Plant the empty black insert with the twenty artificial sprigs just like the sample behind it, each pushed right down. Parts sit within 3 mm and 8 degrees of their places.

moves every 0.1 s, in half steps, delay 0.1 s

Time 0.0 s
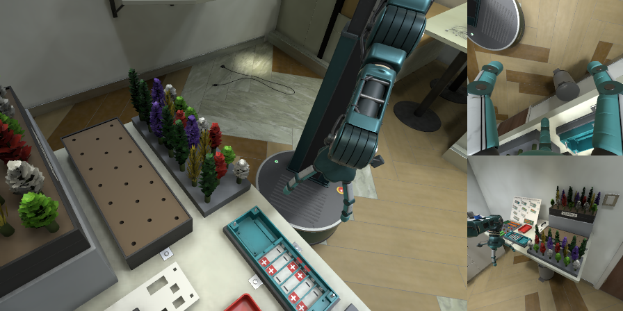C549 R565645349500600500455500411148t500416653i573542653m427542653e582562388

hold
R504504500496496498500t500506500i495497500m505497500
R510510498494488495500t500512500i490494500m510494500
R520520496487474490500i490494500m510494500
R529524494481460484500t500509500i491495500m509495500
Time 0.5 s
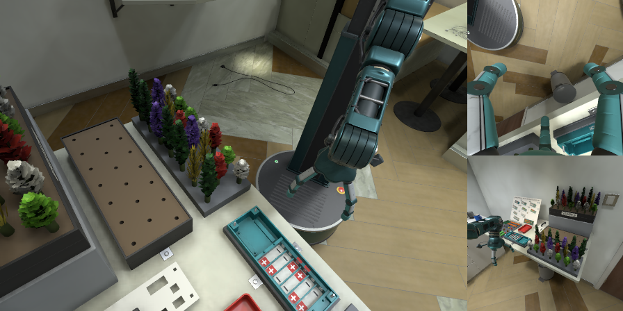C549 R566647348503600497461498408135t500424653i566538653m434538653e583565390

R538524494474448479500t500506500i491495500m509495500
R543516493471438478500t500505500i491495500m509495500
R546504497467432480500t500505500i491495500m509495500
R545490499466430482500t500507500i491495500m509495500
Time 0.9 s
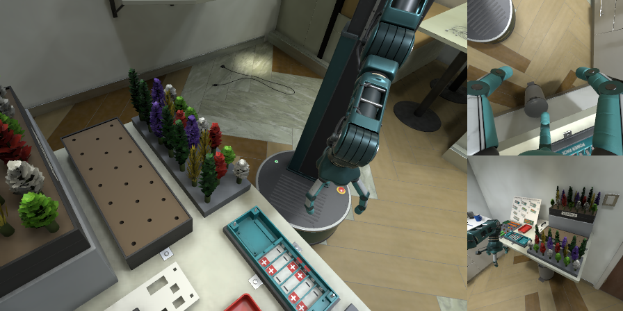C549 R575651346522596483499482402113t500432653i555532653m445532653e587574396

R540478503469428486500t500508500i490495500m510495500
R535468505470426488500t500508500i490494500m510494500
R529460509470426493500t500508500i490494500m510494500
R523452513470424497500t500508500i490494500m510494500
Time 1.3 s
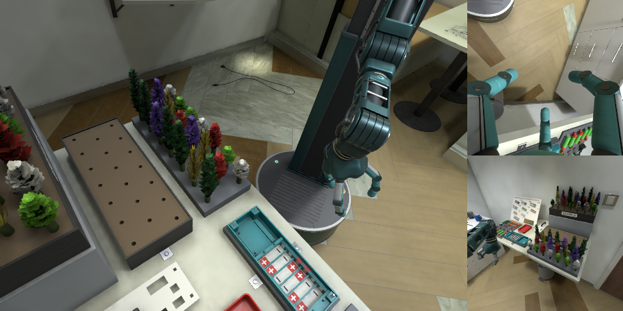C549 R584645347542588479545459420091t500441653i544526653m456526653e592583405

R517446517472424503500t500508500i490494500m510494500
R511442518475424506500t500508500i489494500m511494500
R503436521478424510500t500511500i491495500m509495500
R496432522478426514500t500512500i495497500m505497500
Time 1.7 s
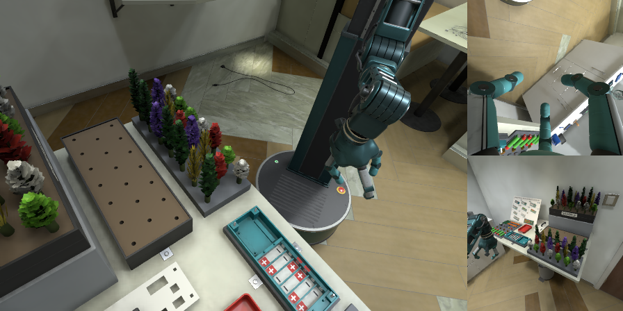C549 R587633351550586488579449466066t500451653i533519653m467519653e596588412

R490430526479426521500t500512500i497498500m503498500
R483426527481426526500t500502499i497498499m503498499
R476424528484430530500t500505498i491495497m509495497
R469420528486432535500t500504500i499500500m501500500
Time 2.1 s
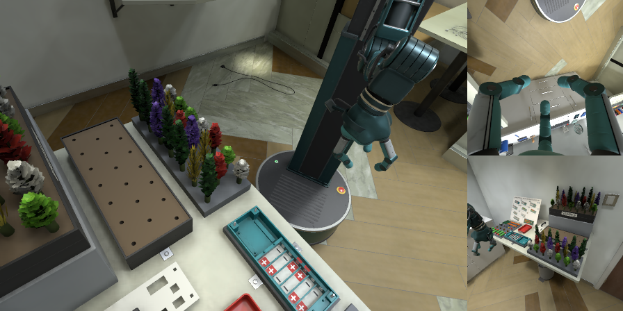C549 R584618357538593499591463519052t500462652i528516653m472516653e598590415

R468424527488440536500t500504499i497498499m503498499
R470434526491450533500t500508498i493496497m507496497
R475446521495460529500t500502501i503502501m497502501
R479456517497470525500t500501501
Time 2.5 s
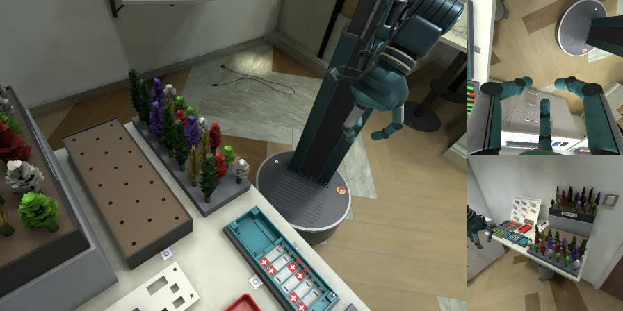C549 R577603362513599501581489558038t500469651i522513650m478512650e599591416

R483468512498480519500
R488480507499488513500
R494490504499494506500
hold
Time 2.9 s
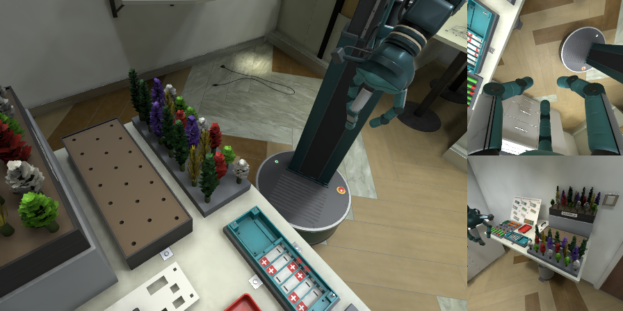C549 R573597365500600500573500568048t500468652i528516653m472516653e599591416

hold
R500500500
B504500497
B513500489
B525499478
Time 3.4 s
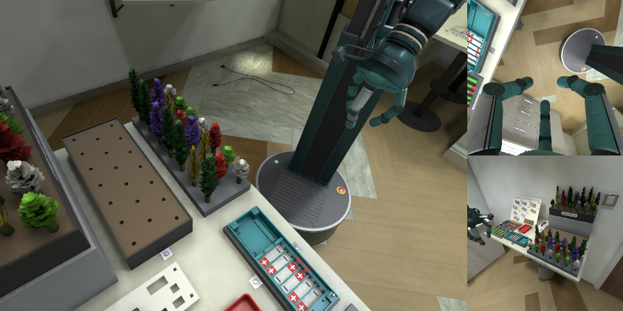C549 R572596364500600500573500568048t500468652i528516653m472516653e597591414

R494504495 B538499467
B549498459
B556498452
B562497446
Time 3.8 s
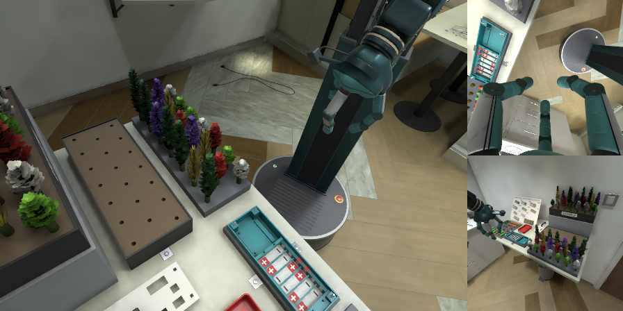C549 R556596357499600500579501562048t500468652i528516653m472516653e587591405

B565497444
B565496444
R498500502 B561497447
B556497453
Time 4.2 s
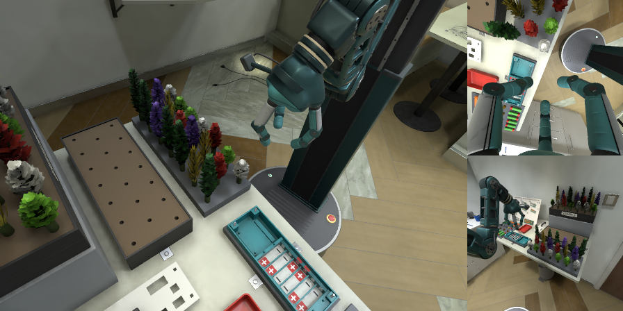C549 R524597345500600500588500548048t500468652i528516653m472516653e562591388

B548498460
B538498468
R506496504 B527499478
B514499489
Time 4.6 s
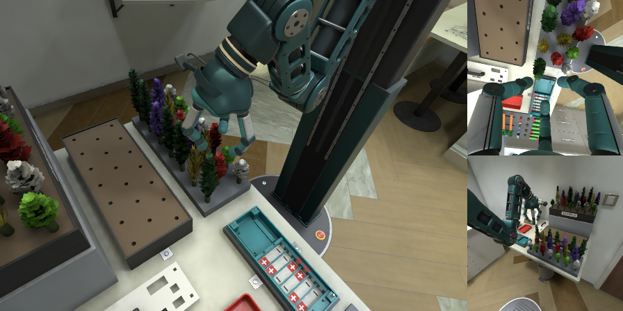C549 R495597340500600500593500536048t500468652i528516653m472516653e538591377

R508496502
hold
hold
hold
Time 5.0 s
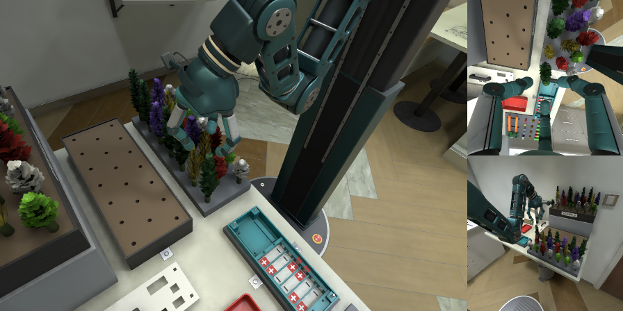C549 R494596340500600500594500535048t500468652i528516653m472516653e538591376

hold
hold
hold
hold
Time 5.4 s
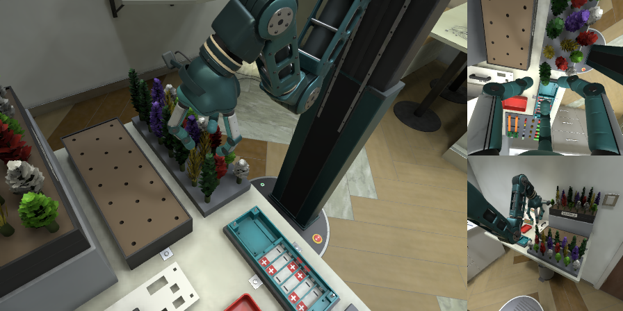C549 R493597339500600500594500535048t500468652i528516653m472516653e538591376

R504502500i499499500m501499500 B500500500
R504520496t500502500i497498499m503498499
R504542492500498500500t500505498i492495497m508495497
R504564494t500501500i498499499m502499499
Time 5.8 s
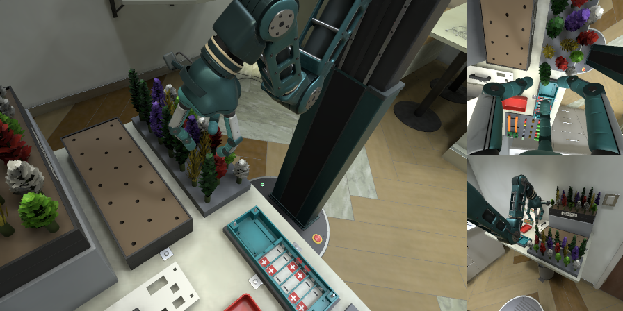C549 R494598339500600500594500535046t500468652i527516653m473516653e539591377

R502576498i501501501m499501501
R502576500
R502566500t500501501i500500501m500500501
R500546500t500504500i496498500m504498500
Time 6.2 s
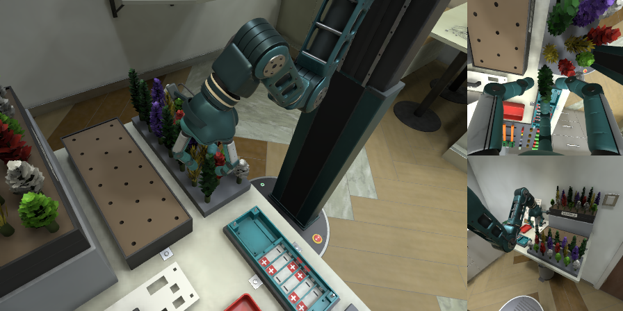C549 R495613339500600501593500535043t500470652i525515652m475515652e545595384

R500526500t500505500i495497500m505497500
R498512500t500505500
R500506500t500505500i496497500m504497500
Rt500502500i498499500m502499500
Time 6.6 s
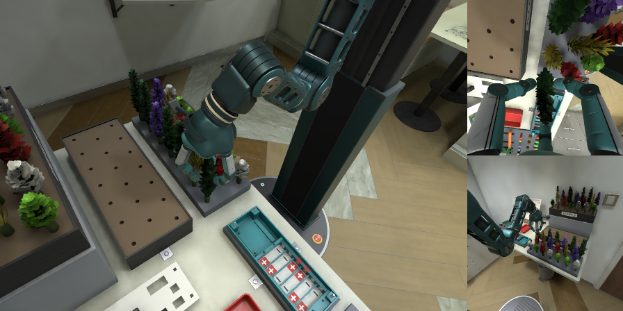C549 R494620338500600500593500536034t500475653i522513653m478513653e548597387

Rt500505498i492496497m508496497
Rt500510495i485492492m515492492
R500500500t500515493i480489489m520489489
R500490500
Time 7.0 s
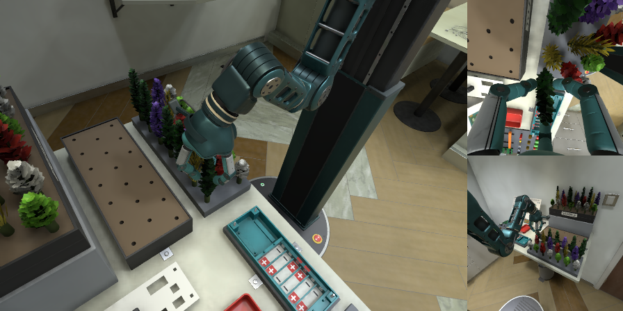C549 R495620339500600500593500535031t500476652i520512652m480512652e548597387

R500478500i482490491m518490491
R500464500
R498452498
R492442492500502500500t500512495
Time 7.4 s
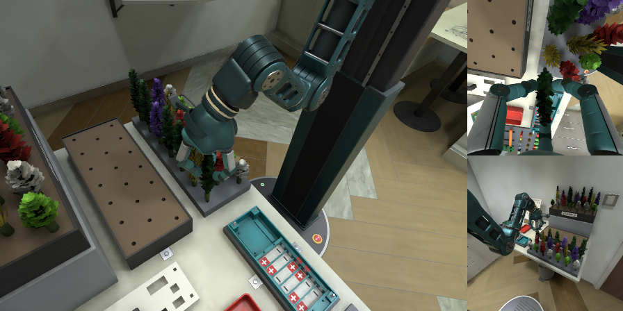C549 R495616339500600500594500535027t500478651i519511651m481511651e547596386

R483438483500506500500
R467446469500514500500
R451456456500520500500
R444470448500526498500
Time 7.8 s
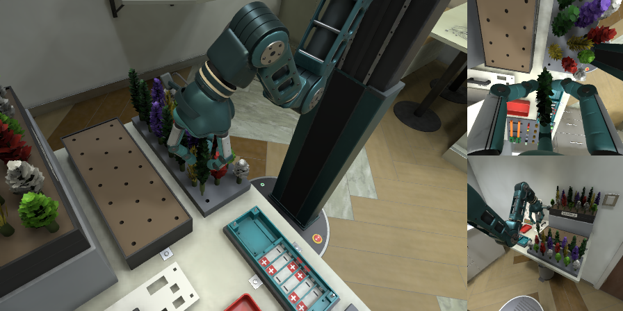C549 R490603334500600500596501529026t500478651i518511651m482511651e537589374

R442484446500530500500
R442492446500532502500
R444496448500534502500
R442500448500534500500
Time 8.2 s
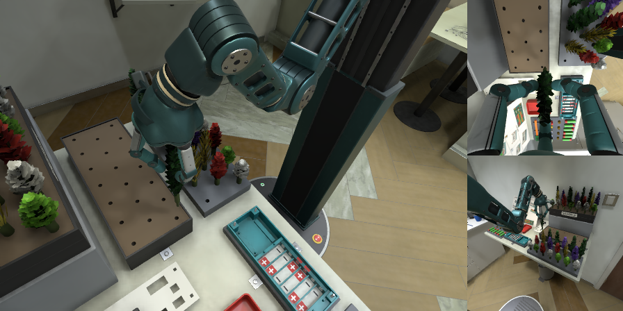C549 R479600324500600500600500510026t500478651i518511651m482511651e530582365

R442502446500532500500
R444502448500528502500
R450504452498522502500
R461508465498514502500
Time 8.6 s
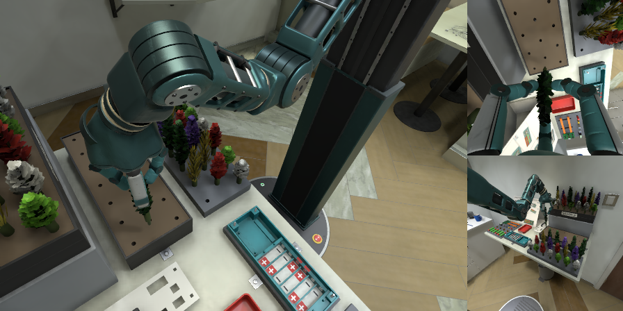C549 R465600311500600501599500484026t500478651i518511651m482511651e520567354

R475508477500510502500
R488508490
R496506496
R500506500
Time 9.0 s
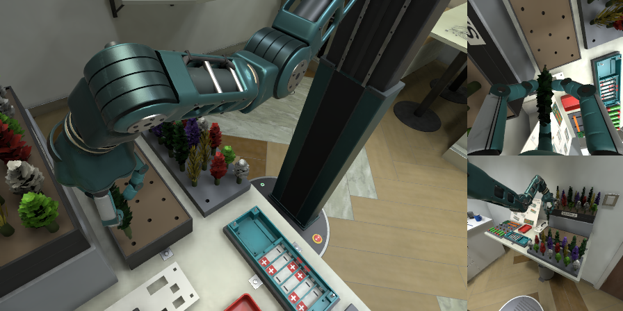C549 R460601307500600501598500478026t500478651i518511651m482511651e518562351

R500504500
hold
R500502502
hold
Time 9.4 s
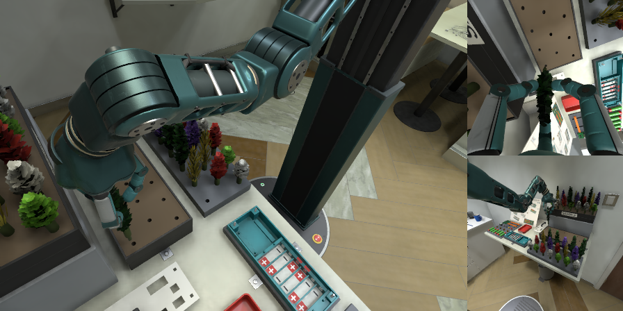C549 R460602307499600500598501478026t500478651i518511651m482511651e518562351

hold
hold
R502506500
R504514500
R504520500
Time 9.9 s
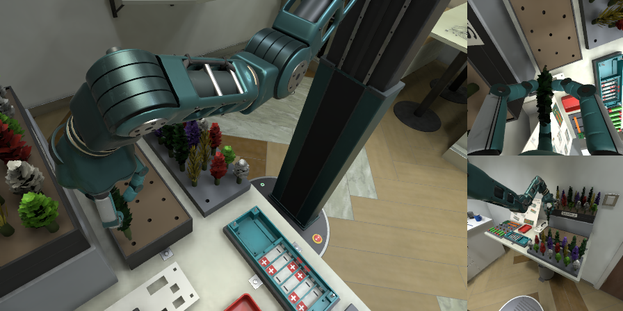C549 R460603307499600500598501478026t500478651i518511651m482511651e519563352

R502520500
R502522500
R500524500
R500516502
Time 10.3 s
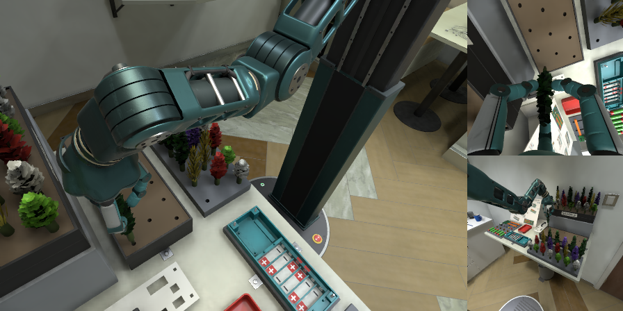C549 R461607307499600500598501478026t500478651i518511651m482511651e520565352

hold
R500500500498500500500
hold
hold
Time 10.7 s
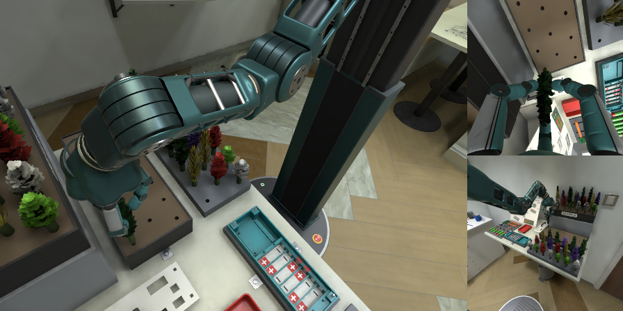C549 R461609307500600500598500479026t500478651i518511651m482511651e520565353

R500508500
R500516500
R500518500
R500514500t500509496i487493494m513493494
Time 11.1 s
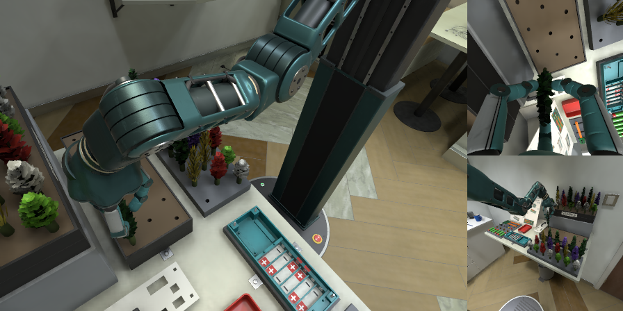C549 R461611307500600500598500479026t500478651i518511651m482511651e520566353

Rt500503499i496498498m504497498
R500502500t500499500i501500500m499500500
R500500500t500499500i501501500m499501500
R500496500t500498500i501501500m499501500
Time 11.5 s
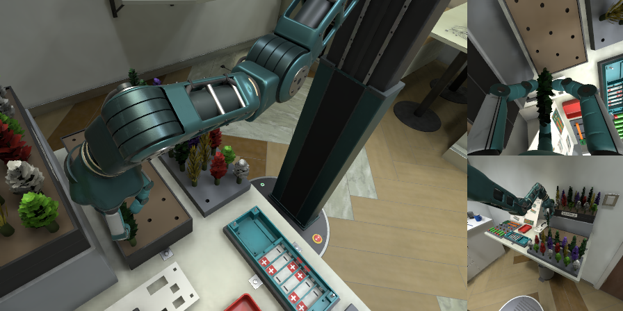C549 R461612307500600500598500478029t500477651i520511652m480511652e520566353

R500482500t500498500i502501500m498501500
R500464502t500496500i503502500m497502500
R500438508
R498420514
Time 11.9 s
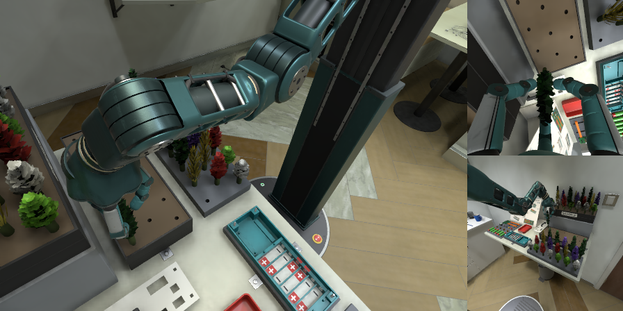C549 R461609307500600500598500478034t500474652i522512652m478512652e520565353

R497418530t500498500i503502500m497502500
R494430548
R492458566t500498501
R491486582502502498500i501501501
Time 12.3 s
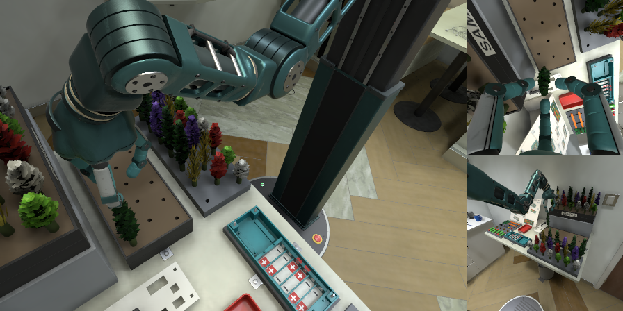C549 R460592313499600499598501479041t500471652i525514652m475514652e517564354

R491502598
R488506608
R486508612500502500500m499500501
R486508612
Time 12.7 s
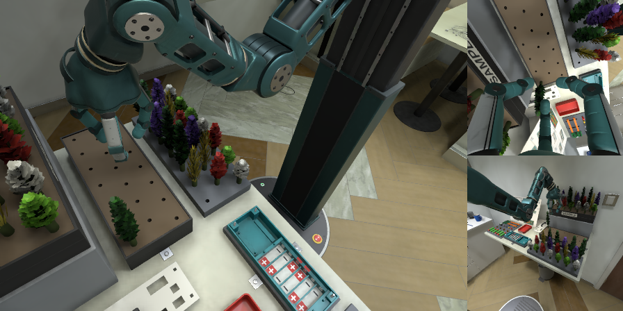C549 R458591333500600500597500478043t500470652i526515653m474515652e516572364

R488508612502502500500
R488506610502502498500
R488506610500504498500
R486508612
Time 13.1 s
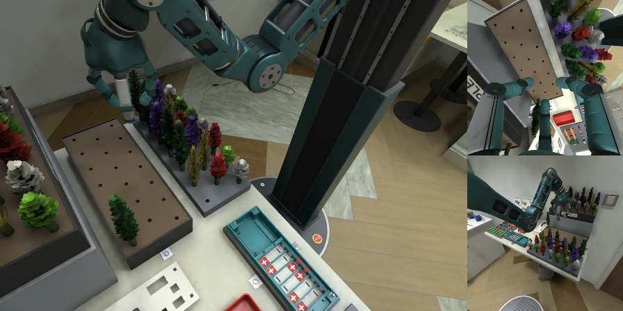C549 R455593360500600500597500476044t500470653i526515653m474515653e515580381

R486508612
R488508610502502500500
R491514596
R491522580
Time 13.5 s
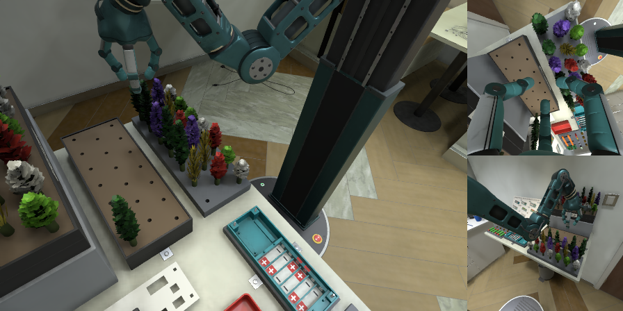C549 R452594381500600500597500474044t500470653i526515653m474515653e514583390

R494528552
R497530526
R498522508
R500512502
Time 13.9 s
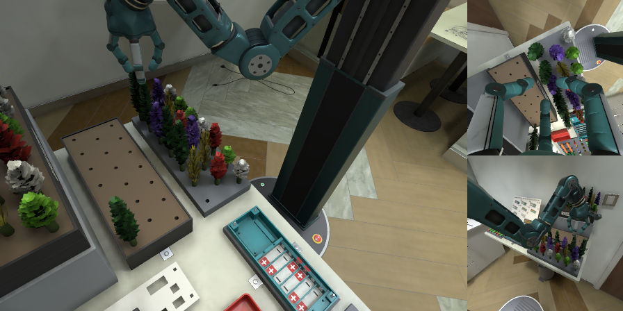C549 R451600393500600500597500474044t500470653i526515653m474515653e517585397

hold
hold
hold
R500514498
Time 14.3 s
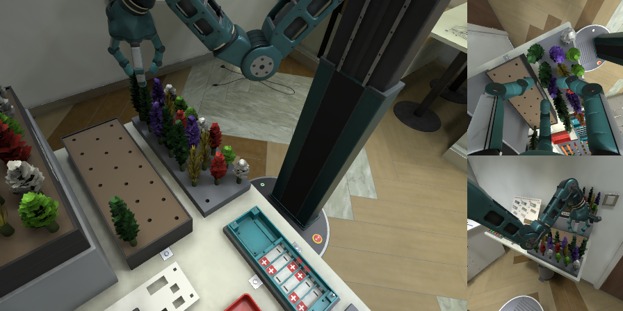C549 R451601393500600500597500474044t500470653i526515653m474515653e518586397

R500534498
R500552498
R500562500
R500560500
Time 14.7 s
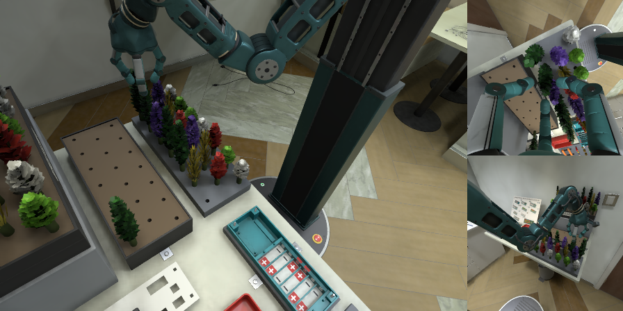C549 R451611393501600500597500474044t500470653i526515653m474515653e522589398

R500552500t500503500i497498500m503498500
R500538500t500505500i495497500m505497500
R500524500t500505500
R500512500t500505500i495497500m505497500
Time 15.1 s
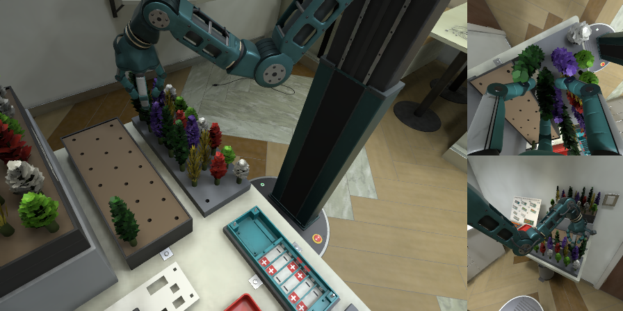C549 R451620393500600500597500474035t500474653i522513653m477513653e526591399

R500506500t500505500i495497500m505497500
Rt500501500i498499499m502499499
Rt500506497i491495495m509495495
Rt500512494i484491491m516491491
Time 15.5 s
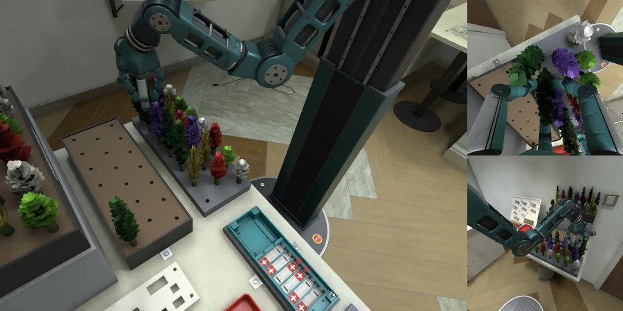C549 R451620393500600500597500474032t500476653i521512653m479512653e526591399

R500500500t500515493i480489489m520489489
R500490500i481489490m519489490
R500478500i482490491m518490491
R500462500
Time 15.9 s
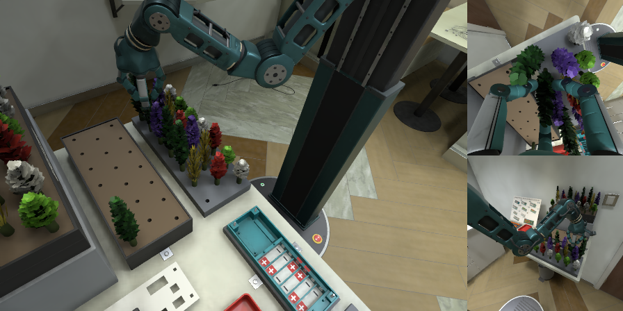C549 R451619393500600500597500474028t500477652i519511651m481511651e526591399

R500452498
R494440488
R485434475
R472442453
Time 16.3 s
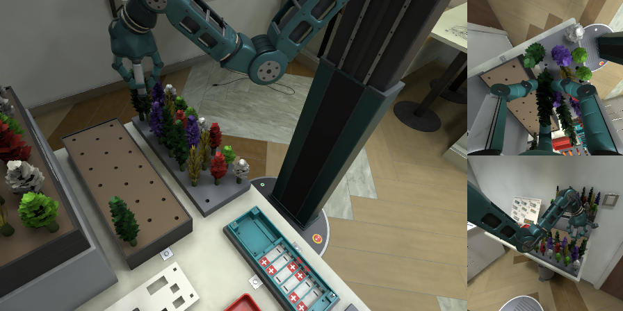C549 R450608391500600500597500474026t500477652i518510651m482511651e522589398

R458456431
R449474414
R443488406t500514494i485490492m515490492
R443496404
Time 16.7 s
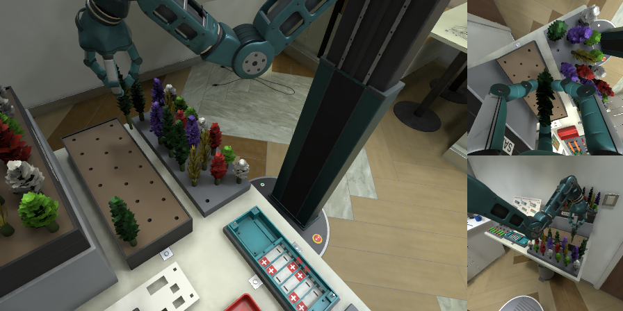C549 R441600376501600500597499474026t500477652i518510651m482510651e511580390

R443498406
R449502414i485490492m515490492
R455504424i486490492m515490492
R466506445i486490492m515490492
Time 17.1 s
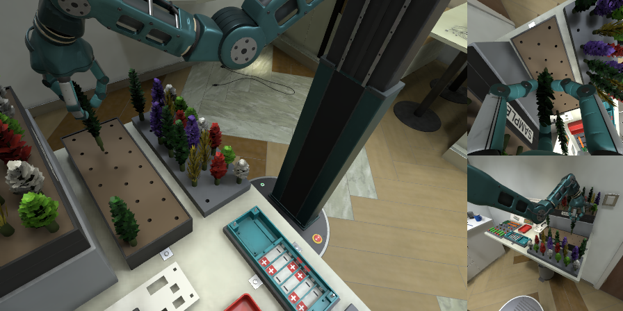C549 R429600357501600501597499474026t500477652i518510651m482510651e503568379

R477508463i486490492m514490492
R489510482t500515493i486490492m514490492
R496508496i486490492m514489492
Ri486489492m514489492
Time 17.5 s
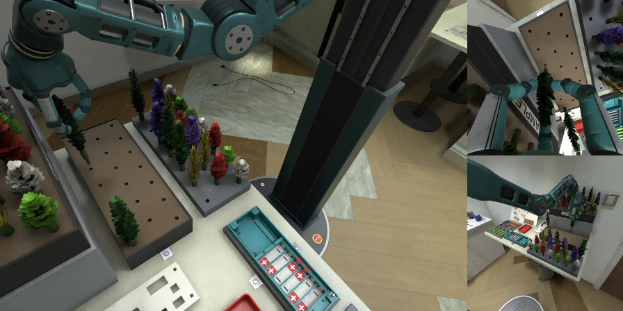C549 R425602350501600500597499474026t500477652i518510651m482510651e499560374

R500504502i486489492m514489492
R500502500i486489492m514489492
Ri486489492m514489492
Ri486489492m514489492
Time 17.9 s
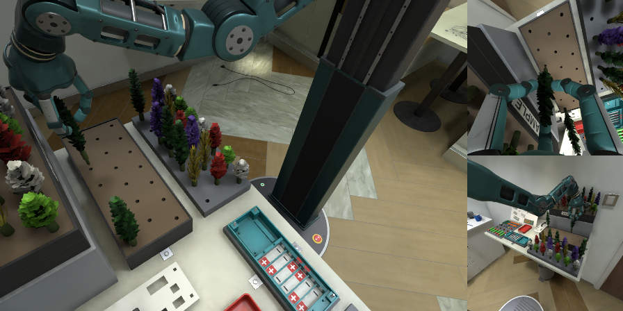C549 R425602350500600500597500474026t500478651i518510651m482510651e499561374

Ri486489492m514489492
Ri486489492m514489492
Ri486489492m514489492
R500502500i486489492m514489492
R500508502i486489492m514488492
R498514502i486488492m514488492
R498518502i486488492m514488492
R500518502i487488492m514488492
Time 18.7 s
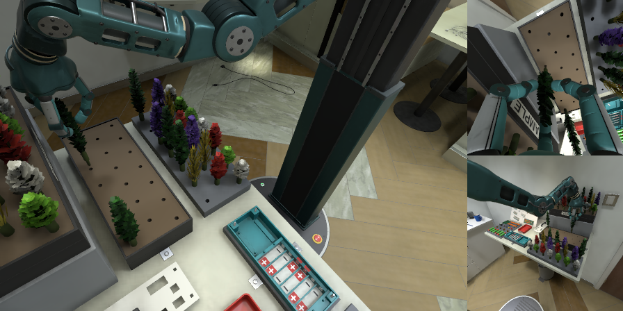C549 R425604350500600500597500474026t500478651i518510651m482510651e500561374

R500522500i487488492m513488492
R500524500i487488492m513488492
R500516500i487488492m513488492
Ri487488492m513488492
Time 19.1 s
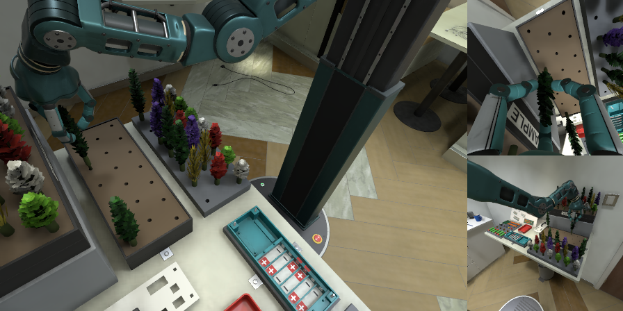C549 R425609351500600500597500474026t500478651i518510651m482511651e500562374

Ri487488492m513488492
Ri487488492m513488492
R502500500i487488492m513488492
R502508498500500502500i487488492m513488492
R502516498i487488492m513488492
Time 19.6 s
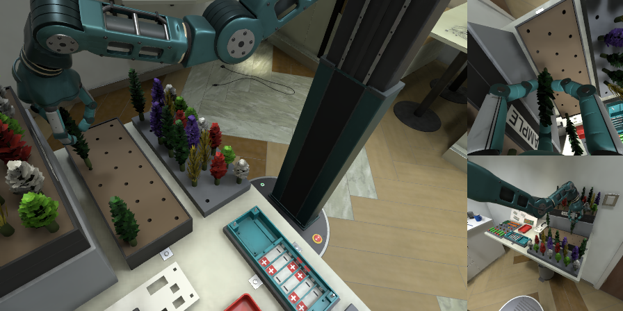C549 R425610351500600500597500474026t500478651i518510651m482511651e501563375

R502518498i487488492m513488492
R500514500t500511495i490491494m510491494
R500508500t500504499i497497499m503497499
R500500500t500499500i501500500m499500500
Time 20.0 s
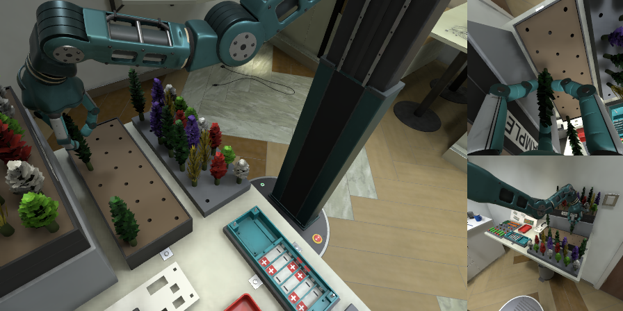C549 R425613350499600500597501474027t500478651i518510651m481511651e501564375

R500500500t500499500
R500496500t500498500i501501500m499501500
R500484500t500498500i501501500m498501500
R500466500t500496500i503502500m497502500
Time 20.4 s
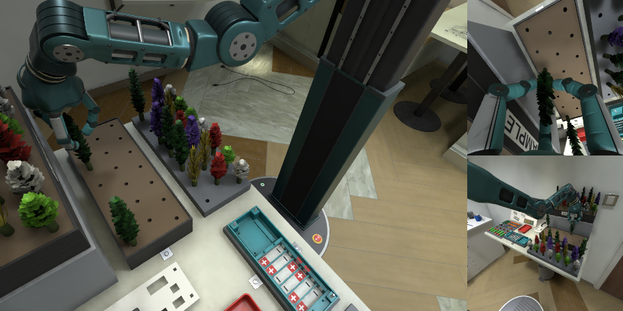C549 R425612350499600500597501474031t500475652i520512652m479512652e501564375

R504442502i503502499
R508428506500502500500t500499500i502501500
R516430513t500498500i504502500m497502500
R523444521502502500500t500498500i504502501m497502500
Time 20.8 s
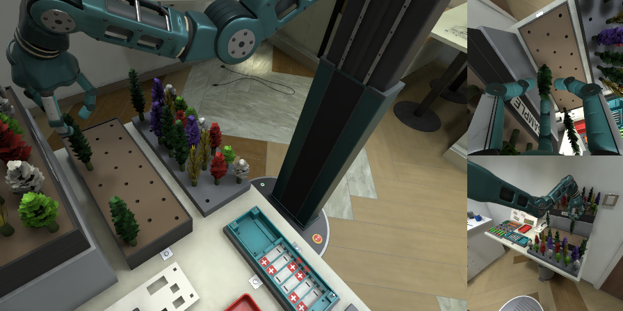C549 R427598352499600500596501473038t500472652i523513652m476514652e500562374

R531470531502502500500
R539492541500504498500t500498501m498501501
R544506562500508498500
R547512578500510498500
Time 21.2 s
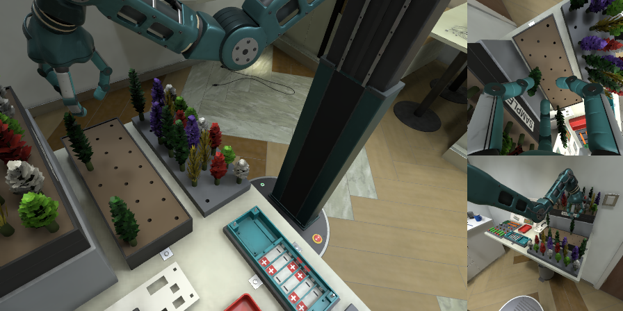C549 R435594361499600500595501470044t500469653i526515652m473515652e504570379

R547516590500510498500
R545516594500510498500
R545518596500512500500
R543518595500512500500
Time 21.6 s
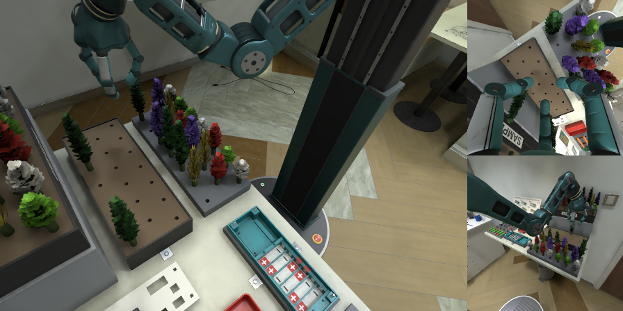C549 R445598380499600500593501462045t500469653i526515652m473515653e512580389

R543520595500512498500
R541522591500510498500
R537526581500508498500
R532530567
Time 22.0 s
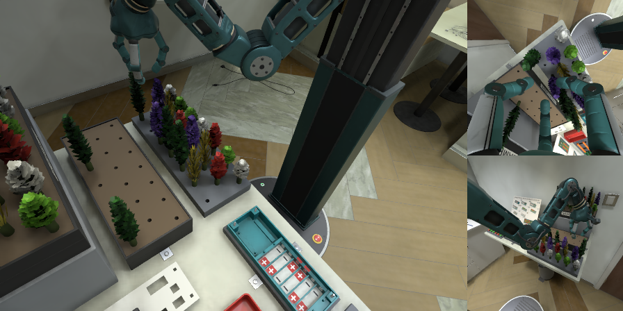C549 R452602398499600499590500456045t500469653i526515652m473515653e517586397

R521532543502502498500
R509530522502502500500
R502520508
R500510502
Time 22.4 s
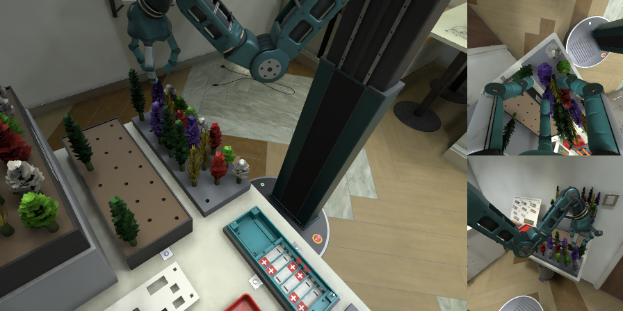C549 R456608406499600500589500454045t500469653i526515652m473515653e525591402

hold
hold
hold
R500514498
R500530498
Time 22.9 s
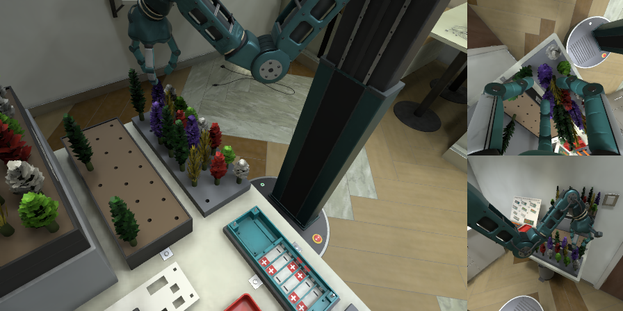C549 R456609406499600500589500454045t500469653i526515652m473515653e525591402

R500546498
R500554500
R500554500
R500546500t500504500i498499500m503498500
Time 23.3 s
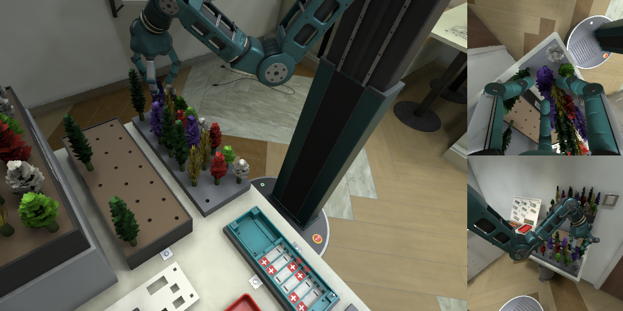C549 R456618406500600500589500454045t500469653i526515652m473515653e529593403

R500532500500500500500t500506500i496498501m505497500
R500522500i496498501
R500512500t500506500i496498500m505497500
R500506500t500506500i494497500m505497500
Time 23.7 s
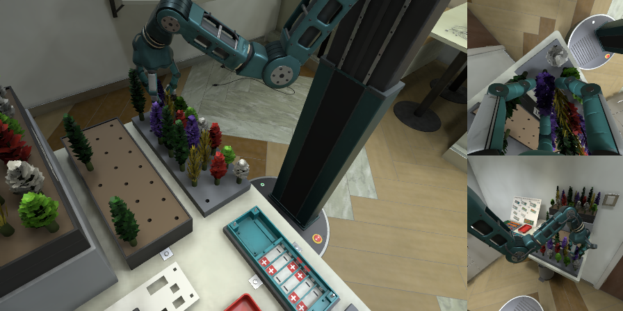C549 R456625406500600500589500454037t500474653i524514653m477513653e532594403

Rt500501499i498499499m501499499
Rt500506497i491495496m508495496
Rt500511494i484491492m515491492
R500500500t500516493i480488489m520489489
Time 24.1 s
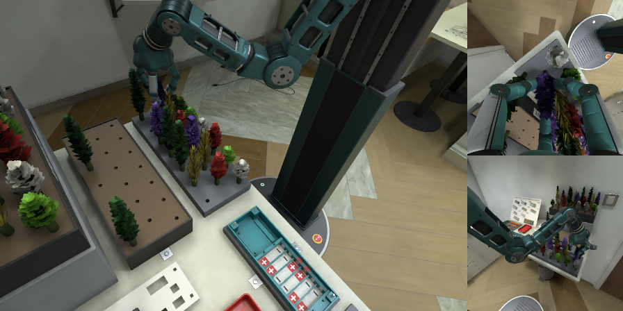C549 R456626406500600500589500454032t500476652i521512653m479512652e532594403

R500490500m519489490
R500478500
R500464500i482490491
R500450500m517490491
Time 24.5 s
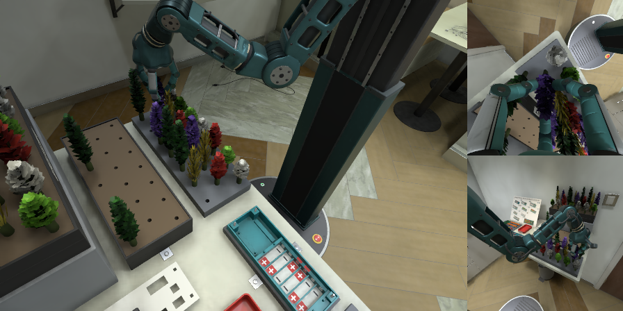C549 R456623406500600500589500454028t500478652i519511652m481511651e532594403

R498432498
R496422492
R489420480500496498500
R481428465500494498500
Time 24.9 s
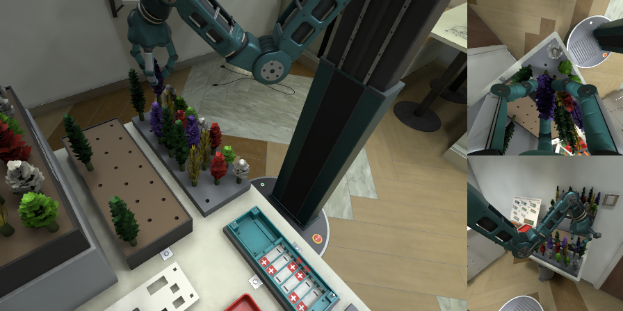C549 R455606404500600500589500455027t500477652i519511651m482511651e523589401

R470454451500490500500
R458480441500484500500i485491492m515490492
R436494434500478500500
R418498435500474500500
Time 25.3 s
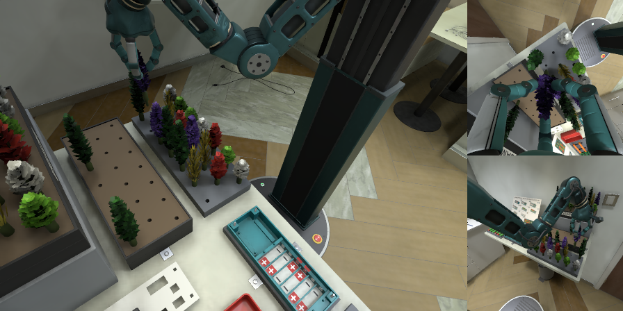C549 R448600394500600500593500463027t500477652i518511651m482511651e516585397

R406500441500472500500i485490492m515490492
R400502447498470502500i485490492m515490492
R398504451498470502500i485490492m515490492
R400506453498474502500i485490492m515489492
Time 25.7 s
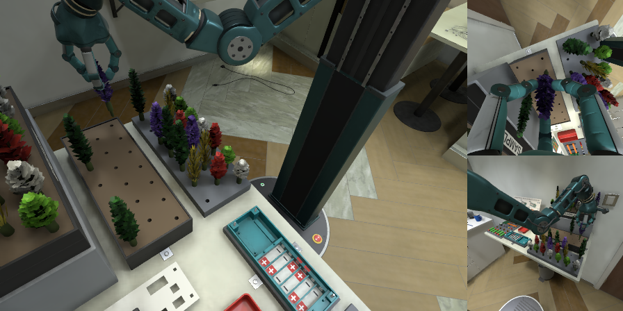C549 R428600382501600500599499484027t500477652i518511651m482511651e504574392

R407512457500478502500t500515493i485490492m515489492
R423522465500484504500i486490492m515489492
R449530476498490504500i486490492m514489492
R472530489i486490492m514489492
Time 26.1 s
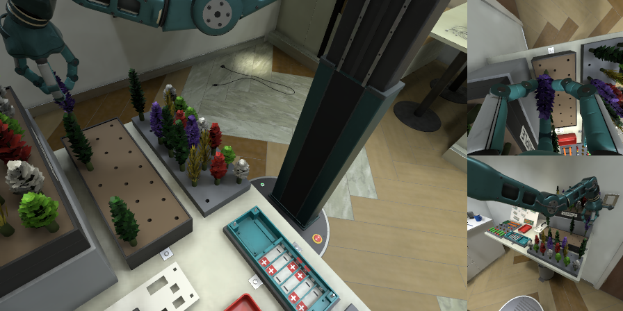C549 R410604373501600500600499498027t500478652i518511651m482511651e492557388

R488522498i486490492m514489492
R496512500500500502500i486489492m514489492
R500506500i486489492m514489492
Ri486489492m514488492
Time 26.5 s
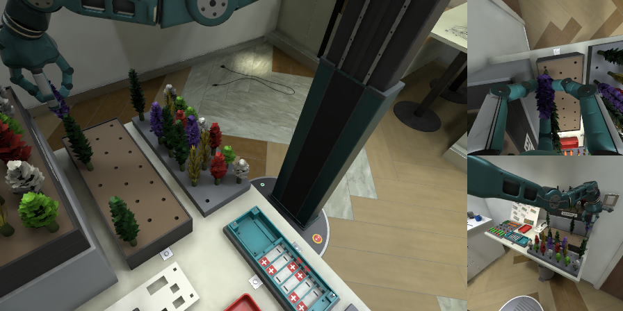C549 R408608372500600500600500499027t500478652i518511651m482511651e489552388

R500502500i486489492m514488492
Ri486489492m514488492
R500502502i486489492m514488492
Ri486489492m514488492
Ri486489492m514488492
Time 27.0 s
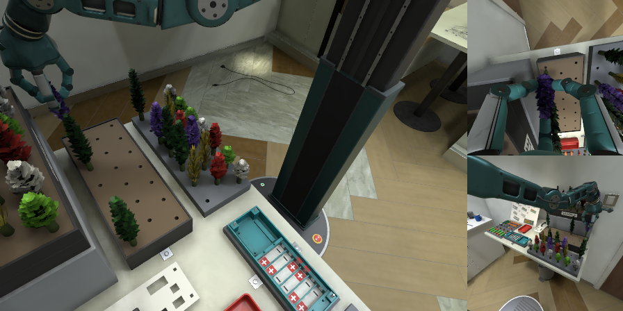C549 R408608372500600500600500499027t500478652i518511651m482511651e490552388

Ri486489492m514488492
Ri486489493m514488492
R498506500i486489493m514487492
R496514500i486489492m514487492
R498518500i486488492m513487492
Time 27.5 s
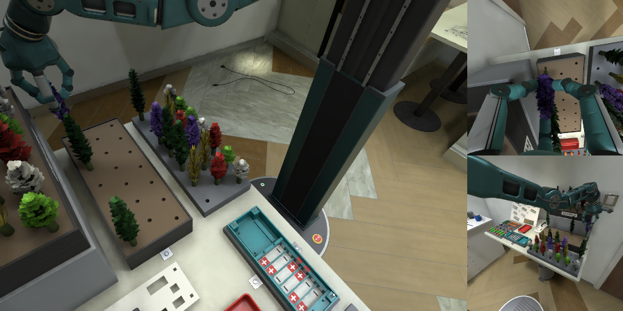C549 R407609372500600500600500499027t500478652i519511652m482511651e489552388

R500518500i486488492m513487492
R500522500i487488492m513487492
R500522500i487488492m513487492
R500514500i487488492m513487492
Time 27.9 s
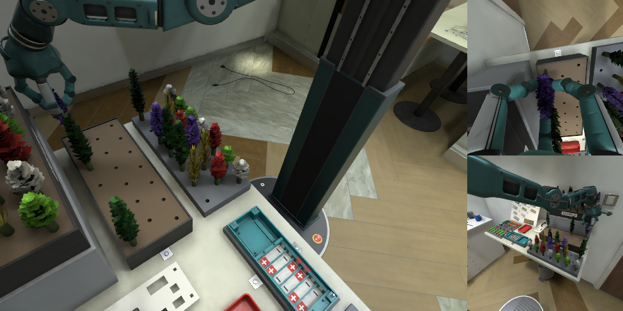C549 R407614372500600500600500499027t500478652i519511652m482511651e489551388

Ri487488492m513487492
Rt500515493i487488492m513487492
Ri487488492m513487492
R500500498i487488492m513487492
R502508498500500502500i487488492m513487492
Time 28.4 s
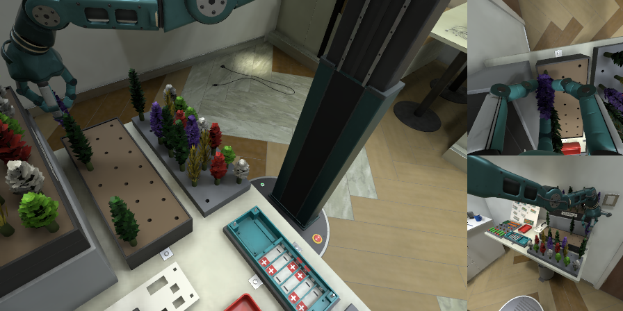C549 R407615372500600500600500499027t500478651i519511652m482511651e489551388

R502516500500500504500i487488492m513487492
R504520500i487488492m513486492
R502514500t500512495i490491494m510490494
Rt500504498i497497498m503496498
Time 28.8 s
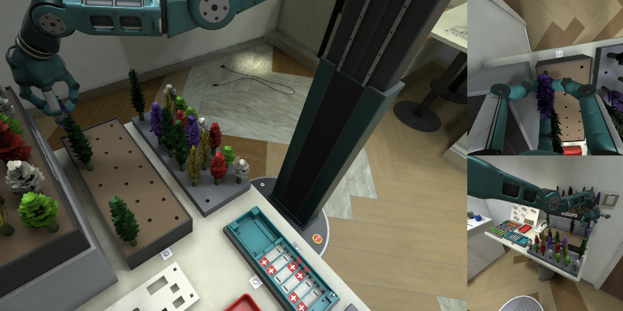C549 R408618372498600500600502499027t500478651i519511652m482511651e490554388

Rt500499500i501500500m499500500
R500498500t500499500
R500494500t500498500i501501500m499501500
R500480500t500498500i501501500m498501500
R502464502t500495500i505503500m495503500
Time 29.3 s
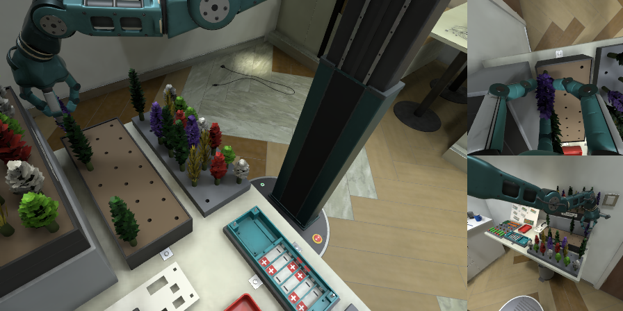C549 R408618372498600500600502499031t500476652i521512652m480512652e490554388

R510442508500502500500t500495500i506503500m494503500
R519430519500504500500
R535436531500508500500i502501500
R550454546500514498500
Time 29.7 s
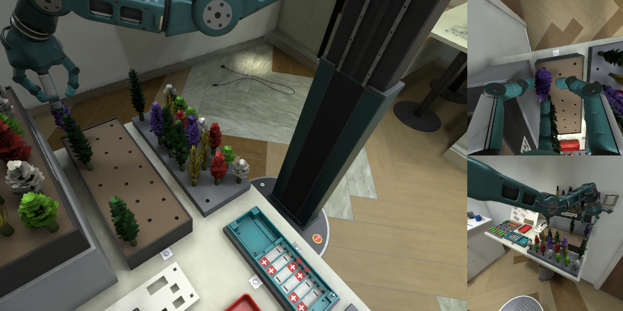C549 R410607374498600500600502498043t500470652i526515652m474515652e492558389

R566474560500520498500m500500501
R576488569500526498500t500500501
R582496573500528496500
R582496575500528496500
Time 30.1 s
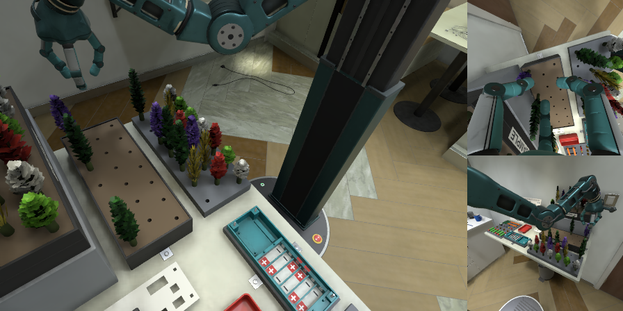C549 R423600386498600500599502484044t500470652i526515652m473515653e500570394

R574498569500526496500
R564500560500520496500
R547506544502512496500
R531512529502508498500
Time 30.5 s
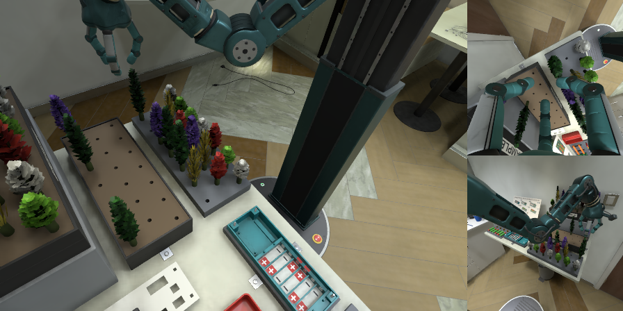C549 R440599401499600499594501466044t500470653i526515652m474515653e510581401

R516512515
R504508504
hold
hold
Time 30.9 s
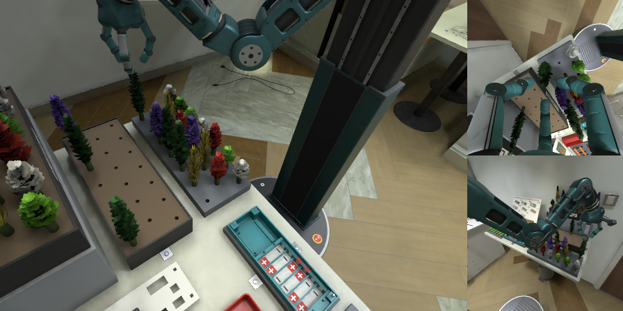C549 R443601404500600500593500463044t500470653i526515652m474515653e512583402

hold
hold
R500514500
R498532500
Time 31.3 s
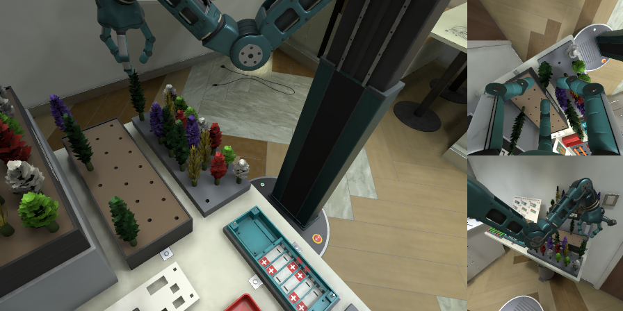C549 R442602404500600500593500464044t500470653i526515652m474515653e512583402

R498552500
R500562500
R500562500
R500552500t500504500i498499501m503498500
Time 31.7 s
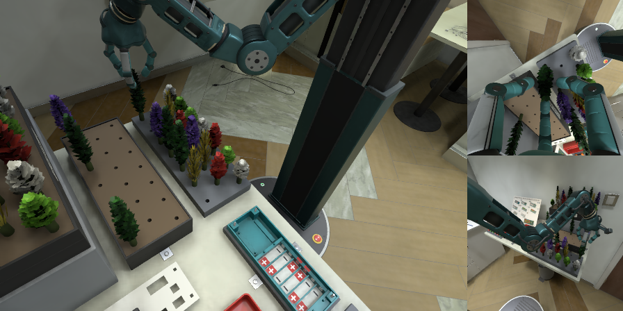C549 R442614404500600500593500464044t500470653i526515652m474515653e517586402

R500538500t500506500i496498501m505497500
R500524500
R500512500t500506500i495497500m505497500
Rt500506500i494497500m505497500
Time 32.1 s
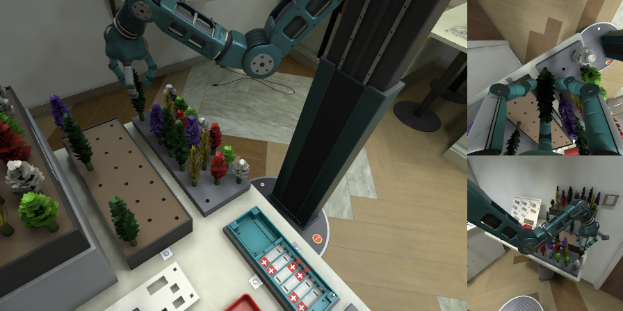C549 R442620404500600500593500464034t500476653i523513653m478513653e519588402

R500502500t500501499i498499499m501499499
Rt500506497i491495496m508495496
Rt500511494i484491492m515491492
R500498500t500516493i480488489m520488489
R500490500m519489490
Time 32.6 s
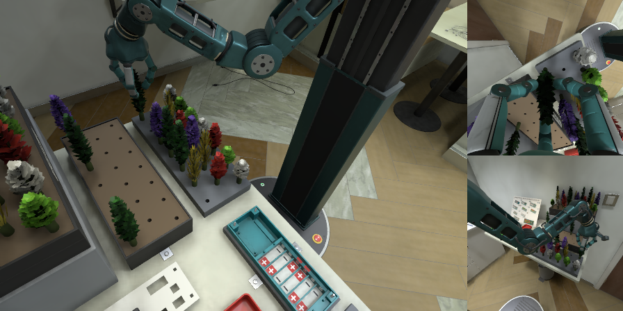C549 R442620404500600500593500463029t500478652i521512652m480512652e520588402

R500478500
R500464500i482490491
R498452498m517490491
R494440490
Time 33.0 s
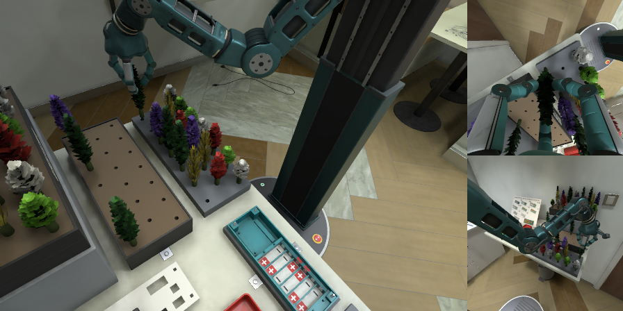C549 R442616404500600500593500464027t500478652i519511652m482511651e518587402

R487434476
R472442453
R458456431
R449474414
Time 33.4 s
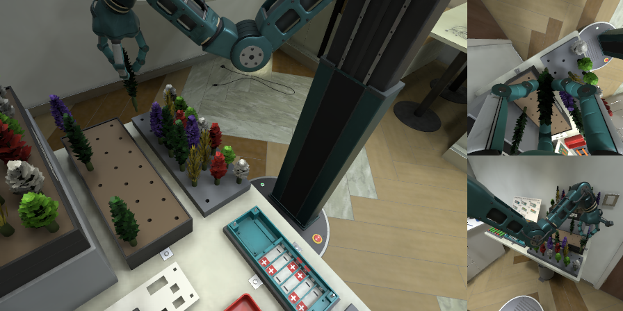C549 R438602397500600500593500463026t500478652i519511651m482510651e508579397

R443486406
R443496404
R443500406i485490492m515490492
R449502414
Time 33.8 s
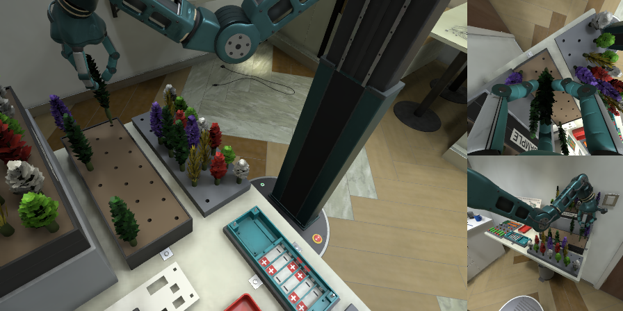C549 R427600379500600500593500464026t500479652i519511651m482510651e501570389

R454502426i485490492m515490492
R468506445i485490492m515490492
R479508463i485490492m515490492
R489510482i485490492m515490492
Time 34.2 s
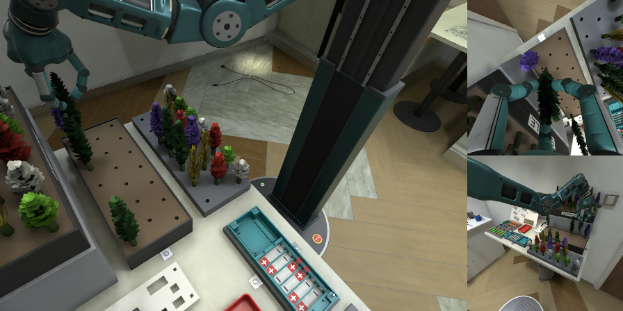C549 R418600364500600501593500464026t500479652i519511652m482510651e494557380

R496508496i485490492m515489492
Ri485489492m515489492
R500502502i485489492m515489492
Ri485489492m514489492
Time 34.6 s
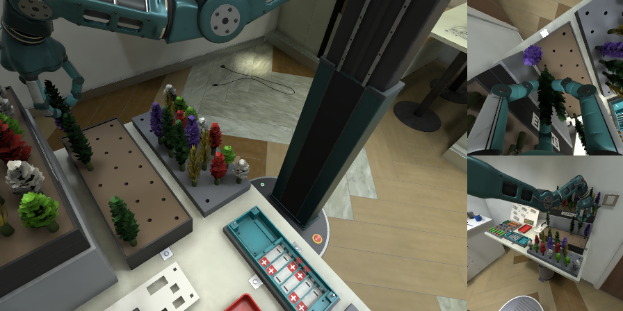C549 R417602361500600500593500464026t500479652i519511652m482510651e494555378

R500502500i485489492m514489492
Ri485489492m514489492
Ri485489492m514489492
Ri485489492m514489492
Ri485489492m514489492
Ri486489492m514489492
R498508502i486489492m514488492
R496516502i486489492m514488492
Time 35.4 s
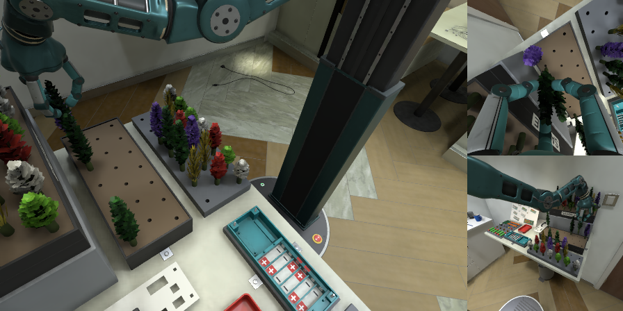C549 R416602361500600500593500464026t500479652i519511652m482510651e494555378

R496518502i486489492m514488492
R498518500i486488492m514488492
R500522500t500515493i486488492m514488492
R502524500i486488492m514488492
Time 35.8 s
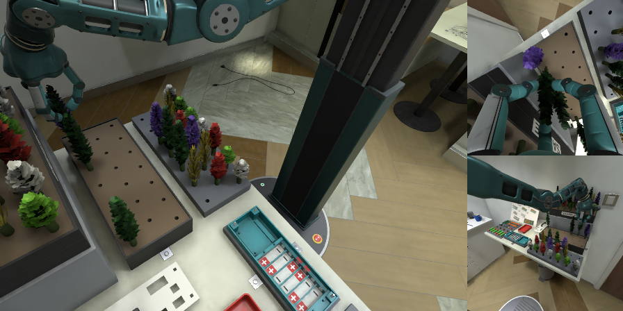C549 R416607362500600500593500464026t500479652i519511652m482510651e494555379

R500514500i486488492m514488492
R500506500i486488492m514488492
Ri486488492m514488492
Ri486488492m514488492
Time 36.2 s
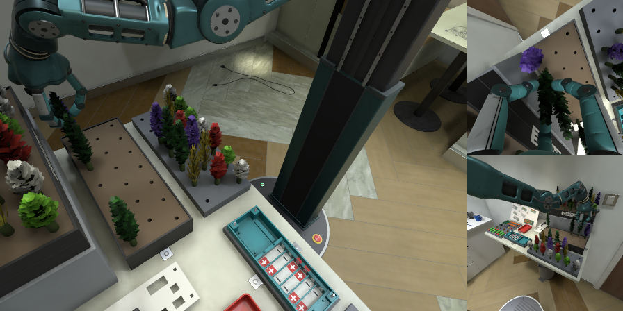C549 R416609362500600500593500464025t500479652i519511652m482510651e494555379

Ri486488492m514488492
R502508498i486488492m513487492
R504516498500500502500i486488492m513487492
R504518498i486488492m513487492
R502514498t500511495i490491494m510490494
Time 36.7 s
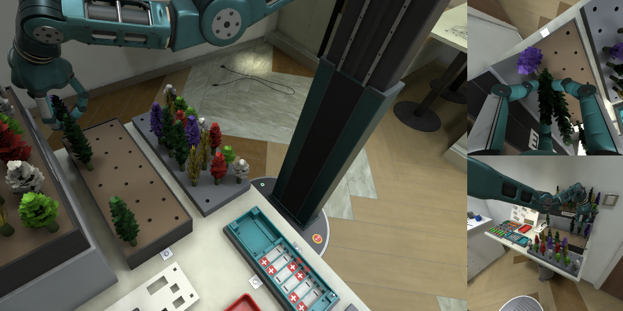C549 R416612361499600500593501463025t500479652i519511652m482510651e495557379

R500508500502500502500t500504498i496497498m504497498
R500500500t500499500i501500500m499500500
R500500500500500500500t500499500
R500496500t500498500i501501500m499501500
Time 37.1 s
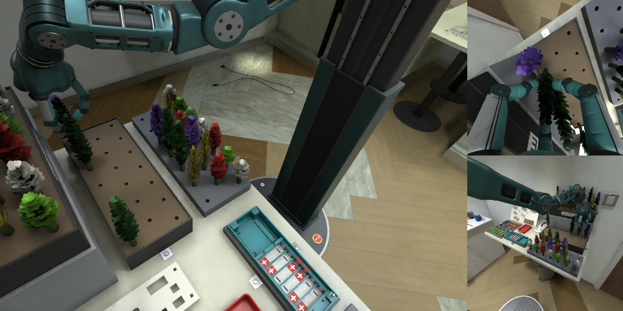C549 R416612361498600501593502464029t500477652i520512652m480511652e495558379

R502484500t500498500i501501500m498501500
R504468502t500495500i504502500m495503500
R510450504t500495500i505503500m494503500
R518438509i504502500m496502500
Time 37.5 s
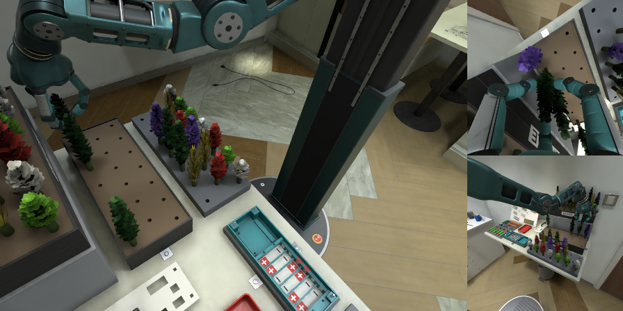C549 R417606362498600501593502464038t500473652i523514652m476514652e496558379

R532442515
R545452522500502498500t500498500i502501500m498501500
R561474530500506498500
R571492536500506498500
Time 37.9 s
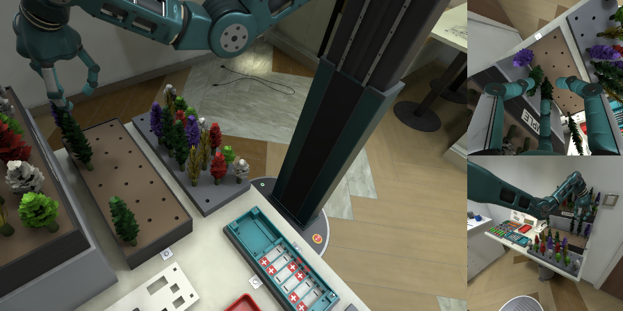C549 R425596365498600500593502463043t500470652i526515652m474515652e498563380

R581512541500506498500
R587524541500508496500
R589532541500508496500
R585534541500506498500
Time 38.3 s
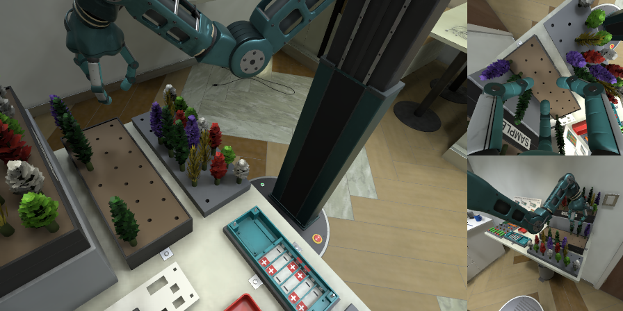C549 R442599373499600500591501458045t500470652i527516652m473516652e509576385

R575534537500506498500
R563532530
R545526522
R528522515500502498500
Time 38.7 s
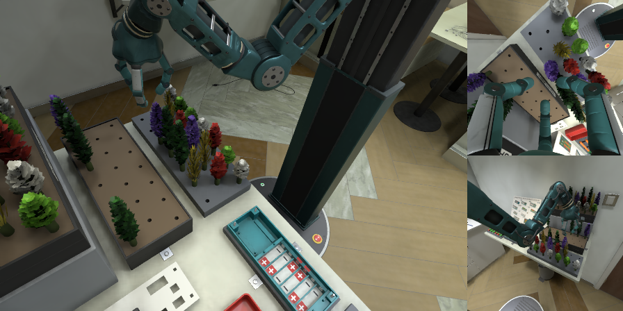C549 R457606381499600500589501455045t500470652i527516652m473516652e522587390

R512514506
R504508502
hold
hold
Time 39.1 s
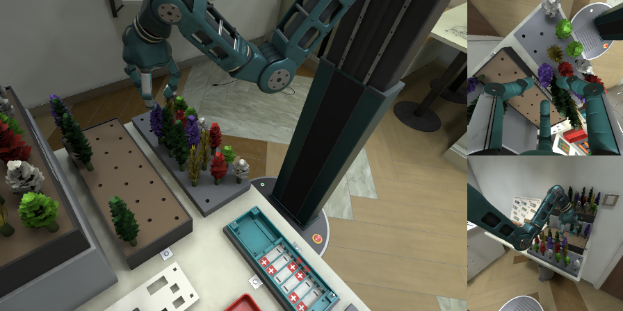C549 R460608382500600500589500454045t500470652i527516652m473516652e526590392

hold
R500514498
R498530498
R498546498
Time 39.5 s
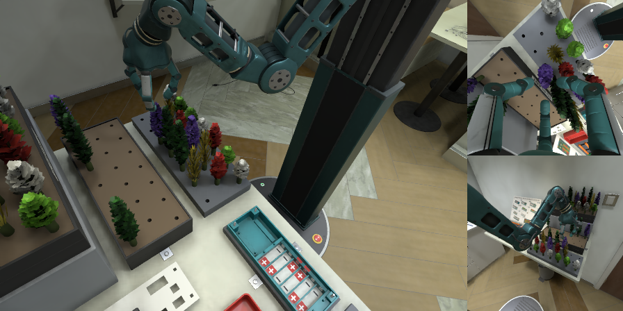C549 R460610382500600500589500454045t500470652i527516652m473516652e526590392

R500554500
R502554500
R500546500t500502500i498499500m502499500
R500534500t500504500i496498500m503498500
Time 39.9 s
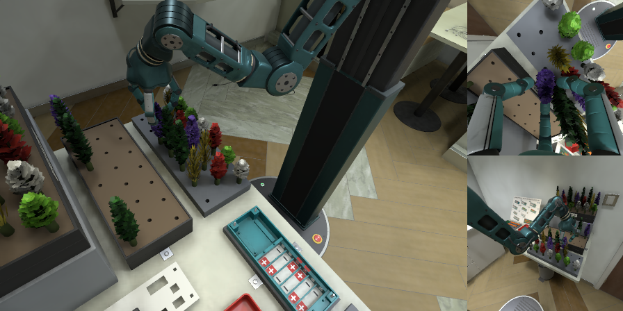C549 R460622382500600500589500454045t500470652i527515652m473515652e531593394

R500522500
R500512500t500504500i496498500m503498500
R500506500t500504500i496498500m503498500
R500502500m503498500
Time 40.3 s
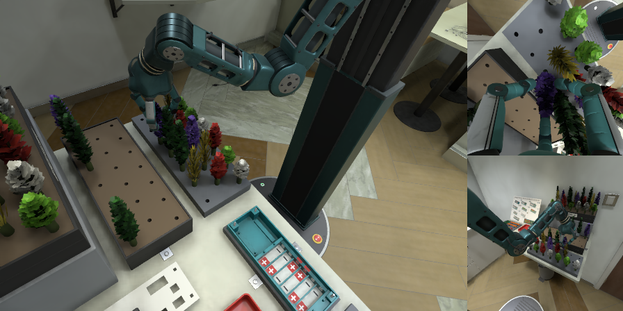C549 R460626382500600500589500454035t500475652i522513652m477513652e533593394

R500502500t500504500i496498500m503498500
R500500500t500502499i496498499m503498499
R500498500t500508497i489494495m511494495
R500490500t500513494i483490491m517490491
R500478500t500514494i482489490m518490491
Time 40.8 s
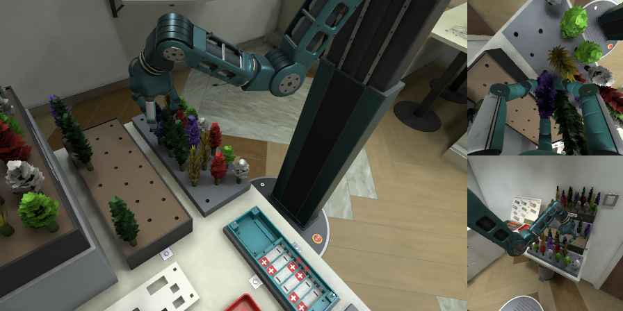C549 R460625382500600500589500454031t500477652i521512652m478512652e533593394

R500464500
R500452500
R496440498
R492432494
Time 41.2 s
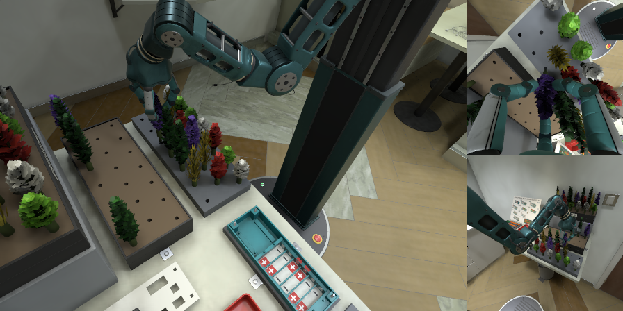C549 R460617382500600500589500454028t500478651i519511651m480511651e530592393

R482440485
R473454475
R465474459
R466490445
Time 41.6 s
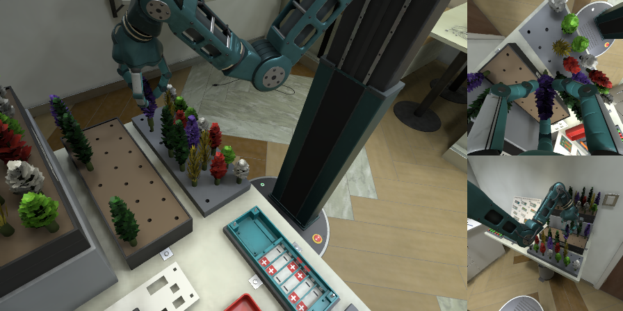C549 R454605376500600500589500454027t500479651i519511651m481511651e520586388

R474500425
R485500407
R493500398
R499500396
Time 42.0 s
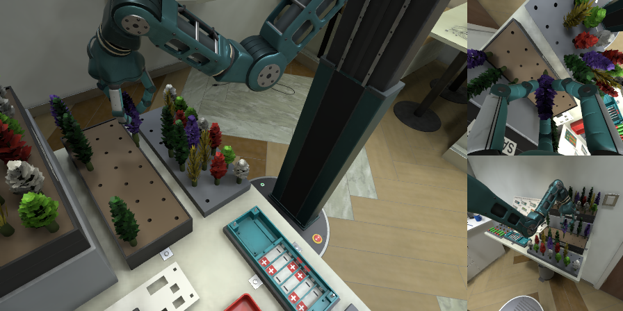C549 R450605361500600500589500454027t500479651i519511651m481511651e516581381

R501500398
R503500398
R503500398
R503500400
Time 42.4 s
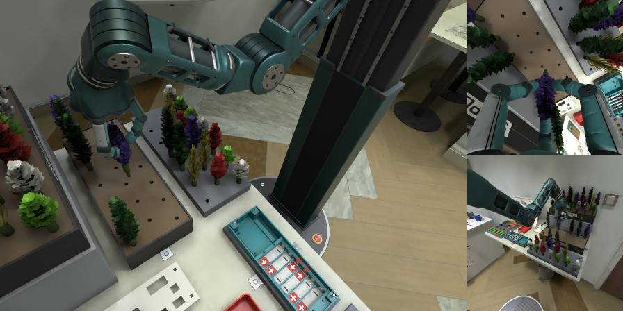C549 R451605339500600500589500454027t500479651i519511651m481511651e515574369

R503502412i485491493
R505504424
R504506444
R501506464
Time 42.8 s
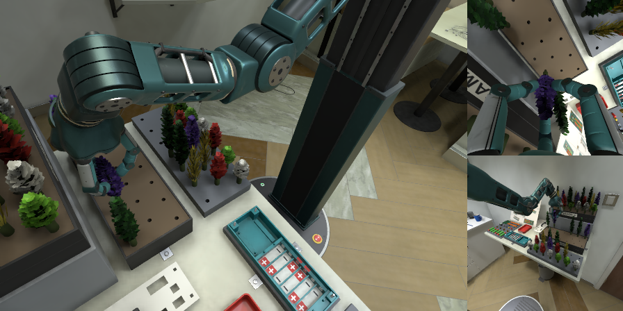C549 R452606321500600500589500454027t500479651i519511651m481511651e514565358

R501506482
R498506496
R498506500
R500504502
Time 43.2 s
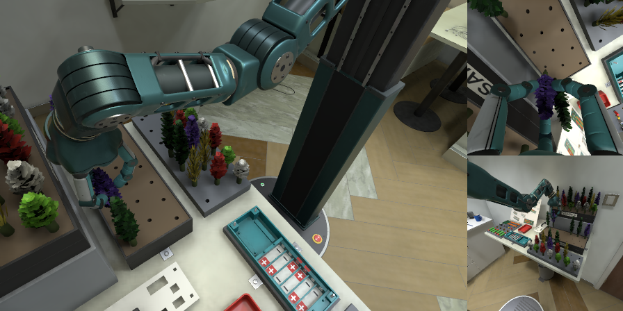C549 R451608317500600500589500454027t500479651i519511651m481511651e513561355

hold
hold
hold
R500508504
R500516508i485490492m514491493
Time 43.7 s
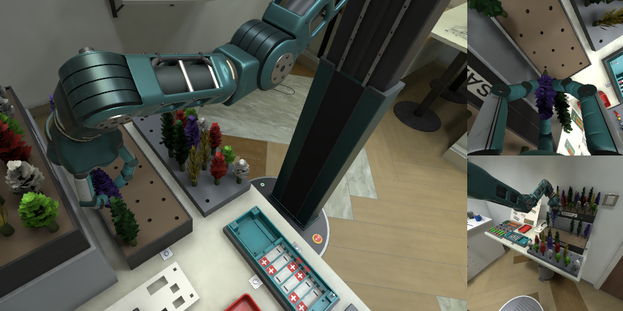C549 R452608317500600500589500454027t500479651i519511651m481511651e513562355

R500520506
R500520502i486490492m514491493
R500522500
R502524500
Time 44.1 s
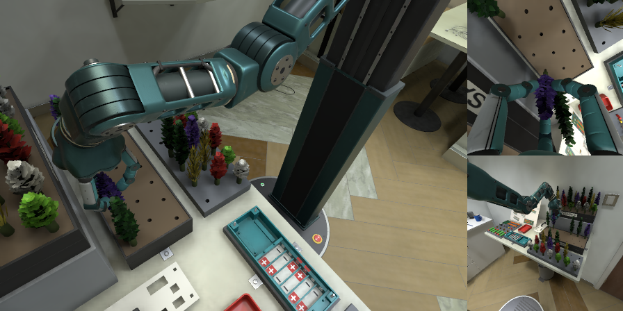C549 R452612319500600500589500454027t500479651i518511651m481511651e514563356

R500516500i486490492m514491493
Ri486490492m514491493
Ri486490492m514491493
Ri486490492m514491493
R500500500i486490492m514491493
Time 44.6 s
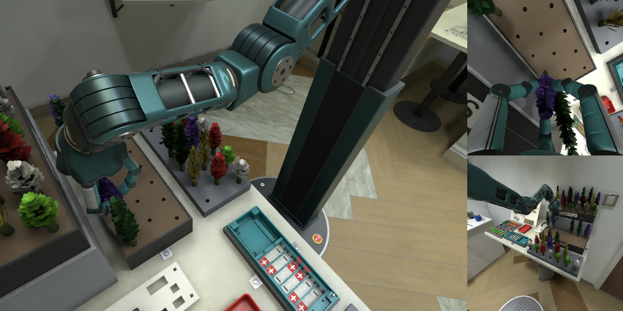C549 R452615319500600500589500454027t500479651i518511651m481511651e514564357

R502508498502500500500i486490492m514491493
R502516496504500500500i486490492m514491493
R502518496i486490492m514491493
R500514498t500509496i489492494m511493495
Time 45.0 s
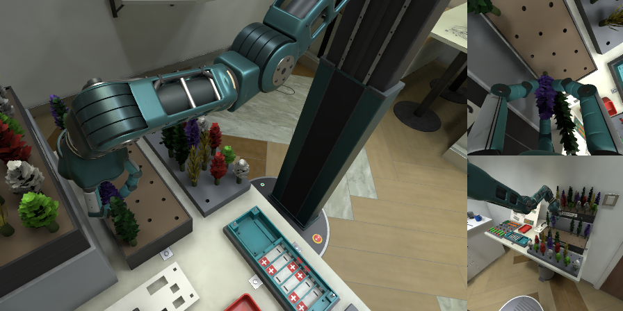C549 R452617318500600501589501454027t500479651i518511651m481511651e514563356

Rt500503499i496497499m504498499
R500502500t500499500i501500500m499500500
R500500500502500500500t500499500i501501500m499501500
R500496500t500498500i501501500m499501500
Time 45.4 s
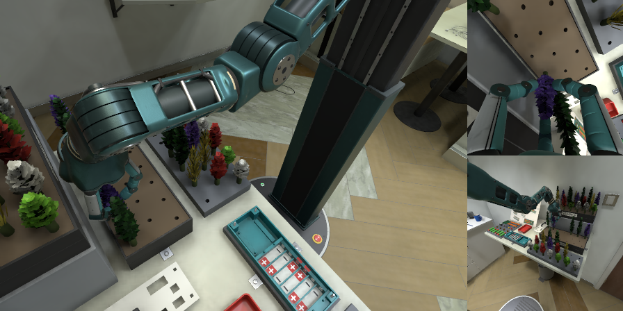C549 R452618318500600502589501454030t500477652i520512652m479512651e514563355

R500482500t500498500i502501500m498501500
R502464500t500496500i503502500m497502500
R506442504500498500500
R512430508t500499500i501501500m499500500
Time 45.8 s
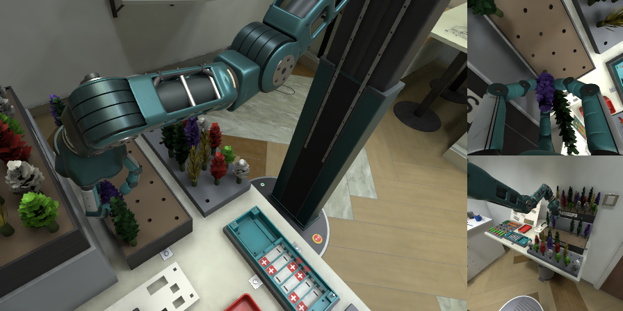C549 R452611318500600502589501454037t500473652i523513652m476514651e514563355

R519438517500496500500t500499500i501501500
R529458525500494500500t500499501m500500501
R537478539500492498500i501501501m499501501
R542492555500488498500
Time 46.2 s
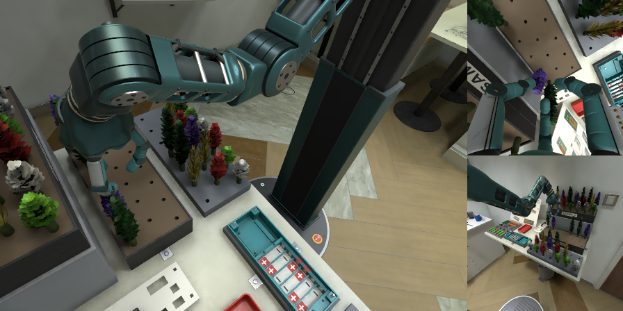C549 R457601322499600502590502457038t500472652i524514652m476514652e516566357

R547496576500482498500t500499500
R549496590498478500500
R549494598498478500500
R547494600500478498500
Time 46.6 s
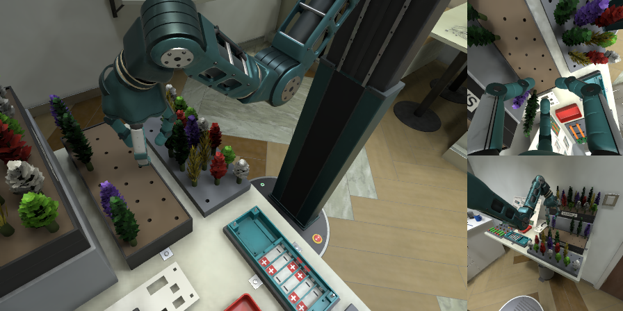C549 R468600341499600500596501472040t500471652i525514653m475514652e525583371

R541496589500480498500
R536498575500484498500
R526504555500490498500
R517508537
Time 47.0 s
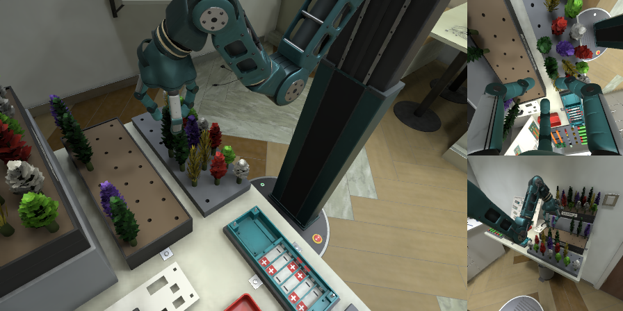C549 R476599357500600500599500483040t500471652i525514653m475514652e530589380

R509508520
R502506506
hold
hold
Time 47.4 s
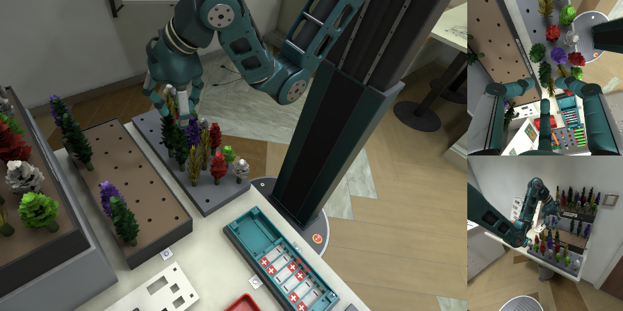C549 R477601360500600500599500484040t500471652i525514653m475514652e532591384

hold
hold
R502512500
R502528498500498500500
R500544498
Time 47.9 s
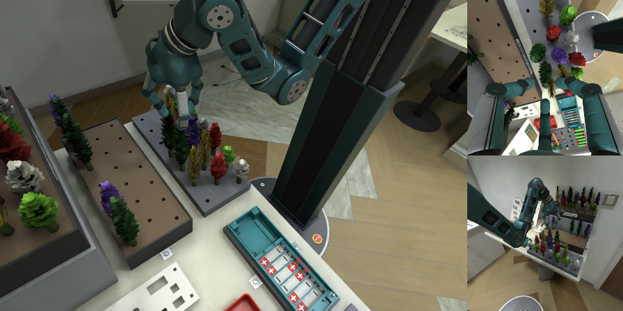C549 R477602360500600500599500484040t500471652i525514653m475514652e533591384

R500552500
R500552500
R500546500t500503500i497498500m502499500
R500532500t500505500i495497500m504498500
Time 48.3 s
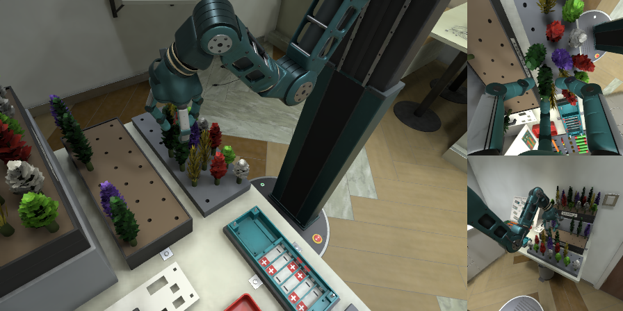C549 R477612360501600500599499485040t500471652i525514653m475514652e538594387

R500522500
R500512500t500505500i495497500m504498500
Rt500505500i495497500m504498500
R500502500t500501500i499499500m501500500
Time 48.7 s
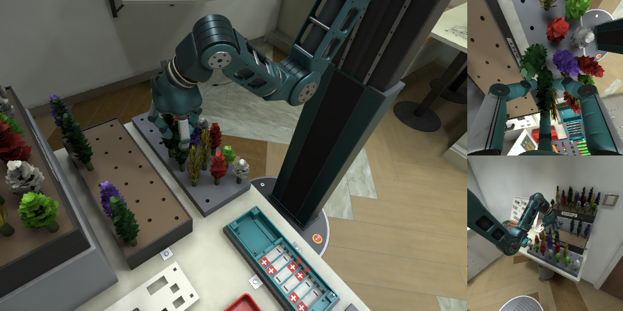C549 R477617360500600500599500485031t500476652i520512653m479512652e540595389

R500504500t500505498i492495496m507496497
Rt500511495i485491492m515492493
R500500500t500515493i480489489m519489490
R500490500
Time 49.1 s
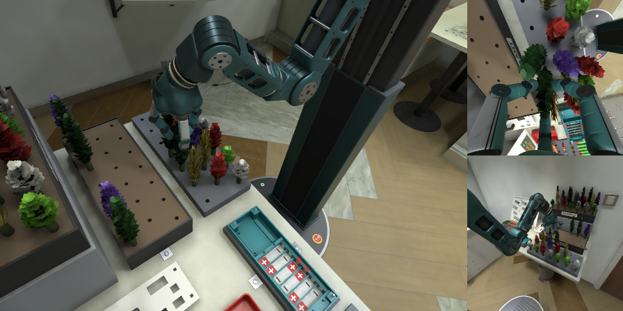C549 R477618360500600500599500485027t500478652i518510652m481511652e540595389

R500478500
R500464500
R498452498
R490442492
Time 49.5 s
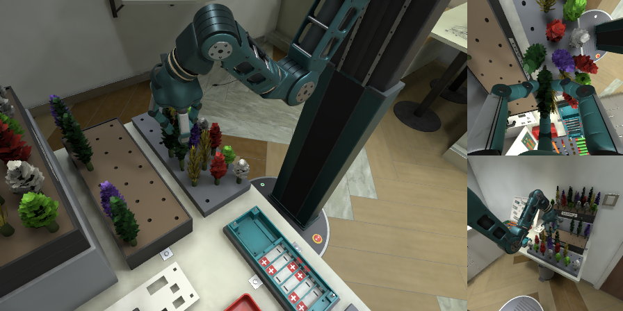C549 R477611360500600500599500484024t500479651i518510652m482510651e537594387

R481436481
R463444465
R446456450
R432472438
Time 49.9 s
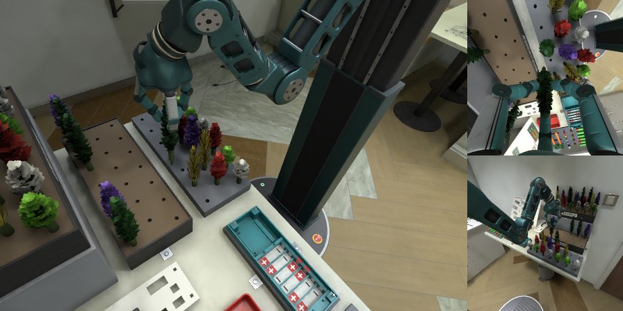C549 R470599353501600500599499485024t500480651i518510652m483510651e526586378

R424486429
R422496427
R424500429
R430502436
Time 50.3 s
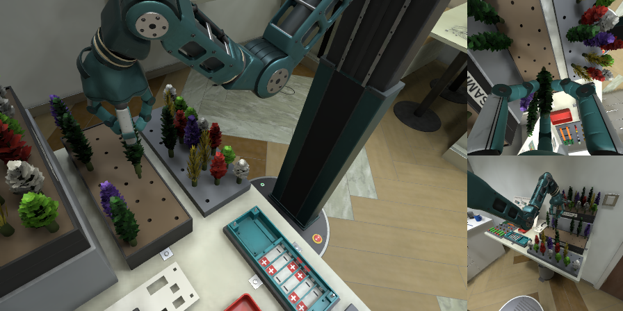C549 R456597340501600500599499485024t500480651i518510652m483510651e518578371

R440504444
R455508458
R471510473
R486510488t500511495i482489489m515492492
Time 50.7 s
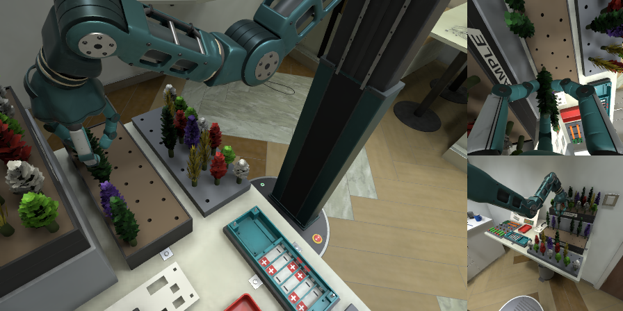C549 R444598329501600500599499485024t500480651i518510652m483510651e510566364

R496508496
R500506500
R500504500
hold
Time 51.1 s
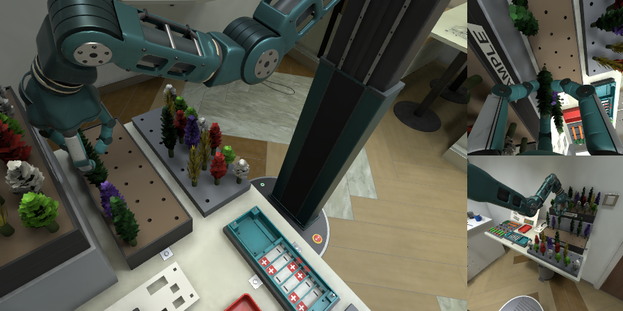C549 R443600328500600500599500485023t500480651i517510652m483510651e509565363

R500502500
hold
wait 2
R500506504
R502514506
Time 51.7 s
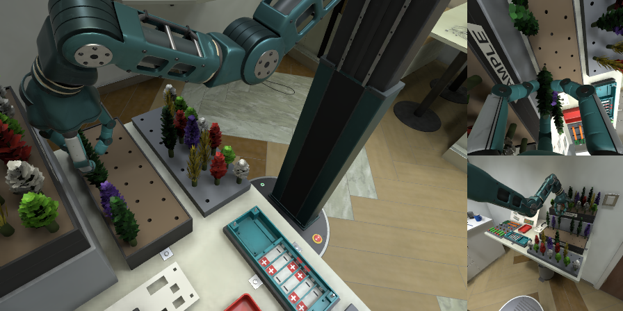C549 R443600328500600500599500485023t500480651i517510652m483510651e509565363

R502518504m516492492
R500520502m516492492
R500522502m516492492
R500524500m516493492
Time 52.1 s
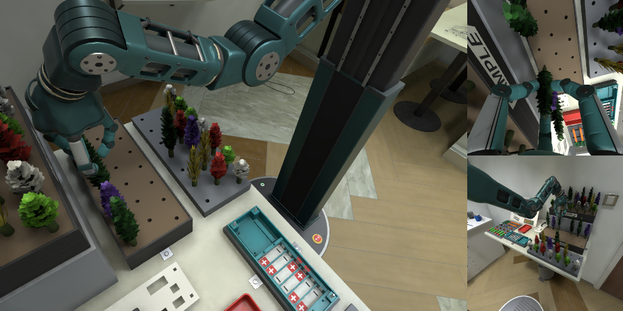C549 R443604329500600500599500485023t500480651i517510652m483510651e510567365

R500516500m516493492
Rm516493492
Rm516493492
Ri483489490m516493492
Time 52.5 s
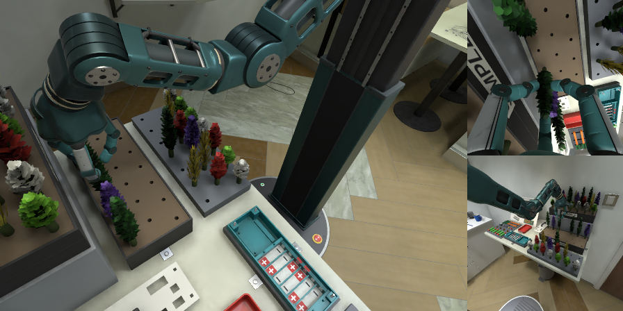C549 R443607329500600500599500485023t500480651i517510652m483510651e511568365

R500500500i483489490m516493492
R500508498502500500500i483489490m516493492
R500516498i483489490m516493492
R498518498i483489490m516493492
R500514500t500509496i487492493m512494494
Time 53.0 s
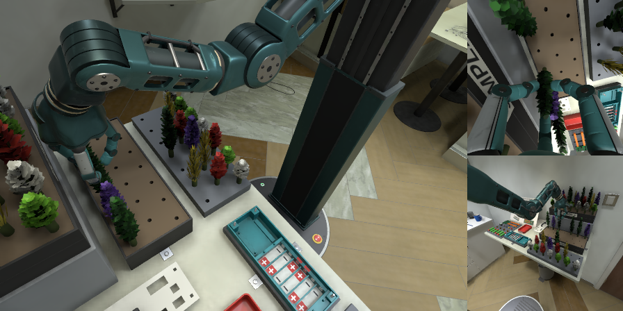C549 R443610329500600501599500485023t500480651i517510652m483510651e511568365

R500506500t500503499i495497498m504498498
Rt500499500i501500500m499500500
R500500500t500499500
R500496500t500498500i501501500m499501500
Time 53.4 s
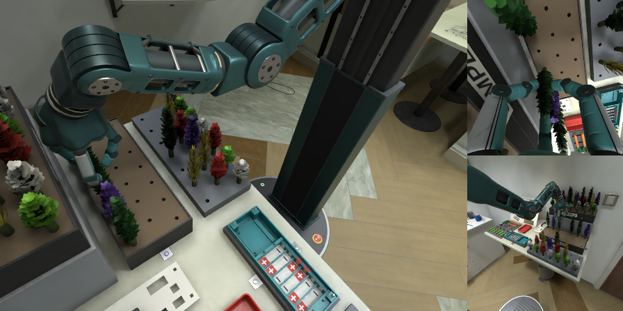C549 R443610329500600501599500485026t500478652i518511652m481511652e511568365

R500484500t500498500i502501500m498501500
R500466500t500496500i503502500m497502500
R504442504
R512432508i503502500
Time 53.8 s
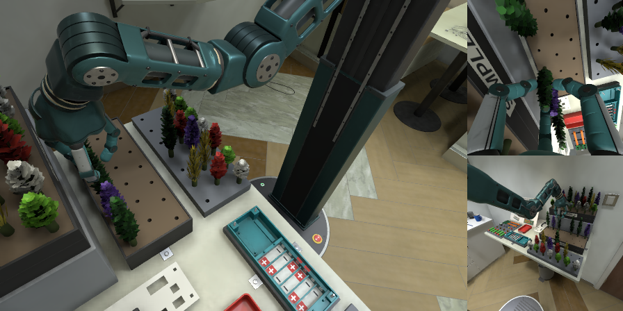C549 R443605329500600501599500485032t500475652i521512652m479512652e511567364

R521440517t500497500i504502500m497502500
R531458523500498498500
R543484531502496498500t500498501m497502501
R555502540502494500500t500499501
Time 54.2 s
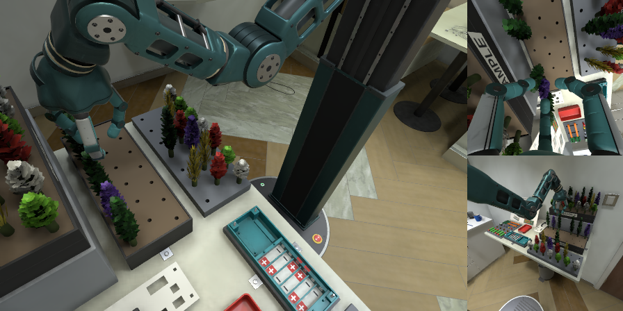C549 R450594334500600501599500486040t500472652i525514652m476514652e512570366

R568514550500494500500
R580520557500492500500t500499500
R586524559500490498500
R588524559500490498500
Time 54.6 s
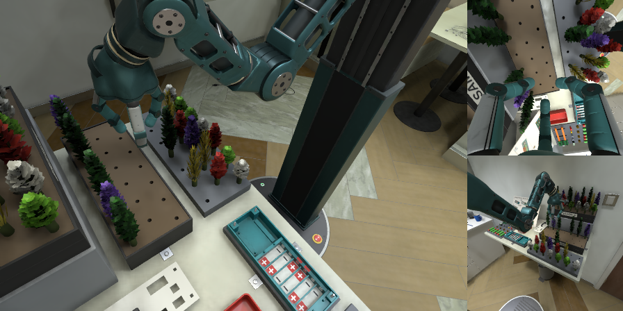C549 R464597344499600500600501491042t500471653i525514652m475515653e520580372

R586526559500490498500
R584528557500492498500
R574526553500494498500
R565524544502494500500
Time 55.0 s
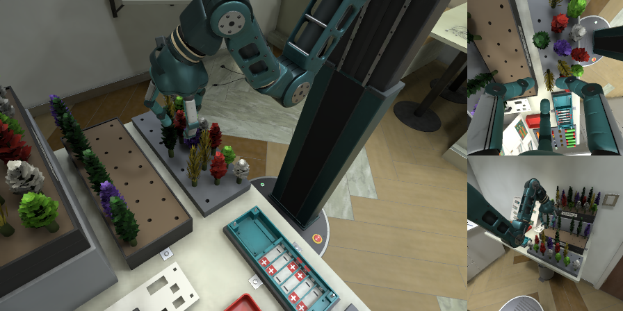C549 R482602356500600500600500497042t500470652i525514652m475515653e534591382

R547522532
R531520521500498498500
R514514508
R502508502
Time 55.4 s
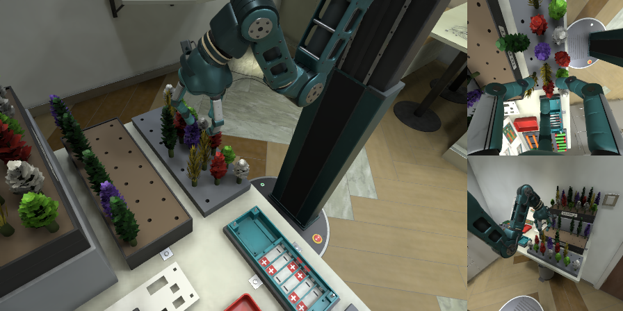C549 R491607363500600500600500500042t500470652i525514652m475515653e544596390

hold
R500502500
hold
hold
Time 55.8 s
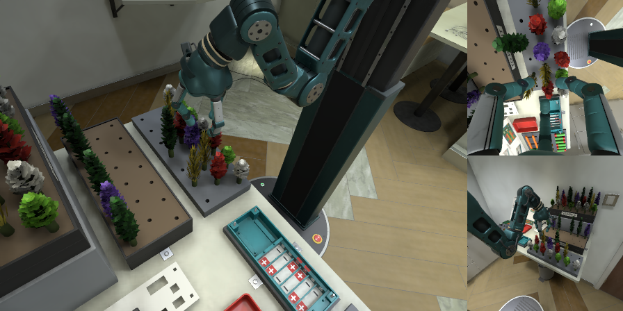C549 R491607363500600500600500500042t500470652i525514652m475515653e545597391

R500512500
R500526498
R500540498
R500548500
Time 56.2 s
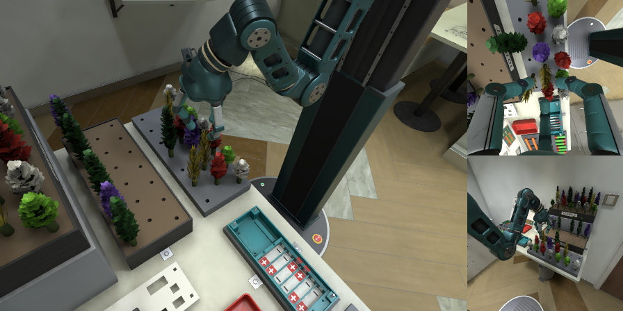C549 R491611362500600500600500500042t500470652i525514652m475515653e546597392

R500548500
R500540500t500503500i498499500m503498500
R500530500t500505500i496498500m505497500
R502522500
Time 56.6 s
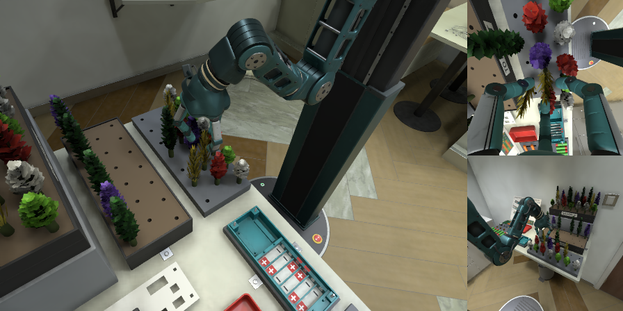C549 R491621362500600500600500500038t500473652i524514652m476514653e552599396

R500512500t500505500i496498500m505497500
Rt500505500i496498500m505497500
R500502500t500501500i499500500m501499500
Rt500505498i492496497m508495496
Rt500511495i485491493m515491492
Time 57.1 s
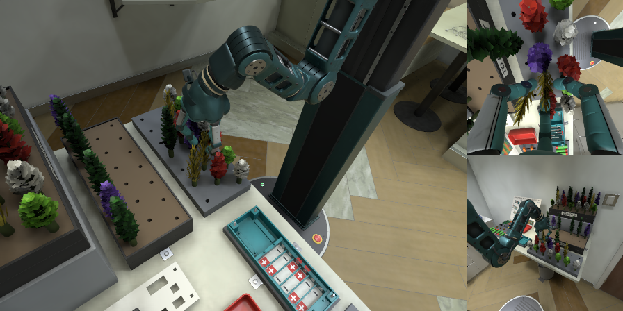C549 R491622362500600500600500500030t500476653i521512652m480511653e553599397

R500500500t500515493i481489490m520489489
R500492500
R500480500m518490490
R500464500
R498450500
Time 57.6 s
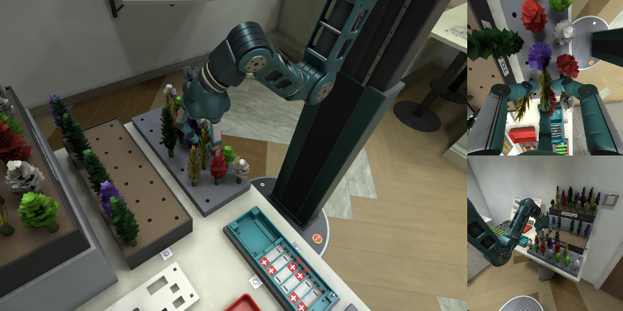C549 R491618362500600500600500500026t500479651i519511651m482511652e551599395

R488440496t500507497i489494495m512493494
R472434491500504500500
R445442484502508500500
R421456475502512500500
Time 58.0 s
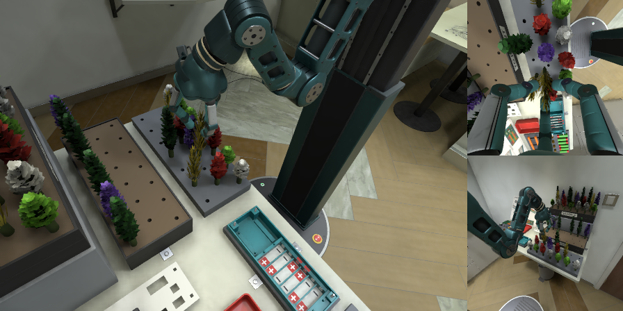C549 R485606361500600500600500497026t500479651i519511651m482511652e540595388

R405474469500516500500
R397486467500520500500t500508496i488493494m513493493
R395496468500522500500t500510496i486492493m515492492
R393498466500524502500t500511495i485491492m517491491
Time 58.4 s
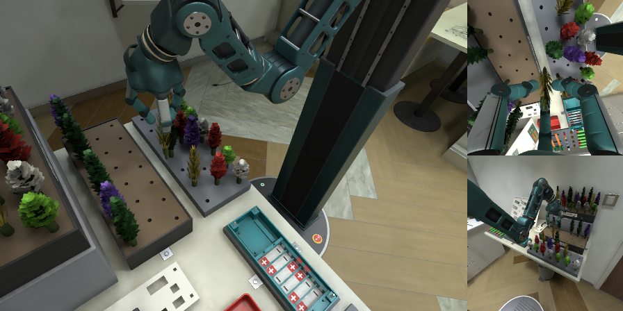C549 R464602354501600501599499483026t500479651i519511651m482510652e524585379

R393500462500524502500t500512495i484491491m517490491
R397500457500522502500
R409502455498516502500
R423504455498512504500
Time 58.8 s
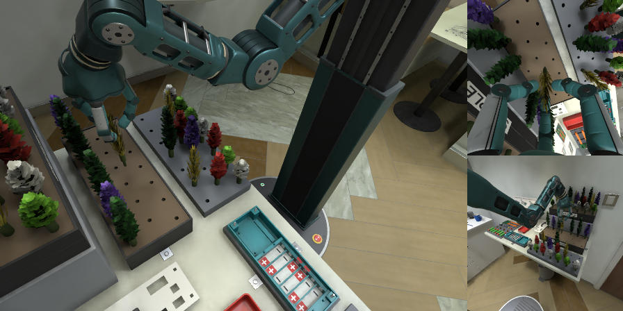C549 R445602346501600501595499469025t500479651i518511651m482510652e513575373

R447508464500510504500
R469512473
R486512486
R496508494t500509497i487493494m515492493
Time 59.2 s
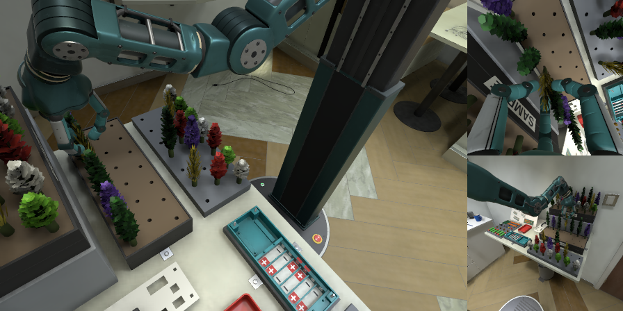C549 R434604340500600501593500464025t500479651i518511651m482510652e505563368

R500506498t500506497i490495495m512494494
R500504500i490495495
Rt500507497i490495495
R500502500i489495495
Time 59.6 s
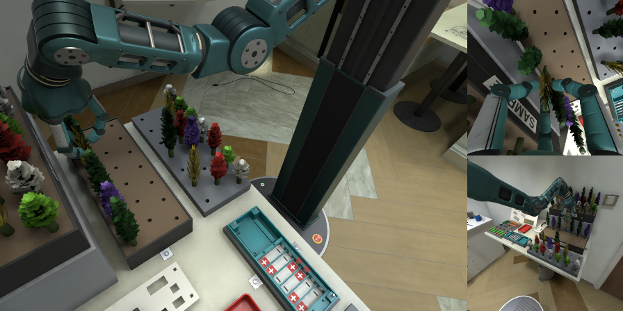C549 R434605339500600501593501464026t500479651i519511651m482510652e505563367

hold
hold
hold
R502506498
R504514496
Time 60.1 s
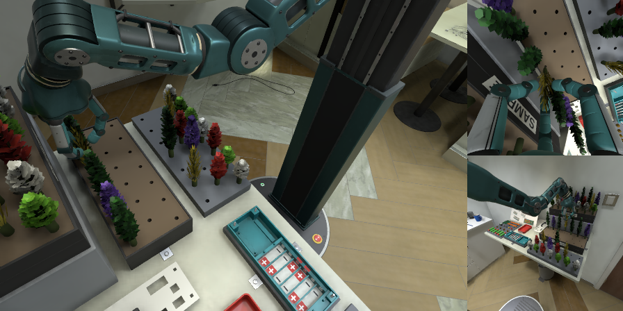C549 R434605339500600501593501464026t500479651i519511651m482510652e505563367

R504520496
R500520498
R500522498
R500522500
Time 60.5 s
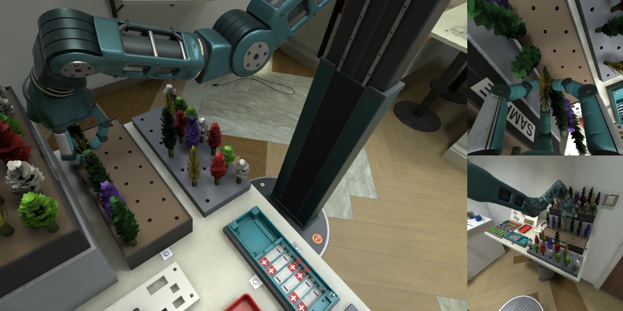C549 R435610339500600501593500464026t500479651i519511651m482510652e506564367

R500514500
hold
hold
R500510502498500500500
R498518504496500498500
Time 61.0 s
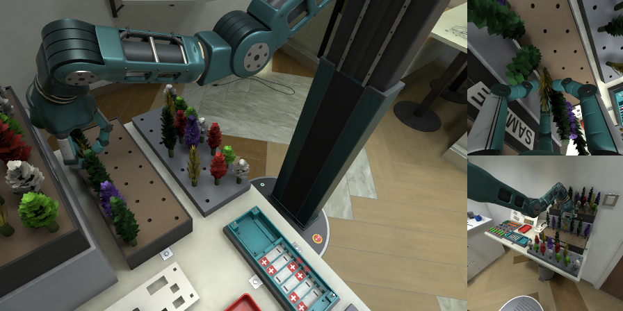C549 R435612339500600501593501464026t500479651i519511651m482511652e506564368

R498520504
R498514502t500506498i492496497m509495496
Rt500502499i497499499m503498499
R502502500t500499500i501500500m499500500
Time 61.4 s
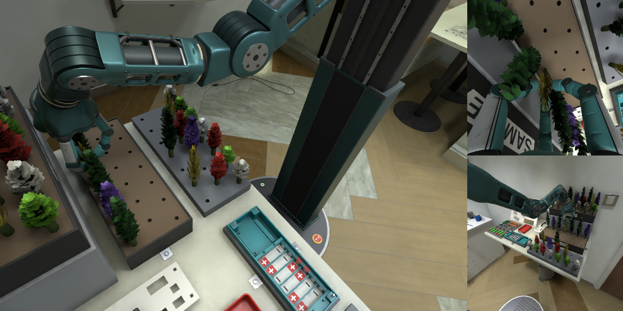C549 R434615339500600499593499464026t500479651i519511651m482511652e506565369

R500500500t500499500
R500496500t500498500i501501500m499501500
R500482500t500498500i502501500m498501500
R502464502t500497500i503502500m497502500
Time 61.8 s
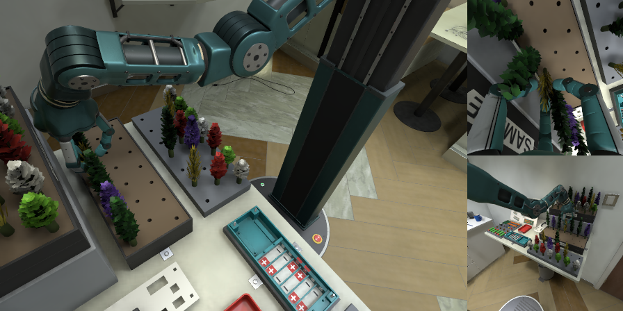C549 R434615339501600499593499464030t500477652i521512652m480512652e506565369

R506442504
R514432510t500497500m497502500
R525446519500498500500t500496500i503502500m496502500
R539470527500494500500t500496501i503502501
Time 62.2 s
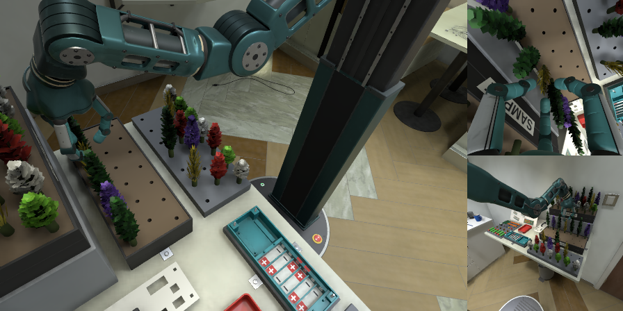C549 R436604340500600499593499464037t500474652i523514652m477513652e505565368

R559492528500490498500
R577502525500488498500m498501501
R597510519502486500500t500499500
R610512514502482500500
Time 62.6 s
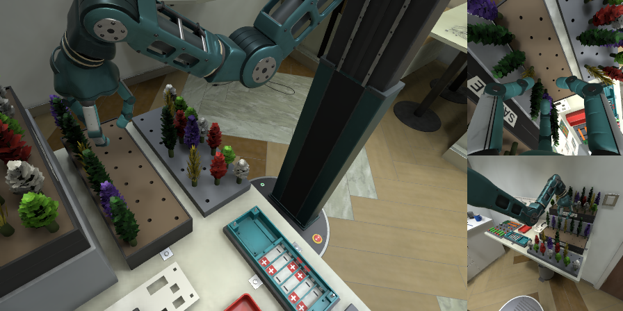C549 R450600346500600498596499471044t500470653i526515652m474515652e516578374

R614514510502482500500
R610514508502482498500
R600516507502484498500
R586516505502488498500
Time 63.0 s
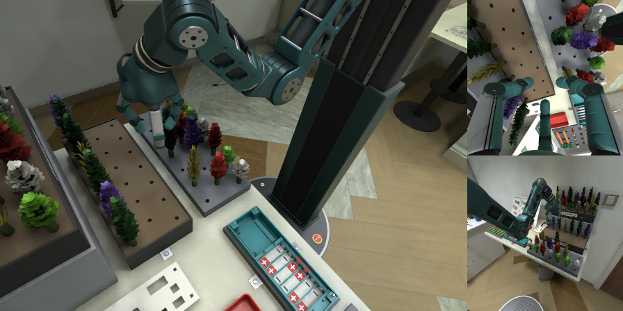C549 R471603348499600499598501483045t500469652i526515652m473516653e528587377

R564518504
R542516501500496498500
R520512501
hold
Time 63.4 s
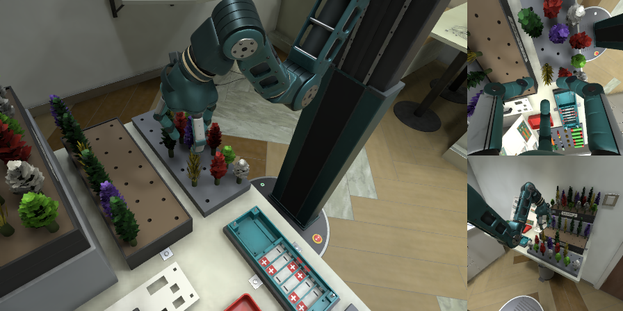C549 R486606349500600500599500489045t500469652i526515652m473516653e539593382

R500504500
hold
hold
hold
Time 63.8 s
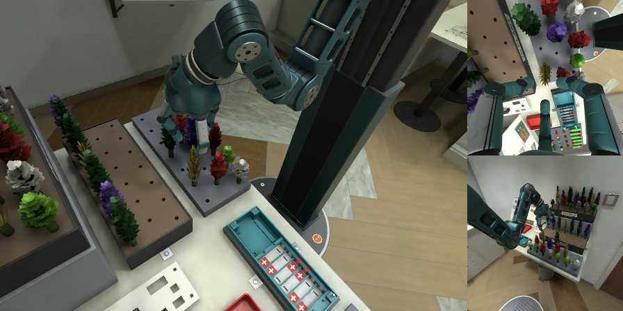C549 R486607349500600500599500489045t500469652i526515652m473516653e539593382

hold
hold
R498514498
R498530498
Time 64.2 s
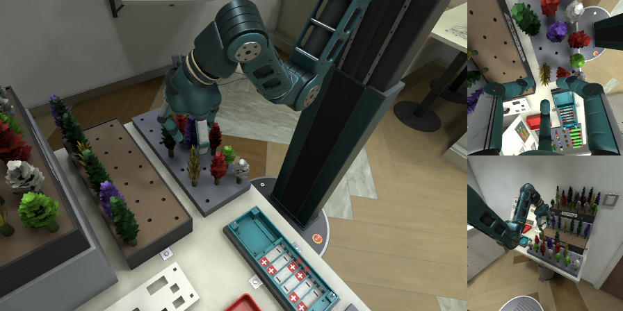C549 R486607349500600500599500489045t500469652i526515652m473516653e539593382

R500548500
R500556500
R500556500
R500548500t500503500i498499500m503498500
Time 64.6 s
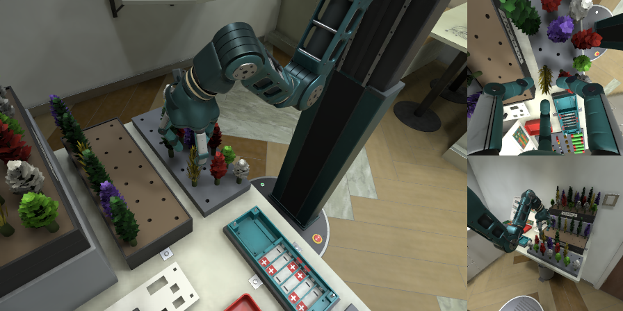C549 R486618349500600500599500489045t500469652i526515652m473516653e544596386

R500536500t500505500i496497500m505497500
R500524500
R500512500t500505500i496497500m505497499
R500504500t500505500i496497500m505497499
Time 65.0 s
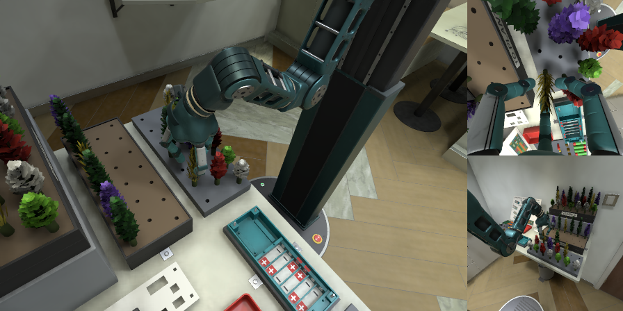C549 R486624349500600500599500489037t500473652i523513653m477513653e546596388

Rt500505500i496497500m505497500
R500502500t500505498i493496497m507496497
R500502500t500510495i486492493m514492493
R500500500t500515493i480489489m520489489
R500490500
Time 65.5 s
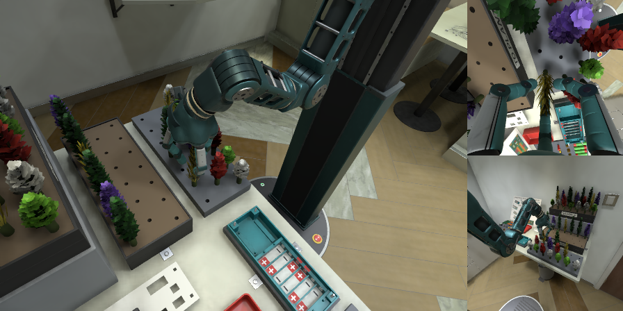C549 R486625349500600500599500489031t500476652i521512652m480512653e546597388

R500478500
R500464500t500508496i488493494m512493494
R500452498m511494495
R494440492
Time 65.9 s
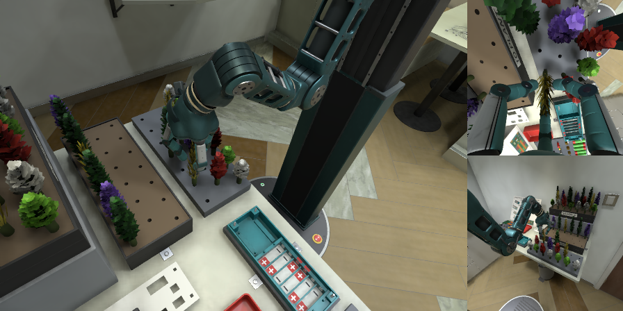C549 R486619349500600500599500489028t500478651i520512652m481511652e544596386

R485432479500502500500
R469440457500508500500
R456456436500514500500
R447476422502518500500
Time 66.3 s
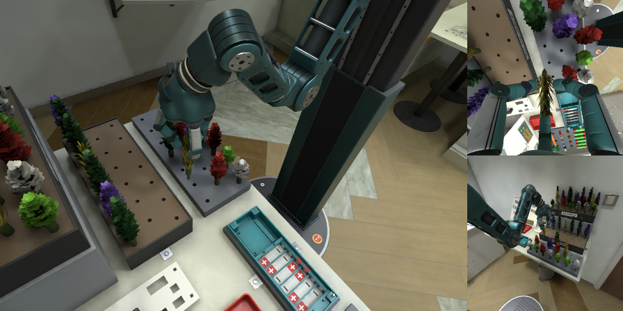C549 R481607343500600500599500485028t500478651i520512652m481511652e534589375

R441490416500520500500
R445498420500518500500t500508497i486492493m512494494
R452502430500514500500t500510496i485491492m513493493
R466506449498510502500t500511495i483490491m515492492
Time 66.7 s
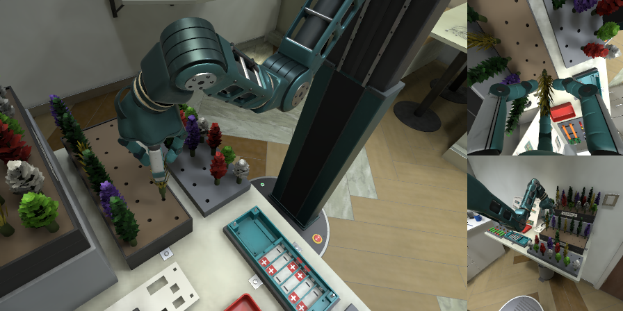C549 R471605328501600501596500473028t500478651i520512652m481511652e526580365

R477510467t500512495i482489491m516492492
R489510484m516492492
R496508496t500507497i488492494m510495495
hold
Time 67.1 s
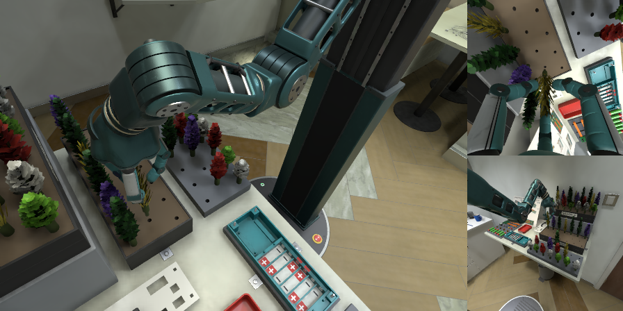C549 R465606320500600500595500469027t500478651i520511651m482510651e523574359

R500504502i488492494
R500502500i488492494
hold
hold
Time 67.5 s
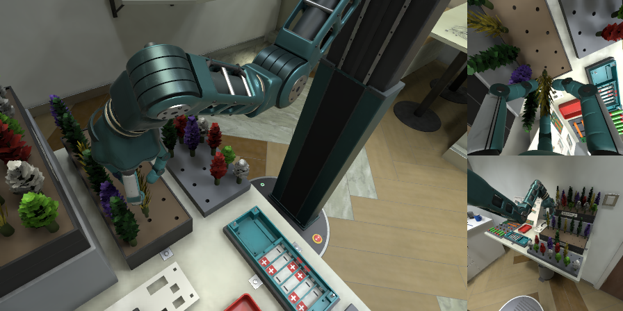C549 R465607320500600500595500469028t500477651i520511652m482511651e523574360

R502508504
R504516506
R504520506
R502520502
R500522500
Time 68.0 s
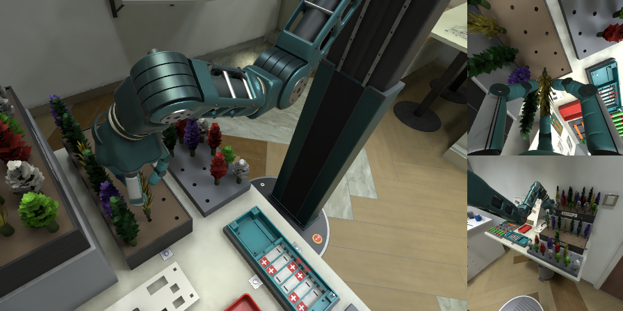C549 R466610320500600500595500469028t500477651i520511652m481511651e524576361

R500522500i488492494m510495496
R500514500i488492494m510495496
R500506500i488492494m510495496
Ri489492494m511495495
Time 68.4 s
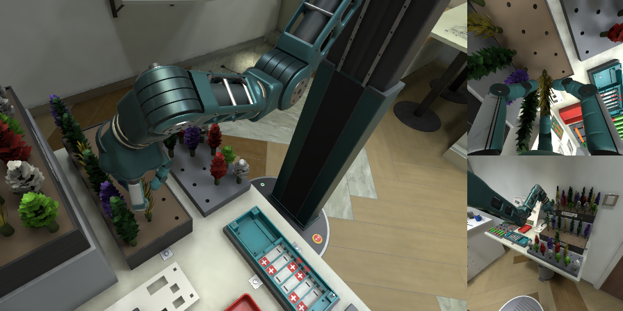C549 R466614320500600500595500469028t500477651i520511652m481511651e525577362

Ri489492494m511495495
R500500500i489492494m511495495
R498508498502500498500i489491494m511495495
R498516498504500498500i489491494m511495495
R498518498i489491494m511495495
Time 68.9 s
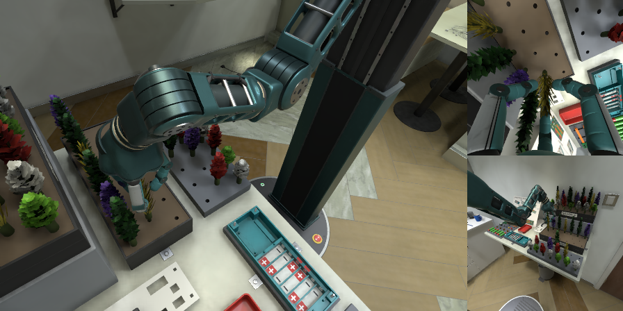C549 R466615320500600501595500469028t500477651i520511651m481511651e524576361

R500514498502500500500t500506498i491493496m508496497
Rt500502499i497498499m503499499
Rt500499500i501500500m499500500
R500500500t500499500i501501500m499501500
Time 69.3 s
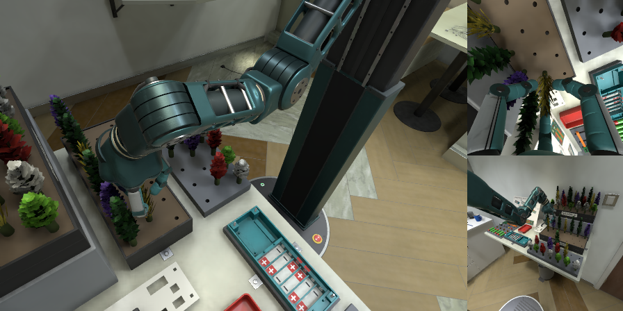C549 R466617320501600502595500469028t500477651i520512652m481511652e525576361

R500496500t500498500i501501500m498501500
R500482500t500498500i502501500m498501500
R504466502t500496500i503502500m497502500
R514452512t500497500
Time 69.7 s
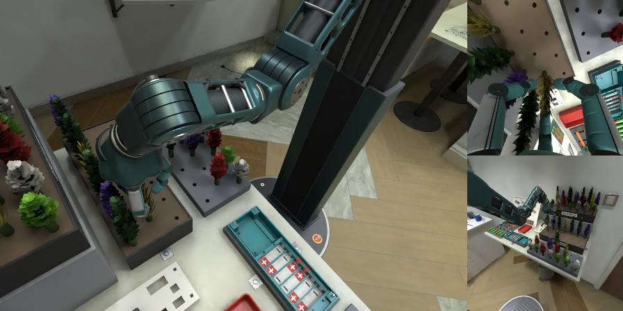C549 R466615320501600502595500469034t500474651i522513652m479512652e524576361

R525446525498500502500m497502500
R543456539496498504500t500498500i502501500m497502500
R558474552494498506500t500499501m498501501
R570496562492498508500
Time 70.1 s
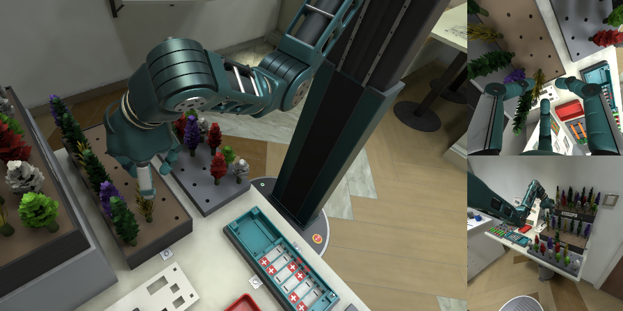C549 R472605326498600499595502470041t500471651i525514652m475514652e529582366

R576514571492496508500
R580524573492496508500
R578528571492496508500
R568528562492496508500
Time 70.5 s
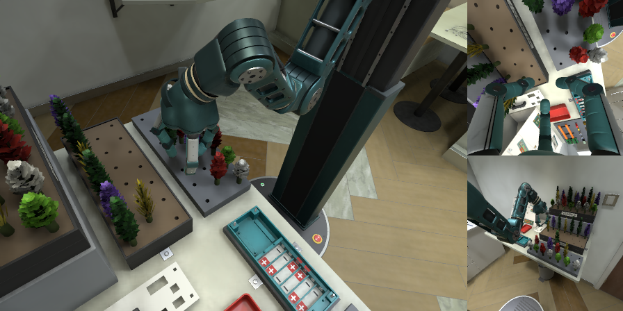C549 R488608341491599492596506472042t500471652i526515652m474515653e545595382

R556528552494498506500
R541524537
R525520525500500500500
R512514510500498500500
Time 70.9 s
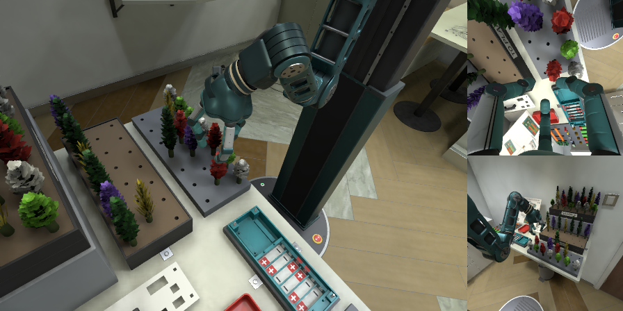C549 R499613351488599488596509473042t500471652i526515652m474515653e555599394

R502508502
R500504500
hold
hold
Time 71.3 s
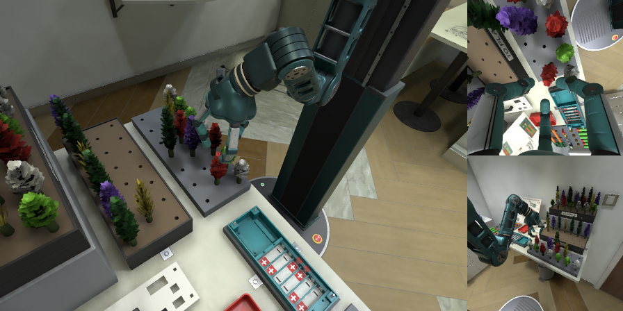C549 R500615352488599488596509473042t500471652i526515652m474515653e556599395

hold
R498510500
R498520500
R500530500
R500538500
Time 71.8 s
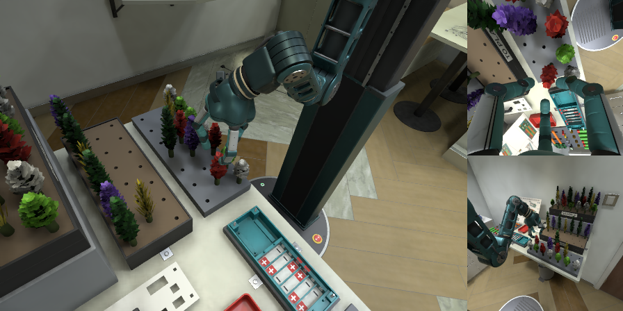C549 R500617352488599488596509473042t500471652i526515652m474515653e557600396

R500538500
R500532500t500503500i498499501m503498500
R500524500t500505500i496498501m505497500
R500520500t500505500i496498500
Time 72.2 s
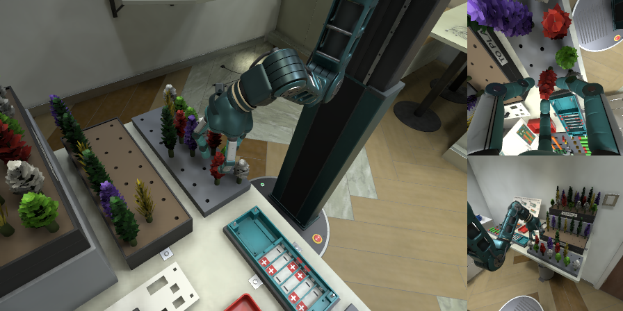C549 R500625352488599488596509473040t500472652i525515653m476514653e560600400

R500512500t500505500i495497500m505497500
R500506500t500505500i495497500m505497500
R500502500t500501500i498499499m502499499
R500504500t500506498i491495496m509495496
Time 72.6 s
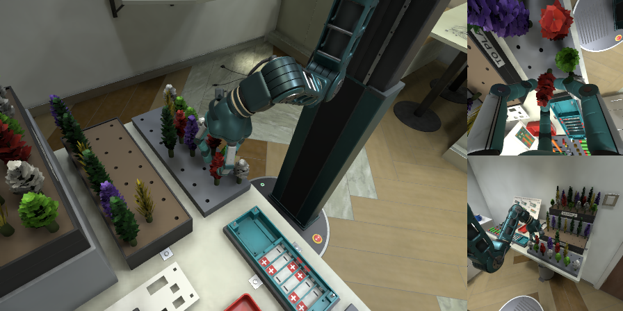C549 R500627352488599488596509473032t500477653i522513653m479512653e561600401

Rt500511494i484491491m516491491
R500500500t500515493i481489490m520489489
R500490500
R500478500
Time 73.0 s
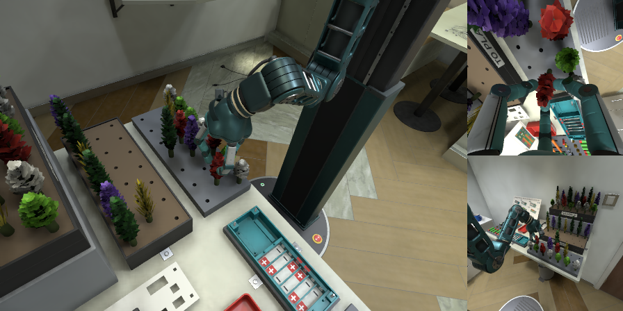C549 R500627352488599488596509473028t500478652i520512652m481511652e560600401

R500464500
R498452500
R490442494500502500500
R476436487500504500500
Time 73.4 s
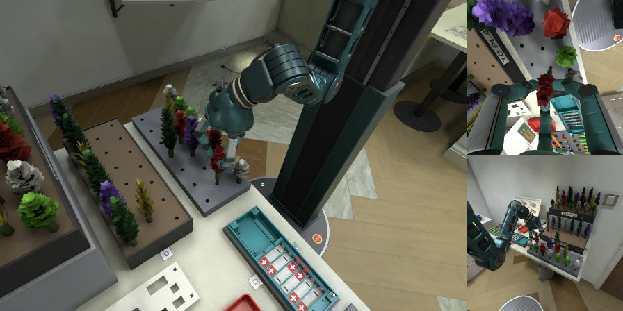C549 R500619352488599488596509473027t500478652i519511652m482510652e557599396

R453442476500506500500m516490491
R431456468500508500500
R413474459500512500500
R405486455500516500500
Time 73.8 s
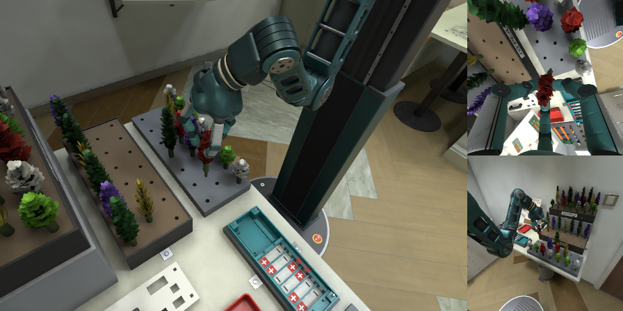C549 R488608346487598488594509468026t500478652i519511651m482510651e544595383

R402494453500516500500
R404500453500516500500
R411502457500514502500
R425504463500510502500
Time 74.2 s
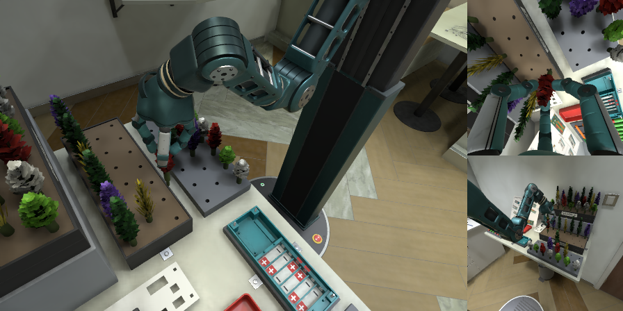C549 R468607336487599491590508457026t500478652i519511651m482510651e530585372

R445508474498506502500
R465510481498504502500i485490492m515490492
R482508491
R494506498i485490492m515490492
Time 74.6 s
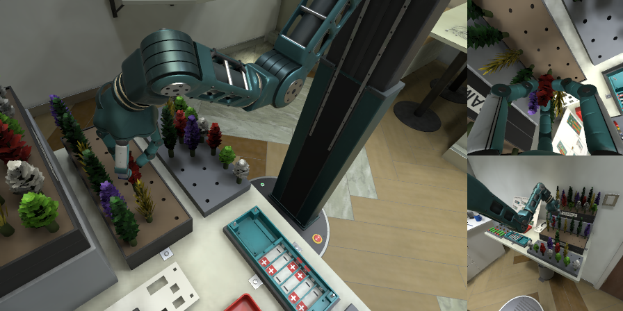C549 R457608331486599491588508454026t500478652i519511651m482510651e525581369

R500506500i485490492m515490492
Ri485490492m515490492
R502502500i485490492m515490492
Ri485490492m515490492
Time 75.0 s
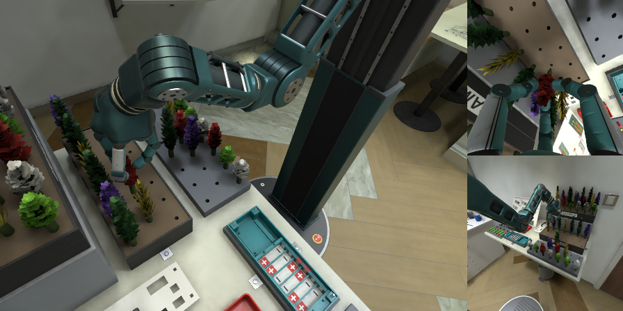C549 R457609331486599491588509454026t500478652i519511651m482510651e525581369

Ri485490492m515489492
R500500500i485490492m515489492
Ri485489492m515489492
Ri485489492m515489492
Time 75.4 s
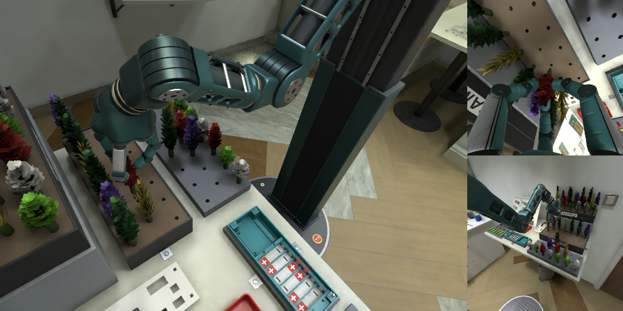C549 R457610331485598491588509454026t500479652i519511651m482510651e525581369

Rt500509496i491493495m509492495
R500506504i491493495m509492495
R502514508i491492495m509492495
R502518506i491492495m509492495
R500520502i491492495m509492495
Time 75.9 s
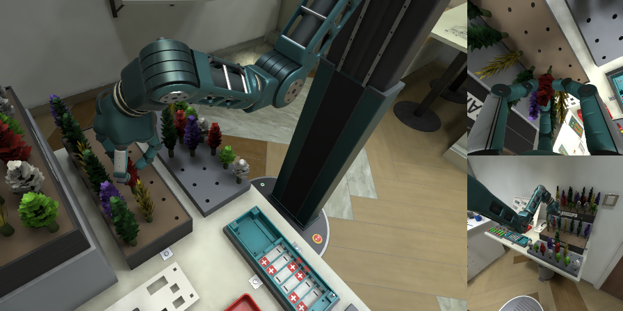C549 R457611332485598491588509454026t500478652i519511651m482510652e525582370

R500522500i491492495m509492495
R500524500i491492495m509491495
R500516500i491492495m509491495
Ri491492495m509491495
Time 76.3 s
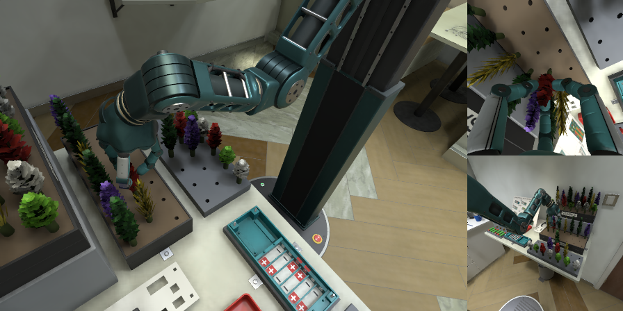C549 R457616332486598491588509454026t500478652i519511651m482510652e527583371

Ri491492495m509491495
Ri491492495m509491495
R500500500i491492495m509491495
R500508496504500500500i491492495m509491495
R500516494506500500500i491492495m509491495
R500518494506500500500i491492495m509491495
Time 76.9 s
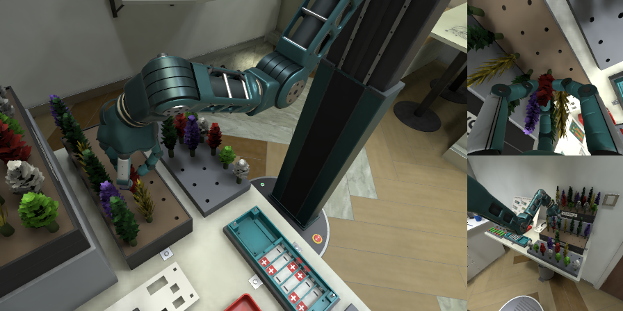C549 R457617332485599492588509454026t500478652i519511651m482510652e527583371

R500514496t500507497i493494497m507493497
Rt500503499i498498499m502498499
R500502500t500499500i501500500m499500500
R500500500t500499500i501501500m499501500
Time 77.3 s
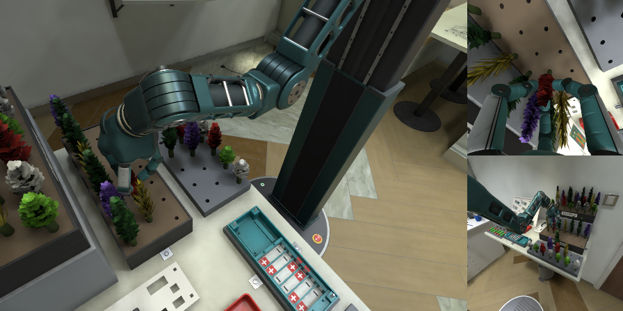C549 R457619331485599494588510454027t500478652i519511652m482511652e527583370

R498498500t500498500i501501500m499501500
R500486500t500498500i502501500m498501500
R502470504t500496500i503502500m497502500
R504452512500498500500t500497500
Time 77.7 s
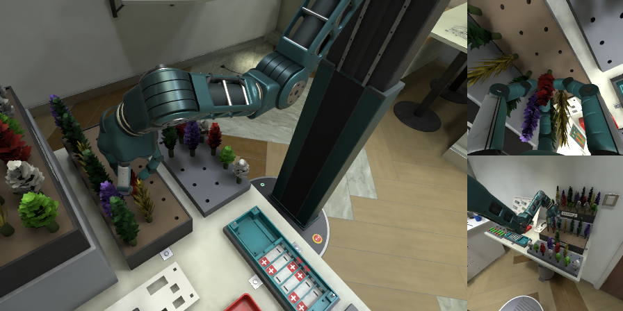C549 R457618331486599494588510454032t500476652i521512652m480512652e527583370

R507442526502496498500m497502500
R512440546502490496500t500497500i502501500m496502500
R518448565504486494500i502501500
R521460581506482490500
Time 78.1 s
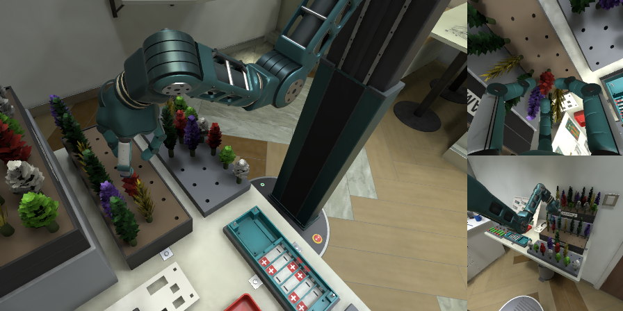C549 R459606338487599494591509459040t500472652i524514652m476514652e525584373

R523474587506478488500
R525484591506476488500
R525490591506476488500
R521494579506482492500
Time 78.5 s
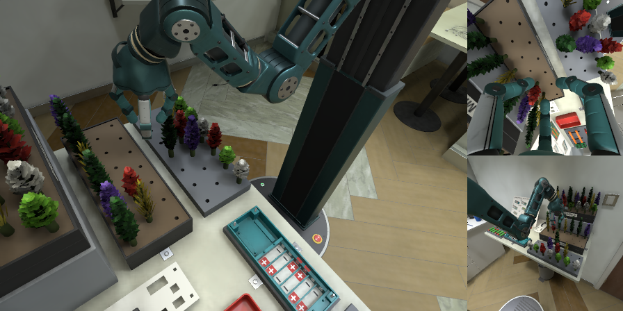C549 R464601354494600497596505472043t500470652i526515652m474515652e526587379

R518496567504486494500
R514502549504490494500
R509506532
R505508516
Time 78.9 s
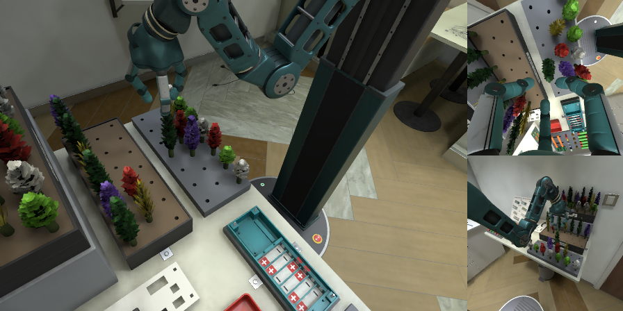C549 R468600369499600500599501483043t500470652i526515652m474515652e527589387

R502506504500500500500
hold
hold
hold
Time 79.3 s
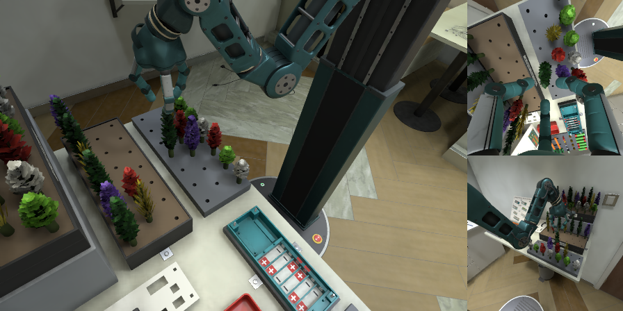C549 R469601371500600500599500484043t500470652i526515652m474515652e528590388

R500502500
R500516500
R498532498
R498550498
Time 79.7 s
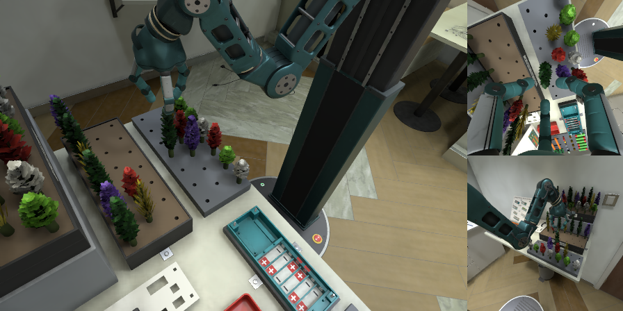C549 R468602371500600500599500484043t500470652i526515652m474515652e529591389

R500562500
R502562500
R502552500t500502500i499499500m502499500
R500538500t500504500i497498500m504498500
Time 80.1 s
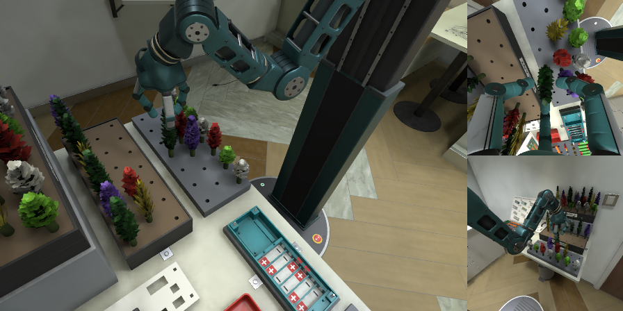C549 R468614371500600500599500484043t500470652i526515652m474515652e535594391

R500524500
R498512500t500504500i497498500m504498500
R500506500t500504500i497498500m504498500
Rt500504500i497498500
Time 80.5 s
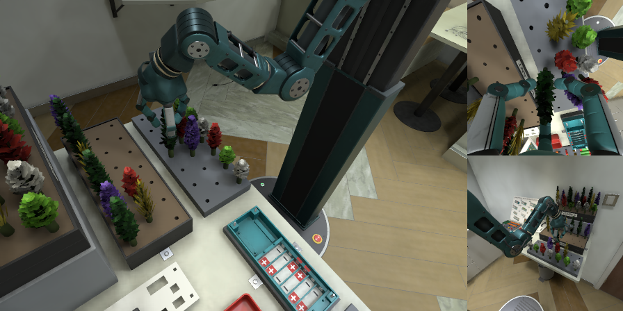C549 R468620371500600500599500484035t500474652i523513652m478513652e537595393

Rt500499500i499500500m501500500
Rt500505498i492496497m508496497
R500500500t500511495i485492493m515492493
R500490500t500515493i482489490m519489490
R500478500t500514494
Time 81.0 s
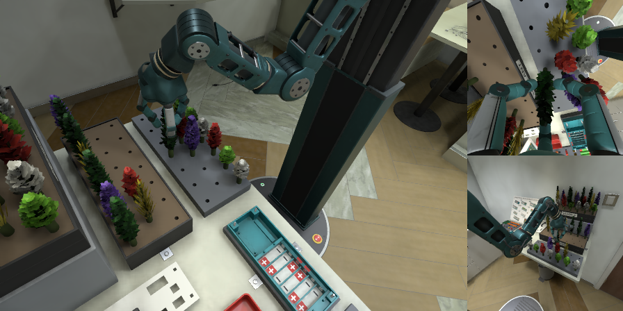C549 R468620371500600500599500484031t500477652i521512652m480512652e538595393

R500464500m517490491
R498452498i484491492
R492440490m516491492
R485432479m515491492
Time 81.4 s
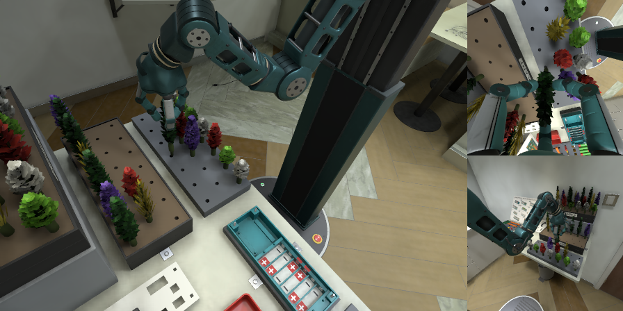C549 R468613371500600500599500484028t500478651i520511651m482511651e534594391

R471440459500504498500
R458456439500506498500
R447474422500508500500
R441488416500510500500
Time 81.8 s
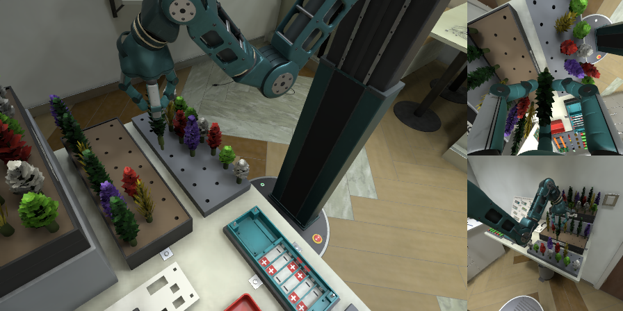C549 R463601363501600500598499481027t500478651i519511651m482510651e523587383

R445498420500510500500
R452504430500508502500
R466508449
R477510467498502502500i486491493m513491493
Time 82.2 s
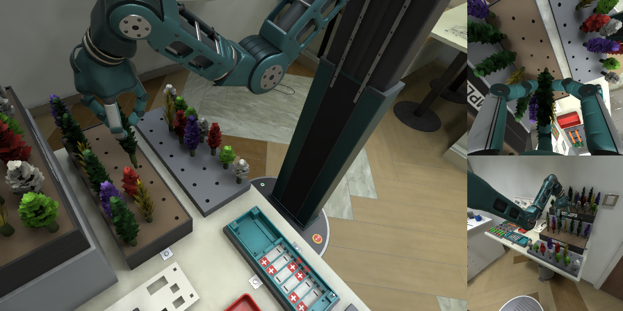C549 R451600346501600501597499475026t500478651i519511651m482510651e515576373

R489508484
R496506496i486490493m513491492
R500506500i487490493m513491492
Ri487490493m513491492
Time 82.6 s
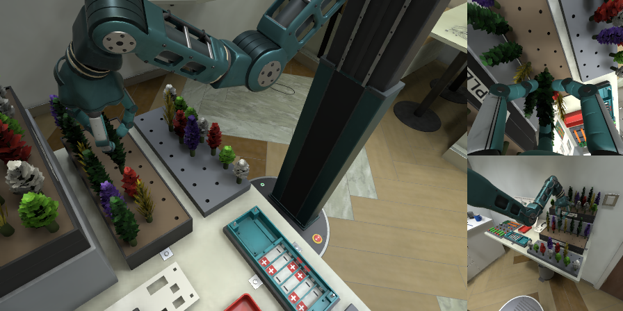C549 R448602341500600500597500474026t500478651i519511651m482510651e513574370

R500502500i487490493m513491493
Ri487490493m513491493
Ri487490493m513491493
Ri487490493m513491493
Ri487490493m513491493
Ri487489493m512491493
R500502500i487489493m512491493
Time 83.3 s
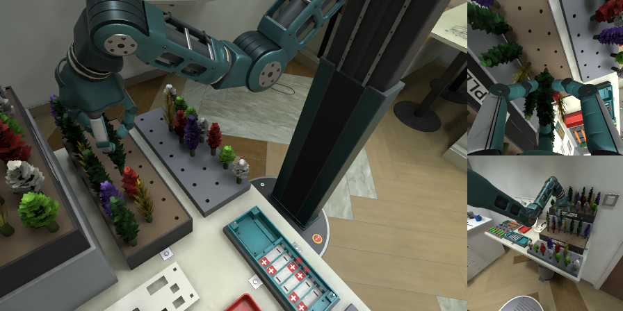C549 R448602341500600500597500474026t500478651i519511651m483510651e513574371

R498508504i487489493m512491493
R496514506i487489493m512490493
R496518506i487489493m512490493
R498520502i488489493m512490493
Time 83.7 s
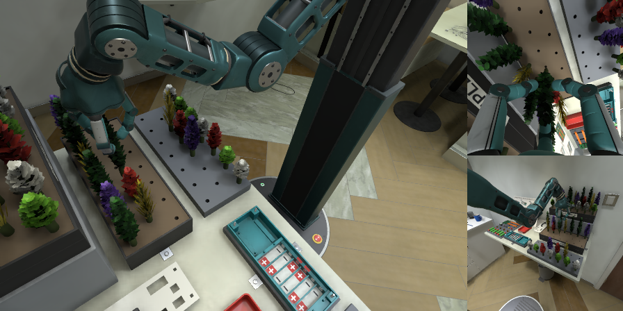C549 R447605342500600500597500474026t500478651i519511651m483510651e514575371

R500522500i488489493m512490493
R500522500i488489493m512490493
R500514500i488489493m512490493
Ri488488493m512490493
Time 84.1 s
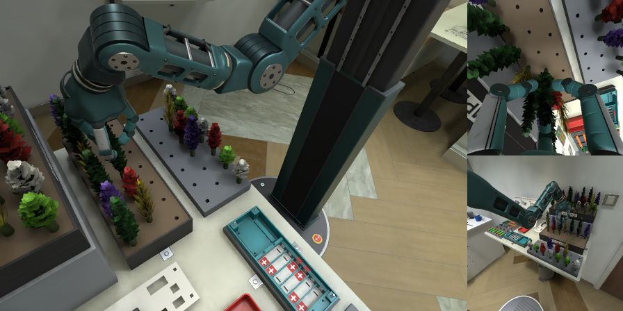C549 R447609342500600500597500474026t500478651i519511651m483510651e515576372

R500500500i488488493m512490493
Ri488488493m512490493
Ri488488493m512490493
R502508498502500502500i488488493m512490493
R506516496504500504500i488488493m511490493
R506518496i488488493m511490493
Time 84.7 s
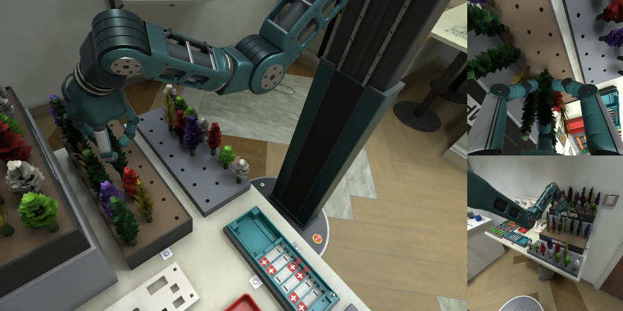C549 R447611342499600501597502474026t500478651i519511651m483510651e516577372

R504516498502500502500t500510495i491491495m509492495
Rt500504499i497497499m503497499
R500500500t500499500i501500500m499500500
Rt500499500i501501500
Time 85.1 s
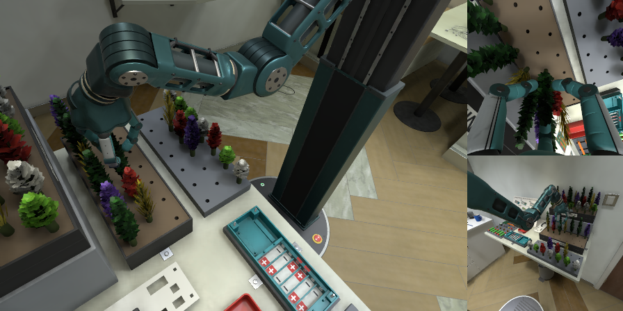C549 R448613342498600502597503474028t500477651i519511651m482510651e517578372

R498496500t500498500i501501500m499501500
R500482500t500498500i502501500m498501500
R504464504t500497500m498501500
R514448512i502501500
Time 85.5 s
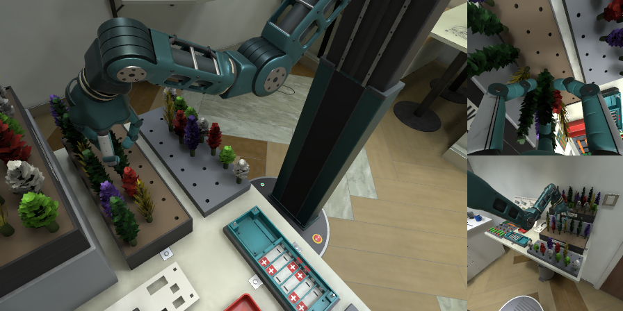C549 R448609342498600502596503474033t500474652i522513651m479512651e516577372

R525440523m497502500
R541450537500498498500t500499500i502501500
R554470550500494498500t500498501i502501501m496502501
R566494560500492498500i502501501
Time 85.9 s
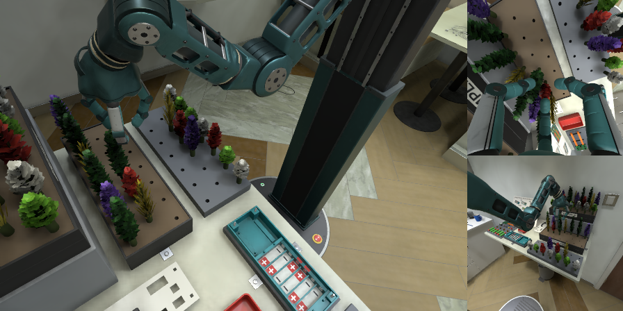C549 R455599348498600501597503475038t500472652i523514651m477513651e517578373

R574510569498492498500i502501501
R578522571498492496500
R578528571500492496500
R568528562
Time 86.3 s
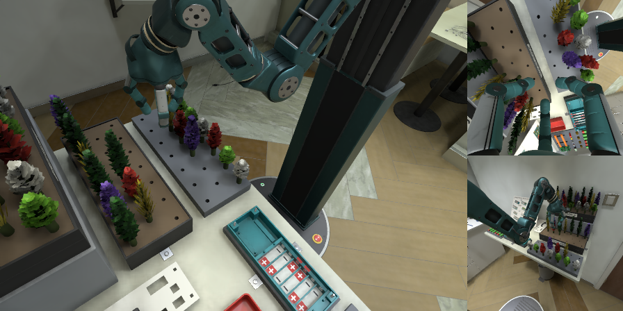C549 R472602364499600500598501481042t500471653i525515652m475514652e531591385

R558526552500496498500
R541524537
R527522525500498498500
R514514512
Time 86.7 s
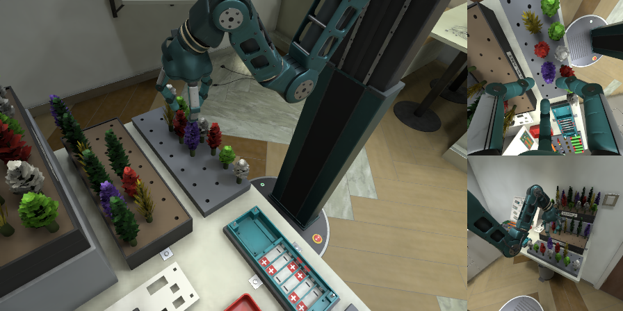C549 R481607372499600500599501483042t500471653i525515652m475514652e539595392

R504508504
hold
hold
hold
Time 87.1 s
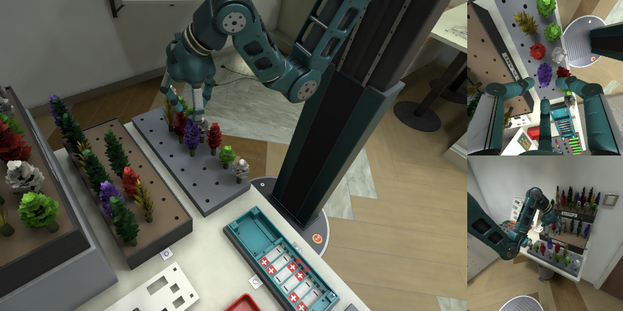C549 R483609373500600500599500484042t500471653i525515652m475514652e542596393

hold
R498512500
R498526500
R498540500
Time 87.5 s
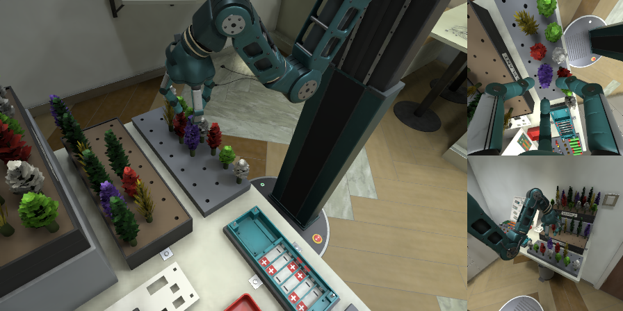C549 R482610373500600500599500484042t500471653i525515652m475514652e542597394

R500548500
R500546500
R500540500t500503500i498499500m502499500
R500530500t500505500i496498500m504498500
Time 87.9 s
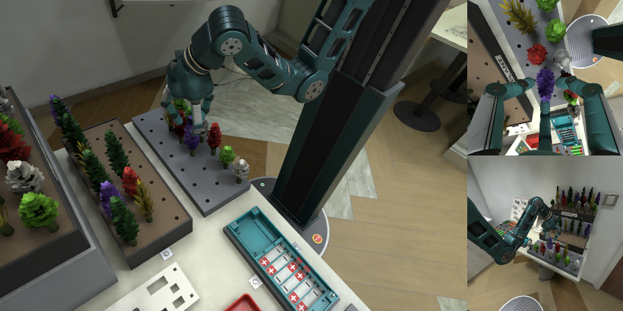C549 R482620373500600500599500484042t500471653i525515652m475514652e547598396

R500522500t500505500
R500512500t500505500i496498500m504498500
R500506500t500505500i496498500m504498500
Rt500505500i499500500m499500500
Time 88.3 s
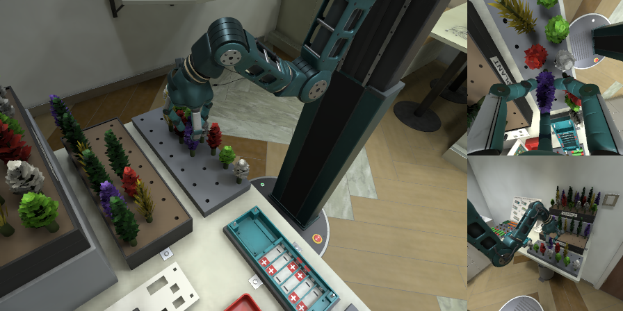C549 R482624373500600500599500484032t500477653i522513653m479512652e550599398

Rt500505498i493496497m506496497
Rt500510495i486492493m514492493
R500500500t500514492i480488489m520488489
R500490500t500513493m519489490
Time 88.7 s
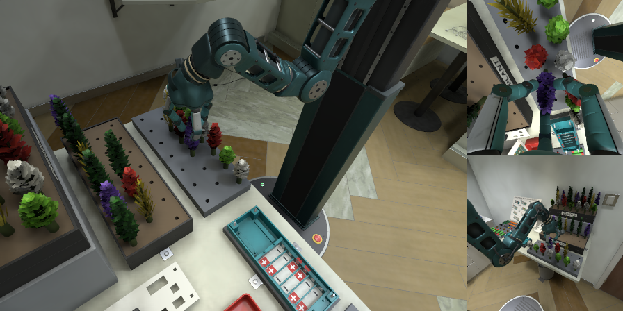C549 R482624373500600500599500484029t500479652i521512652m480512652e550599398

R502478500t500513494m518490491
R500464500i482490491
R498452498i483491491
R490440496m516491492
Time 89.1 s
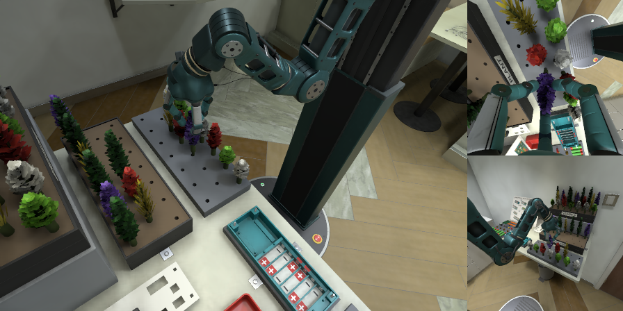C549 R482617373500600500599500484026t500479651i519511651m481511651e546598396

R476434491500502500500
R453440482502506498500
R429456474502512498500
R409474465500516500500
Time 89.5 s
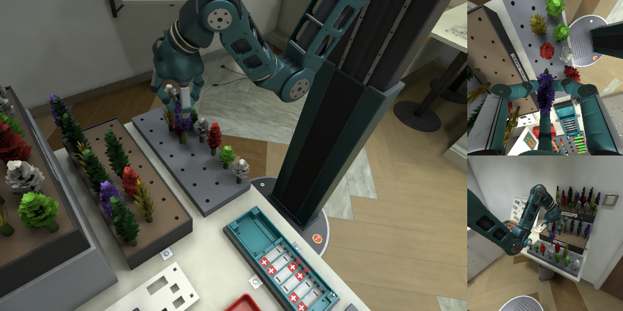C549 R473604370500600500598500479025t500479651i518511651m482510651e532592388

R399488461500518500500
R397496459500520500500
R401500455500520502500
R414502453500518504500
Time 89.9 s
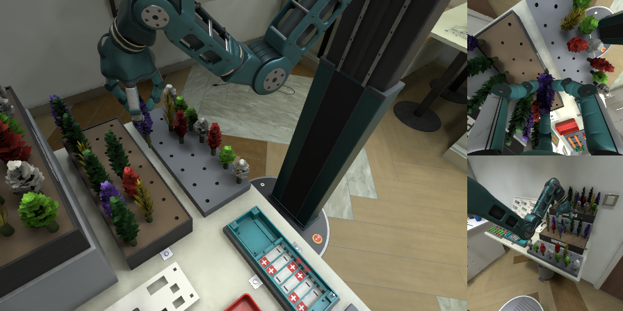C549 R454603362501600501594499467025t500479651i518511651m482510651e520584382

R430502454498514502500
R449508462498508502500
R469512473500504502500
R484512487
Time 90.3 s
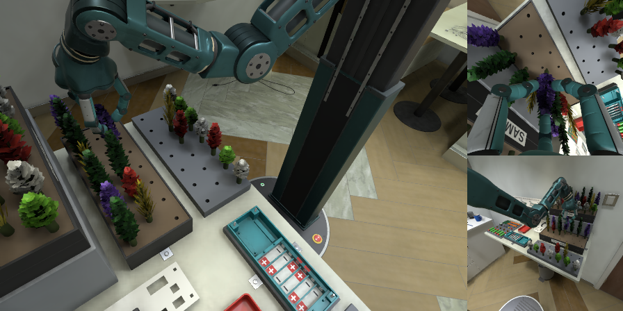C549 R440604353501600500591499459025t500479651i518510651m482510651e509572375

R496508496i485491493
R500504500
R502504500
hold
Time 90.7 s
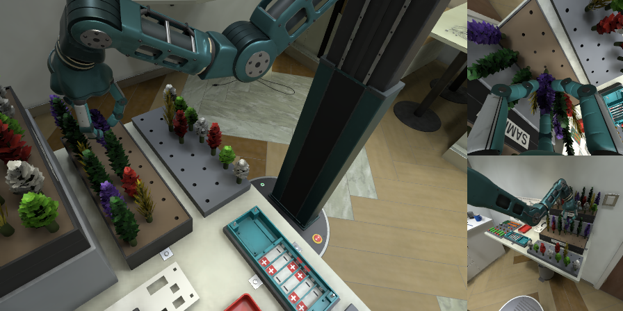C549 R439606352500600500591500459025t500479651i518510651m482510651e509572375

hold
hold
R496508502
R494516502
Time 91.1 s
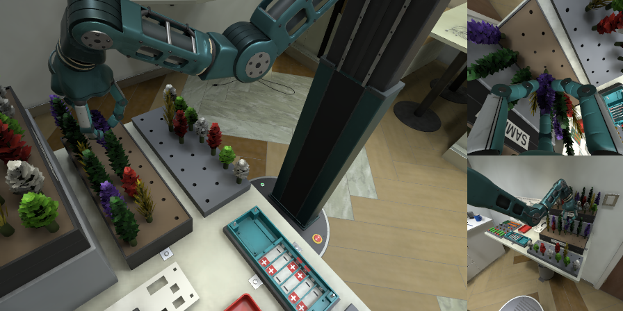C549 R439606352500600500591500459025t500479651i518510651m482510651e509572375

R496520502
R498520502
R500522500m514490492
R500522500m514490492
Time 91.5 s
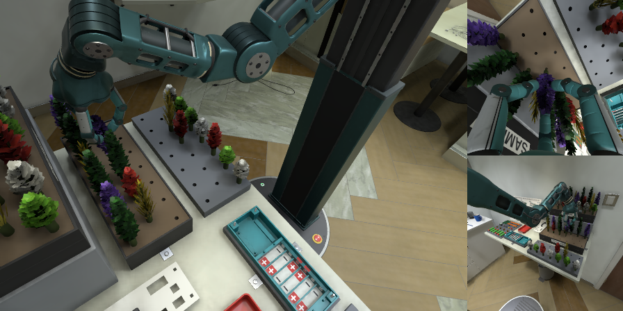C549 R438610353500600500591500459025t500479651i518510651m482510651e509573375

R500514500i486491492m514490492
Ri486491492m514490492
Ri486491492m514490492
R502500500i486491492m514490492
R502502500i486491492m514490492
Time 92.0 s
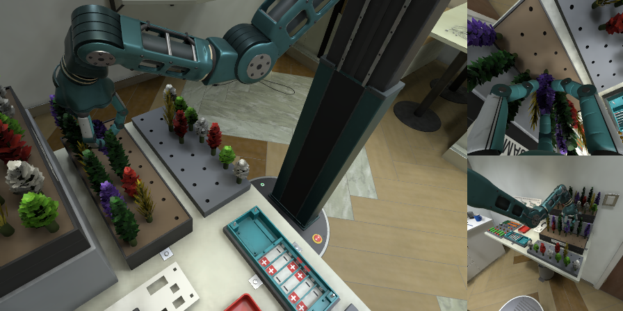C549 R438613353500600500591500459025t500479651i518510651m482510651e510573376

R502508498500500502500i486491492m514490492
R504514498502500504500i486490492m514490492
R504518498502500504500i486490492m514490492
R502516498t500510496i489493495m511492495
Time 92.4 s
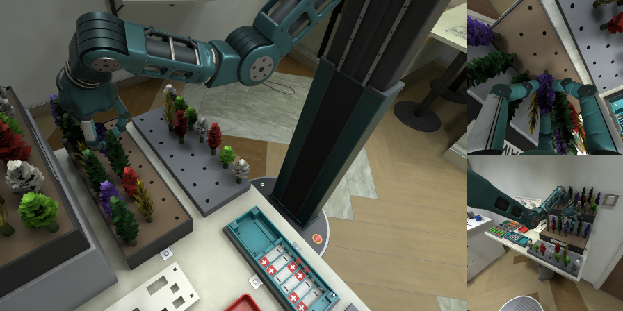C549 R439615353498600501591502459025t500479651i518510651m482510651e511575376

Rt500503499i496497499m504497499
R502502500t500499500i501500500m499500500
R502500500500500500500t500499500i501501500m499501500
R500498500t500498500i501501500m499501500
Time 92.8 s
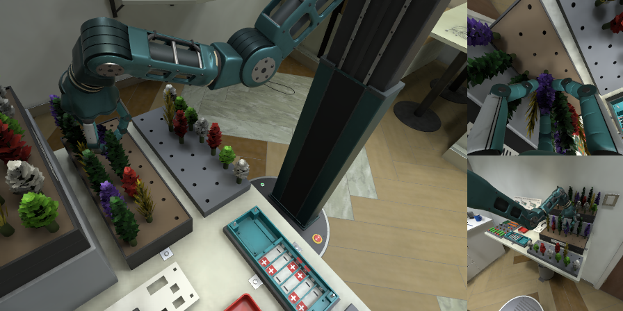C549 R439616353498600501591502459028t500478652i519511652m481511651e512575376

R500484500t500498500i502501500m498501500
R502466500t500497500i503501500m497502500
R506446504i503501499
R512436508500498500500t500498500
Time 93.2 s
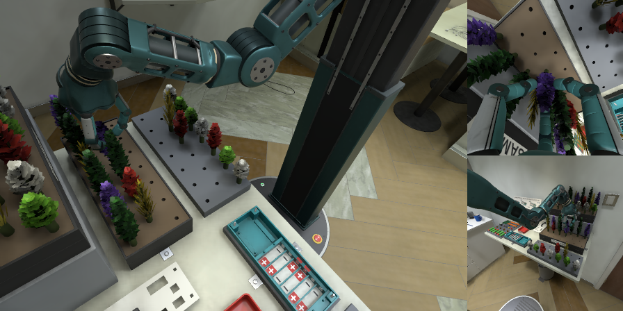C549 R440609353498600501591503459035t500474652i522513652m478513651e511575376

R521446519498496502500t500498500i502501500
R533466527498496502500t500498500i502501501m498501501
R545490538496494502500t500498500
R552506548494492504500
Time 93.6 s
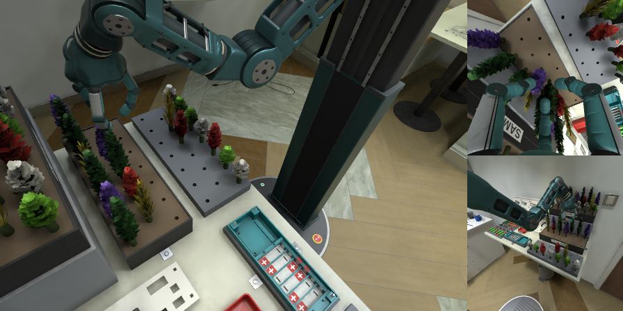C549 R446601358496600499592504462039t500472652i524514652m476514652e514579379

R564520560494488506500
R572528568492486506500
R576532571492484508500
R574532569492484508500
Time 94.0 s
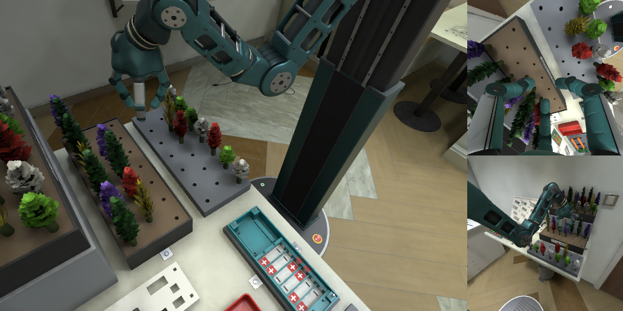C549 R458606370492599493595506469040t500472652i524514652m475514652e525589388

R564530560494488506500
R552528552496492504500
R539526537498494502500
R523522523498496500500
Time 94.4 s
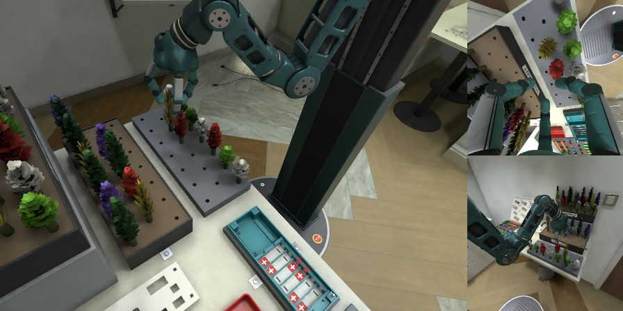C549 R472613383488598488597509478040t500472652i524514652m475514652e546598400

R510514510
R502508504
R500504500
hold
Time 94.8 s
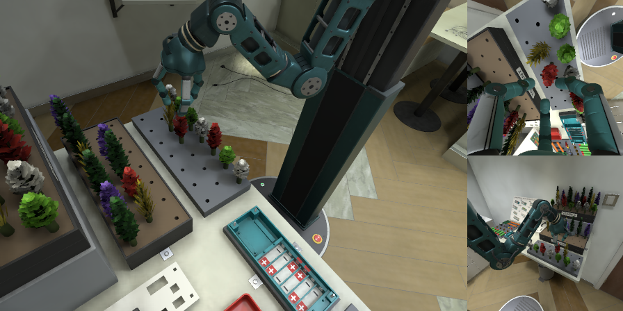C549 R474615384488598487597509478040t500472652i524514652m475514652e549599401

hold
R500510500
R500520500
R502532500
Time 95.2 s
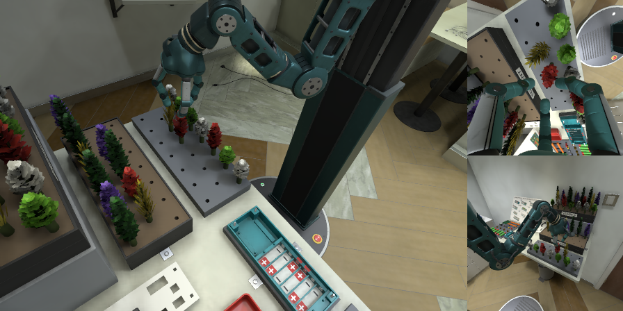C549 R474616384488598487597509478040t500472652i524514652m475514652e549599402

R500536500
R500536500
R500532500t500502500i498499500m502499500
R500526500t500504500i497498500m504498500
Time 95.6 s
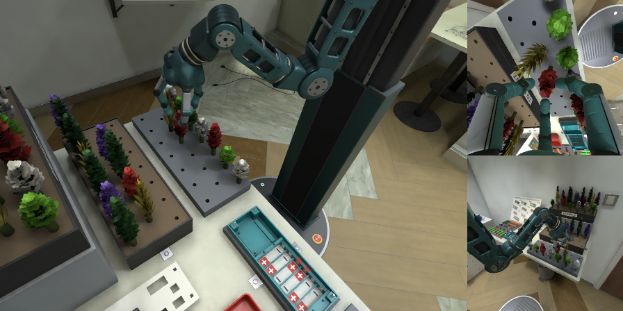C549 R474624384488598487597509478040t500472652i524514652m475514652e553600403

R500520500
R500512500t500504500i497498500m504498500
Rt500504500i497498500m504498500
R500502500t500499500i500500501m501500500
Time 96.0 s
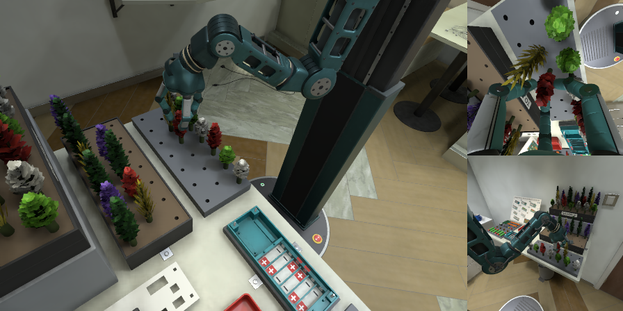C549 R474627384488598487597509478032t500476652i521512652m479512653e555600403

Rt500505498i493496497m508496496
Rt500510495i486492493m515491492
R500500500t500515494i481489490m519489490
R500490500
R500478500i483490491m517490491
R500464500t500512495
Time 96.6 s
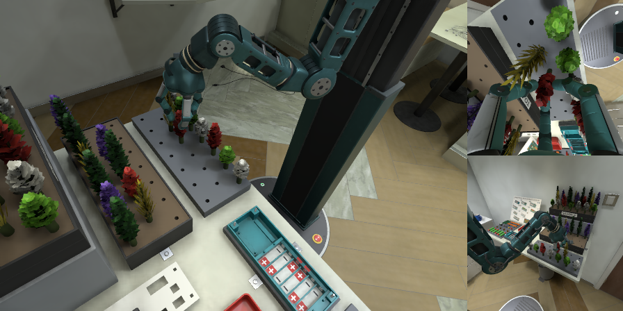C549 R474626384488598487597509478027t500478651i520511651m481511651e555600403

R498452500t500509496i486492493m514492493
R488440496500502500500t500506497i488493494m511494495
R476436489
R453444476500504498500
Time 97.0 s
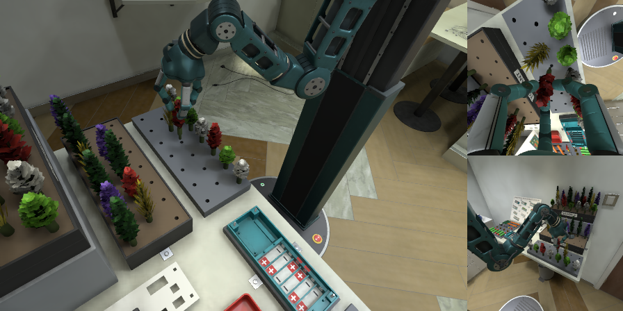C549 R472615384488598487597509477027t500479651i520511651m482511651e546598401

R431456466500508500500
R415472457500514500500
R406486453500516500500
R402494453500516500500t500507497m512494494
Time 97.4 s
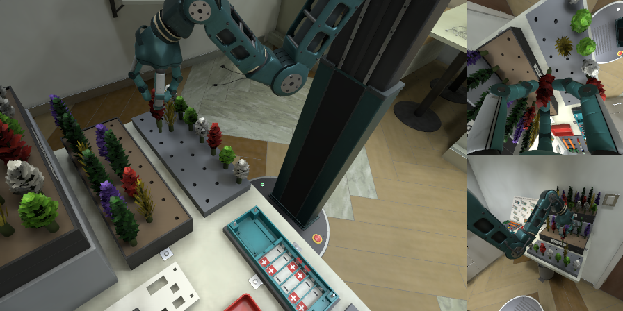C549 R457607376488599488595508470027t500479651i519511651m482511651e528591393

R405500455500516500500t500509496i486492493m513493493
R413502459500514502500t500510496i484491492m515492492
R425504463500510502500t500511495i483490491m516491492
R445508472500506502500
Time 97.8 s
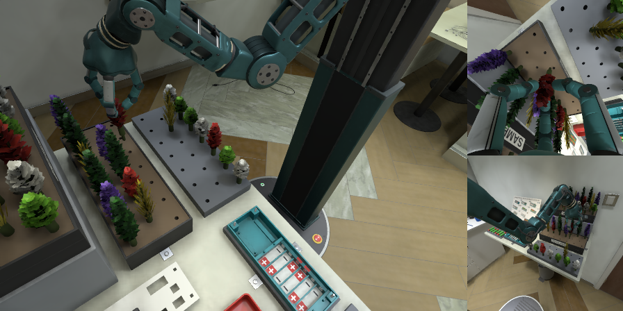C549 R437607367487599490592508461026t500479651i519511651m482510651e514581386

R465510483
R482510491m516492492
R494506498t500506498i489493495m510495496
R502506500
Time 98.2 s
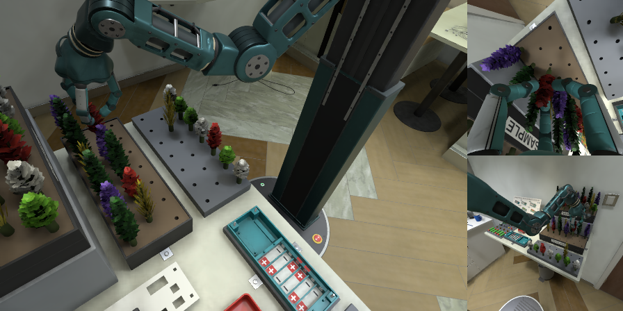C549 R431609363487599490591508459026t500479651i519511651m482510651e511578384

hold
R500502500
hold
hold
hold
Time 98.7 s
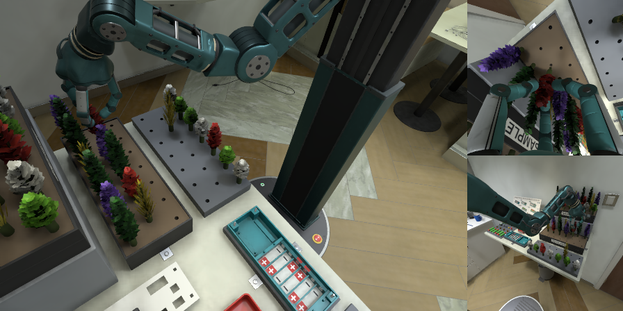C549 R431609363486599490591509459026t500479651i519511651m482511652e512579385

R500508502
R500516502
R500520502500502500500
R500518500
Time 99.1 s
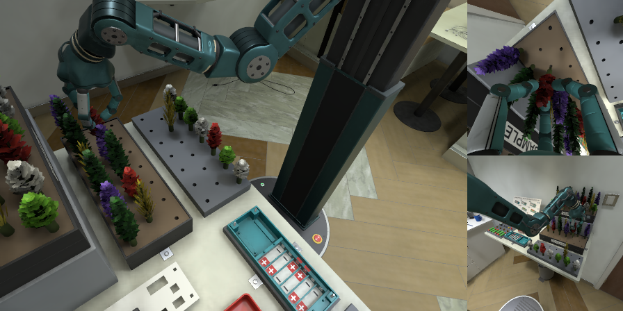C549 R431612364486599490591509459027t500479651i519511651m482511652e512579385

R500520500
R500522500
R502516500
R500506500
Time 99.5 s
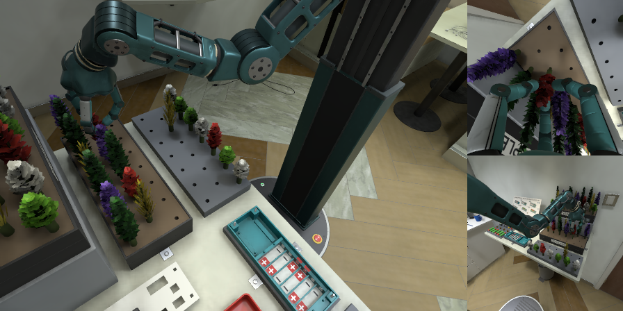C549 R431616364486599490590509458027t500479651i519511651m482511652e513580385

hold
hold
R500508500
R500516500
R502520500
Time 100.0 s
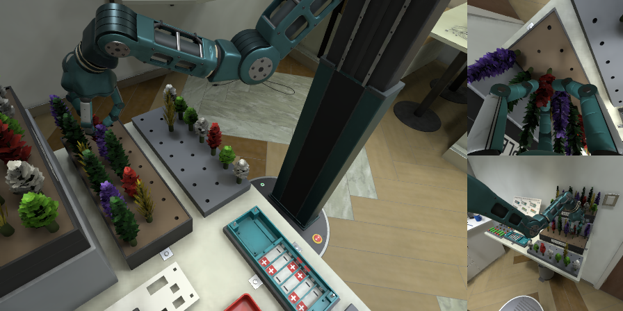C549 R430617364486598490590509458027t500479651i519511651m482511652e513581385

R500516500t500505498i492495496m508496496
Rt500502499i497498499m503499499
R502502500t500499500i501500500m499500500
Rt500499500i501501500m499501500
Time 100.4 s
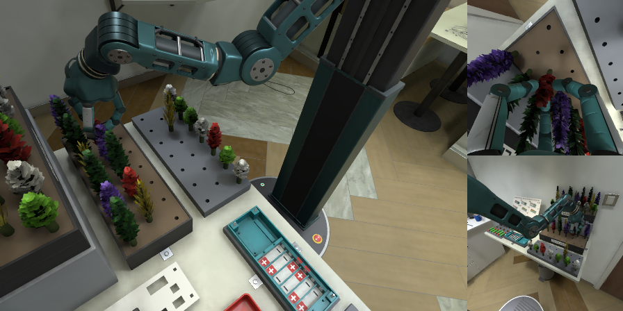C549 R431619364486598490590509458027t500478651i519511651m481511652e514581386

R500498500t500498500i502501500m498501500
R502486502t500498500i502501500m498501500
R506470504t500497500i503501500m498501500
R516456515500498500500m497502500
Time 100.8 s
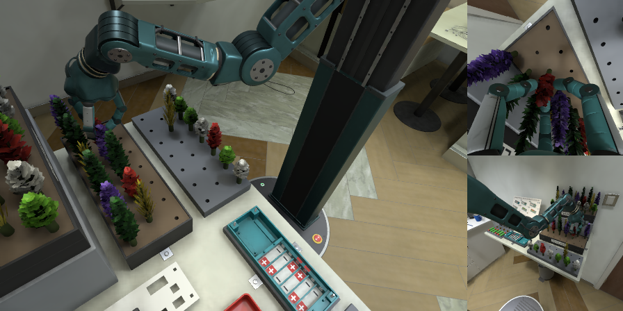C549 R431618364486599490590509458033t500476651i522513652m479512652e514581386

R529450527502498498500t500497500i503501500m496502500
R547456544504496494500t500496501i503502501m496503501
R560468556506494492500t500496501i503502501
R568480564506494490500
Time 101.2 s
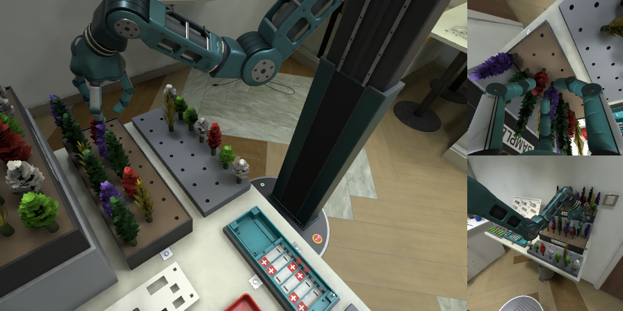C549 R437609369487599491591508460039t500472652i524514652m476514652e516583388

R572488566508494488500m499501500
R572494564508492488500t500499500
R570498564508492488500
R562500556506494490500
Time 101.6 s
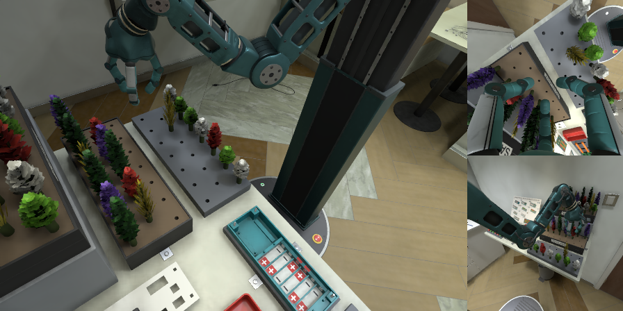C549 R452606383494600496594504465044t500470652i526515652m474515653e522589394

R552502548504496492500
R537506535504498496500
R523508523502498498500
R512508510
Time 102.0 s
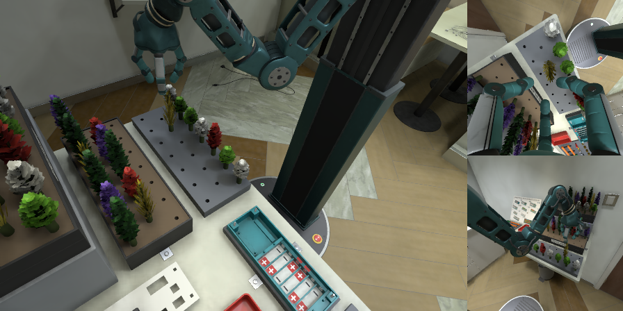C549 R463606394499600499595501468045t500469652i526515652m473515653e529592398

R504506502
hold
hold
hold
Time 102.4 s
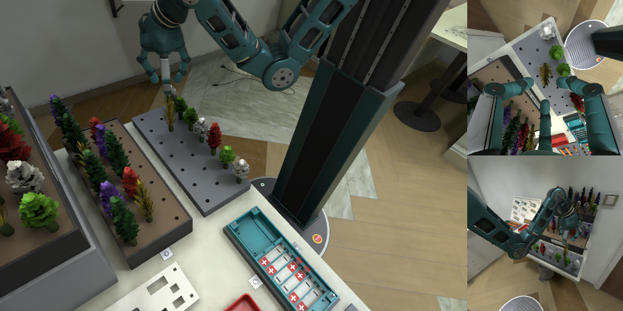C549 R465607395500600500595500469045t500469652i526515652m473515653e531593399

R500514500
R500530500
R500546500
R500556500
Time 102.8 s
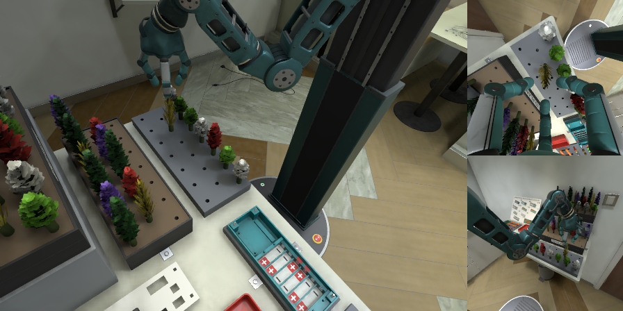C549 R465610395500600500595500468045t500469652i526515652m473515653e532594400

R500556500
R500546500502500500500t500502500i498499500m503499500
R500534500t500504500i496498500m504497500
R500524500500500500500t500504500
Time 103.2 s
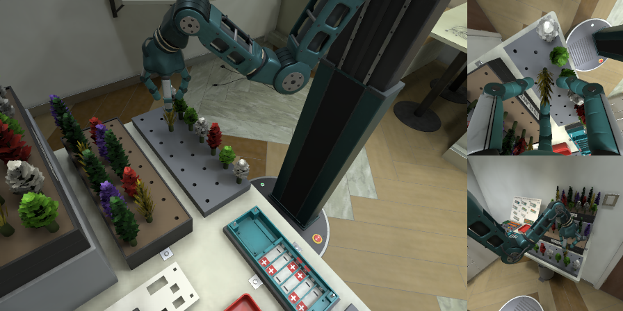C549 R465621395500600500595500469044t500470652i526515652m474515652e538596401

R500512500t500504500i496497500m504497500
R500504500t500504500i496497500m504497500
R500502500t500504500i496497500m504497500
Rt500502500i497498499m503498499
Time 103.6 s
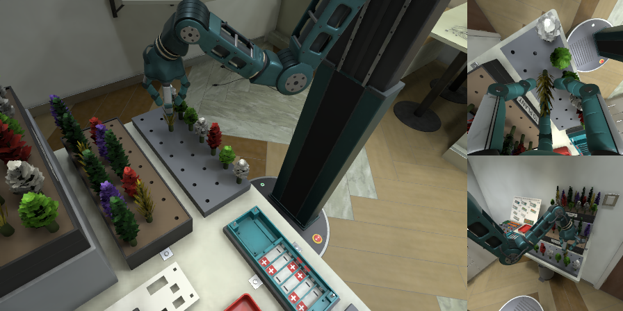C549 R465625395500600500595500469033t500475653i522512653m479512653e540597401

Rt500507497i490494495m510494495
R500500500t500513494i483490491m517490491
R500490500t500515493i481489490m519489490
R500478500
R500464500t500513494
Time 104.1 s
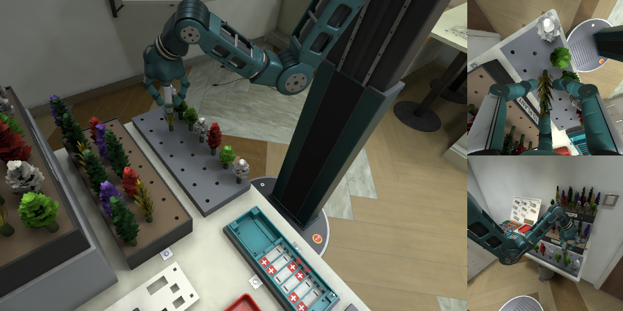C549 R465624395500600500595500468030t500477652i520511652m480511652e539597401

R498452498t500508497i489494495m512493494
R488440494
R476434489
R453444478
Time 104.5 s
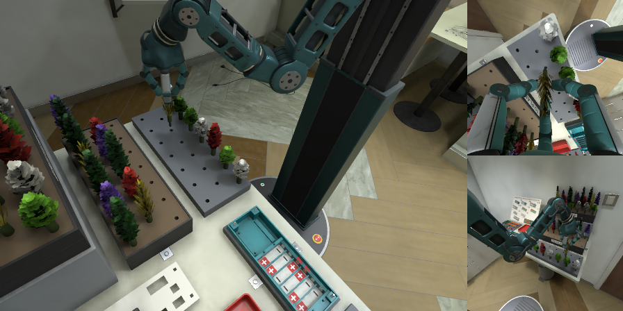C549 R464615395500600500595500469028t500477651i519511651m480511652e534595400

R431458468
R413472457
R404484453
R404496453t500508497i489494495m513492494
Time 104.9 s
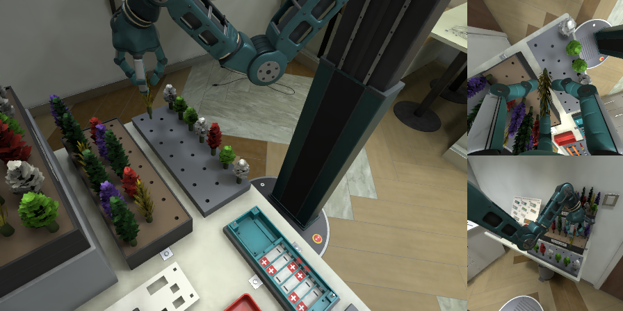C549 R450605388500600500595500468028t500477651i519511651m480511652e519586395

R405500455t500510496i487493493m515491492
R413502459t500512495i485492492m517490491
R423504463i484491492m518489491
R445508472i485492492m517489491
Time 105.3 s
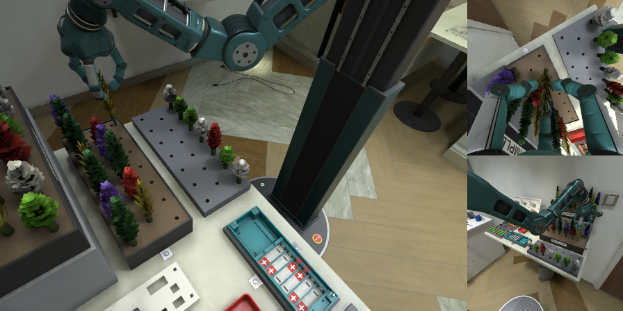C549 R429604378501600500595499469027t500477651i518511651m481511652e502571388

R463510483m517489491
R482512491m517489491
R494508498t500507497i491495496m511492494
R500506500m511492494
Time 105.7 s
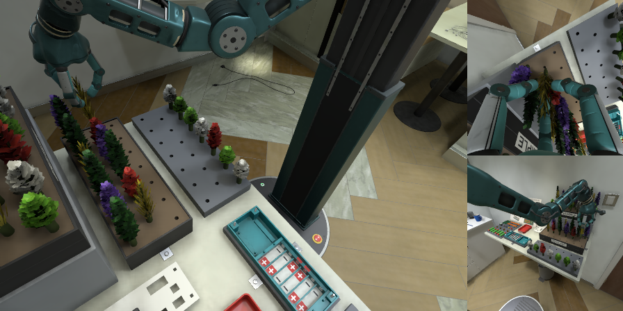C549 R422606374501600500595500469027t500478651i518510651m481511652e499567387

Rm511492494
R500502500m511492494
R500502500
Rt500508497m511492495
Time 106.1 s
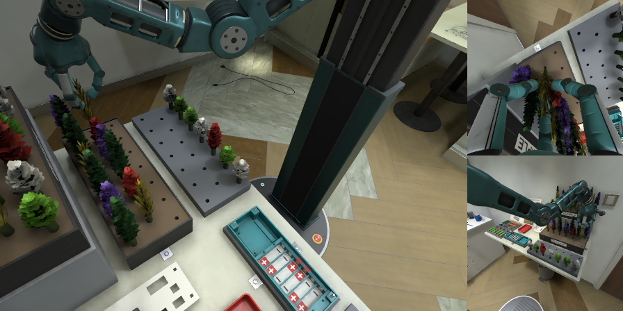C549 R422607374500600500595500469028t500477651i518511651m481511652e499567387

Rm511492495
Rm511492495
Rm511492494
Rm511492494
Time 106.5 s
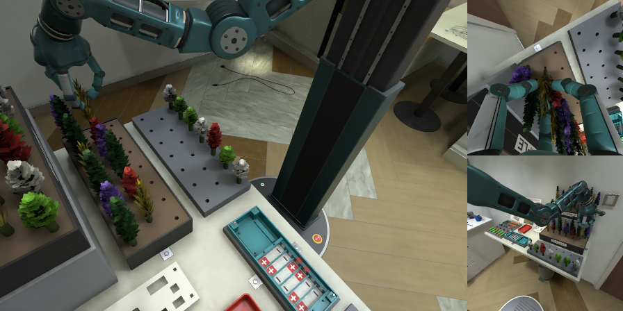C549 R422607374500600500595500469028t500477651i518511651m481511652e499567387

R500506498m511492494
R498514496m511492494
R500520496m511491494
R500520498m511491494
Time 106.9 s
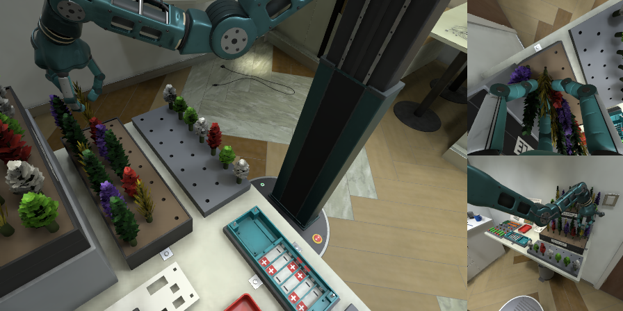C549 R421609374500600500595500468028t500477651i518511651m481511652e500567387

R500522500m511491494
R500522500m511491494
Rm511491494
R500504500m511491494
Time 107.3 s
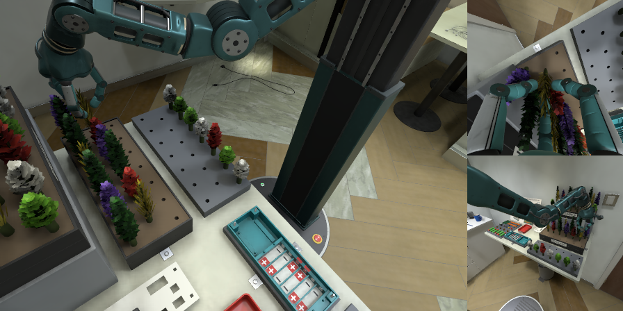C549 R422614374500600500595500469028t500477651i518511651m481511652e500568387

Rm511491494
Rm511491494
R500502500m511491494
R500508500m511491494
R502516502m511491494
R502518502m511491494
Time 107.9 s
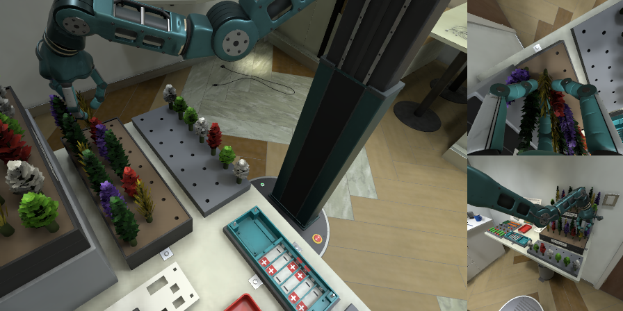C549 R421615374500600500595500469028t500477651i518511651m481511652e501569387

R500516500t500506498i493496497m508493496
Rt500502499i497499499m503498499
R500500500t500499500i501500500m499500500
R500500500t500499500m499501500
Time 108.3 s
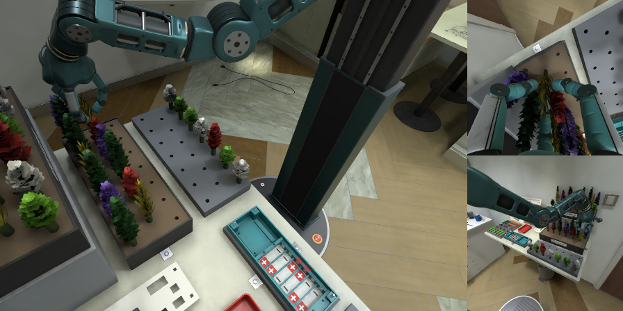C549 R421617374500600500595500469028t500477652i519511651m480511652e501569387

R500496500t500498500i501501500m498501500
R500482500t500498500i502501500m498501500
R502466500t500496500i504502500m497502500
R504446502
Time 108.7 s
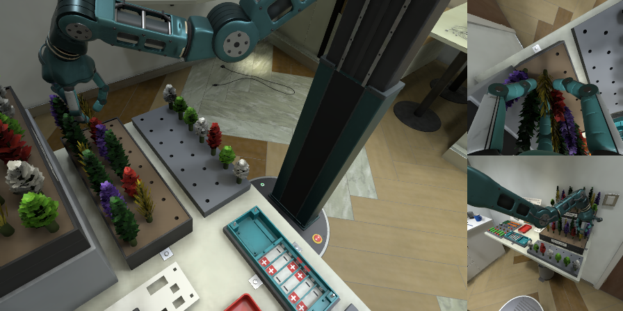C549 R422616374500600500595500468033t500474652i521512652m478513652e501569387

R508434506
R516436513t500497500i504502500m497502500
R525450519m497502500
R537476525t500498501i503502501
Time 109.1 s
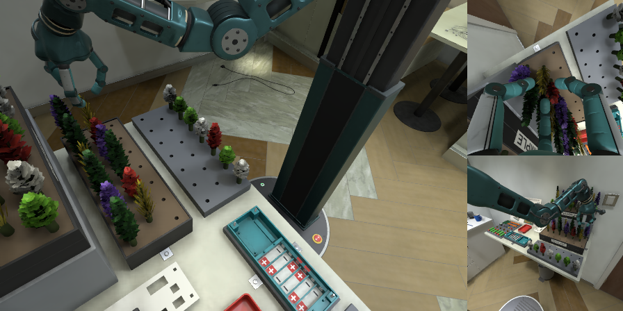C549 R423603375500600500595501469040t500471652i524514652m476514652e500568387

R549500530500502498500
R565518532
R579528533500502500500
R587534533500502500500
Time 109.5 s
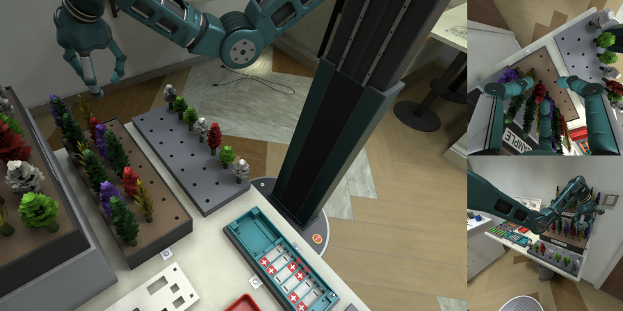C549 R434602381500600500595500468046t500469653i527516653m473516652e506576390

R591536533500504498500t500499500
R591540533
R591542531500502498500
R591542529500502498500
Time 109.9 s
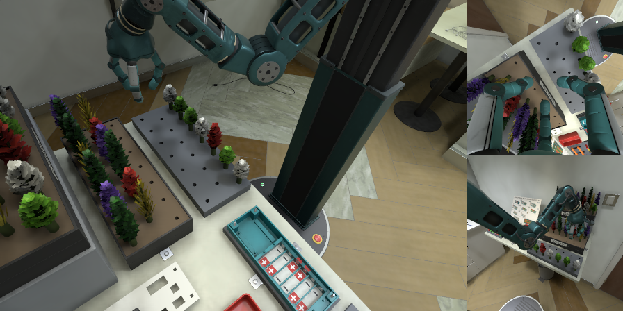C549 R453609388500600500594500466047t500468653i527516653m473516652e523589396

R589540529502504498500
R579538527
R565534522
R546530516
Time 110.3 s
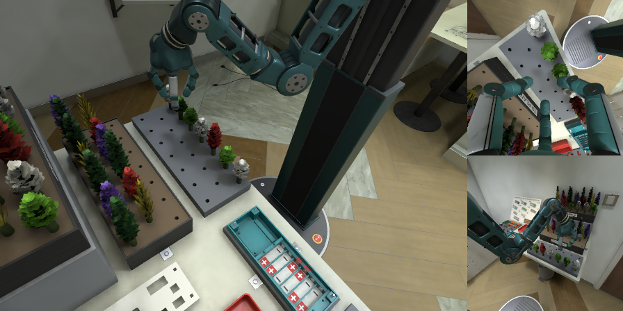C549 R471618395500600500593500464047t500468653i527516653m473516652e541597400

R530524509500500500500
R514516504
hold
R500502500
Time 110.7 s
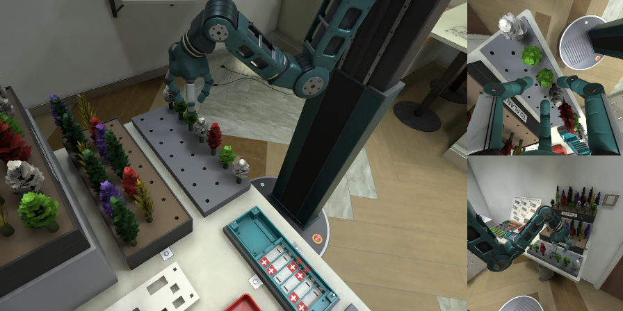C549 R479623397500600500593500464047t500468653i527516653m473516652e551599403

hold
hold
R500514500
R500530500
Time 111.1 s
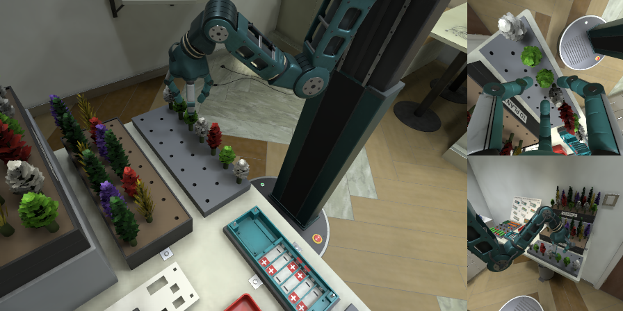C549 R479624397500600500593500464047t500468653i527516653m473516652e551599403

R500540500
R500542500t500503500i497498500m502499501
R500536500t500506500i495497500m504498501
R500524500m504498500
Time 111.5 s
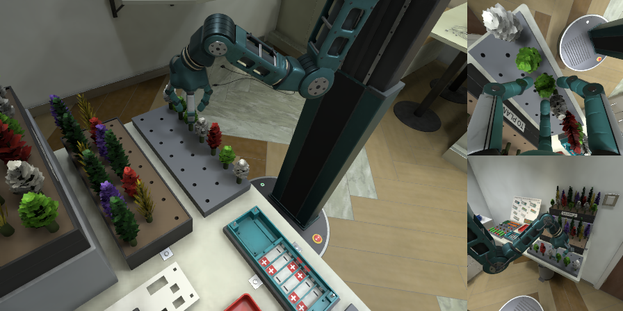C549 R479633397500600500593500464043t500470653i525515653m474515653e555600404

R500512500t500506500i495497500m505497500
Rt500506500i495497500m505497500
R500502500t500506500i495497500m505497500
Rt500505498i493496497m507496497
Rt500510494i486492492m514492492
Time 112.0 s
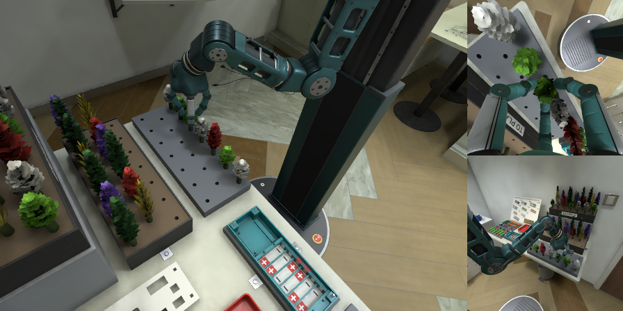C549 R479634397500600500593500464034t500476654i522513654m478513654e555600404

R500500500t500515492i480488488m520488488
R500490500m519489490
R500478500t500512495i485491492m515491492
R500464500t500509497i488493495m512493495
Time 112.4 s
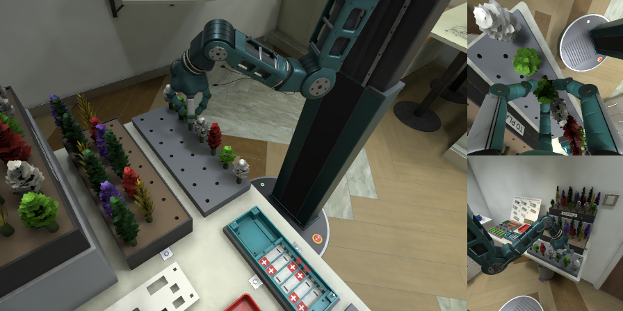C549 R479633397500600500593500464030t500477651i520512652m480512652e555600404

R498452500i487493494
R490444498t500508497
R478440495m511494495
R454446492500498500500
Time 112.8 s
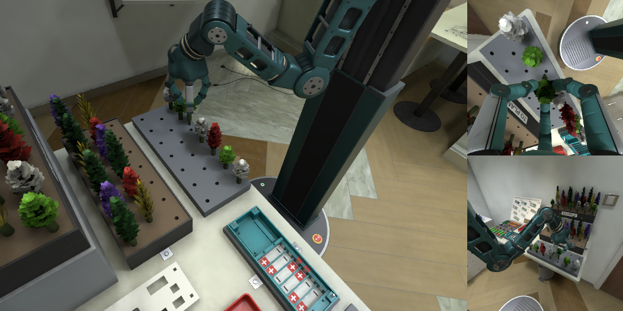C549 R477621397500600500593500464029t500478652i520512652m480512652e548599402

R434456488500494500500
R416470485500492498500
R407482483500492498500
R403492481500490500500t500509496i486492493m512494494
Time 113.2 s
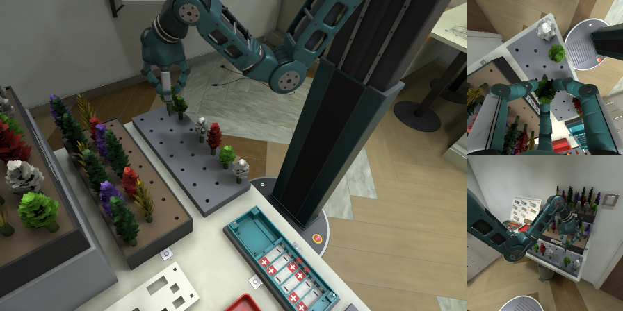C549 R463614394501600500595500468029t500478652i520512652m480512652e535595400

R403498481500490502500t500510495i484491492m514493493
R403500481498490502500t500512495i483490491m516492492
R405502483498490502500i482489491m517491492
R417504483500492502500t500512495i482489490m517491492
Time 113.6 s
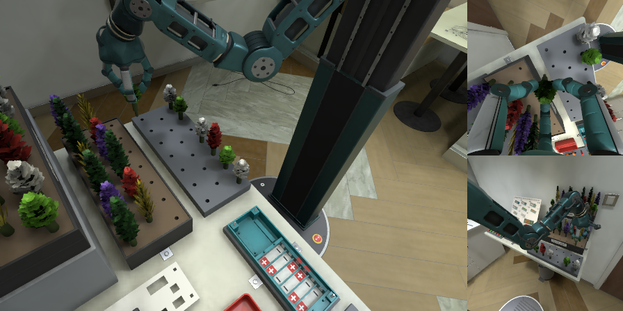C549 R439614390501600500597499476028t500478651i520512652m480511651e514584396

R430506486m516491492
R448508490500496502500
R466508493
R484508497
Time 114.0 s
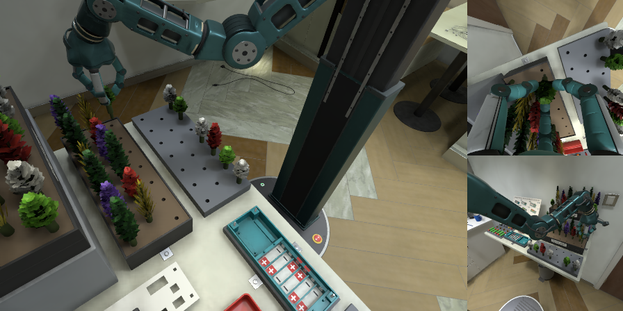C549 R427615388501600500598499479028t500479651i520511652m481511651e506577395

R496506498t500507497i488493494m511495495
R500506500m511495495
R500504500500500502500m511495495
Rm511495495
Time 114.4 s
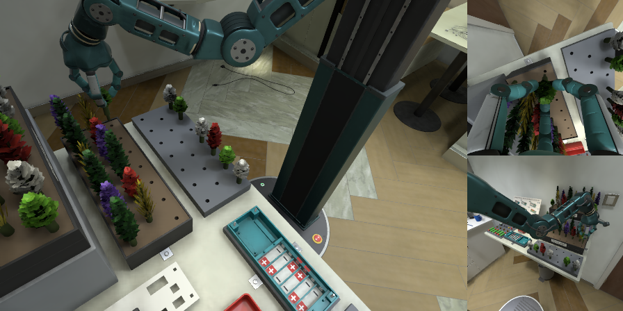C549 R427616387501600500598500479028t500478651i520512652m480511651e506577395

Rm511495495
Rm511495495
Rm511495495
Rm511495495
Rm511495495
R500502500m511495495
R502508502m511495495
R502514504m511495495
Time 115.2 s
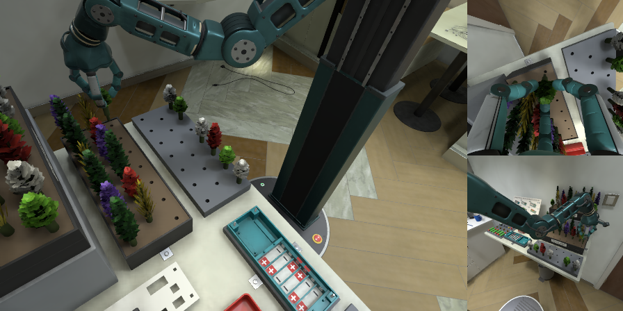C549 R427617387500600500598500479029t500478651i520512652m480511651e506577395

R502518504m511495495
R502518502m511495495
R500522500m512496495
R500524500m512496495
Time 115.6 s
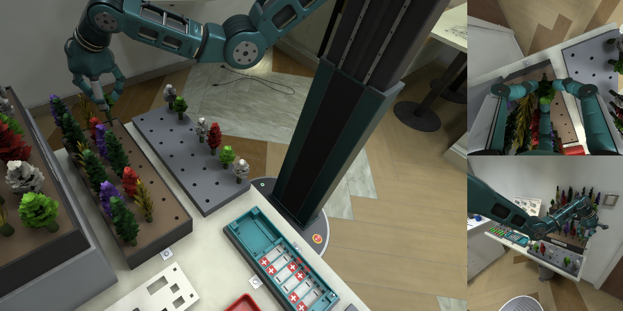C549 R427621388500600500598500479029t500478651i520512652m480511651e507578396

Rm512496495
R500504500m512496495
Rm512496495
Ri487492494m512496495
R500502500m512496495
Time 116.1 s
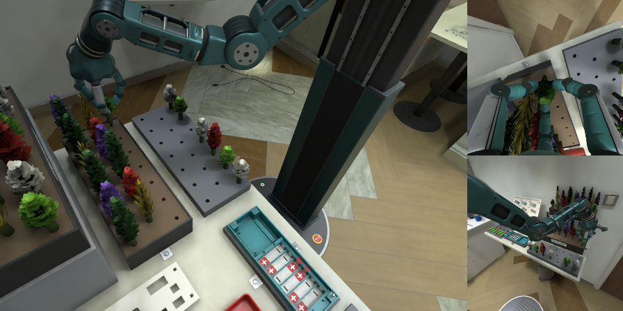C549 R427623388500600500598500479029t500478651i520512652m480511651e508578396

R500508498502500500500m512496495
R500516496504500500500m512496495
R500518494504500500500m512496495
R500516496504500500500t500506498i490494496m509497497
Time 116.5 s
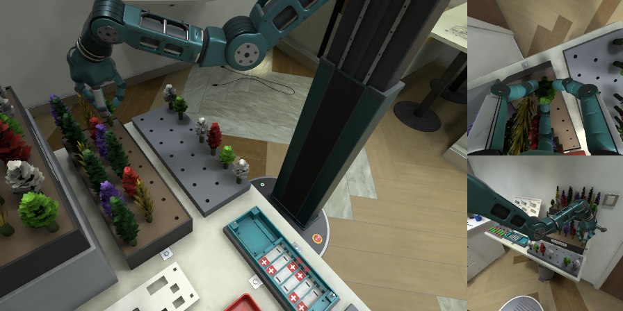C549 R427626388500600502598500479029t500478651i520512652m480511651e508579395

Rt500502499i497498499m503499499
R502500500t500499500i501500500m499500500
R500500500t500499500i501501500m499501500
R500496500t500498500i501501500m499501500
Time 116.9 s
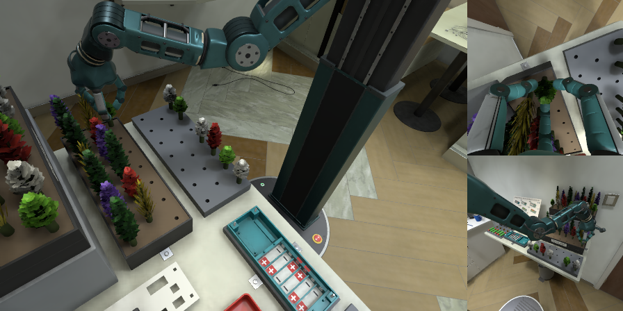C549 R427627387500600503598501479032t500477652i521512652m479512652e508579394

R502486502t500498500i502501500m498501500
R508472506t500495500i504502500m496502500
R519464519498502502500t500495500i504503500m495503500
R535464531496504502500t500495500
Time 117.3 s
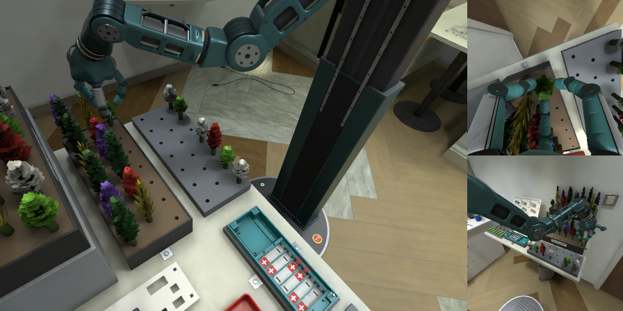C549 R428623388500600503598501479038t500473652i524514652m476514652e509579395

R552474548494506504500
R564484560492508506500i501501500
R570496566490510508500
R572502566490512508500
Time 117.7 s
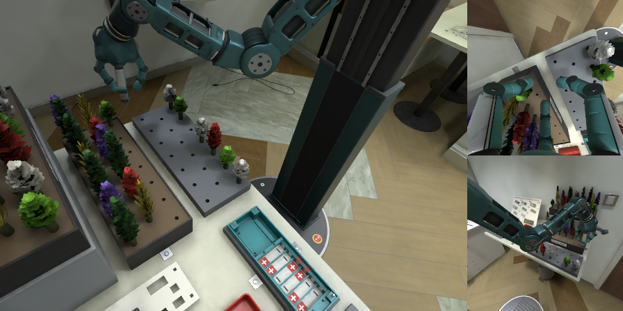C549 R439618399495600498596504474045t500469652i527515652m473516652e517586400

R572508566490512508500
R570510564490510508500
R562512556492508506500
R550512546496506504500
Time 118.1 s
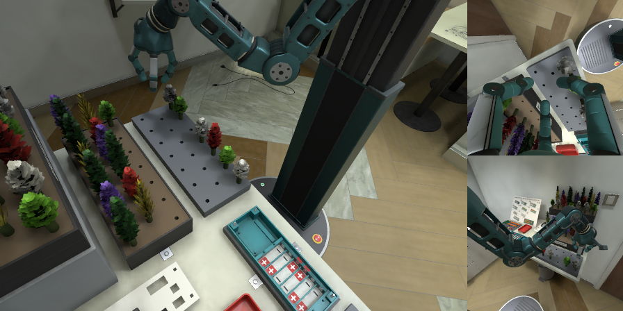C549 R454619413488599491594508466046t500469652i527516652m473516652e533595407

R535512533498504502500
R523512521
R512510510
R504508504500500500500
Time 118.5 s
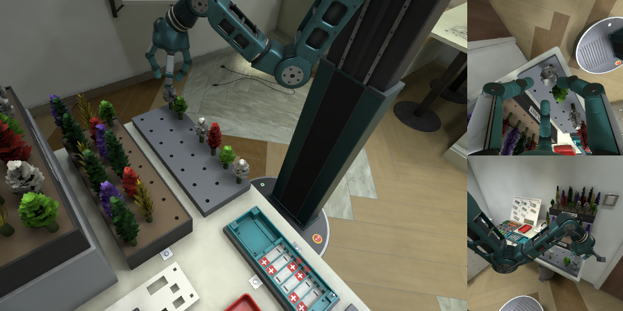C549 R461622419487599489593509463046t500469652i527516652m473516652e542597409

hold
hold
hold
hold
R498514498
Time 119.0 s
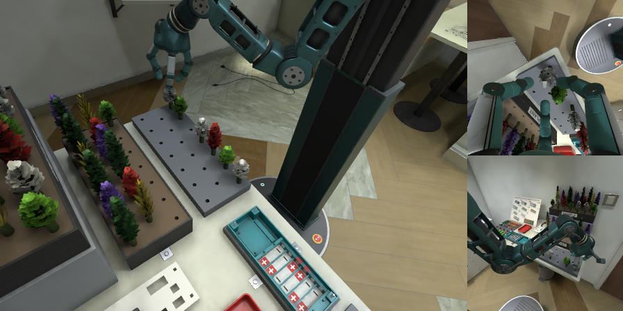C549 R462622419486598489593509463046t500469652i527516652m473516652e543598409

R496528498
R498538500
R500540500t500501500i498499500m501499500
R500534500t500503500i496498500m503498500
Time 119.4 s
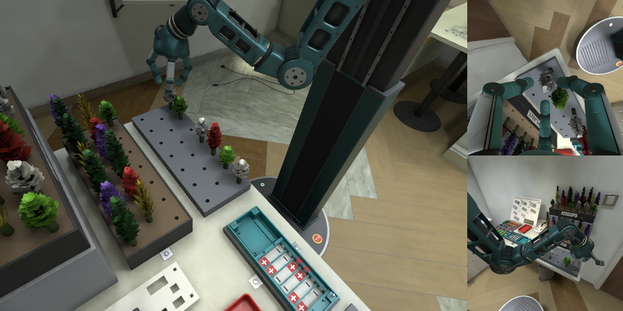C549 R461629419487599489593508463046t500469652i527516652m473516652e546598409

R500524500
R500512500t500503501i496498501m503498501
R500506500t500503500i496498500m503498500
R500502500t500504500i496498500m504498500
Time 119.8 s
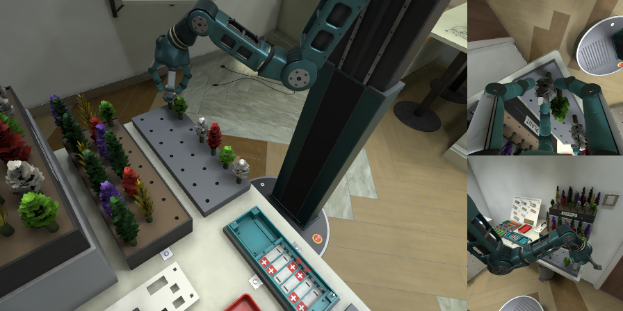C549 R461633419487598489593509463038t500472652i523513653m476514652e547599409

Rt500505500i495497500m504497500
Rt500502499i496497498m504498498
R500498500t500507497i488493494m511494495
R500490500t500513494i482489490m518490491
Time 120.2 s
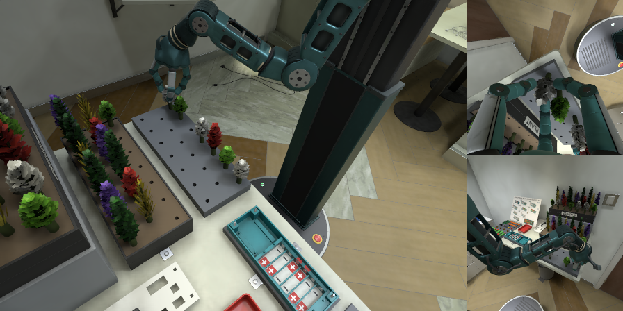C549 R461633419486598489593509463034t500474653i521512653m477513653e547599408

R500478500t500515494i481489490m518490491
R500464500t500514494
R498454498
R492442490t500510496i485491493m514492494
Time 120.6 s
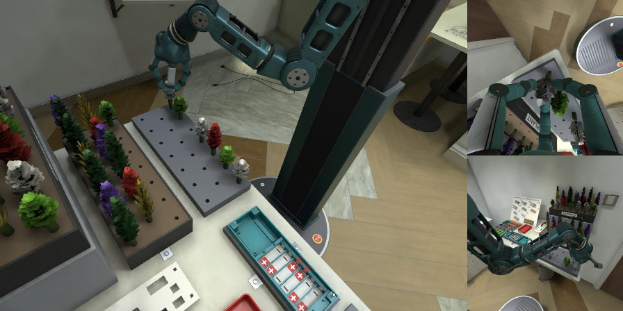C549 R461629419486598489592509463030t500476651i519511652m479512651e546598409

R485434475t500508497i488493494m511494495
R472442453
R458456431
R449474414i489493494m510494496
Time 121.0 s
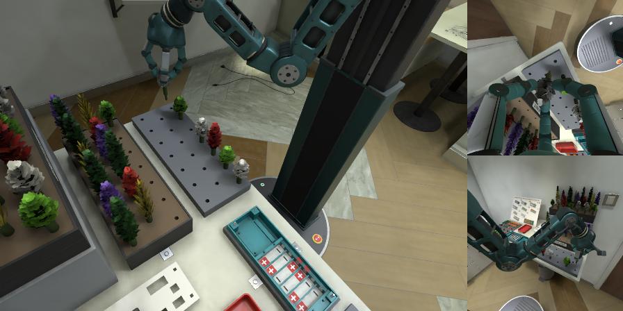C549 R458616414486598489592509463030t500476651i519511652m480512651e538596408

R445486406
R443496404
R443500406
R449502414t500509497i488493494m511493495
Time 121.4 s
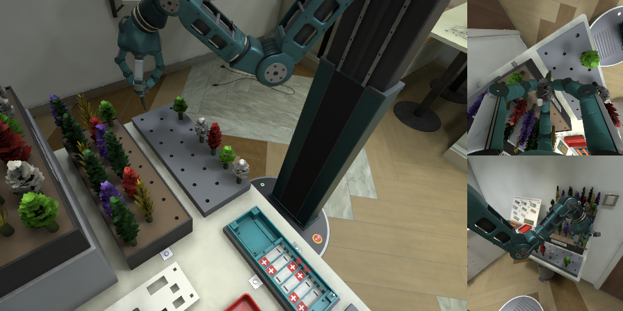C549 R446613395487599489593508463029t500476651i519511652m480512651e526591401

R456504426t500510496i486492493m513492494
R468506445t500512495i484490492m515491493
R477508463i484490491m516490492
R489508482t500508497i489493495m510494496
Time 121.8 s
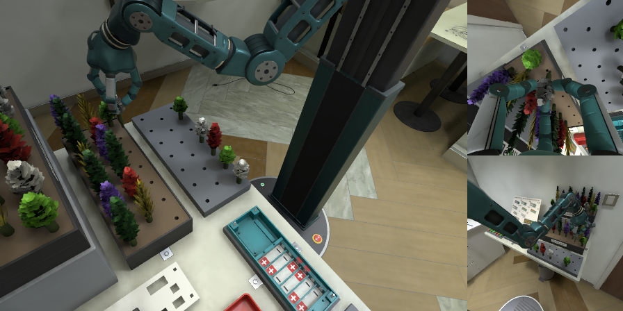C549 R437614379487599489593508463029t500476651i519511652m480512651e519586394

R498506496
R502506502
Ri489493494
hold
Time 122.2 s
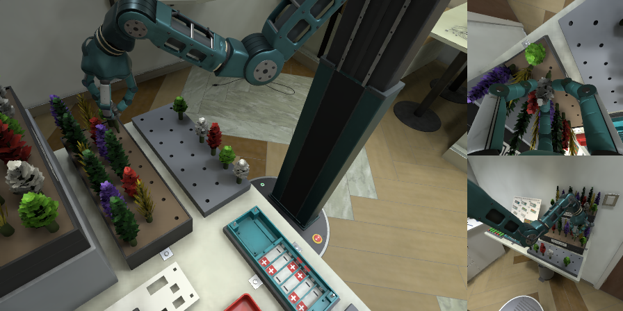C549 R436615376487599489593509463029t500476651i519511652m480512651e518586393

hold
hold
R500508500
R500516500
R502520500
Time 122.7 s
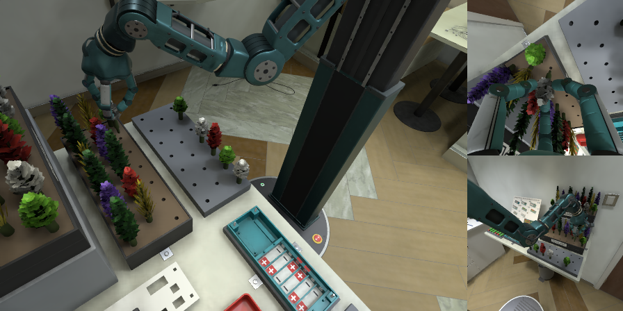C549 R435616376486598489593509463029t500476651i519511652m480512651e518586393

R500520500
R500524500
R500524500
R500516500
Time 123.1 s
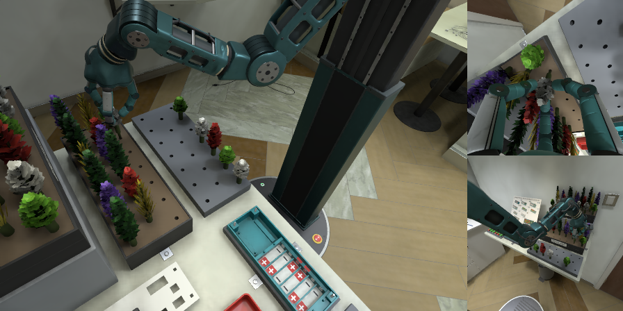C549 R436620376487599489593509463029t500476651i519511652m480512651e520587393

hold
hold
hold
R500508500i489492494m510493495
R500516500i490492494m510493495
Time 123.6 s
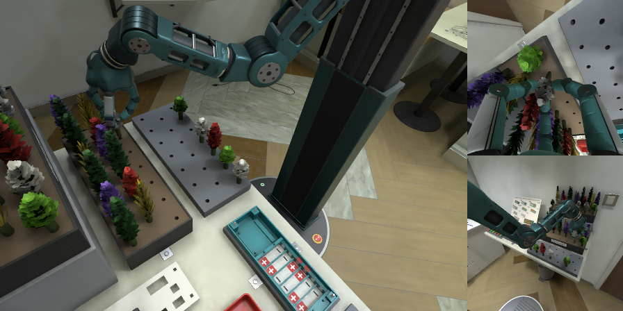C549 R436622376487598489593509463029t500476651i519511652m480512651e520587393

R500518500i490492495m510493496
R500514500t500506498i492494496m507495497
Rt500502499i497498499m502498499
R502502500t500499500i501500500m499500500
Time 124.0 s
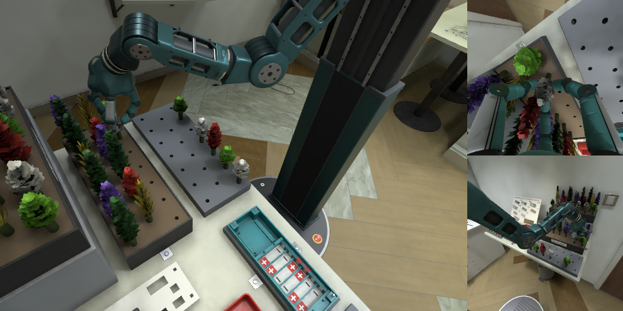C549 R435626376486598489593509463030t500476651i519511652m480512652e521588393

R502500500t500499500i501501500
R500496500t500498500i501501500m499501500
R502482500t500498500i502501500m498501500
R508466502t500498500
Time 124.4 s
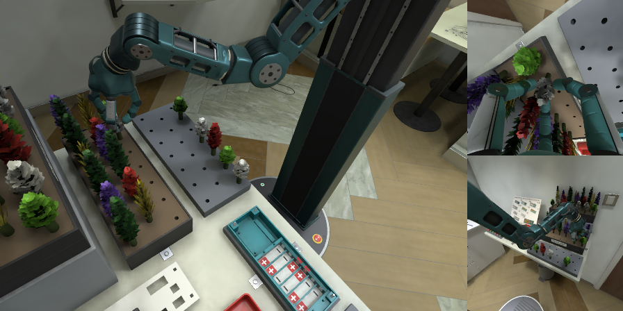C549 R436625376487599489593509463034t500474652i521512652m478513652e521588393

R526452505t500497500i503502500m497502500
R546450510500502500500i504503500
R572464512500506500500t500497500m497502500
R591482517500508498500i503502500
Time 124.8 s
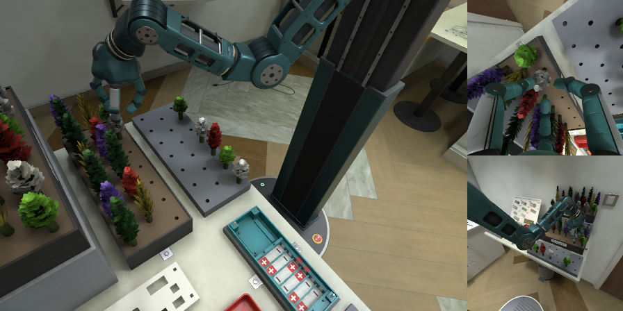C549 R441616378486598489592509462040t500471652i524514652m475514652e523589394

R603500517500510498500
R607512520500510498500t500499500
R607520520500512498500t500499501m499500501
R605522520500510498500
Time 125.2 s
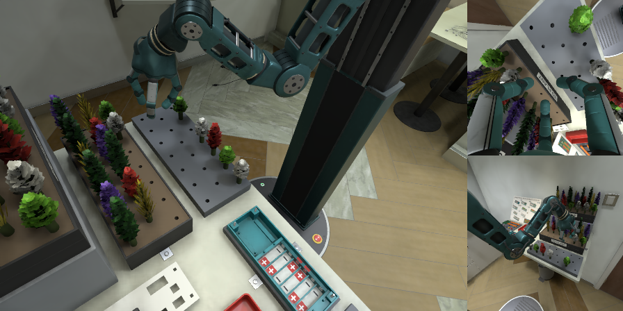C549 R464616382485598490589509455045t500469652i527515652m474515652e543597398

R597522517500508498500
R584520515500506500500
R560520512500504500500
R538518507500502498500
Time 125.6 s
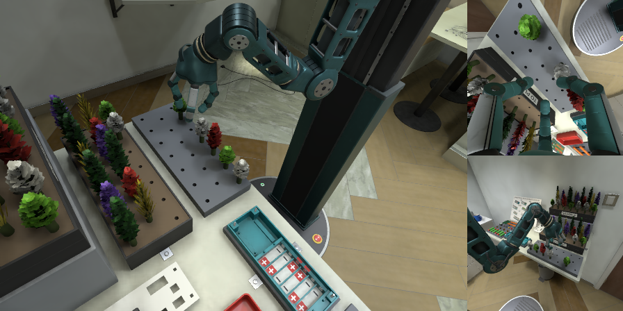C549 R484620386484598491586509450046t500468653i527515652m473516653e561600404

R518512505
R504508500
hold
R500502500
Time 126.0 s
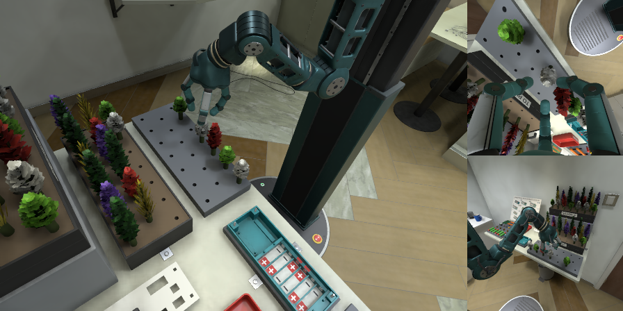C549 R487622386485598491586509450046t500468653i527515652m473516653e564600405

hold
hold
R500514500
R500528500
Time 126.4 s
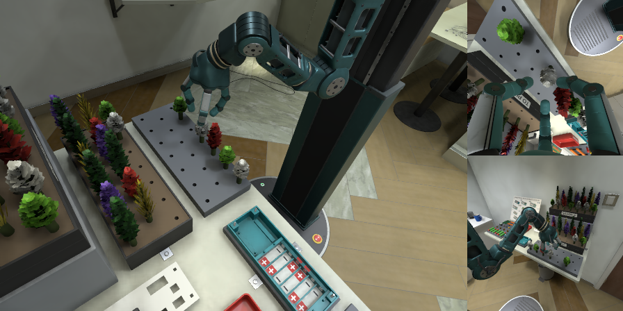C549 R487623386485598491586509450046t500468653i527515652m473516653e564600405

R500538500
R500540500t500503500i498499500m503498500
R502534500t500505500i496498500m505497500
R502524500t500505500
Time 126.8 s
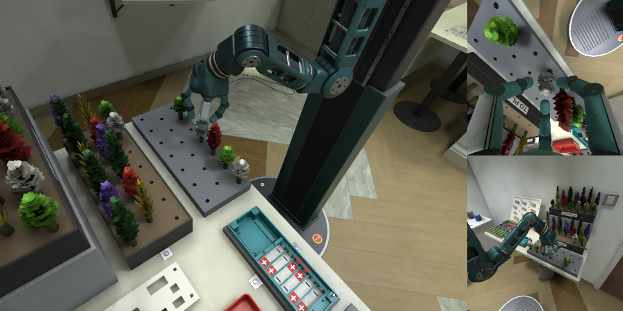C549 R488631386485599491586508450044t500470653i526515652m474515653e568600407

R500512500t500505500i496498500m505497500
R500506500t500505500i496498500m505497500
R498502500t500505500i496498500m505497500
R500502500t500503499i496498499m505497498
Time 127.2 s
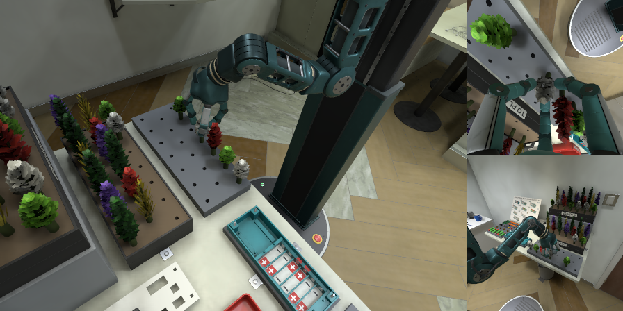C549 R488633386485598491586508450035t500475653i523513652m478513653e568600407

Rt500509496i489494495m512493494
R500500500t500514493i482490491m519489489
R500492500t500515493i481489490m519489489
R500480500
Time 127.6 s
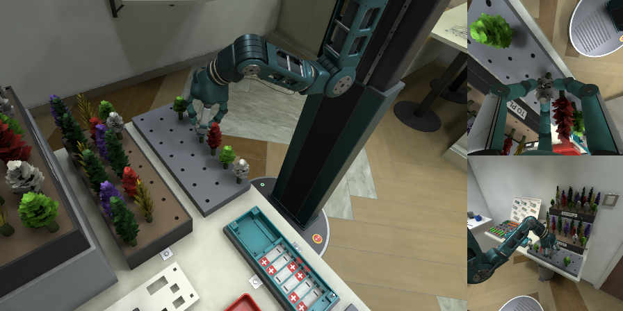C549 R488633386485598491586508450031t500476652i521512652m480512652e568600407

R500464500
R498450498t500511496i485491493m515492493
R488440494t500508497i488493494m512494495
R474438489
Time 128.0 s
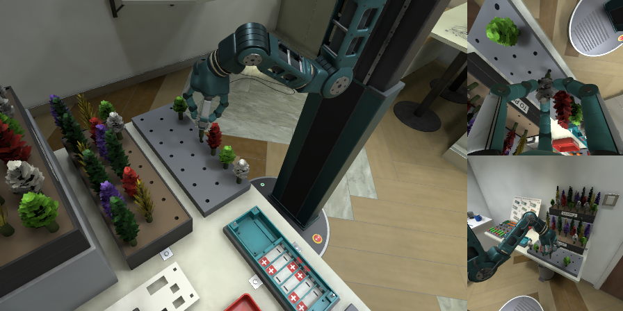C549 R488626386485598491586509450029t500478651i521512652m481511651e566600406

R451444478500496500500m511494495
R431456468500494500500i487492494
R413472459502490500500
R405486455502488500500
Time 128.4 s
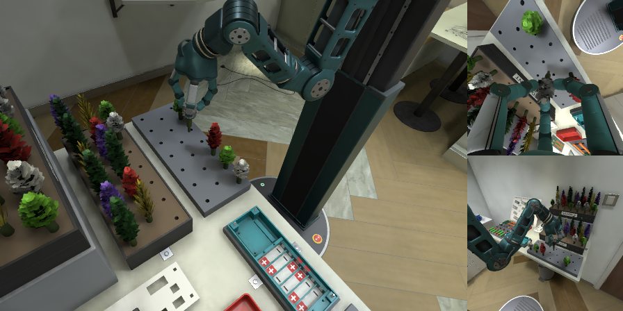C549 R476614381485598491587509452029t500478652i521512652m481511652e546598398

R402496453500488500500t500509496m512494494
R403500455498490500500t500510495i484491492m514493493
R413502457498490502500t500512495i482490491m516492492
R425504463500492502500t500512495m517491492
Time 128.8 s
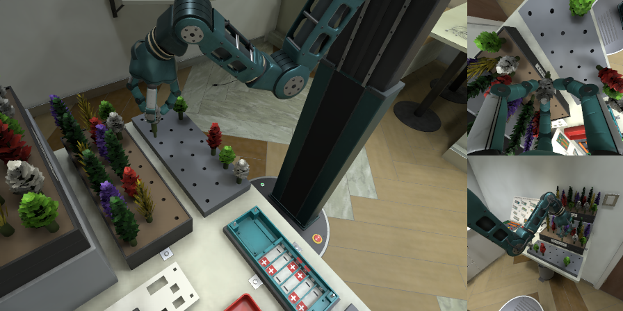C549 R455613371487599490591508460028t500478651i521512652m482511651e529591391

R445508474i482489490m517492492
R465510483500498502500m516492492
R482510491m516492492
R496508498t500507497i487492494m511496495
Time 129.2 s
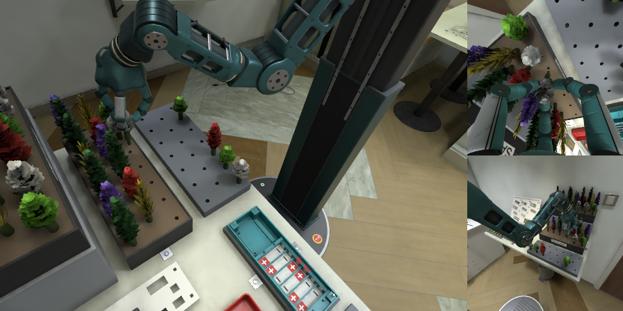C549 R445614366487599490592508463028t500479651i521512651m482510651e523588388

Rm511496495
R502502500m511496495
R500502500m511496495
Rm511496495
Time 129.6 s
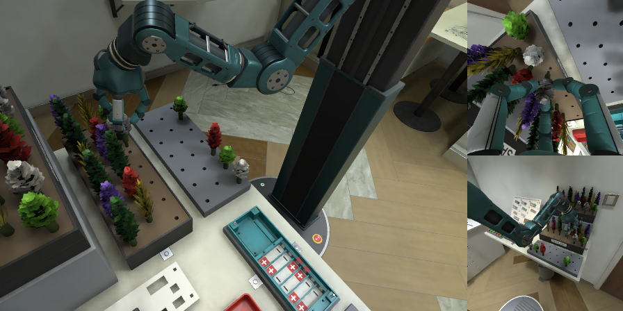C549 R445615366486599490592509463028t500478651i521512652m482511652e524588388

Rm511496495
Rm512496495
Rm512496495
Rm512496495
R500502500m512496495
R504508500m512496495
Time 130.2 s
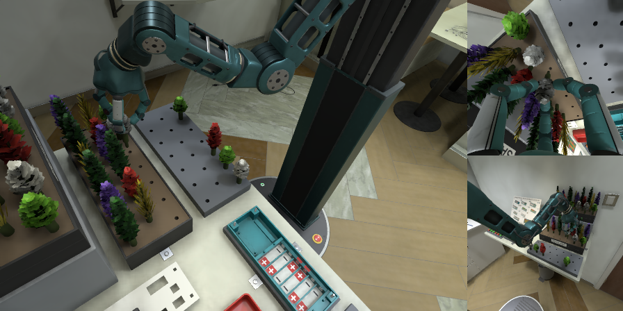C549 R444615366486599490592509463028t500478651i521512652m482511652e524588388

R506514502m512496495
R504518502m512496495
R502520502m512496495
R500522500m512496495
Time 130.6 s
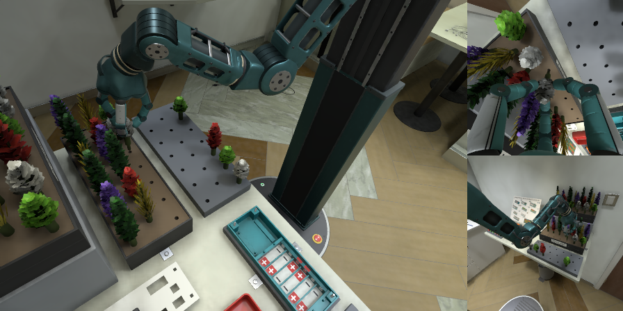C549 R445619366486599490592509463028t500478651i521512652m482511652e525589389

R500524500m512496495
R500516500m512497495
Rm512497495
Ri487492493m512497495
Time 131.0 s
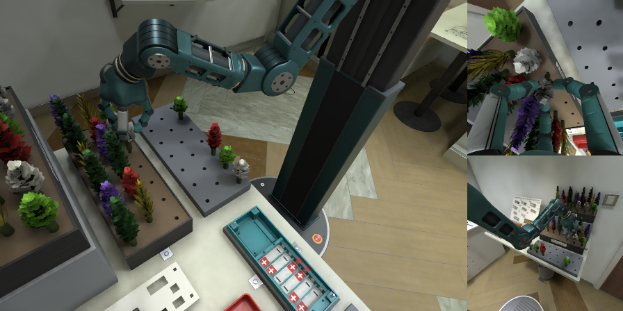C549 R445622366486599490592509463028t500478651i521512651m482511652e527590390

Ri487492493m512497495
R500500500i487492493m512497495
R498508498500500498500i487492493m512497495
R496516496502500494500i487492493m512497495
R496518498i486491493m512497495
R498514498502500498500t500505498i490494495m509498497
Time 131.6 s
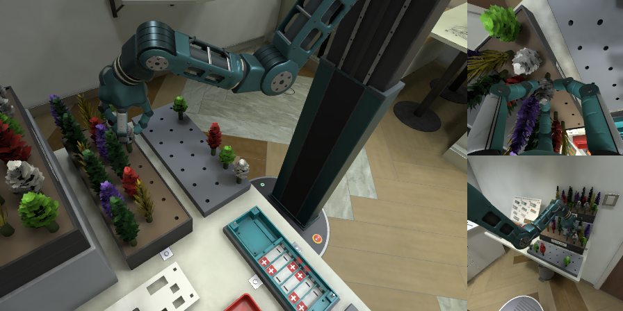C549 R445624366489599490593507463028t500478651i521512651m481511652e525589389

R500508500t500502499i496498499m503499499
R500502500t500499500i501500500m499500500
R500500500t500499500i501501500
R500498500t500498500i502501500m499501500
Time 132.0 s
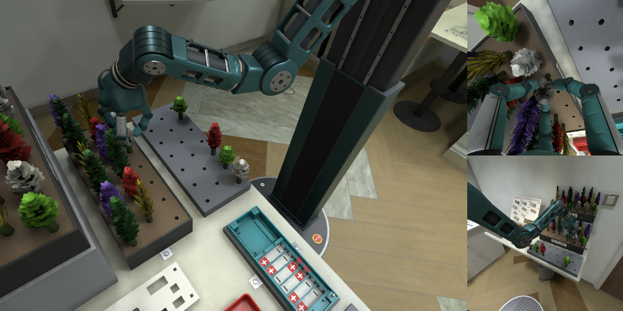C549 R445625366489599491593507463030t500477651i521512652m480511652e525589389

R502484502t500498500i502501500m498501500
R504468506t500495500i504502500m495503500
R511458520t500495500m495503500
R523460537500500502500t500496501i502501501
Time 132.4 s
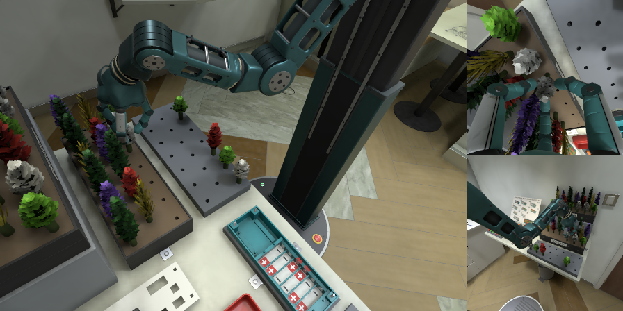C549 R445622366489599491593507463036t500474652i524514652m478513652e525589389

R536476559500500504500t500498501i501501501
R546494574500500506500t500498501i501501501m498501501
R551506584500500508500
R553510590500500508500m499501500
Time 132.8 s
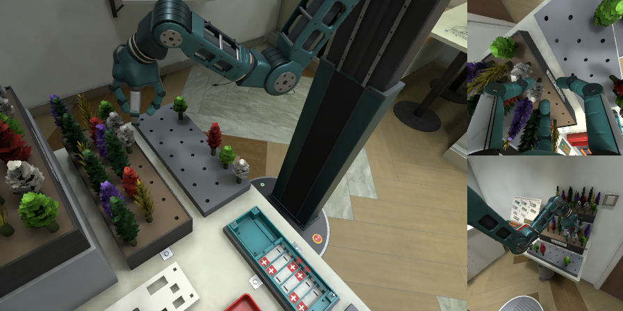C549 R452617378486599491592510463044t500470652i526515653m474515652e531593395

R557514592500500508500
R555514588500500510500
R549516578500500508500
R540516565500500504500
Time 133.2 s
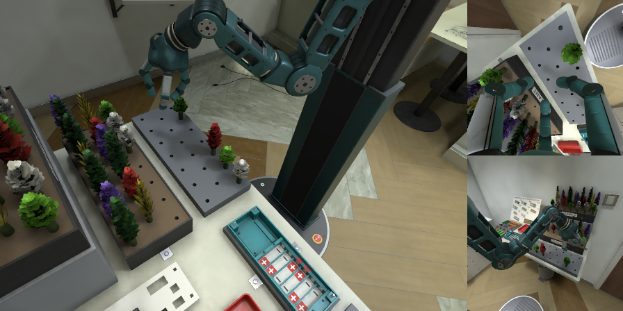C549 R463619397479597490591516463045t500469653i527515653m473515652e548599403

R528516549500500502500
R517516531500500502500
R508512514
R502508504
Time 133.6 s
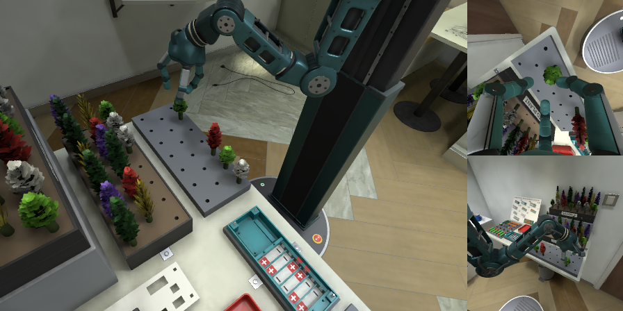C549 R470623408476596489591518463045t500469653i527515653m473516652e559600406

hold
R500502500
hold
hold
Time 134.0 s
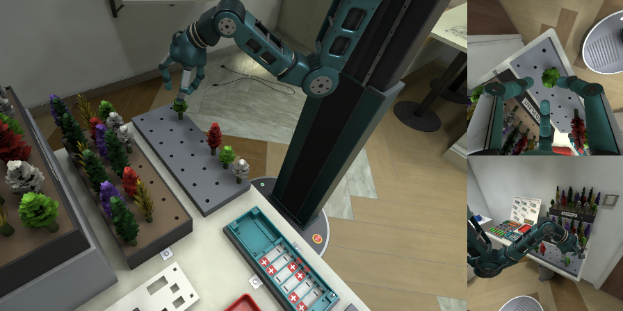C549 R470624408476597489591518463045t500469653i527515653m473516652e559600406

hold
hold
hold
hold
R500512500
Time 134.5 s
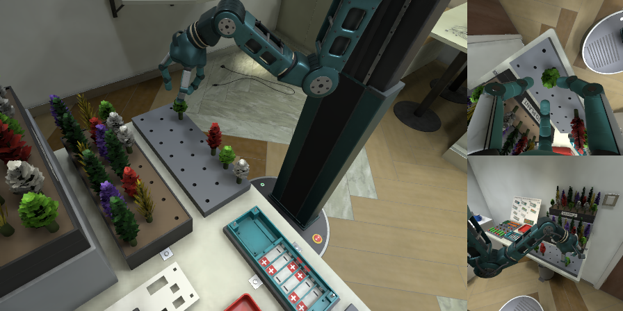C549 R470624408476597489591518463045t500469653i527515653m473516652e559600406

R500526500
R500538500
R500540500t500503500i497498500m502499500
R502534500t500505500i495497500m504498500
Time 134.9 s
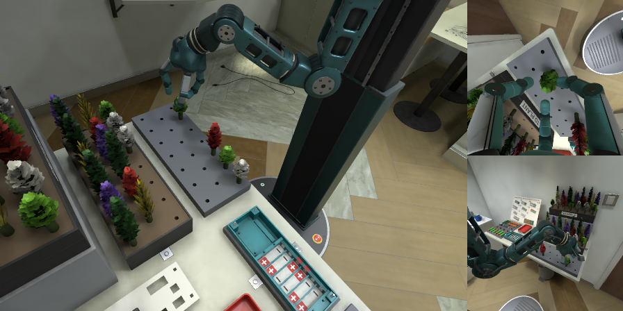C549 R470630408476597489591518463045t500469653i527515653m473516652e562600406

R502522500t500506500
R500512500t500505500i495497500m504498500
Rt500505500i495497500m504498500
R500504500t500501500i499499500m501500500
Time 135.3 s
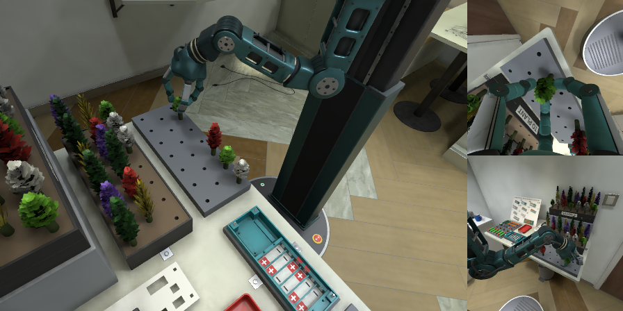C549 R470634408476597489591518463036t500474653i522513653m476514652e563600406

Rt500506497i492495496m508496497
Rt500512494i485491492m515492493
R500500498t500516492i481489489m519489490
R498490498t500515494
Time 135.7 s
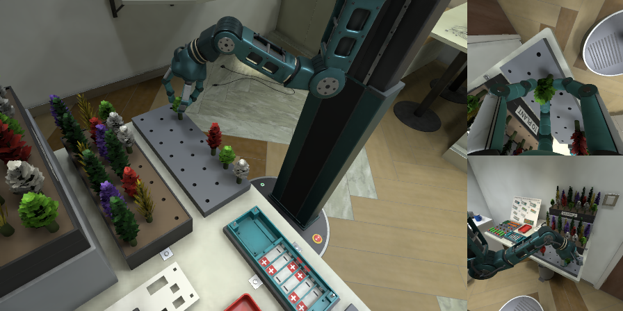C549 R470634408476597490591518463032t500476652i520512652m478513652e563600406

R498478500i482490491
R498464500
R498452498m517490492
R496442488
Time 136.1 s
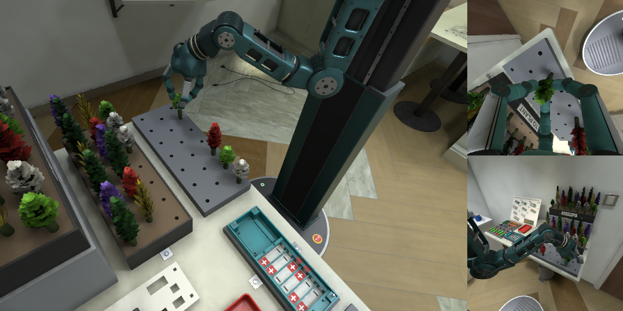C549 R470630408476597490591518463029t500478651i520511652m479512651e562600406

R493438476
R486444453
R478456433
R473472415
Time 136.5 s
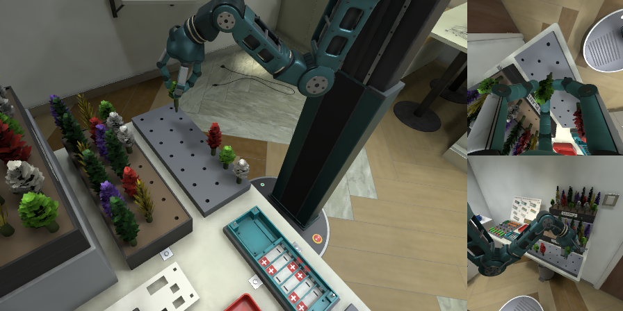C549 R468616401476597490591519463028t500479651i520511652m480511651e552599404

R469486405
R469494399
R469498399
R469500401
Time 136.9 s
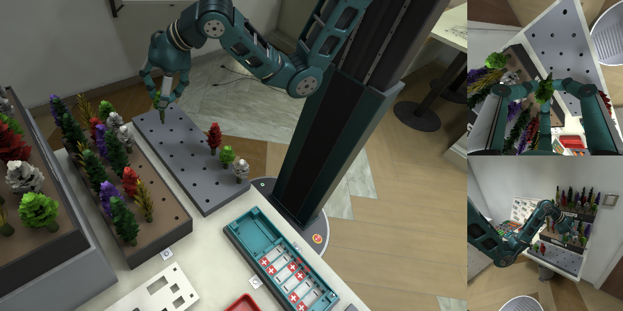C549 R462613383476597490591518463028t500479651i520511652m480511651e544598399

R469500403
R473502413
R476504427t500511495i481490490m516492492
R484506447
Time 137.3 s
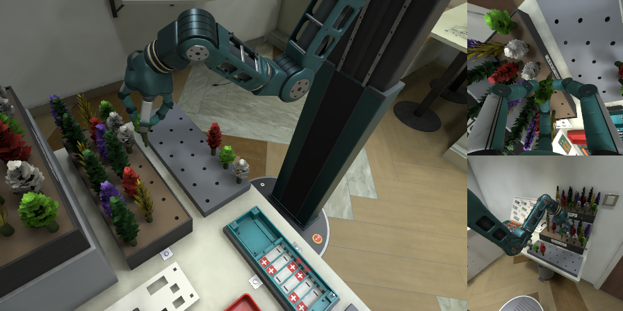C549 R456614363476597490591518463028t500479651i520511652m480511651e536594390

R489508466m516492492
R495508482m516492492
R498506496m516493492
R500504500m516493492
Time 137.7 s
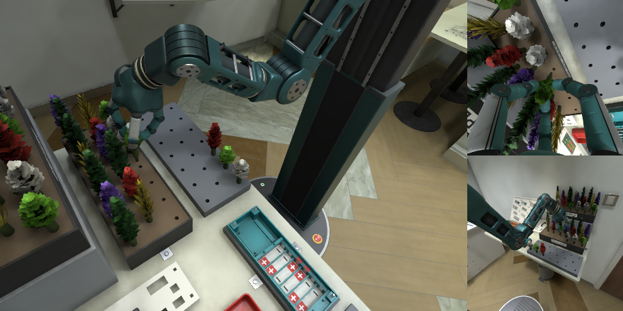C549 R453615355476597490591518463027t500479651i520511652m480511651e533592386

R500504502i481490490m516493492
Ri481490490m516493492
Ri481490490m516493492
Ri481490490m516493492
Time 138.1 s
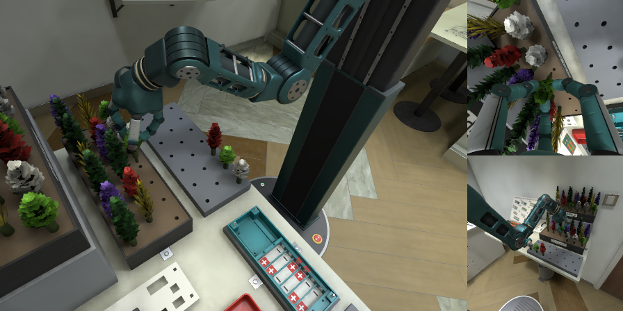C549 R453616355476597490591518463027t500479651i520511652m480511651e533592386

Ri481490490m516493492
Ri481490490m516493492
Ri481490490m516493492
R500502500i481490490m516493492
R502508498504500496500i481490490m517493492
R502514498508500494500i481490490m517494492
R500518498506500496500i481490490m517494492
R500520498502500498500i481490490m517494492
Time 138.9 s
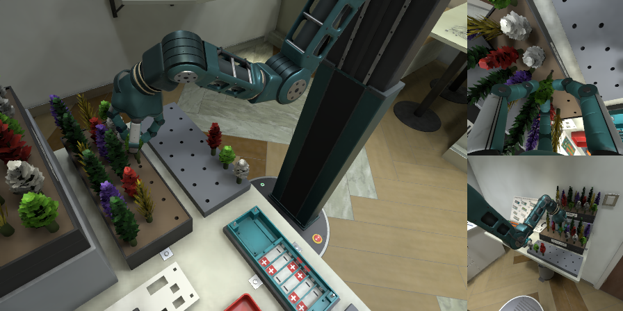C549 R453619355479598493591517464027t500479651i520511652m480511651e533592385

R500522500i481490490m517494492
R502524500i481490490m517494492
R502516500i481490490m517494492
Ri481490490m517494492
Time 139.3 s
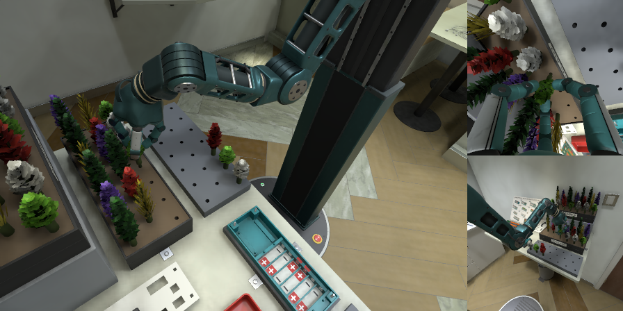C549 R454623355479598493592517464027t500479651i520511652m480511651e534592386

Ri481490490m517494492
Ri481490490m517494492
R500502500i481490490m517494492
R500508502i481490490m517495492
R500516502i481490490m517495492
R498518500i481490490m517495492
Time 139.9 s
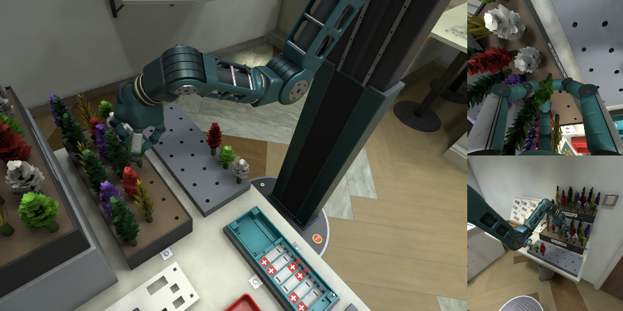C549 R454624355479598493592517464027t500479651i520511652m480511651e534592386

R498514500t500508497i485493493m513496495
R500506500t500503499i495497498m505499498
Rt500499500i501500500m499500500
R500502500t500499500i501501500m499501500
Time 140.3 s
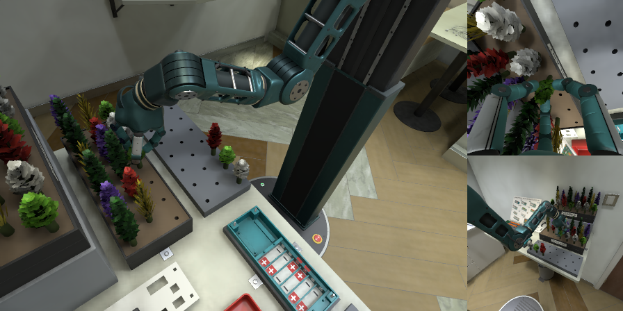C549 R454626355479598493591517463029t500479652i520512652m480512651e535593386

R500498500t500498500i501501500m499501500
R502486500t500498500i502501500m498501500
R508472502t500494500i504503500m496502500
R524460511500500498500t500493500m495503500
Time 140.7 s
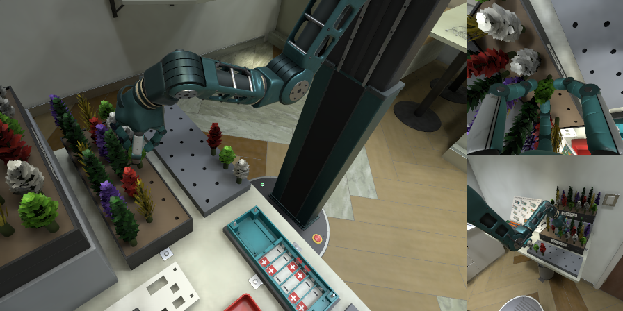C549 R454624355479598493592517463034t500476652i522513652m477513651e534593386

R543458521500502496500t500496501m497502501
R563464530500502496500t500498500
R577472537502502494500
R585480541502504492500t500499500
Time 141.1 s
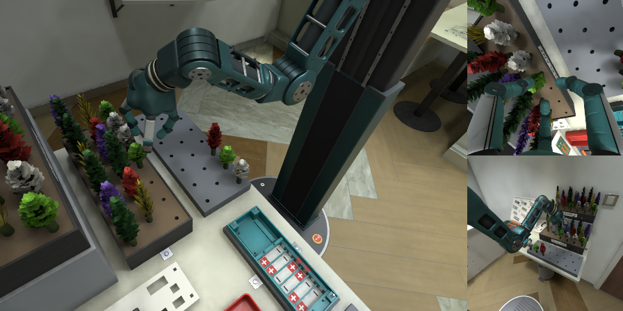C549 R462617359481598493591516463043t500470652i525515652m473515652e538594388

R587488543502504490500
R587494543502504490500
R585496541502504490500
R575496537
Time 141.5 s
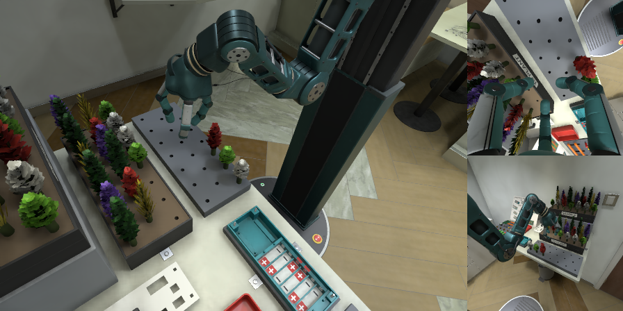C549 R480614368486599495591511460044t500470652i526515652m474515652e548598394

R563500530502502494500
R547504522
R532508515
R514508506
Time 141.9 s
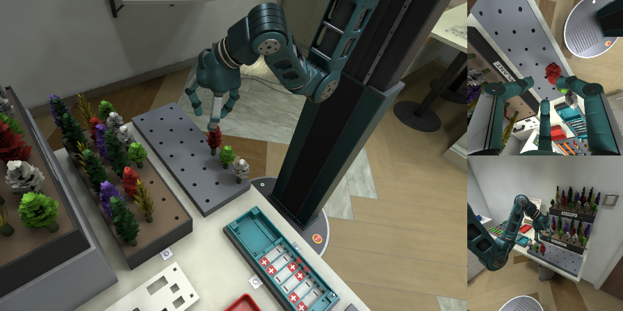C549 R494614374489599496591508459044t500470652i526515652m474515652e557600400

R504506502
hold
hold
hold
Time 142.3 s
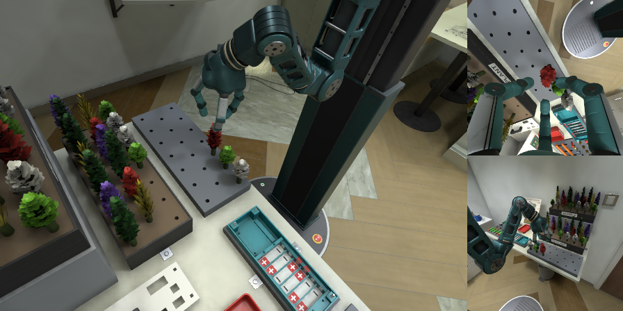C549 R496615375490599496591508459044t500470652i526515652m474515652e559600402

R500510500
R500522502
R500536502
R500542500
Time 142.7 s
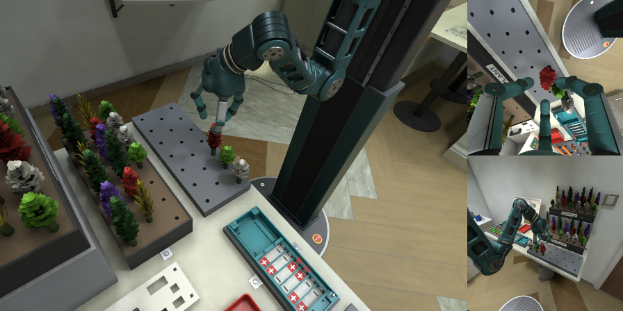C549 R496618375490599496591508459044t500470652i526515652m474515652e560600402

R500540500
R500534500t500502500i498499500m502499500
R500526500t500504500i497498500m504498500
R500520500t500504500
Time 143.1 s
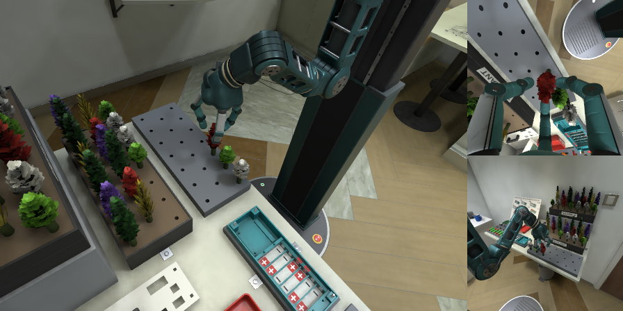C549 R496626375490599497591508459042t500470652i525514652m474515652e564600406

R500512500t500504500i497498500m504498500
R500506500t500504500i497498500m504498500
R500502500t500504500i497498500m504498500
R500502500t500499500i501500500m504498500
Rt500505498i494497497m506496497
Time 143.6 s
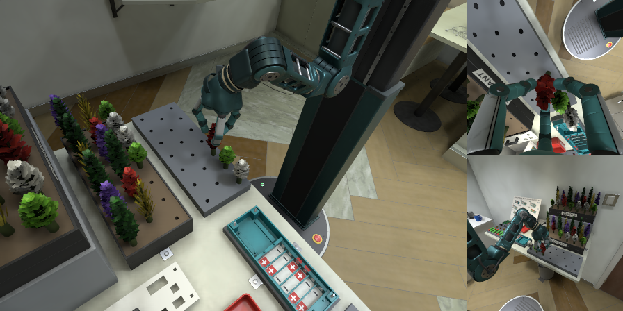C549 R496628375490599496591508459033t500475653i522513652m479512653e566600407

R500500500t500510496i487492494m513493494
R500490500t500514494i483490492m515491492
R500478500t500510496i487492495m511493495
R500464500i488493495
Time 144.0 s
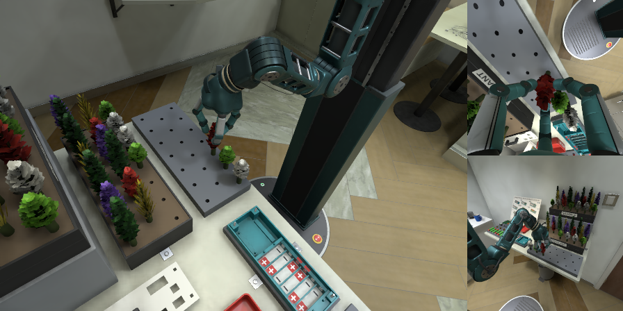C549 R496627375490599496591508459030t500477652i520512651m480511652e565600406

R498452498500502498500i489493495m511493495
R490440492
R481436483500500500500
R461444467
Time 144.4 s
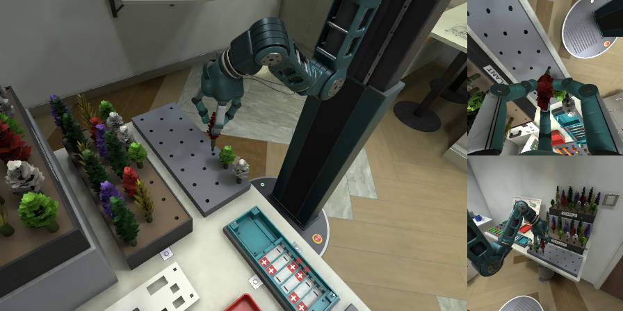C549 R496618375490599496591507458029t500477651i520511651m480511652e560600402

R444458448
R432474436
R424486429
R422494427i489493495m513493494
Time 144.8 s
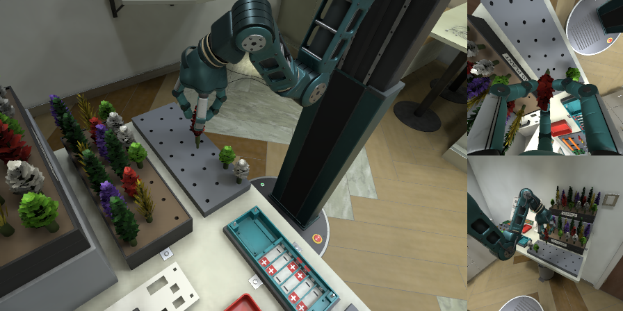C549 R485609365490599496591507459028t500478651i519511651m480511652e545597390

R424498429t500510496i487492493m515491492
R430502438t500511495i485491492m517490491
R440504446t500512495
R455508460m517490491
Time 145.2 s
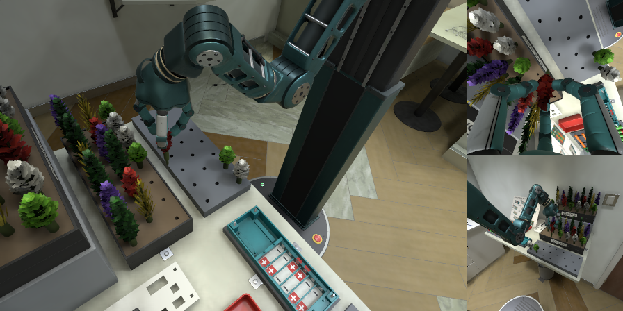C549 R469608350491600497591507459027t500478651i519511651m481511652e532589379

R471510473i485491492
R486510488t500509496i488493494m515491492
R496506496t500506498i491495496m512493495
R502504500
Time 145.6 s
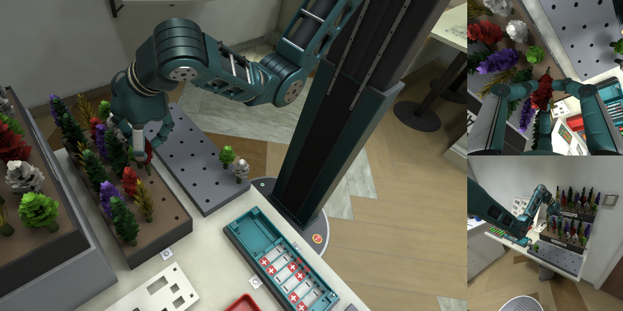C549 R462610344491600497591507459027t500479651i519511651m481511652e528586375

R502504500m512493494
R500502500t500507497
hold
hold
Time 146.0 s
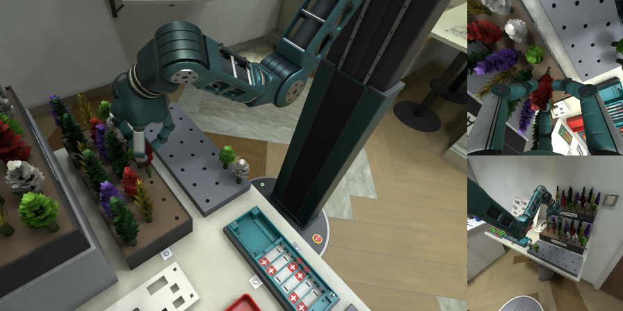C549 R462611344490599496591507459027t500478651i519511651m481511652e528586375

R502508498
R502514498
R502518498
R502520498
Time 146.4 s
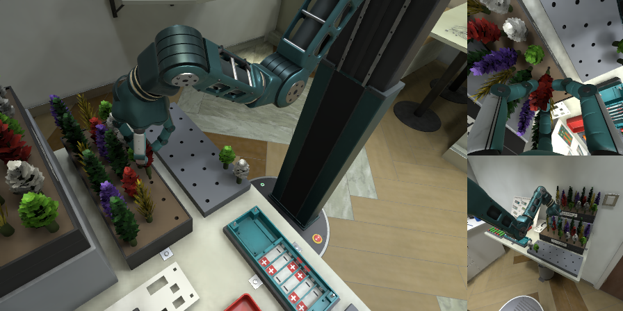C549 R462612343490599496591507459027t500478651i519511651m481511652e529587376

R502522500
R500522500
R498514500
hold
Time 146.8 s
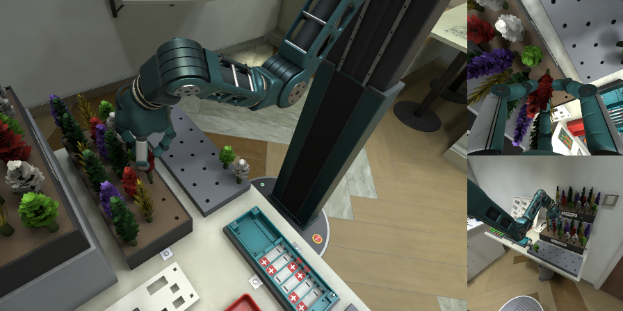C549 R462617343490599496591507459027t500478651i519511651m481511652e530588377

R500500500
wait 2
R500508502
R500516502498500500500
R500518502
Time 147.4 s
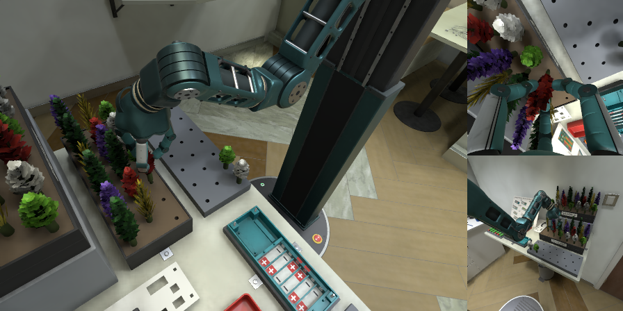C549 R462618343490599496591507459027t500478651i519511651m481511652e531588378

R500516502t500505498i492496497m509495496
Rt500502499i497499499m503498499
R500500500t500499500i501500500m499500500
Rt500499500i501501500m499501500
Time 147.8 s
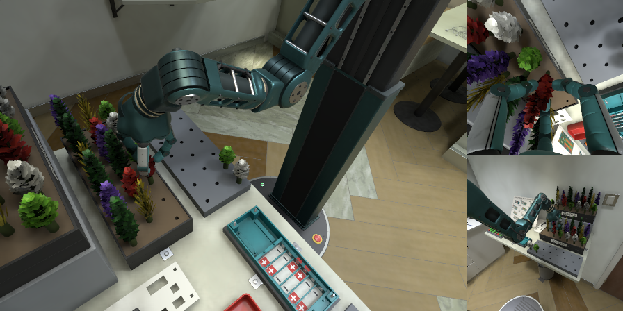C549 R462621344490599495591507459028t500478651i519511651m481511652e531589378

R500496500t500498500i502501500m499501500
R502482500t500498500i502501500m498501500
R506466502t500496500i503502500m497502500
R522456511t500497500i502501500
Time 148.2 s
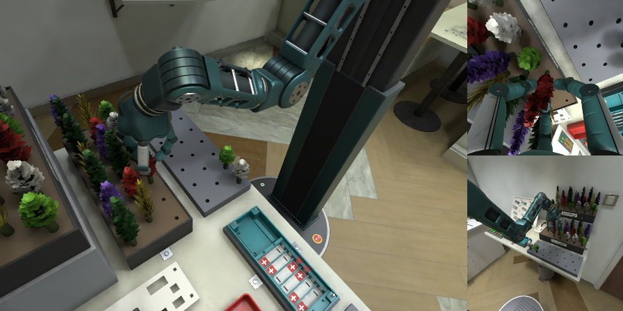C549 R462619344490599495591507459033t500475652i522512652m479512652e531589378

R541458521498502500500i502501500
R563472532t500498500i502501500m498501500
R581490539498502502500t500497501i503502501m497502501
R591506543496504504500
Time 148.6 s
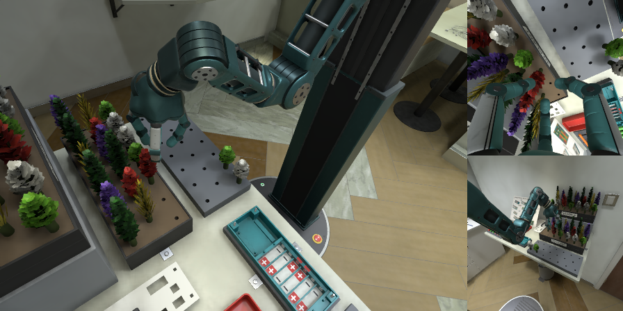C549 R472611349489599494590507458040t500472652i524514652m476514652e538593382

R594518547t500498501
R594524547498504502500m499501500
R593528545498504502500t500499500i501501500
R579530539496502502500
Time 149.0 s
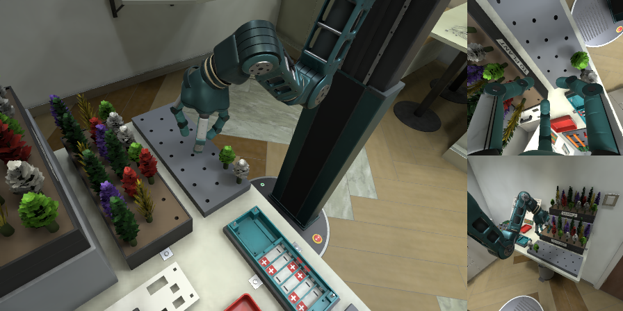C549 R492614358486599492589509455045t500469653i526515653m473515653e555599395

R563534532
R541534521
R524530511
R508520502
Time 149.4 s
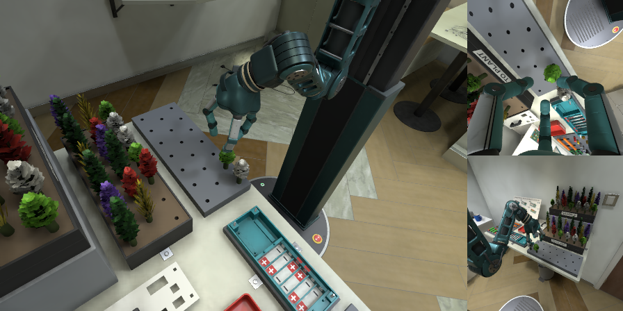C549 R504621365485598490588509454046t500469653i527516653m473516653e565600406

R502512498500502500500
hold
R500500500
hold
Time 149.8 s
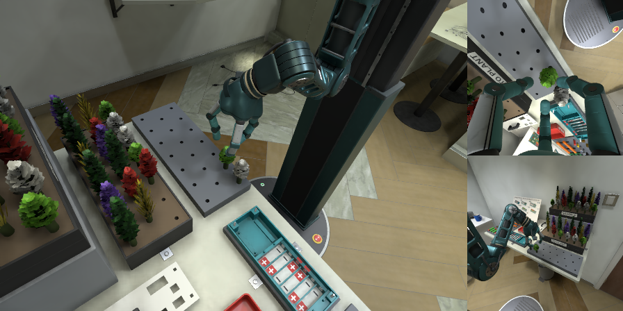C549 R505624364485598491588509454046t500469653i527516653m473516653e565600407

hold
R498514500
R498528500
R500538500
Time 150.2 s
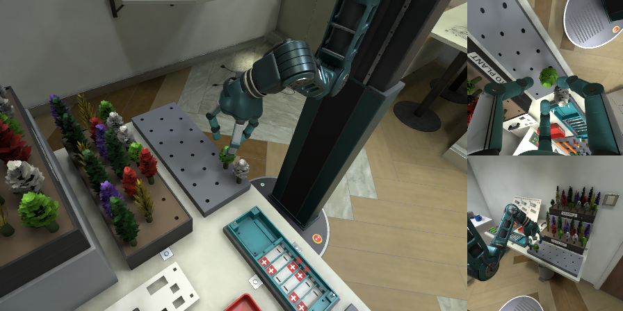C549 R505624365485598491588509453046t500469653i527516653m473516653e566600407

R500540500t500503500i497499500m503498500
R500534500t500505500i496497500m505497500
R500524502t500505500
R500512500t500505500i496497500m505497500
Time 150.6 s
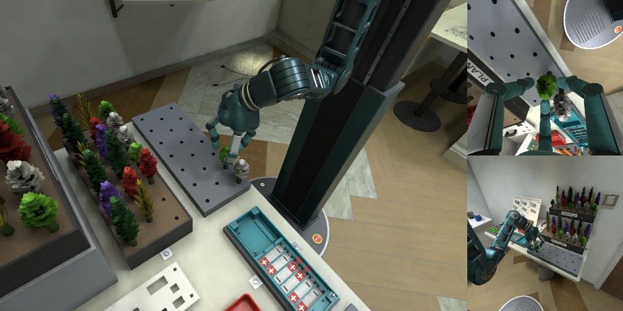C549 R505632365485598491588509454042t500471653i525515653m475514653e568600410

R500504500t500505500i496497500m505497500
R500502500t500505500i499500500m501500500
Rt500504499i495497498m505497498
Rt500509496i488493494m513493494
R500500500t500514493i481489490m520489490
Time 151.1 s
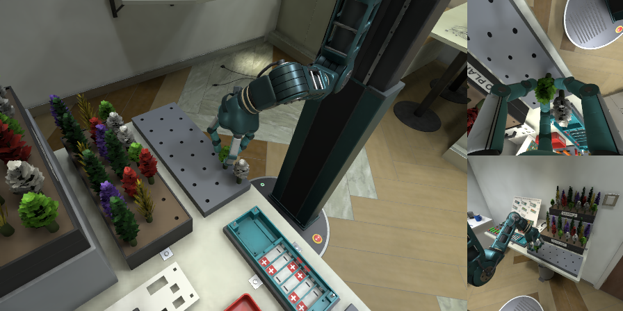C549 R505634365485598491588509453033t500476653i522513652m479512653e568600410

R500490500t500515493i481489490m520489489
R500478500m519489490
R500464500t500513494
R498452498m518490491
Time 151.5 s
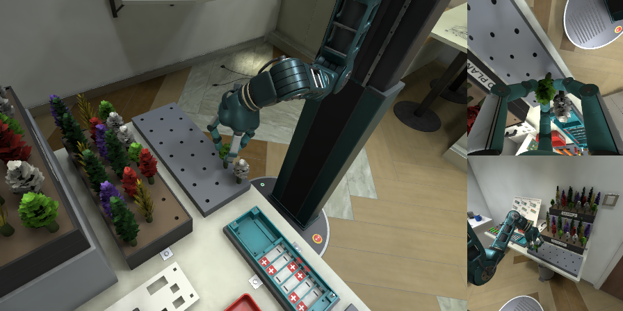C549 R505631365485598491588509453029t500478652i521512651m480511652e568600410

R492442488
R485436475
R472442453
R458456431
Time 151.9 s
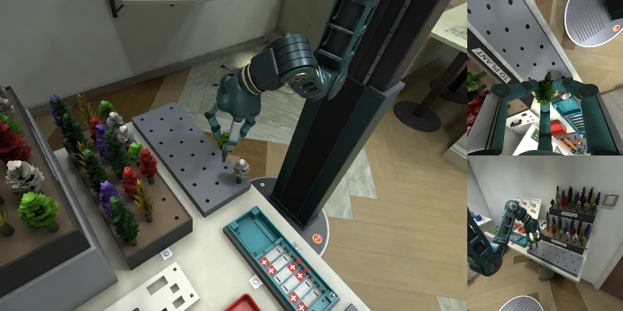C549 R502617360485598490588509453028t500478651i520512651m481511651e559600399

R449474414
R445488406
R443496404
R443498406
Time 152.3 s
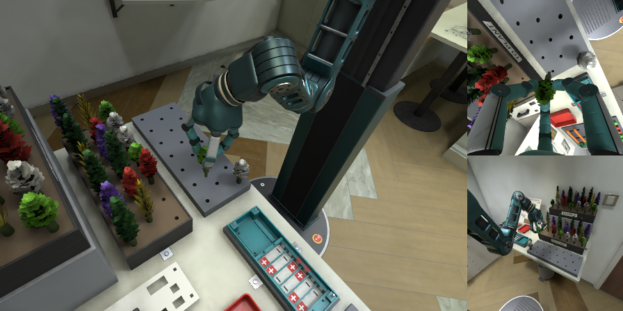C549 R490614340486599491588509453028t500478651i520511651m481511651e547595381

R449500416
R456504426
R468508445
R477510463
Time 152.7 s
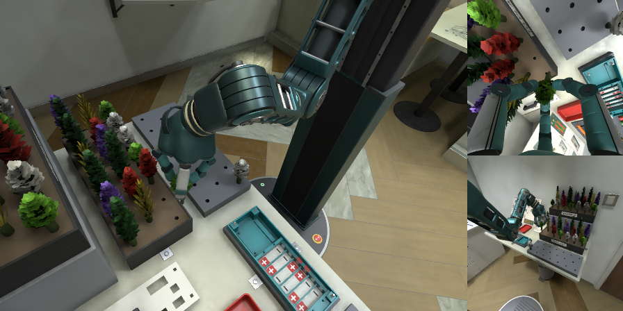C549 R481614324486599491588509453028t500478651i520511651m481511651e539588370

R489508482
R498506496
R502504502
R500504502
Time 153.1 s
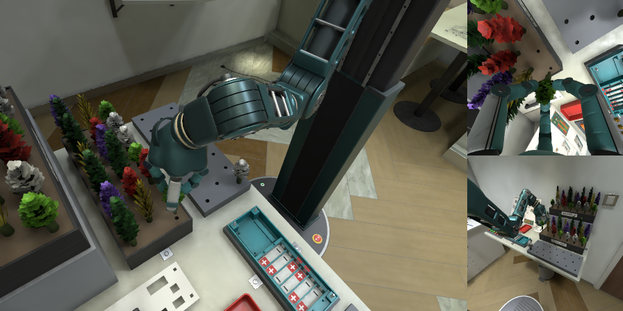C549 R479616322485599491588509453028t500478651i520511651m481511651e538587368

hold
R500502500
hold
hold
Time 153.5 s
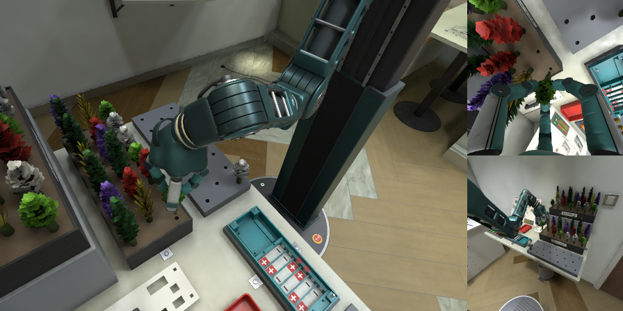C549 R479616322485598491588509453028t500478651i520511651m481511651e538587369

hold
R502506502
R502514502
R502518502
R502520502
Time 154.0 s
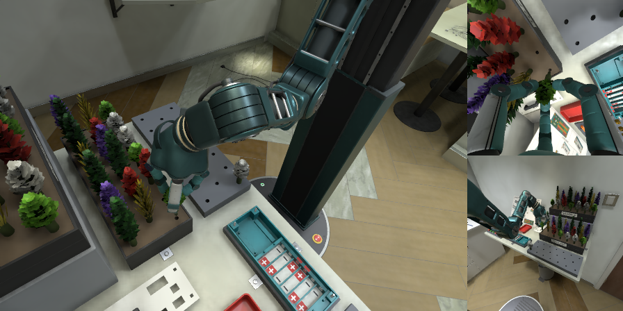C549 R480618322485598491588509454028t500478651i520511651m481511651e539588369

R502522500
R500522500
R500514500
hold
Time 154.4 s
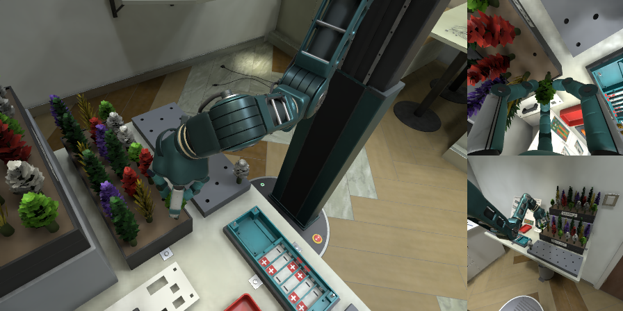C549 R480623322485598491588509453027t500478651i520511651m481511651e540589371

hold
hold
R500508500502500498500
R498516498
R498518498
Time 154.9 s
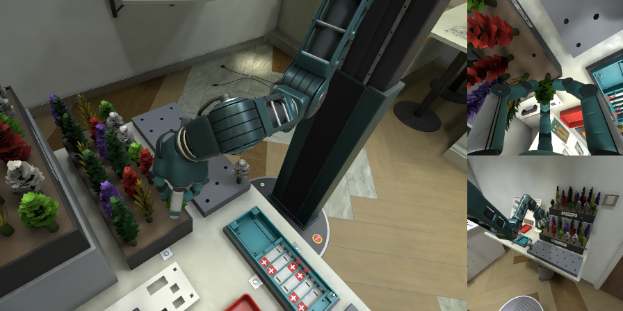C549 R480624322486599491588509454027t500478651i520511651m481511651e540589371

R500516498t500509496i488492494m513493494
Rt500503498i496497498m504498498
R500500500t500499500i501500500m499500500
R500498500t500499500i501501500
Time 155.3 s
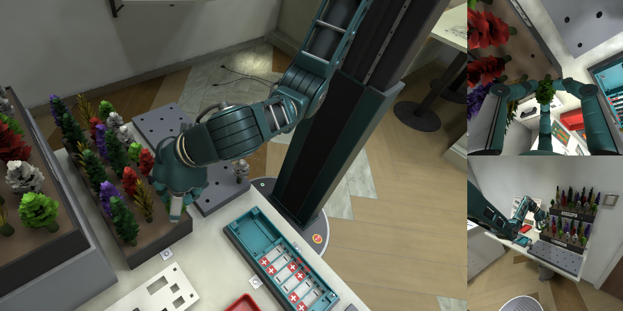C549 R480626322486599491588509453029t500477651i520512651m481511652e540589371

R500494500t500498500i501501500m499501500
R504482504502498500500t500498500i502501500m499501500
R510468510t500495500i504502500m495503500
R529462527502496500500t500495500i505503500m494503500
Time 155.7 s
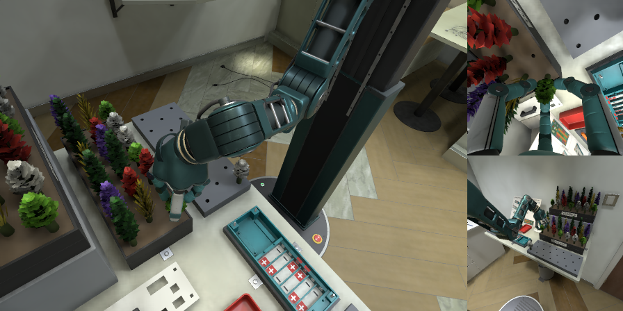C549 R480624323486599492589509454034t500475652i523513652m479512652e540589371

R548464546502492500500t500496501i504502501
R568478562504486502500t500497501i502501501
R580492573504480504500
R583504577506478504500
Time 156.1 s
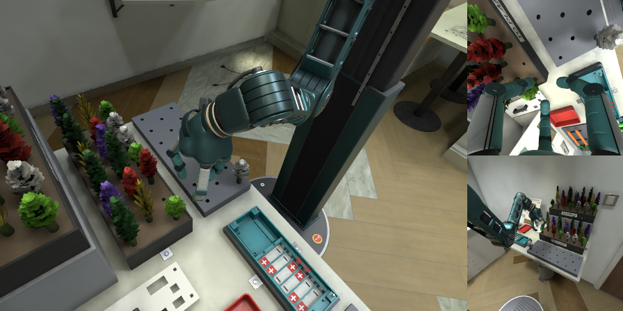C549 R492618333485599493592511461045t500470652i527516652m473515652e546593377

R582508575506480502500
R574512569506484500500
R564514558506486500500
R547514544504490500500
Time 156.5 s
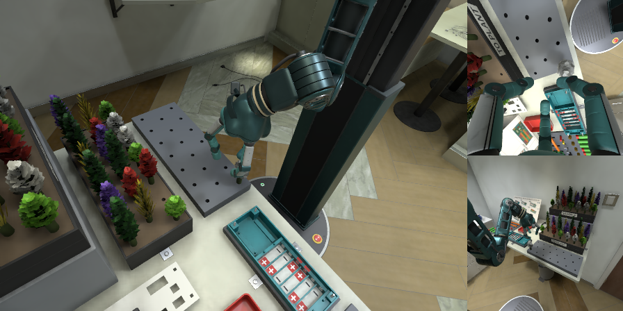C549 R508619348484599494596514475045t500469653i527516653m473516652e559600395

R531514529
R516512513500498500500
R504508502
hold
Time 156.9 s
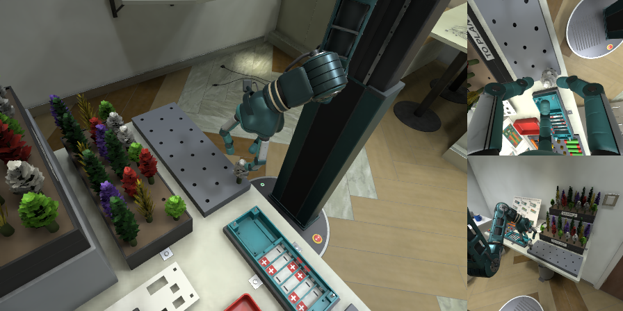C549 R514622354483598494597515479045t500469653i527516653m473516652e564600405

hold
hold
hold
hold
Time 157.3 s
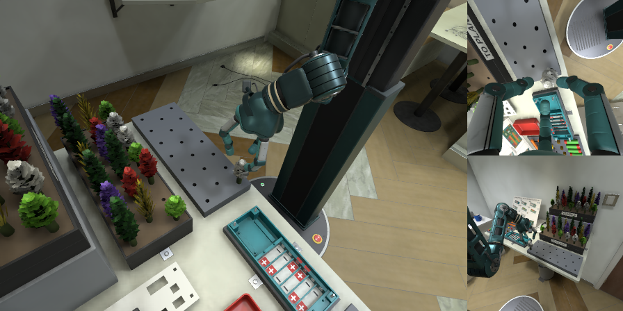C549 R514622354484598494597515479045t500469653i527516653m473516652e564600405

hold
hold
hold
hold
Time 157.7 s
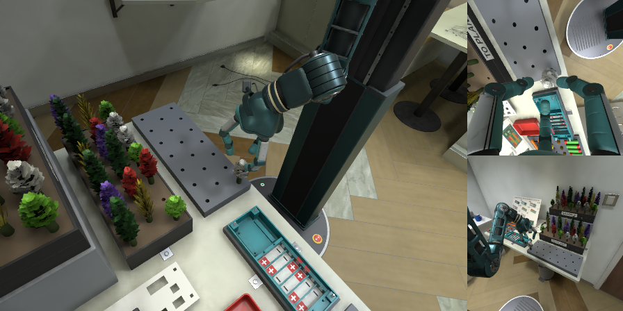C549 R514622354484598494597515479045t500469653i527516653m473516652e564600405

hold
R500502500
R500514500
R500528500
R500540502
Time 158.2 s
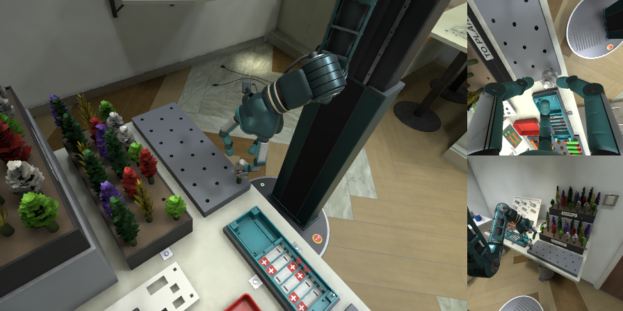C549 R514623354484598494597515479045t500469653i527516653m473516652e564600406

R500544500t500503500i497498500m502499501
R500536500t500505500i495497500m503498501
R500522500t500505500m504498500
R500512500t500505500i495497500m505497500
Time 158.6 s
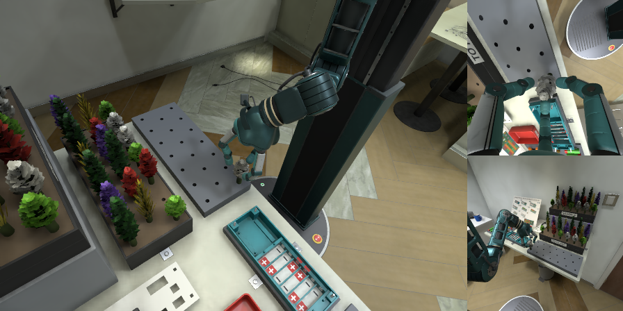C549 R514632354484599494597515479040t500472653i524514653m475515653e566600410

R500506500t500505500i495497500m505497500
Rt500505500i499500500m501500500
Rt500505498i493496497m507496497
Rt500510495i486492493m514492493
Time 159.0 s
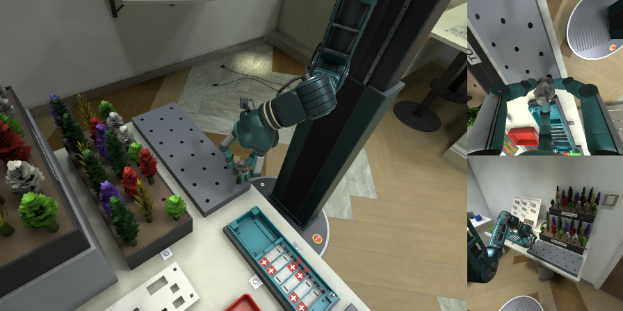C549 R514633354484598494597515479034t500476653i522513653m477513653e566600410

R500500500t500515492i480488489m520488489
R500490500t500510496i486492494m514492494
R500478500m513493494
R500464500
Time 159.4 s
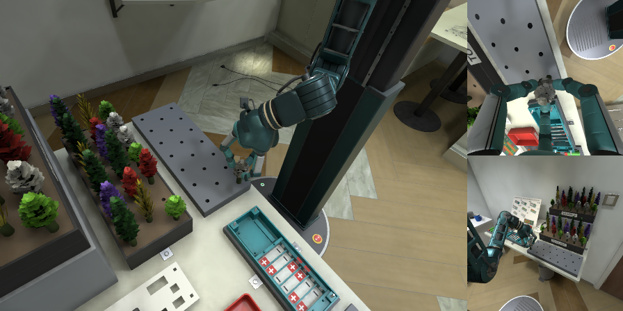C549 R514632354484599494597515479030t500477652i520511652m479512652e566600409

R498454498i488493494m511494495
R488442494
R476436487500502500500
R453442476500504500500
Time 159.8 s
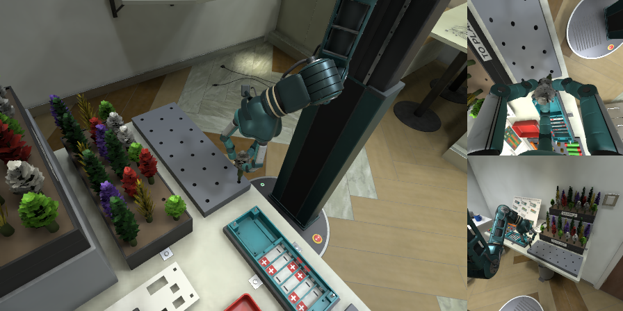C549 R512621353483598494597515479029t500477652i519511652m480512651e563600402

R431456468502504500500
R413474459502506500500
R405486455500508500500
R404494453500508500500t500510495i488493494m511493495
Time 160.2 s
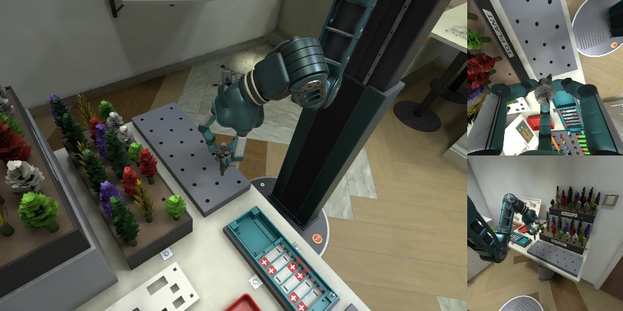C549 R500613347484599495596515476029t500477652i519511652m480512651e554598390

R404500453500508502500t500512495i486492493m513492494
R413502457500506502500t500513494i485491492m515491493
R425504463498506502500t500514494i484490491m516491492
R445508472i484490491
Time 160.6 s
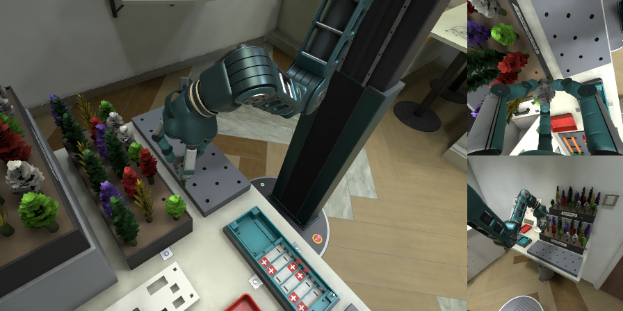C549 R479613337484599497594515470028t500477652i519511651m480511651e541592378

R463510483
R484510491
R496508498t500509496i490493495m509494496
Ri490493495m509494496
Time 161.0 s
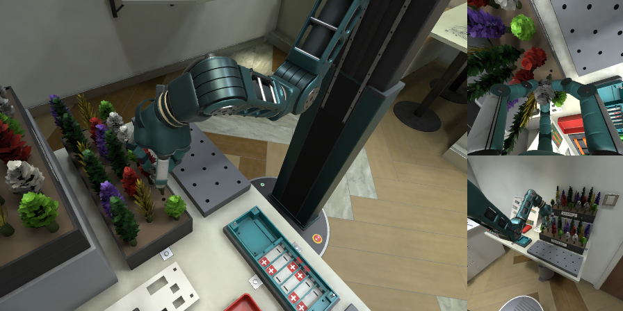C549 R471615333483599496594515469027t500478652i518511651m481511651e536589374

R502502500i490493495m509494496
R500502500i490493495m509494496
R500502500
Ri490493495m509493495
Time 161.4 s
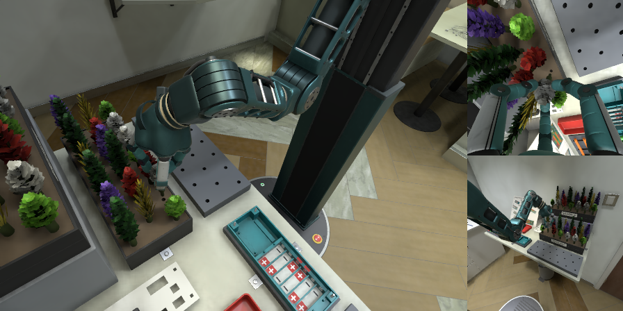C549 R471615333483598496594515469028t500477652i519511651m480511651e537589374

Ri490493495m510493495
Ri490493495m510493495
Ri490493495m509493495
R500502500i490493495m509493495
R502508502i490492495m509493495
R502514504i490492495m509493496
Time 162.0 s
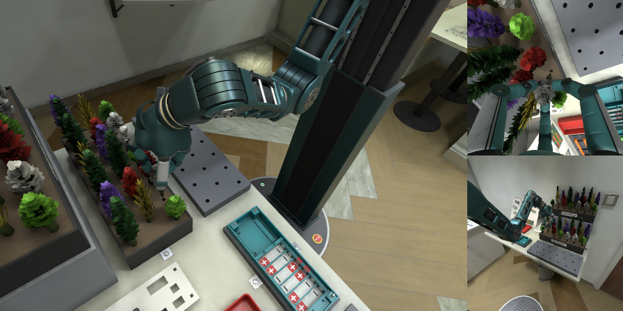C549 R471616333483598496594515469028t500477652i519511651m480511651e537590375

R502516502i490492495m509493496
R500518500i490492495m509493496
R500522500i490492495m509493496
R500524500i490492495m510493495
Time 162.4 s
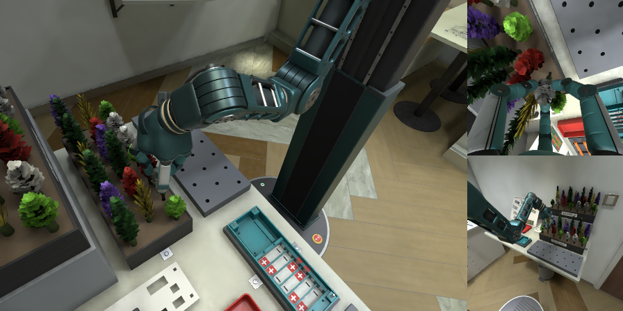C549 R471620333483598496594515469028t500478652i519511651m480512651e538591376

R500516500i490492495m510493495
Ri490492495m510493495
Ri490492495m509493496
Ri490492495m509493496
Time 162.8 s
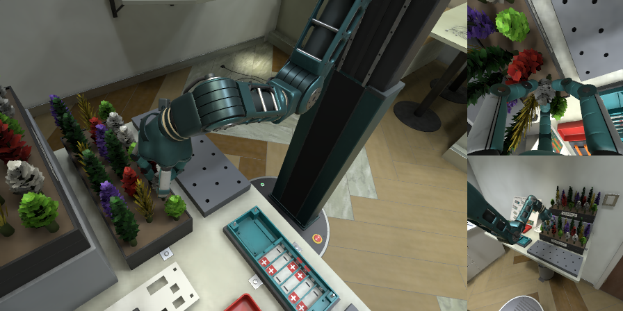C549 R471622333483598496594515469028t500478652i519511651m480512651e538591376

Ri491492495m509493496
R500508498502500498500i491492495m509492495
R500516496504500498500i491492495m509492495
R500518496504500500500i491492495m509492495
R500514498t500507497i493494496m507494497
Rt500502499i498498499m502498499
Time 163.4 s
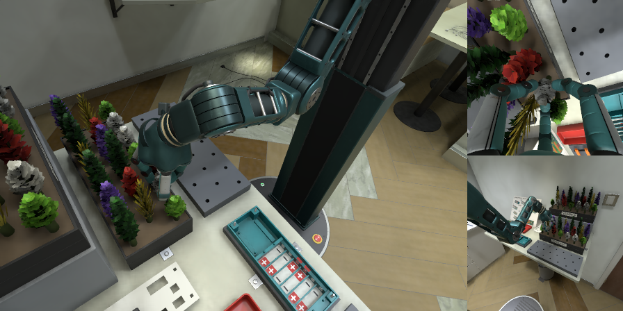C549 R471625333484599499594515469028t500478652i519511651m480512651e538591376

Rt500499500i501500500m499500500
R500500500t500499500m499501500
R500496500t500498500i501501500m498501500
R500484500t500498500i502501500m498501500
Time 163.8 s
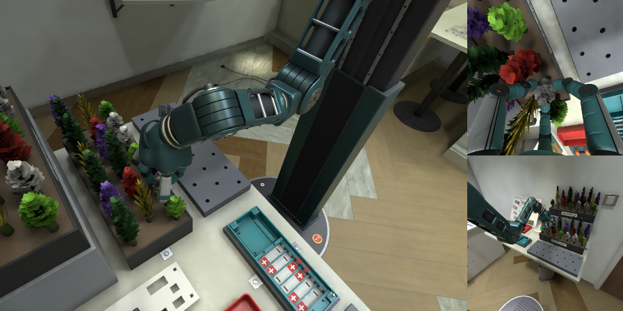C549 R471625333483599498594515469032t500476652i520512652m479512652e538591376

R504468504t500498500i502501500
R516450513t500492500i508505500m493504500
R527438523498498500500t500488501i511506501m490506501
R545432536494496502500
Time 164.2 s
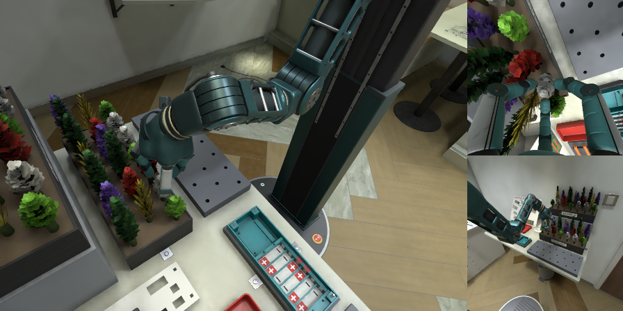C549 R472619334483599498594515469038t500473652i523513652m476514652e538591376

R556434546490496502500
R564440552488496502500i503502500
R566446552490496502500t500499500
R560456548492496502500
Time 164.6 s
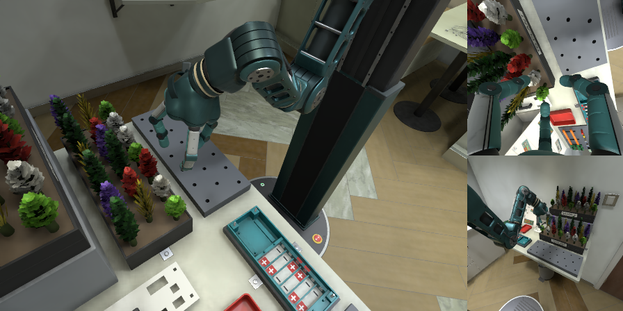C549 R485604344481598490594515471059t500462653i532519653m467519653e545595383

R551468540494496500500
R537482529496498500500
R523492519498498500500
R510498508
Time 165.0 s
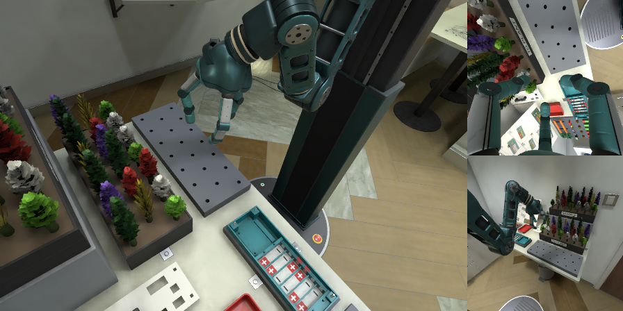C549 R495598351481597485595515472060t500462653i533519652m467519653e548597386

R504500502
R500500500
hold
hold
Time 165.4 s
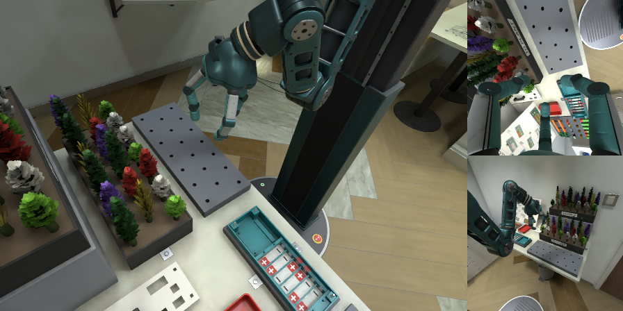C549 R496597352481597485595515473060t500462653i533519652m467519653e549597387

hold
hold
hold
hold
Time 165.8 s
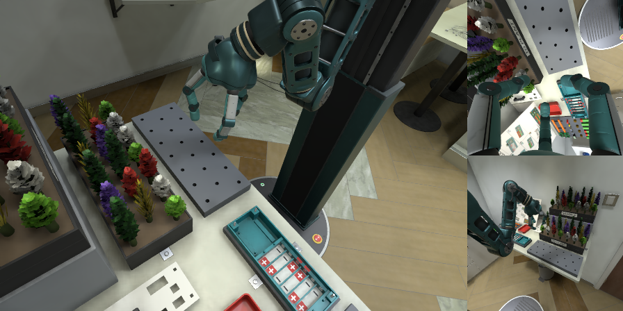C549 R496597352481597485595515473060t500462653i533519652m467519653e549597387

hold
hold
hold
hold
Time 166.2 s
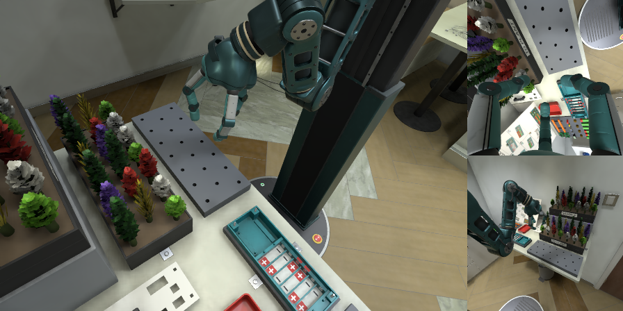C549 R496597352481597485595515473060t500462653i533519652m467519653e549597387

done
